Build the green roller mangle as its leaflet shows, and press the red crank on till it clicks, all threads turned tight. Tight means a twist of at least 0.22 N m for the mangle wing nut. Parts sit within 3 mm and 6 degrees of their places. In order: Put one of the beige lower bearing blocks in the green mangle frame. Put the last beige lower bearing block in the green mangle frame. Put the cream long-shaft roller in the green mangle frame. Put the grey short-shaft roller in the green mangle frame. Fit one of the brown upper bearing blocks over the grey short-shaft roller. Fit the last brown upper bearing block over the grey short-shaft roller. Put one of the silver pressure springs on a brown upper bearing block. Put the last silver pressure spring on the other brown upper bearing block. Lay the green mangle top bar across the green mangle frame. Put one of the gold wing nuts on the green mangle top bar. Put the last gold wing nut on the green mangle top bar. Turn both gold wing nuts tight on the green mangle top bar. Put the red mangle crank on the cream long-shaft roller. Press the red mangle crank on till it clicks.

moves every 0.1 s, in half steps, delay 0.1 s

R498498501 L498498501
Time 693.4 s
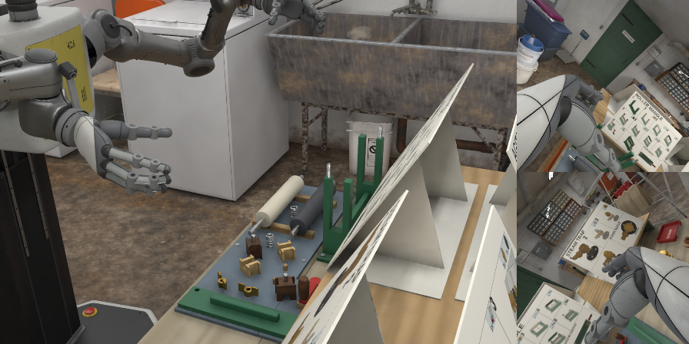C526 R461597469598518511508520402104t509490633i525612635m507613635r489613631e343568440 L523580623510527404402489487104t509510633i525388635m507387635r489387631e448627715

E491501
E469502
E448504
E440504
E455503
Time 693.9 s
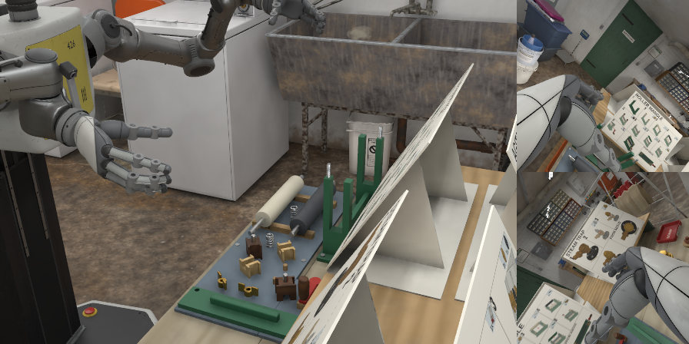C526 R461597469598518511508520402104t509490633i525612635m507613635r489613631e344568439 L523580623510527404402489487104t509510633i525388635m507387635r489387631e448627715

hold
hold
hold
hold
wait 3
B504505498
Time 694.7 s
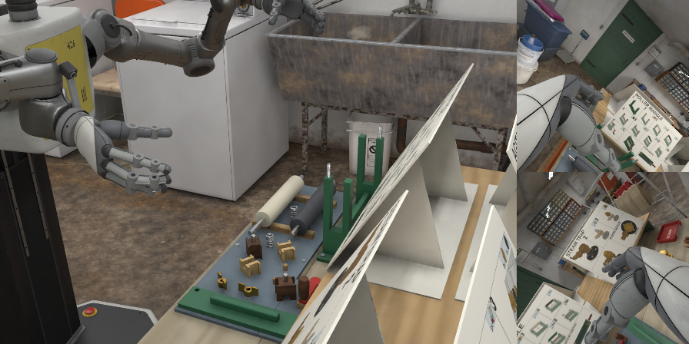C526 R461597468598518511508520402104t509490633i525612635m507613635r489613631e344568439 L523580623510527404402489487104t509510633i525388635m507387635r489387631e448627715

B510514493
B518525488
R506498508 B526535483
B532542480
B535547477
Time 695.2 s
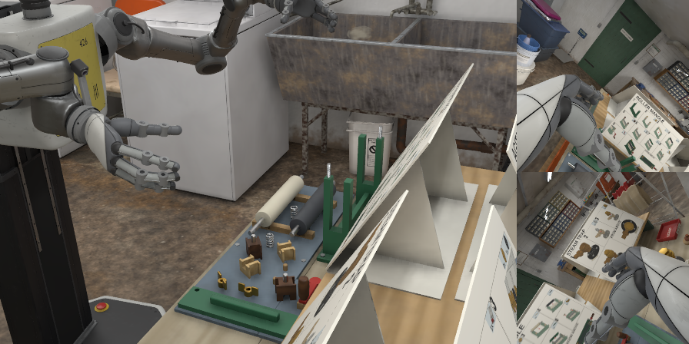C526 R466597472598517508504521402104t509490633i525612635m507613635r489613631e348569447 L533580624507527404401489490104t509510633i525388635m507387635r489387631e461627719

B537550476
B537550475
B536547477
B532542479
B526535483
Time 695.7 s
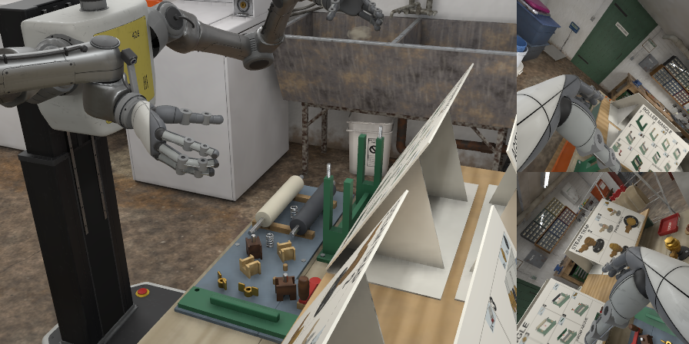C526 R482597482598518499496520402104t509490633i525612635m507613635r489613631e361568468 L562580628498527404401489499104t509510633i525388635m507387635r489387631e498627728

B519526487
B511515493
hold
hold
hold
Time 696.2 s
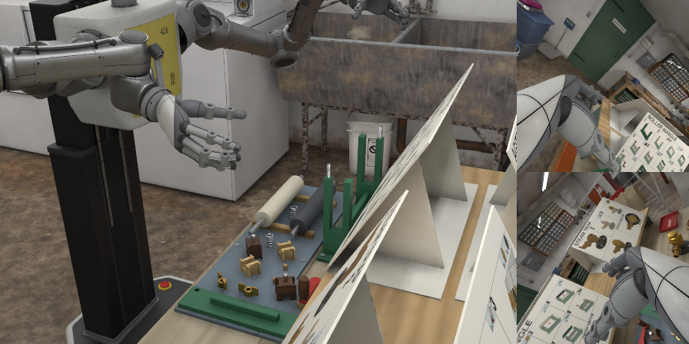C526 R489597486598518495492520402104t509490633i525612635m507613635r489613631e368567477 L575580629494527404401489503104t509510633i525388635m507387635r489387631e515626731

hold
hold
hold
hold
hold
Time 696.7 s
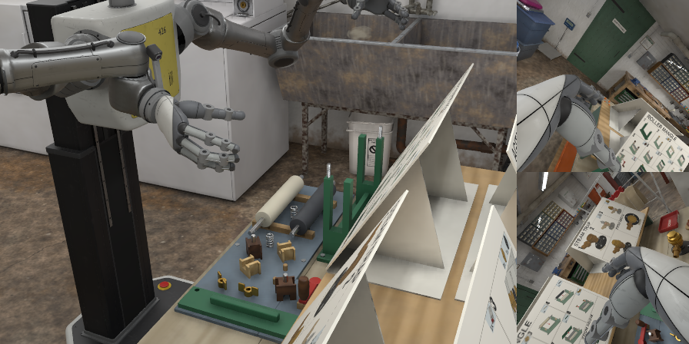C526 R489597486598518495492520402104t509490633i525612635m507613635r489613631e368568476 L575581628494527404401489503104t509510633i525388635m507387635r489387631e515627731

hold
hold
hold
Ri498500500m499486499r500495501
Ri495500500m498458489r499471498
Ri493500500m499441463r499437474
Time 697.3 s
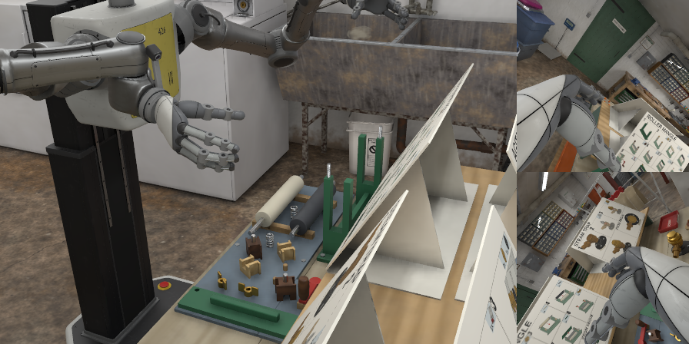C526 R489597486598518495492520402102t509490633i524612635m506603635r489609632e368568476 L574580628494527404401489503104t509510633i525388635m507387635r489387631e515627731

Ri494500499m501453449r500439447
Rm502479460r506466449
Rm501495481r502495470
Rr500500489
Rr500500494
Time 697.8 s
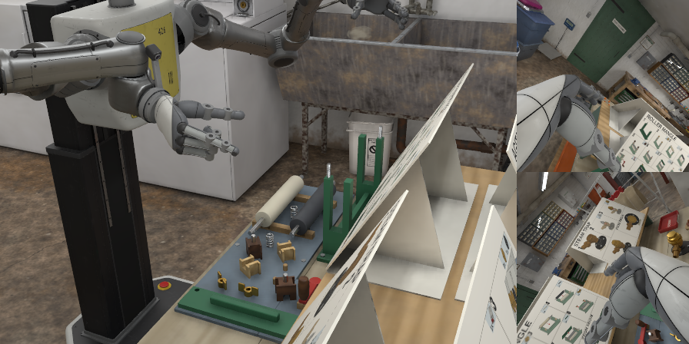C526 R489597486598518495492520402072t509490633i517608636m507547582r490543577e368568476 L574580628494527404401489503104t509510633i525388635m507387635r489387631e515627731

R497504503503502503500t501505501i499500500m500500499 L497504503502504496500
R497516508505506512500t501508501i499497500 L500516506506512489500
R499528514508512520500t502510501i500494500 L501528510508518482500
R502536517512514525500t501510500i500491500 L501536510509522478500
R505542520514514528500t501509500i500491500 L501538510511526476500
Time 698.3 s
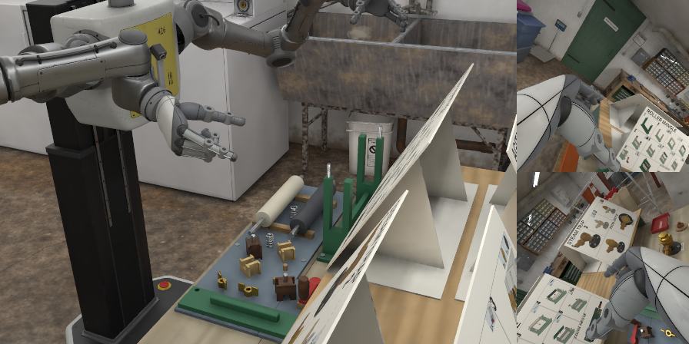C526 R488601487596526491485523404061t510498634i516604636m507547580r490543571e372575473 L574584629489531406401496510104t509510633i525388635m507387635r489387631e513627733

R503542521514514530500t502509500i500491500 L501536510512526475500
R502542520513516532500t501509500i500491500 L500534511512526475500
R502540520511516530500t501509500i500491500 L498536510512526475500
R503540521513516529500t501509500i500491500e587524494 L500534508512524475500
R503540519514516530500t501509500i500490500e584512499 L500534508512524475500
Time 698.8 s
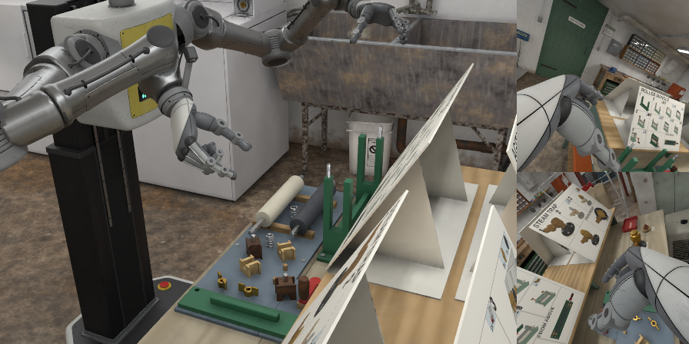C526 R489615492582554483464528411037t513514634i516587636m507547580r490543571e397592469 L574596632475547415409518537104t509510633i525388635m507387635r489387631e510627736

R503538519514516530500t501508500i500495500e575494499 L498534510512526475500
R503538519514516530500t499498499i500495499e571468503 L498532507514526477500e506500495
R504538516513516529500t500510498i501484497m500500498r500500498e565450506 L498530507512526475500e514504482
R501540516514514530500t500499500i500498500m500500501r499500500e561456507 L498534507512526475500e515512478
R502538514514514530500t500501500i500501500m500500501r500500501e560462512 L498532507512526475500
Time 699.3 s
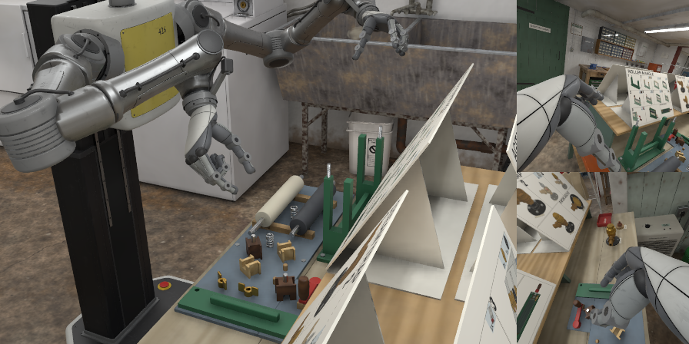C526 R489625496564574480445526420024t514521634i517576635m507547579r490544571e412586469 L574605634469561427424530557104t509510633i525388635m507387635r489387631e512628734

R502538514514516530500t500498501i500507501e562476514 L498532507514526477500
R502538514514516530500i500503500e560490515 L497532506514524477500
R504540516514514530500e557496515 L495532507512524475500
R504540516513514529500e556500517 L495534507512526475500
R504542516513516529500e553504516 L497534508512526475500
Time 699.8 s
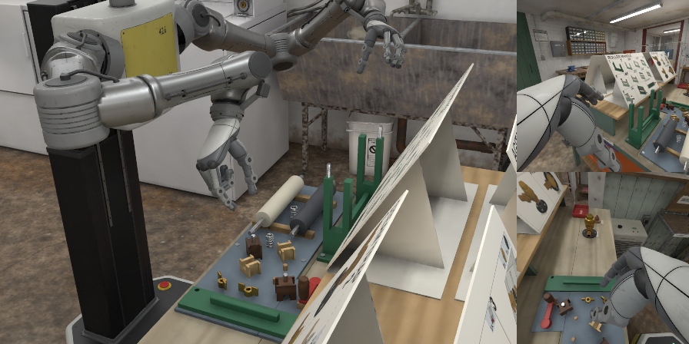C526 R489637501537591483428517432024t514522634i517578635m507547580r490544572e427580473 L574615637470576442448537577104t509510633i525388635m507387635r489387631e515629730

R502544514514516528500e549506518 L495536507512526475500
R502544514514514528500e546508518 L495536507512526475500
R502538514512512525500e542514516 L495534507512522478500
R501528510509510519500e535516514 L497526506511518482500
R500520506507506513500e524508511 L497518503508512488500
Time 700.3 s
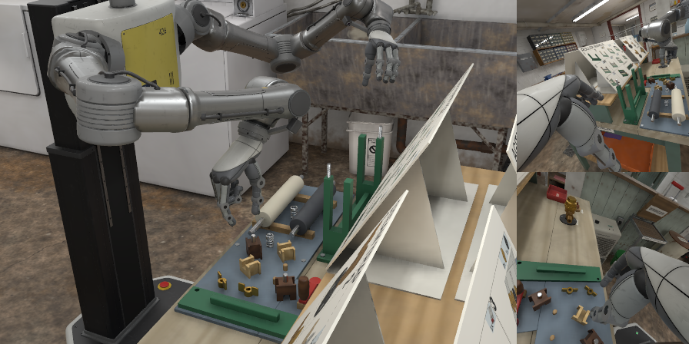C526 R490650505509599492416503445024t514522634i517578635m507547580r490544572e441583478 L574627639477588459478536591104t509510633i525388635m507387635r489387631e517629727

R497512503e515502508 L496510501505508493500
R499504501501502501500e506496503 L496502501502504496500
hold
hold
hold
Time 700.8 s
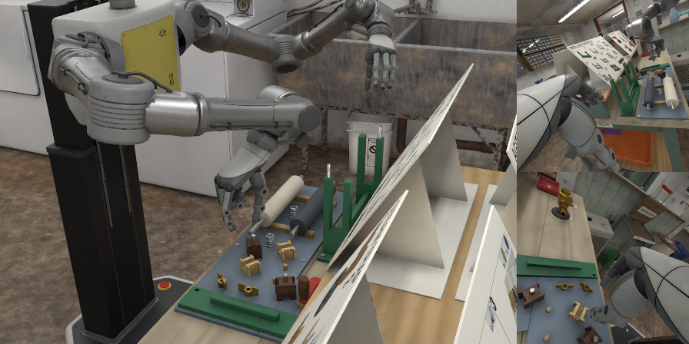C526 R490653506504600494415500448024t514522634i517578635m507547580r490544572e443582479 L574630640480591463485535593104t509510633i525388635m507387635r489387631e518630726

R497500500
hold
L497500500
R496498501 L496498498
hold
hold
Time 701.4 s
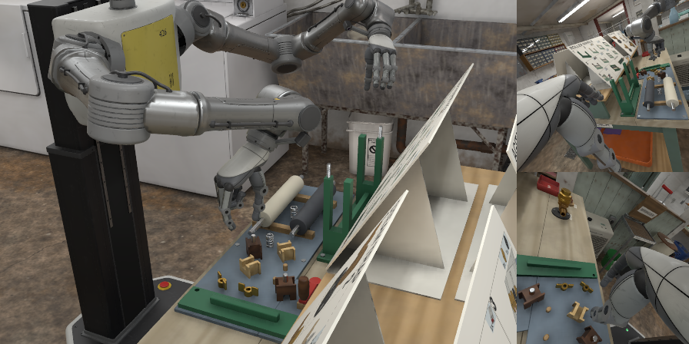C526 R490652506504600494415500448024t514522634i517578635m507547580r490544572e443582479 L574629640480591463485535593104t509510633i525388635m507387635r489387631e518630726

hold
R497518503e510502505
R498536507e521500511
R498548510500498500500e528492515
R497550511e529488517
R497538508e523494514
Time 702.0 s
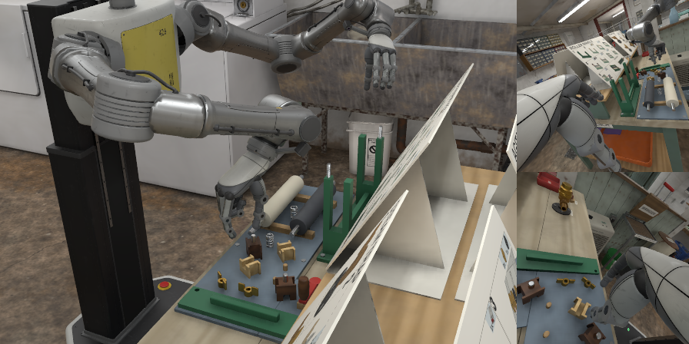C526 R490659507504600494415500447024t514522634i517578635m507547580r490544572e446581480 L574629640480591463485534593104t509510633i525388635m507387635r489387631e518630726

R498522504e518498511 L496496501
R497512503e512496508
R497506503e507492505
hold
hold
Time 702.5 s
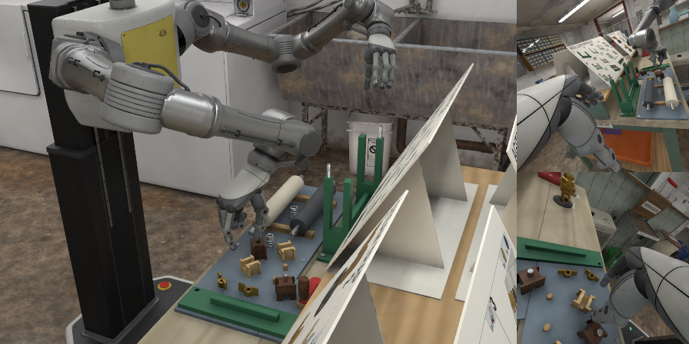C526 R490666509504600494415500447024t514522634i517578635m507547580r490544572e450579483 L574629640480591463485535593104t509510633i525388635m507387635r489387631e518630726

hold
hold
R494500505489500494500t500502500
R493500510478500488500t501508499i500494499m500500499r500500499
R491500514474500483500t500502500i499499500m500501500r499500500
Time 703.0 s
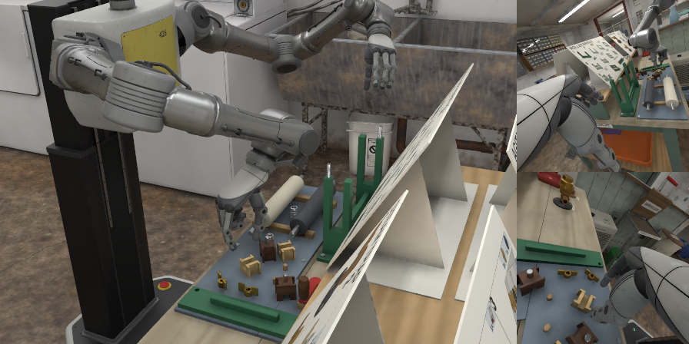C526 R489666510507599488415500447023t514524634i517578635m507547580r490544572e450579483 L574629640480591463485534593104t509510633i525388635m507387635r489387631e518630726

R490500512474500483500t500504500i500497500m500501500e529488520
R490502512472500482500t500498500i500501500m500500501e540480529
R490502512474500483500r501500500e541484530
R491502511478500488500r501500500e538490530
R493502507482500489500e534486528
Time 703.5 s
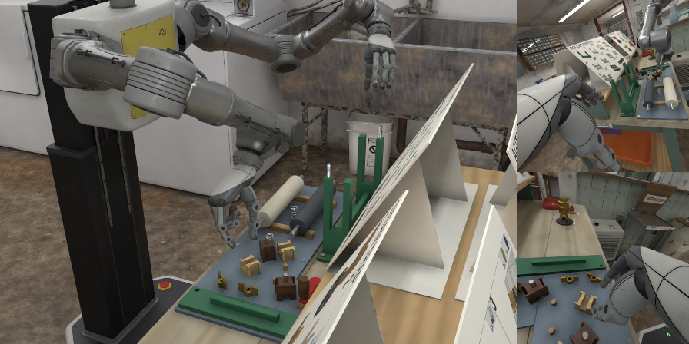C526 R488666512523591465416500446020t515526634i517576635m507547581r489544571e458575489 L574629640480591463485535593104t509510633i525388635m507387635r489387631e517630726

R494500505488502492500e525490521
hold
R496500501497500500500
hold
hold
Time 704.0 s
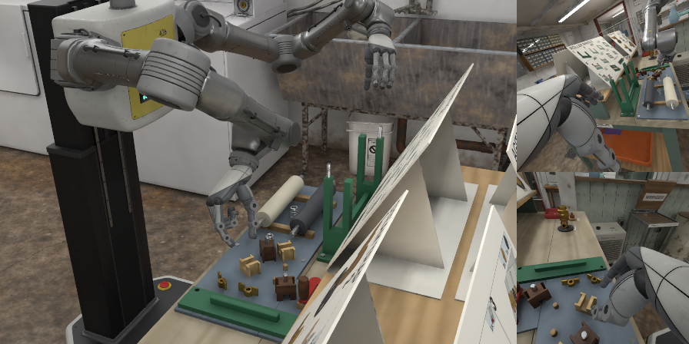C526 R487667513527587458415500447020t514525634i517576635m507547581r490544571e463574493 L574629640480591463485535593104t509510633i525388635m507387635r489387631e518630726

hold
R500514494
R502530490
R502534487
R503530489
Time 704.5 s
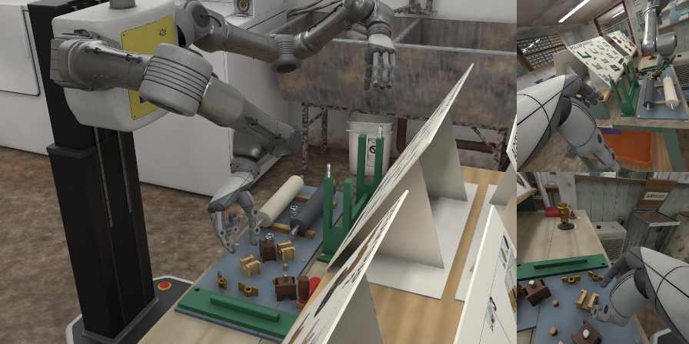C526 R488671512526587458415500447020t514525634i517576635m507547581r490544571e464576493 L574629640480591463485535593104t509510633i525388635m507387635r489387631e518630726

R502522493
R500516494
R499510496
hold
R499502499
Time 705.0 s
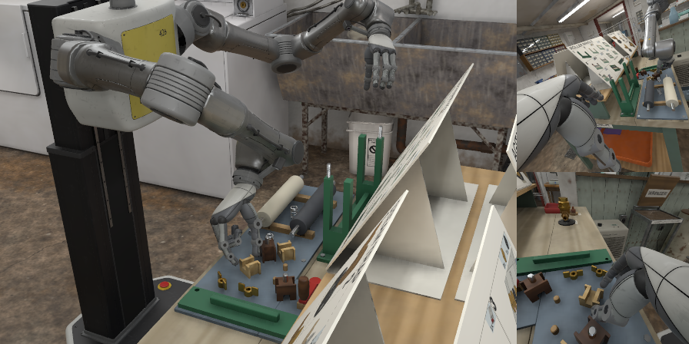C526 R489676510526587458415500447020t514525634i517576635m507547581r490544571e464580493 L574629640480591463485535593104t509510633i525388635m507387635r489387631e518630726

Rt500501500
Rt501504500i500497500
Rt501508500i499493500
Rt502509500i500490500
Rt500503500i500498500m500500499
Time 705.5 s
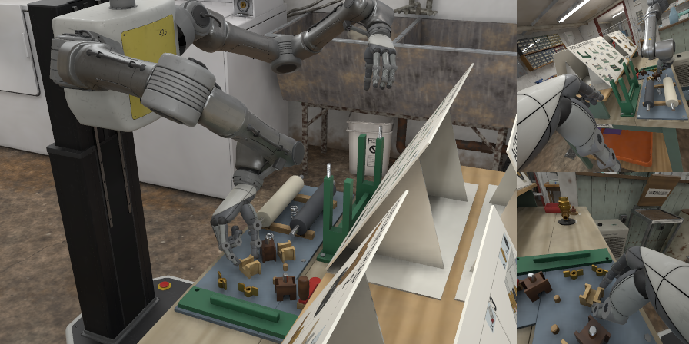C526 R489676510527587458415500447014t515530634i516573635m507547581r490544571e465580493 L574629640480591463485535593104t509510633i525388635m507387635r489387631e518630726

Rt501515495i502486495m500500497r500500498
Rt503528489i505473489m500500496r500500497
Rt503534486i505468486r500500497
R497496500t503533486m500500497r500500497
R497488500t503533486i502467485m500500497r500500497
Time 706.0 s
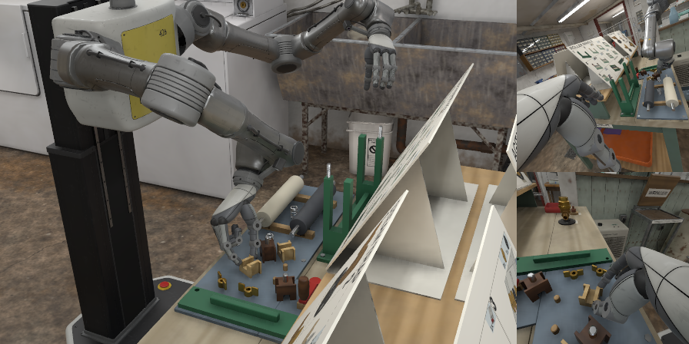C526 R489676510526587458415500447010t516533633i521571635m507547577r490544568e465580493 L574629640480591463485535593104t509510633i525388635m507387635r489387631e518630726

R497480500t504532486m500500497r500500497
R497468500t504532486m500500497r500500497
R497460500t504533486m500500497r500501497
R499460499t504533486m500500497r500501497
R499468499t505533486m500500497r500501497
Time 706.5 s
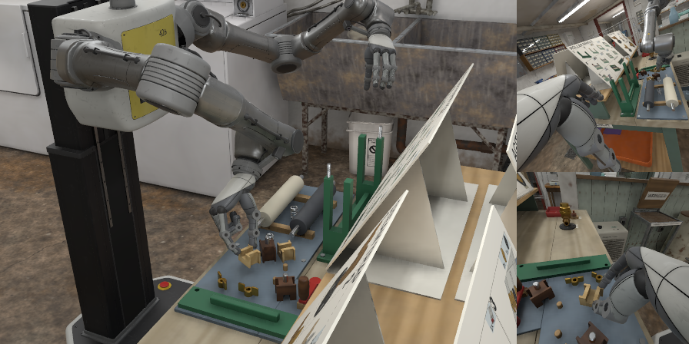C526 R489668510527587458415500447010t516533633i519571635m507547571r490544563e462574492 L574629640480591463485535593104t509510633i525388635m507387635r489387631e518630726

R499482499t505533486i504467486m500501497
Rt505533486r499501498
Rt505533486i505467486m500501498r499502499
Rt505533486m500501499
R499496501t504533486
R508486512499498499500t504533486
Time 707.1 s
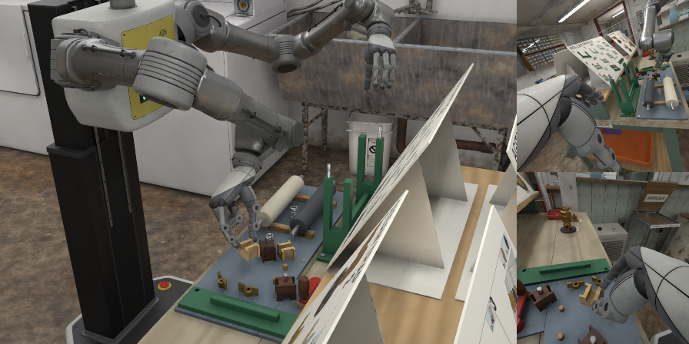C526 R489666510527587458415500447011t516533633i516571635m507548568r489547560e462573492 L574629640480591463485535593104t509510633i525388635m507387635r489387631e518630726

R522474524500494497500t504533486
R538458538500490497500t504533486e531462537
R550446549499488496500t504533486e542444554
R556440555499486496500t504533486e540448558
R557440556499486496500t504533486e534454555
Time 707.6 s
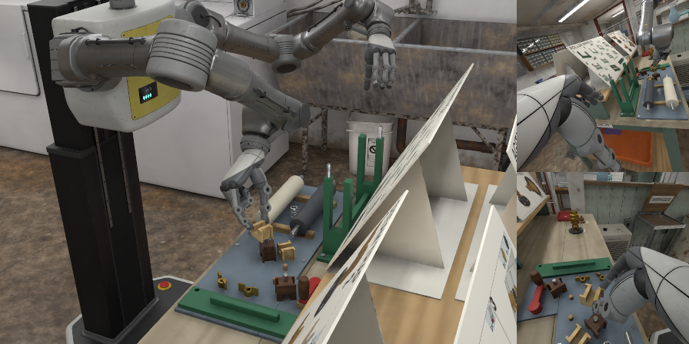C526 R497657518531586459419501441011t516533633i516571635m507549567r489547560e468565500 L574629640480591463485534593104t509510633i525388635m507387635r489387631e518630726

R557440553499486496500t504533486e533446562
R559440555497484494500t504533486e530446565
R558442558499484493500t504533486
R558448558500486494500t504533486
R563450559500484494500t504533486
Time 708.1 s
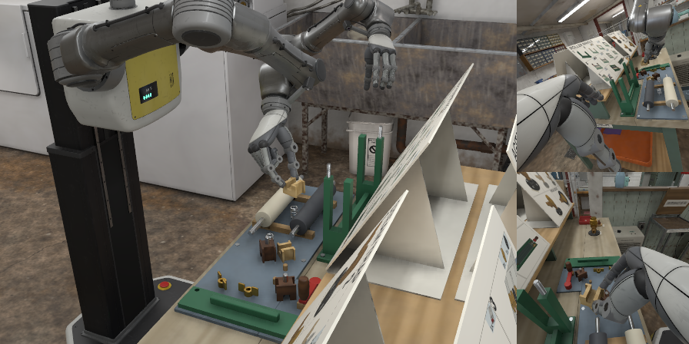C526 R514641534540584463428504431011t516533633i516571635m507549567r489547560e476552515 L574629640480591463485534593104t509510633i525388635m507387635r489387631e518630726

R564454561500484494500t504533486
R565458562499484493500t504533486
R565462562499482493500t504533486
R567466564499482493500t503533486
R567470564499482493500t503533487
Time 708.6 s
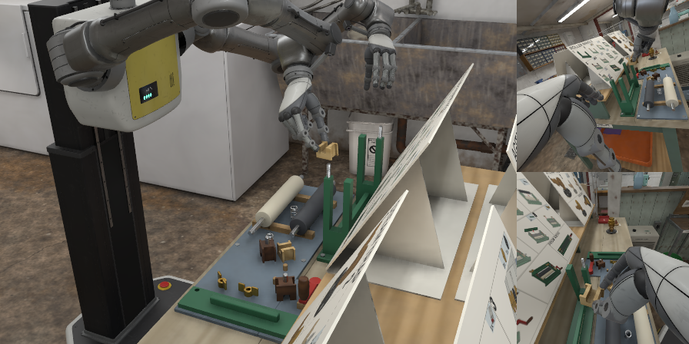C526 R533630551548582469439506421011t516533633i516571635m507549567r489547560e482547530 L574629640480591463485534593104t509510633i525388635m507387635r489387631e518630726

R567474564500482492500t503533487
R567476564500482492500t503533486
R560482556500484494500t503533486
R549492547500486494500t503533486
R534510531500490494500t503533486
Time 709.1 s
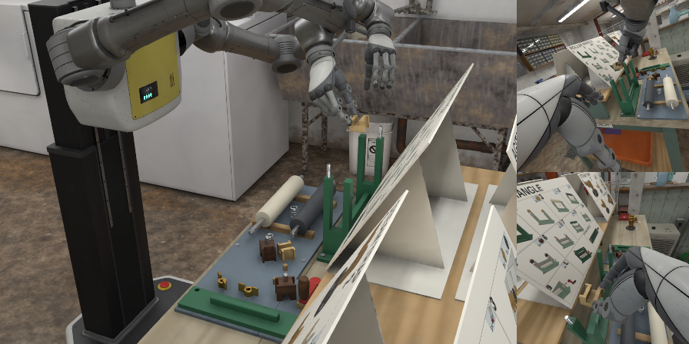C526 R551623569556579476452508413011t516533634i516571635m507549567r489547560e487547545 L574629640480591463485534593104t509510633i525388635m507387635r489387631e518630726

R519524518502494496500t503533486
R507528507t503533486
R500524500500498497500t503533486
R497514500t503533486
R497506500t503533486
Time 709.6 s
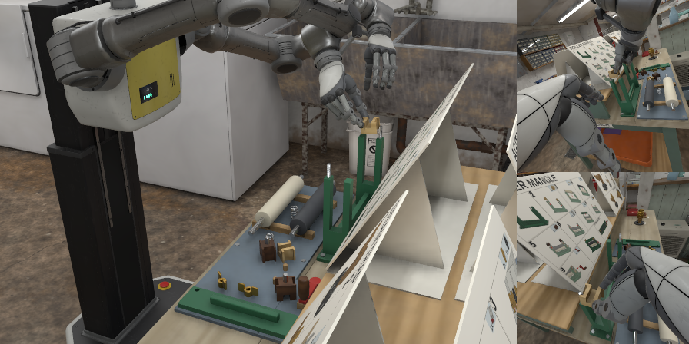C526 R557629574559578479456509410011t516533634i516571635m507549567r489547560e490552550 L574629640480591463485534593104t509510633i525388635m507387635r489387631e518630726

R496502498t503533486
Rt503533486
Rt503533486
Rt503533486
Rt502533486
Rt502533486
Rt502533486
R496496498t502533486
Rt502533486
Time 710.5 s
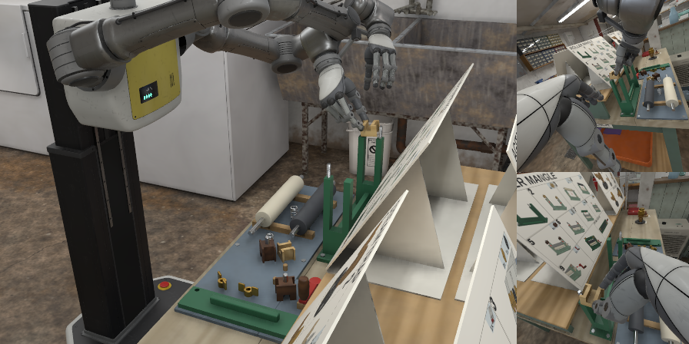C526 R557630574560578480457510410011t516533634i516571635m507549567r489547560e490552550 L574629640480591463485535593104t509510633i525388635m507387635r489387631e518630726

Rt502533486
Rt502533486
Rt502533486
R499502496503500497500t502533486
R499506490510500491500t502533486
R498508489510500491500t502533486
R497506494506500495500t502533486
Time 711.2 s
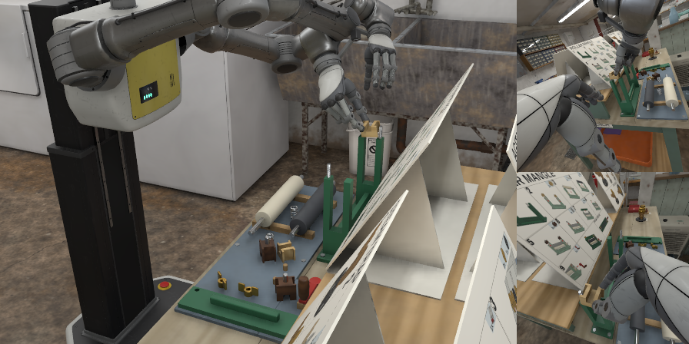C526 R557630573563576483457515411011t516533634i516571635m507549567r489547560e489552547 L574629640480591463485535593104t509510633i525388635m507387635r489387631e518630726

R496504498t502533486
R494502503t502533486
R494498503501500501500t502533486 L497498500
R496498501503500506500t502533486
R499496496505498512500t501533486
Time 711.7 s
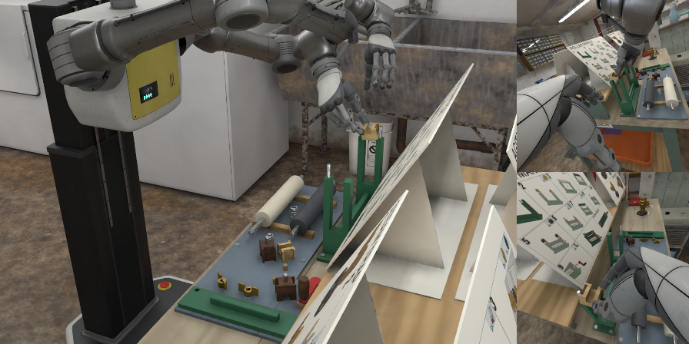C526 R557631573563576484457517411011t516533634i516571635m507549567r489547560e489553546 L574629640480591463485535593104t509510633i525388635m507387635r489387631e518630726

R503496494509498519500t501533486
R503496494511498517500t501533486
R502496496507498510500t501533486
R501498499t501533486
R500498503t501533486
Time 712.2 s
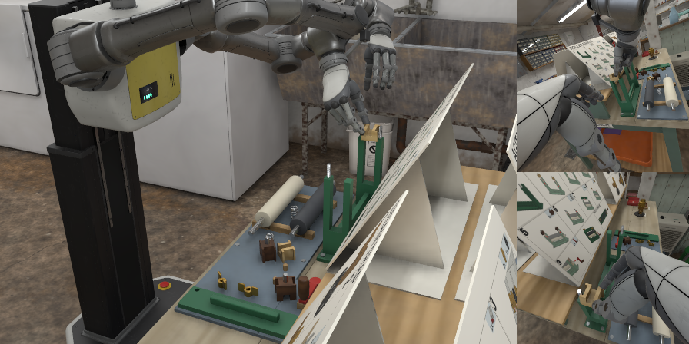C526 R558631572553584490456517412011t516533634i516571635m507549567r489547560e489554544 L574629640480591463485535593104t509510633i525388635m507387635r489387631e518630726

R498498504496500501500t501533486
R500498506491500502500t501533486i506466485
R501498507484500506500t501533486
R502500509478500509500t501533486
R500502508481500509500t501533486
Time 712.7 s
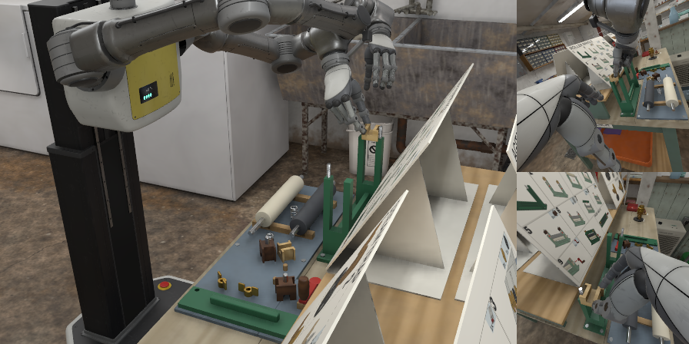C526 R558631573550585485456510411011t516533634i518571635m507549567r489547560e491555549 L574629640480591463485534593104t509510633i525388635m507387635r489387631e518630726

R498502504488500505500t501533486
R497502500t501532486
R497502497t501533486
R497502497t502533486
R499502499t502533486
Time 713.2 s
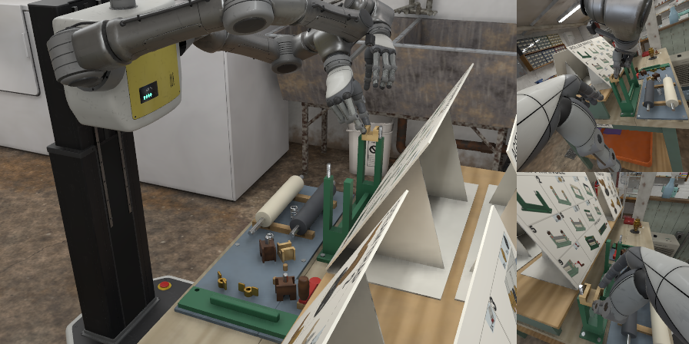C526 R558632574546585476455499411011t516533634i518571635m507549567r489547560e492557555 L574629640480591463485535593104t509510633i525388635m507387635r489387631e518630726

Rt502533486
Rt502532486
Rt502532486
R497508500500500497500t502533486
R497524500503504494500t502532486
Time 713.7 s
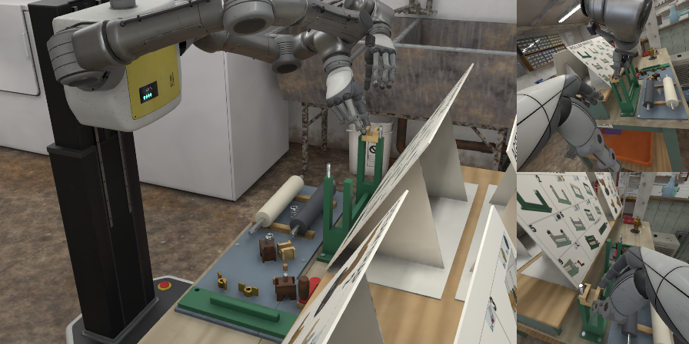C526 R559633574547585476455500411011t516533633i518571635m507549567r489547560e492557555 L574629640480591463485535593104t509510633i525388635m507387635r489387631e518630726

R496538498501504486500t502532486
R494548500495502477500t502532486
R494550503488500473500t502532486
R494550503487500474500t502532486
R494552500t502532486
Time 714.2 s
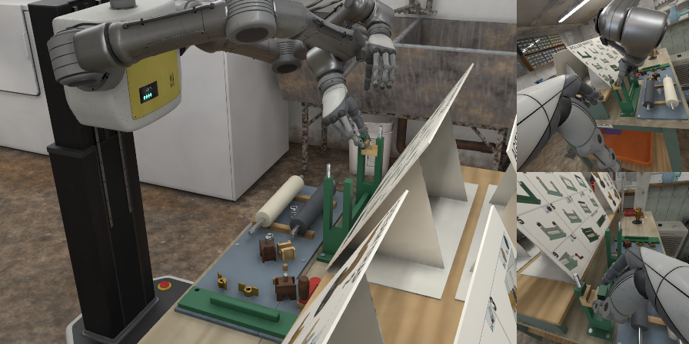C526 R558643574558576472454504411011t516533633i518571635m507549567r489547560e494563557 L574629640480591463485535593104t509510633i525388635m507387635r489387631e518630726

R499554499501500501500t502532486
R500550497507500510500t503532486
R500542497507500510500t503532487i504466485
R499534499504498507500t503532486
R499526499t503532486
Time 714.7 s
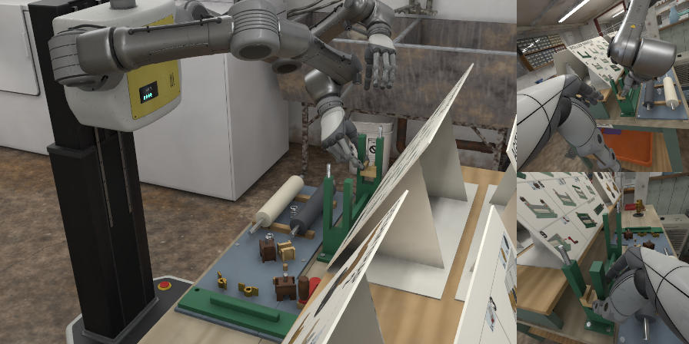C526 R558657574559576472453504412011t516533633i518571635m507549567r489547560e496572559 L574629640480591463485535593104t509510633i525388635m507387635r489387631e518630726

R497520500t503532487
R497512500t503532487
Rt503532487
R499502499t503532487
Rt503532486
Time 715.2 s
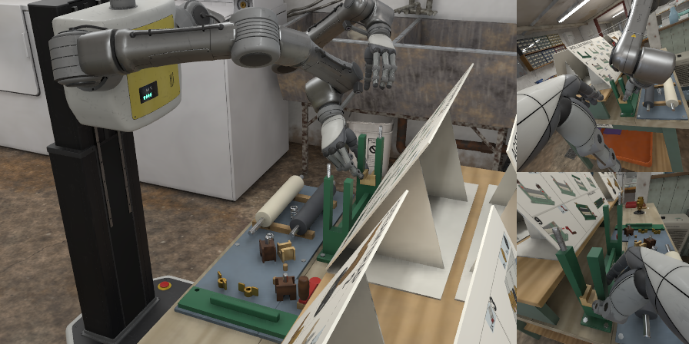C526 R558661574558577473454503411011t516533633i517571635m507549567r489547560e496575559 L574629640480591463485535593104t509510633i525388635m507387635r489387631e518630726

Rt503533486
Rt503533487
Rt501517495i503482495
Rt500499500i500499500
Ri500501500
hold
Rt500500499i500500499
Rt500499500i500501500
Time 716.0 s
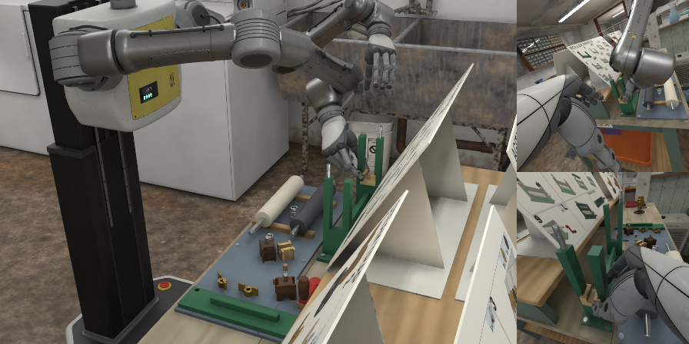C526 R559662574558577473454504411015t515531633i517574635m507549567r489547560e496576559 L574629640480591463485535593104t509510633i525388635m507387635r489387631e518630726

Rt499495500i500504500m500500501
Rt499492500i500507500m500499506r500498505
Rt499494500i499505500r500499505
Ri499502500m500500506r500499506
Rt500500501i500499501m500500506r500499506
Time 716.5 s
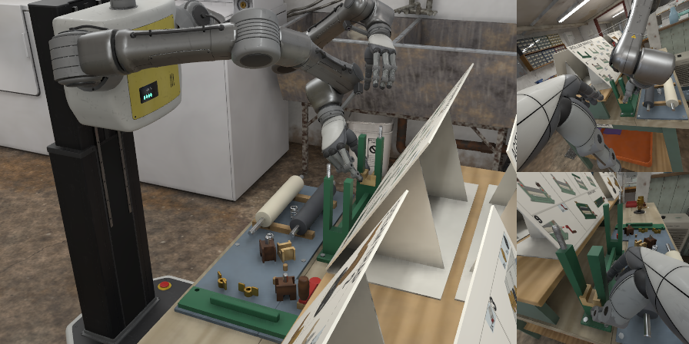C526 R559662574558577473454504411024t514523633i516580635m507548573r489545565e496576559 L574629640480591463485535593104t509510633i525388635m507387635r489387631e518630726

Ri500498501m500499506
Ri500498500r501499504
Rm500500502
hold
R489490502m500500501
R474474510
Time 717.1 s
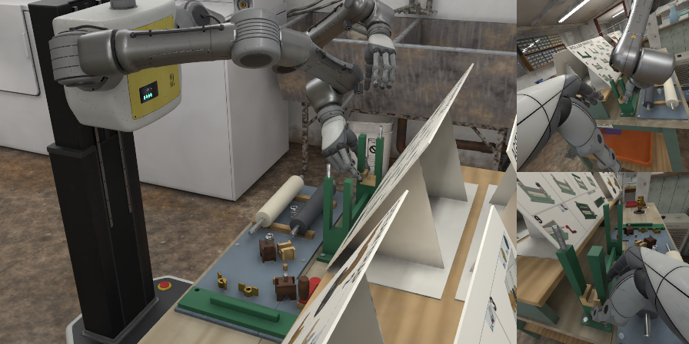C526 R558662574558577473454504411023t514524634i516578635m507547580r490544571e496575559 L574629640480591463485535593104t509510633i525388635m507387635r489387631e518630726

R460462512
R449456509501498504500
R444458489502490509500t500501500i500499500
R441472459505482517500e479446435
R443488432506476521500
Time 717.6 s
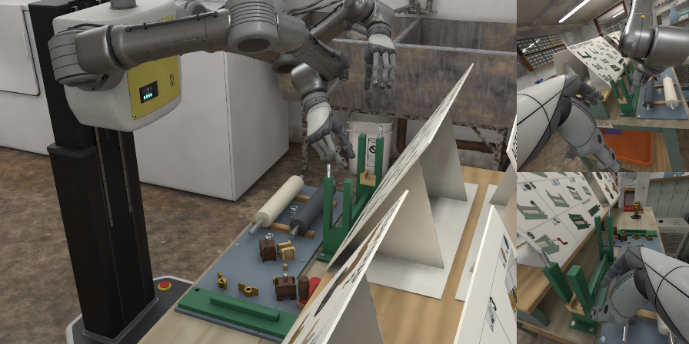C526 R548653575557579476457503410022t514524634i516578635m507547580r490544571e494565554 L574629640480591463485535593104t509510633i525388635m507387635r489387631e518630726

R447500421505474526500
R450510419503474527500
R451516420502472528500
R451518423500472527500
R452518424500474527500
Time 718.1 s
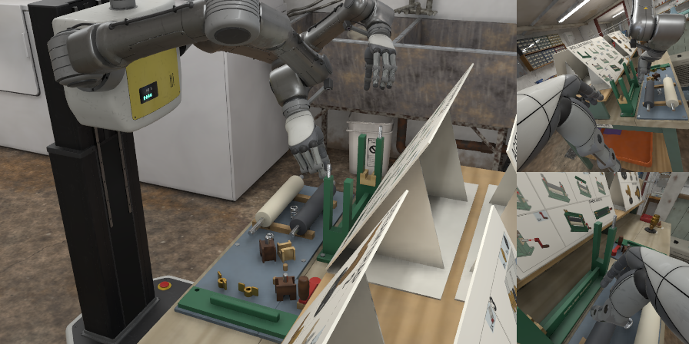C526 R534654556542590491480500402021t514524634i516577635m507547580r490544571e486556531 L574629640480591463485535593104t509510633i525388635m507387635r489387631e518630726

R454520423499474525500
R454522423499474525500
R452524424499474525500
R452522424499472525500e457496444
R455520427499474525500e458494452
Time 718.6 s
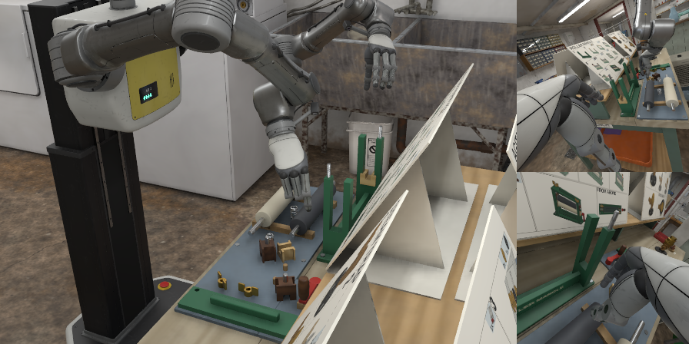C526 R520661534518598499509497400021t514524634i516577635m507547580r490544571e472553509 L574629640480591463485535593104t509510633i525388635m507387635r489387631e518630726

R459520432499476523500e461498457
R466516445499480517500
R476510462500488511500
R485506478498494507500
R491502490498496504500
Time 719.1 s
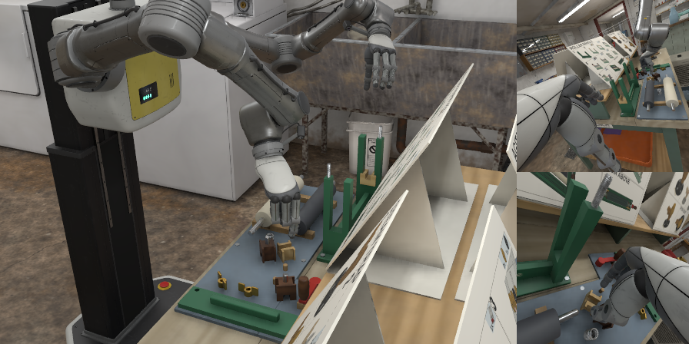C526 R511666520502600500527500404021t514524634i516577635m507547580r490544571e464553501 L574629640480591463485535593104t509510633i525388635m507387635r489387631e518630726

R495500494
hold
hold
hold
R497516500
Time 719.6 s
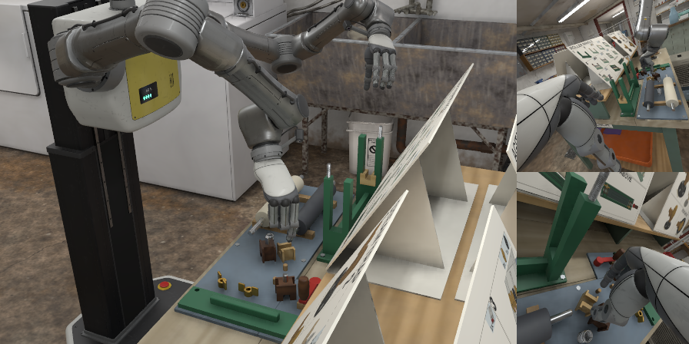C526 R510666518500600499528500404021t514524634i516577635m507547580r490544571e464553500 L574629640480591463485535593104t509510633i525388635m507387635r489387631e518630726

R497532500
R496538498
R496536498
R496528498
R497518500
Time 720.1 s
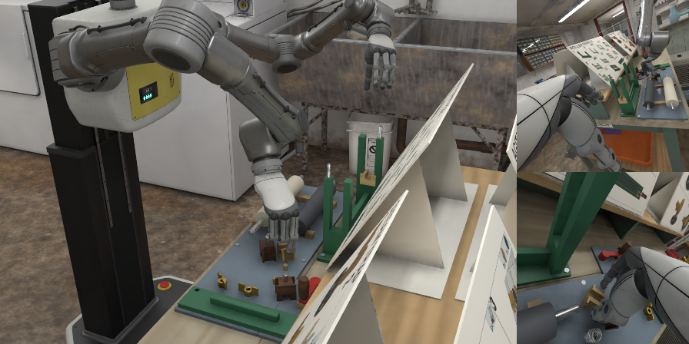C526 R510675518500600500528500404021t514524634i516577635m507547580r490544571e467559501 L574629640480591463485535593104t509510633i525388635m507387635r489387631e518630726

R497512500
R497506500
R499502499
hold
Rt501504500i500497500
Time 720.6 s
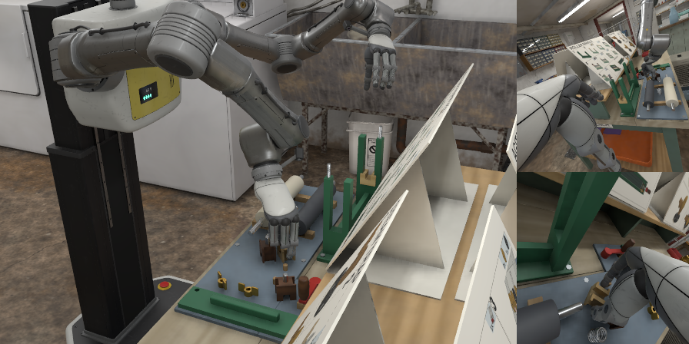C526 R510677518500600499528499404021t514524634i516577635m507547580r490544571e468561501 L574629640480591463485535593104t509510633i525388635m507387635r489387631e518630726

Rt501507500i500494500
Rt502510500i500491500
Rt501505500
Rt500499500i500498500
Rt501512496i502488496m500500499r500500499
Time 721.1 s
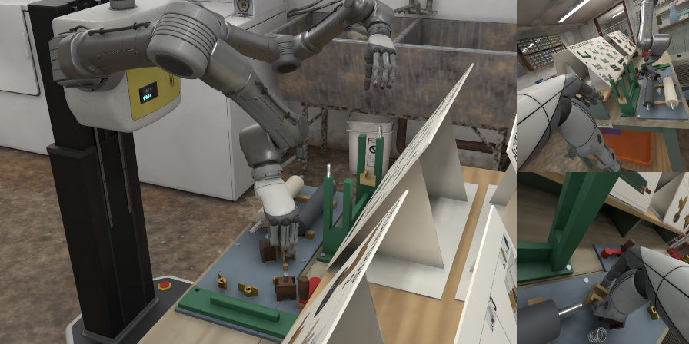C526 R510677518500600499528499404012t515531635i516571636m507547580r490544571e468561501 L574629640480591463485535593104t509510633i525388635m507387635r489387631e518630726

Rt503527490i504475490m500500497r500500497
Rt504537484i506467485m500500496
R497494500t504535485r500500497
R497484500t504535485i506467485m500500497r500500497
R497472500t503534485m500500497r500500497
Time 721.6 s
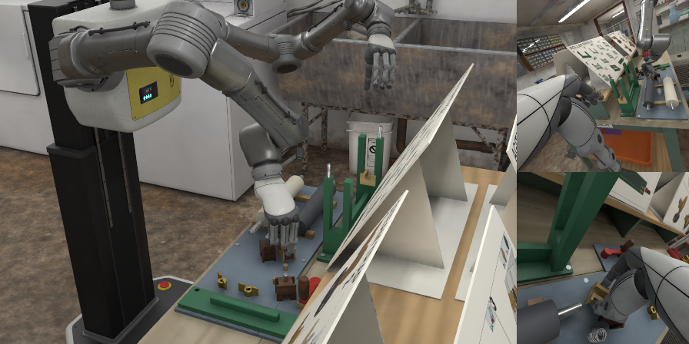C526 R510677518500600499528500404009t516533634i516569635m507547576r490544568e468561501 L574629640480591463485535593104t509510633i525388635m507387635r489387631e518630726

R497462500t504534485m500500497r500500497
R497460500t504534485m500500497r500500497
R497464500t504534486m500500497r500501497
R499474499t504534486m500500497r500501497e494482503
Rt504534485m500500497e500490503
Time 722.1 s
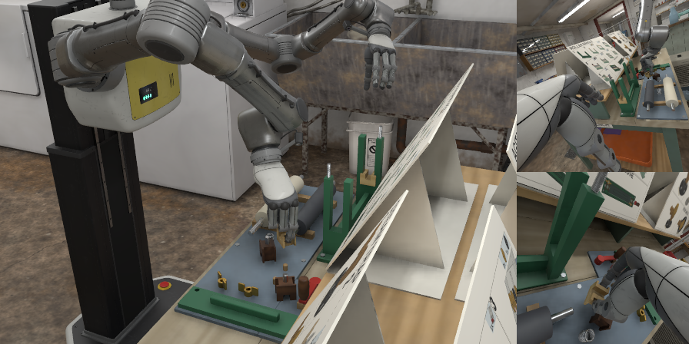C526 R510667518500600499528499404009t516533634i518569635m507547571r490545562e464553500 L574629640480591463485535593104t509510633i525388635m507387635r489387631e518630726

Rt504534485m500501497r499501498
Rt504534485
Rt504534485m500501499r499502499
Rt504534485
R497498500500502500500t504534485
R501498501500514500500t504534485
R507500502500528500500t504534485
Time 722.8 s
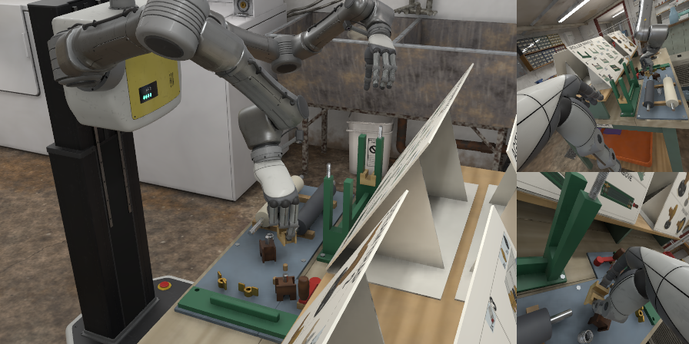C526 R510667518500600499528500404009t516533634i518570635m507548568r488547560e464553500 L574629640480591463485535593104t509510633i525388635m507387635r489387631e518630726

R510500502500534500500t504534485
R511498503500536500500t505534485
R510498502500536500500t505534485
R510500502500536500500t505534485
R510500502500536500500t505534485
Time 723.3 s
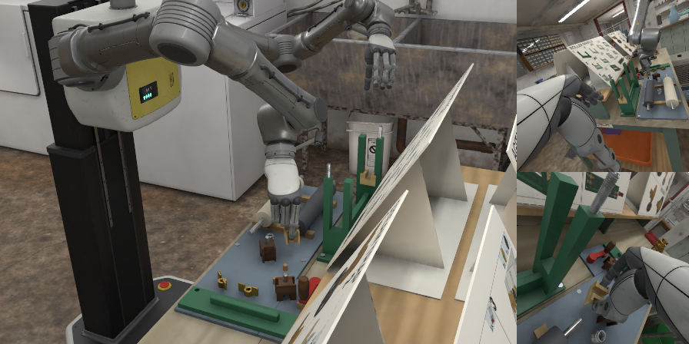C526 R513667519500600499498499400009t516533634i518570635m507548568r488547560e469557503 L574629640480591463485535593104t509510633i525388635m507387635r489387631e518630726

R510500502499536499500t505534485
R511504500497536500500t505534485
R510508502499536501500t505534485
R510514502500532500500t505534485
R507522502501526499500t505534485
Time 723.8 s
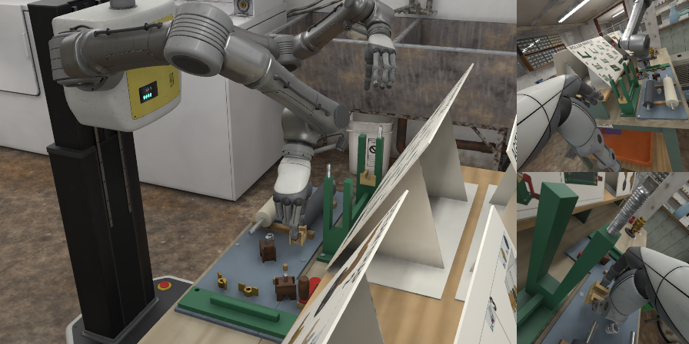C526 R517668520499600498464498407009t516533634i518570635m507548568r488547560e474563507 L574629640480591463485535593104t509510633i525388635m507387635r489387631e518630726

R503528500501516499500t505534485
R500528497t505534485
R497526500499502499500t505534485
R497522500t505534485
R497514500t505534485
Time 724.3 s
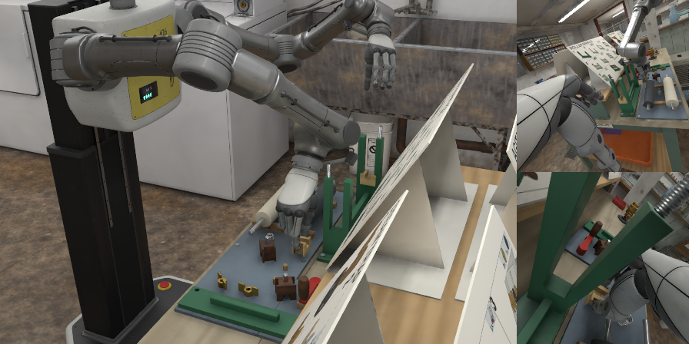C526 R518676520499600498451498413009t516533634i518570635m507548568r488547560e477571508 L574629640480591463485535593104t509510633i525388635m507387635r489387631e518630726

R499508499t506534485
Rt506534485
Rt506534485
Rt506534485
hold
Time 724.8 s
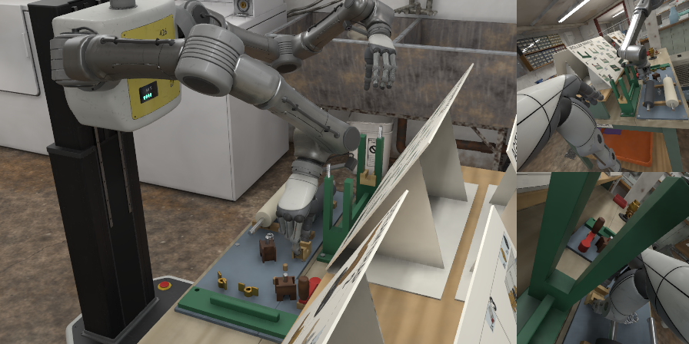C526 R518678520500600498452498413009t516533634i518570635m507548568r488547560e477572508 L574629640480591463485535593104t509510633i525388635m507387635r489387631e518630726

Rt504526490i503474490
Rt501509498i500491498
Rt500499500i500501500
hold
Ri501500500
Rt500500499i501500500
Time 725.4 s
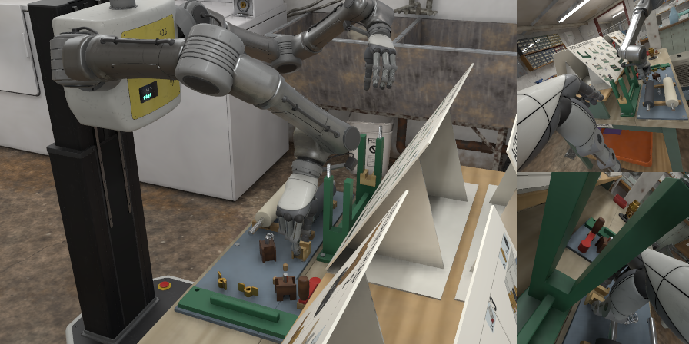C526 R518677520500600498452498412013t515531634i518572635m507548568r488547560e477572508 L574629640480591463485535593104t509510633i525388635m507387635r489387631e518630726

Rt500498500i501502500
Rt499492500i500506500m500499504r500498503
Ri499507500m500499507r500499505
Rt499495500i498504500m500498508r500499506
Rt500499500i498500500m500500507r501499506
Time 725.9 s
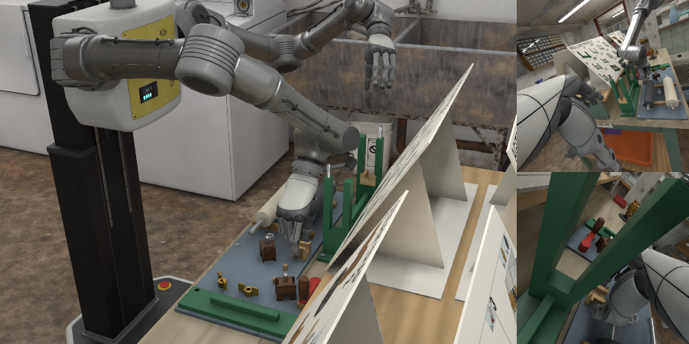C526 R518677520500600498452498412021t514525634i518577636m507547572r488546563e477572508 L574629640480591463485535593104t509510633i525388635m507387635r489387631e518630726

Ri499498500m500500505r501499505
Rr501498504
hold
Rm499500501
R497494500
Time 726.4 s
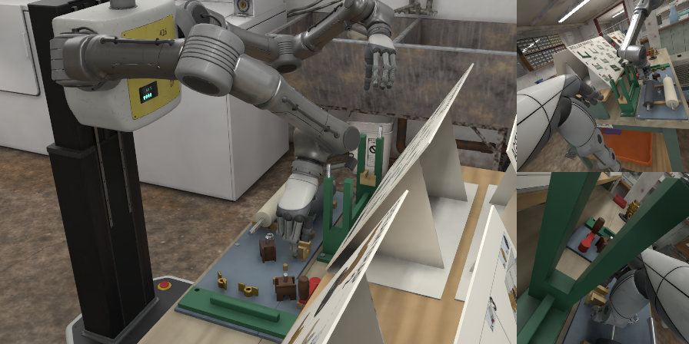C526 R518677520500600498452498412022t514524634i516577636m507547579r490543571e477572508 L574629640480591463485535593104t509510633i525388635m507387635r489387631e518630726

R497476500e500486503
R496458498500498500500e496466504
R496450498501488499500e487462495
R496454498503478497500t500499500i500502500e481464488
R495468494502470496500e481468488
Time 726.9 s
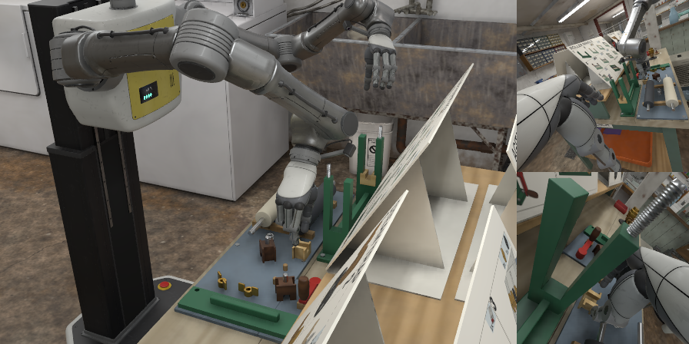C526 R518668520501600499459500409022t514524634i517577636m506547580r490543571e474563507 L574629640480591463485535593104t509510633i525388635m507387635r489387631e518630726

R495484494502464496500e482474489
R496490496503462494500
R496494496502464493500
R495496494502464493500
R495498494503464494500
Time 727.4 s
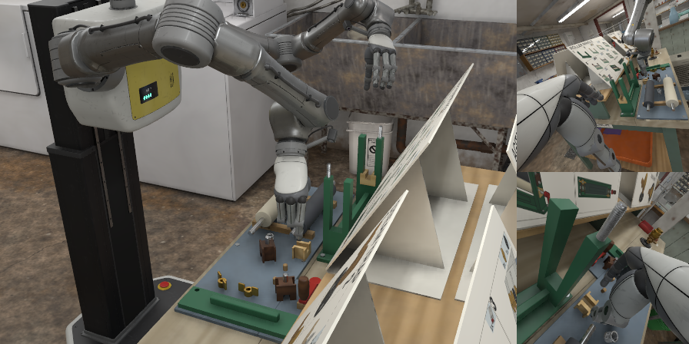C526 R518665519506600502493502400023t514523634i517579636m506547580r490543571e468557503 L574629640480591463485535593104t509510633i525388635m507387635r489387631e518630726

R495498494503464494500
R495498494502464493500
R495498494502464493500
R495500494502464493500
R496500496503464494500
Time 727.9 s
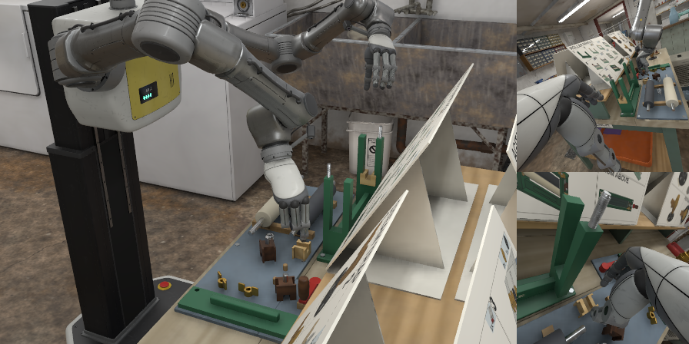C526 R517665518509599506524504403023t514523634i517579636m506547580r490543571e462554498 L574629640480591463485535593104t509510633i525388635m507387635r489387631e518630726

R495498494503464494500
R495498494502464493500e471492480
R495500494502464493500e471494480
R495500494503464494500e468498477
R495500494503464494500e466498477
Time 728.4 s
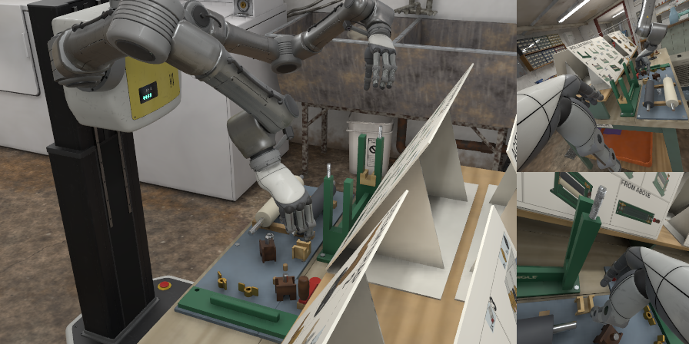C526 R517666517511599512558504419023t514523634i517579636m506547580r490543571e452552491 L574629640480591463485535593104t509510633i525388635m507387635r489387631e518630726

R496500493503464492500e467500479
R496500493503464492500e467502479
R495500494503464494500e467504479
R495500494503466494500e464512476
R497498494503468494500e463518474
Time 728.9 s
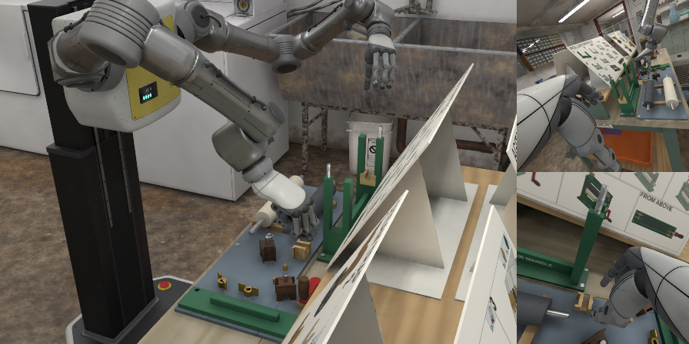C526 R516666516511598518580502440023t514523634i517579636m506547580r490543571e445552487 L574629640480591463485535593104t509510633i525388635m507387635r489387631e518630726

R497498494503472494500
R497500494502482496500
R497498497502490496500e490508493
R499498499501496499500
hold
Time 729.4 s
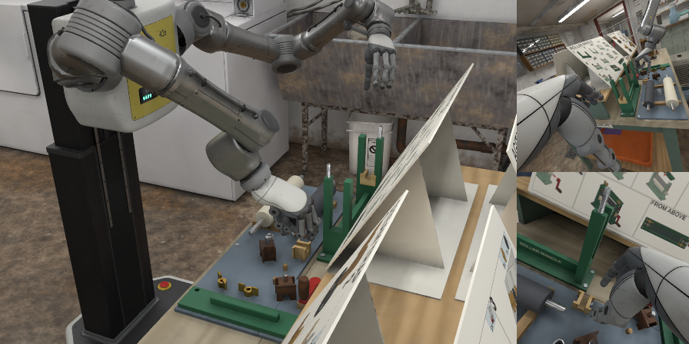C526 R516666514511597521590500457023t514523634i517579636m506547580r490543571e438554482 L574629640480591463485535593104t509510633i525388635m507387635r489387631e518630726

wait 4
R499500501
hold
hold
hold
R497514503500498500500
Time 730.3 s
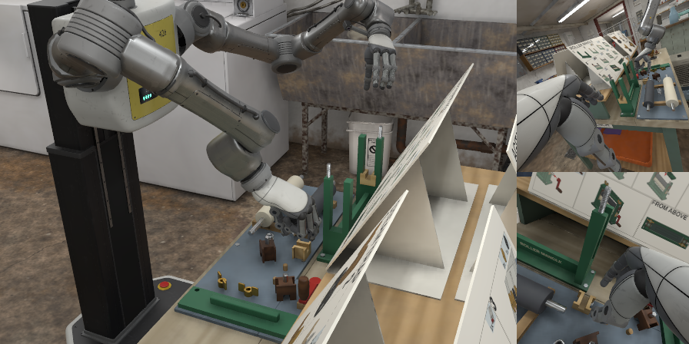C526 R517666515511597522590500456023t514523634i517579636m506547580r490543571e438554482 L574629640480591463485535593104t509510633i525388635m507387635r489387631e518630726

R498532504
R501538504500498500500
R501534504
R500526503
R497518503
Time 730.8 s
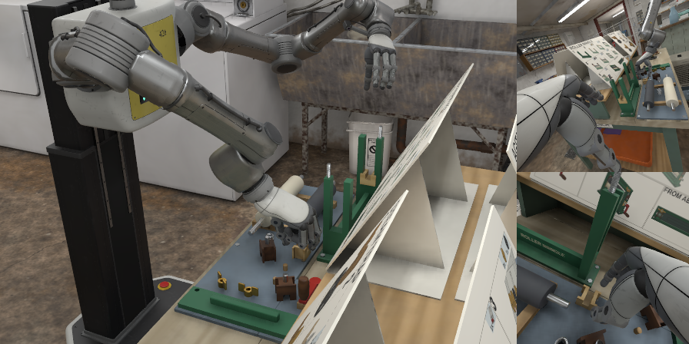C526 R517674516510597522591500458023t514523634i517579636m506547580r490543571e441561482 L574629640480591463485534593104t509510633i525388635m507387635r489387631e518630726

R499510501
R499504501
hold
hold
hold
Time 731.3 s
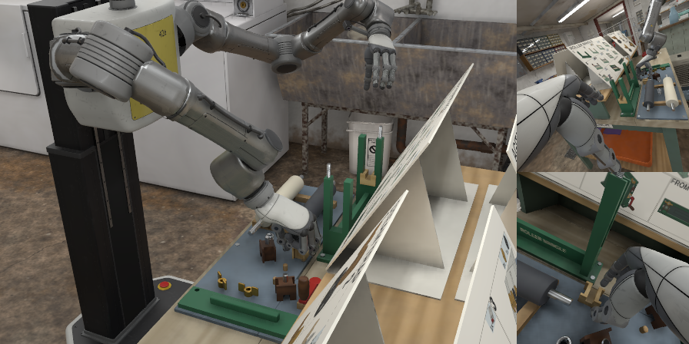C526 R517677516510597522591500458023t514523634i517579636m506547580r490543571e442564481 L574629640480591463485535593104t509510633i525388635m507387635r489387631e518630726

Rt500503500i499496500
R497500500t501506501i500493500
Rt502509501i500490500
Rt502510500i500492500
Rt501509498i501490498m500501499
Rt502521493i503478492m500500497r500500497
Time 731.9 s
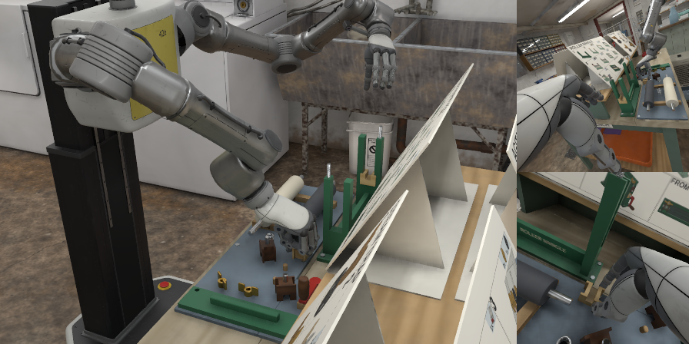C526 R517677516510597522591500458013t515530635i516572636m506546580r490543571e441564481 L574629640480591463485535593104t509510633i525388635m507387635r489387631e518630726

Rt503532486i506466484m501500496
Rt504535485i506465484r500500497
R497494500t504536485m500500497r500500497
R497484500t504536485m500500497r500500497
R497472500t504536485m500500497r500500497
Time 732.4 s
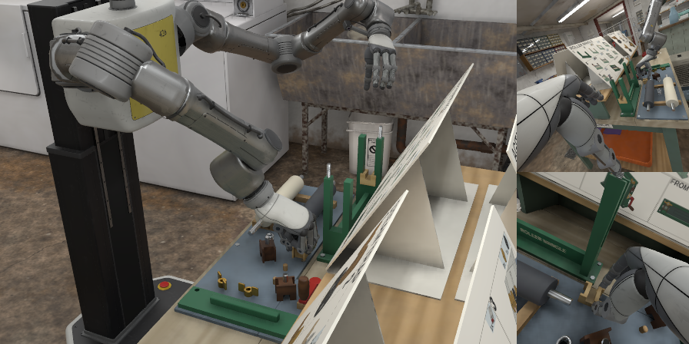C526 R517676516510597522591500458011t515531634i517569635m507547575r490543566e441564481 L574629640480591463485535593104t509510633i525388635m507387635r489387631e518630726

R499462501t504536485m500500497r500501497
R499460501t504536485m500500497r500501497
R497462500500498500500t504536485m500500497
R497474500t504536485m500501497r499501498
R497488500t504536485
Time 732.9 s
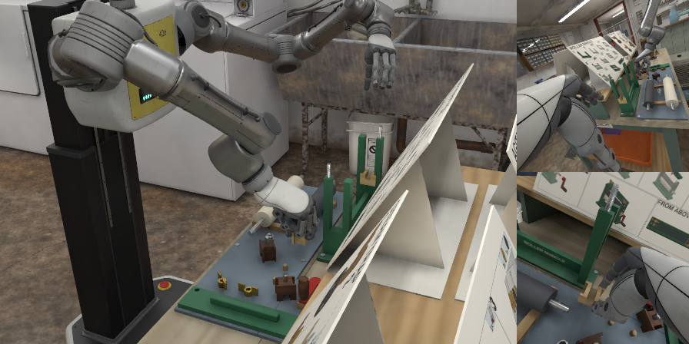C526 R517667516510597522591500458011t515531634i517569635m507547570r490544562e439556482 L574629640480591463485535593104t509510633i525388635m507387635r489387631e518630726

Rt504536485m500501498r500501499
Rt504536485m500501499r500502499
Rt504536485
R497488503500506500500t504536485
R494470505501514499500t504536485
R494452508503524500500t504536485
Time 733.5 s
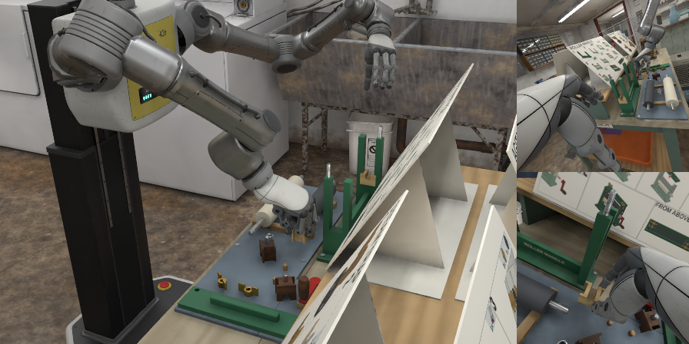C526 R517664516511597522590500456012t515531634i517569635m507549568r489547560e437554482 L574629640480591463485534593104t509510633i525388635m507387635r489387631e518630726

R491438511503532500500t504536485
R492432512503534500500t504536485e494462514
R492430512504536499500t504536485e496460517
R494430514504536499500t504536485
R494432514503536500500t504536485
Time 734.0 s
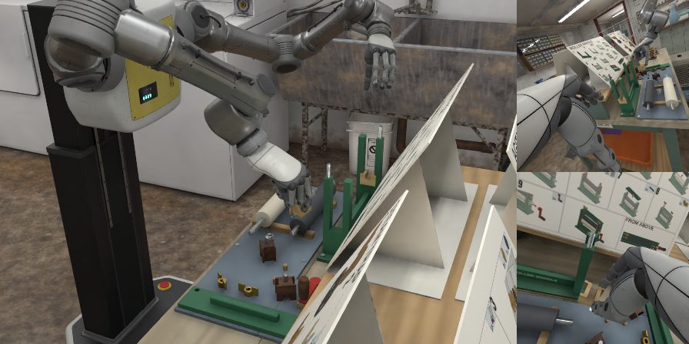C526 R516649519517596521574501433012t515531634i517569635m507549568r489547560e434546484 L574629640480591463485535593104t509510633i525388635m507387635r489387631e518630726

R492436512504536502500t504536485
R497440511504536502500t504536485
R498444510503536500500t504536485
R502448509503536500500t504536485e519470526
R507456507504536499500t504536485e524476527
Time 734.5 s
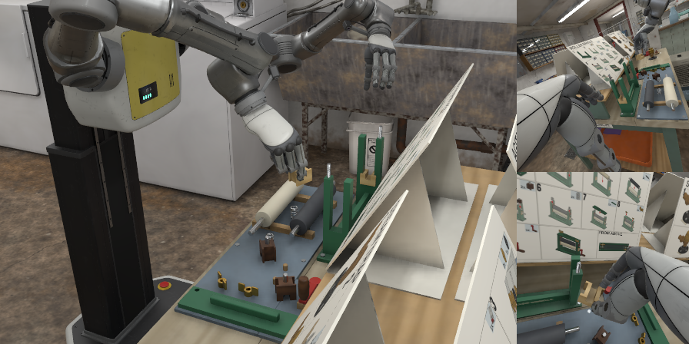C526 R515633522524595517548503412012t515531634i517569635m507549568r489547560e434537489 L574629640480591463485534593104t509510633i525388635m507387635r489387631e518630726

R508462506504536499500t504536485e527480527
R511468503503534497500t504536485
R514472503501534499500t504536485
R515478502501536499500t504536485
R520484501503536497500t504536485
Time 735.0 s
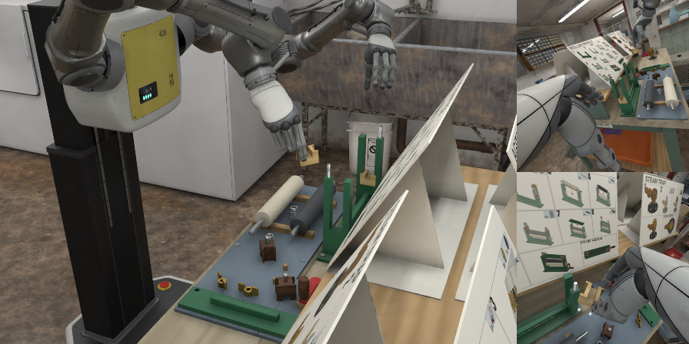C526 R519623523531595510514506401012t515531634i517569635m507549568r489547560e442531497 L574629640480591463485534593104t509510633i525388635m507387635r489387631e518630726

R523490498503536497500t504536485
R524496497503536497500t504536485
R524498497502536496500t504536485
R524500497502534496500t504536485
R526500495502534496500t504536485
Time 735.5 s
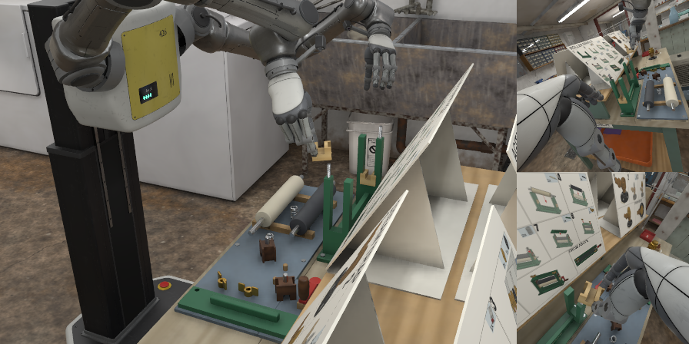C526 R525621522535594502483509402012t515531634i517569635m507549568r489547560e451532502 L574629640480591463485534593104t509510633i525388635m507387635r489387631e518630726

R526502495502536496500t504536485e545514529
R521514497503532497500t504536485e543518526
R517530498501522499500t505536485
R509534498500512497500t505536485
R500530497t505536485
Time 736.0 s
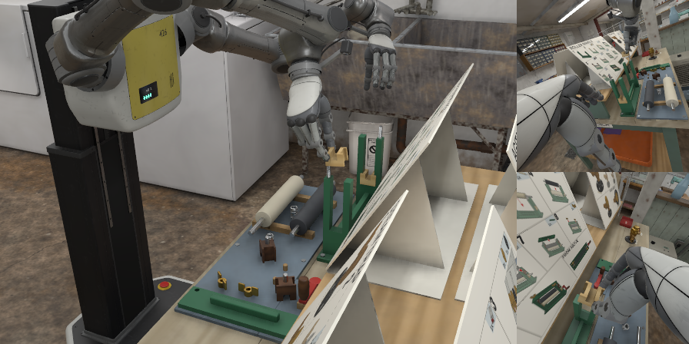C526 R533624522537593493456511411012t515531634i517569635m507549568r489547560e461536509 L574629640480591463485535593104t509510633i525388635m507387635r489387631e518630726

R496520498t505536485
R497510500500500500500t505536485
R497504500t505536485
Rt505536485
Rt505536485
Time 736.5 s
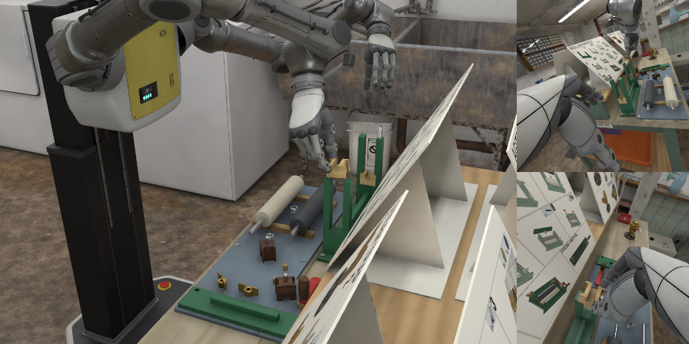C526 R533630521537593492454511412012t515531634i517569635m507549568r489547560e464539509 L574629640480591463485535593104t509510633i525388635m507387635r489387631e518630726

Rt505536485
Rt505536485
Rt505536485
R496500498501500499500t505536485
R495504494507500493500t505536485
R493508490512500489500t505536485
R495508491509500492500t505536485
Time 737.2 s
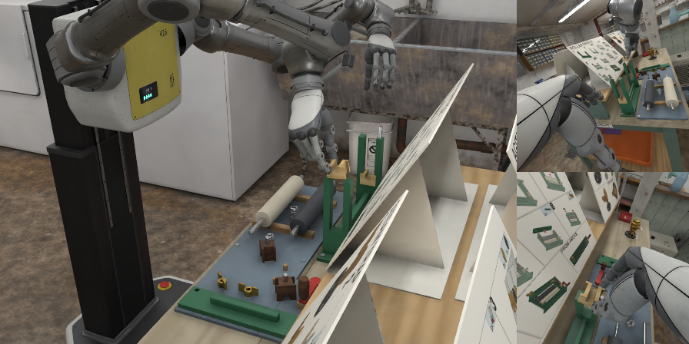C526 R533630521539592494454514412012t515531634i517569635m507549568r489547560e462540507 L574629640480591463485535593104t509510633i525388635m507387635r489387631e518630726

R496506496504500496500t505536485
R496502501t505536485
R494500503t505536485
R494498500503500503500t505536485
R496498498504500507500t505536485
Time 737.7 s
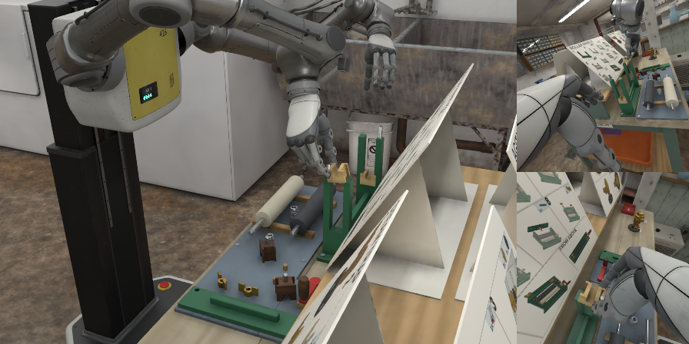C526 R533632521542591498455520413012t515531634i517569635m507549568r489547560e460541504 L574629640480591463485535593104t509510633i525388635m507387635r489387631e518630726

R502498496508498514500t505536485
R504498496510498520500t505536485
R503498497508498517500t505536485
R501498499t505536485
R500498500t505536485
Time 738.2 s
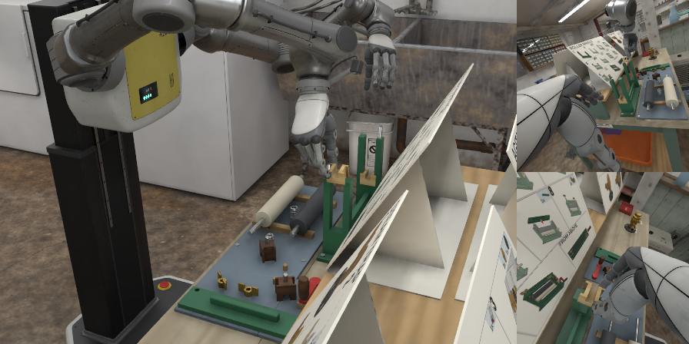C526 R533632520529595505453519414012t515531634i517569635m507549568r489547560e462543504 L574629640480591463485534593104t509510633i525388635m507387635r489387631e518630726

R499498501499500499500t505536485
R498498504494500500500t505536485
R500498506488500505500t505536485
R502500509481500509500t505536485
R502500509478500509500t505536485
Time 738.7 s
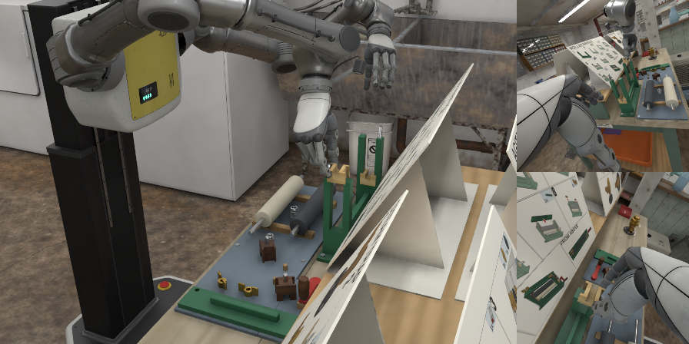C526 R533632521528596501453514413012t515531634i517569635m507549568r489547560e464543507 L574629640480591463485534593104t509510633i525388635m507387635r489387631e518630726

R500502506484500506500t505536485
R499504501491500505500t505536485
R496504498t505536485
R496504498t505536485
Rt505536485
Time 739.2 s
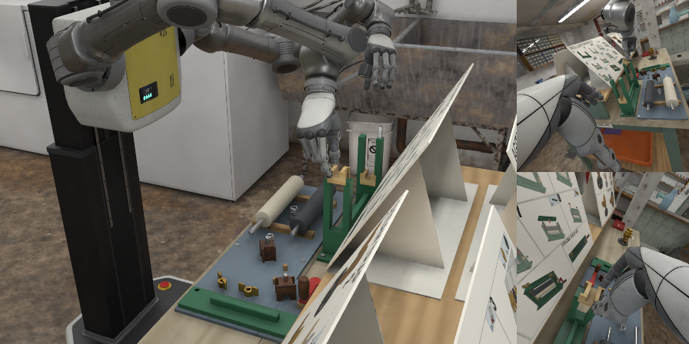C526 R534633522522597489453501412012t515531634i517569635m507549568r489547560e470543513 L574629640480591463485535593104t509510633i525388635m507387635r489387631e518630726

Rt505536485
Rt505536485
Rt505536485
R496500498499500499500t505536485
R496514498496500493500t505536485
R496526498493502487500t505536485
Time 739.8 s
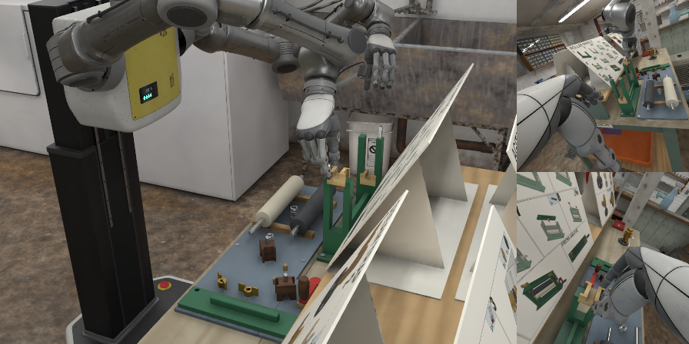C526 R534634521523597488453501412012t515531634i517569635m507549568r489547560e470543513 L574629640480591463485535593104t509510633i525388635m507387635r489387631e518630726

R494530500488502478500t505536485
R492528500484500471500t505536485e512500516
R490526501484500468500t505536485
R490526501484500468500t505536485
R493530501484500468500t505536485
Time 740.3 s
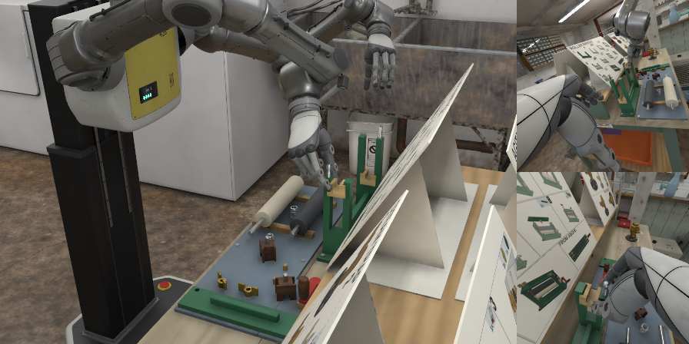C526 R533641522545586477453502412012t515531634i517569635m507549568r489547560e472544516 L574629640480591463485535593104t509510633i525388635m507387635r489387631e518630726

R493530501484500468500t506536485
R493532501484500471500t506536484
R493536501487500477500t506536484
R496542498496500493500t506536485
R497548497505502509500t506536485
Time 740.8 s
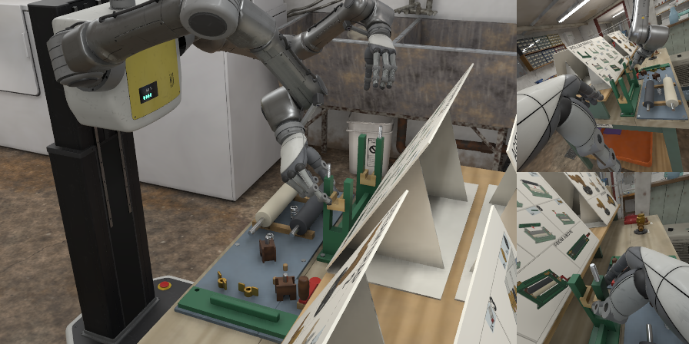C526 R533650522565569468454502411012t515531634i517569635m507549568r489547560e479550521 L574629640480591463485535593104t509510633i525388635m507387635r489387631e518630726

R497544497505502512500t506536485
R497538497504500507500t506536485
R497528497t506536485
R497522497501500501500t506536485
R497514497t506536485
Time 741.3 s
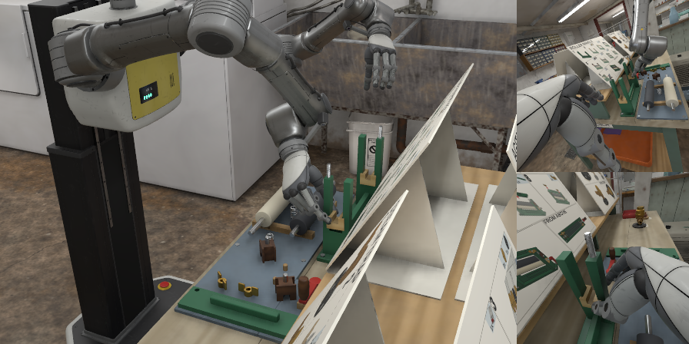C526 R533660522560574470453502412012t515531634i517569635m507549568r489547560e481558521 L574629640480591463485535593104t509510633i525388635m507387635r489387631e518630726

R497508497t506536485
Rt506536485
Rt506536485
Rt506536485
Rt506536485
Rt504528490i503474490
Rt501510498i501491498
Rt500499500i501500500
Ri501501500
hold
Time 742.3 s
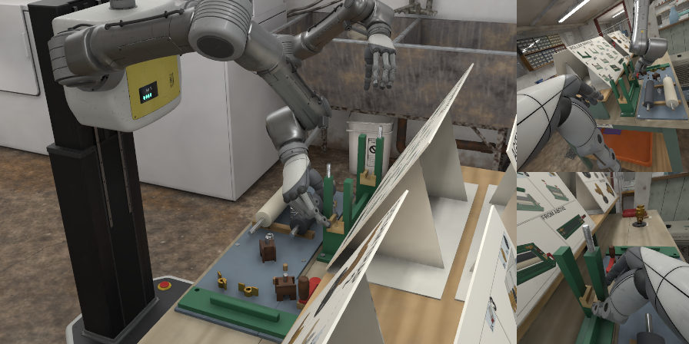C526 R533662521560574470453502412014t515529634i517570635m507549568r489547560e482560521 L574629640480591463485535593104t509510633i525388635m507387635r489387631e518630726

R497500500t500501500i500501500
Rt500499499i501503500
Rt499494499i500508500m500499504r500499503
Rt499493499m500499506r500497507
Rt499496500i499504500m500500506r500497507
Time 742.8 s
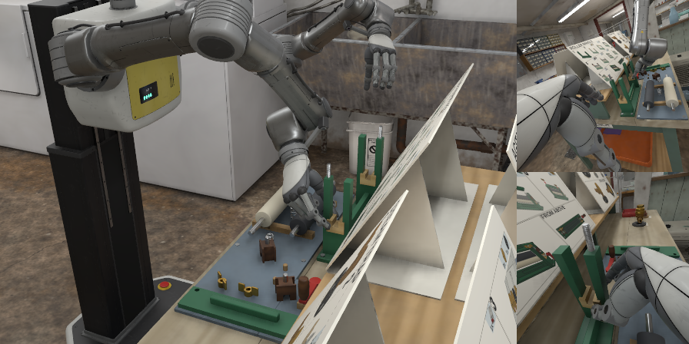C526 R533662521560575470453502412021t514525634i517576635m507548570r489546562e482560521 L574629640480591463485535593104t509510633i525388635m507387635r489387631e518630726

Rm500500507r500498507
Rt500501501m500500506
Rm499499505r500500503
Rt500501500
hold
R497496500
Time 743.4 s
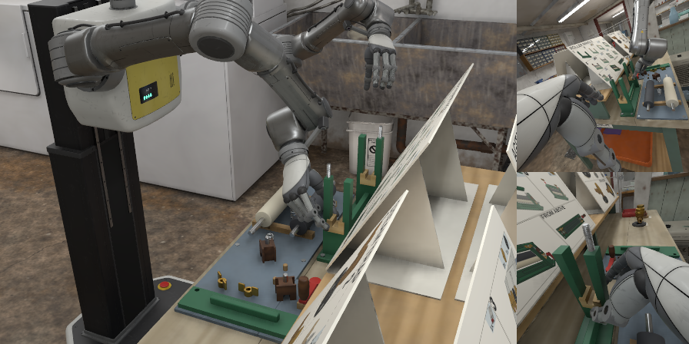C526 R533662521560575470453502412024t514523634i517578635m506547580r489544571e482560521 L574629640480591463485535593104t509510633i525388635m507387635r489387631e518630726

R487488504
R474476510
R465464516
R460458518e490462507
R463464515
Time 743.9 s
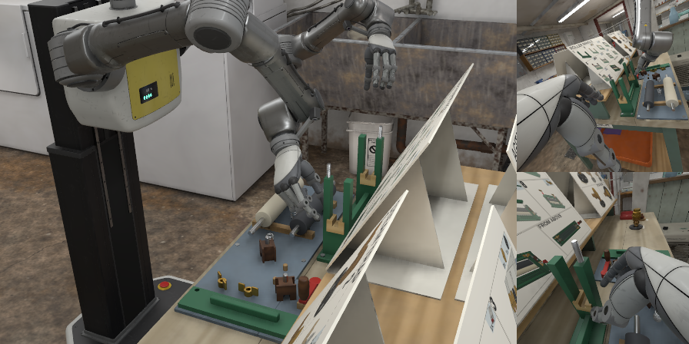C526 R528656524560574470453502412023t514523634i517578635m506547580r489544571e481555521 L574629640480591463485535593104t509510633i525388635m507387635r489387631e518630726

R471472513
R484484506
hold
hold
hold
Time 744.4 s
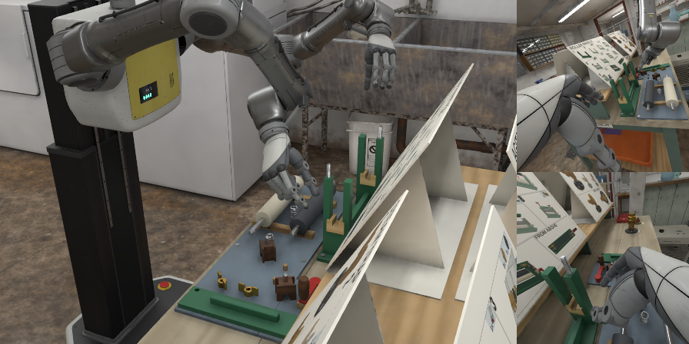C526 R523652526560575470453502412023t514523634i517578635m506547580r489544571e479549522 L574629640480591463485535593104t509510633i525388635m507387635r489387631e518630726

hold
Ri500501501m500500501
Rt499492502i501510502m500501512
Rt497481502i501521502m499512535
Rt496473500i505527499m498544550
Rt496476497i506522497m500556540
Rt498485497i507513497m502549518
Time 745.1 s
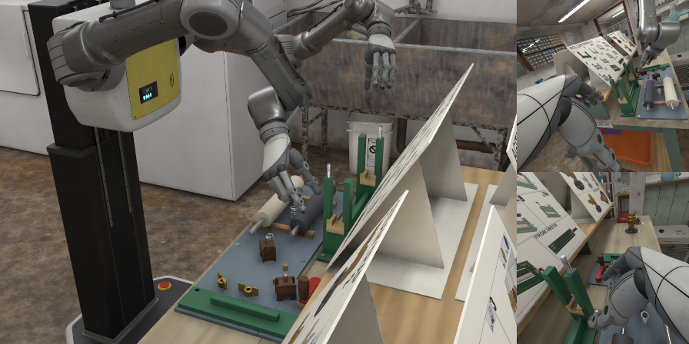C526 R523652526560575470453502412059t511505636i519600637m505560618r489544571e479550522 L574629640480591463485535593104t509510633i525388635m507387635r489387631e518630726

Rm502528503
hold
hold
R493498510498488507500t501506501i500493501m500495500
R488496522497476514500t501509501i500490501m500491500
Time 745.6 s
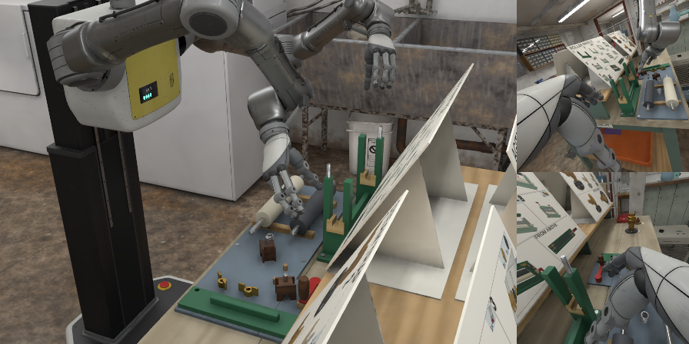C526 R523652526560575470453502412104t509490633i526613634m507612636r489544571e479550522 L574629640480591463485535593104t509510633i525388635m507387635r489387631e518630726

R485496530496468517500t502511501i500488501m500489500
R486498532495468518500t502510500i500490500m500490500
R486502532492468515500t502510500i500490500m500490500
R484504533489468515500t502509500i500490500m500489500
R484504533488468514500t502510500i500496500m500489500
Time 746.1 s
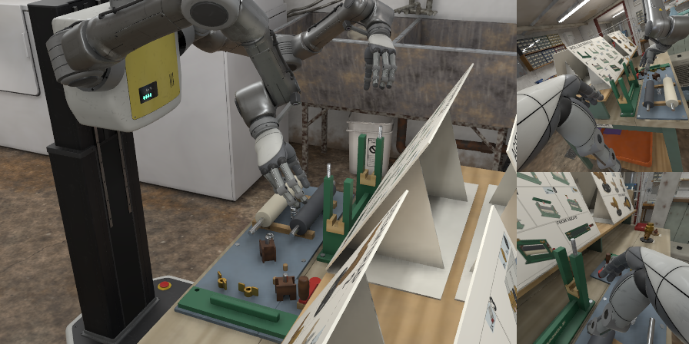C526 R520652536554582483482491402072t511507634i525594636m507596636r489544571e480546527 L574629640480591463485535593104t509510633i525388635m507387635r489387631e518630726

R483506535487468512500t501503500i500496500m500495500
R484508533485466514500t500502500i500496500m500497500
R484510533484468512500t500501500i500499500m500498500
R484510533484468512500t501513499i500495500m500492499r500500498
R484510533485468511500t500501500i500499500m500499500r500500501
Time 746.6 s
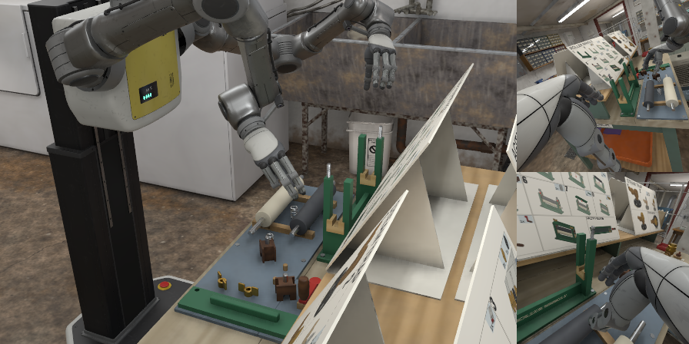C526 R516655545548587487514477404058t512513634i525588636m507587636r489544571e484545538 L574629640480591463485534593104t509510633i525388635m507387635r489387631e518630726

R484510533484468509500t500499500r500500501e518502552
R484510533483468511500m500504500
R484510533483468511500
R484510533484468509500
R484510533484468509500e512522522
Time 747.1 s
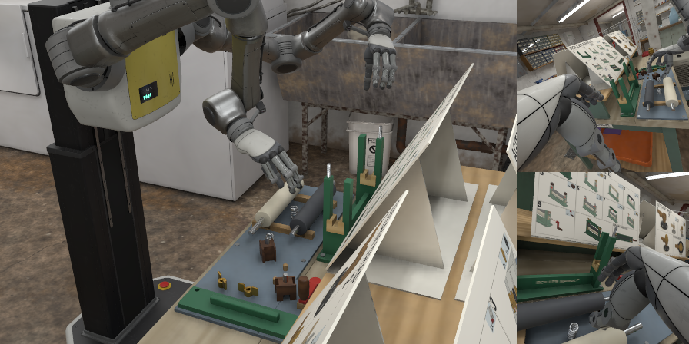C526 R512658553543589487542467416056t513515634i525587636m507587635r489544571e487546549 L574629640480591463485535593104t509510633i525388635m507387635r489387631e518630726

R484510533481468509500e512526508
R486512532483468511500e510530499
R484512533484468509500e509532489
R484512533484468509500e509530492
R484512533484470509500e508518517
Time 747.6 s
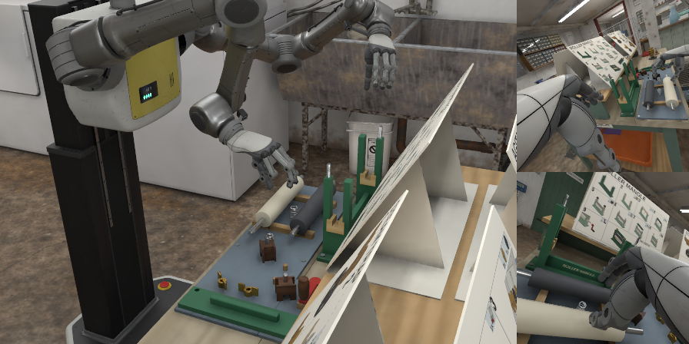C526 R508661564539591484570459441056t513515634i525587636m507587635r489544571e491554552 L574629640480591463485535593104t509510633i525388635m507387635r489387631e518630726

R486510529487474507500
R489506524491480505500
R492504512494488503500
R494502505497494503500
hold
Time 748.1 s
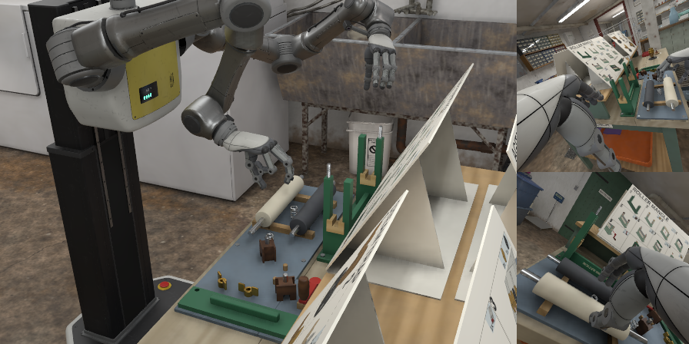C526 R506664570537591482582458460056t513515634i525587636m507587635r489544571e492555558 L574629640480591463485535593104t509510633i525388635m507387635r489387631e518630726

R497498500500498500500
hold
hold
R503516497
R506534495e509546481
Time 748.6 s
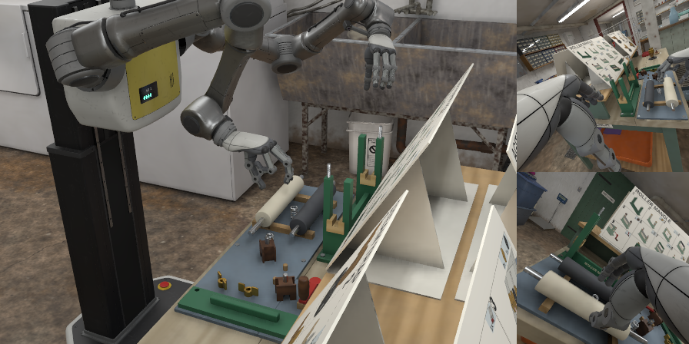C526 R506664570537591482582459461056t513515634i525587636m507587635r489544571e492555558 L574629640480591463485535593104t509510633i525388635m507387635r489387631e518630726

R507542493e512554462
R507538493e508546471
R503530494
R501522499
R500512500
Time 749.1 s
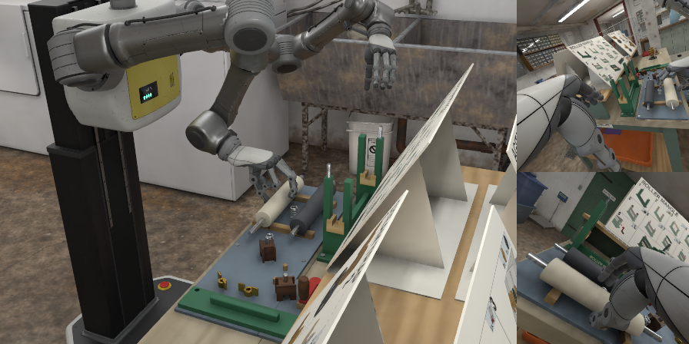C526 R508673569537591482582459461056t513515634i525587636m507587635r489544571e494566553 L574629640480591463485534593104t509510633i525388635m507387635r489387631e518630726

R499508499
hold
hold
Rt500503500i500498500m500498500
Rt501506500i500495500m500495500
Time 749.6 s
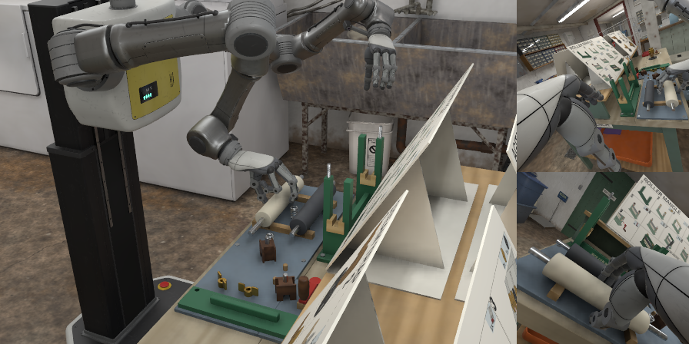C526 R509676568537591482582459461056t513515634i525587636m507587635r489544571e495568553 L574629640480591463485535593104t509510633i525388635m507387635r489387631e518630726

Rt501509500i500492500m500492500
Rt502510500i500490500m500490500
Rt501504500i500494500m500495500
Rt500499500i500498500m500499500
Rt501515497i499492498m500493498r500500498
Rt503531491i498484496m500485495r500500497
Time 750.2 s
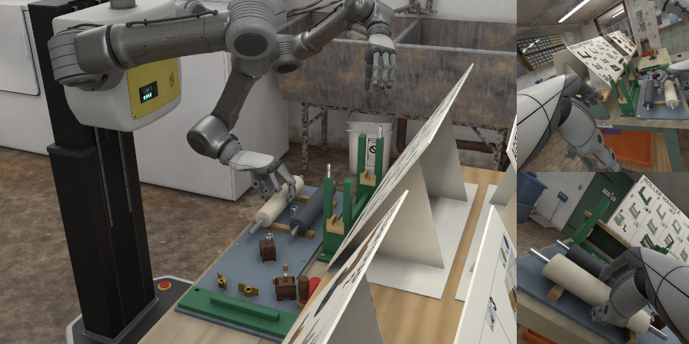C526 R509676568537591482582459461040t514523634i526578636m507579636r489544571e495568553 L574629640480591463485535593104t509510633i525388635m507387635r489387631e518630726

R497498500t504540484i498479493m499480492r500500497
R497490500t504537486i498480494m499482493r500500497
R497478500t504536487i498479494m499481493r500500497
R497464500t503535488i498481495m499482494r500500497
R496458498t503532490i498483496m500485495r500501497
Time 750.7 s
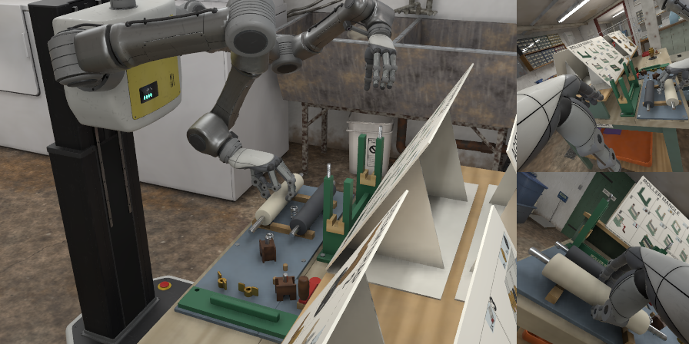C526 R509673569537591482582459461035t514525634i526576635m507576635r489544566e494567553 L574629640480591463485535593104t509510633i525388635m507387635r489387631e518630726

R496456498t502528492i499486497m500488496r500501497
R497462500t502523494i499489498m500490497r500501497
R497476500t501519495i499491498m499492497r500501497
Rt501516496i499493498m499493498
Rt501515497m499494499r500501498
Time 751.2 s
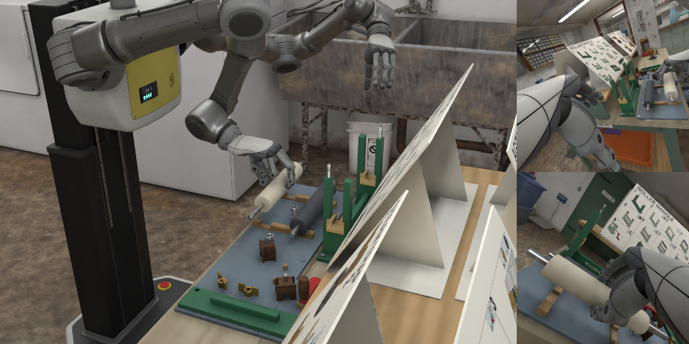C526 R509666568537591482582459461036t514523634i526576636m507576635r489545562e492558552 L574629640480591463485535593104t509510633i525388635m507387635r489387631e518630726

Rt501518496m500493498r500501499
R499492499t502525494i499490498m500491497
R509476492t502525493
R522456485t502525494
R538434476t502523494
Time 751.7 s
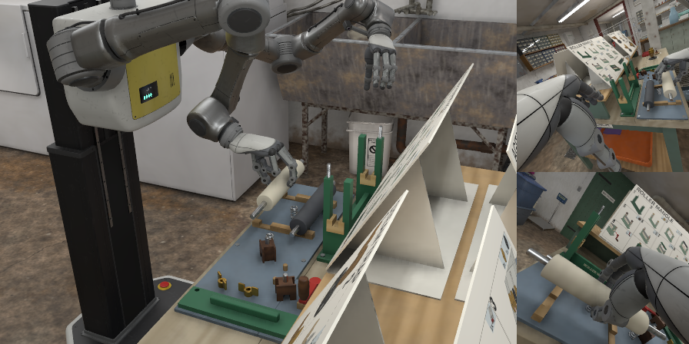C526 R511663567537591482582459461036t514523634i526576635m507576636r489546560e491556551 L574629640480591463485535593104t509510633i525388635m507387635r489387631e518630726

R551420470t502522495
R557410467t502522495i499491498
R557408467500502497500t502521495
R557408467t502521495m499492497
R558410466t502521495e439432475
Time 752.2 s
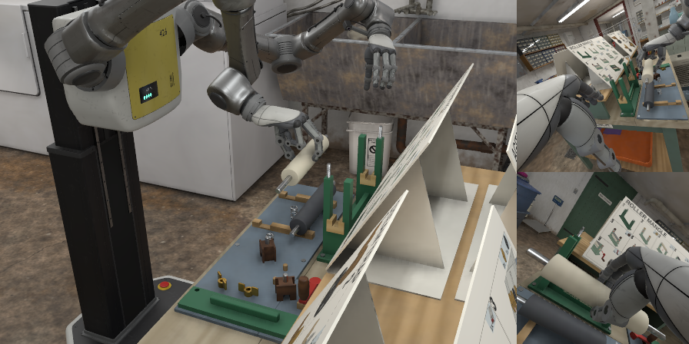C526 R526642559537591482582458460036t514523634i526576635m507576635r489546560e478533542 L574629640480591463485535593104t509510633i525388635m507387635r489387631e518630726

R561414463t502521495e443442476
R564422463t502521495e453458478
R568448459t502522495m500492497e477486481
R568482459t502522495e504512483
R547524471t502522494e529538490
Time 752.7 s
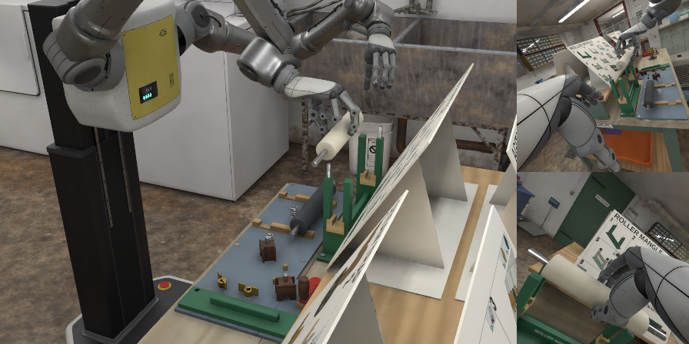C526 R544625549537591482582458460036t514523634i526576635m507576635r489546560e465520535 L574629640480591463485535593104t509510633i525388635m507387635r489387631e518630726

R522556485t502522495e543554493
R504572496t502522494e548564496
R499574499t502523494e547566498
R494574500t502523494e544566500
R494568500t503523494e538562500
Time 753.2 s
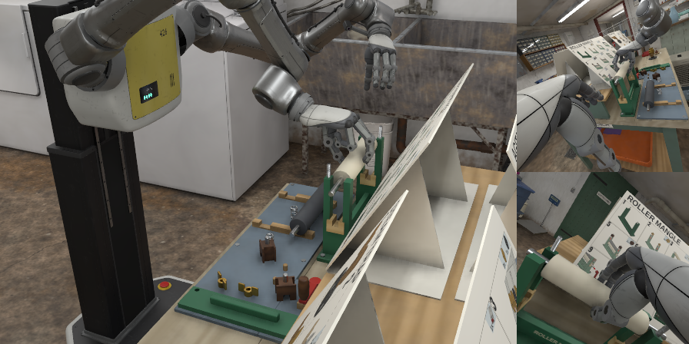C526 R550642546537591482582458460036t514523634i526576636m507576635r489546560e475532533 L574629640480591463485535593104t509510633i525388635m507387635r489387631e518630726

R494550500t502523494e528550501
R494530500t503523494e518534502
R494514500t503523494
R496504501t503522494
Rt503522494
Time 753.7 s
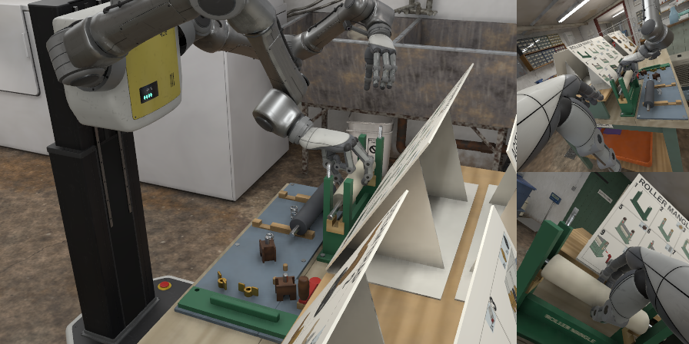C526 R550653546538591482582458460036t514523634i526576636m507576635r489546560e481543533 L574629640480591463485535593104t509510633i525388635m507387635r489387631e518630726

Rt503523494
Rt503524494i498490498m500491497
Rt503524494
R496498498t503524494
R496508498499502501500t503523494
R496518498497504500500t503523494m499491497
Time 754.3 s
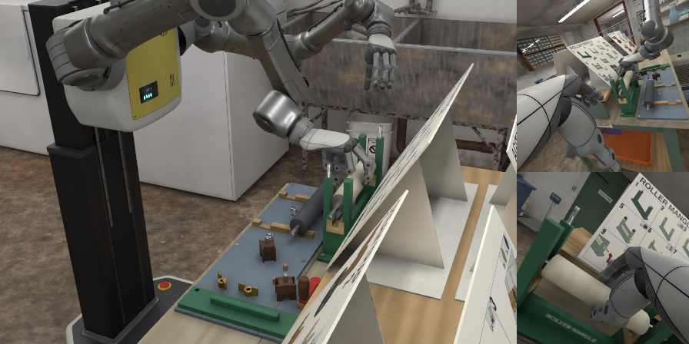C526 R550655546537591481582458460036t514523634i525576636m507576635r489546560e482545533 L574629640480591463485535593104t509510633i525388635m507387635r489387631e518630726

R497524500t503523495
R499524499t503523495
R496518498t503523494
R494510500t503522494
R494504500t503521495i499491498m500492497
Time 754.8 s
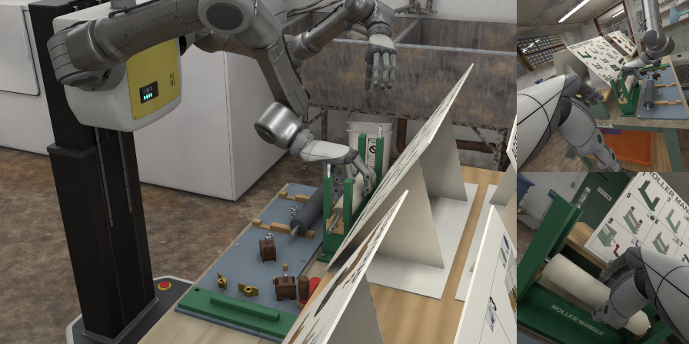C526 R550661546537591480581458459036t514523634i525576636m507576635r489546560e485550534 L574629640480591463485534593104t509510633i525388635m507387635r489387631e518630726

R496502501t502521495
Rt502521495
Rt502521495
R496496498t502521495
Rt502521495
R497498500t502516496i500493498m500494498
Rt501505499i500498499m500498499
Rt500499500i499500500m500501500
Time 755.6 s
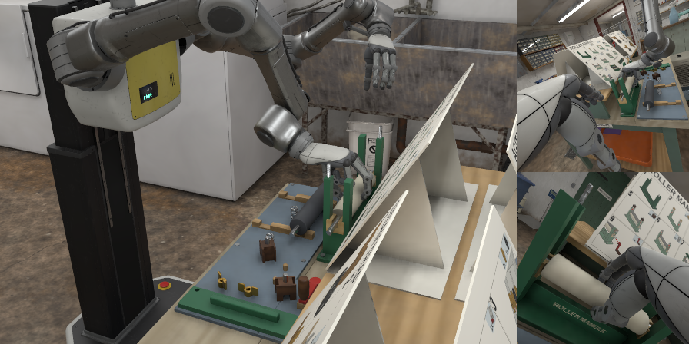C526 R550662546537591480581458459037t514523634i526576635m507577635r489546560e485551534 L574629640480591463485535593104t509510633i525388635m507387635r489387631e518630726

Ri499500500
Rt500499500i500501500m500501500
Ri500501500m500501500
Rt500498500i500503500m500503500
Rt499495500i500506500m500506500r500499503
Rt499493500i500508500m500508500r500499506
Rt499495500r500499506
Rr500499506
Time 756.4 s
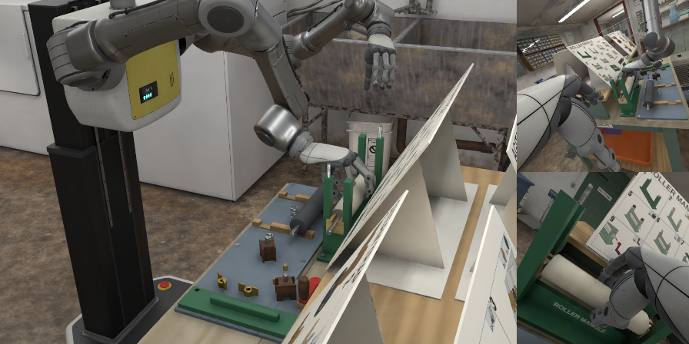C526 R550662546537591480581458459051t513517634i525584636m507584636r489545563e485551534 L574629640480591463485535593104t509510633i525388635m507387635r489387631e518630726

Rr500499505
Rr500499504
Rt500501500i501500500r500499502
hold
hold
Lt500497501i500497499m500499500
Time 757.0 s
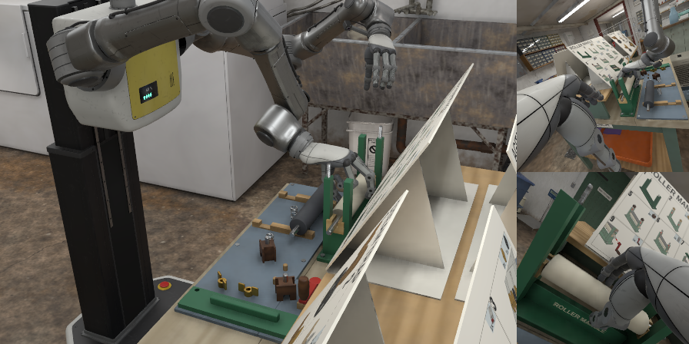C526 R550662546537591480581458459056t513515634i526586636m507587635r489544571e485551534 L574629640480591463485535593104t509510633i525388635m507387635r489387631e518630726

Lt503477505i501486494m500491499r500497499
Lt510438501i503471483m499476495r498485495
Lt517408482i503465475m499460485r495472488
Lt517415468i503470474m498464482r494466479
Lt512444466i502484484m499475482r495479485
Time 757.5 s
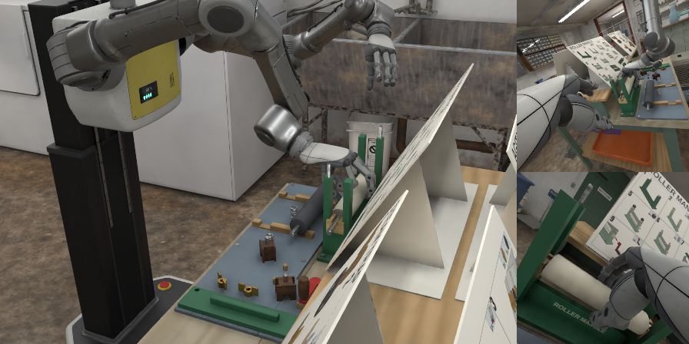C526 R550662546537591480581458459055t513515634i526586636m507587635r489543571e485551534 L574629640480591463485535593064t521435630i528357617m506353626r485364623e518630726

Lt506474478m499488489r497489491
Li500500499m500495496
Lt500502501i501504504m500526518r500510508
Lt499508502i502516513m500587520r503559521
Lt498515501i503525517m501615477r507603493
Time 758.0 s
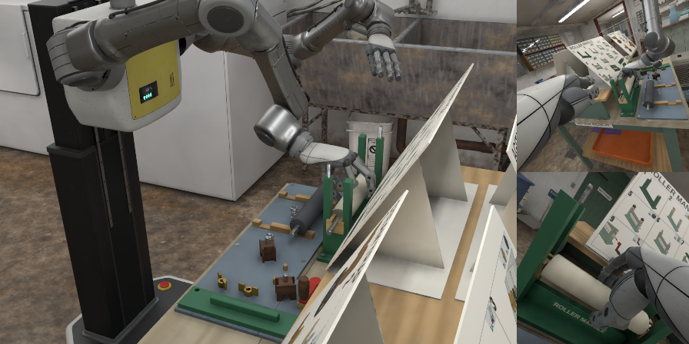C526 R550662546537591480581458459055t513515634i526586636m507587635r489543571e485551534 L574629640480591463485535593029t530397603i529353614m505353626r482356617e518630726

Lt498513499i502520513m501584436r507593448
Lt498511501i501511505r505547435
Lt500503498i500504501r501508459
Lt500502499
Lt500502500i501499499
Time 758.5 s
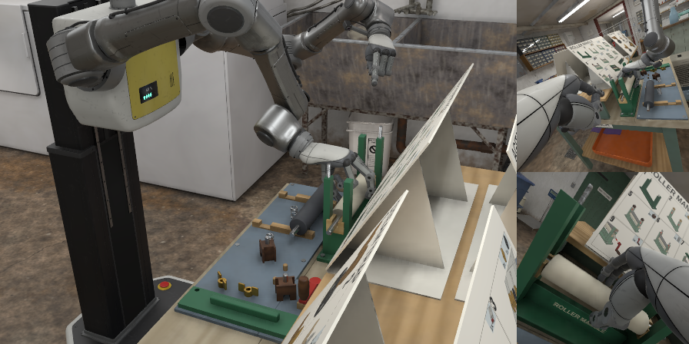C526 R550662546537591480581458459055t513515634i526586636m507587635r489543571e485551534 L574629640480591463485535593000t527413603i530383633m505457572r489459565e518630726

R493488501 Lm500500498r500500499
R487468504 Li501497498
R475452512 Lt500500499i500497498
R462444521 Lm501500498
R448466532500498500500e491468519
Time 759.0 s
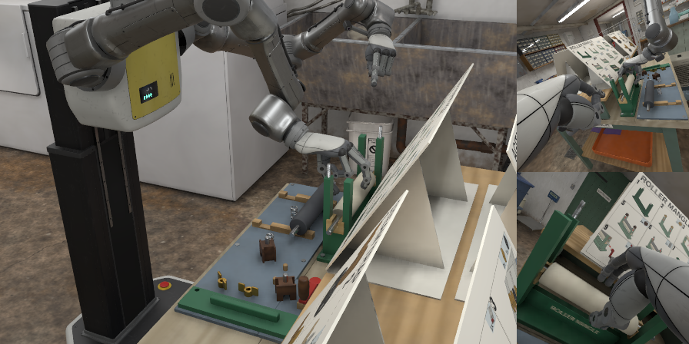C526 R546655548538590480581457459055t513515634i526586636m507587635r489543571e483546534 L574629640480591463485535593000t527415603i531386634m505456571r489459563e518630726

R434510544 Lt500500499
R430540551501498499500
R434550547 Lm500500499
R448544535500498500500
R465530524
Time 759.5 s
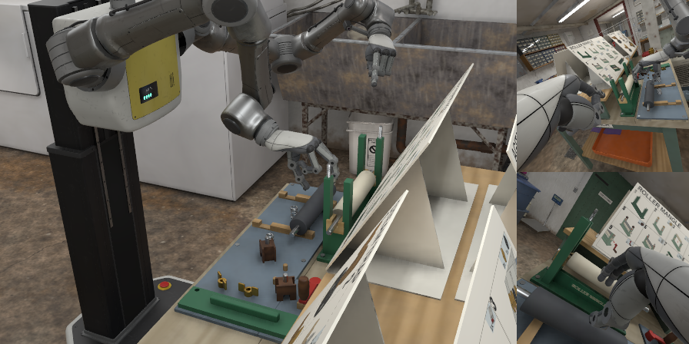C526 R530660559539590481581457460055t513515634i526586636m507587635r489543571e486548540 L574629640480591463485535593000t527415603i530386634m506456570r489459563e518630726

R478516515
R487508507
R491504502
hold
hold
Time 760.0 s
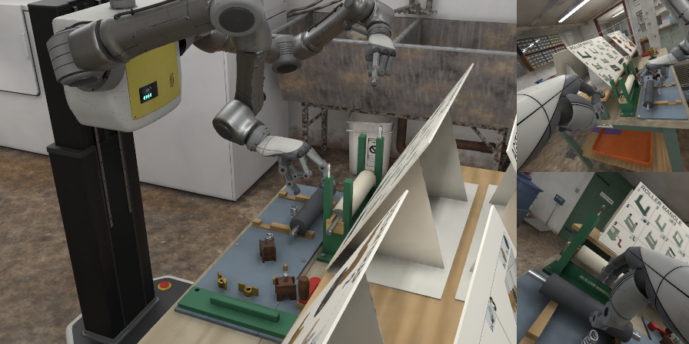C526 R526664562539590481581457461055t513515634i526586636m507587635r489543571e489554543 L574629640480591463485535593000t527415603i530386634m506456570r489459563e518630726

hold
R503516497
R507534493500500497500
R507542493
R506538495
R504528496500500500500
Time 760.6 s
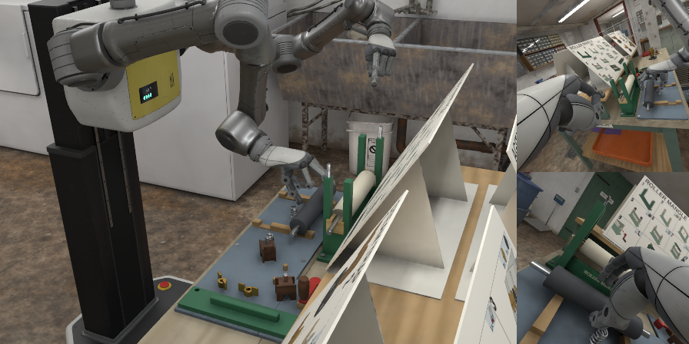C526 R528671562539590481581456461055t513515634i526586636m507587635r489543571e491560543 L574629640480591463485534593000t527415603i530386634m506456570r489459563e518630726

R503520497
R500512497
R499508499
hold
hold
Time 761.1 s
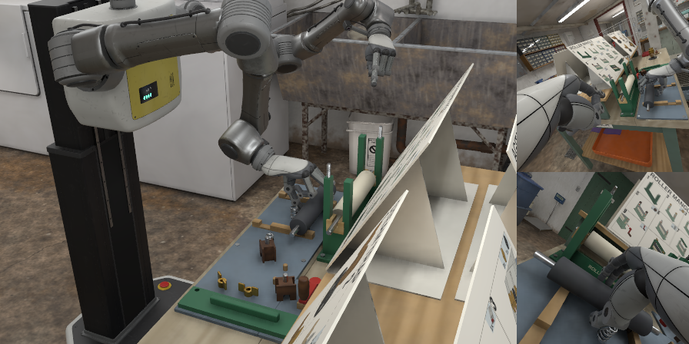C526 R529676561539590481581457461055t513515634i526586636m507587635r489543571e492565543 L574629640480591463485535593000t527415603i530386634m506456570r489459563e518630726

Rt500502500i500498500m500498500
Rt501505500i500494500m500494500
Rt501508500i500491500m500491500
Rt502510500m500490500
Rt501505500i500494500m500495500
Rt500500499i500499500m500499500
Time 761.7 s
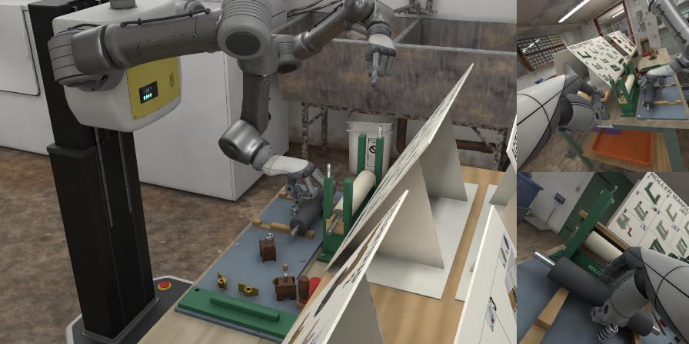C526 R529675561539590481581456461039t514523635i526579636m507578636r489543571e492565543 L574629640480591463485535593000t527415603i530386634m506456570r489459563e518630726

Rt501515496i499491498m499492497r500500499
Rt503530491i498484496m499485495r500500497
Rt504539486i497479494m499480492
R497488500t504538486r500500497
R497478500t504537487r500500497
R496466498t503536488i498481495m499483494r500500497
R494458500t503532490i498484496m500485495r500501497
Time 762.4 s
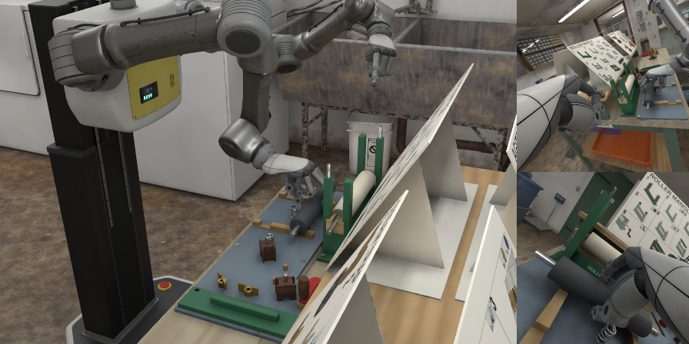C526 R529674561539590481581457461035t514524634i525576635m507576635r489544567e492563543 L574629640480591463485535593000t527415603i530386634m506456570r489459563e518630726

R496454501t502528492i499487497m500488496r500501497
R497462500t501524494i499490498m500490497r500501497
R497476500t501520495i499491498m499492497r500501497
Rt501517496i499493498m500493497
Rt500516497m500494498r500501498
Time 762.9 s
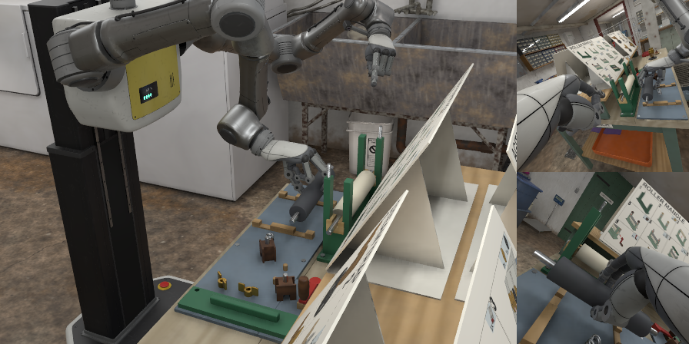C526 R529665561539590481581457461036t514523634i526576636m507576636r489545561e489555542 L574629640480591463485535593000t527415603i530386634m506456570r489459563e518630726

Rt501517496m500493497r500501499
R499492499t501524494i499491498m499491497 L494496497501500499500
R502472496t502526493i499490498m499490497 L489494483504500496500
R507448493t502527492m500489496e482452498 L485492463510500493500
R512422489499500501500t502527492i499489497e468426497 L476488438516500488500
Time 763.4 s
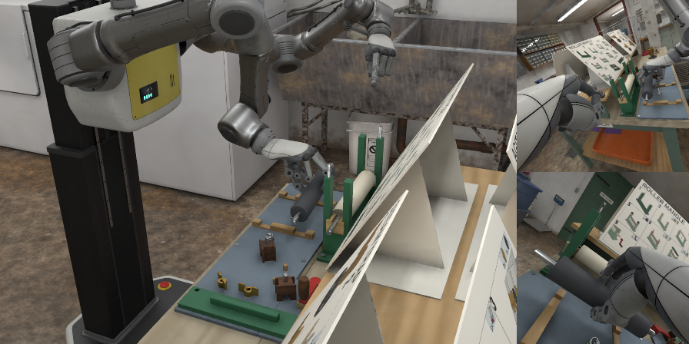C526 R529664561539590481581457461036t514523634i526575635m506576635r489546560e488553542 L573629639481591464485533593000t527415603i530386634m506456570r489459563e518630726

R516402488t501526493 L469484419521500484500
R519392485499500501500t501525493 L466484409522500483500
R521390484499502501500t501525494i498490498 L466484409521500481500
R525390483499502501500t501525494m499490497 L469486422519500482500
R530394483t501524494e440430490 L476486441515500486500
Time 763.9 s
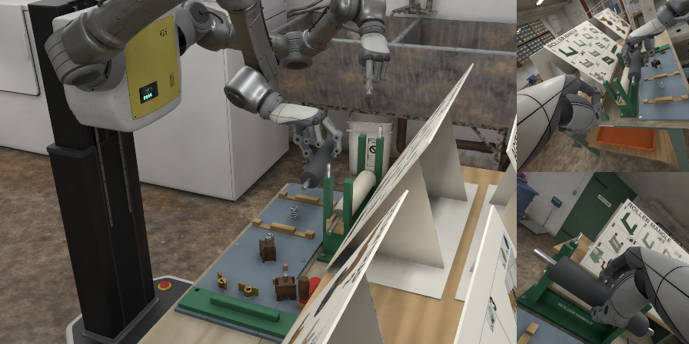C526 R535640557538590480581457461036t514523634i526575635m507576635r489546560e476531539 L567627619493598482489517598000t527415603i530386634m506456570r489459563e528624716

R544414474497500503500t501524494i499490498e454452491 L482490460509500492500
R554442467497502503500t501523494m500491496e476480489 L488494475505498493500
R549498468497502503500t501522495i499491498e512518492 L493498487
R538544476t501521495m500491497e538546497 L495498491501500499500
R522570485t501521495e550562498
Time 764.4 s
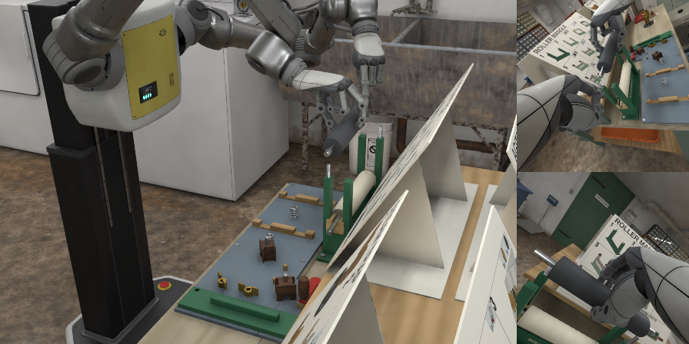C526 R547623550536591478582458461036t514523634i526576635m507576635r489546560e467521536 L564625609501600491489509599000t527415603i530386634m506456570r489459563e533621708

R506574492t501522494e547562498
R494572497t501522494m499491497e544562500
R493566501t501522495e539560505
R494550503t501522495
R496532501t501523494m500490496
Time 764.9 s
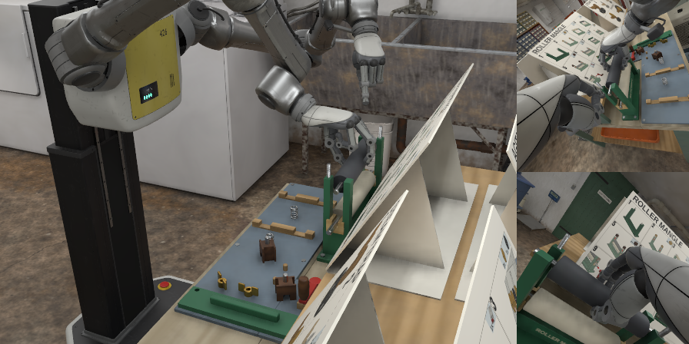C526 R551643548535591477582458461036t514523634i526576635m507576636r489546560e478536536 L564625609501600491489509599000t527415603i530386634m506456570r489459563e533621708

R496514498t501523494
R494506500t501523494
Rt501524494
Rt501524494
Rt501524494
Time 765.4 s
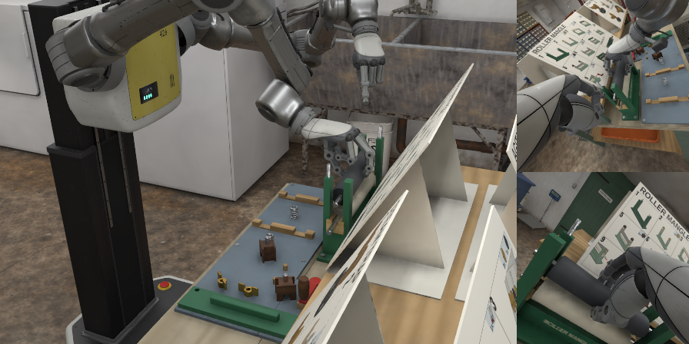C526 R550649548536591477582458461036t514523634i526576635m507576635r489546560e481540536 L564625609501600491489509599000t527415603i530386634m506456570r489459563e533621708

Rt501524494
Rt500524494
Rt500523494
R496494498t500523494
Rt500523494
R496494498t500524494
Rt500524494
Rt500524494
Rt500524494
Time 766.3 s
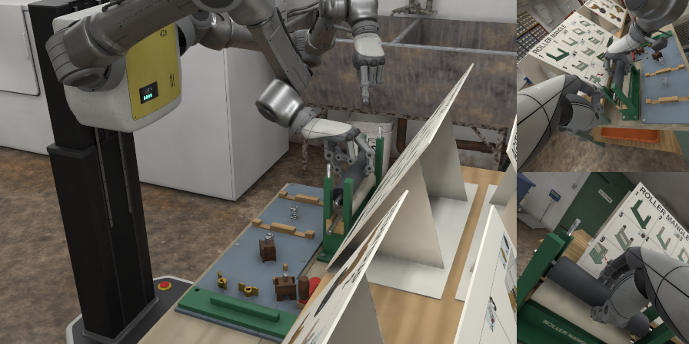C526 R550649548536591477582458461036t514523634i526576635m507576635r489546560e481540536 L564625609501600491489509599000t527415603i530386634m506456570r489459563e533621708

R496496501499502501500t500524494 L495496488503502497500
R497502500497502500500t500523494 L490496468506502495500
R497504500497502500500t500523494 L483500443512502492500
R499506499497502500500t500523494 L478502417519502488500
R499504499499502501500t500524494 L476508403522502485500
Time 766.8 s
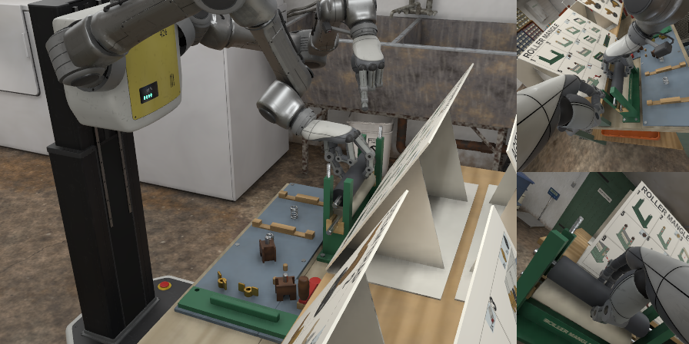C526 R551650548535590475582458460036t514523634i526576635m507576635r489546560e481541537 L562626600505600498491503600000t527415603i530386634m506456570r489459563e536620701

R496502498499502501500t500524494 L473518400521504484500
R496498501t500524494 L474528407519504485500
Rt500524494 L478534417516504485500
Rt500524494 L482534436512502489500
Rt500524494 L486530461507502493500
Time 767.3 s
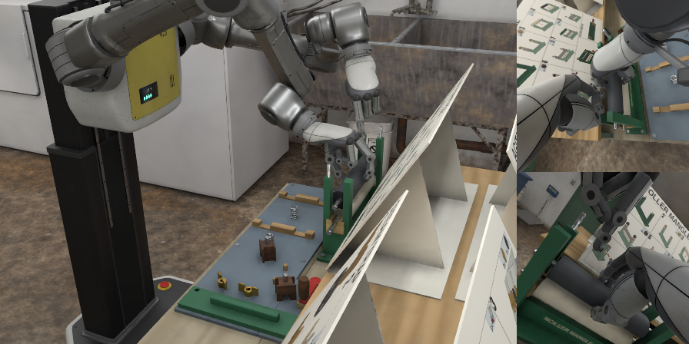C526 R551652548534590474581458460036t514523634i526576635m507576635r489546560e483543538 L558633576517597516493485599000t527415603i530386634m506456570r489459563e542616674

Rt500523494 L492526483503500494500
Rt500523494 L496524493500500497500
Rt500523494 L496522498
Rt500524494 L497520500
Rt500524494 L497516500
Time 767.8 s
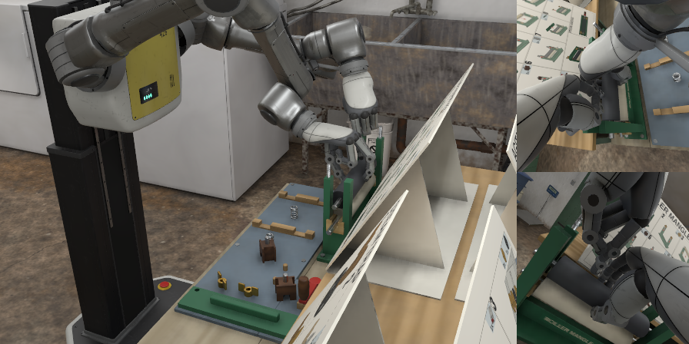C526 R551652548534590474581458460036t514523634i526576635m507576635r489546560e483543538 L557640573519596519493483598000t527415603i530386634m506456570r489459563e541618669

Rt500524494 L497510500
Rt500524494 L497504500
Rt500524494 Li501495497
Rt500523494 Li501495497
Rt500523494 Li501494496
Rt500523494 Li502494495
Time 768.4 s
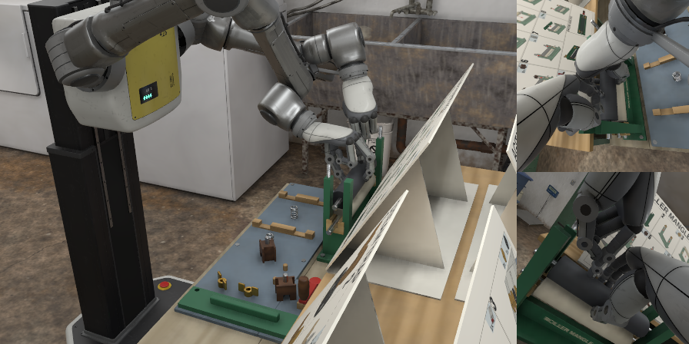C526 R551652548534590474581458460036t514523634i526576635m507576635r489546560e483543538 L557642572519597517493484598000t527415603i530386634m506456570r489459563e541620669

R497498500t500512497i500495499m500495498
Rt500500501i500499500m500499500 Li502493494
Rt500499500i500501500m500501500 Li502493495
Li502493495
Rt500500499i500501500m500501500 Li501492495
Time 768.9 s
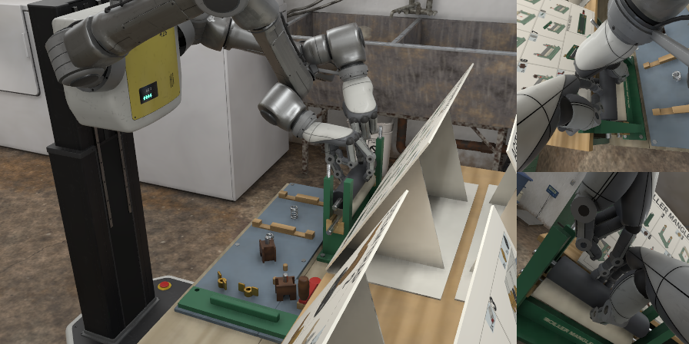C526 R551651548534590474581458460039t514521635i526576636m507577636r489546560e483543538 L557642573519597518493483598000t527415602i532379629m506456570r489459563e541620669

Ri500502500m500501500 Li500499500
Rt499496500i500506500m500505500
Rt499493500i499510500m500508500r500498505 Li500503502
Rt499494500i500508500m500508500r500499506 Li500502502
Rt500497500i500504500r500499507
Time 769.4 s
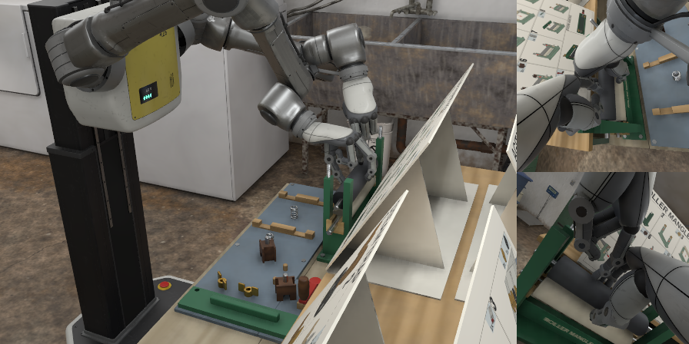C526 R551651548534590475581458460049t513517634i526583636m507582636r489546561e482543537 L557642573519597518493483598000t527415602i532378628m506456570r489459563e541620669

Rr500499506 Li499501501
Rr500499505 Li499501501
Rt500501500 Li499501501
Li500499500
Li500501501
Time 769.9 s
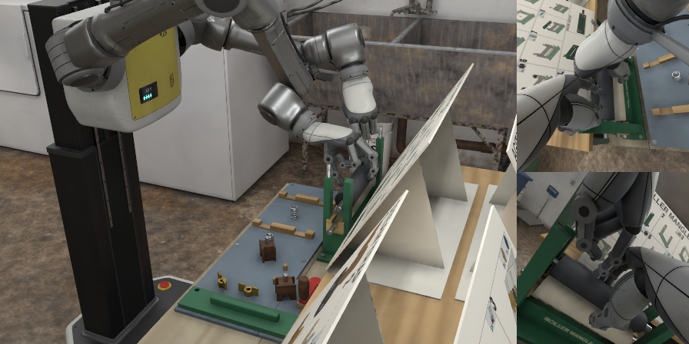C526 R551652548534590474581458460056t513515634i526587636m507587636r489544571e483543538 L557642572519596518493483598000t527415602i531379630m506456570r489459563e541620669

hold
Li500502501
R496492501
R490480504
R487466507
R484456509
R484456512
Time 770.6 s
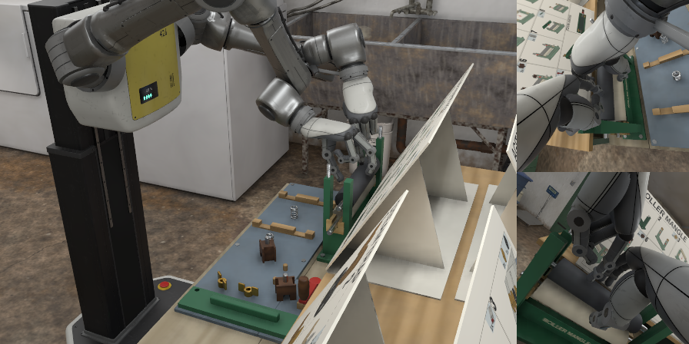C526 R550648549534590474581458460056t513515634i526587636m507587636r489544571e481540538 L557642572519596518493483598000t527415602i531381631m506456570r489459563e541620669

R487462509
R490476504
R496488501
hold
hold
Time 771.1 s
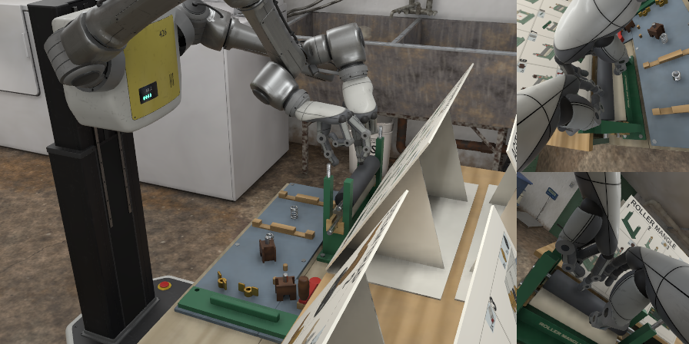C526 R547640551534590474581458460056t513515634i526587636m507587636r489544571e477533538 L557642572519596518493483598000t527415602i531381631m506456570r489459563e541620669

hold
Rt500499500i500501500m499499499
Rt499494501i498507501m499488495
Rt498485501i495516501m498471479
Rt497479499i494518500m499465459
Rt497482498i493517498m501476455
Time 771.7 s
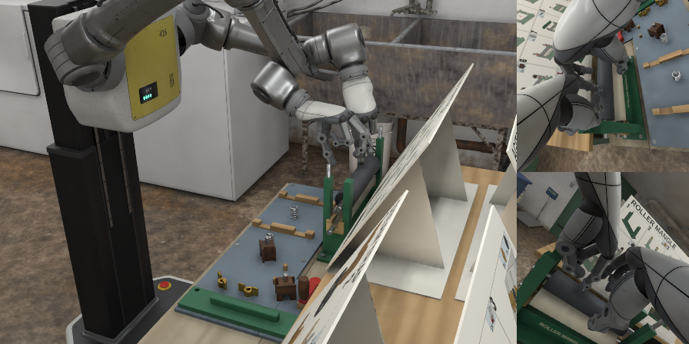C526 R547640551534590474581458460061t511504635i522599637m505564621r489544571e477533538 L557642572519596518493483598000t527415602i531381631m506456570r489459563e541620669

Rm501490469
hold
Rm500499495
hold
R486502494501502499500t501505501i500497501
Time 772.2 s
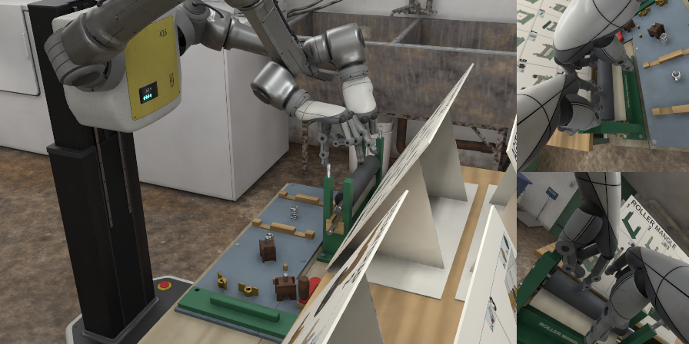C526 R547640551534590474581458460072t509490633i517610635m506547581r489544571e477533538 L557642572519596518493483598000t527415602i531381631m506456570r489459563e541620669

R468506486507508499500t501509501i499493501
R446512474513514499500t502511500i500490500
R424516461517520498500t502510500i500490500e485506457
R410520455521524497500t502509500i500491500e480510445
R406524454523526495500t502509500i500491500e477514440
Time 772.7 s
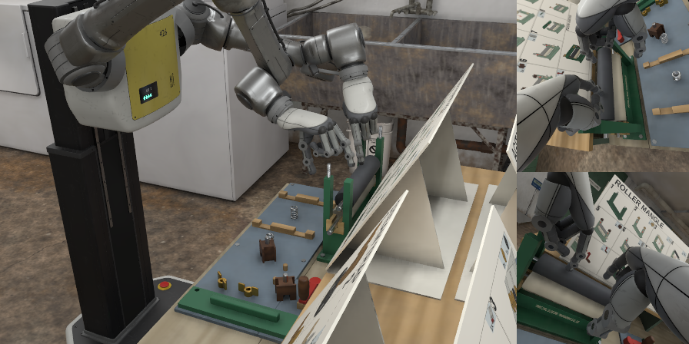C526 R534643545533592480575462446053t511503634i517598636m506547580r489544571e475533532 L557642572519596518493483598000t527415602i531381631m506456570r489459563e541620669

R404526449523528495500t502510500i500490500
R409526445523528495500t502510500i500491499 L497498500
R416526438523528495500t502510500i500491499
R425526433523528495500t502509500i500495500
R438526429523528492500i500495500e448528423
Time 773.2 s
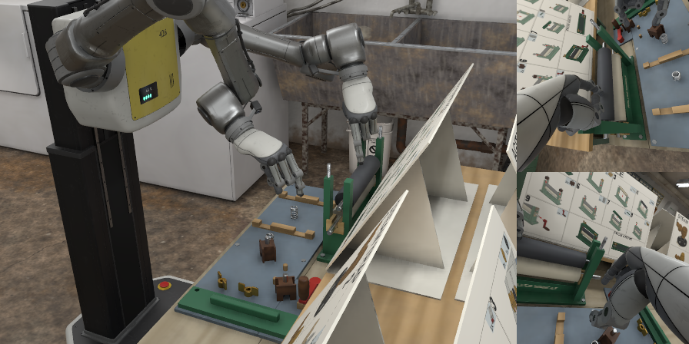C526 R511650530534594492557473422030t513518634i516583635m506547580r489544571e466538513 L557642572519596518493483598000t527415602i531381631m506456570r489459563e541620669

R448528423522528491500t500500501i500496500e438532421
R462528418520528490500t500501500e419548406
R471526412520528487500t500506499i500492499m500500499r500500499e405552408
R481526409519528485500t500502499i499500500m500500501r500499500e403554418
R490526406519528485500t500506499i500496499m500501500e407550434
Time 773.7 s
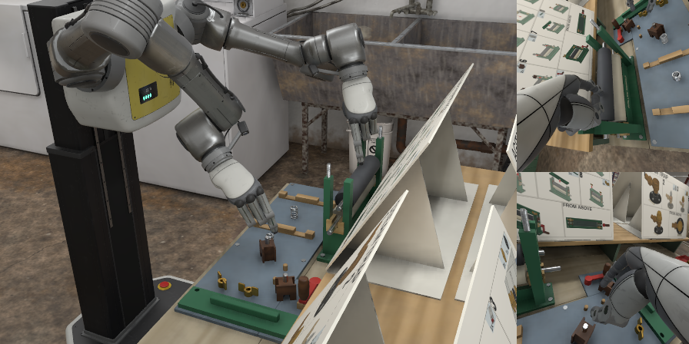C526 R501659506544590502530488405020t514525634i516576635m506547579r489544571e441551485 L557642572519596518493483598000t527415602i531381631m506456570r489459563e541620669

R493524409519526485500t500498501i500503501m500500501r500500501e423536454
R494520419516524485500e438528468
R496514436512520489500e453530475
R498510459507512493500e468526483
R498504477504506496500e481518491
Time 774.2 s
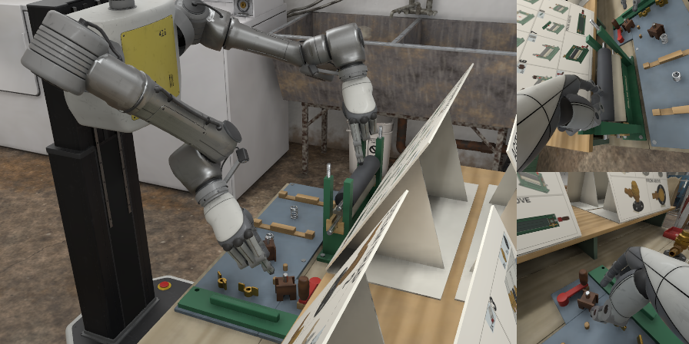C526 R500664487553585504510499401023t514523635i517579636m506547580r489543572e426558477 L557642572519596518493483598000t527415602i531381631m506456570r489459563e541620669

R499500490503504497500
R499498499
R499498501
hold
hold
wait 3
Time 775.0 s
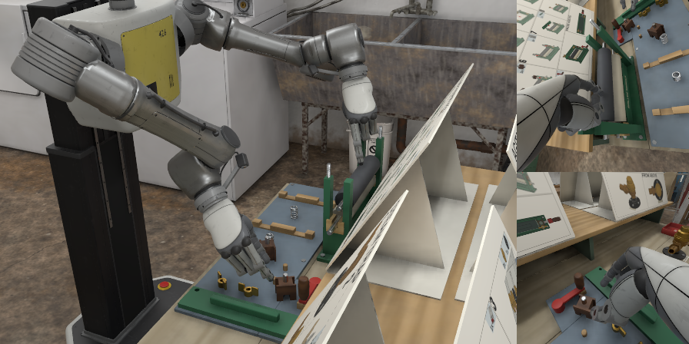C526 R500665484555584505508500400023t514523635i517579636m506547580r489543572e422560475 L557642572519596518493483598000t527415602i531381631m506456570r489459563e541620669

R503496506
hold
hold
hold
R504514504
R510528505
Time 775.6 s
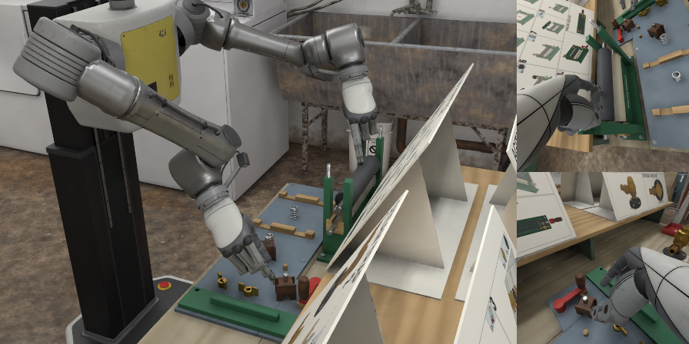C526 R501665484555584505508500400023t514523635i517579636m506547580r489543572e424561475 L557642572519596518493483598000t527415602i531381631m506456570r489459563e541620669

R514532503
R513530502
R508522503
R504514504
R503506503
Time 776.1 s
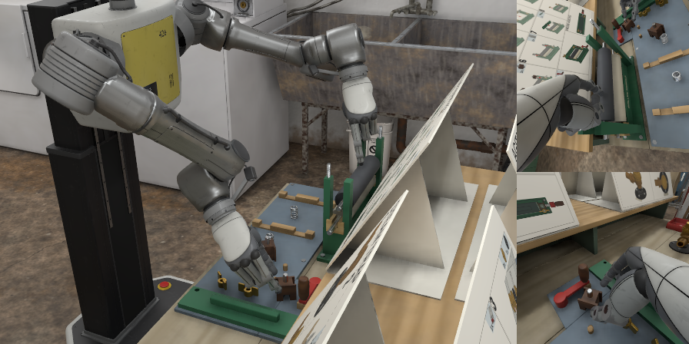C526 R504673485554584505508500400023t514523635i517579636m506547580r489544572e429566475 L557642572519596518493483598000t527415602i531381631m506456570r489459563e541620669

R501504501
hold
hold
Rt501504500i500497500
Rt501507500i499494500
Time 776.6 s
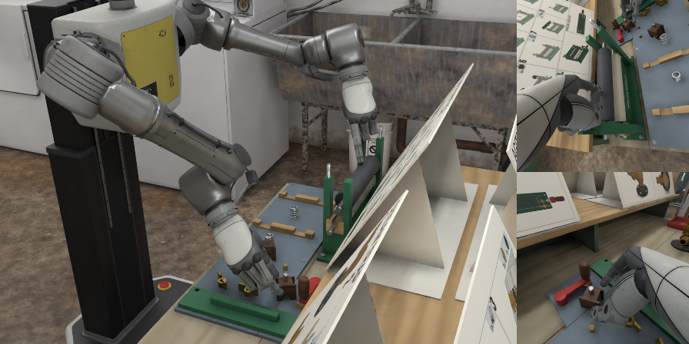C526 R504674485555584505508500400023t514523635i517579636m506547580r489544572e430568476 L557642572519596518493483598000t527415602i531381631m506456570r489459563e541620669

Rt502510500i500491500
Rt501506500i500489500
Rt501505500i500493500
Rt501512496i502486496m500500499r500500498
Rt503526490i504475490m500500497r500500497
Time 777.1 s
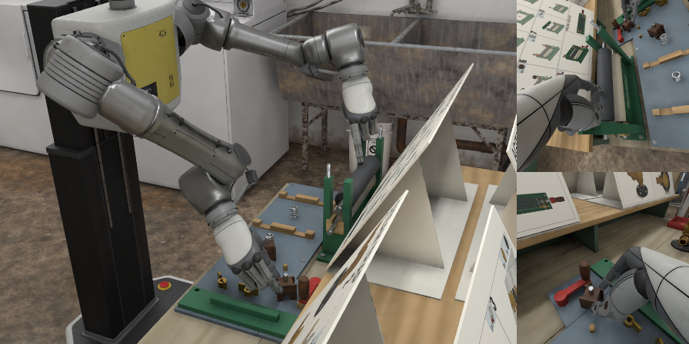C526 R504674485555584505508500400012t515530635i516571637m507547580r489544571e430567476 L557642572519596518493483598000t527415602i531381631m506456570r489459563e541620669

Rt503531487i505471487m500500496r500500497
R499496501t504534486i506469486r500500497
R499488501t504535485i506467485m500500497r500500497
R500478503t504535485m500500497r500500497
R498466504t504535485i507466485m500500497r500501497
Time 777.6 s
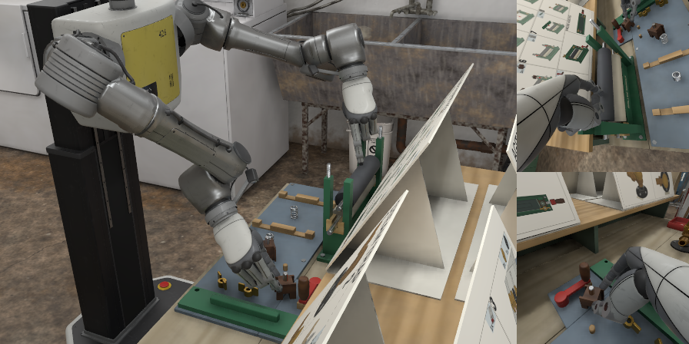C526 R504673485555584505508500400010t516532634i517570635m507547575r489544566e430567476 L557642572519596518493483598000t527415602i531381631m506456570r489459563e541620669

R497458503t504535485m500500497r500501497e490472504
R499458501t504535485m500500497r500501497e491472505
R500466503t504535485m500500497r500501497
R500482503t504535485m500500497
R500492503t504535485m500501497r500501498
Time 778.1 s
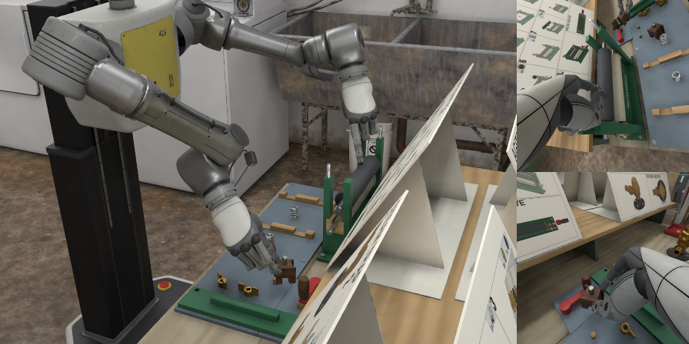C526 R504664485555584505508500400010t516532634i516570635m507547571r489545562e426560476 L557642572519596518493483598000t527415602i531381631m506456570r489459563e541620669

Rt504535485r500501499
Rt504535485m500501499
R498496504t504535485m500501499
R507480513499506499500t504535485
R516460526500510497500t504535485
R528438542503516494500t504535485
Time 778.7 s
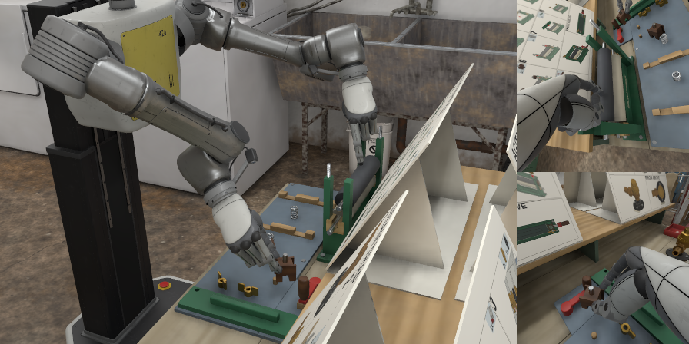C526 R505661486555583503505500400011t516532634i516570635m507549567r489546560e427558477 L557642572519596518493483598000t527415602i531381631m506456570r489459563e541620669

R536420551503520494500t504535485e544464527
R539412557503522494500t503535485e550458533
R541410560502524493500t503535485e552460536
R541412560503524492500t503535485e555466539
R543412561505524493500t503535485e556464543
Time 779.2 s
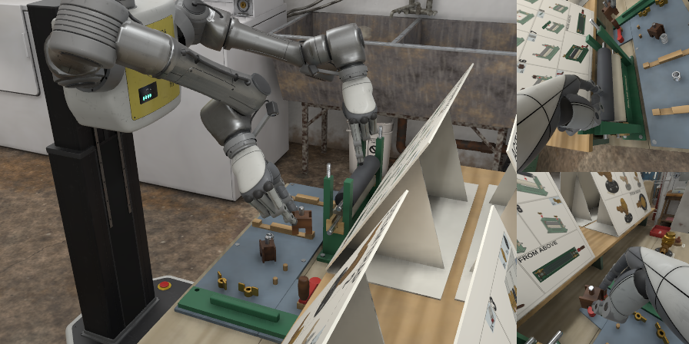C526 R514642498559580495488503401011t516532634i516570635m507549567r489546560e436550483 L557642572519596518493483598000t527415602i531381631m506456570r489459563e541620669

R544414563503526494500t503535485e559462549
R547422566502526493500t503535485
R549440569503528492500t503535485
R549464569503528492500t503535485
R537496553502522493500t503535485
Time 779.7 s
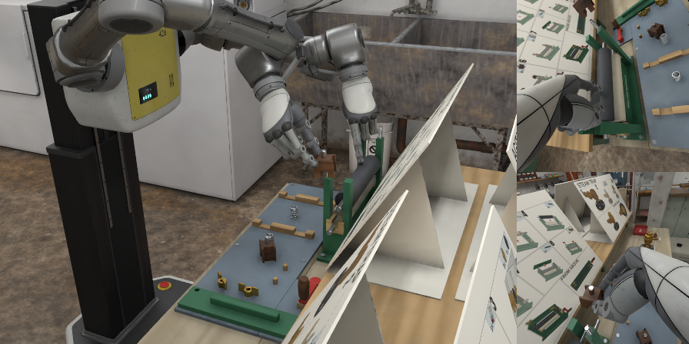C526 R526621514562577483465508407011t516532634i516570635m507549567r489546560e452541497 L557642572519596518493483598000t527415602i531381631m506456570r489459563e541620669

R521524532500512494500t503535485
R508534512t503535485
R500530503500502497500t503535485
R497518500t503535485
R496508501t503535485
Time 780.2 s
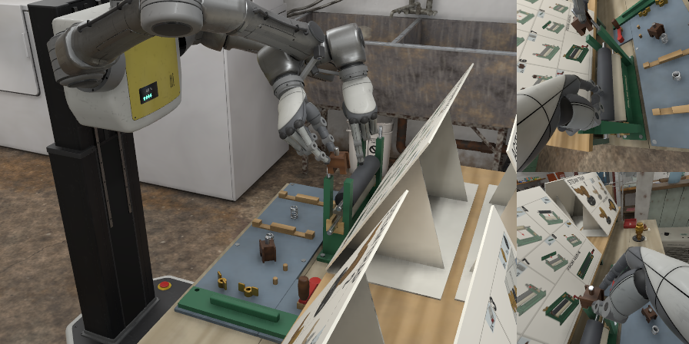C526 R532626522562574476454510412011t516532634i516570635m507549567r489546560e464546504 L557642572519596518493483598000t527415602i531381631m506456570r489459563e541620669

R497502503t503535485
Rt503535485
Rt503535485
Rt503535485
Rt503535485
Rt503535485
R497498500t503535485i507466484
R496500498t503535485
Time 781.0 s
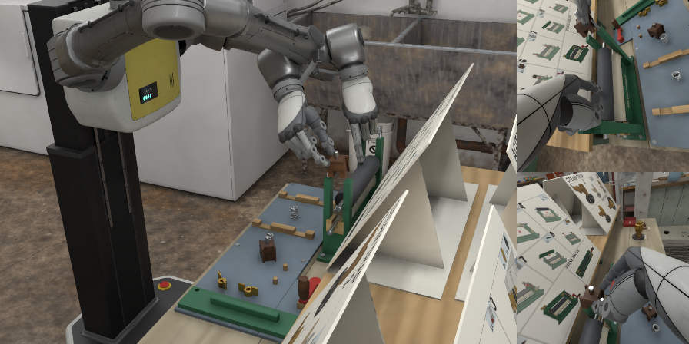C526 R532627522563574476454510412011t516532634i516570635m507549567r489546560e464546504 L557642572519596518493483598000t527415602i531381631m506456570r489459563e541620669

Rt503535485
R497498500t503535485
Rt503535485
Rt502535485
Rt502535485 L496498501
Rt502535485 L493498504
Rt502535485 L488498505
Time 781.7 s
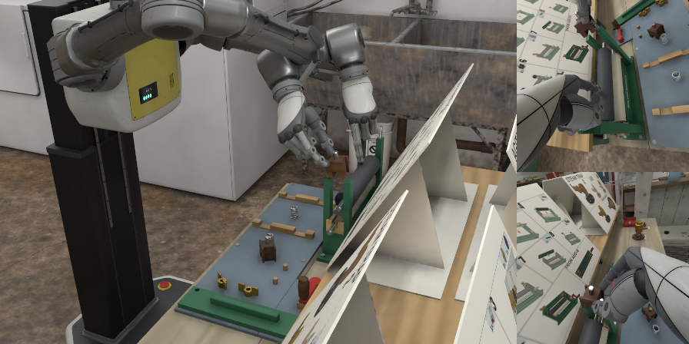C526 R532627522563574476454510412011t516532634i516570635m507549567r489546560e464546504 L557642572519596518493483598000t527415602i531381631m506456570r489459563e541620669

Rt502535485 L488498505
Rt502535485 L493498504
Rt502535485
Rt502535485
Rt502535485
Rt502535485
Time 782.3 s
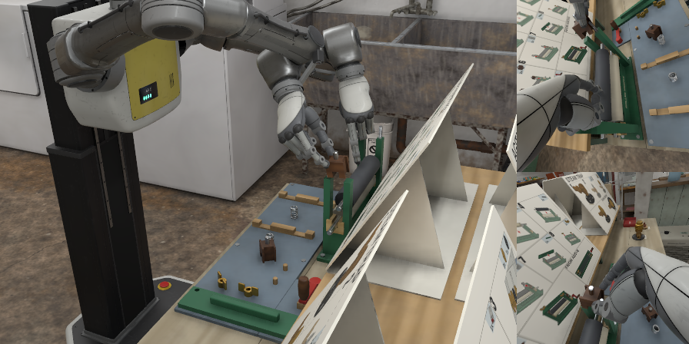C526 R532627522563574476454510412011t516532634i516570635m507549567r489546560e464546504 L555642573519596518493483598000t527415602i531381631m506456570r489459563e541620670

Rt502535485 L496498501
Rt502535485 L490498504
Rt502535485 L488498505
Rt502535485 L491498505
Rt502535485 L493498504
Rt502535485
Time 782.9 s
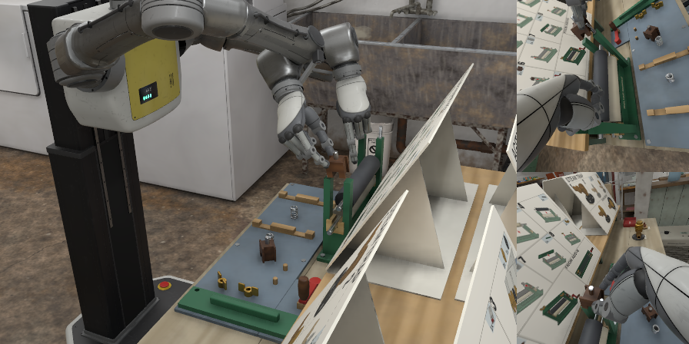C526 R532627522563574476454510412011t516532634i516570635m507549567r489546560e464546504 L553642574519596518493483598000t527415602i531381631m506456570r489459563e541621670

Rt502535485
Rt502535485
Rt502535485
Rt502535485 L496498501
Rt502535485 L493498504
Rt502535485 L490498507
Rt502535485 L490498507
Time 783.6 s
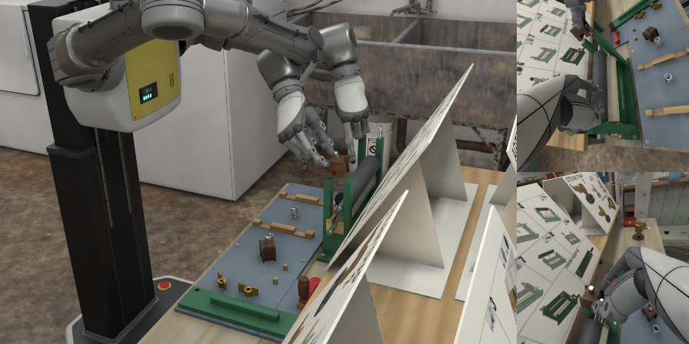C526 R532627522563574476454510412011t516532634i516570635m507549567r489546560e464546504 L552642575519596518493483598000t527415602i531381631m506456570r489459563e541621671

Rt502535485 L491498502
Rt502535485 L496498501
Rt502535485
Rt502535485
Rt502535485
Rt502535485
Rt502535485
Rt501535485 L494498503
Rt501535485 L488498505
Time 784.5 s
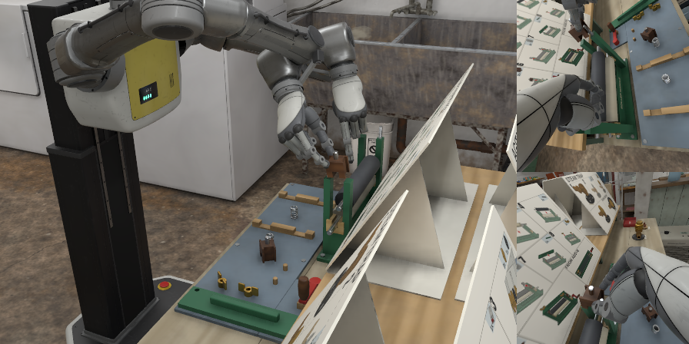C526 R532627522563574476454510412011t516532634i516570635m507549567r489546560e464546504 L551642575519596518493483598000t527415602i531381631m506456570r489459563e540621671

Rt501535485 L488498505
Rt501535485 L490498504
Rt501535485
Rt501535485
Rt501535485
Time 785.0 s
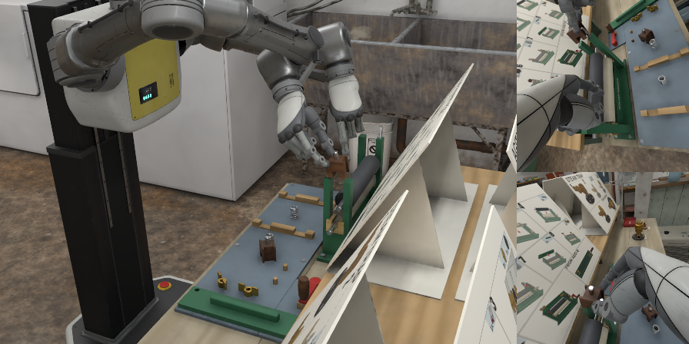C526 R532627522563574476454510412011t516532634i516570635m507549567r489546560e464546504 L549642576519596518493483598000t527415602i531381631m506456570r489459563e540622672

Rt501535485
Rt501535485 L500496500
Rt501535485 L505488490
Rt501535485 L512480481
Rt501535485 L518482472
Rt501535485 L523488468
Rt501535485 L525496469
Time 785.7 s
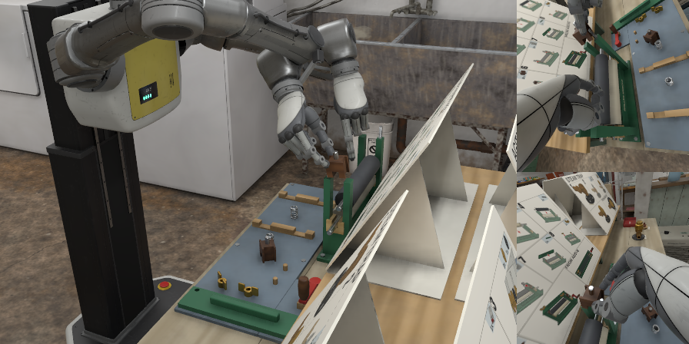C526 R532627522563574476454510412011t516532634i516570635m507549567r489546560e464546504 L552639572519596518493483598000t527415602i531381631m506456570r489459563e541619668

Rt501535485 L524500473
Rt501535485 L516506482
Rt501535485 L506512492
Rt501535485 L501514499
Rt501535485 L500514500
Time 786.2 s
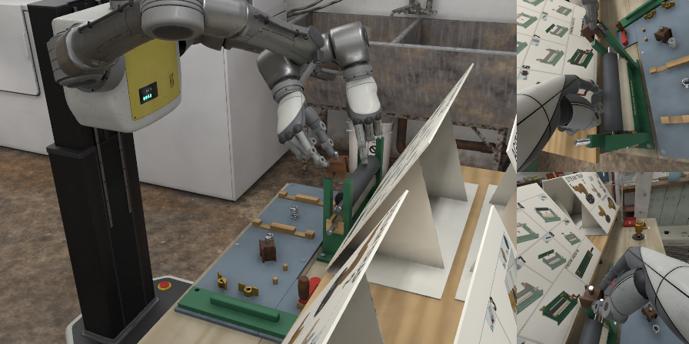C526 R532627522563574476454510412011t516532634i516570635m507549567r489546560e464546504 L558640566519596519493482598000t527415602i531381631m506456570r489459563e541618663

Rt501535485 L500510500
Rt501535485 L499506501
Rt501535485
Rt501535485 Li502501501
Rt501535485
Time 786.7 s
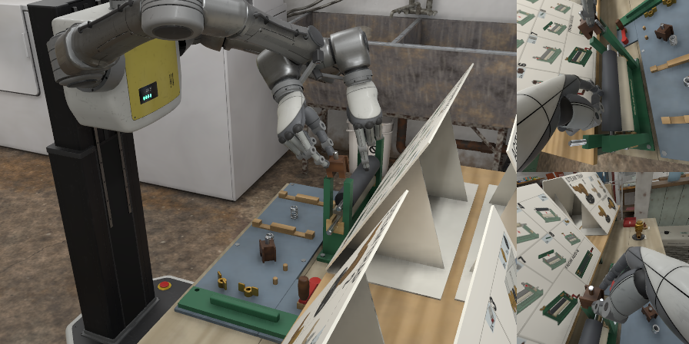C526 R532627522563574476454510412011t516532634i516570635m507549567r489546560e464546504 L558643566519597518492484598000t527415602i529380631m506456570r489459563e541619663

Rt501535485 Li503502501
Rt501535485 Li503501500
Rt501535485 L494500503
Rt501535485 L488500505i503501500
Rt501535485 L487500507i503502500
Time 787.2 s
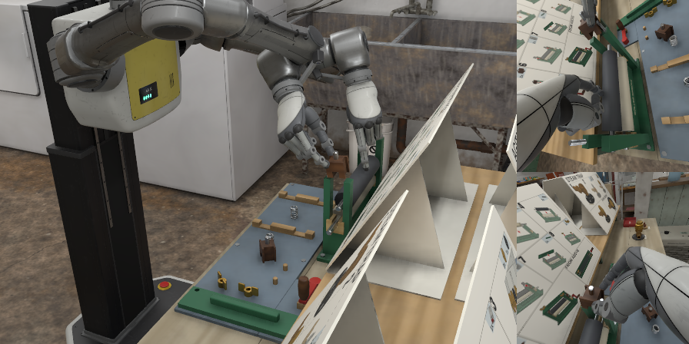C526 R532627522563574476454510412011t516532634i516570635m507549567r489546560e464546504 L558643566519597517492484598000t527415602i530380631m506456570r489459563e541620663

Rt501535485 L487500507
Rt501535485 L488500505
Rt500535485 L490500504i503502501
Rt500535485 L491502505i502502501
Rt500535485 L491502505
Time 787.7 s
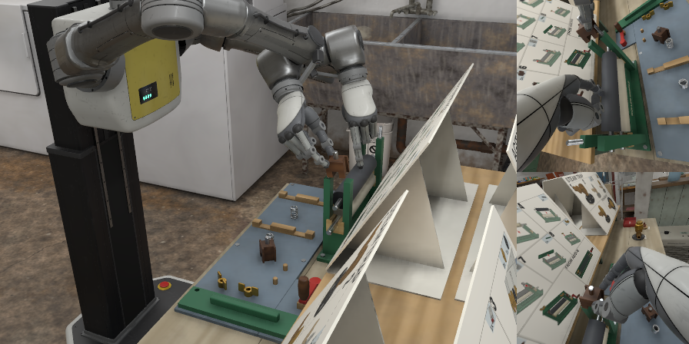C526 R532627522563574476454510412011t516532634i516570635m507549567r489546560e464546504 L556642567519597517492484598000t527415602i532382631m506456570r489459563e541620664

Rt500535485
Rt500535485
Rt500535485 L499504501
Rt500535485
Rt500535485 Li499500500
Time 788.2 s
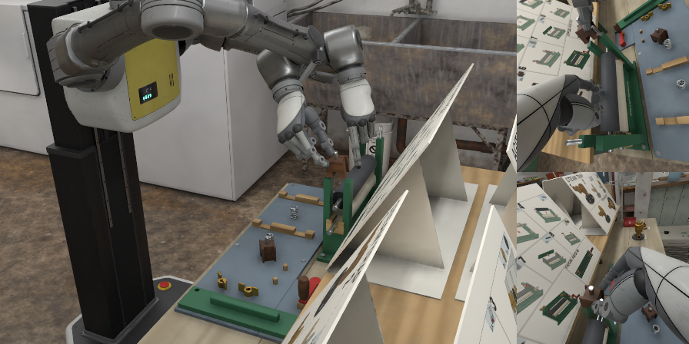C526 R532627522563574476454510412011t516532634i516570635m507549567r489546560e464546504 L555642567519597517493484598000t527415602i533382631m506456570r489459563e541620665

Rt500535485
Rt500535485
Rt500535485
Rt500535485
R497502497504498496500t500535485
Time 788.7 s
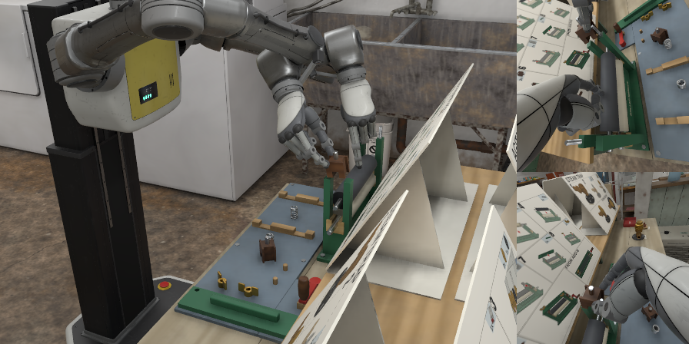C526 R532627522563574476454510412011t516532634i516570635m507549567r489546560e464546504 L555642567519597517493484598000t527415602i531381631m506456570r489459563e541620665

R495508491512498489500t500535485i506465484
R495510491510498491500t500535485
R496508496t500535485
R496504501t500535485i504466484 Li501501501
Rt500535485
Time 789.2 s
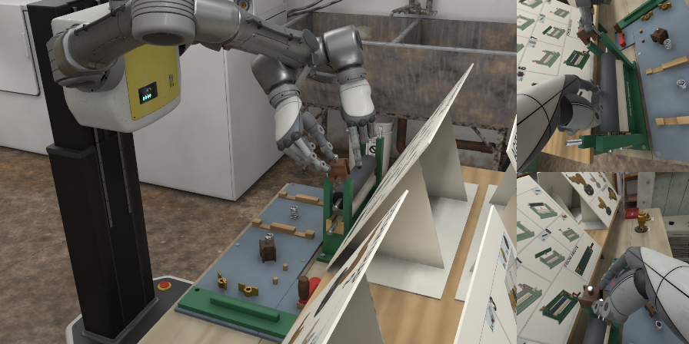C526 R532629521567572481456518412011t516532634i519570636m507549567r489546560e461548500 L555642567519597517493484598000t527415602i531381631m506456570r489459563e541620665

R496500501501500501500t501535485
R497498500504500504500t500535485
R501496499507498513500t501535485 Li501500500
R506494497510498520500t501535485 Li501500500
R506494497508498517500t501535485
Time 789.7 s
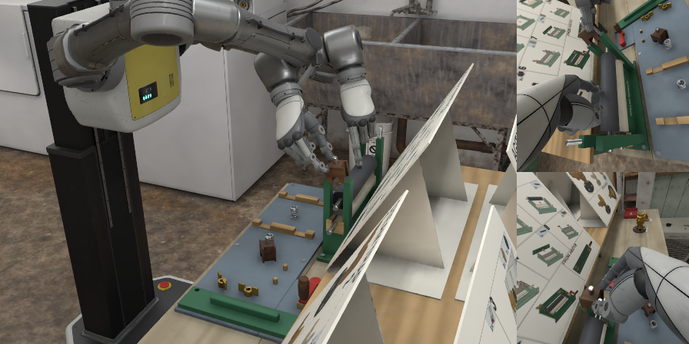C526 R532629521562577484456517412011t516532634i517570635m507549567r489546560e460548500 L555642567519597517493484598000t527415602i531381631m506456570r489459563e541620665

R504496499504498510500t501535485
R503498500t501535485 Li502500499
R500500503t501535485 Li502499499
R500500506497500500500t501535485 Li502500500
R502498509490500504500t501535485
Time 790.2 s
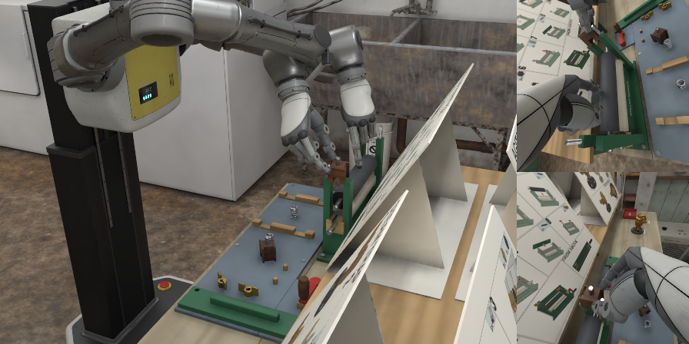C526 R533629521556582486455516412011t516532634i517570635m507549567r489546560e461548500 L555642567519597517492484598000t527415602i531381631m506456570r489459563e541620665

R504498510483500508500t501535485e534496534 Li501501500
R504500513478500509500t501535485e541496544
R502502511483500508500t501535485
R500502506488500505500t501535485
R497504500t501535485
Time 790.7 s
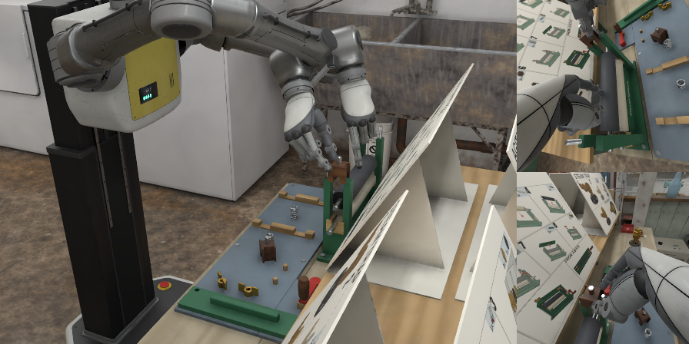C526 R533630522551582474455500411011t516532634i517570635m507549567r489546560e468547508 L555642567519597517493484598000t527415602i531381631m506456570r489459563e541620664

Rt501535485
R497502500t501535485
Rt501535485 Li501501501
Rt501535485
Rt501535485
Rt501535485
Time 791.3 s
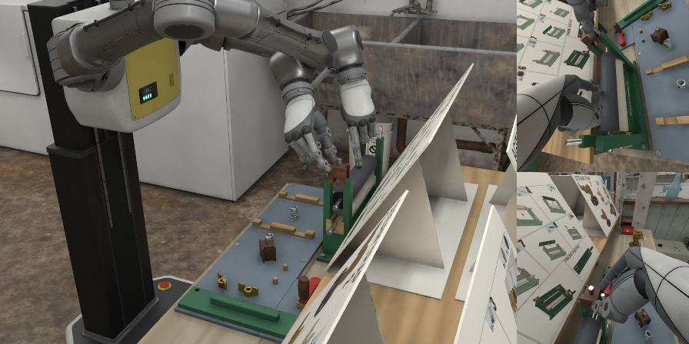C526 R533631522551582474455499411011t516532634i517570635m507549567r489546560e468548508 L555642567519597517493484598000t527415602i531381631m506456570r489459563e541620665

R497510500499502496500t501535485
R497528500496504490500t501535485
R497538500492504483500t501535485
R494538500487502474500t501535485
R496532501494500484500t501535485
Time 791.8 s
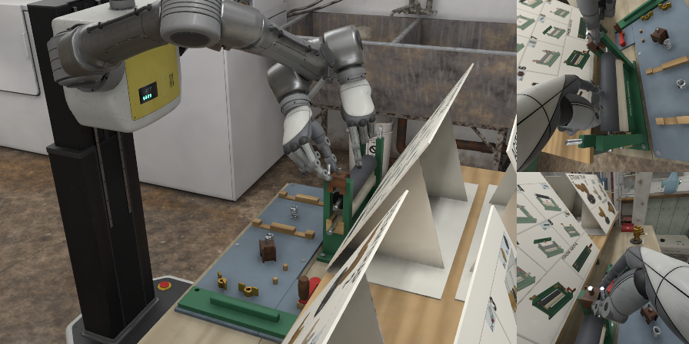C526 R533636522558576469453500412011t515532634i517570635m507549567r489546560e471551509 L555642567519597517493484598000t527415602i531381631m506456570r489459563e541620665

R500524500503500503500t501535485
R500520497505500512500t501535485 Li501502500
R499518499t501535485
R499514499t501535485
R499510499t501535485
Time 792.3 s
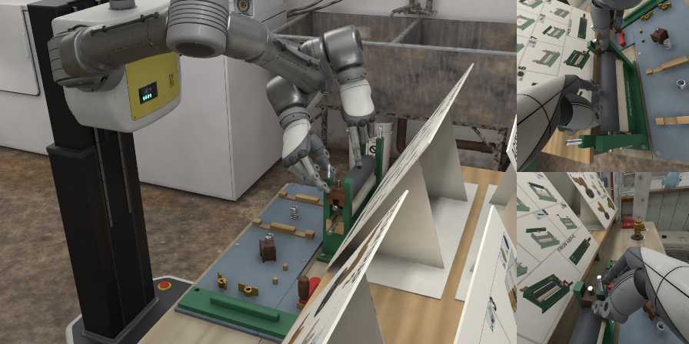C526 R533643522557576470453500412011t515532634i517570635m507549567r489546560e473556510 L555642567519597517493484598000t527415602i532381631m506456570r489459563e541620664

Rt501535485
R497502500t501535485 Li500502501
Rt501535485
Rt501535485
Rt501532487i505469487
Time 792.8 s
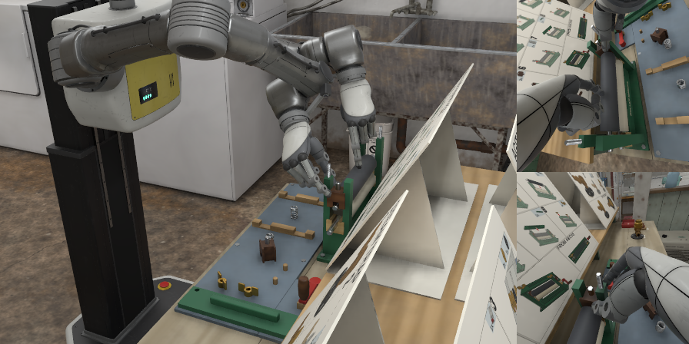C526 R533644522557576470453501412011t515532634i517570635m507549567r489546560e474557510 L555642567519597517493484598000t527415602i531381631m506456570r489459563e541620664

Rt500515496i502485496 L499494501i500502501
Rt500499500i499500500 L499482501
Ri499501500 L499476501
L497476500i500499500
Rt500500499i501500500 L497482500
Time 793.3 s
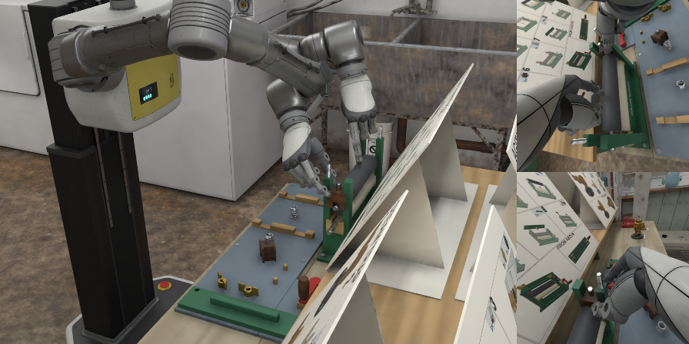C526 R533644522557576470453501412015t515529634i516572636m507549567r489546560e474557510 L555639567519596518493483598000t527415602i531383632m506456570r489459563e541618664

R499498501t500499500i501501500 L497490503i500499499
Rt499495500i500506500m500499502r500499502 L497494503
Rt499493500i500508500m500499506r500498505
Rt499495500i499505500m500499506r500499506 L497498500
Rt500498500i500501500m500500507r500499506
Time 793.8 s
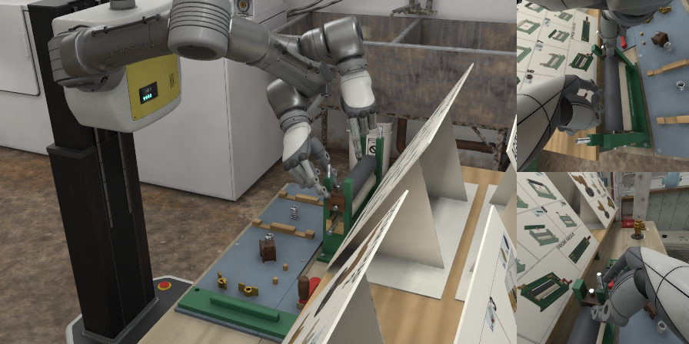C526 R533644522557576470453500412024t514523634i517579636m507547571r489545564e474557510 L555637567519596518493483598000t527415602i531382631m506456570r489459563e542617664

Rm500500506r500499506
R488488505t500501500i500499500m500500506 L498484504
R474474513 L497466508
R458466519500504500500r500500501 L503458536493500504500
R447466522501510501500 L511466571486498508500
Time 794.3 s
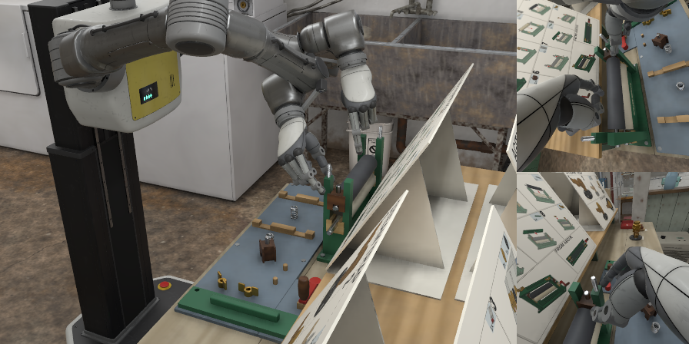C526 R530641523557576470453501412023t514523634i517578636m507547580r489544571e473555509 L555633569519597518493483598000t527415602i531382631m506456570r489459563e542615664

R447484522503520503500 L521476597481496512500e492524597
R453510516504530504500e514506512 L525482604481496515500
R460530510505534506500e523508525 L528486605481498515500
R463536504505536506500e523510525 L527486603482498513500
R466538501507536505500e520516519 L524488603481496515500
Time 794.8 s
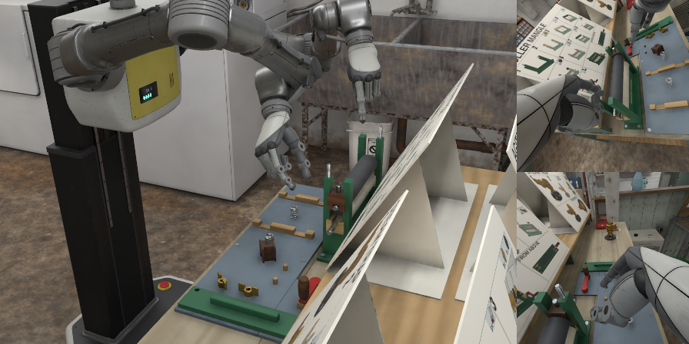C526 R517642527547579460434502425023t514523634i517578636m507547580r489544571e474553512 L561627594508600500491500600000t527415602i531382631m506456570r489459563e539619689

R467538500507536505500e517526509 L524490606479496516500
R469540502507536505500e514538501 L525494604481498518500
R467540500507536505500 L527498603479500519500
R469540499507536505500 L530502603477500519500
R469540499507534505500 L531504602477500519500
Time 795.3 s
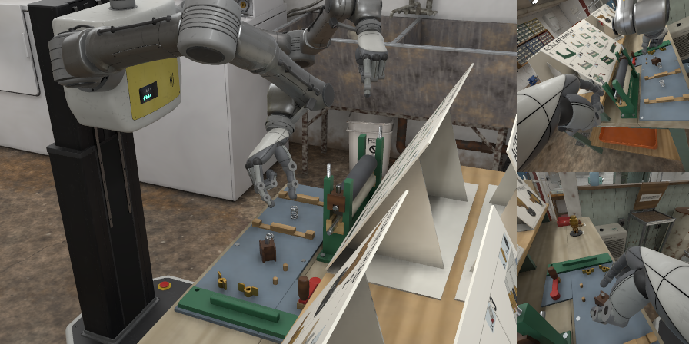C526 R508653527529583452413502451023t514523634i517578636m507547580r489544571e477560514 L567625621494598480488519598000t527415602i531382631m506456570r489459563e528623716

R467540500507534505500 L526504593479500519500
R469540499507534505500 L522504580482500516500
R475532499506526503500 L515504557488500511500
R479522498503518503500 L508502536493500507500
R487512498501512501500 L505500520496500504500
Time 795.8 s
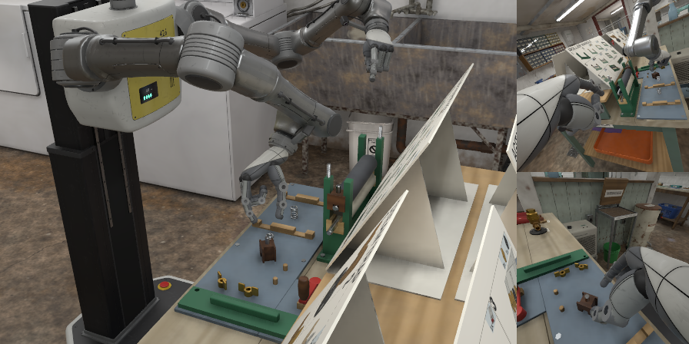C526 R500663527512586450402501478023t514523634i517578636m507547580r489544571e477571509 L573626641481592464485533593000t527415602i531382631m506456570r489459563e518627728

R493506498503506500500 L501500510
R494502500 L498498504
R496500498500500500500
L497498500
hold
R497498500
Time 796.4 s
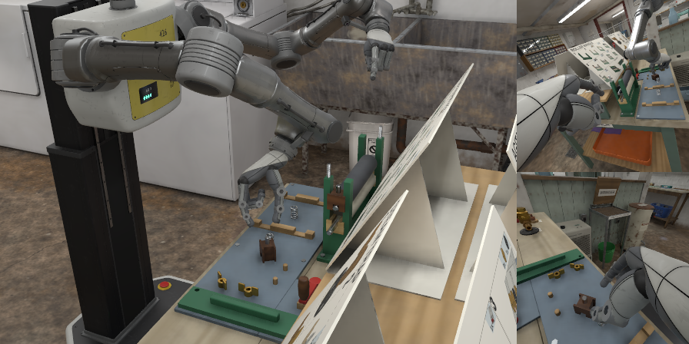C526 R499664527509586450402500482023t514523634i517578636m507547580r489544571e477573508 L573627643480591463485534593000t527415602i531382631m506456570r489459563e517627729

hold
hold
L496496498
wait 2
R499514493
R499530487
R498534486
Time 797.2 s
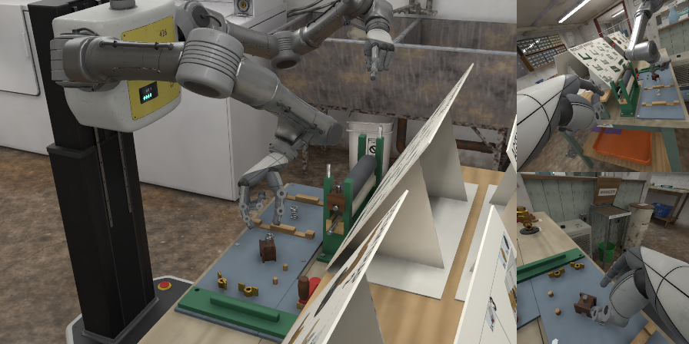C526 R499668526509586450402500482023t514523634i517578636m507547580r489544571e477575508 L573627643480591463485534593000t527415602i531382631m506456570r489459563e517627729

R499530487
R499524490
R499516493
R499508496
R497504497
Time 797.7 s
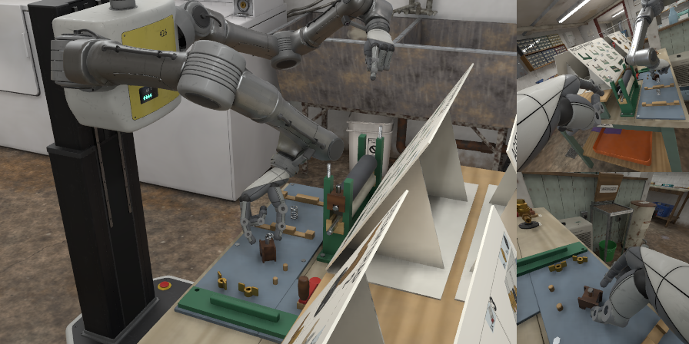C526 R499673523509586450402500482023t514523634i517578636m507547580r489544571e478579508 L573627643480591463485534593000t527415602i531382631m506456570r489459563e517627729

hold
R497500500
Rt500501500i499497500
Rt501505500i500494500
Rt501508500i500491500
Rt501510500
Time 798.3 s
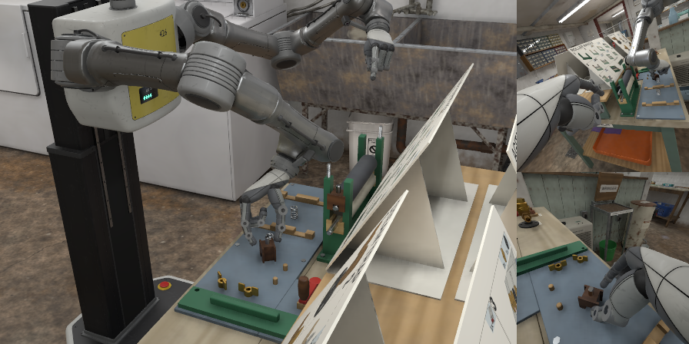C526 R499674523509586450402500482021t514525634i516576636m507547580r489544571e478579508 L573627643480591463485534593000t527415602i531382631m506456570r489459563e517627729

Rt501506500i500493499
Rt500505499i501491498
Rt501518494i503478492m500500497r500500497
Rt503531487i506467485
Rt504536485i507466484m500500496r500500497
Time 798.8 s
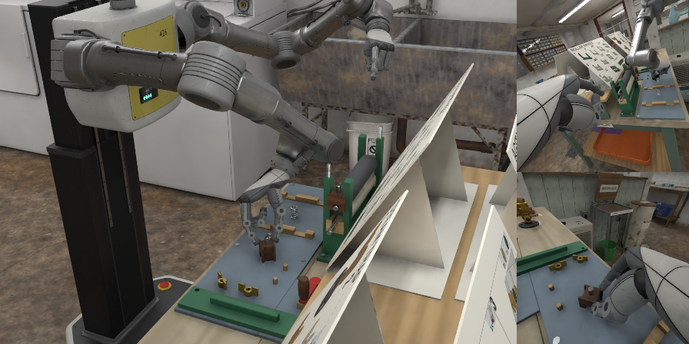C526 R499674523509586450402500482013t515529634i516569636m507547579r489544571e478579508 L573627643480591463485534593000t527415602i531382631m506456570r489459563e517627729

R497490500t504537485i507466485m500500497r500500497
R497478500t504536485m500500497r500500497
R497466500t504536485m500500497r500500497
R497460497500502500500t504535486i507465484m500500497r500501497
R497462497t504535486m500500497r500501497
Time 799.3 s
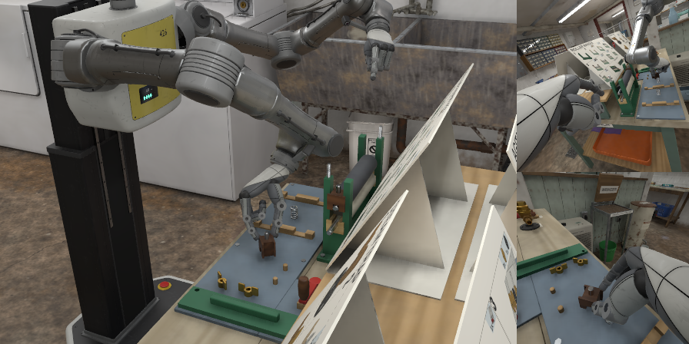C526 R499670523509586451402500482011t515531634i516569635m507548574r489544565e477577507 L573627643480591463485534593000t527415602i531382631m506456570r489459563e517627729

R499468499t504535486m500500497r500501497
R497480500t504535486m500500497
Rt504535486m500500497r500501498
Rt504534486m500501498
Rt504534486r500502499
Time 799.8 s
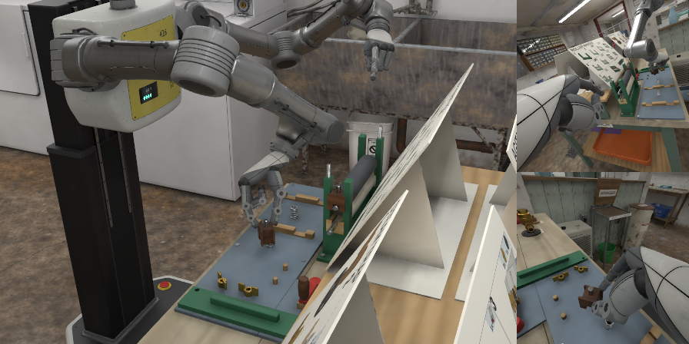C526 R499663523509586450401500483012t515531634i516569635m507548568r489546561e475572506 L573627643480591463485534593000t527415602i531382631m506456570r489459563e517627729

Rt503534486
Rt503535486
Rt503535486
Rt503535486
R499500499t503534486
Rt503534486
Rt503534486
Rt503535486
R503490506500496500500t503535486
R515478516500490497500t503535486
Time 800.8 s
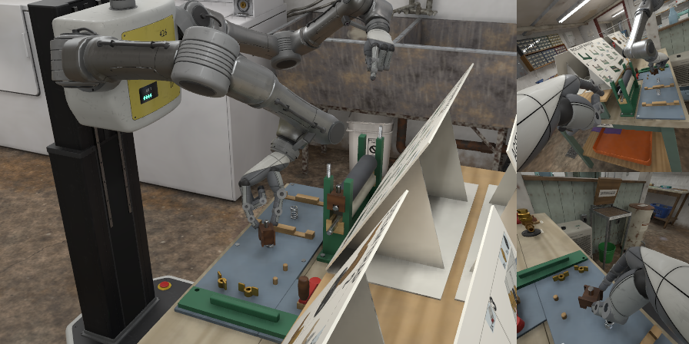C526 R499664523509586450402500483012t515531634i516569635m507549568r489547560e475572506 L573627643480591463485534593000t527415602i531382631m506456570r489459563e517627729

R533460533499484496500t503534486
R548444546497476494500t503534486e528458551
R556434552497472494500t503534486e530434571
R559430555497470494500t503535486e527434573
R559430555497470494500t503535486e518446564
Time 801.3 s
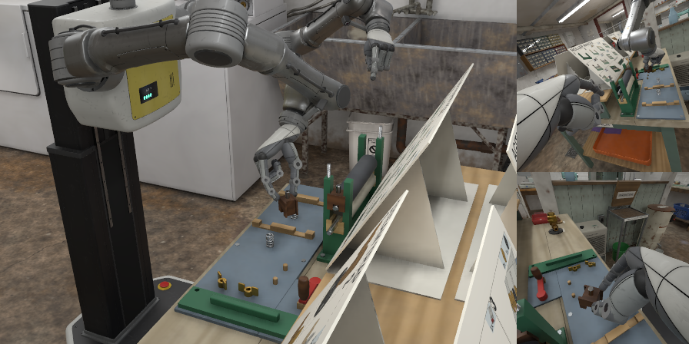C526 R512650534522585452407503463012t515531634i516569635m507549568r489547560e480562517 L573627643480591463485534593000t527415602i531382631m506456570r489459563e517627729

R559432555497470494500t503535486
R559432555497468494500t503534486
R561432555497468494500t503534486
R561434555496470493500t503534486
R561436558498468491500t503535486
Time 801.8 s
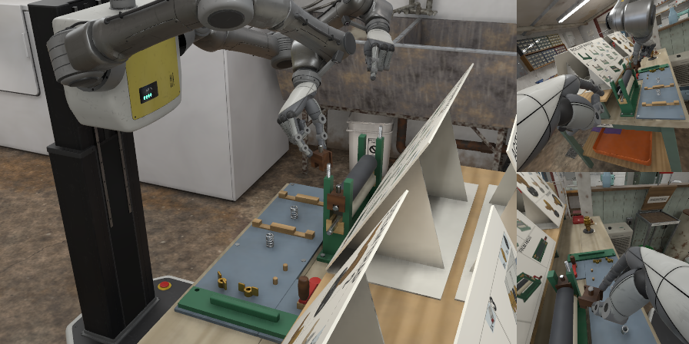C526 R531630551540582460423506436012t515531634i516569635m507549568r489547560e484547535 L573627643480591463485534593000t527415602i531382631m506456570r489459563e517627729

R564442558498466491500t503535486
R567448561499466493500t503535486
R568462560499466493500t503534486
R567482558499466490500t503534486
R555506548500472492500t503534486
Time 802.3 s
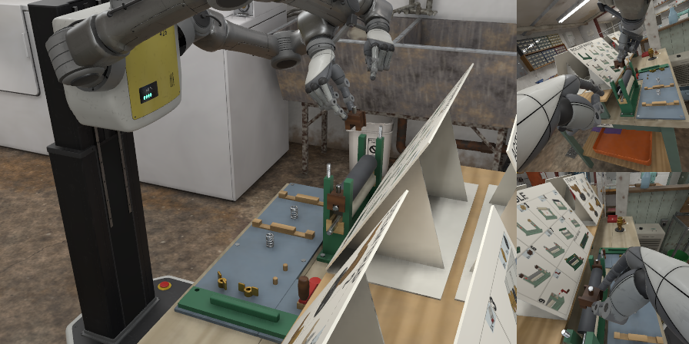C526 R549619567554580472444509417012t515531634i516569635m507549568r489547560e485542546 L573627643480591463485534593000t527415602i531382631m506456570r489459563e517627729

R534524531500480494500t503535486
R516532515502488496500t503535486
R503532503t503535486
R497524500t502534486
R496514498t502534486
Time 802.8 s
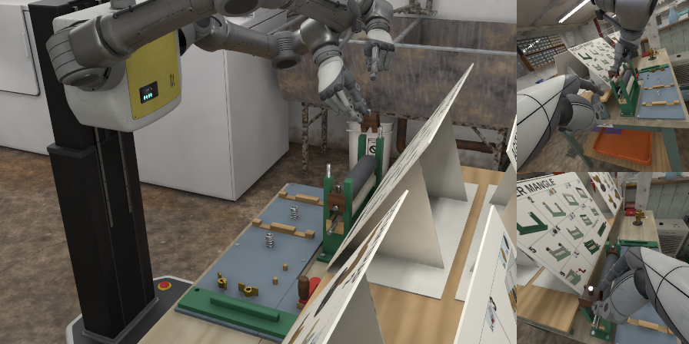C526 R556626573559578479455511411012t515531634i516569635m507549568r489547560e488546552 L573627643480591463485534593000t527415602i531382631m506456570r489459563e517627729

R496506498t502534486
Rt502535486
Rt502535486
Rt502535486
Rt502534486
R496500496503500497500t502534486
R496506490509500492500t502534486
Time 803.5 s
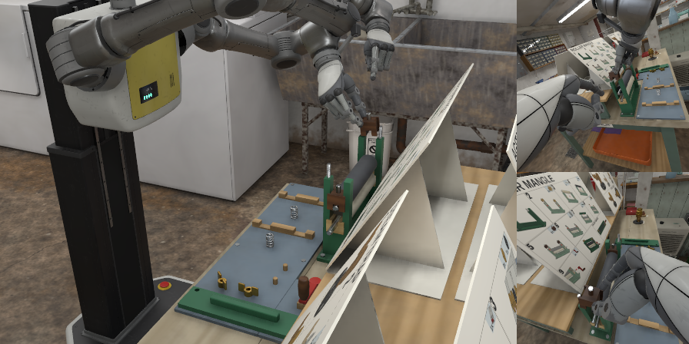C526 R556627573559578480455511411012t515531634i516569635m507549568r489547560e488548552 L573627643480591463485534593000t527415602i531382631m506456570r489459563e517627729

R498508489510500491500t502535486
R496508493506500495500t502535486
R496504498t502535486
R496500501t502534486
R496498501501500501500t502534486
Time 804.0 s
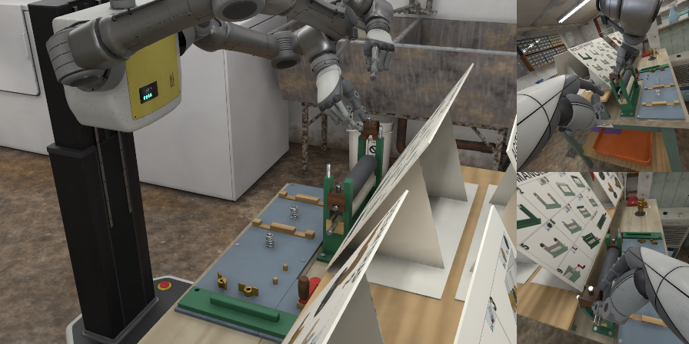C526 R556629572563576484456518412012t515531634i516569635m507549568r489547560e488548548 L573627643480591463485534593000t527415602i531382631m506456570r489459563e517627729

R496498498503500503500t502534486
R499496496507498510500t502535486
R503494494509498519500t502535486
R506496495509498519500t502535486
R504498496505498512500t502534486
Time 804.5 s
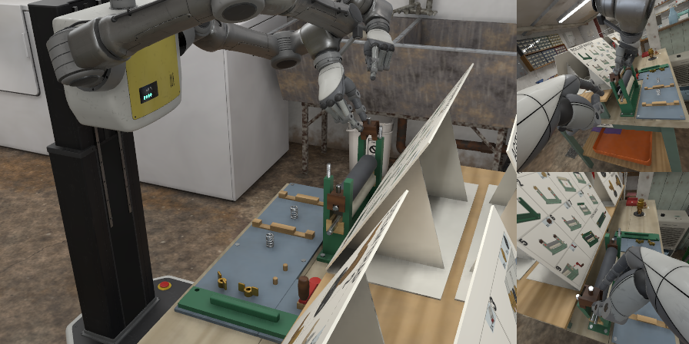C526 R556629572557581487455518412012t515531634i516569635m507549568r489547560e488549546 L573627643480591463485534593000t527415602i531382631m506456570r489459563e517627729

R501498499t502534486
R499498501t502534486
R498498504497500500500t502535486
R500498506491500502500t502535486
R501498510484500506500t502535486
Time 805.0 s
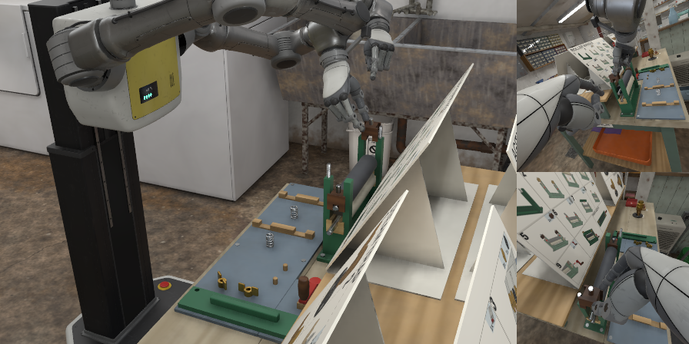C526 R557629572552584489455517412012t515531634i516569635m507549568r489547560e488550546 L573627643480591463485534593000t527415602i531382631m506456570r489459563e517627729

R502500511478500509500t502535486
R501500510481500509500t502534486
R498502504488500505500t502534486
R496504498t502534486
Rt502535486
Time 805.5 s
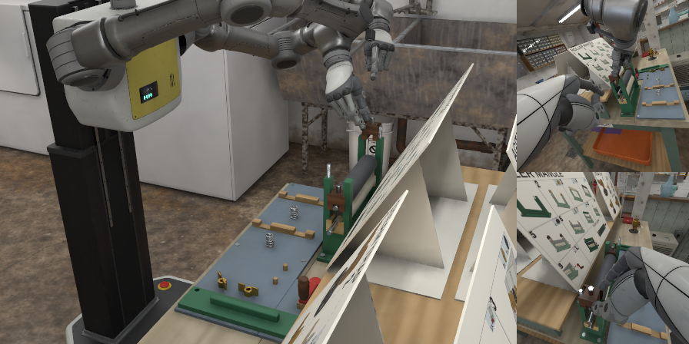C526 R558630574546585476454500411012t515531634i516569635m507549568r489547560e491552556 L573627643480591463485534593000t527415602i531382631m506456570r489459563e517627729

R497502497t502535486
Rt502535486
Rt501534486
Rt501534486
Rt501534486
Rt501535486
Rt501535486
R496496498t501535486
Rt501535486
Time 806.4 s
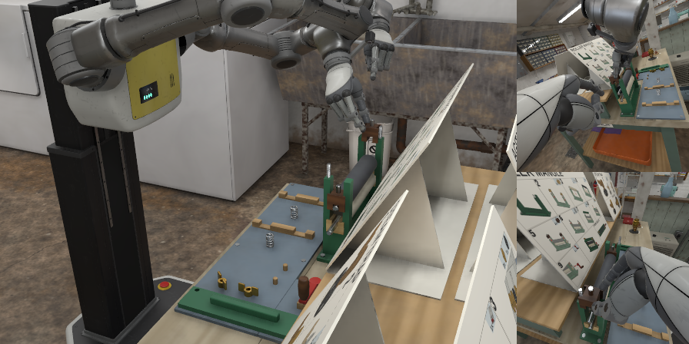C526 R558631573547585476454500411012t515531634i516569635m507549568r489547560e491553556 L573627643480591463485534593000t527415602i531382631m506456570r489459563e517627729

Rt501534486
Rt501534486
Rt501534486
R496500498t501535486
R497514500499500496500t501535486
R496526501496500490500t501535486
R494532503494500481500t501535486
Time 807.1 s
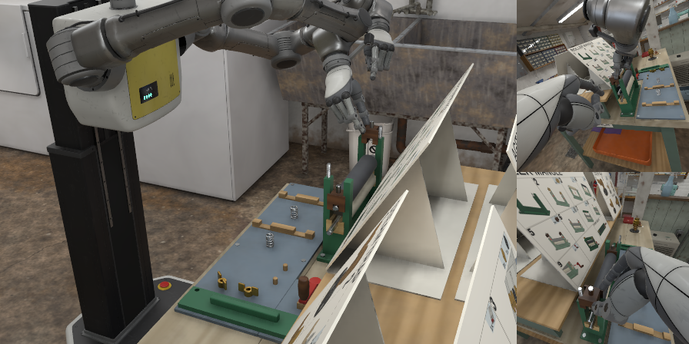C526 R558634574549583475455500411012t515531634i516569635m507549568r489547560e492554557 L573627643480591463485534593000t527415602i531382631m506456570r489459563e517627729

R494532503490500477500t501534486
R496528501t501534486
R499524499499502499500t501534486
R500520497504502504500t501535486
R500518497504500504500t501535486
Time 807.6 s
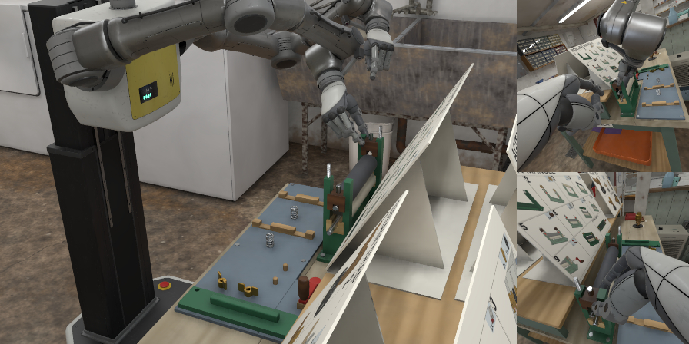C526 R558640574556577471454501411012t515531634i516569635m507549568r489547560e493558560 L573626643480591463485534593000t527415602i531382631m506456570r489459563e517627729

R499514499503498503500t501535486
R497512500t501535486
R497510500500500500500t501534486
R497506500t501534486
R499502499t501534486
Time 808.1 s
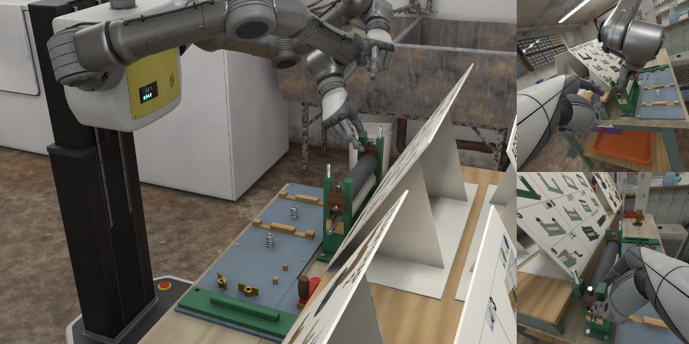C526 R558644574555579473454501411012t515531634i516569635m507549568r489547560e494561559 L573627643480591463485534593000t527415602i531382631m506456570r489459563e517627729

Rt501535486
Rt501535486
Rt501535486
Rt500527490i505473489
Rt500509498i502490498
Rt500499500i499500500
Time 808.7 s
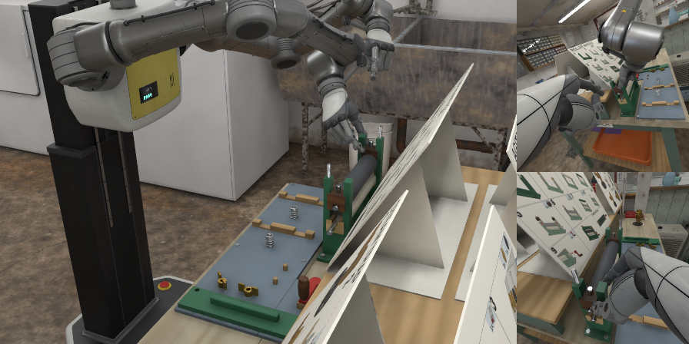C526 R558644574555579473454501411012t515530634i517569636m507549568r489547560e494561559 L573627643480591463485534593000t527415602i531382631m506456570r489459563e517627729

Ri499500500
Ri500500499
Rt500500499i500500499
Rt500498500i500502500
Rt499494500i500506500m500499503r500499503
Rt499494500i500508500m500498505r500497507
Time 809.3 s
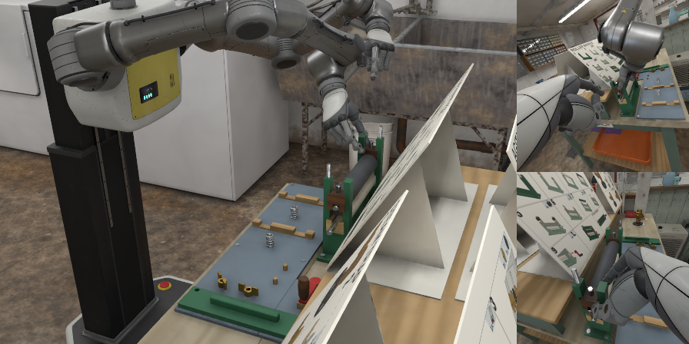C526 R558644574555579473454501411017t515527634i516573636m507549568r489547560e494561559 L573627643480591463485534593000t527415602i531382631m506456570r489459563e517627729

Rt499496500i500505500m500498508r500497507
Rt500499500i500501500m499499508r500498507
Rm499501506
Rt500501500r500500503
Rm500501502
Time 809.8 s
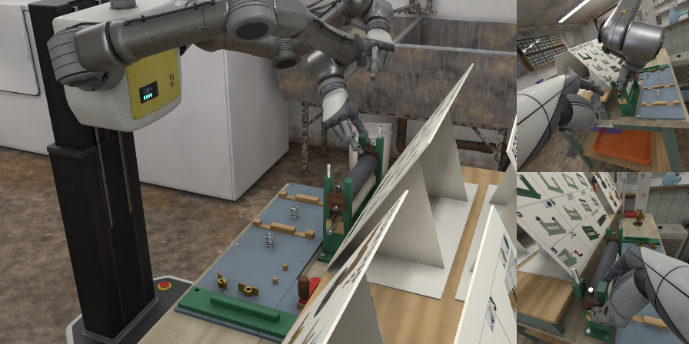C526 R558644574555579473454501411024t514523634i516579636m506547579r489544571e494561559 L573627643480591463485534593000t527415602i531382631m506456570r489459563e517627729

hold
hold
R483484505
R467470511
R454462512
R443466506500498503500t500501500i500498500
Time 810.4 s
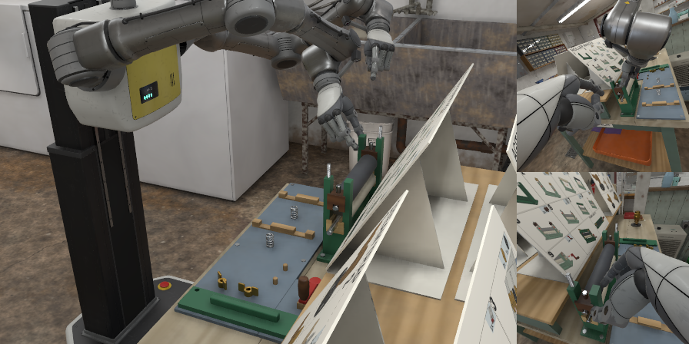C526 R554641575555579473454501411024t514523634i516579636m507547580r489544571e493558559 L573627643480591463485534593000t527415602i531382631m506456570r489459563e517627729

R434484484501496504500t501504500i500495500e486466472
R429508462503494506500i500495500
R430526445502490509500i500496500
R431536436501490510500t500502500i500496499
R431540433501490510500t501511498i502488497m500500498r500500498
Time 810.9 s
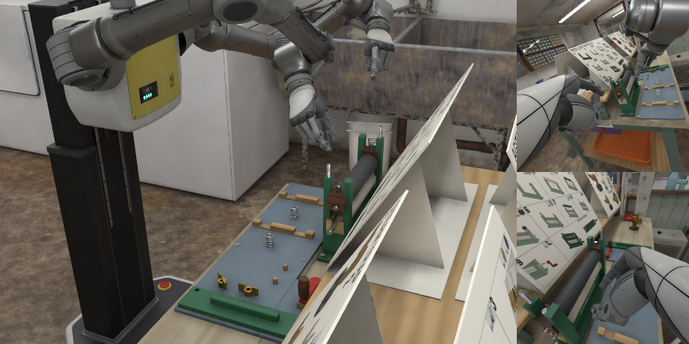C526 R537641567553582478461501408017t515527634i516574636m507547580r489544571e488549548 L573627643480591463485534593000t527415602i531382631m506456570r489459563e517627729

R431542436504490510500t500501500i500499500m500500501r500500501
R429540435504490510500t500503500i500497500m500499500r500499500
R431540433501490510500t499496501i498506501m500500501r500500501
R432542435501490510500
R432540435502490509500e478510447
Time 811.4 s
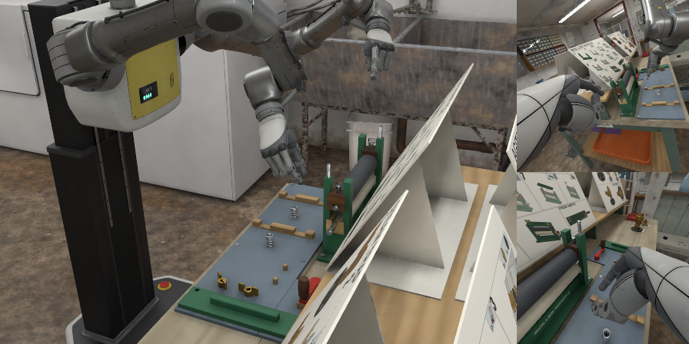C526 R519653550548586485470500404012t515530634i517570635m507547580r489543571e483550531 L573627643480591463485534593000t527415602i531382631m506456570r489459563e517627729

R432540435502490509500e478510450
R433538436502490509500
R440534444501492507500
R450530454501494507500
R466520469500496506500
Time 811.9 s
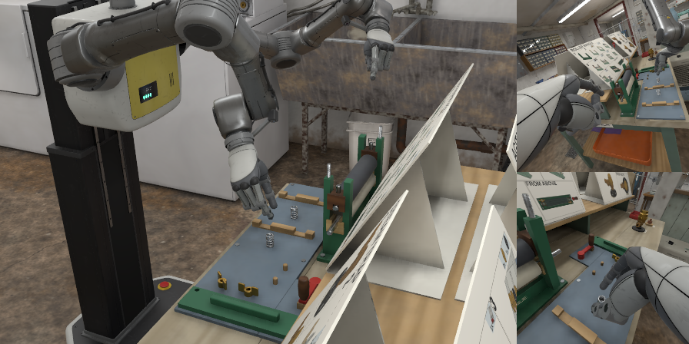C526 R502664534543590491480500402014t515529634i516572635m507547580r489544571e477553517 L573627643480591463485534593000t527415602i531382631m506456570r489459563e517627729

R477512481500498503500
R488504490
R492502494
hold
hold
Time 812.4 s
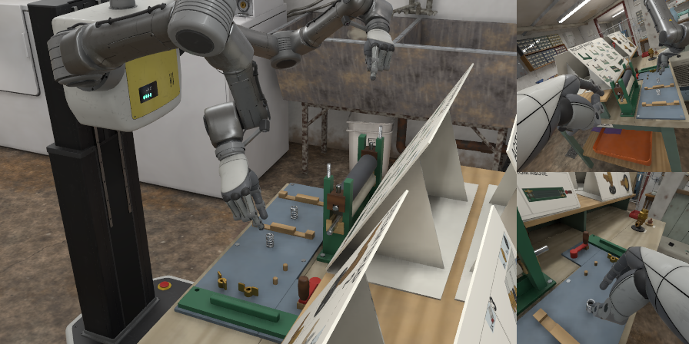C526 R498667530542590492481500402014t515529634i516572635m507547580r489544571e475555512 L573627643480591463485534593000t527415602i531382631m506456570r489459563e517627729

hold
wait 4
R504514499
R509530498
R509536498
R506532497
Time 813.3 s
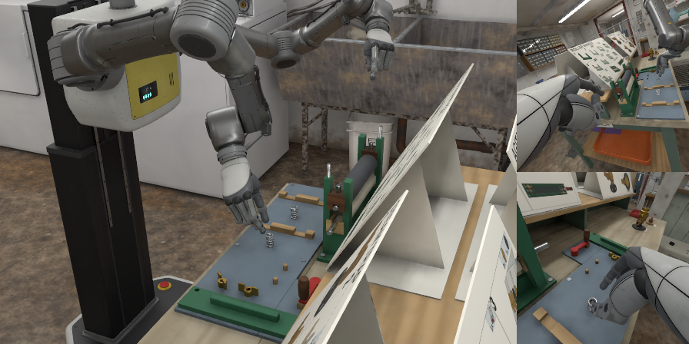C526 R499670530542591492481500402014t515529634i516572635m507547580r489544571e476558512 L573627643480591463485534593000t527415602i531382631m506456570r489459563e517627729

R504524499
R501516499
R501510499
hold
R499502499
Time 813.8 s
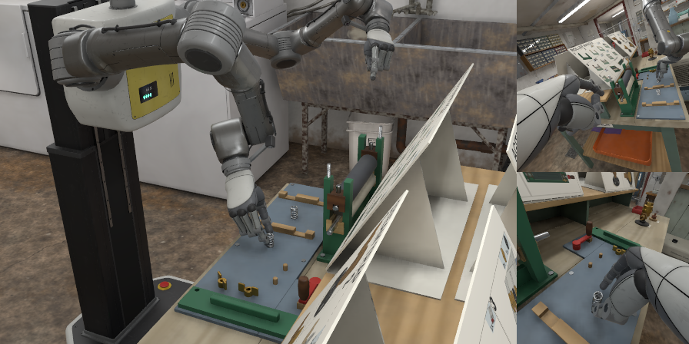C526 R501676530542591492481500402014t515529634i516572635m507547580r489544571e478564513 L573627643480591463485534593000t527415602i531382631m506456570r489459563e517627729

Rt500502500i500500501
Rt501505500i500496500
hold
Rt501504500i501494500
Rt501503500i501495500
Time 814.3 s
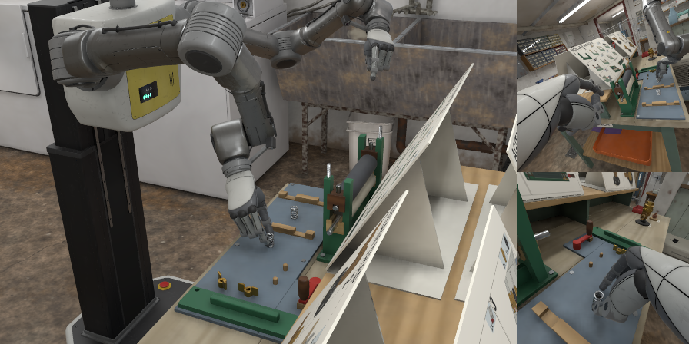C526 R501677529542591492481500402009t516533634i516570635m507547580r489544571e478564513 L573627643480591463485534593000t527415602i531382631m506456570r489459563e517627729

Rt500503500i500495500
Rt500501500
Rt500503499i500496499m500500499r500500499
R497496500t500505498i501494498m500500497r500500497
R497490500t500507498i501493498m500500496e500488506
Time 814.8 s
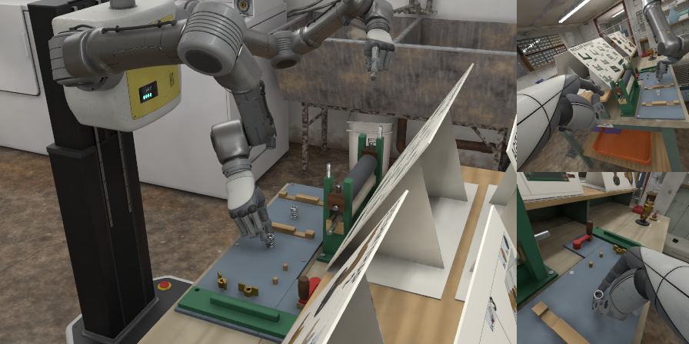C526 R501677529542590492481500402006t516535634i517566636m507547580r489544571e478564513 L573627643480591463485534593000t527415602i531382631m506456570r489459563e517627729

R497480500t500507498r500500497
R497470500t500507498m500500497r500500497
R499462499t500507498m500500497r500500497
R497462500t500507498m500500497r500500497
R497468500t500507499i501493498m500500497r500501497
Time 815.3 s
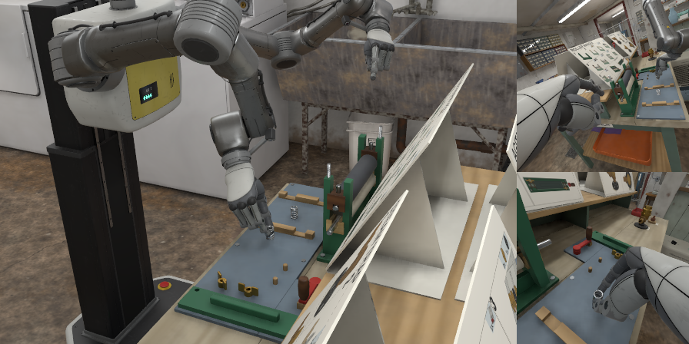C526 R501671530542590492481500402004t516535634i517565635m507547575r489544566e477558513 L573627643480591463485534593000t527415602i531382631m506456570r489459563e517627729

R499482499t500507499m500500497
R499494499t500507498m500500497r500501498
Rt500508498m500501497r500501498
Rt500508498
R499498501t500508498i501492498r500501499
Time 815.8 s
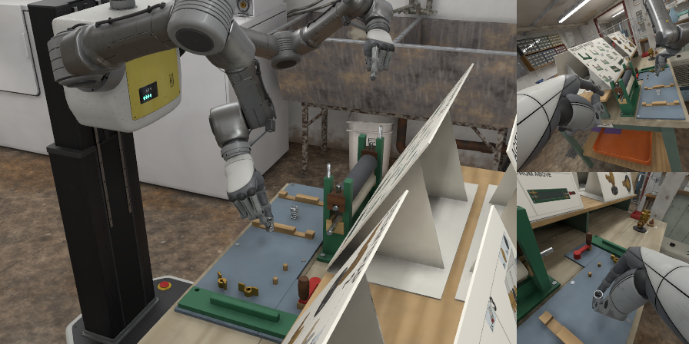C526 R501666530542591492481500402004t516536634i517565635m507548570r489545562e475554512 L573627643480591463485534593000t527415602i531382631m506456570r489459563e517627729

R512488510t500508498m500500499
R532474523500504500500t500508498
R551460538500506500500t500508497r500501499
R565450547499508499500t500508497m500500499
R571446551499510499500t500508497
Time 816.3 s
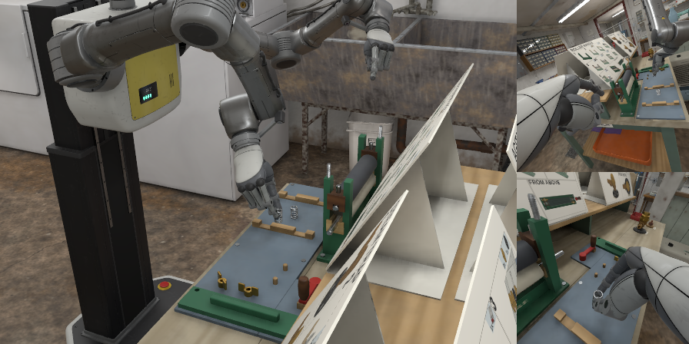C526 R508662534541591491479500402005t516536634i517564636m507549569r489546561e476552516 L573627643480591463485534593000t527415602i531382631m506456570r489459563e517627729

R571444554499510499500t500508498
R573444553499508499500t500508498e520482552
R573444553500508497500t500508498e520484555
R571444551500508497500t500508498
R573444553500508497500t500508498
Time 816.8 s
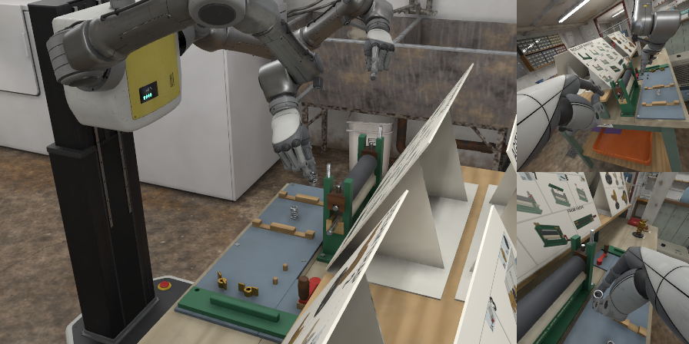C526 R528647549541590485469498405005t516536634i517564636m507549568r489547560e481546530 L573627643480591463485534593000t527415602i531382631m506456570r489459563e517627729

R573444553497508497500t500508498
R573444553497508497500t500508498
R573444553499508496500t500508498
R570448553500508497500t500508498
R562460547500508497500t500508498
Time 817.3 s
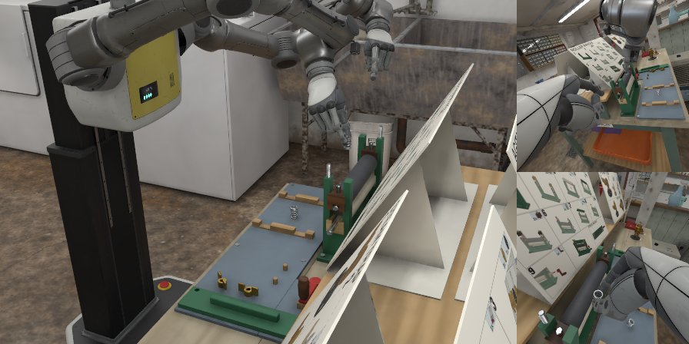C526 R550631565540590480461497408005t516536634i517564636m507549568r489547560e488546549 L573627643480591463485534593000t527415602i531382631m506456570r489459563e517627729

R552476536499506496500t500508498
R534502523t500508498
R516526512500502497500t500508498
R506534503t500508498
R499528499t500508498
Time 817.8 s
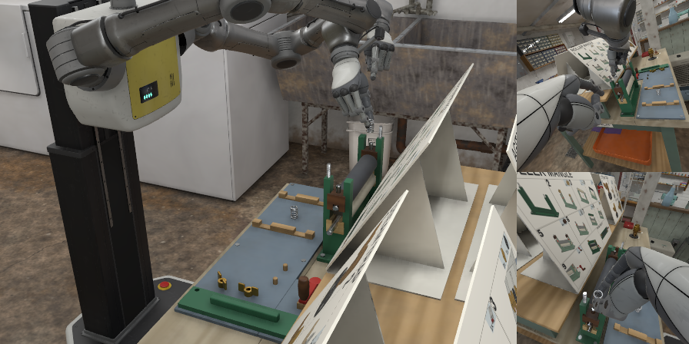C526 R560629572539589478456497410005t516536634i517564636m507549568r489547560e491552558 L573627643480591463485534593000t527415602i531382631m506456570r489459563e517627729

R496516498t500508498
R496508498t500508498
Rt500508498
R497500500t500508498
Rt500508498
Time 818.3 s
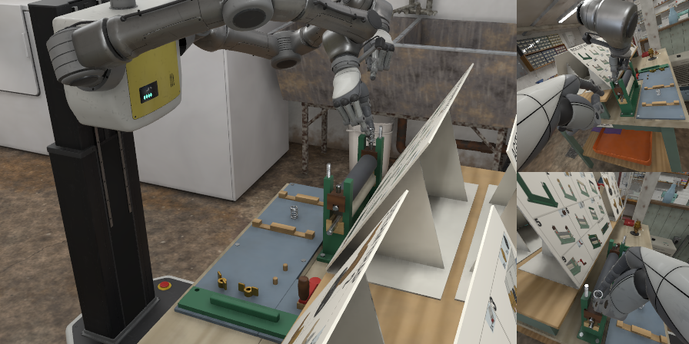C526 R561634572540589478456498410005t516536634i517564636m507549568r489547560e492555559 L573627643480591463485534593000t527415602i531382631m506456570r489459563e517627729

Rt500508498
Rt500508498
Rt499508498
R496496498t499508498
R494496497t499508498
Rt499508497
Rt499508497
Rt499508498
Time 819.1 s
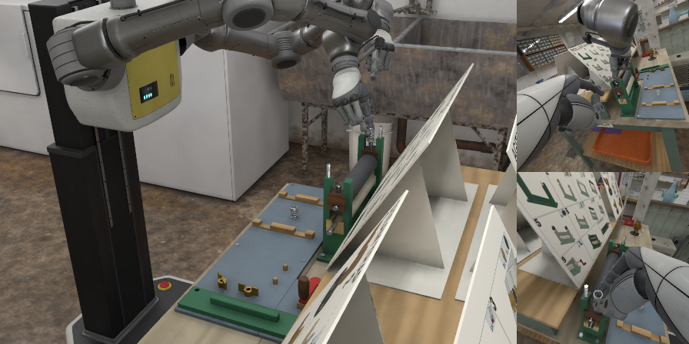C526 R561634572540589478456498410005t516536634i517564636m507549568r489547560e492555559 L573627643480591463485534593000t527415602i531382631m506456570r489459563e517627729

Rt499508498
R499500499t499508498
R500504497497500500500t499508498
R500510497t499508498
R499514499t499508498
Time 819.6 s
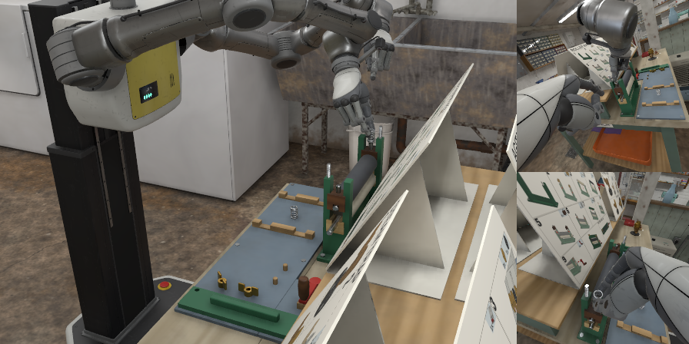C526 R561634572540589477456497410005t516536634i517564636m507549568r489547560e492555559 L573627643480591463485534593000t527415602i531382631m506456570r489459563e517627729

R497516500t499508498
R496516498t499508498
R496512498t499508498
R496508498t499508498
Rt499508497
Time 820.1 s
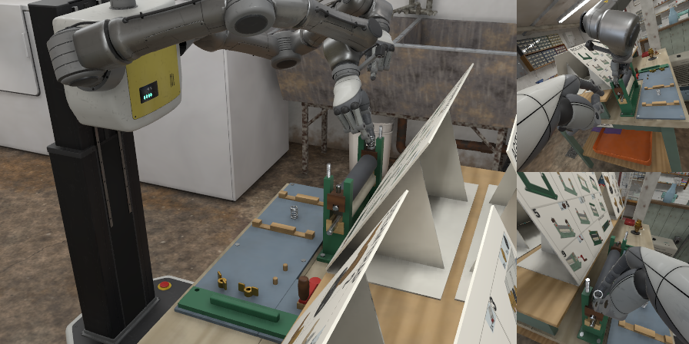C526 R561639572540589477456496410005t516536634i517564636m507549568r489547560e493558560 L573627643480591463485534593000t527415602i531382631m506456570r489459563e517627729

Rt499508498i502491497
Rt499508498
Rt499508498
Rt499509497i501492497
R497500500t499504499i500496499
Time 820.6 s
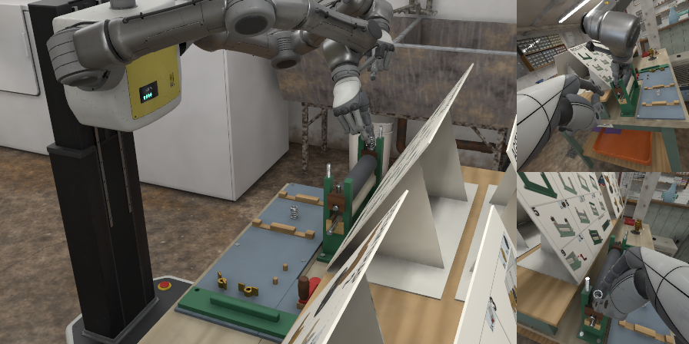C526 R561639572540589477456496410005t516535634i518564635m507549568r489547560e493559560 L573627643480591463485534593000t527415602i531382631m506456570r489459563e517627729

Rt500499500i500500501
Ri500501500
Rt500499500
Rt500499500i500501499
Rt500498500
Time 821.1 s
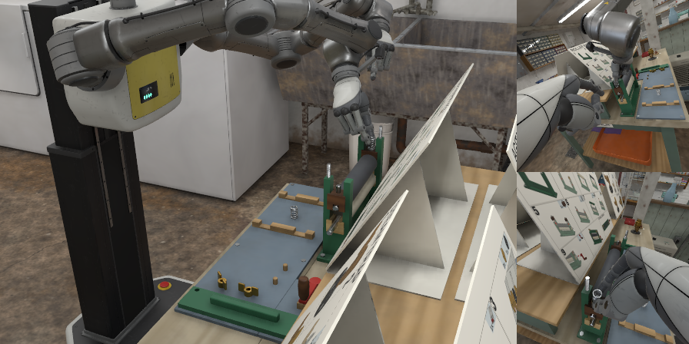C526 R561639572540589477456496410006t516534634i517566636m507548568r489547560e493559560 L573627643480591463485534593000t527415602i531382631m506456570r489459563e517627729

Rt499495500i499505500m500500501r500500501
Ri499505500m500500502r500498505
Rm500499508r500499505
Rm500499505r500499506
Ri500501500m500499507r500499505
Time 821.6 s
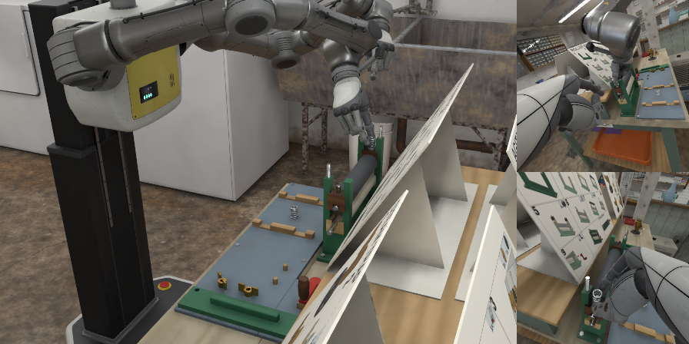C526 R561639572540589477456496410014t515529634i517571635m507548571r489545564e493559560 L573627643480591463485534593000t527415602i531382631m506456570r489459563e517627729

Rm499500506r500498505
hold
Rr500499502
Rm500500501
R496488498
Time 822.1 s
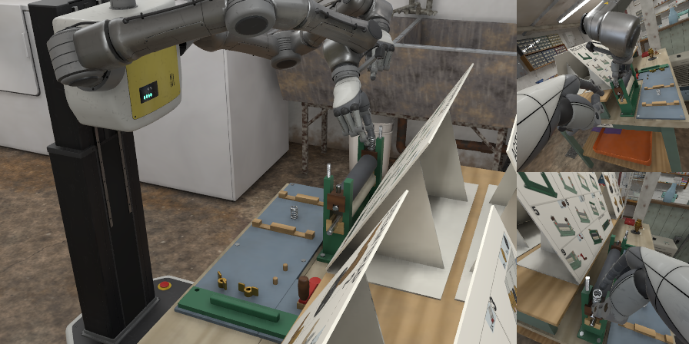C526 R561639572540589477456496410014t515529634i517572635m506547579r489543571e493559560 L573627643480591463485534593000t527415602i531382631m506456570r489459563e517627729

R496470498
R493456498501498501500
R485450495504496504500
R471462489507492510500
R451488480512486519500
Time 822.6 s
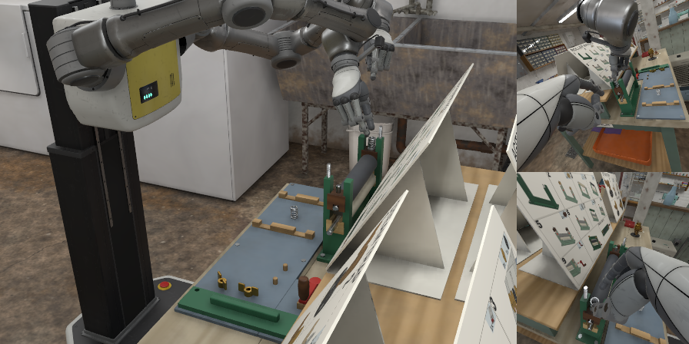C526 R560631572539590479458497409014t515529634i517572635m507547580r489543571e491553557 L573627643480591463485534593000t527415602i531382631m506456570r489459563e517627729

R439510475515480525500
R436522475516480526500
R434532476516480526500
R434544476514480528500
R434554476513480529500
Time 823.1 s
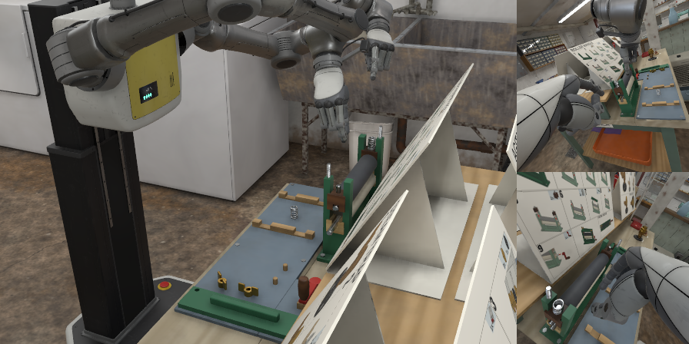C526 R545635567522597495474501404014t515529634i517572635m507547580r489543571e486548540 L573627643480591463485534593000t527415602i531382631m506456570r489459563e517627729

R436564477513482529500
R439572478513482529500
R442578478512482527500e500546465
R444576481509482524500e501544472
R453566484508486520500e502542479
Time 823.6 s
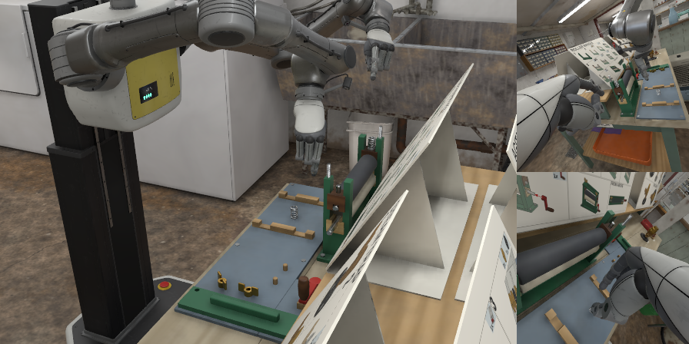C526 R527653561496600508490508401014t515529634i517572635m507547580r489543571e484557527 L573627643480591463485534593000t527415602i531382631m506456570r489459563e517627729

R461552487506490516500
R475532490504492510500
R485516495503496506500
R490508498501498504500
R493504498
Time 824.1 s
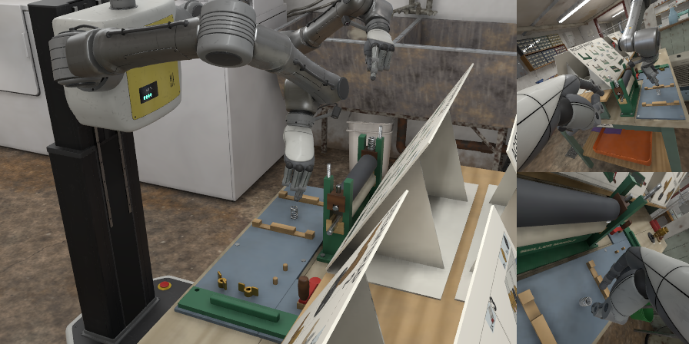C526 R518665558482598512498512401014t515529634i517572635m507547580r489543571e484564522 L573627643480591463485534593000t527415602i531382631m506456570r489459563e517627729

hold
hold
hold
R496514501
R494530503
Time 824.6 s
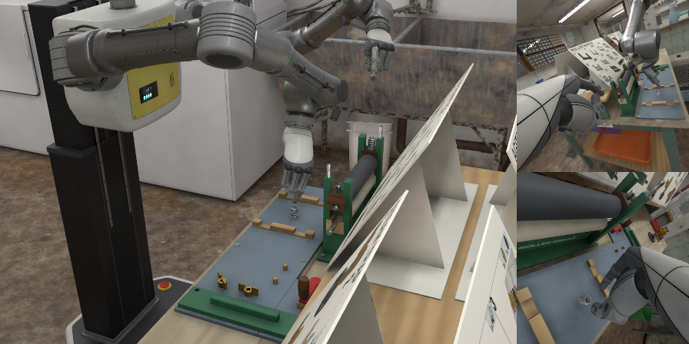C526 R518666558481597512499512401014t515529634i517572635m507547580r489543571e484565522 L573627643480591463485534593000t527415602i531382631m506456570r489459563e517627729

R493536501
R494532500
R494526500
R496518501
R496510501
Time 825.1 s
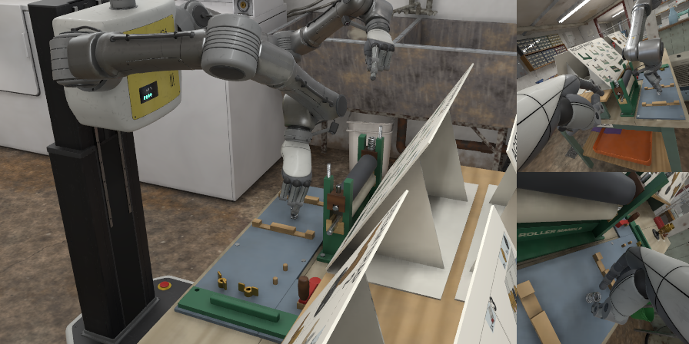C526 R517675559481597512499512401014t515529634i517572635m507547580r489543571e486571523 L573627643480591463485534593000t527415602i531382631m506456570r489459563e517627729

R496504501
R497502500
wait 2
Rt500502500i499499500
Rt501505500i500495500
hold
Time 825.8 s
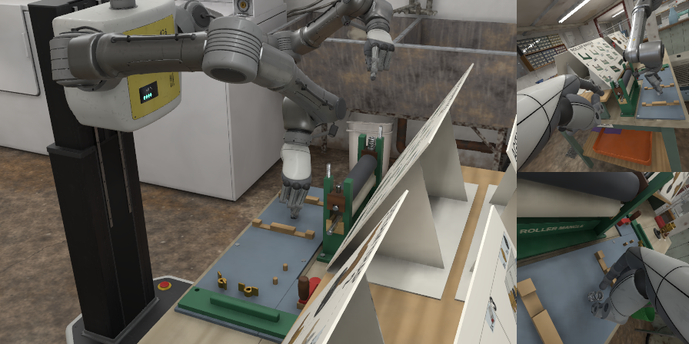C526 R517676559481597512499512401014t515529634i517572635m507547580r489543571e486572524 L573627643480591463485534593000t527415602i531382631m506456570r489459563e517627729

Rt501504500i501495500
Rt500504500i500495500
Ri500495500
Rt500501500i500498500
Rt500505498i501495498m500500499r500500499
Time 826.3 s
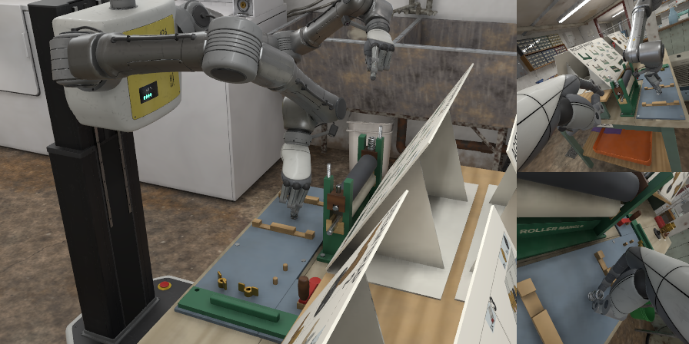C526 R517676559481597512499512401006t516535635i517566636m507547580r489543571e486572524 L573627643480591463485534593000t527415602i531382631m506456570r489459563e517627729

R497496500t500509497i501492497m500500496r500500497
R497490500t500508497
R497480500t500509498i501492498m500500497r500500497
R496468498t500508498m500500497r500500497
R496460498t500508498m500500497r500500497
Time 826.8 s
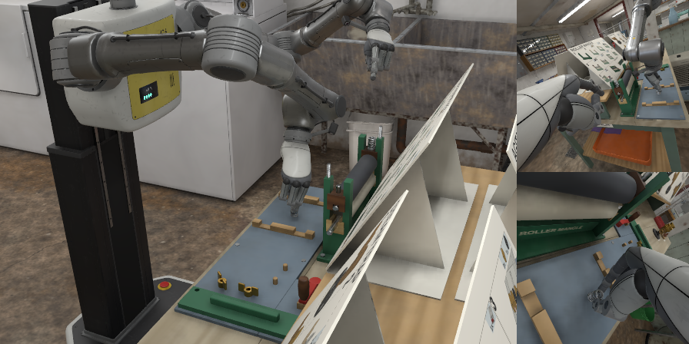C526 R517674559481597512499512401004t516536634i517565635m507547576r489543568e486571523 L573627643480591463485534593000t527415602i531382631m506456570r489459563e517627729

R497462500t500508498i501491497m500500497r500501497
R499470499t500508498m500500497r500501497
R499482499t500508498m500500497r500501497
Rt500508498m500500497r500501497
Rt500507498i501493498m500500497
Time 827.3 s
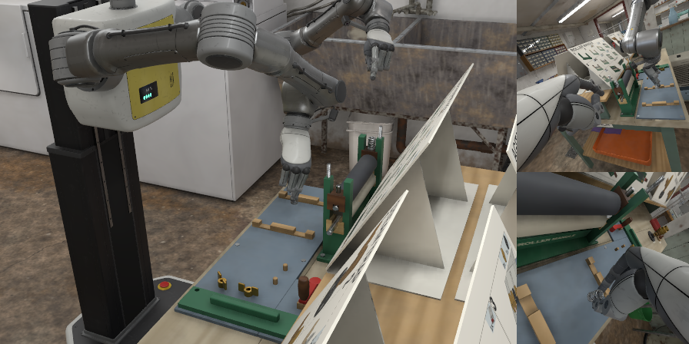C526 R517666559481597512499512401004t516535634i517564635m507548572r489544563e484565522 L573627643480591463485534593000t527415602i531382631m506456570r489459563e517627729

Rt500505499i501496499m500501499r500501500
Rt500504499m500500501r500500502
Rt500504499m500500503
Rt499504499r500500502
R497500500
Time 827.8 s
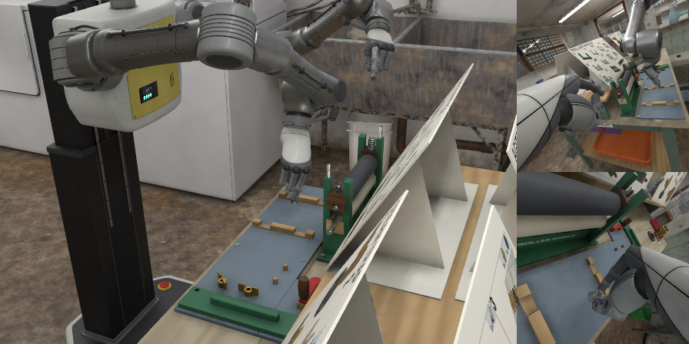C526 R517666559481597512499512401005t516535634i517565636m507548571r489545563e484565522 L573627643480591463485534593000t527415602i531382631m506456570r489459563e517627729

hold
hold
Rt500505499i500496499m500500501r500499501
hold
R500488494
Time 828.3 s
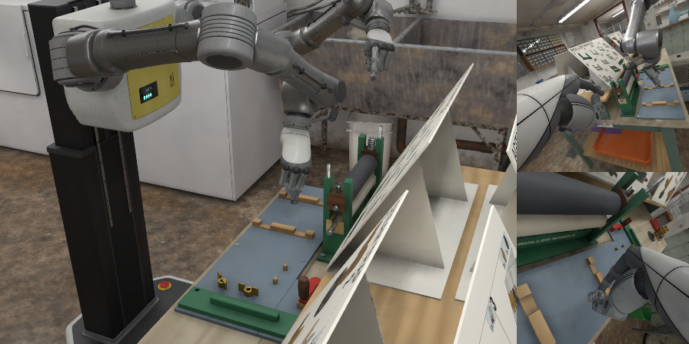C526 R516666559481597512499512401005t516535634i517565636m507548572r489545565e484565522 L573627643480591463485534593000t527415602i531382631m506456570r489459563e517627729

R505472485500502500500
R511450474501506499500
R516430461500508497500
R519416456499508499500t500504499i501495499
R519412453500508500500
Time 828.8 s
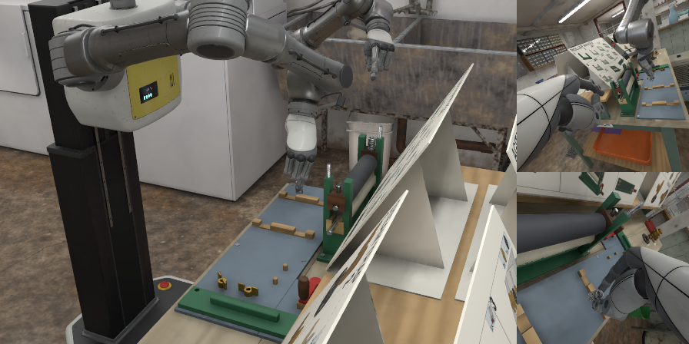C526 R520654553483598513495512401005t516535634i517565636m507548573r489544565e480559518 L573627643480591463485534593000t527415602i531382631m506456570r489459563e517627729

R522412453501508499500t500505499i501494498
R522412453501510499500t500506498i501493497m500500499r500501499e472458487
R520414451499510499500t500507498
R521412449499510499500t500507498i501493498m500500498r500501498
R524418446499510499500t500508498m500500498
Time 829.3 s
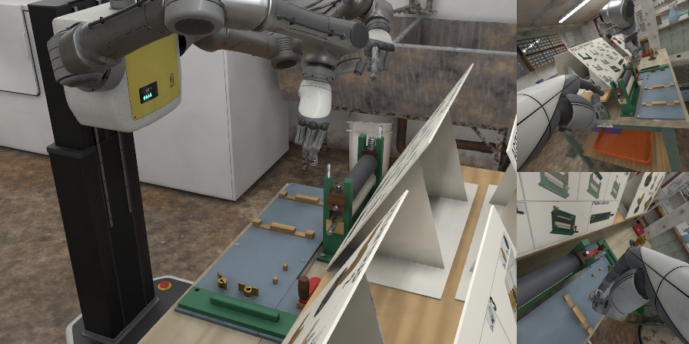C526 R527631540485598515486513402005t516535634i517565635m507548572r489545564e472547513 L573627643480591463485534593000t527415602i531382631m506456570r489459563e517627729

R527424440499510499500t500508498i501492498m500500498r500501498
R530450435499512499500t500508498m500500498r500501498
R530492432500512497500t500508498m500501498
R525528442500510497500t500508498r500500499
R516542461499508499500t500508498r500500499
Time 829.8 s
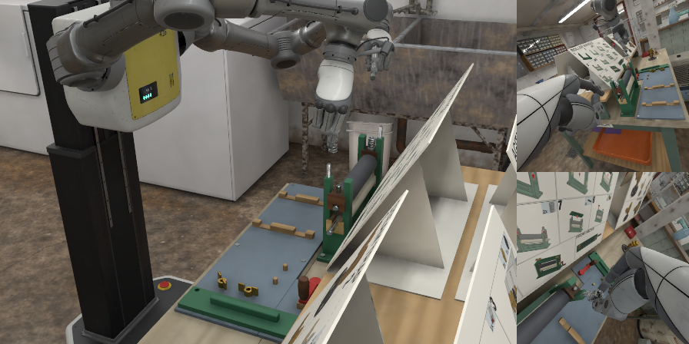C526 R535619523487598517476513404005t516536634i517565635m507549569r489546561e468544511 L573627643480591463485534593000t527415602i531382631m506456570r489459563e517627729

R505548482t500508498m500500499
R500546494t500507498i501493498
R497540500t499504499i500495499m500499501r500500501
R496530498t499503499i500496499m500499503r500499503
R496520498t499503499m500499504
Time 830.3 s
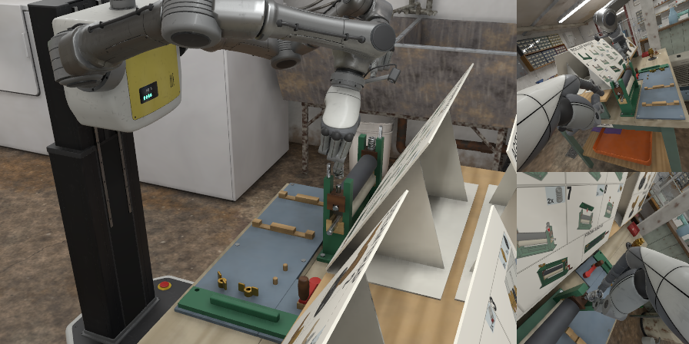C526 R537632520488598516473512404005t516536634i517565636m507548569r489546562e471552509 L573627643480591463485534593000t527415602i531382631m506456570r489459563e517627729

R497512500t499504499r500499503
Rt499504499m500500502
R497500500t499504499
Rt499504499m500500501
Rt499504499
Rt499504499
R496502498t499504499
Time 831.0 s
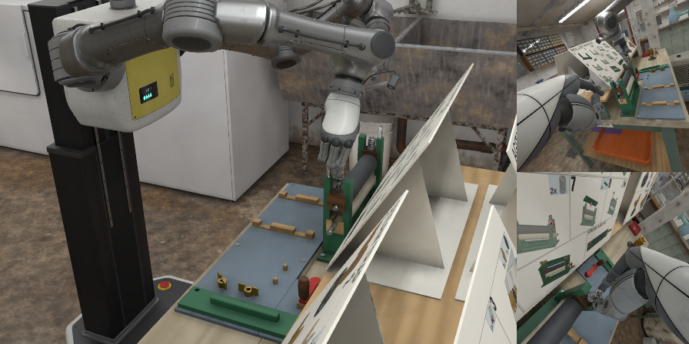C526 R537633520488598516474513404005t516535634i517565636m507547573r489545565e472553509 L573627643480591463485534593000t527415602i531382631m506456570r489459563e517627729

R494504497500500497500t499504499r500499501
R494510497t499504499
R496514498t499504499
R496518498t499504499
R497518500t499504499
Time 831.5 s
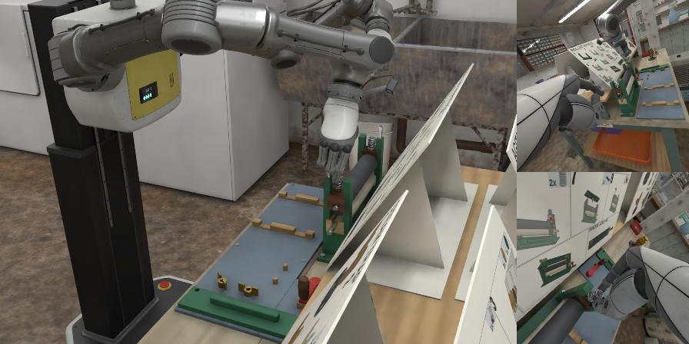C526 R537636519489598516474513404005t516535634i517565636m507547573r489544565e471554508 L573627643480591463485534593000t527415602i531382631m506456570r489459563e517627729

R497514500t499504499
R497506500t499504499
R496502498t499504499
Rt499504499i501496499
Rt499504499
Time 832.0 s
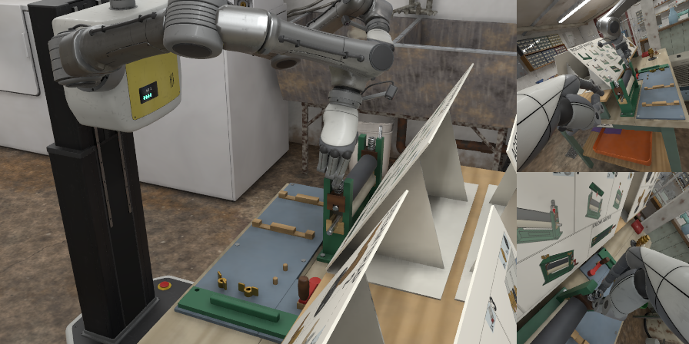C526 R537639519489598516474513404005t516535634i517564635m507547573r489544565e472556508 L573627643480591463485534593000t527415602i531382631m506456570r489459563e517627729

Rt499504499
Rt498504499
Rt499502499i500498499
Rt500500499i499500500
Rt500499500i500501500
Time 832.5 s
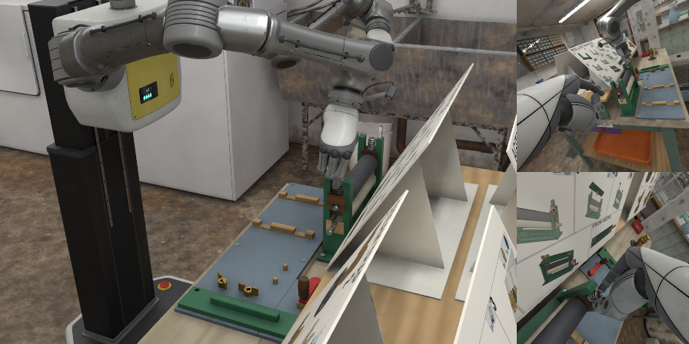C526 R537639519489598516474513404005t516535634i517564635m507547573r489544565e472556508 L573627643480591463485534593000t527415602i531382631m506456570r489459563e517627729

R497500500i500501500
Rt500499500i500501500
Rt500499500i500502500
Rt499496500i499505500
Ri499506500m500500502r500500503
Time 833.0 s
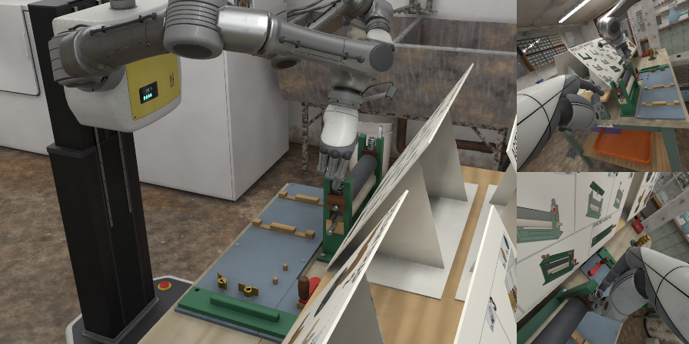C526 R537639519489598516474513404009t516532634i517567635m507548573r489544565e472556508 L573627643480591463485534593000t527415602i531382631m506456570r489459563e517627729

Rr500499504
Rm500500502r500499504
Rm499500502r500500503
Rm499500502r500500502
Rm500500502
Rm500500502
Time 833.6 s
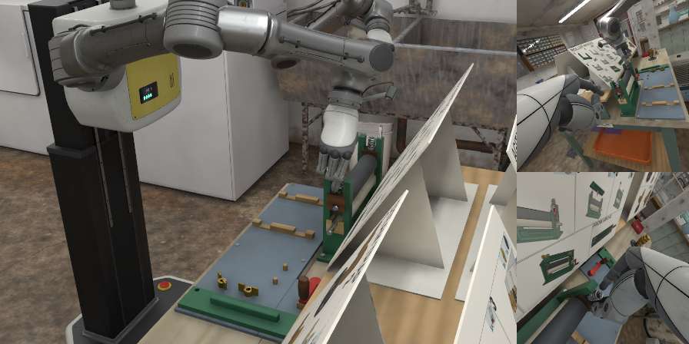C526 R537639519489598516474513404014t515530634i516572635m507547577r489543571e472556508 L573627643480591463485534593000t527415602i531382631m506456570r489459563e517627729

Rm500500502
R496492498m500500502
R497478500m500500502e502488509
R497466500
R497456500
R496458498
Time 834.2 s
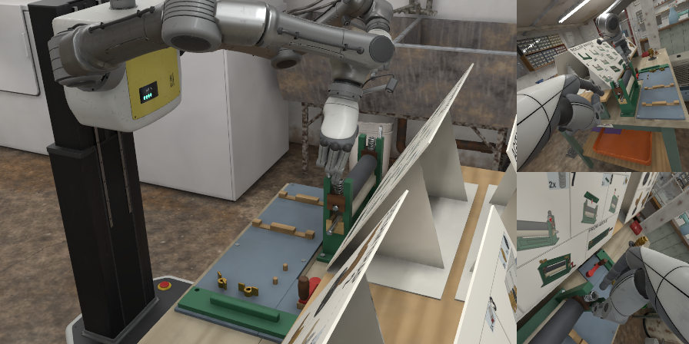C526 R537634519489598516474513404014t515529634i516572635m507547580r489543571e471553509 L573627643480591463485534593000t527415602i531382631m506456570r489459563e517627729

R499460499
R497472500
R497486500
hold
hold
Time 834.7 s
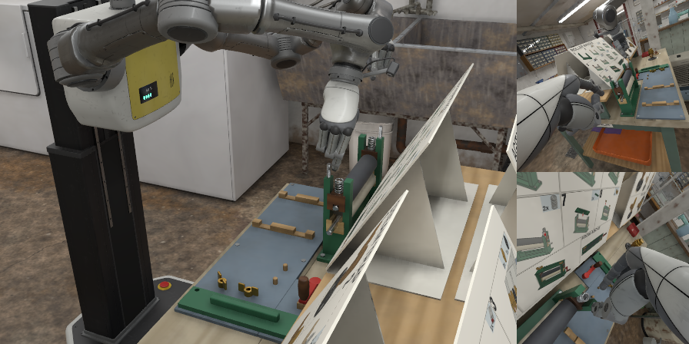C526 R537627520489598516474513404014t515529634i516572635m507547580r489543571e470549509 L573627643480591463485534593000t527415602i531382631m506456570r489459563e517627729

hold
Rt499496501i500506501m499500505
Rt497484502i500519502m499504522
Rt495471501i506531501m498526545
Rt495468498i506531498m498551548
Rt496476497i508519498m500559530
Ri505510498m502536508
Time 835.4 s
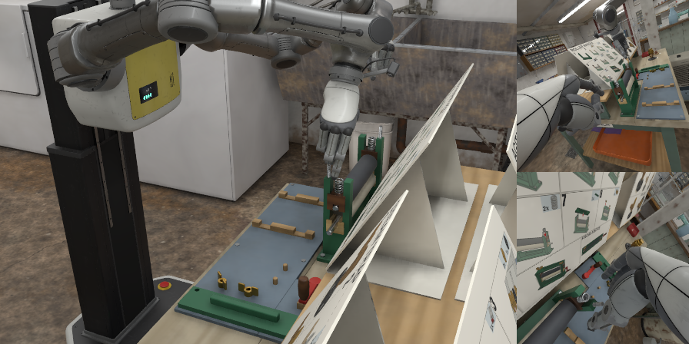C526 R537627520489598516474513404081t510498635i522607636m504583633r489543571e470549509 L573627643480591463485534593000t527415602i531382631m506456570r489459563e517627729

Rm502519500
hold
R494496497t500503500i500498500m501497500
R486484488499502499500t501507501i500495501m500490500
R475466479t501509500i500492500m500488500
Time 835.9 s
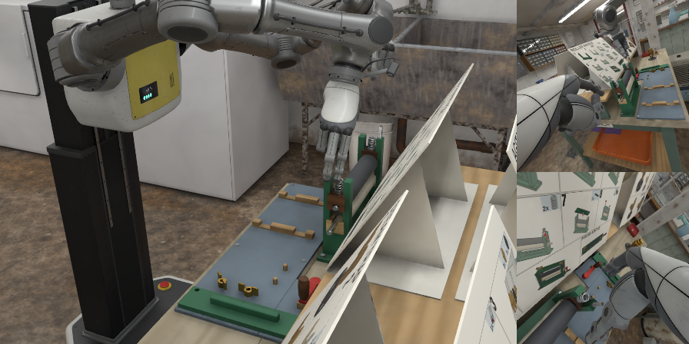C526 R537627519489598516474513404104t509491633i526612635m507611635r489543571e470549509 L573627643480591463485534593000t527415602i531382631m506456570r489459563e517627729

R460448466496504498500t502510500i500491500m500489500
R450442454494506497500t502510500i500490500m500490500
R439468445494506497500t502510500i500490500m500490500
R431504436494508497500t502511500i500490500m500489500
R433536436493508498500t502511500i500490500m500489500
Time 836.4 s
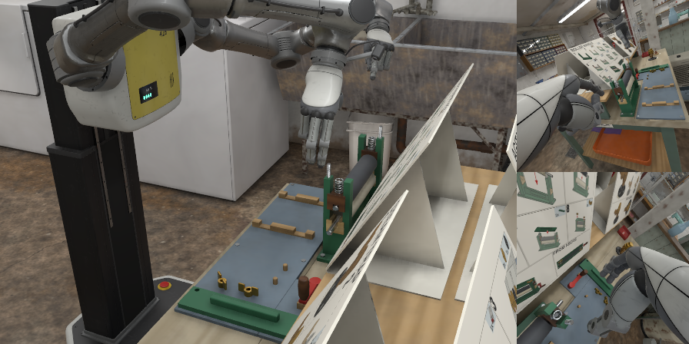C526 R526617509493599513470510405072t511506634i525597636m507593635r489543571e458541501 L573626643480591463485534593000t527415602i531382631m506456570r489459563e517627729

R439556439493506498500t502511500i500489500m500489500e462514464
R443566447496506498500t502510500i500489500m500489500
R444568451496506498500t501509501i500489500m500490500
R445572452494506497500t501509501i500489500m500495500
R447574451494506497500t501504500i500495500m500497500
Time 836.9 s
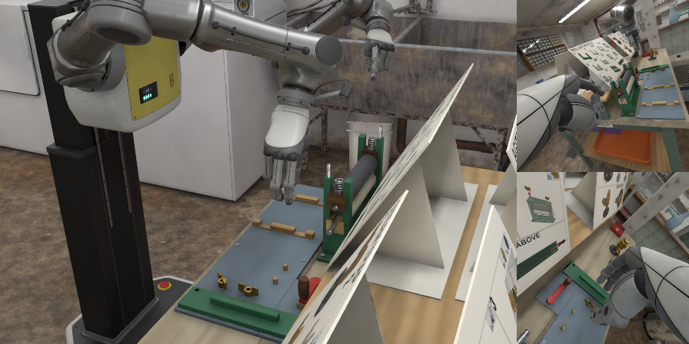C526 R511631493496600508465506407038t514523634i525580636m507575635r489543571e446545490 L573627643480591463485534593000t527415602i531382631m506456570r489459563e517627729

R450576451496506498500t501503500i500495500
R450576454496506498500t500502500i500498500
R450576454494506497500t500506499i500496499m500497499r500500498
R450572454494504497500t500502500i500499500m500499500r500500501e488530484
R454564458494504497500r500500501e489528485
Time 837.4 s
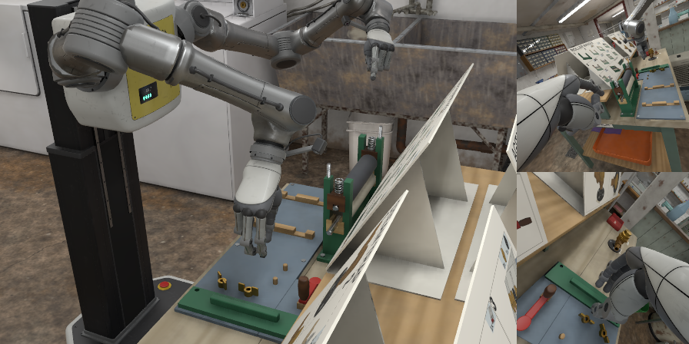C526 R496655479499600503459502409024t515531634i525571635m507571635r489543570e438556482 L573627643480591463485534593000t527415602i531382631m506456570r489459563e517627729

R462552467496504498500i500501500m500501500r500500501e493528487
R474538478497504500500t500499500m500501500
R484522485
R490510493499500499500
R492504497499500499500
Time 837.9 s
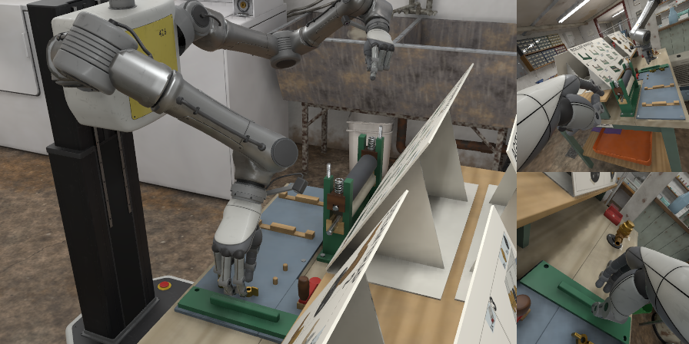C526 R489666472499600501457500410026t515530634i525571635m507572635r489543571e436560480 L573627643480591463485534593000t527415602i531382631m506456570r489459563e517627729

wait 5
R499498501
hold
hold
hold
R500516500
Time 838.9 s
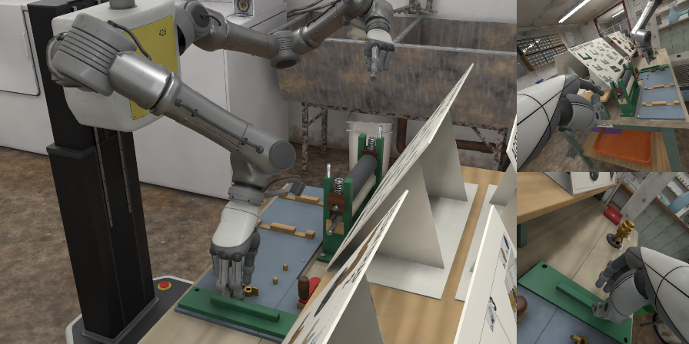C526 R489666472500600500457500410026t515529634i525571635m507572635r489543571e436560479 L573627643480591463485534593000t527415602i531382631m506456570r489459563e517627729

R499532501
R497538500
R499532499
R497526500
R497518500
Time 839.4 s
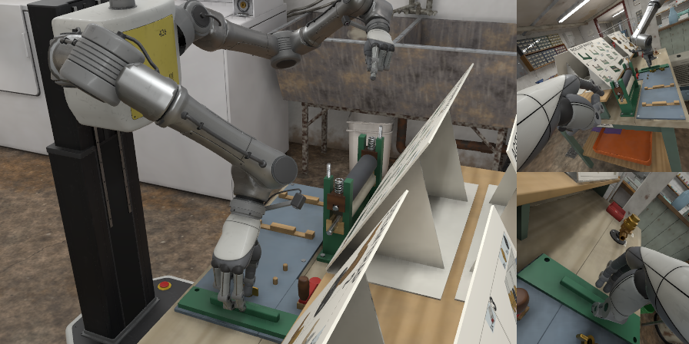C526 R489674472500600500457500410026t515529634i525571635m507572635r489543571e439565479 L573627643480591463485534593000t527415602i531382631m506456570r489459563e517627729

R497510500
R499506501
hold
hold
Rt500502500i500499500m500499500
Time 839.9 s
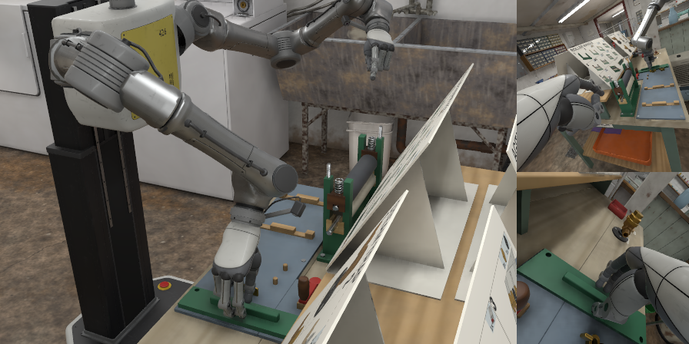C526 R489677472500600500457500410026t515529634i525571635m507572635r489543571e440567479 L573627643480591463485534593000t527415602i531382631m506456570r489459563e517627729

Rt501505500i500496500m500495500
Rt501505500
Rt501505500i500496500m500495500
Rt501504500i500496500m500495500
Rt501504500i500496500m500495500
Rt500499500i500496500m500495500
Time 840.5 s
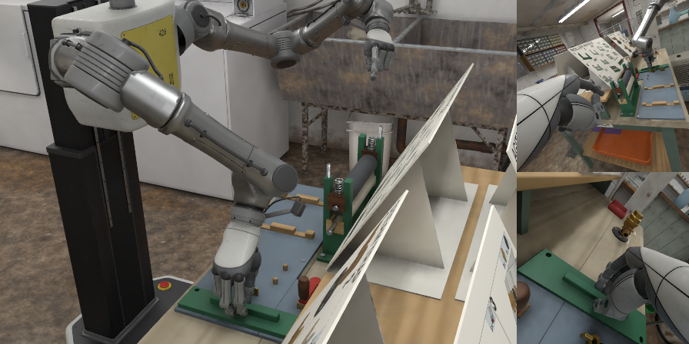C526 R489677472500600500457500410013t516536634i525565635m507564635r489543571e440567479 L573627643480591463485534593000t527415602i531382631m506456570r489459563e517627729

Ri500496500m500500499
Rt500502499i500500499m500499499
Rt501511498i499497499m500495498r500500499
Rt502518495i499494498m500492497r500500497
Rt502521493i498490497m499490496r500500497
R497496500t502519493r500500497
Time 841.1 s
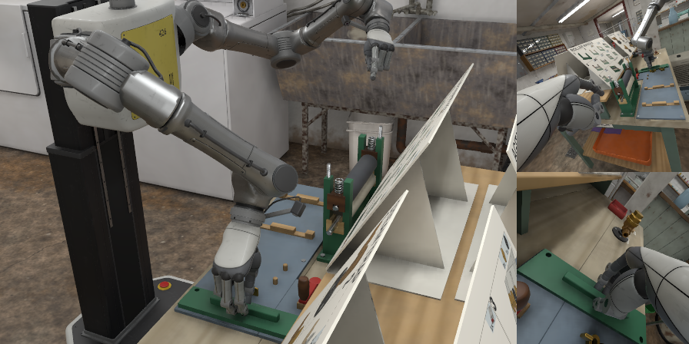C526 R489677472500600500457500410010t516537634i525563635m507563635r489543570e440567479 L573627643480591463485534593000t527415602i531382631m506456570r489459563e517627729

R497490500t502520493m499489495r500500497
R497480500t502519493r500500497
R497466500t501519493r500500497
R499456501t501520493r500501497
R499454501t501519493r500501497
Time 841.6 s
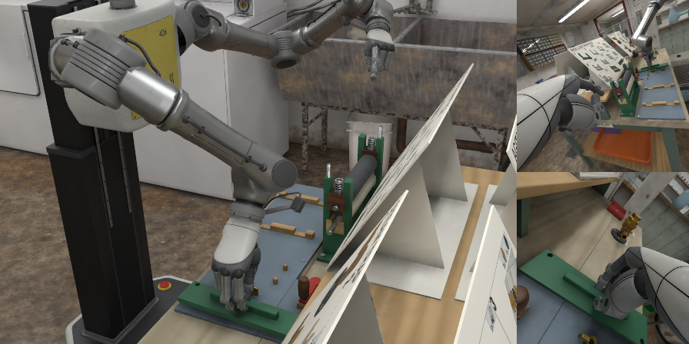C526 R489674472500600500457500410009t516538634i525563635m507562635r489543565e438565479 L573627642480591463485534593000t527415602i531382631m506456570r489459563e517627729

R499462501t501519493r500501497
R497478500t501520493r500501498
Rt501519493r500501498
Rt501519493r500502499
Rt501519493
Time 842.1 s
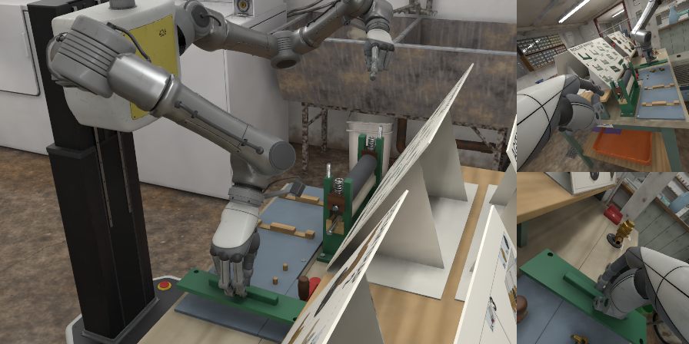C526 R489667472500600500457500410009t516538634i525563635m507562635r489545561e436561479 L573627643480591463485534593000t527415602i531382631m506456570r489459563e517627729

R499492501t501519493
R499474501500498500500t501519493
R499452501500494500500t501519493e488472505
R499424501500490500500t500519493e476458506
R499402501500488500500t500519493e463452504
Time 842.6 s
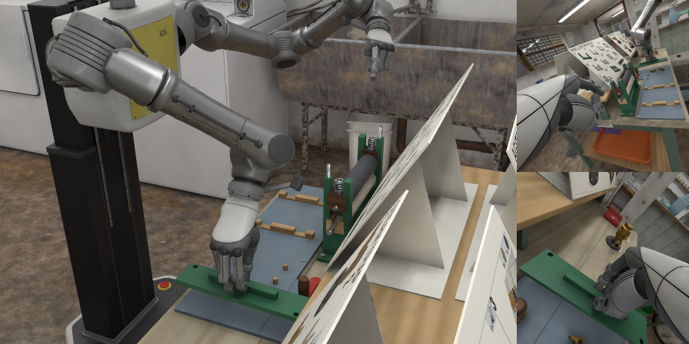C526 R489662472500600500459500409009t516538634i525563635m507562635r489547560e434558479 L573627642480591463485534593000t527415602i531382631m506456570r489459563e517627729

R496392501500486500500t500519493e456450505
R497392500499486499500t500519493e457454507
R500390503500484500500t500519493e459458508
R504392507500482500500t500519493e464460511
R516400523500478500500t500519493
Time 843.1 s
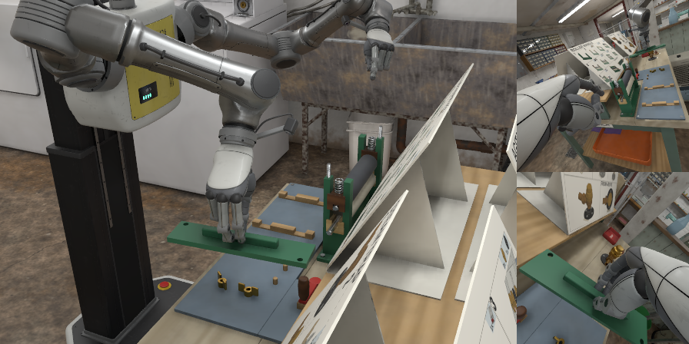C526 R489635472500600500471500404009t516538634i525563635m507562635r489547560e421545480 L573626643480591463485534593000t527415602i531382631m506456570r489459563e517627729

R531412540500474500500t500519493
R547438557500468500500t500519493
R558466572499464501500t500519493
R563484581500464500500t499519493
R564492582501464499500t499519493i499491497e563488527
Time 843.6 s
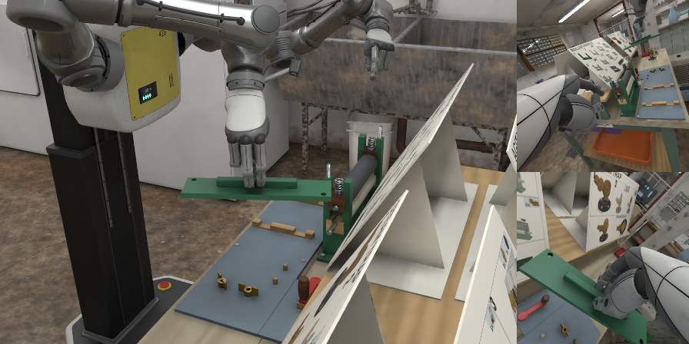C526 R499616484500600500497500400009t516538634i525563635m507562635r489547560e421537485 L573626643480591463485534593000t527415602i531382631m506456570r489459563e517627729

R564496582500464497500t499519493e562488530
R563496581500464497500t499519493e562492530
R563496581501464499500t499519493e562498530
R563496581501464499500t499519493e560500529
R563498581500464497500t499519493e558502531
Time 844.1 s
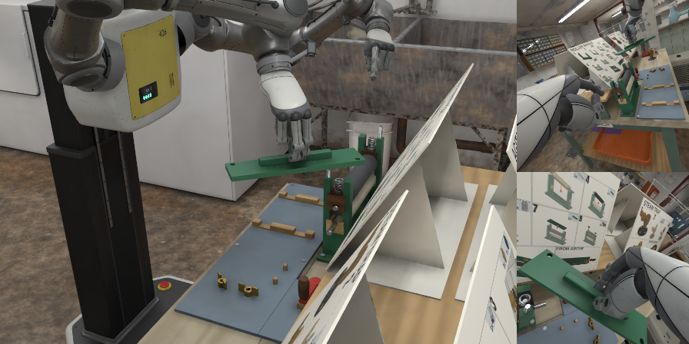C526 R519616508500600499534500406009t516538634i526563635m507562635r489547560e440534494 L573627643480591463485534593000t527415602i531382631m506456570r489459563e517627729

R565496579500464497500t499519493e558506531
R565496579501464499500t499519493e557508532
R565496579501464499500t499519493e555508534
R565494579502464496500t499519493e554510535
R562494576502464496500t499519493e550514533
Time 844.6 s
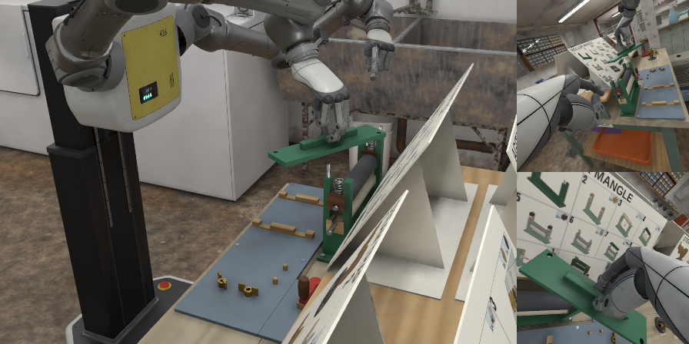C526 R537616530500600499563500422009t516538634i526563635m507562635r489547560e455535504 L573627643480591463485534593000t527415602i531382631m506456570r489459563e517627729

R554496567501464499500t499519493e543518526
R546496556501464499500t498519493e532518517
R530496535502464496500t498519493
R515498519502464496500t498519493
R503506506503470497500t498519493
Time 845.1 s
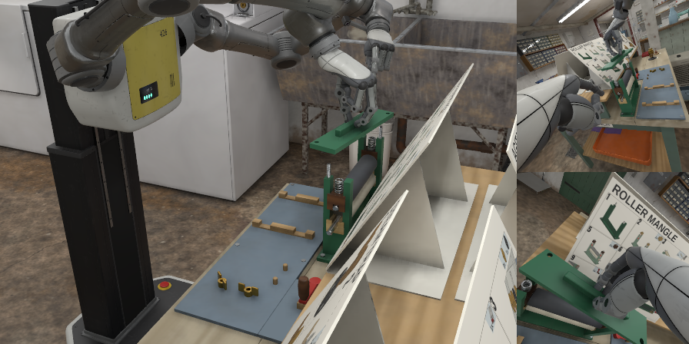C526 R549616545500600499584499445009t516538634i526563635m507562635r489547560e461538508 L573627643480591463485534593000t527415602i531382631m506456570r489459563e517627729

R499516499501478499500t498519493
R497520497501488499500t498519493
R497520497t498519493
R496512498t498519493
R496504498t498519493
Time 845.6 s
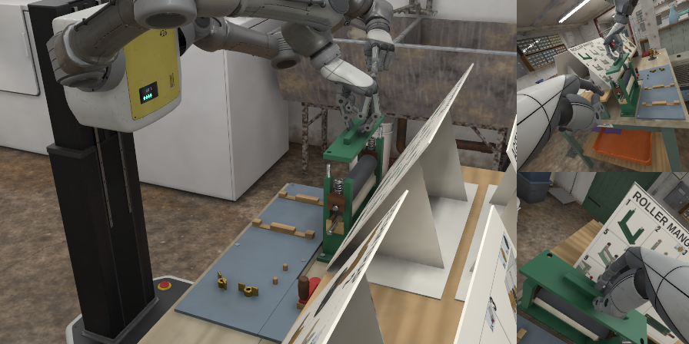C526 R550621546501600500592499460009t516538634i526563635m507562635r489547560e461542504 L573627643480591463485534593000t527415602i531382631m506456570r489459563e517627729

Rt498519493
Rt498519493
R497496500t498519493
R497496500t498519493m499489495
Rt498519493
R497496497t498519493
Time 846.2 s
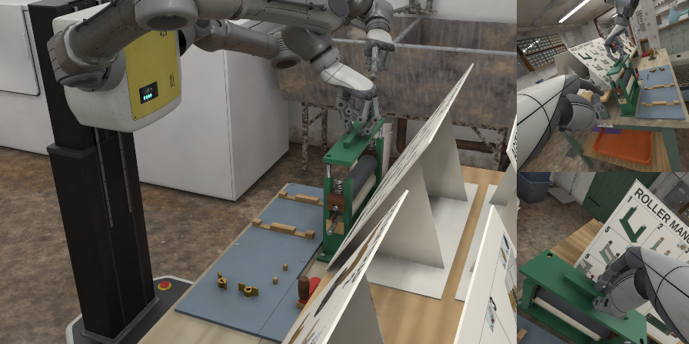C526 R550622546501600500592499460009t516538634i526563635m506562635r489547560e461542504 L573627643480591463485534593000t527415602i531382631m506456570r489459563e517627729

R497498497500502497500t497519493
R497500497t497519493
R497498497t497519493i499492497
Rt497519493
Rt497519493
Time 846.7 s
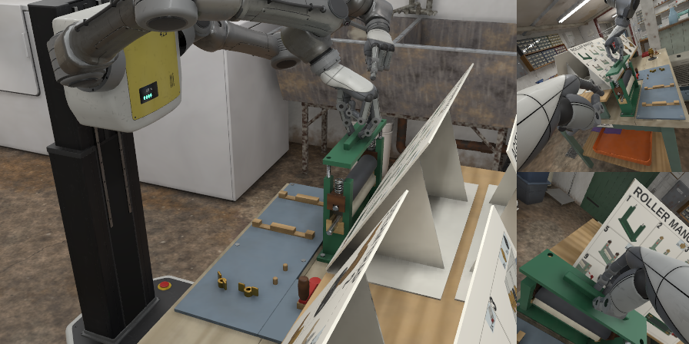C526 R550623545502600500591498459009t516538634i526563635m506562635r489547560e461543504 L573627643480591463485534593000t527415602i531382631m506456570r489459563e517627729

Rt497519493
Rt497519493
Rt497519493
Rt497519493
R494496500t497519493
Rt497519493
R496494498t497519493
R496494498t497519493
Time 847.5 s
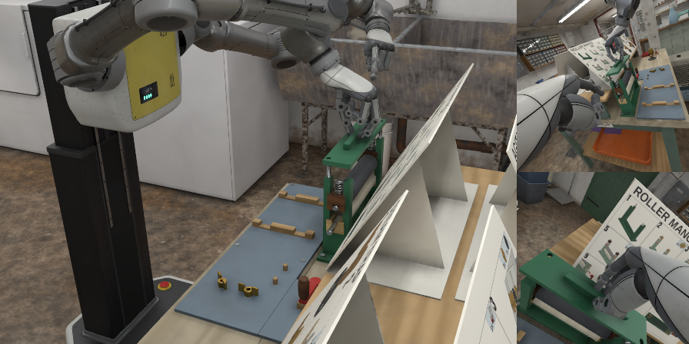C526 R550623545502600500591498459009t516538634i526563635m506562635r489547560e461543503 L573627643480591463485534593000t527415602i531382631m506456570r489459563e517627729

Rt496519493
Rt496519493
Rt496519493
R497498500t496519493
R497502500501500501500t496519493
R497504500t496519493
R497502500t496519493
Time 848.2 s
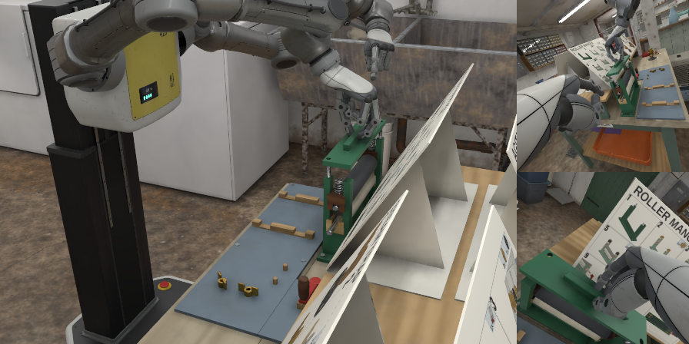C526 R550624545502600501591499459009t516537634i526563635m506562635r489547560e461543503 L573627643480591463485534593000t527415602i531382631m506456570r489459563e517627729

R497500500t496519493
Rt496519493
Rt496519493
Rt496519493
Rt496519493
Rt496519493m500489494
R496502498t495519493
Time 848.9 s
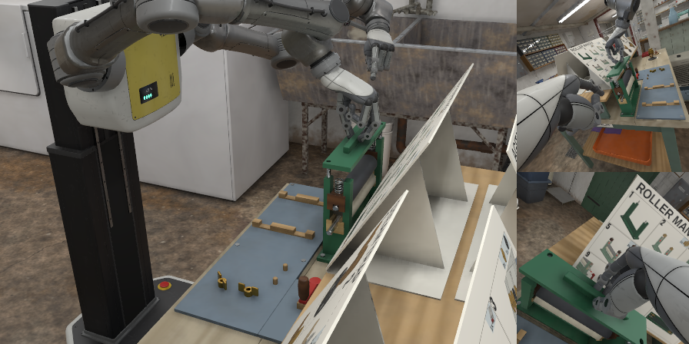C526 R550625545501600501591499459009t516537634i526563635m506562635r489547560e461544503 L573627643480591463485534593000t527415602i531382631m506456570r489459563e517627729

R496514498t495519493
R496522498499500499500t495519493
R497522500t495519493
R496516501t495519493
R497508500t495519493
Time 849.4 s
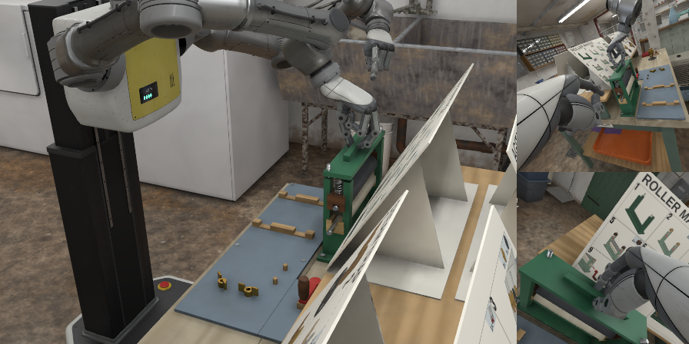C526 R550630545502600500591499459009t516537634i526563635m507562635r489547560e463546503 L573627643480591463485534593000t527415602i531382631m506456570r489459563e517627729

R496500498t495520493
Rt495520493
Rt495520493
R497496500t495519493
Rt495520493
R497498500t497510497i499496499m500495498
Rt500501500i500500501m500499500
Rt500499500i500501500m500501500
hold
Rt500500499i500501499m500501499
Rt500499500i500501500
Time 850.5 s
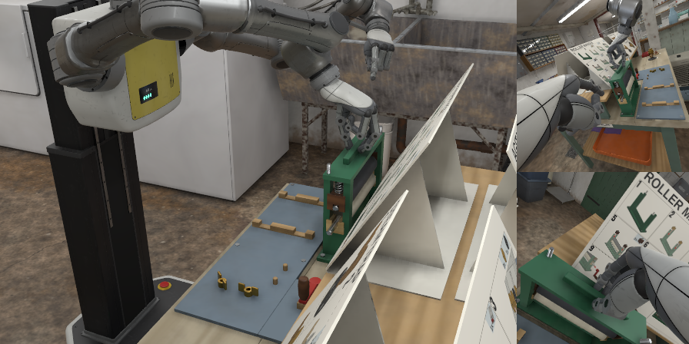C526 R550631545502600500591498459013t516535634i526564635m507564635r489547560e463547503 L573627643480591463485534593000t527415602i531382631m506456570r489459563e517627729

Rt499496500i500505500m500505500
Rt499494500i500506500m500506500r500498505
Rt499496500r500497507
Rt500499500m500503500r500497507
Rr500499506
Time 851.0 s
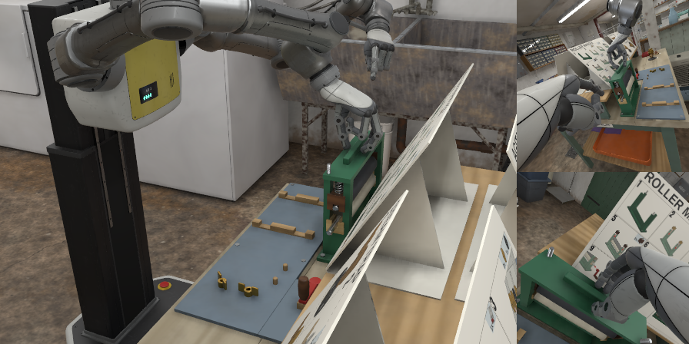C526 R550631545502600500591498459024t515530634i526570635m507570635r489544566e463547503 L573627643480591463485534593000t527415602i531382631m506456570r489459563e517627729

hold
hold
Rr500500501
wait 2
R497482500
R497464500
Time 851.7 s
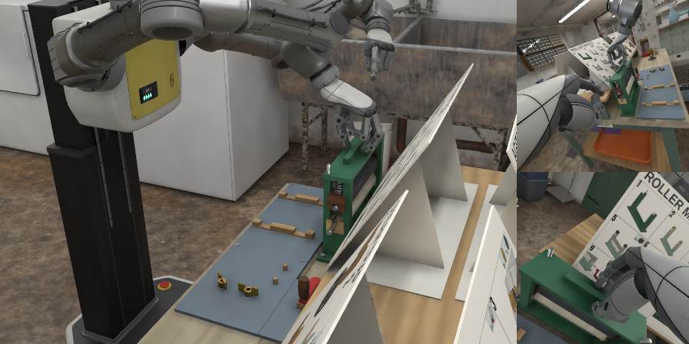C526 R550631545502600500591499459024t515531634i526571635m507571635r489543571e463547503 L573627643480591463485534593000t527415602i531382631m506456570r489459563e517627729

R496458498e493480504
R496462498
R497474500
hold
hold
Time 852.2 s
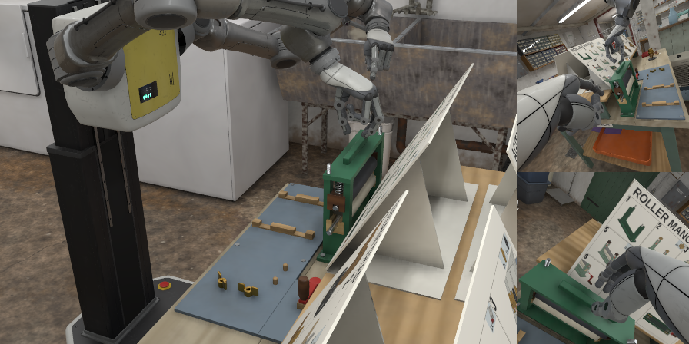C526 R550622545502600500591498459024t515531634i526571635m507571635r489543571e461542504 L573627643480591463485534593000t527415602i531382631m506456570r489459563e517627729

hold
hold
Rt499496501i499506502m499496498
Rt497484502i497520503m499483485
Rt495470501i494532501m499478467
Rt495466498i495532498m500481457
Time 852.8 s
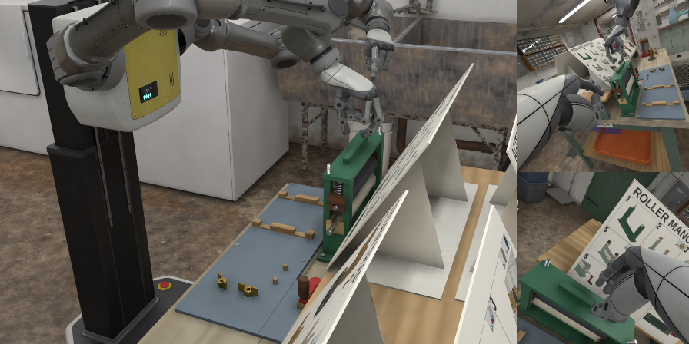C526 R550622545502600500591498459030t514525636i525579638m506564630r489543571e461542504 L573627643480591463485534593000t527415602i531382631m506456570r489459563e517627729

Rt496475496i493521496m501493466
Rm501499480
hold
Rm500501496
R494498497500502500500t501504501i500498501
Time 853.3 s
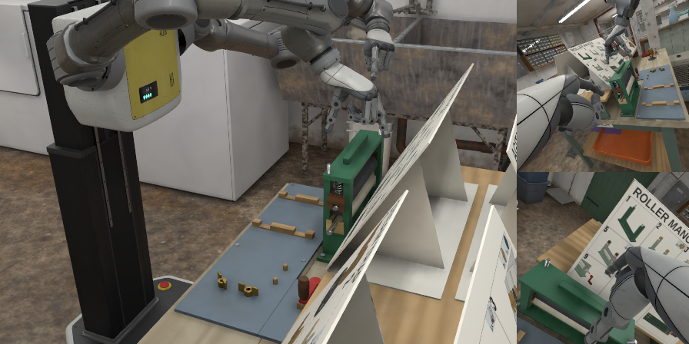C526 R550623545502600500591498459073t509490633i516612634m507546581r489543571e461542504 L573627643480591463485534593000t527415602i531382631m506456570r489459563e517627729

R481498485501510499500t501508501i500495501
R467498473503520497500t502510501i500492501
R456498461504530496500t502510500i500491500
R449498457503536497500t502510500i500490500
R448498455503536497500t502510500i500490500
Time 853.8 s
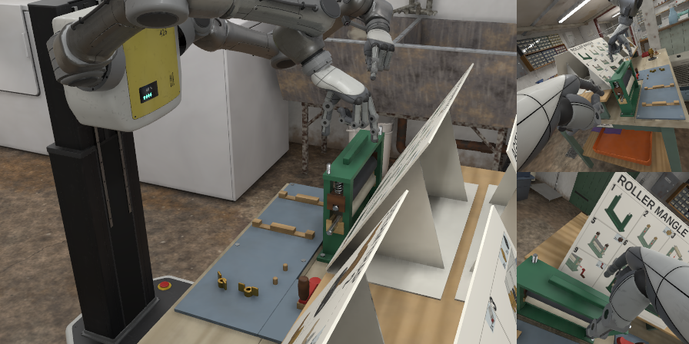C526 R545623540504600502585498447058t510501634i516603636m506547580r489543571e457541501 L573627643480591463485534593000t527415602i531382631m506456570r489459563e517627729

R449498457503536497500t502510500i500490500
R449500457503538497500t502510500i500490500
R448502455503538497500t502510500i500490500
R448508452503536497500t502509500i500489500e476496489
R447512454503536497500t501508500i500489500
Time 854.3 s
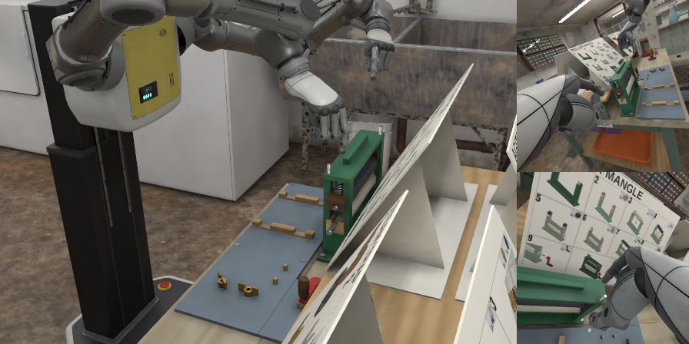C526 R530623527509600504559498419032t513518634i516585636m506547580r489543571e447538496 L573627643480591463485534593000t527415602i531382631m506456570r489459563e517627729

R448518455502538496500t501507500i500495500
R448524455502538496500t501506500i500495500
R448532455502536496500t499499500i500496500
R448536455502536496500t500505499i501488498m500500498r500500498
R448542455502538496500t500501500i500498500m500500501r500500501
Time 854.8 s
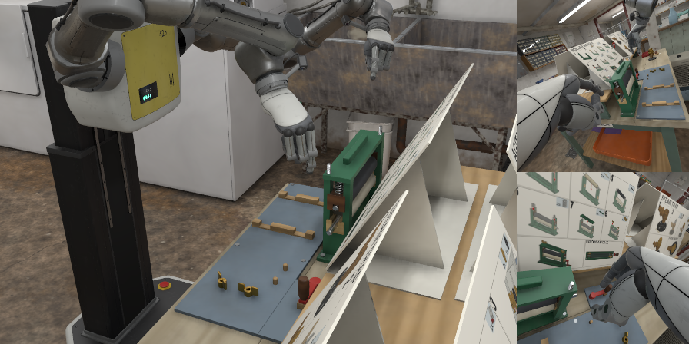C526 R519629516515599503532498405019t515526634i517576636m507547580r489543571e442540492 L573627643480591463485534593000t527415602i531382631m506456570r489459563e517627729

R448548455502538496500t500505499i500496499m500500501r500500501
R448554455500536497500t500500501i499504501r500500501e501526486
R447560457499536496500
R449564457499538496500
R449566457500538494500
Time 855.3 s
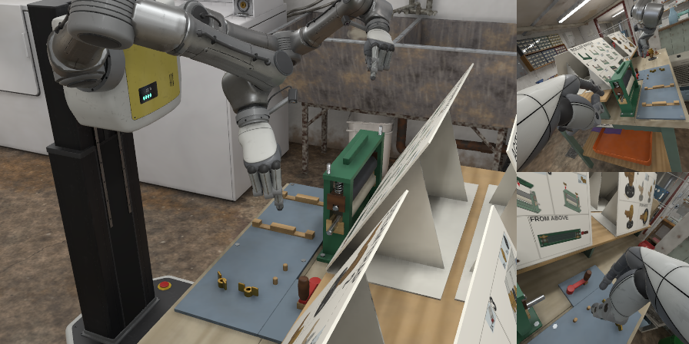C526 R505642504519598498498498400016t515528634i517573636m507547580r489543571e440546487 L573627643480591463485534593000t527415602i531382631m506456570r489459563e517627729

R449568457500536494500
R451566458499536496500
R454562461499534496500
R458556466499530496500
R469540475500520497500
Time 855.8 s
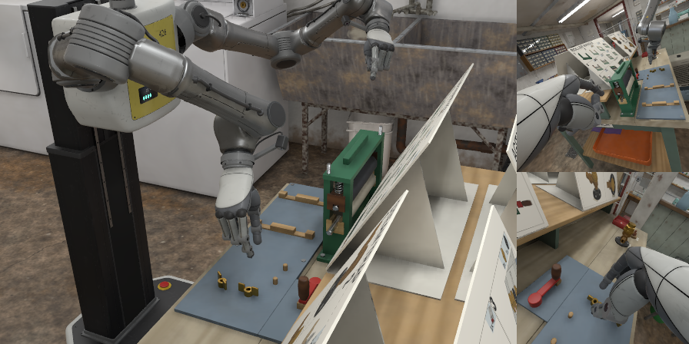C526 R493660493522597491464499407016t515528635i516574636m507547580r489543571e439558482 L573627643480591463485534593000t527415602i531382631m506456570r489459563e517627729

R481522485500512497500e503514497
R489510494499506499500
R494504497500504500500
R496502498
hold
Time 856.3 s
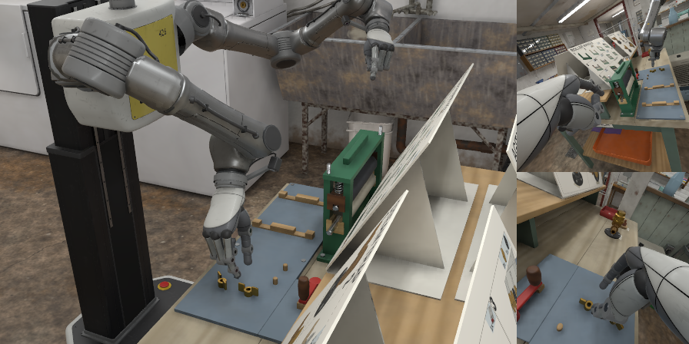C526 R488667488523597488453500412016t515528635i516574636m507547580r489543571e439562480 L573627643480591463485534593000t527415602i531382631m506456570r489459563e517627729

hold
R497498500
R497502500
R500518497
R503534497
R503540497
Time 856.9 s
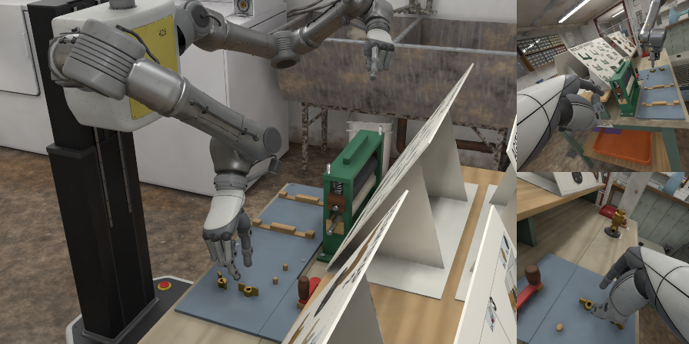C526 R489670488523597488453500412016t515528635i516574636m507547580r489543571e441565480 L573626643480591463485534593000t527415602i531382631m506456570r489459563e517627729

R503538497
R501532499
R501522499
R499514499
R499506499
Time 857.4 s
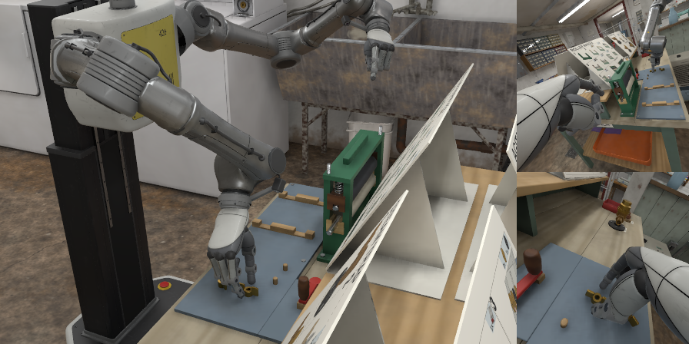C526 R490678488522597488453500412016t515528635i516574636m507547580r489543571e444570481 L573627643480591463485534593000t527415602i531382631m506456570r489459563e517627729

hold
hold
R497500500t501504500i500497500
Rt501507500i500494500
Ri500494500
Rt501506500i500494500
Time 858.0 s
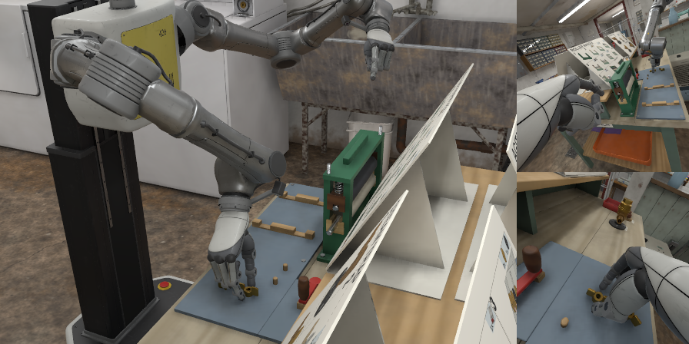C526 R490679487523597488453500412012t515531635i517571636m507547580r489543571e444571481 L573627643480591463485534593000t527415602i531382631m506456570r489459563e517627729

Rt501506500i501494500
Rt501506500i501494500
Rt500504498i500495498m500500499
Rt501508497i501491497m500500497r500500498
R500496500t501511496i502489496m500500496r500500497
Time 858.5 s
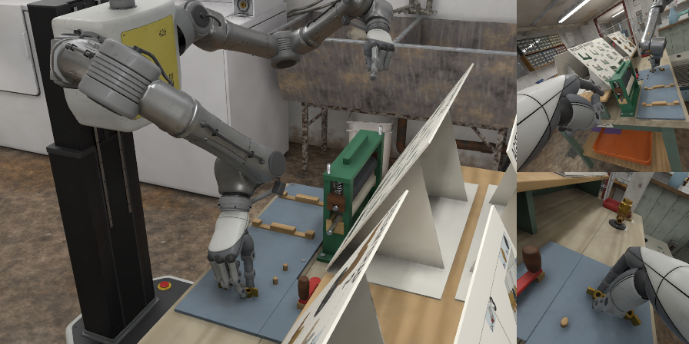C526 R490679487523597488453500412004t516536635i517566636m507547580r489543571e444571481 L573627643480591463485534593000t527415602i531382631m506456570r489459563e517627729

R500484500t501512496i502489496r500500497
R497470500t501513496i502488496m500500497r500500497
R496460501t501513496m500500497r500500497
R496458501t501513496i502487496m500500497r500500497
R497472500t501513496m500500497r500501497
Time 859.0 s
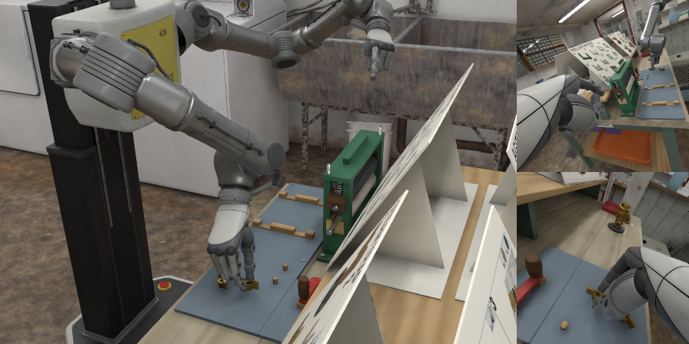C526 R490674487523597488453500412003t516537634i517564635m507548575r489543567e442567480 L573627643480591463485534593000t527415602i531382631m506456570r489459563e517627729

R499490499t501514496m500500497r500501497
Rt501514496m500500497r500501497
Rt501514496m500500497r500501497
Rt501513496m500500497
hold
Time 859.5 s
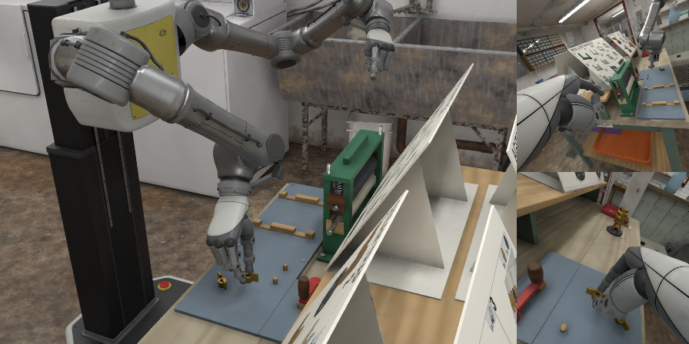C526 R490671487523597488453500412003t516537634i517565636m507548571r489545562e440565480 L573627643480591463485534593000t527415602i531382631m506456570r489459563e517627729

R502492509499496499500t501513496m500501498r500502499
R513484523499492499500e519488512
R527472541500484500500
R539460557500478500500
R547452569500474500500
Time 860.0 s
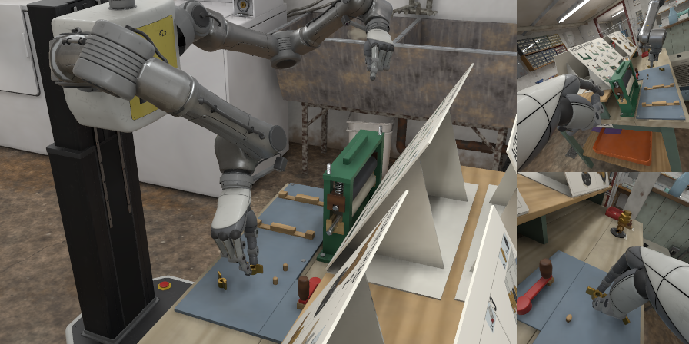C526 R493668492524597489459500409003t516537634i517565636m507549568r489547560e443563482 L573627643480591463485534593000t527415602i531382631m506456570r489459563e517627729

R549450574500470500500
R549450574500470500500
R551448573500470500500e537466537
R549448571500470500500e534466537
R548450573500468500500e531470537
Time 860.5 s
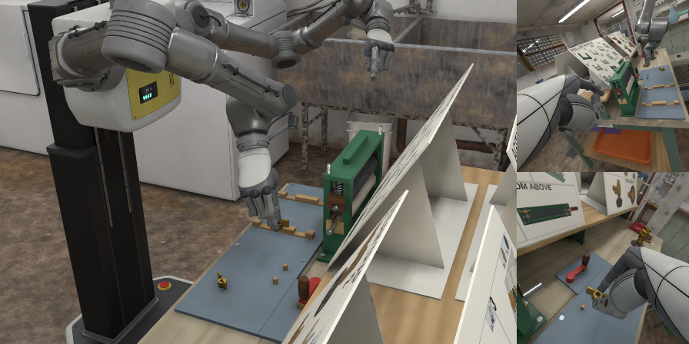C526 R508653514526597496488499401003t516537634i517565636m507549568r489547560e454553493 L573627643480591463485534593000t527415602i531382631m506456570r489459563e517627729

R548450573501468499500e530472538
R551450573501470499500
R552448572501470499500
R551450570500470500500
R554450570500470497500
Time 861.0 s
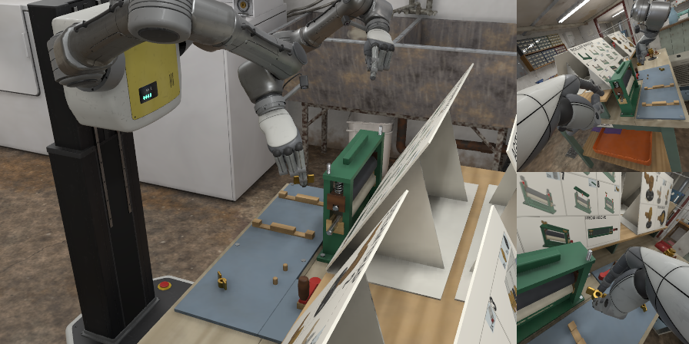C526 R521641532525597503513499401003t516537634i517565636m507549568r489547560e460546501 L573627643480591463485534593000t527415602i531382631m506456570r489459563e517627729

R555454569501470499500
R561454566501470499500
R564456564501470499500
R570458558500470497500
R575462556500470497500e528498537
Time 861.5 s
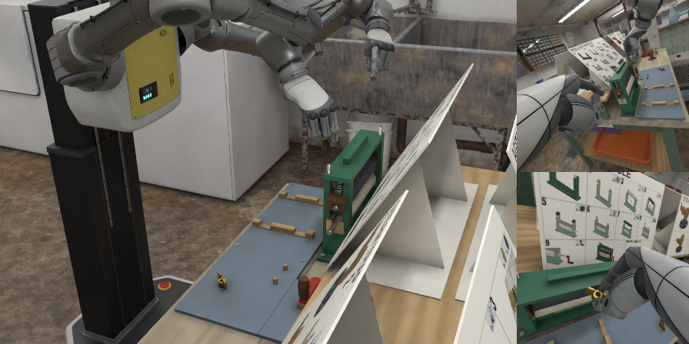C526 R537629552523597509540499409003t516537634i517565636m507549568r489547560e467542510 L573627643480591463485534593000t527415602i531382631m506456570r489459563e517627729

R580468552501472499500
R582474545501474499500
R574480533500478497500
R557488524502482496500
R539498516502488496500
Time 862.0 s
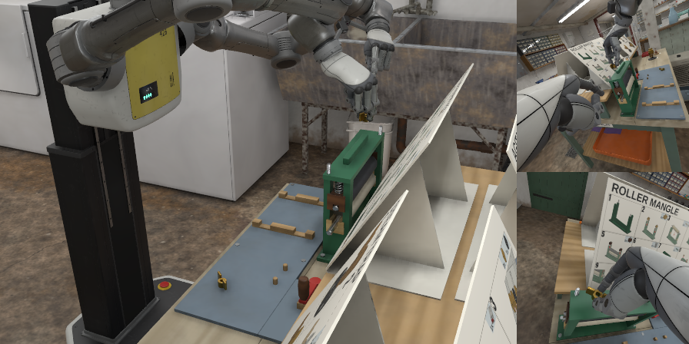C526 R559621566520597514562499421003t516537634i517565636m507549568r489547560e474543520 L573627643480591463485534593000t527415602i531382631m506456570r489459563e517627729

R525506510502492496500
R515512505500494497500
R504518502
R499518499
R496512498
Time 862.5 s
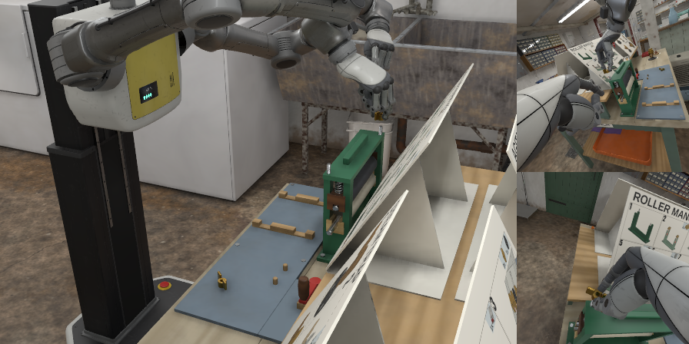C526 R566623569520597516568498427003t516537634i517565636m507549568r489547560e478547522 L573627643480591463485534593000t527415602i531382631m506456570r489459563e517627729

hold
hold
hold
R499502496501502499500
R499504496
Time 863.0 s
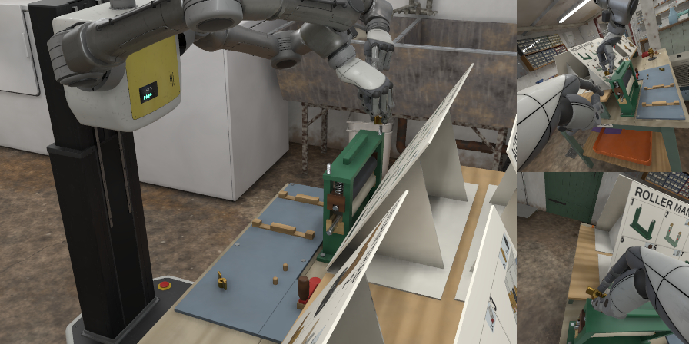C526 R566625569520597516568498426003t516537634i517565636m507549568r489547560e478548522 L573627643480591463485534593000t527415602i531382631m506456570r489459563e517627729

R499506496
R499508499503500500500
R497506500
R496504498500500500500
R496502498
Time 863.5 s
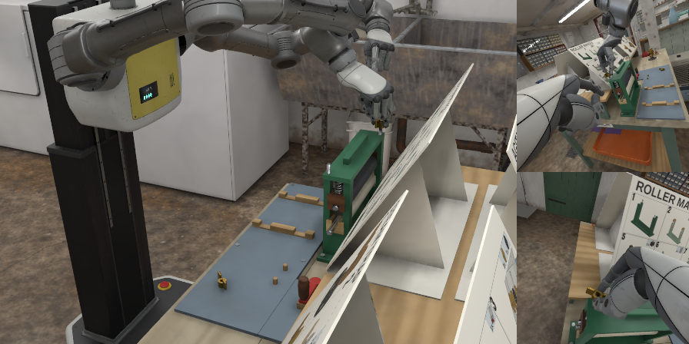C526 R566628568521596518567499426003t516537634i517565636m507549568r489547560e479550522 L573627643480591463485534593000t527415602i531382631m506456570r489459563e517627729

hold
hold
R497506500
R497514500500502500500
R496512498500506500500
R496506498500510500500
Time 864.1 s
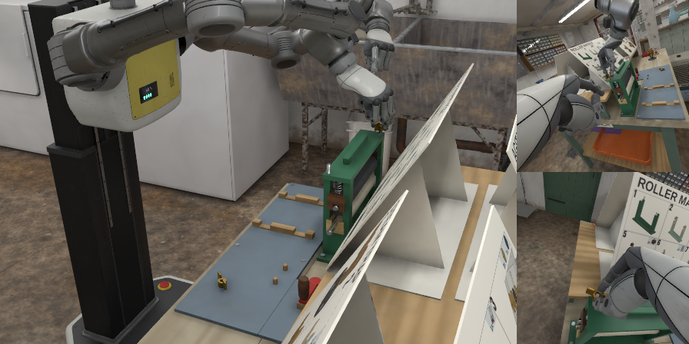C526 R566630568520596517567499426003t516537634i517565636m507549568r489547560e479551522 L573627643480591463485534593000t527415602i531382631m506456570r489459563e517627729

R496502501500520500500
R494500503500530500500
R494500503500534500500
R494500503500536500500
R494500503500536500500
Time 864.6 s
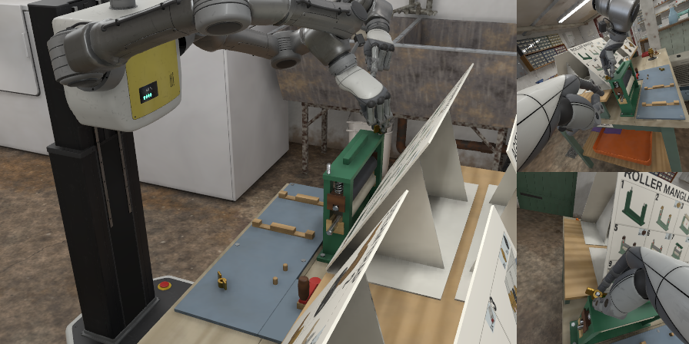C526 R566631569524596512547499412003t516537634i518564636m507549568r489547560e483551530 L573627643480591463485534593000t527415602i531382631m506456570r489459563e517627729

R496500504500536500500
R497500503500536500500
R496498501500534500500
R496498501499532501500
R496500501499528501500
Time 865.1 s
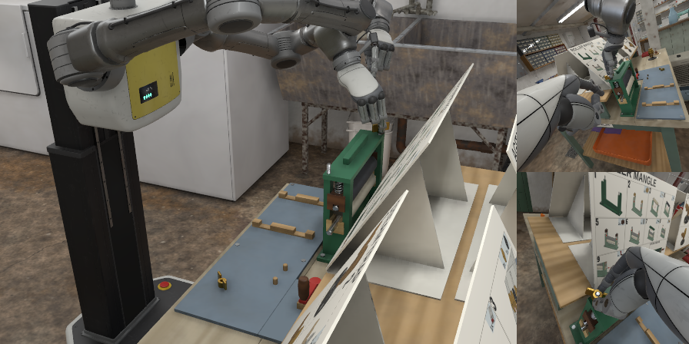C526 R566631569527596505519500402003t516537634i518564636m507549568r489547560e487553537 L573627643480591463485534593000t527415602i531382631m506456570r489459563e517627729

R496500501499518499500
R496500498500510500500
R496500498500504500500
hold
hold
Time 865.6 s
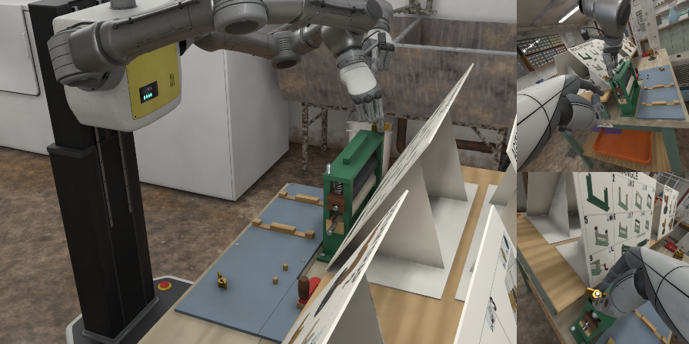C526 R566631569527596500503499400003t516537634i518564636m507549568r489547560e489554542 L573627643480591463485534593000t527415602i531382631m506456570r489459563e517627729

Rt502507498i501493498
Rt500499500i500499500
Ri500501500
hold
Rt500499500i500501500
Ri500501500
Rt499495500i499505500m500500501
Rt499494500i499506500m500500502r500498505
Rm500498507
Rm500499505r500499506
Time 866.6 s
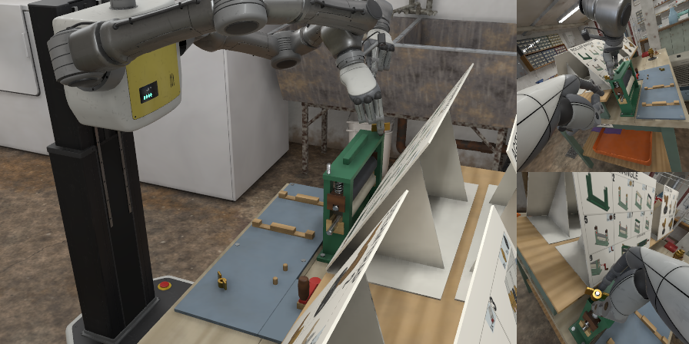C526 R565631569527596500503499400013t515530634i517571636m507549569r489546563e489554542 L573627643480591463485534593000t527415602i531382631m506456570r489459563e517627729

Rm500499507r500499506
Rm500500506
Rm500500506r500499504
Rm500500502r500499502
Rm500500501
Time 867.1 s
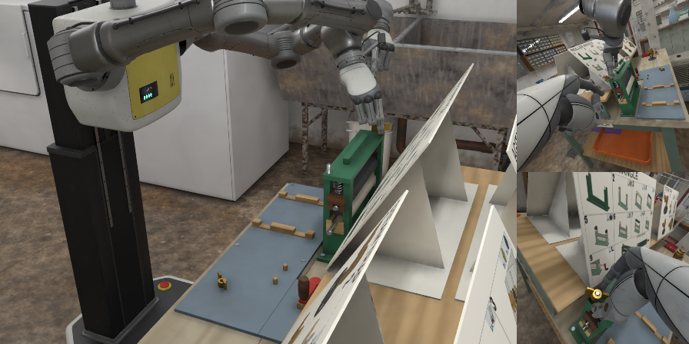C526 R565631569527596500504499400015t515529634i517572636m507547580r489543571e489554542 L573627643480591463485534593000t527415602i531382631m506456570r489459563e517627729

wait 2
Lt499502503i499500501
Lt496515516i495501502m500500501
Lt489549533i491504503m501499504r500499503
Lt485577530i489506503m501497507r500499505
Lt486576515i492505502r500499505
Li494503501m500498506r500498505
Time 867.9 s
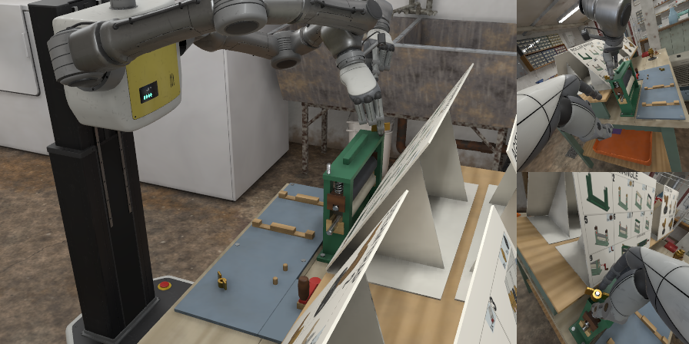C526 R565631569527596500504499400015t515529634i517572636m507547580r489543571e489554542 L573627643480591463485534593038t514474637i521386634m507455576r489459567e517627729

Lt497524496m500499504
hold
hold
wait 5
R492478497500502500500
R483458494500504500500
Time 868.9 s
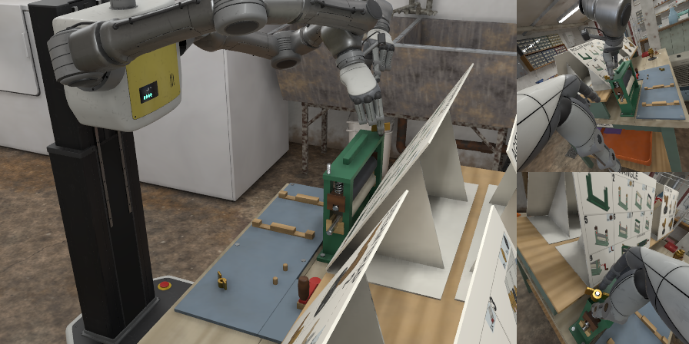C526 R565631569527596500504499400015t515529634i517572636m507547580r489543571e489554542 L573627643480591463485534593074t509510633i516388634m507453580r489457571e517627729

R455458484500510500500t500499500i500501500
R426468476500518500500
R408478468500524500500
R400486462501526501500
R401498455501528501500e469480455
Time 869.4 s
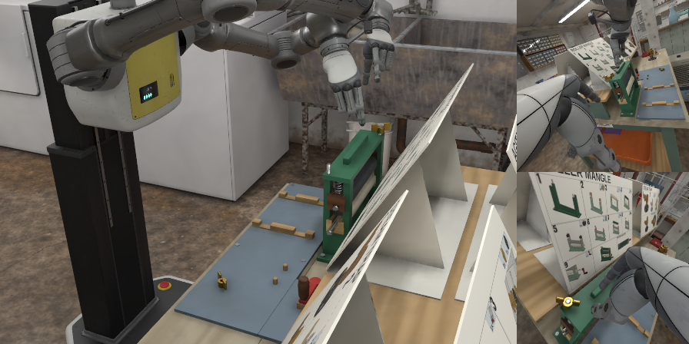C526 R552622564528596497491499400016t515528634i517573636m507547580r489543571e483546535 L573626643480591463485534593074t509510633i516388634m507453580r489457571e517627729

R406508451500530503500
R410520444501530504500
R415532440501530504500
R419540436500532503500
R422544433500532503500
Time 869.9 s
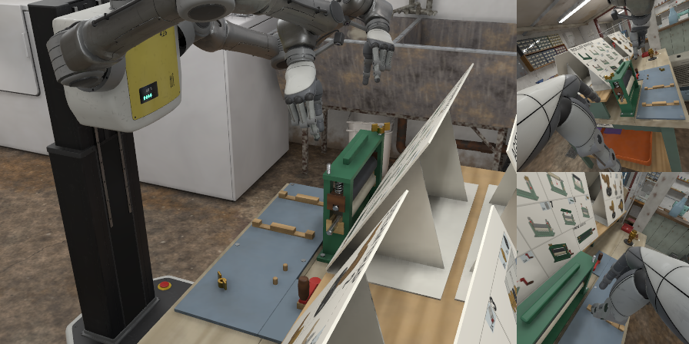C526 R528626550526596491466500406016t515528634i517573636m507547580r489543571e474543520 L573627643480591463485534593074t509510633i516388634m507453580r489457571e517627729

R426548435500532503500
R429552435500532503500
R431554433500530503500
R432554432501530501500e471530451
R434554431501532501500
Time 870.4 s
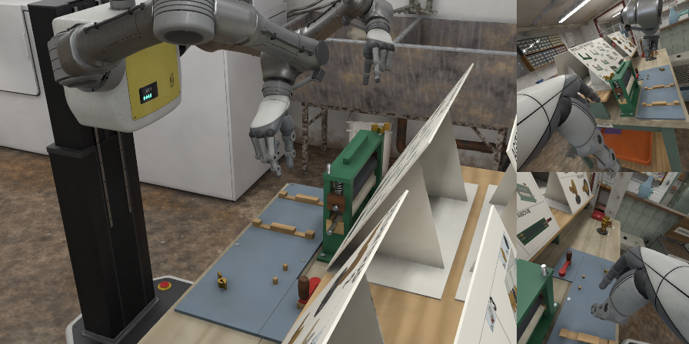C526 R507641530521596484438500421016t515528634i517573636m507547580r489543571e465552503 L573627643480591463485534593074t509510633i516388634m507453580r489457571e517627729

R435554432500532500500
R433554433499530501500
R433552433500530503500
R435552432501530501500
R436552434500528500500
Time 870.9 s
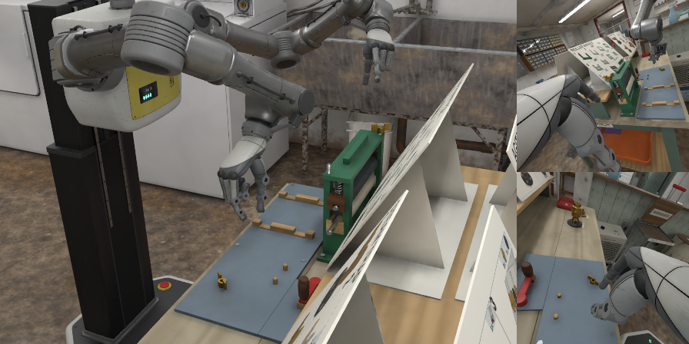C526 R491654514516596479420500440016t515528634i517573636m507547580r489543571e457559492 L573627643480591463485534593074t509510633i516388634m507453580r489457571e517627729

R440548441500526500500
R450540451500522500500
R463526463500516500500e478516485
R477516478500510500500
R488508490500506500500
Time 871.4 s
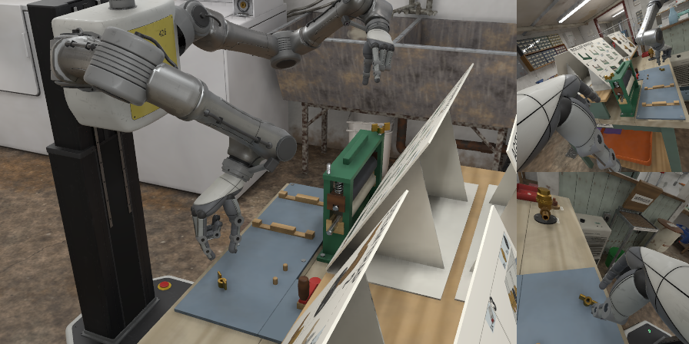C526 R478666499511597476409500459016t515528634i517573636m507547580r489543571e445566482 L573626643480591463485534593074t509510633i516388634m507453580r489457571e517627729

R492504494
hold
hold
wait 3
R500500500
hold
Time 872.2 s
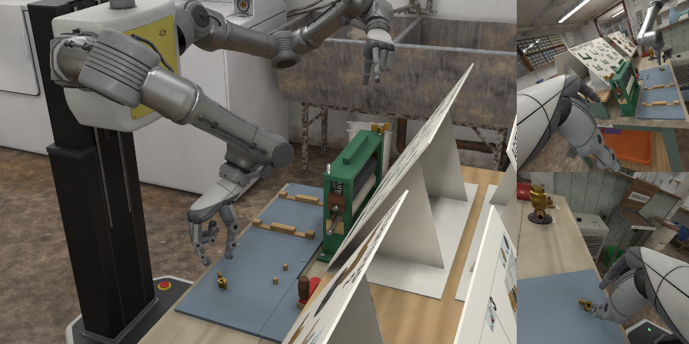C526 R476667497510597476408500461016t515528634i517573636m507547580r489543571e444567482 L573627643480591463485534593074t509510633i516388634m507453580r489457571e517627729

hold
hold
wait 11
R499518499
R500536494
R502542493
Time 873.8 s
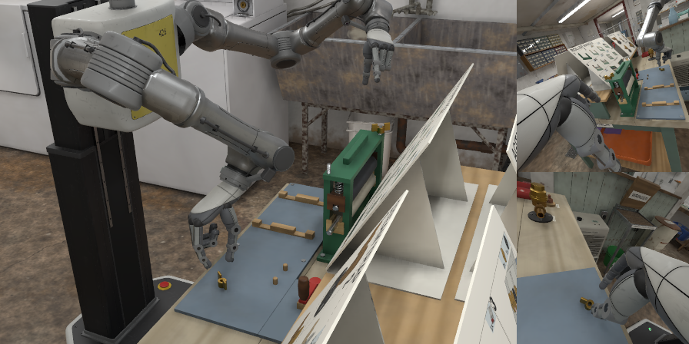C526 R476670497510597476408500461016t515528634i517573636m507547580r489543571e445568482 L573626643480591463485534593074t509510633i516388634m507453580r489457571e517627729

R500538494
R499530496
R497522497
R499514499
R499508499
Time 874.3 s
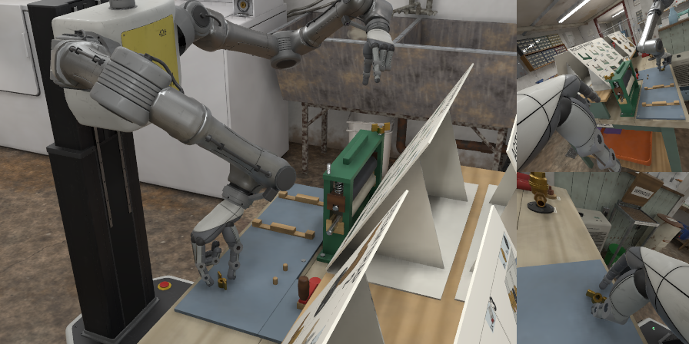C526 R477679496510597476408500461016t515528634i517573636m507547580r489543571e448575482 L573627643480591463485534593074t509510633i516388634m507453580r489457571e517627729

hold
hold
Rt500503500i499496500
Rt501506500i500493500
Ri500493500
Rt501505500i501492499
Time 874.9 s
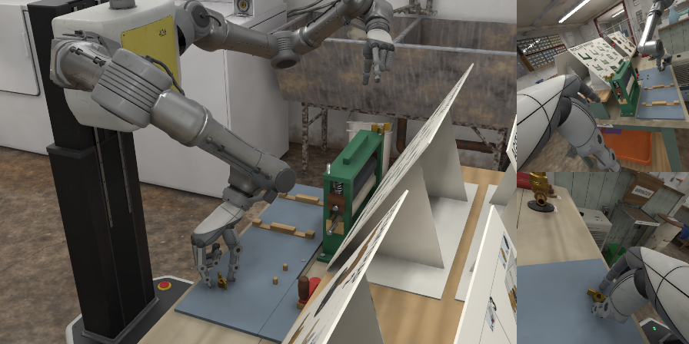C526 R477680496510597476408500461012t515531634i516570636m507547580r489543571e448575482 L573627643480591463485534593074t509510633i516388634m507453580r489457571e517627729

Rt501505500i501493500
Rt500501500i500498500
Rt501505498i501494498r500500499
Rt501510497i502489496m500500497r500500497
R499498499t501514496i502487495
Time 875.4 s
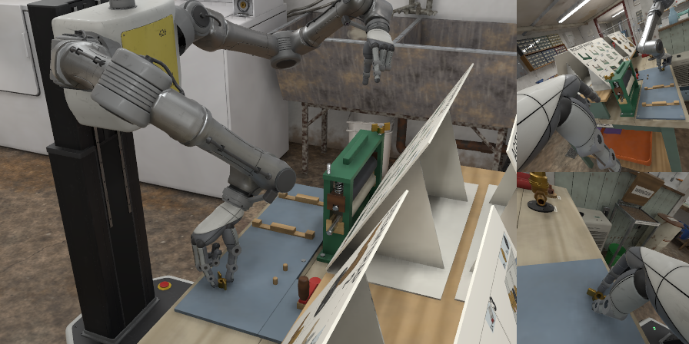C526 R477679496510597476408500461006t516534635i517564636m507547580r489543571e448575482 L573627643480591463485534593074t509510633i516388634m507453580r489457571e517627729

R497484500t501513496m500500496r500500497
R499470501t501514496i501487496m500500497r500500497
R499460501t501510497i501491497m500500497r500500497
R497458500t501506498i501494498m500500497r500500497
R497472500m500500497r500501497
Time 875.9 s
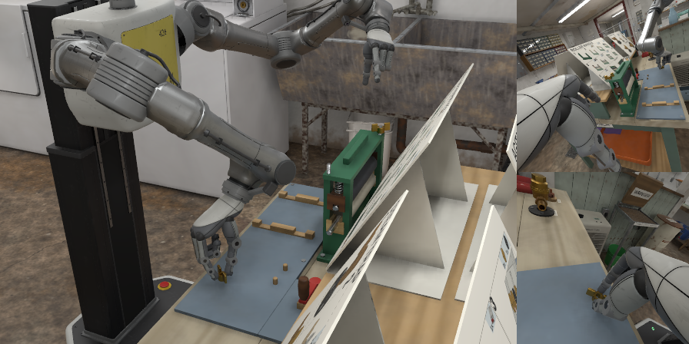C526 R477674496510597476408500461004t516535634i517563636m507547575r489544566e446572482 L573627643480591463485534593074t509510633i516388634m507453580r489457571e517627729

Rm500500497
Rt501507499r500502499
hold
hold
hold
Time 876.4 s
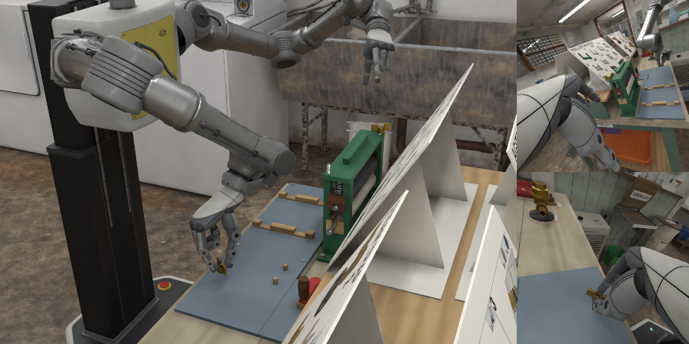C526 R477671496510597476408500461005t516534634i517563635m507547571r489546563e445570481 L573627643480591463485534593074t509510633i516388634m507453580r489457571e517627729

hold
hold
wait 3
R508488503500486500500 L495494477499500499500t501496500i500506501
R519478509500472500500e514476512 L492492453499500496500t501493500i500510501
R525472512500466500500 L489490426499498493500t502490501i500512501
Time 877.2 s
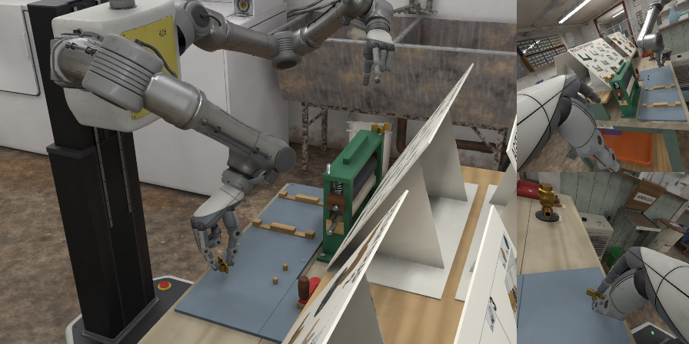C526 R479669496512597477411500455005t516534635i517563635m507547571r489546563e445569482 L573626639481591463485535593069t509507634i516392635m507453580r489457571e518627728

R528470513500464500500t501508498 L487488406499498490500t502490500i500510500
R528470513500464500500t501507498 L487486395499498490500t502490500i500510500
R525470512500464500500t501507498 L486486393498496489500t502490500i500510500
R526470511499464499500t501507498 L486486393498496489500t502490500i500505500e530516429
R525470512500462497500t501507498 L486486393498496489500t501495500i500505500
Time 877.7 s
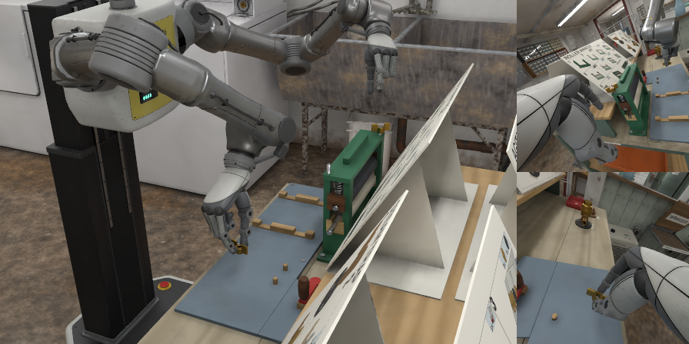C526 R487662500518597482431500427005t516534634i517564635m507547571r489546563e448561485 L571624614489592462486536592044t512491634i516409635m507453580r489457571e525629716

R526470514501462499500t501507498 L486486393498496489500t501496500
R528470513500464500500 L485486392496498487500t500497500i500504500
R526470511500464500500t501507498 L486486393495498488500t501486499i501514499m500500497r500500498
R528470513500462500500t501507498 L486486396496496490500t500499500i500501500m500499500r500500501
R528470513499462499500t501507498 L486488405498496489500m500500501r500500501
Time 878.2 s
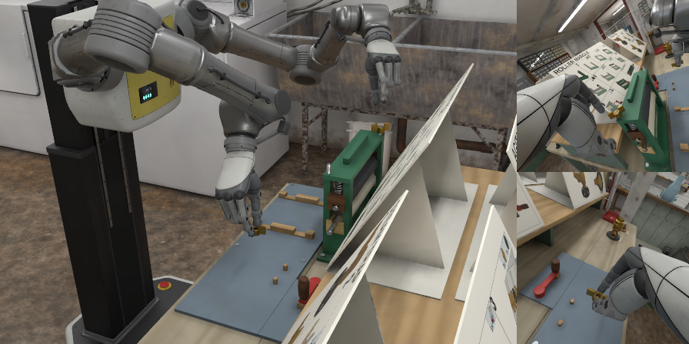C526 R496653504524597491464500407005t516534634i517564635m507547571r489546563e446553487 L569620582499592461488539591027t514479633i517420635m507453579r489457570e534630691

R529468514500462497500t501507498e490474507 L488488416499498490500i499493500
R528468515501464499500 L491492440497498494500
R528468515500464500500t501508498 L494494464496498496500
R529468514500462500500t501507499 L495496483
R529468514501462499500t501507499 L496498493
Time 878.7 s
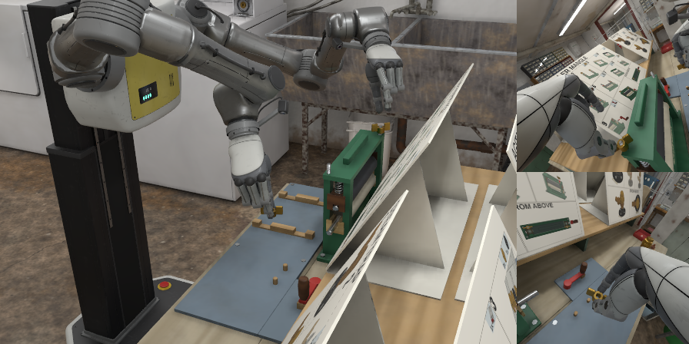C526 R503646508525597499495500400005t516534634i517564636m507547571r489546563e443548487 L567618568504591459489541591036t513485634i516414635m507453581r489457572e536630680

R529470514501464499500t501508498i501493498
R529470514499464499500t501510497i501491497m500501499r500500499
R531468513499462499500t501508498i501493498m500501498r500500498 L499498501
R529468514501462499500t501509497i502491497
R529468514501462499500t501510497i502490497m500500498r500501499e479488498 L499498501501500499500
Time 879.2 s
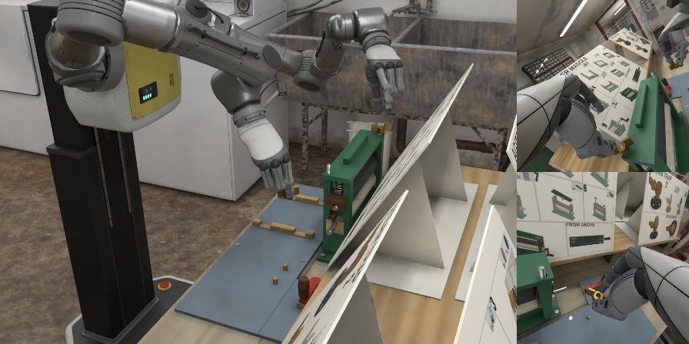C526 R512638511524597508530500404005t516535634i517564636m507548570r489546562e436544486 L567618567505591459489541590036t513485634i516414635m507453581r489457572e536630679

R528470513501464499500t501512497i502488497r500501499
R528470513501464499500t501513496i502487496 L499498501
R529470514501462499500t501513496
R531468513501462499500t501513496
R529470514501462499500t501513496
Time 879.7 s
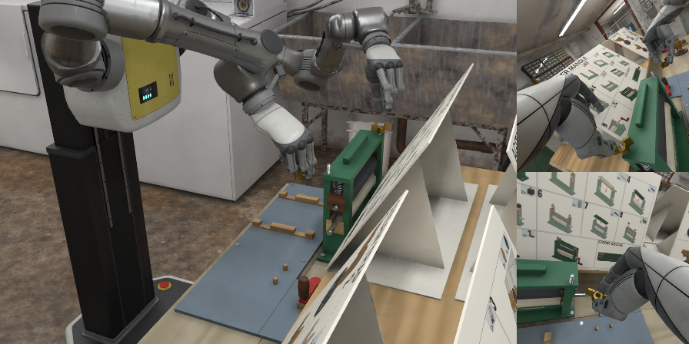C526 R520631515520597516561501421004t516535634i518563636m507548568r489547561e430541485 L567618567505591460489541591036t513485634i516413635m507453581r489457572e537630679

R529470514501464499500t501513496
R531470513501464499500t501513496
R531472513501462499500t501513496
R529474514501462499500
R526484514503466500500
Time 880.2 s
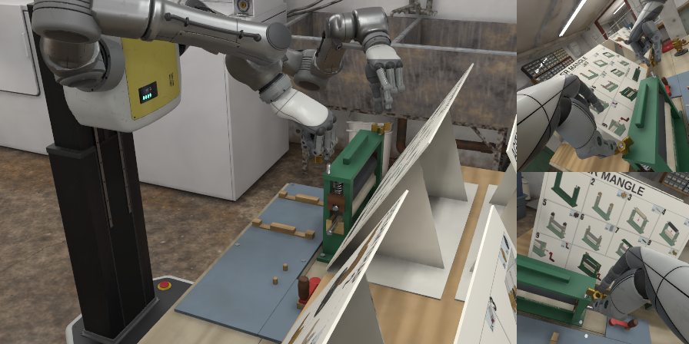C526 R529623519512597522586501450004t516535634i518563636m507548568r489547561e428542484 L567618567505591460489541591036t513485634i516413635m507453581r489457572e537630679

R525494512503472500500e517518498
R515506508501484499500
R504516504
R497516503t501511497i501489496
R497510503500500500500t501507498i500492497
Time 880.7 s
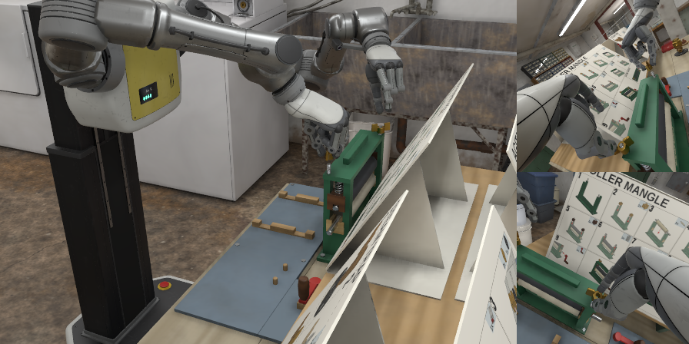C526 R533625521509597524592501462004t516535634i518563636m507548568r489547561e430545483 L567618567505591460489541591036t513485634i516413635m507453581r489457572e537630679

Rt501506499i500494498m500500501r500499501
Rm500500502
R499498501r500499502
hold
hold
hold
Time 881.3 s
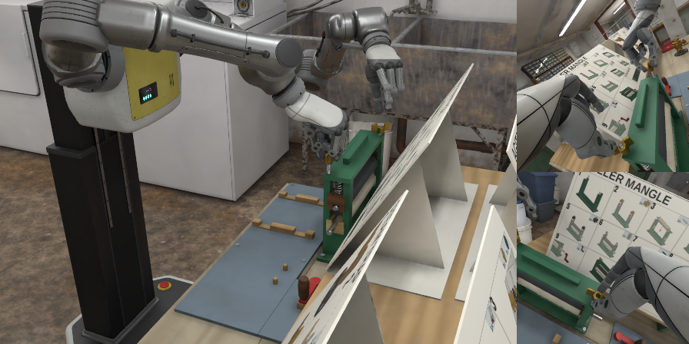C526 R533625521509597524592501462005t516535635i517564636m507548570r489545563e431545483 L567618567505591460489540591036t513485634i516413635m507453581r489457572e537630679

hold
R497498503 L498498504
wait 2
Rm499500501r500500501
hold
R500498503501498499500
R500502503503496500500
R500506500
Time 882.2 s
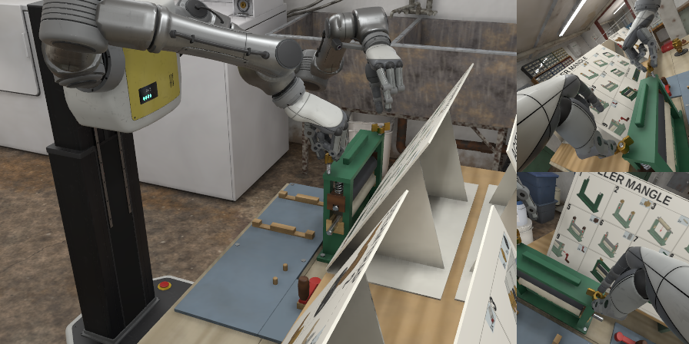C526 R533626521508596525593502463005t516535635i517564636m507548571r489546564e430546483 L567618567505591460489541591036t513485634i516413635m507453581r489457572e537630679

R500506500
R499506501
R497506503
R497504503
hold
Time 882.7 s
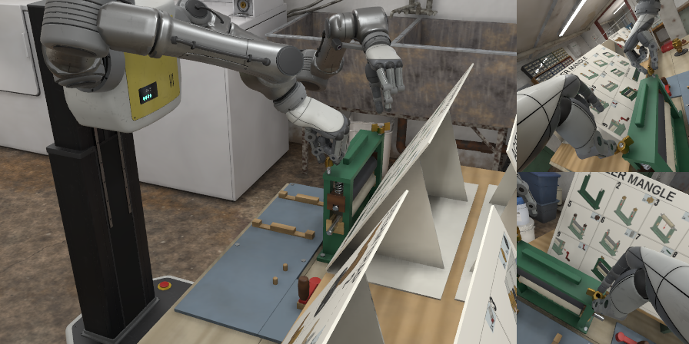C526 R533627521508596526593502463005t516535635i517564636m507548571r489546564e431547483 L567618567505591460489541591036t513485634i516413635m507453581r489457572e537630679

hold
hold
R497506503503498497500
R496514501504496496500
R497514500503500497500
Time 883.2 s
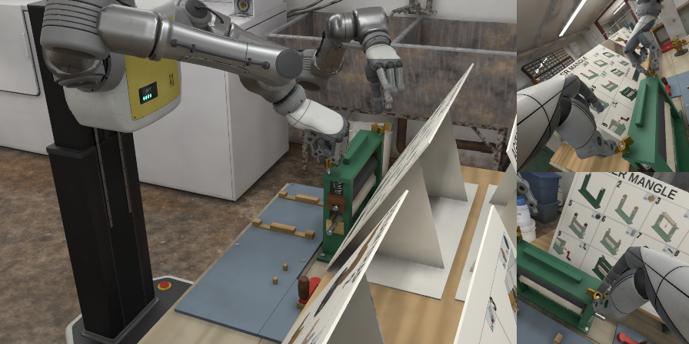C526 R533629521509596527593502464005t516535635i517564636m507548571r489546564e431548482 L567618567505591460489541591036t513485634i516413635m507453581r489457572e537630679

R496508501501508499500
R496502504500520500500
R496500504500530500500
R496500504499534501500t501507498i501493498e527476521
R496500504499536501500t501509497i501492497r500500499
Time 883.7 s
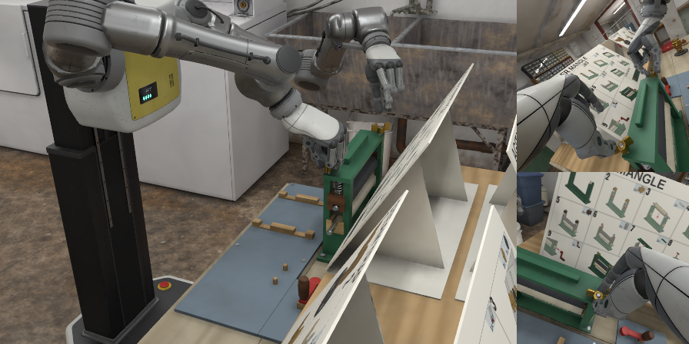C526 R532631521514595527586501450005t516535635i517564636m507548571r489546564e432547483 L567618567505591460489540591036t513485634i516413635m507453581r489457572e537630679

R496500504499538501500t501510497i502490497m500500499r500500498
R496500504500538500500t501511497i502489497m500500498r500501498
R496498504499536499500t501512496i502488496r500501498
R496498504497534500500t501513496i501487496m500500498 L499498501
R496498504499532501500t501514496
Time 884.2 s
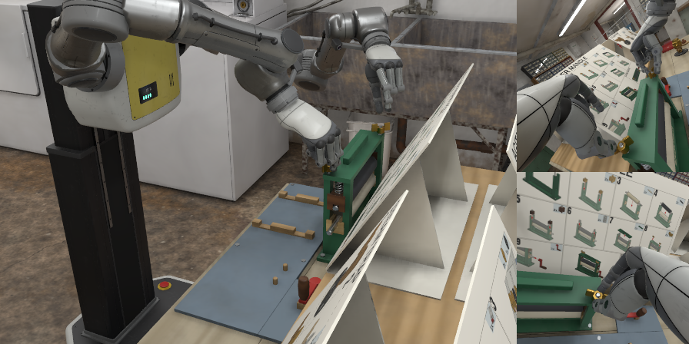C526 R532631521523595521565501424004t516535634i517563636m507548569r489546561e438542488 L567618567505591460489540591036t513485634i516413635m507453581r489457572e537630679

R497500506499528501500t501514496e534492523
R497500503499520501500t501514496i502487496
R497498503499512501500t501513496
Rt501513496
Rt501509497i502491497m500501499r500500499
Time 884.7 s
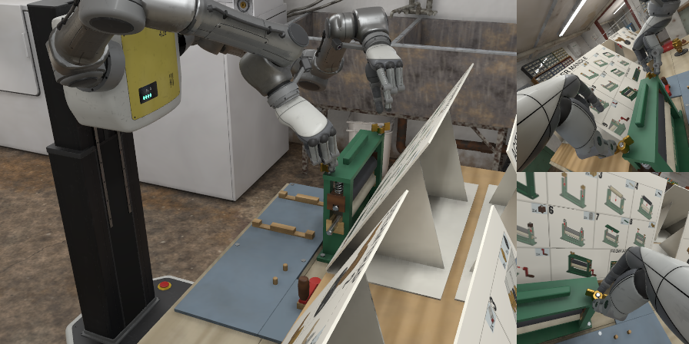C526 R532630521525595515550501413004t516535634i517563636m507548568r489546561e443540492 L568618567505591460489541591036t513485634i516413635m507453581r489457572e537630679

Rt500506498i501495498m500500501r499500500
Rr500499501
Rt500505499i500496499
Rt500502500i500498500m500500499r501500500
Rt500499500i500499500r500501499
Ri501500500
Rt500499500i500501500
Rt500499500
Rt499497500i499503500
Rt499494500i499508499m500500502r500499503
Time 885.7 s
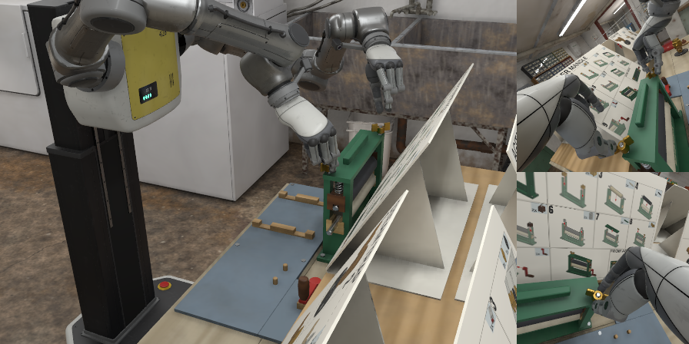C526 R532631521525596515550501413008t516533634i517566636m507548568r489547560e444540492 L568618567505591460489541591036t513485634i516413635m507453581r489457572e537630679

Rt499495500i499507499m500500505r500499506
Rt500498500m500497506r500499506
Rt500501500i500501500m500499507r500499506
Rm500501505r500498505
Ri500499500m500501505
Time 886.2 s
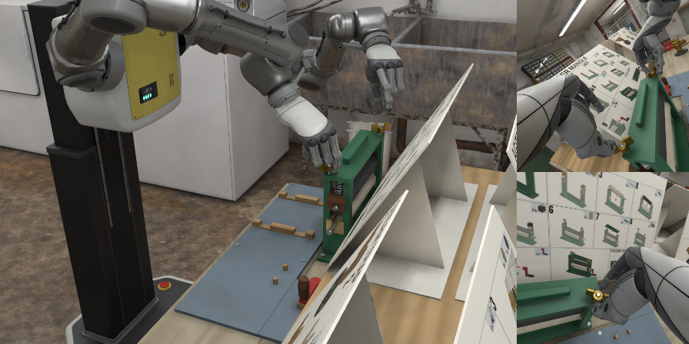C526 R532631521525596515550501413015t515529634i516573635m507546575r489545568e444540492 L568618567505591460489541591036t513485634i516413635m507453581r489457572e537630679

Rm500500502r500499502
Rm500500502
R499496501m500500502 L499502501
R499476501 L499516501
R500458503494500500500t500498500i500502500 L499530501
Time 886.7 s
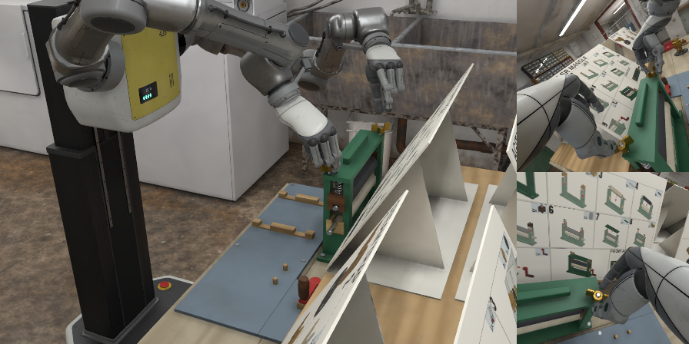C526 R532630521525596515550501413014t515529634i517572635m507547580r489543571e444540492 L568619567505591460489541591036t513485634i516413635m507453581r489457572e537630679

R503458506482500501500t499495500i500505500 L497532503
R505468509469500501500t499492500i500508500 L497526503
R508478509462498503500t498490500i499510500 L500516503
R509484510460498504500t499491500i500509500e554474559 L500508503
R508486509462500503500t499494500i500506500 L499502501
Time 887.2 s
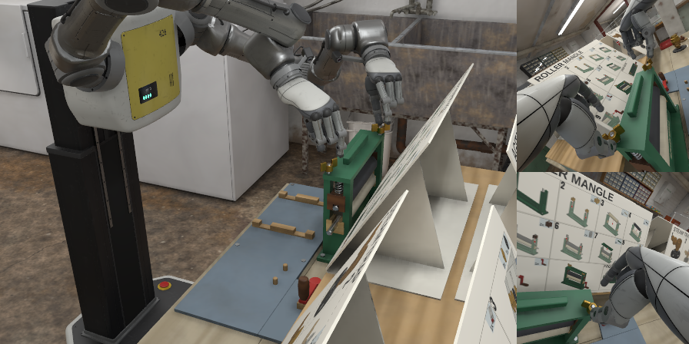C526 R533621522524597493551481416029t513520634i516582636m507547580r489543571e448534499 L568626567505591460489541591036t513485634i516413635m507453581r489457572e534634680

R507488507462500500500
R505504506467500500500
R504522504477500502500
R501530501487500501500
R497526500
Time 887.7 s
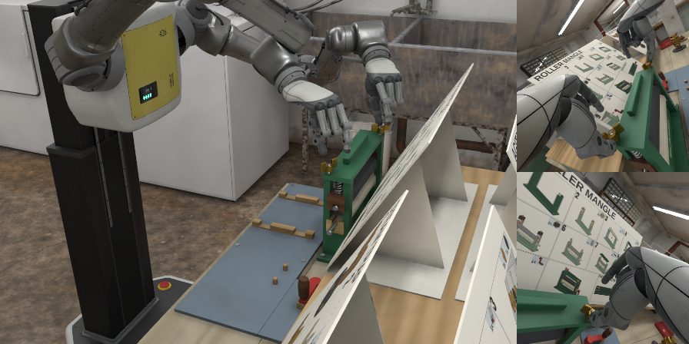C526 R536623522523592467551460424035t513516634i516586636m507547580r489543571e460531512 L568626568505591460489541591036t513485634i516413635m507453581r489457572e534634680

R496518501 L496498498
R497510500
hold
hold
hold
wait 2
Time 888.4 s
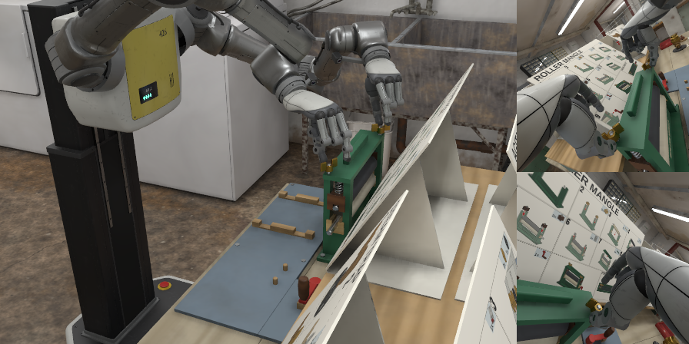C526 R536626522523591466551459425035t513516634i516586636m507547580r489543571e463534514 L568626567505591460489541591036t513485634i516413635m507453581r489457572e534634680

R497498500
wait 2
R513498499 L512498492
R527500497 L525498483
R532500487 L524498473
R525500477 L514498468
R513498467 L500496465
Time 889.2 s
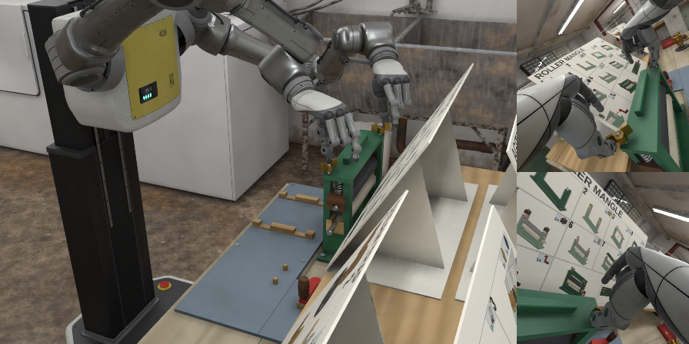C526 R541627521523591466551459424036t513514634i516586636m507547580r489543571e465535514 L572627564505591460489540591037t513486634i516413635m507453581r489457572e535633677

R500498462 L486498464t500497500
R487498463 L473498471
R473500468t501504500 L464498481t501495500
R461498479 L456500494t501495500
R455498490t500501499 L453500508
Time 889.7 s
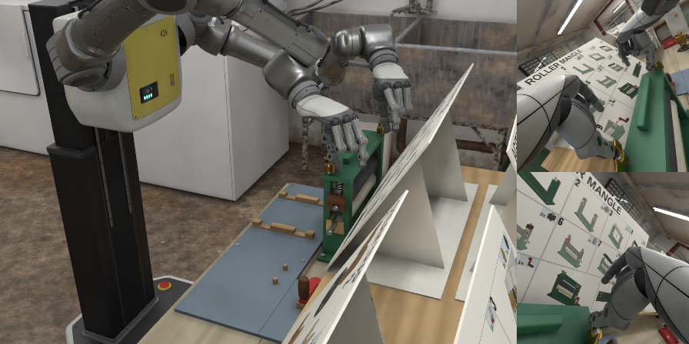C526 R541627513523591467551459424035t513515634i516586636m507547580r489543571e461536509 L569626557505591460489540591037t513486634i516413635m507453581r489457572e536632671

R455500504 L458500519
R461502520t499494500 L473500530
R476502533t499492500 L493502539t499504501
R491500541t499492500e520496525 L510502540t499505501
R508500541t499494500 L523502533t499506500
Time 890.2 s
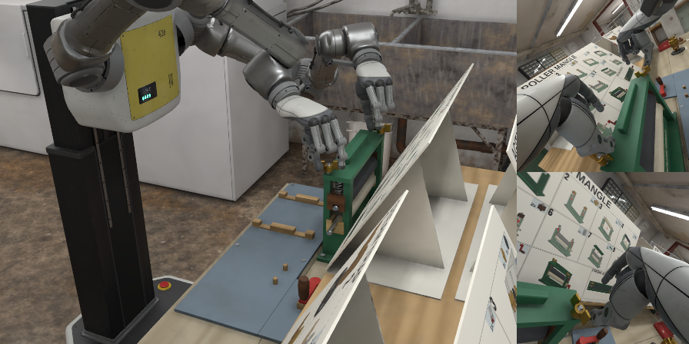C526 R532626514524591467551459424033t513518634i516586636m507547580r489543571e458534508 L561626562506591460489541591031t514480634i516413635m507453581r489457572e534636676

R518498535 L530498524t499506500
R527498524 L535496509t499505500
R534498510 L534498493t499505500
R534500496t500501501 L528498480
R530498483t501503501 L520498471t500501500
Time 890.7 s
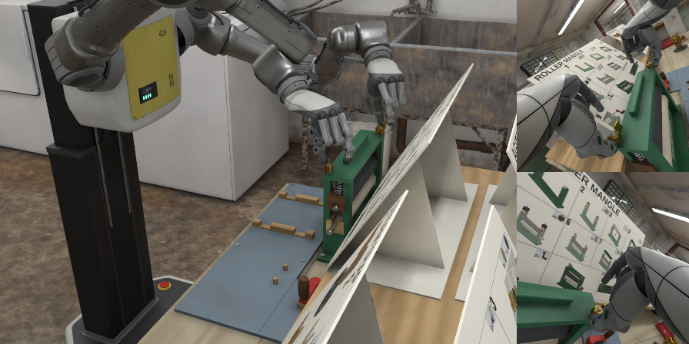C526 R537627522523591466551459425040t512511634i516586636m507547580r489543571e464534514 L570626566505591460489541591038t512487634i516413635m507453581r489457572e535633679

R520498471 L506498465t500498500
R507500464t501505500 L493498463
R495498462t501506500 L479498468t501495500
R480498464t501507500 L467498473t501494500
R466500472t501506500 L459498488t501492500e489520488
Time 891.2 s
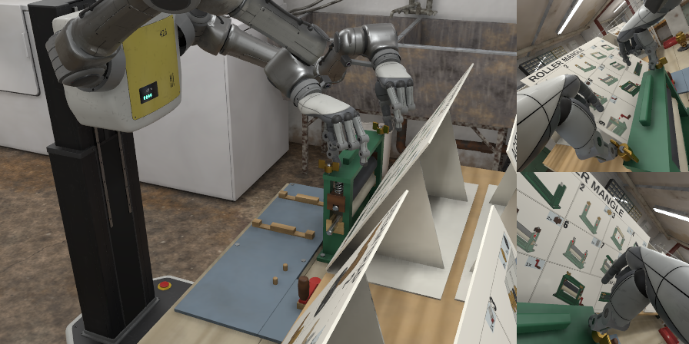C526 R543626515523591467551459424038t512512634i516586636m507547580r489543571e463536511 L571626558505592460489540591042t512491634i516413635m507453581r489457572e536632672

R458498484 L455498501e487524498
R455498501 L456498514t501496499e490520512
R457500515t499496500 L465500527e492516524
R469502528t499494500 L484502536t499503500e493510531
R484502536t499492500 L501502540t499505501
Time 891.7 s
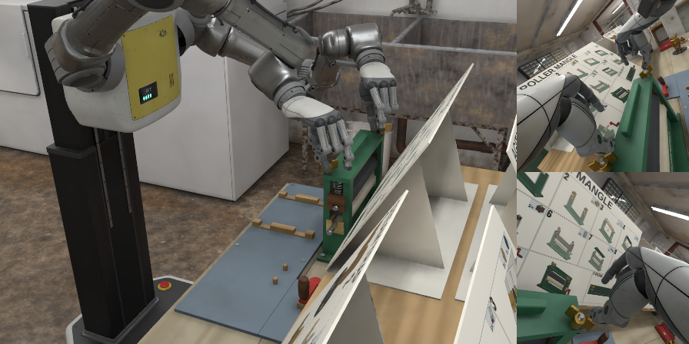C526 R533626513524591467551459424029t514522634i516586636m507547580r489543571e458533508 L562626560506591460489541591030t514479633i516413635m507453581r489457572e534636675

R501500540t499492500 L517502536t499507501
R513500537t499493500 L527500529t499507500
R523498528t499495500 L533498516t499507500
R530498518 L535498503t499506500
R534498504 L532498487
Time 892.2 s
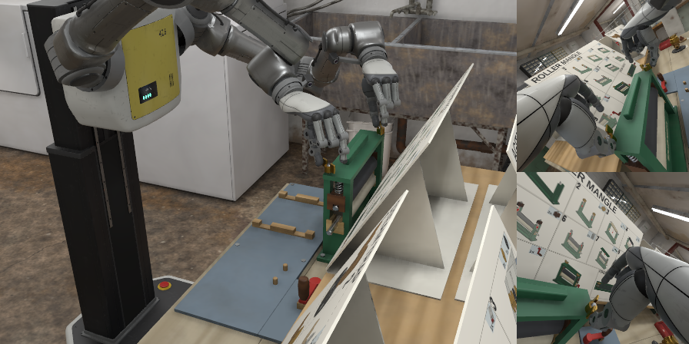C526 R535627521523591466551459425038t512513634i516586636m507547580r489543571e463534512 L567627567505591460489541591035t513484634i516413635m507453581r489457572e534635680

R533498489t500501500 L525498474
R525498474t501503500 L511498465t500499500
R514500465t501504500 L500498462
R500498462t501506500 L485498465t501496500
R487498463t501507500 L473496471t501494500
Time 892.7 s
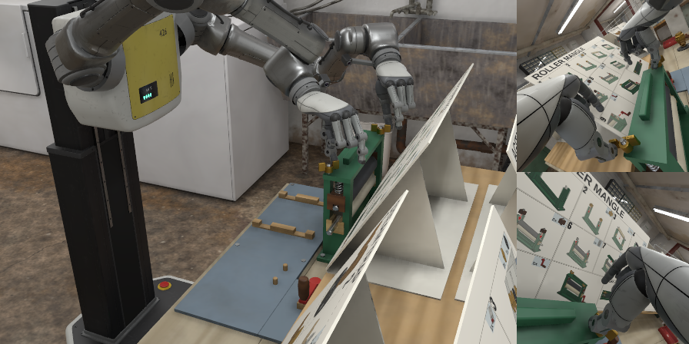C526 R543627517523591466552459424041t512509634i516586636m507547580r489543571e464536511 L572627560505592460489540591042t512491634i516413635m507453581r489457572e536632672

R472500469t501506500 L463496483t501493500
R461498478t501505500 L455498492t501493500
R455498492 L456498508t501494500
R454498507 L459500521t500496500
R465500521t499495500e502494509 L476500533
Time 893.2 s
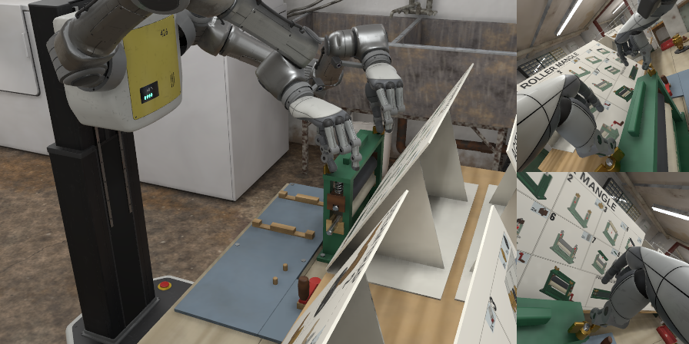C526 R537626511523591467551459424029t514522634i516586636m507547580r489543571e459535507 L565626557505591460489540591031t514481634i516413635m507453581r489457572e535634672

R477502532t499493500 L493502539t499503500
R493502539t499492500 L510502540
R505500541t499491501 L521502532t499506500
R518498532 L530500521t499508500
R529498522t499496500 L536498510t498508501
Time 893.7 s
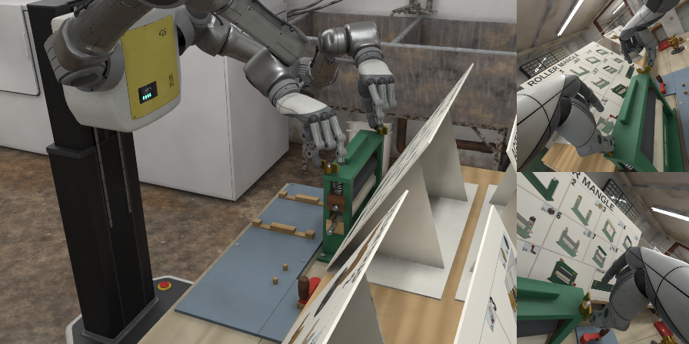C526 R532627519523591466551459425035t513515634i516586636m507547580r489543571e461533511 L564626565505591460489541591029t514478633i516413635m507453581r489457572e534635679

R534498510 L536498494t499507501
R536498497 L531498480t499505500
R529500481t500502500 L518498470t500502500
R518500470t501504500 L504498463t500499500
R506498462t501505500 L490498463
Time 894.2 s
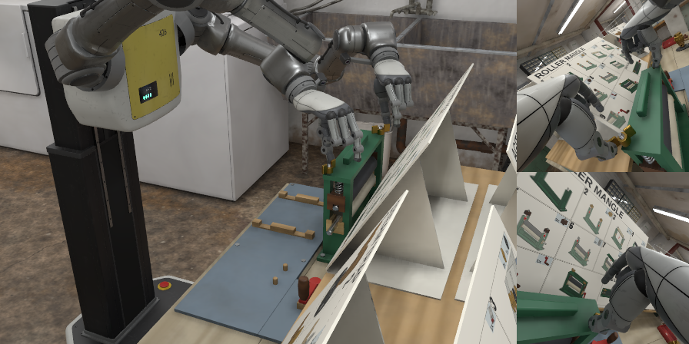C526 R542627520523591466552459425041t512509634i516586636m507547580r489543571e465536513 L573626563505591460489540591041t512490634i516413635m507453581r489457572e536632674

R493498460t501506500 L477498466t501495500
R479498465t501507501 L467498476t501493500
R466498472t501506500 L459498488t501492500
R458496484 L456498502t501493500
R453498499 L456498514t501494500
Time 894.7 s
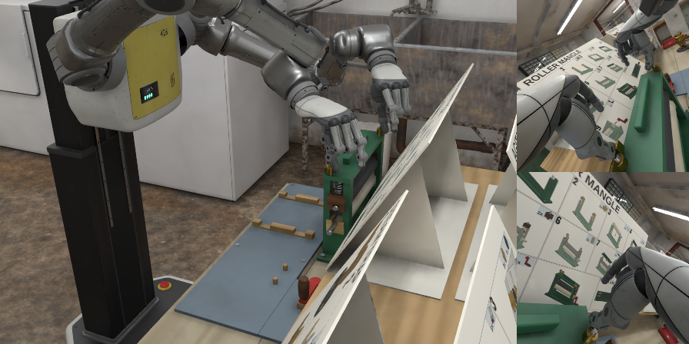C526 R540626512523591467551459424033t513518634i516586636m507547580r489543571e460535508 L568626557505591460489540591038t512487634i516413635m507453581r489457572e535633671

R460500515 L469498528
R472502529t499496500 L486500538t500502500
R486502538t499494500 L503500538t499504500
R498500540t499493500 L516502535t499506500
R511500536t499492501e527502529 L527500527t499507500
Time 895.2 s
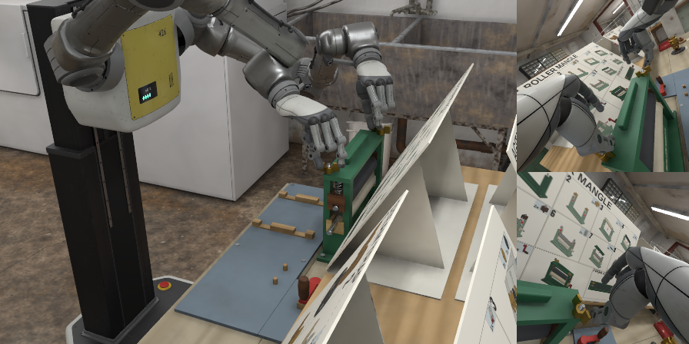C526 R532626516524591467551459424029t514521633i516586636m507547580r489543571e459534508 L562626563505591460489541591029t514478633i516413635m507453581r489457572e534635677

R521500529 L530500518t498508500
R518498519t499496500 L521498508t499508500
hold
hold
Rt500501500
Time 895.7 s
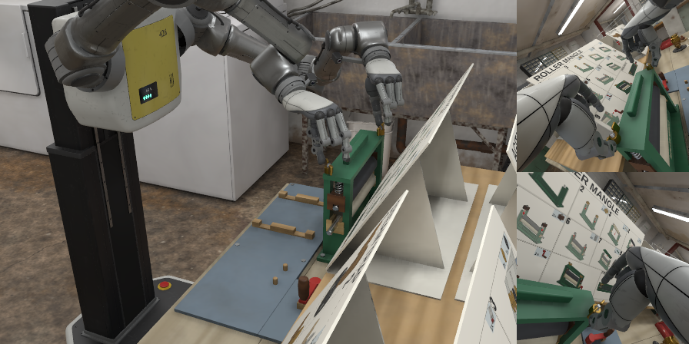C526 R535627522523591466551459425039t512512634i516586636m507547580r489543571e463534513 L568626567505591460489541591037t513486633i516413635m507453581r489457572e534634680

R499498499t500502500 Lt500501501
R507498496 L502500496t500500501
R513498493t501504500 L505502490t500499501
R513498493 L506502489t500498500
R510500496t501507500 L507502490t500496500
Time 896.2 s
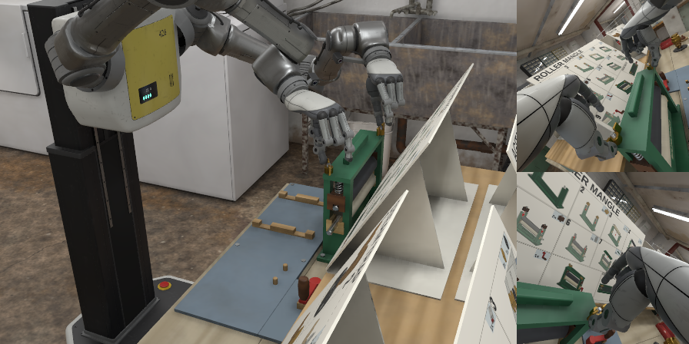C526 R537626521523591466551459425040t512511634i516586636m507547580r489543571e464534513 L569627566505591460489540591040t512489634i516413635m507453581r489457572e535634679

R509500498t501507500 L506500492t501495500
R509498498t501508500 L505498493t501495500
R507498496 L503498492t501494499
R507498493t501508500 L505498490
R507498493 L505498490t501494499
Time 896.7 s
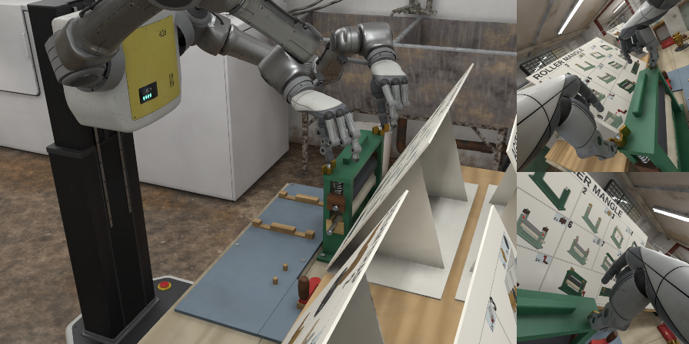C526 R540627521523591466551459425037t513514634i516586636m507547580r489543571e465535514 L571627564505592460489540591038t512487634i516413635m507453581r489457572e535633677

R507498493 L503498489t501493500
R506500492t502509499 L503498489t501492500
R507500490 L503498489t501491500
Rt502510499 Lt502489499
Rt502511499 Lt502488499
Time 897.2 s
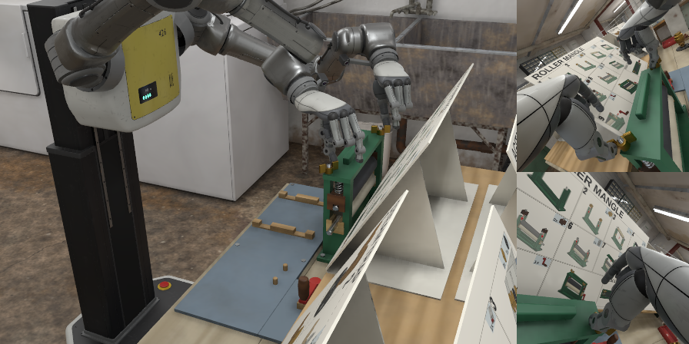C526 R541626520523591466552459425038t512512634i516586636m507547580r489543571e465536513 L571627563505592460488540591040t512489634i516413635m507453581r489457572e536632675

R500500494 Lt502487499
Rt502512499 Lt502486499
L499498493
Rt502513499 Lt502485499
L500498494
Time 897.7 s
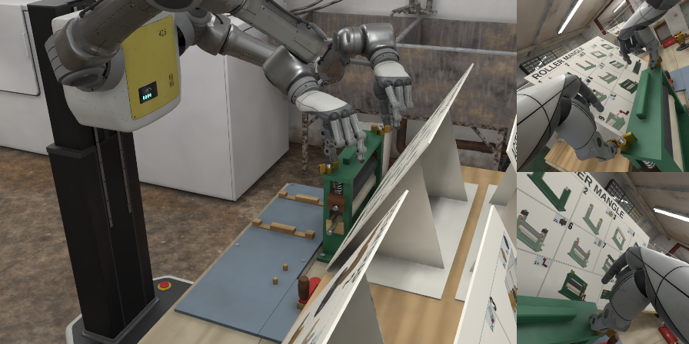C526 R542626520523591467552460425038t512512634i516586636m507547580r489543571e465536513 L572627563505592460488540591039t512488633i516413635m507453581r489457572e536632675

Lt502484499
Rt502513499 L499498493
Rt502514499 Lt503484499
Lt503483499
Rt503515499
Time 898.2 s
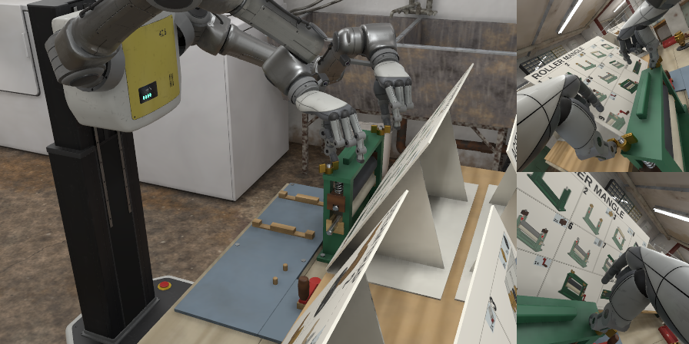C526 R542626520523591467552460425038t512513634i516586636m507547580r489543571e465536513 L572627563505592460488540591038t512487634i516413635m507453581r489457572e536632675

Lt503483499
Lt503483499
hold
R500498494 Lt503483499
R493496501t503515499 L496494501
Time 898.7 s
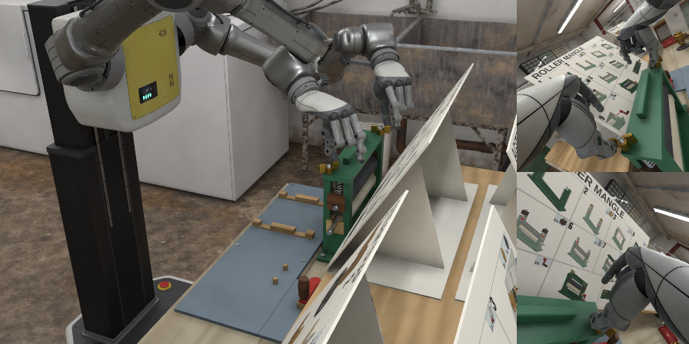C526 R542627520523591467552460425037t513514634i516586636m507547580r489543571e465536513 L572627563505592460488540591037t513486634i516413635m507453581r489457572e536632675

R486492508 L492488512
R483476511 L492470515
R484456506500500500500t501505500i500499500 L492450515
R478456485503500506500t499493501i500495500 L494452535500500503500t500498499
R472472461505498512500t498489501 L499468564500502506500t498511501e500490541
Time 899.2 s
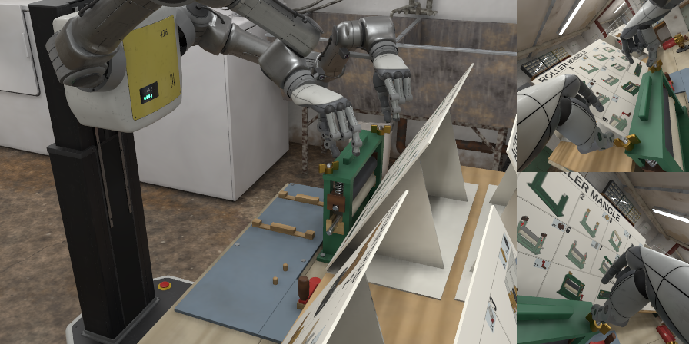C526 R540622521523591466551459425024t515527633i516586636m507547580r489543571e462532513 L571622565505591460489541591022t515471633i516413635m507453581r489457572e537630678

R471514448506498516500i500495500 L503490586500502508500t498514501e492500562
R473558446506498516500i500495500 L504504599501502510500e485504576
R477584448505498514500t500504500i500497500 L505512606502502511500t499505500e481504580
R477588451505498514500t501519497i501486497m500500498r500500499 L504512608502504511500e478500577
R475590455507498513500t501503500i500498500m499500500r500500501 L504514608504504510500
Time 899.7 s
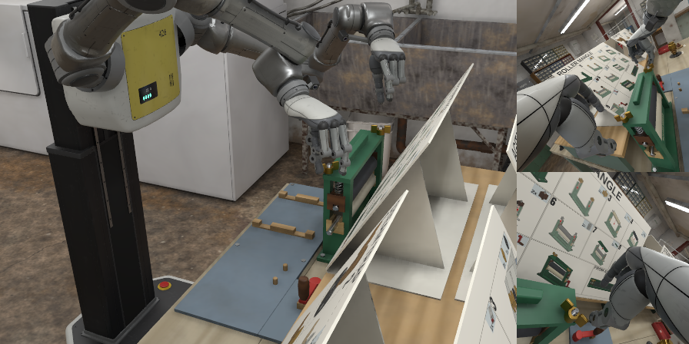C526 R533630509512595471557470424030t513517634i517579636m507547580r489543571e455535504 L572619588498592460487540591035t513484634i516413635m507453581r489457572e534630695

R475590458505498512500t500501500 L503512606504504510500
R478592458504500510500t499497501m500500501r500500501 L503512606502504511500
R479592457504500510500 L504512608502504511500
R482582462505498509500e511548485 L505514606502502511500
R482570468505498509500e509540489 L504514605502502511500
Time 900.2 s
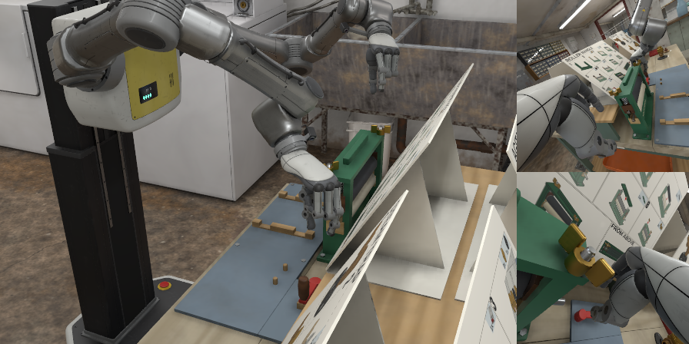C526 R527655497500597476561481423022t514524634i517576636m507547580r489543572e457550496 L573623616489591461486537592036t513485634i516413635m507453581r489457572e525629716

R485548478503498506500e507534490 L500512598504504510500
R491528487 L501508584502504509500
R493516493501500501500 L502506561501502507500
R496508496 L500504538
L499502520503502503500
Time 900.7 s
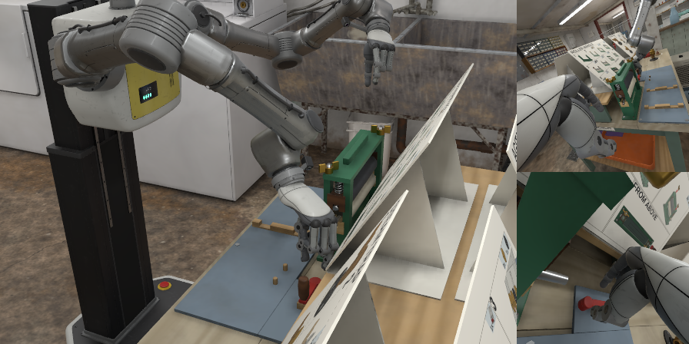C526 R524667492496598478563486423021t514524634i517576636m507547580r489543572e459557494 L573626640481591462485536592036t513485634i516413635m507453581r489457572e518627728

R497500497 L498500510
L498498504
hold
hold
hold
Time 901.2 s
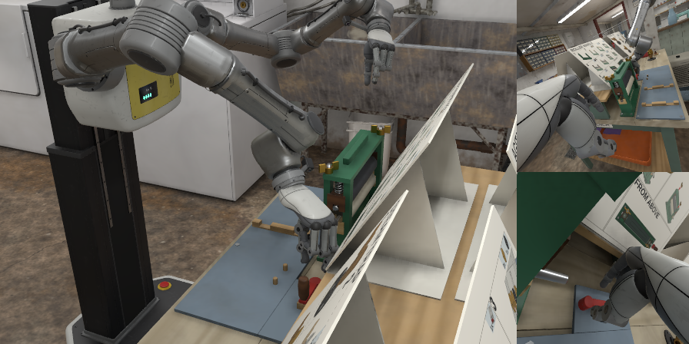C526 R524668492495598478563486423021t514524634i517576636m507547580r489543572e459557494 L574627643480591463485534593036t513485634i516413635m507453581r489457572e517627729

R497514497
R496530496
R496538493
R497534494
R496526496
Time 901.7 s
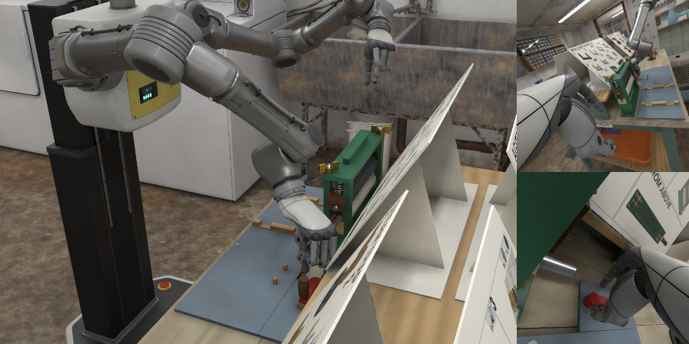C526 R524674491495598479563486423021t514524634i517577636m507547580r489543572e460561494 L574627643480591463485534593036t513485634i516413635m507453581r489457572e517627729

R496516498
R496510498
R497506497
hold
hold
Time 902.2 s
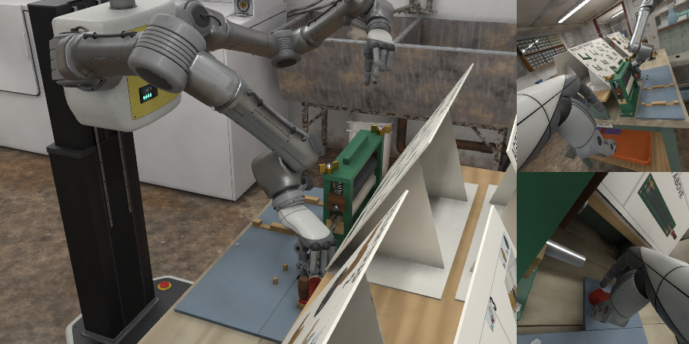C526 R523678490495598478563486423021t514524634i517577636m507547580r489543572e461565494 L574627643480591463485534593036t513485634i516413635m507453581r489457572e517627729

R497498500t500503500i499498500
Rt501506500i499495500
Rt501509500i500491500
Rt502510500i501489500
Rt501504500i501494500
Rt500504499i501493498r500500499
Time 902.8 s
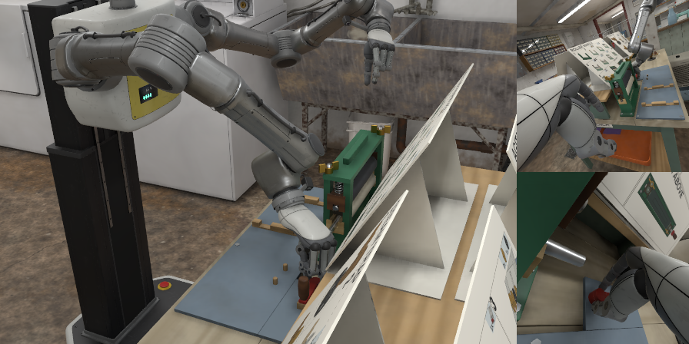C526 R523678490495598478563486423009t516532635i516569636m507547580r489543572e461565494 L574627643480591463485534593036t513485634i516413635m507453581r489457572e517627729

Rt501519493i503479492m500500497r500500497
Rt504532486i506468485
R497496500t504536484i507466483m500500496r500500497
R497486500t504536483i507465482m500500497r500500497
R497472500t504536484m500500497r500500497
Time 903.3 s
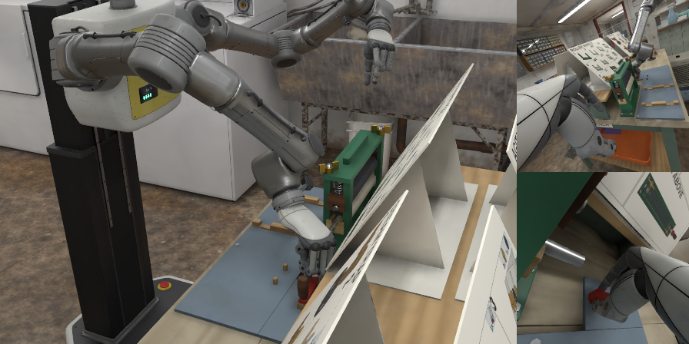C526 R523678490495598478563486423007t516534634i517566635m507547576r489543568e461565494 L574627643480591463485534593036t513485634i516413635m507453581r489457572e517627729

R499462501t504535484m500500497r500500497
R499460501t504534485i507466483m500500497r500501497
R497474500t503532486i506467484m500500497r500501497
R497490500t503531487i506468485m500500497r500501497
Rt503530487i506469485m500500497r500501497
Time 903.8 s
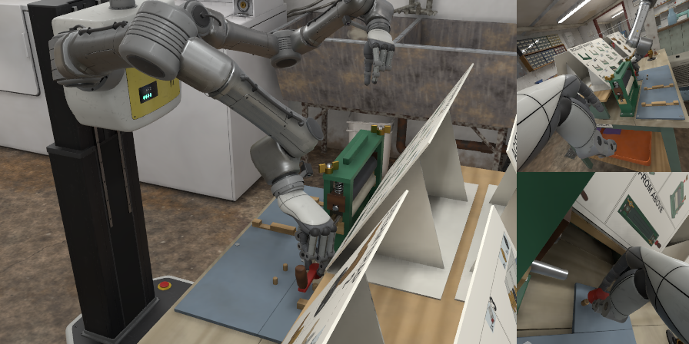C526 R523670490496598478563486423007t516534634i517566635m507547572r489544563e458559493 L573627643480591463485534593036t513485634i516413635m507453581r489457572e517627729

R499498499t503530488i505470486m500500497
Rt503529488m500501498r500501499
Rt503529488m500501498r500502499
R493496501506500497500t503529488
R487494507517498489500t503529488i504471486
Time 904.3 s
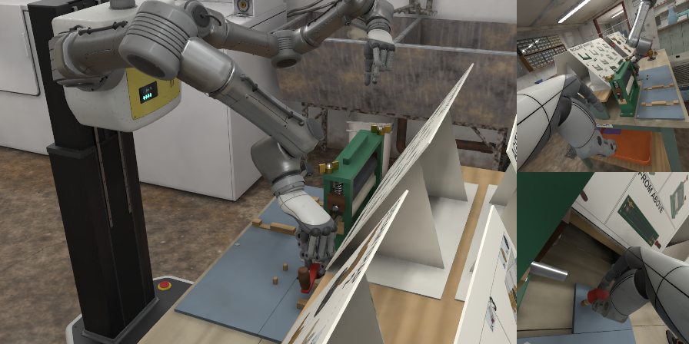C526 R523670490496598480563487423007t516534634i518567635m507548568r489547560e457559492 L574627643480591463485534593036t513485634i516413635m507453581r489457572e517627729

R481492509526498484500t503529488
R476492509530498483500t503529488i504471487
R476492509532498482500t504531487i506470486
R477492510532498482500t504532487i506469486e436502466
R480492510533498483500t504532487e440504471
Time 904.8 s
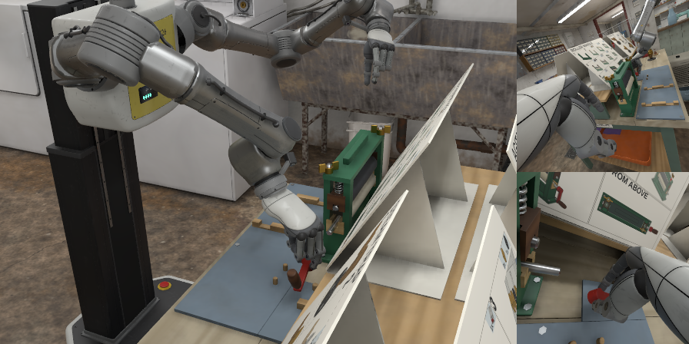C526 R519669494510599504563497422008t516534634i517566635m507548567r489547560e445558484 L573627643480591463485534593036t513485634i516413635m507453581r489457572e517627729

R481492509533498483500t504532487e438510470 L497498500
R484492506532498482500t504531487e444514475
R488494505533498483500t504531487i506470486
R491494505533498483500t504530487
R494496503533498483500t504530487
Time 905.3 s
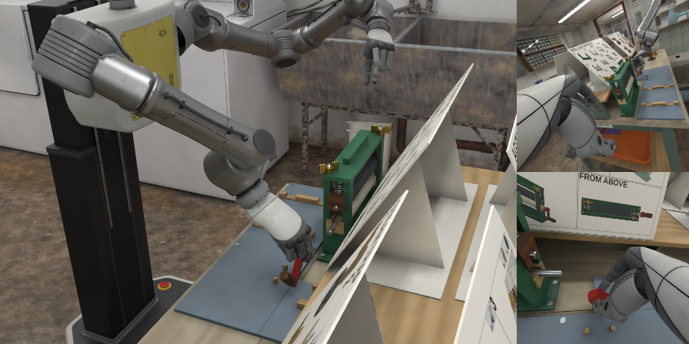C526 R517667497524591533565510425007t516534634i517566635m507548567r489547560e429560477 L573626643480591463485534593036t513485634i516413635m507453581r489457572e517627729

R499494501535498484500t504530488
R503496500535498484500t504530487
R509496498533498483500t504531487
R513496496533498483500t504531487e558472525
R517492495535500485500t504531487e560484524
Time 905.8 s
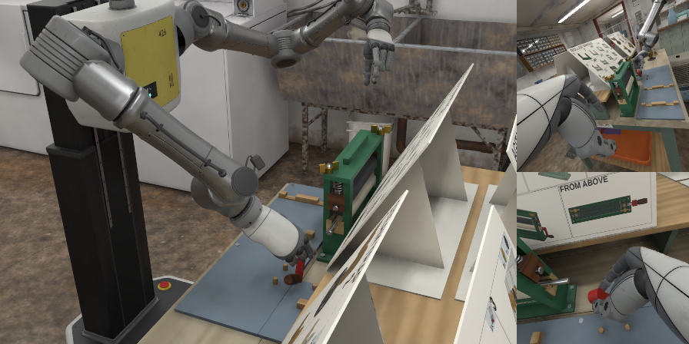C526 R518665499535573559569523431007t516534634i517566635m507548567r489547560e426560476 L573626643480591463485534593036t513485634i516413635m507453581r489457572e517627729

R517496495535498487500t504531487e543508512
R517498495533498486500t504531487e528530501
R519498497533498486500t504531487e516544494
R520498501532498487500t504531487e507550490
R521496505530498489500t503527489i505472488e505552490
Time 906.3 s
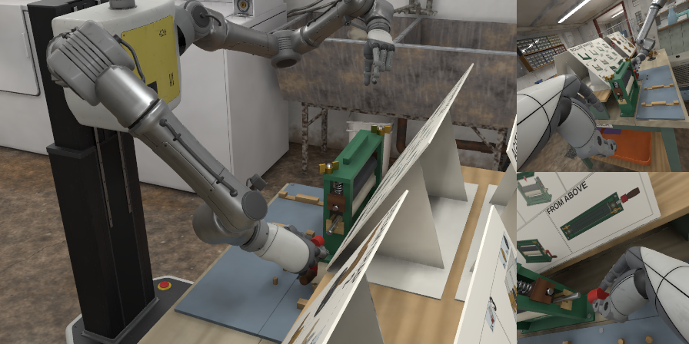C526 R524663499541545579574535442007t516534634i517567635m507548567r489547560e434563478 L573627643480591463485534593036t513485634i516413635m507453581r489457572e517627729

R518498511522500491500t502524491i504475490
R513498518t502521493i503478492
R508496517t501515496i503485495
R504496513t501515496
R501498507t502517495i503483494
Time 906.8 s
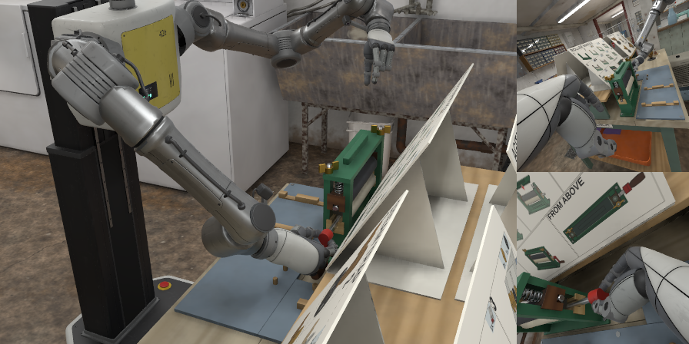C526 R529663502542533584576538447009t516533634i517567635m507548567r489547560e435571477 L573627643480591463485534593036t513485634i516413635m507453581r489457572e517627729

Rt502522492i503479492
R497498500501500499500t503527490i504474489
R497498500t504531487i506470486
Rt504534485i507466484
R499500501t504536483i507465482
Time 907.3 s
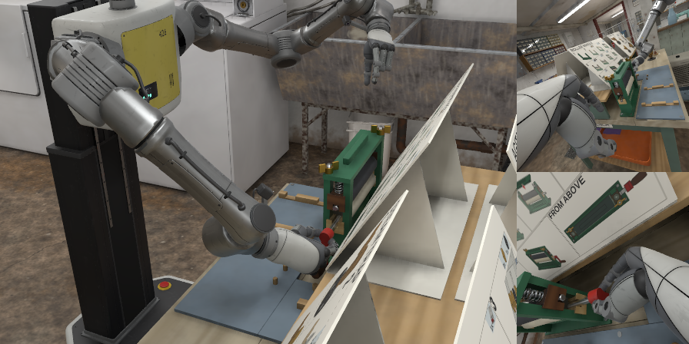C526 R529663503543532585576538447007t516534634i517566635m507548567r489547560e435571477 L573627643480591463485534593036t513485634i516413635m507453581r489457572e517627729

R500502503t504535484
R500502503501498501500t504535484
R500502503t504534485i507466483
Rt504532486i507467484
Rt503531486i506468484
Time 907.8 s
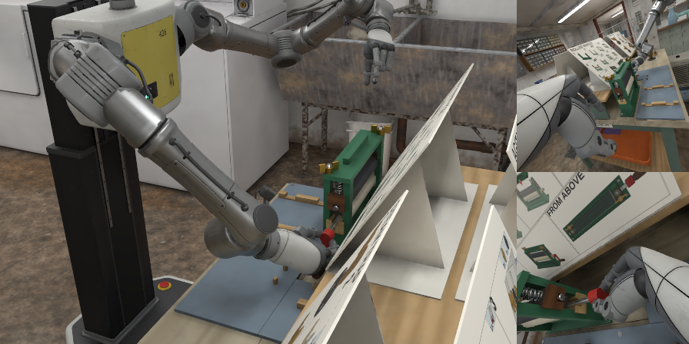C526 R529664503541532585576539448007t516534634i517567635m507548567r489547560e437572477 L573627643480591463485534593036t513485634i516413635m507453581r489457572e517627729

Rt503531487i506469485
Rt503530487i506469486
Rt503531487
R499498501500498497500t503531487
R498498504t503530487
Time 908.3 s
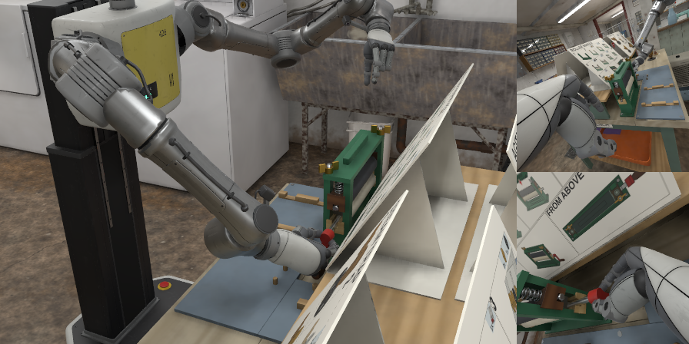C526 R529664503542532585576539448007t516534634i517566635m507548567r489547560e437572477 L573627643480591463485534593036t513485634i516413635m507453581r489457572e517627729

R501498507500496497500t503530487i506470486
R502498509t503530488
R501498507t503530488
R500498506t503530488
R498498504t503530487
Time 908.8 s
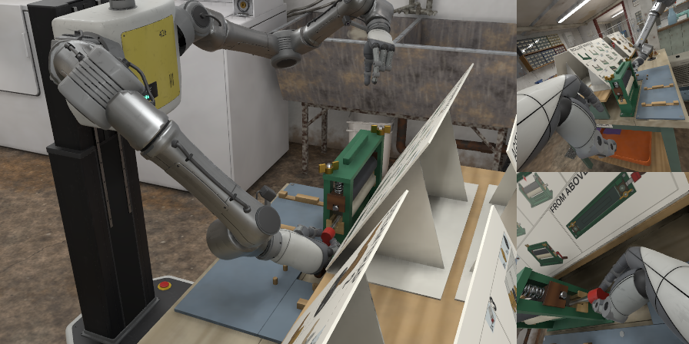C526 R530664505540531586578537450007t516534634i517567635m507548567r489547560e437573477 L573627643480591463485534593036t513485634i516413635m507453581r489457572e517627729

Rt503530487
Rt503530488
Rt503530487i506469485
Rt503531487
R500498503t503531487
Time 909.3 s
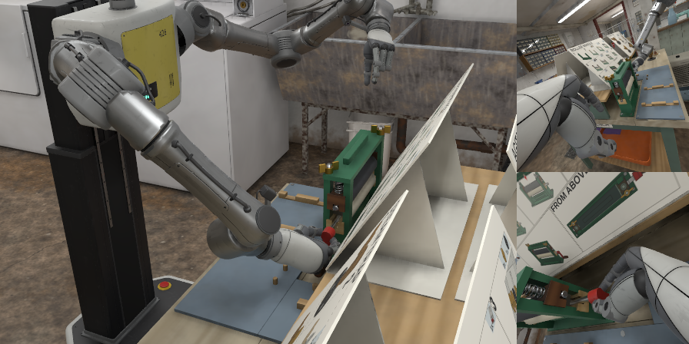C526 R530664505540531586578538450007t516534634i517566635m507548567r489547560e437573477 L573627643480591463485534593036t513485634i516413635m507453581r489457572e517627729

R502498509t503531487
R504498513t503531487
R502498509t504531487
R500498506t501517495i502483494
Rt500501500i500500501
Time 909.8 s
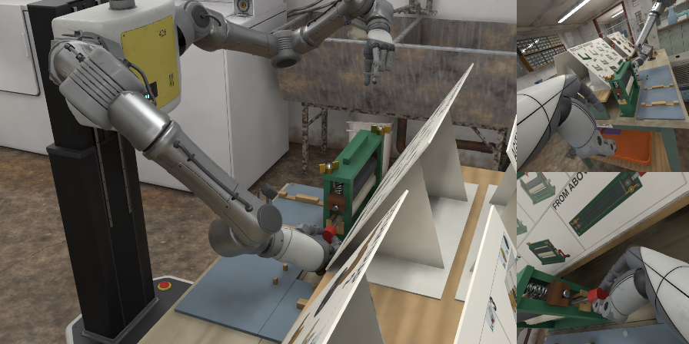C526 R531664507540531586578538450007t516534634i517566635m507548567r489547560e438573477 L573627643480591463485534593036t513485634i516413635m507453581r489457572e517627729

Rt500499500i500501500
hold
R501498504t500500499i500500499
Rt500499500
Rt499496500i500504500
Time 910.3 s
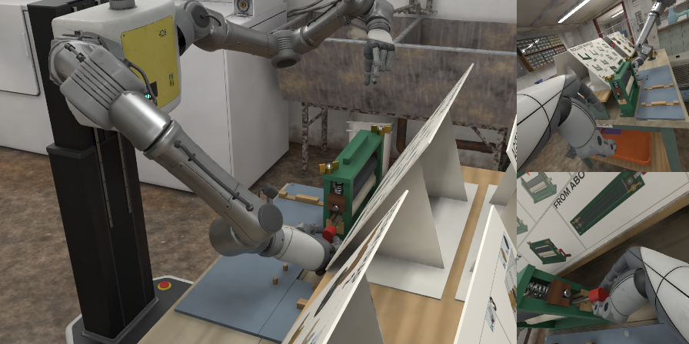C526 R531664507540531586578538450011t515531634i516569635m507548567r489547560e438573477 L573627643480591463485534593036t513485634i516413635m507453581r489457572e517627729

hold
Rm500500501r500500501
Rm500499506r500498505
R496498496504500499500m500498508r500499505
R492498488511498498500m500498508r500499506
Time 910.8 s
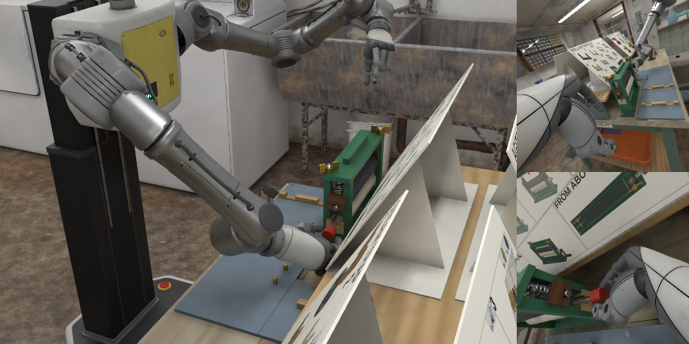C526 R531664507540530586578538450016t515528634i517573635m507547573r489546564e438573477 L573627643480591463485534593036t513485634i516413635m507453581r489457572e517627729

R489500483516500496500m500498504r500499505
R488500481519500497500m500500502r500498505
R491498484516500496500m500500502r500498504
R493498493
Rm499501502
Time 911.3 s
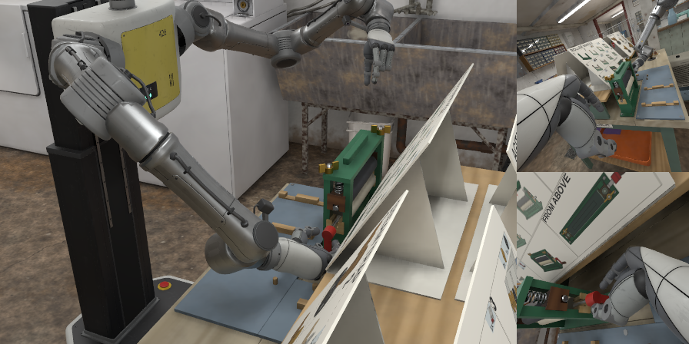C526 R529663503540518590579542456016t515528634i517573635m507546578r489543571e437577477 L573627643480591463485534593036t513485634i516413635m507453581r489457572e517627729

R499496501500500500500
Rt500502501i499497500m500501502
Rt501505501i500495500
Rt501504500i500495500
Rt501505500i501494500
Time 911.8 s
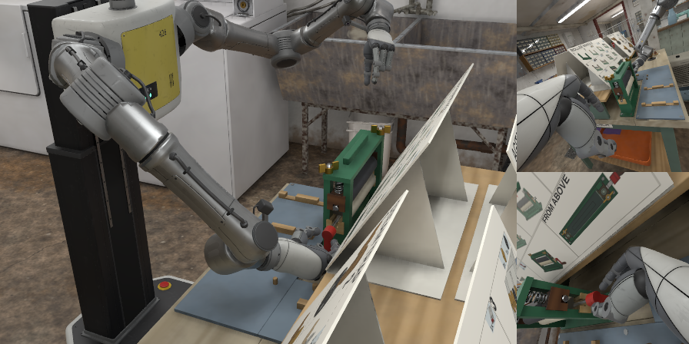C526 R529663503540518590579542456011t515531635i516570636m507546580r489543571e437577477 L573627643480591463485534593036t513485634i516413635m507453581r489457572e517627729

Rt500505499i500496499
Rt501517495i502484495m500500498r500501498
Rt500501500i500499500m499500500r500501500
Rt499502500i500498500
Rt500510496i502491496m500500498r500500498
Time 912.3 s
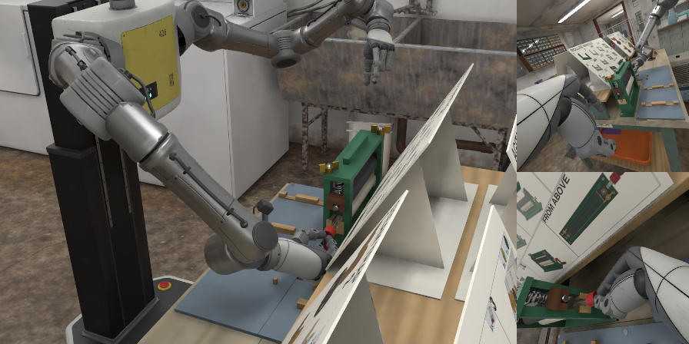C526 R529663503540518590579542456000t517540633i518560634m507547580r489544570e437577477 L573627643480591463485534593036t513485634i516413635m507453581r489457572e517627729

Rt500498501i500502501m500501500r500499501
R500498503t499494502i499507502m500500501
R502498509m500500502
R504498513i499504501
R504498516
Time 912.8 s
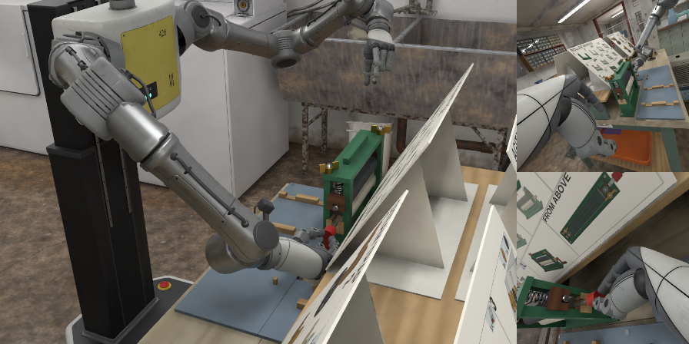C526 R530663504540518590579542456002t516538634i517564635m507547580r489543572e438577477 L573627643480591463485534593036t513485634i516413635m507453581r489457572e517627729

R506498519
R509498522t499497501
R509498524i499502501
R510498526
R510498526
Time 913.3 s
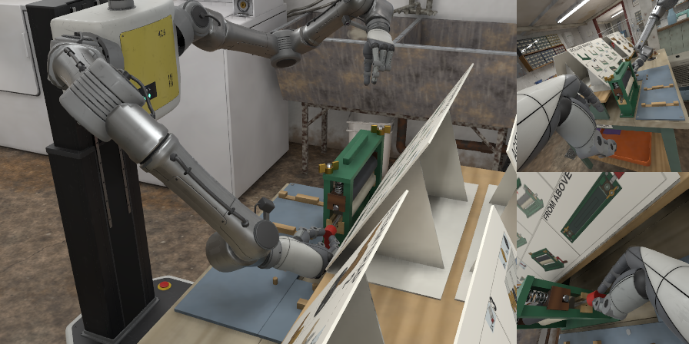C526 R530663505541518589579542455002t516537634i517564635m507547580r489543572e438577477 L573626642480591463485534593036t513485634i516413635m507453581r489457572e517627729

Rt499497501i499503501
hold
hold
Rt499497501i499504501
R506498521
R502498514
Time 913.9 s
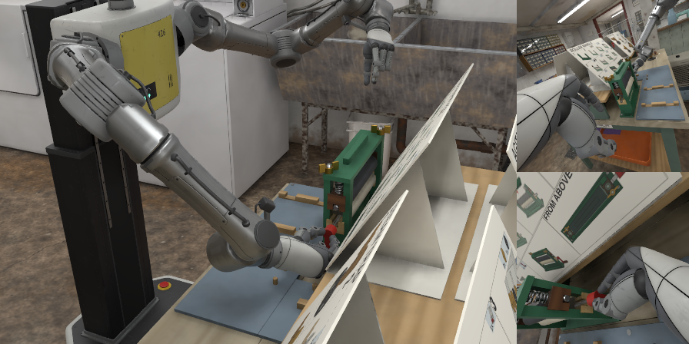C526 R530663505541518589579542455002t516537634i517564635m507547580r489543572e438577477 L573626642480591463485534593036t513485634i516413635m507453581r489457572e517627729

R500498506t499496501i499504501
R496498498501500501500i499504501
R496498496t499493501i499507500
R496496496t499490500i499510499
R496498498i500508499
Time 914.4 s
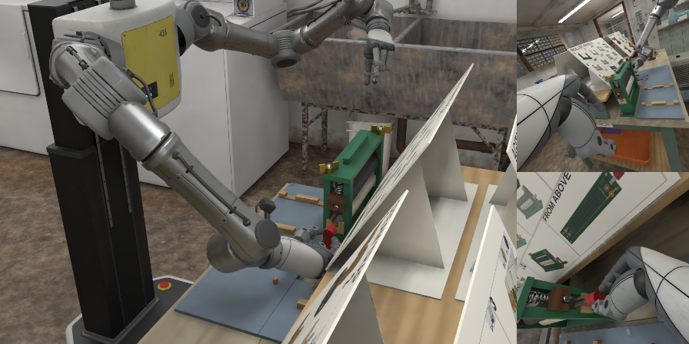C526 R530663504540518590579543456010t515532635i516569636m507547581r489543572e438577477 L574627643480591463485534593036t513485634i516413635m507453581r489457572e517627730

Rt499497499i500504500
hold
Ri500499500
R500498506
R504498513499502501500
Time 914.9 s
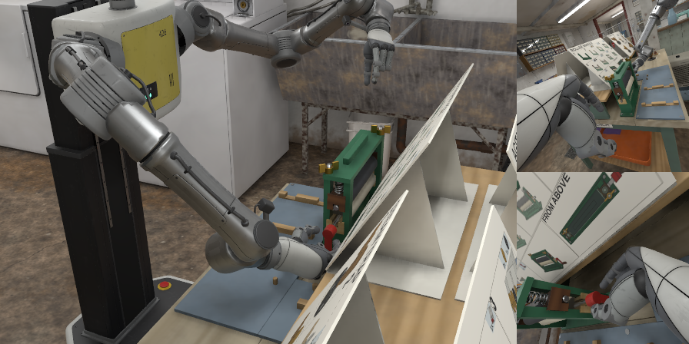C526 R530663504541518590579543456018t515527634i516575635m507547580r489543572e438577477 L573627643480591463485534593036t513485634i516413635m507453581r489457572e517627729

R505498517499504501500
R504496516499504501500
R502498511
R501498507
hold
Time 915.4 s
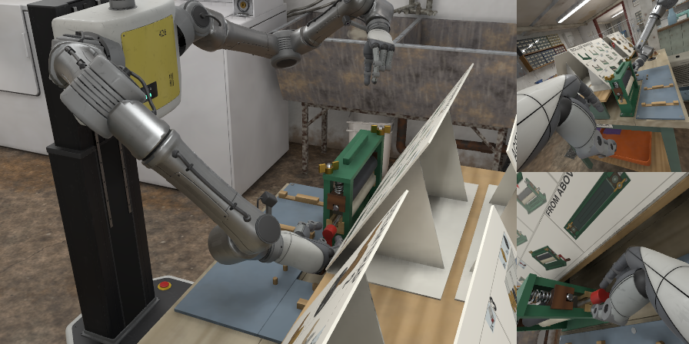C526 R531663507542519589577543454018t515527634i516574635m507547580r489543572e438576477 L573627643480591463485534593036t513485634i516413635m507453581r489457572e517627729

R499498501499502499500
Rt500501500i500499500
R497498500500500500500t501505500i500495500
hold
Rt501504500i500495500
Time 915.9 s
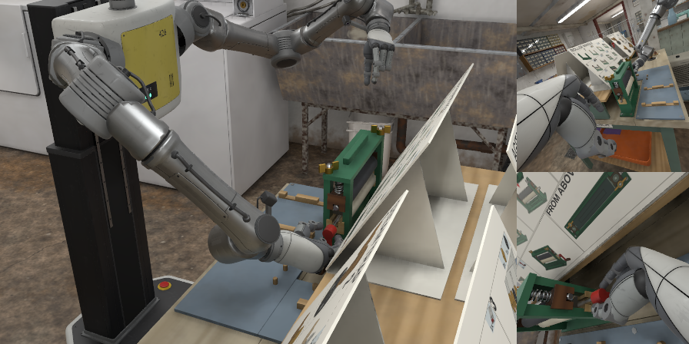C526 R531663508543520588577543453014t515530634i517572635m507547580r489543572e437577477 L573627643480591463485534593036t513485634i516413635m507453581r489457572e517627729

Rt501504500i500495500
Ri499500500
Rt500500499i500498499
Rt500506498i501491497m500500498r500500498
Rt501512497i503485496m500500496r500500497
Rt501516496i503482495r500500497
Rt501515496m500500497r500500497
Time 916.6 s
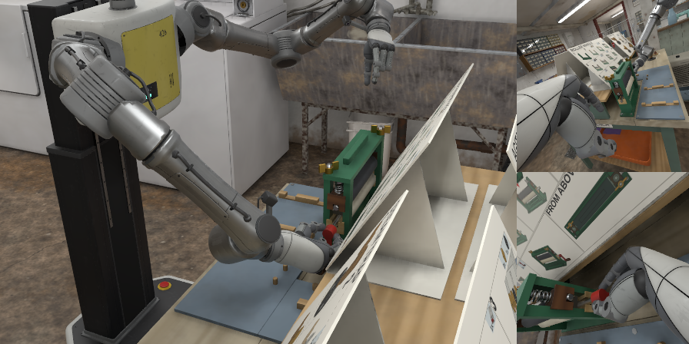C526 R531663508543520588577543453008t516533634i517568635m507547578r489543569e437576477 L573627643480591463485534593036t513485634i516413635m507453581r489457572e517627729

R496498498t501513496i502486495m500500497r500500497
R494498497t500507498i501491497m500500497r500500497
R495498494t500506499i500493498m500500497r500500497
R495498494t500508498i500491497m500500497r500501497
Rt500510497i501489497m500500497r500501497
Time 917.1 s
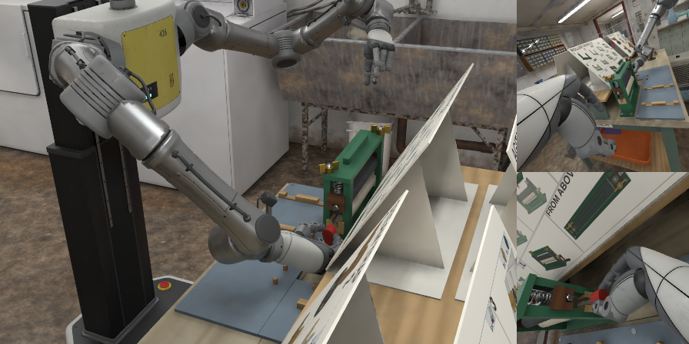C526 R531663507543519588577543453009t516533634i517568635m507547573r489543565e437576477 L573627643480591463485534593036t513485634i516413635m507453581r489457572e517627729

Rt501512496i502487496m500500497r500501497
Rt501513496i503485496m500500497r500501498
Rt501514496i503484495m500501497
Rt501519494i503479493r500502499
R496500498499500496500t503529488i505469486m500501500
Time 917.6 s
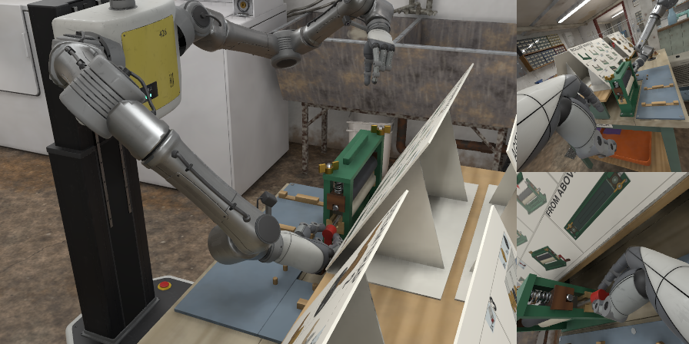C526 R531663507543519588577543453008t516534634i517568636m507548568r489545561e437576477 L573627643480591463485534593036t513485634i516413635m507453581r489457572e517627729

R497498500496500493500t502523492i504476491r500501500
R497498500t501507498i502492498r500499500
Rt500499500i500501500r500499501
R499498501499500499500t500499500i499501500m500499500
Rt500499500i499501500
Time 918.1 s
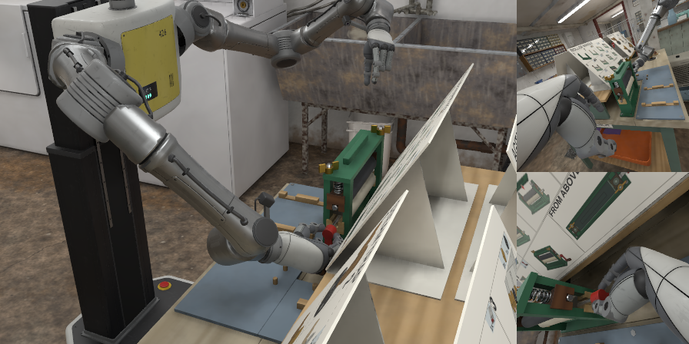C526 R531663507543520588579540453010t516533634i518569636m507549569r489545561e436578476 L573627643480591463485534593036t513485634i516413635m507453581r489457572e517627729

R497500500t500499500i500501500
Rt500497500i500503500
Rt499493500i500507499m500500503r500499503
Rt499493500i499506499m500500506r500499505
Ri499504500m500499508r500499506
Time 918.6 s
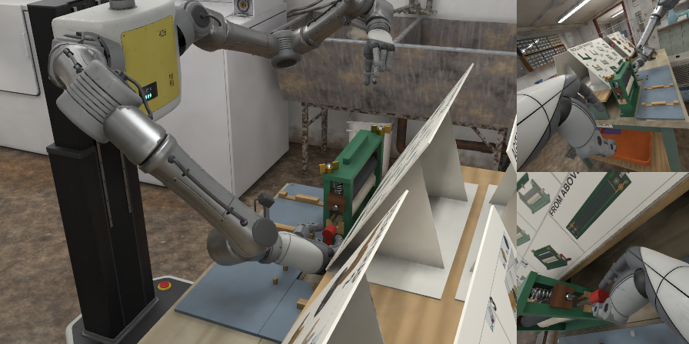C526 R531663507543520588579539452017t515528634i517574635m507548570r489545563e436578476 L573627643480591463485534593036t513485634i516413635m507453581r489457572e517627729

R496496498m500500507r500499506
R488494484m500500505
R479490468r500500503
R468482459
R455474460m500500501r500500501
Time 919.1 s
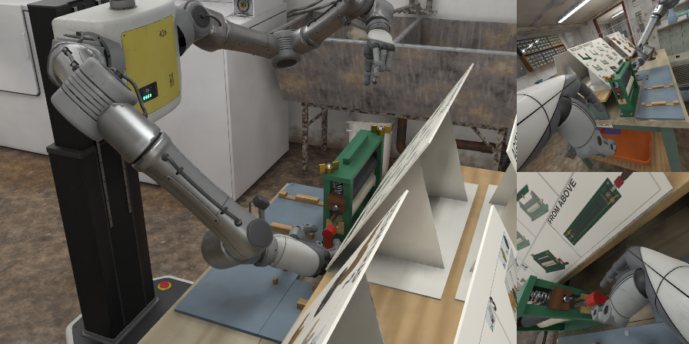C526 R528662502543520588579539452021t514524634i517577636m507547579r489544571e434577475 L573627643480591463485534593036t513485634i516413635m507453581r489457572e517627729

R438464470e441472486
R426456481
R426456487501500499500
R434462490
R454472494
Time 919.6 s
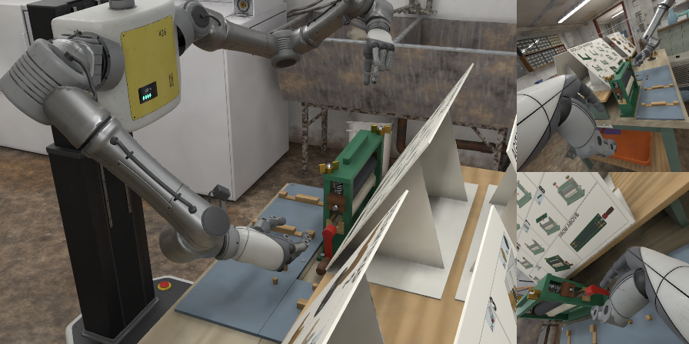C526 R511652496544519587578539452021t514524634i517577636m507547580r489544571e418568472 L573626643480591463485534593036t513485634i516413635m507453581r489457572e517627729

R473482497
R486490499
R490494498
hold
hold
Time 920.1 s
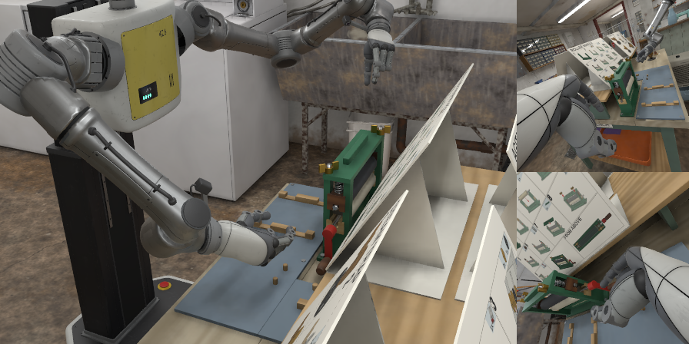C526 R505648495544519588579539452021t514524634i517577636m507547580r489544571e410564472 L573627643480591463485534593036t513485634i516413635m507453581r489457572e517627729

hold
hold
hold
hold
R500498503
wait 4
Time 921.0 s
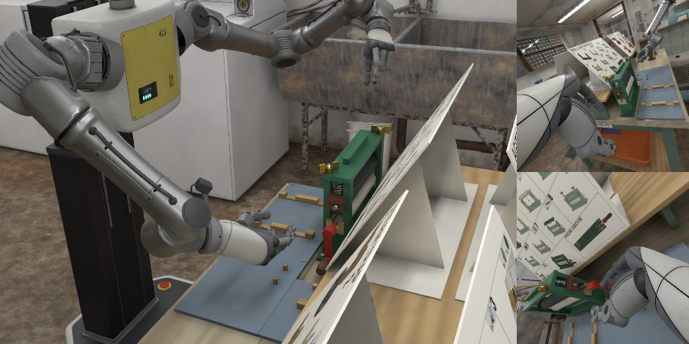C526 R506648495544519588579539452021t514524634i517577636m507547580r489544571e411564472 L573627643480591463485534593036t513485634i516413635m507453581r489457572e517627729

hold
hold
hold
hold
hold
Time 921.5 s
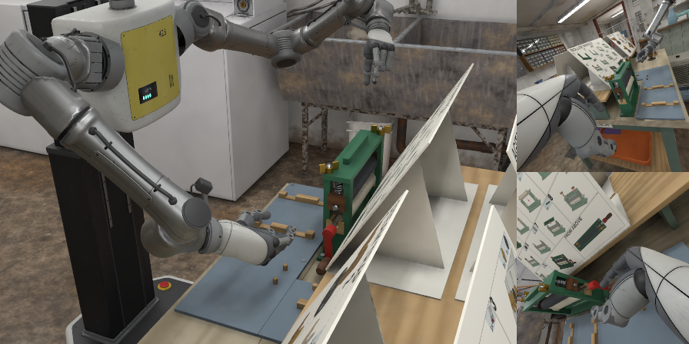C526 R506648495544519588579539452021t514524634i517577636m507547580r489544571e411564472 L573627643480591463485534593036t513485634i516413635m507453581r489457572e517627729

done
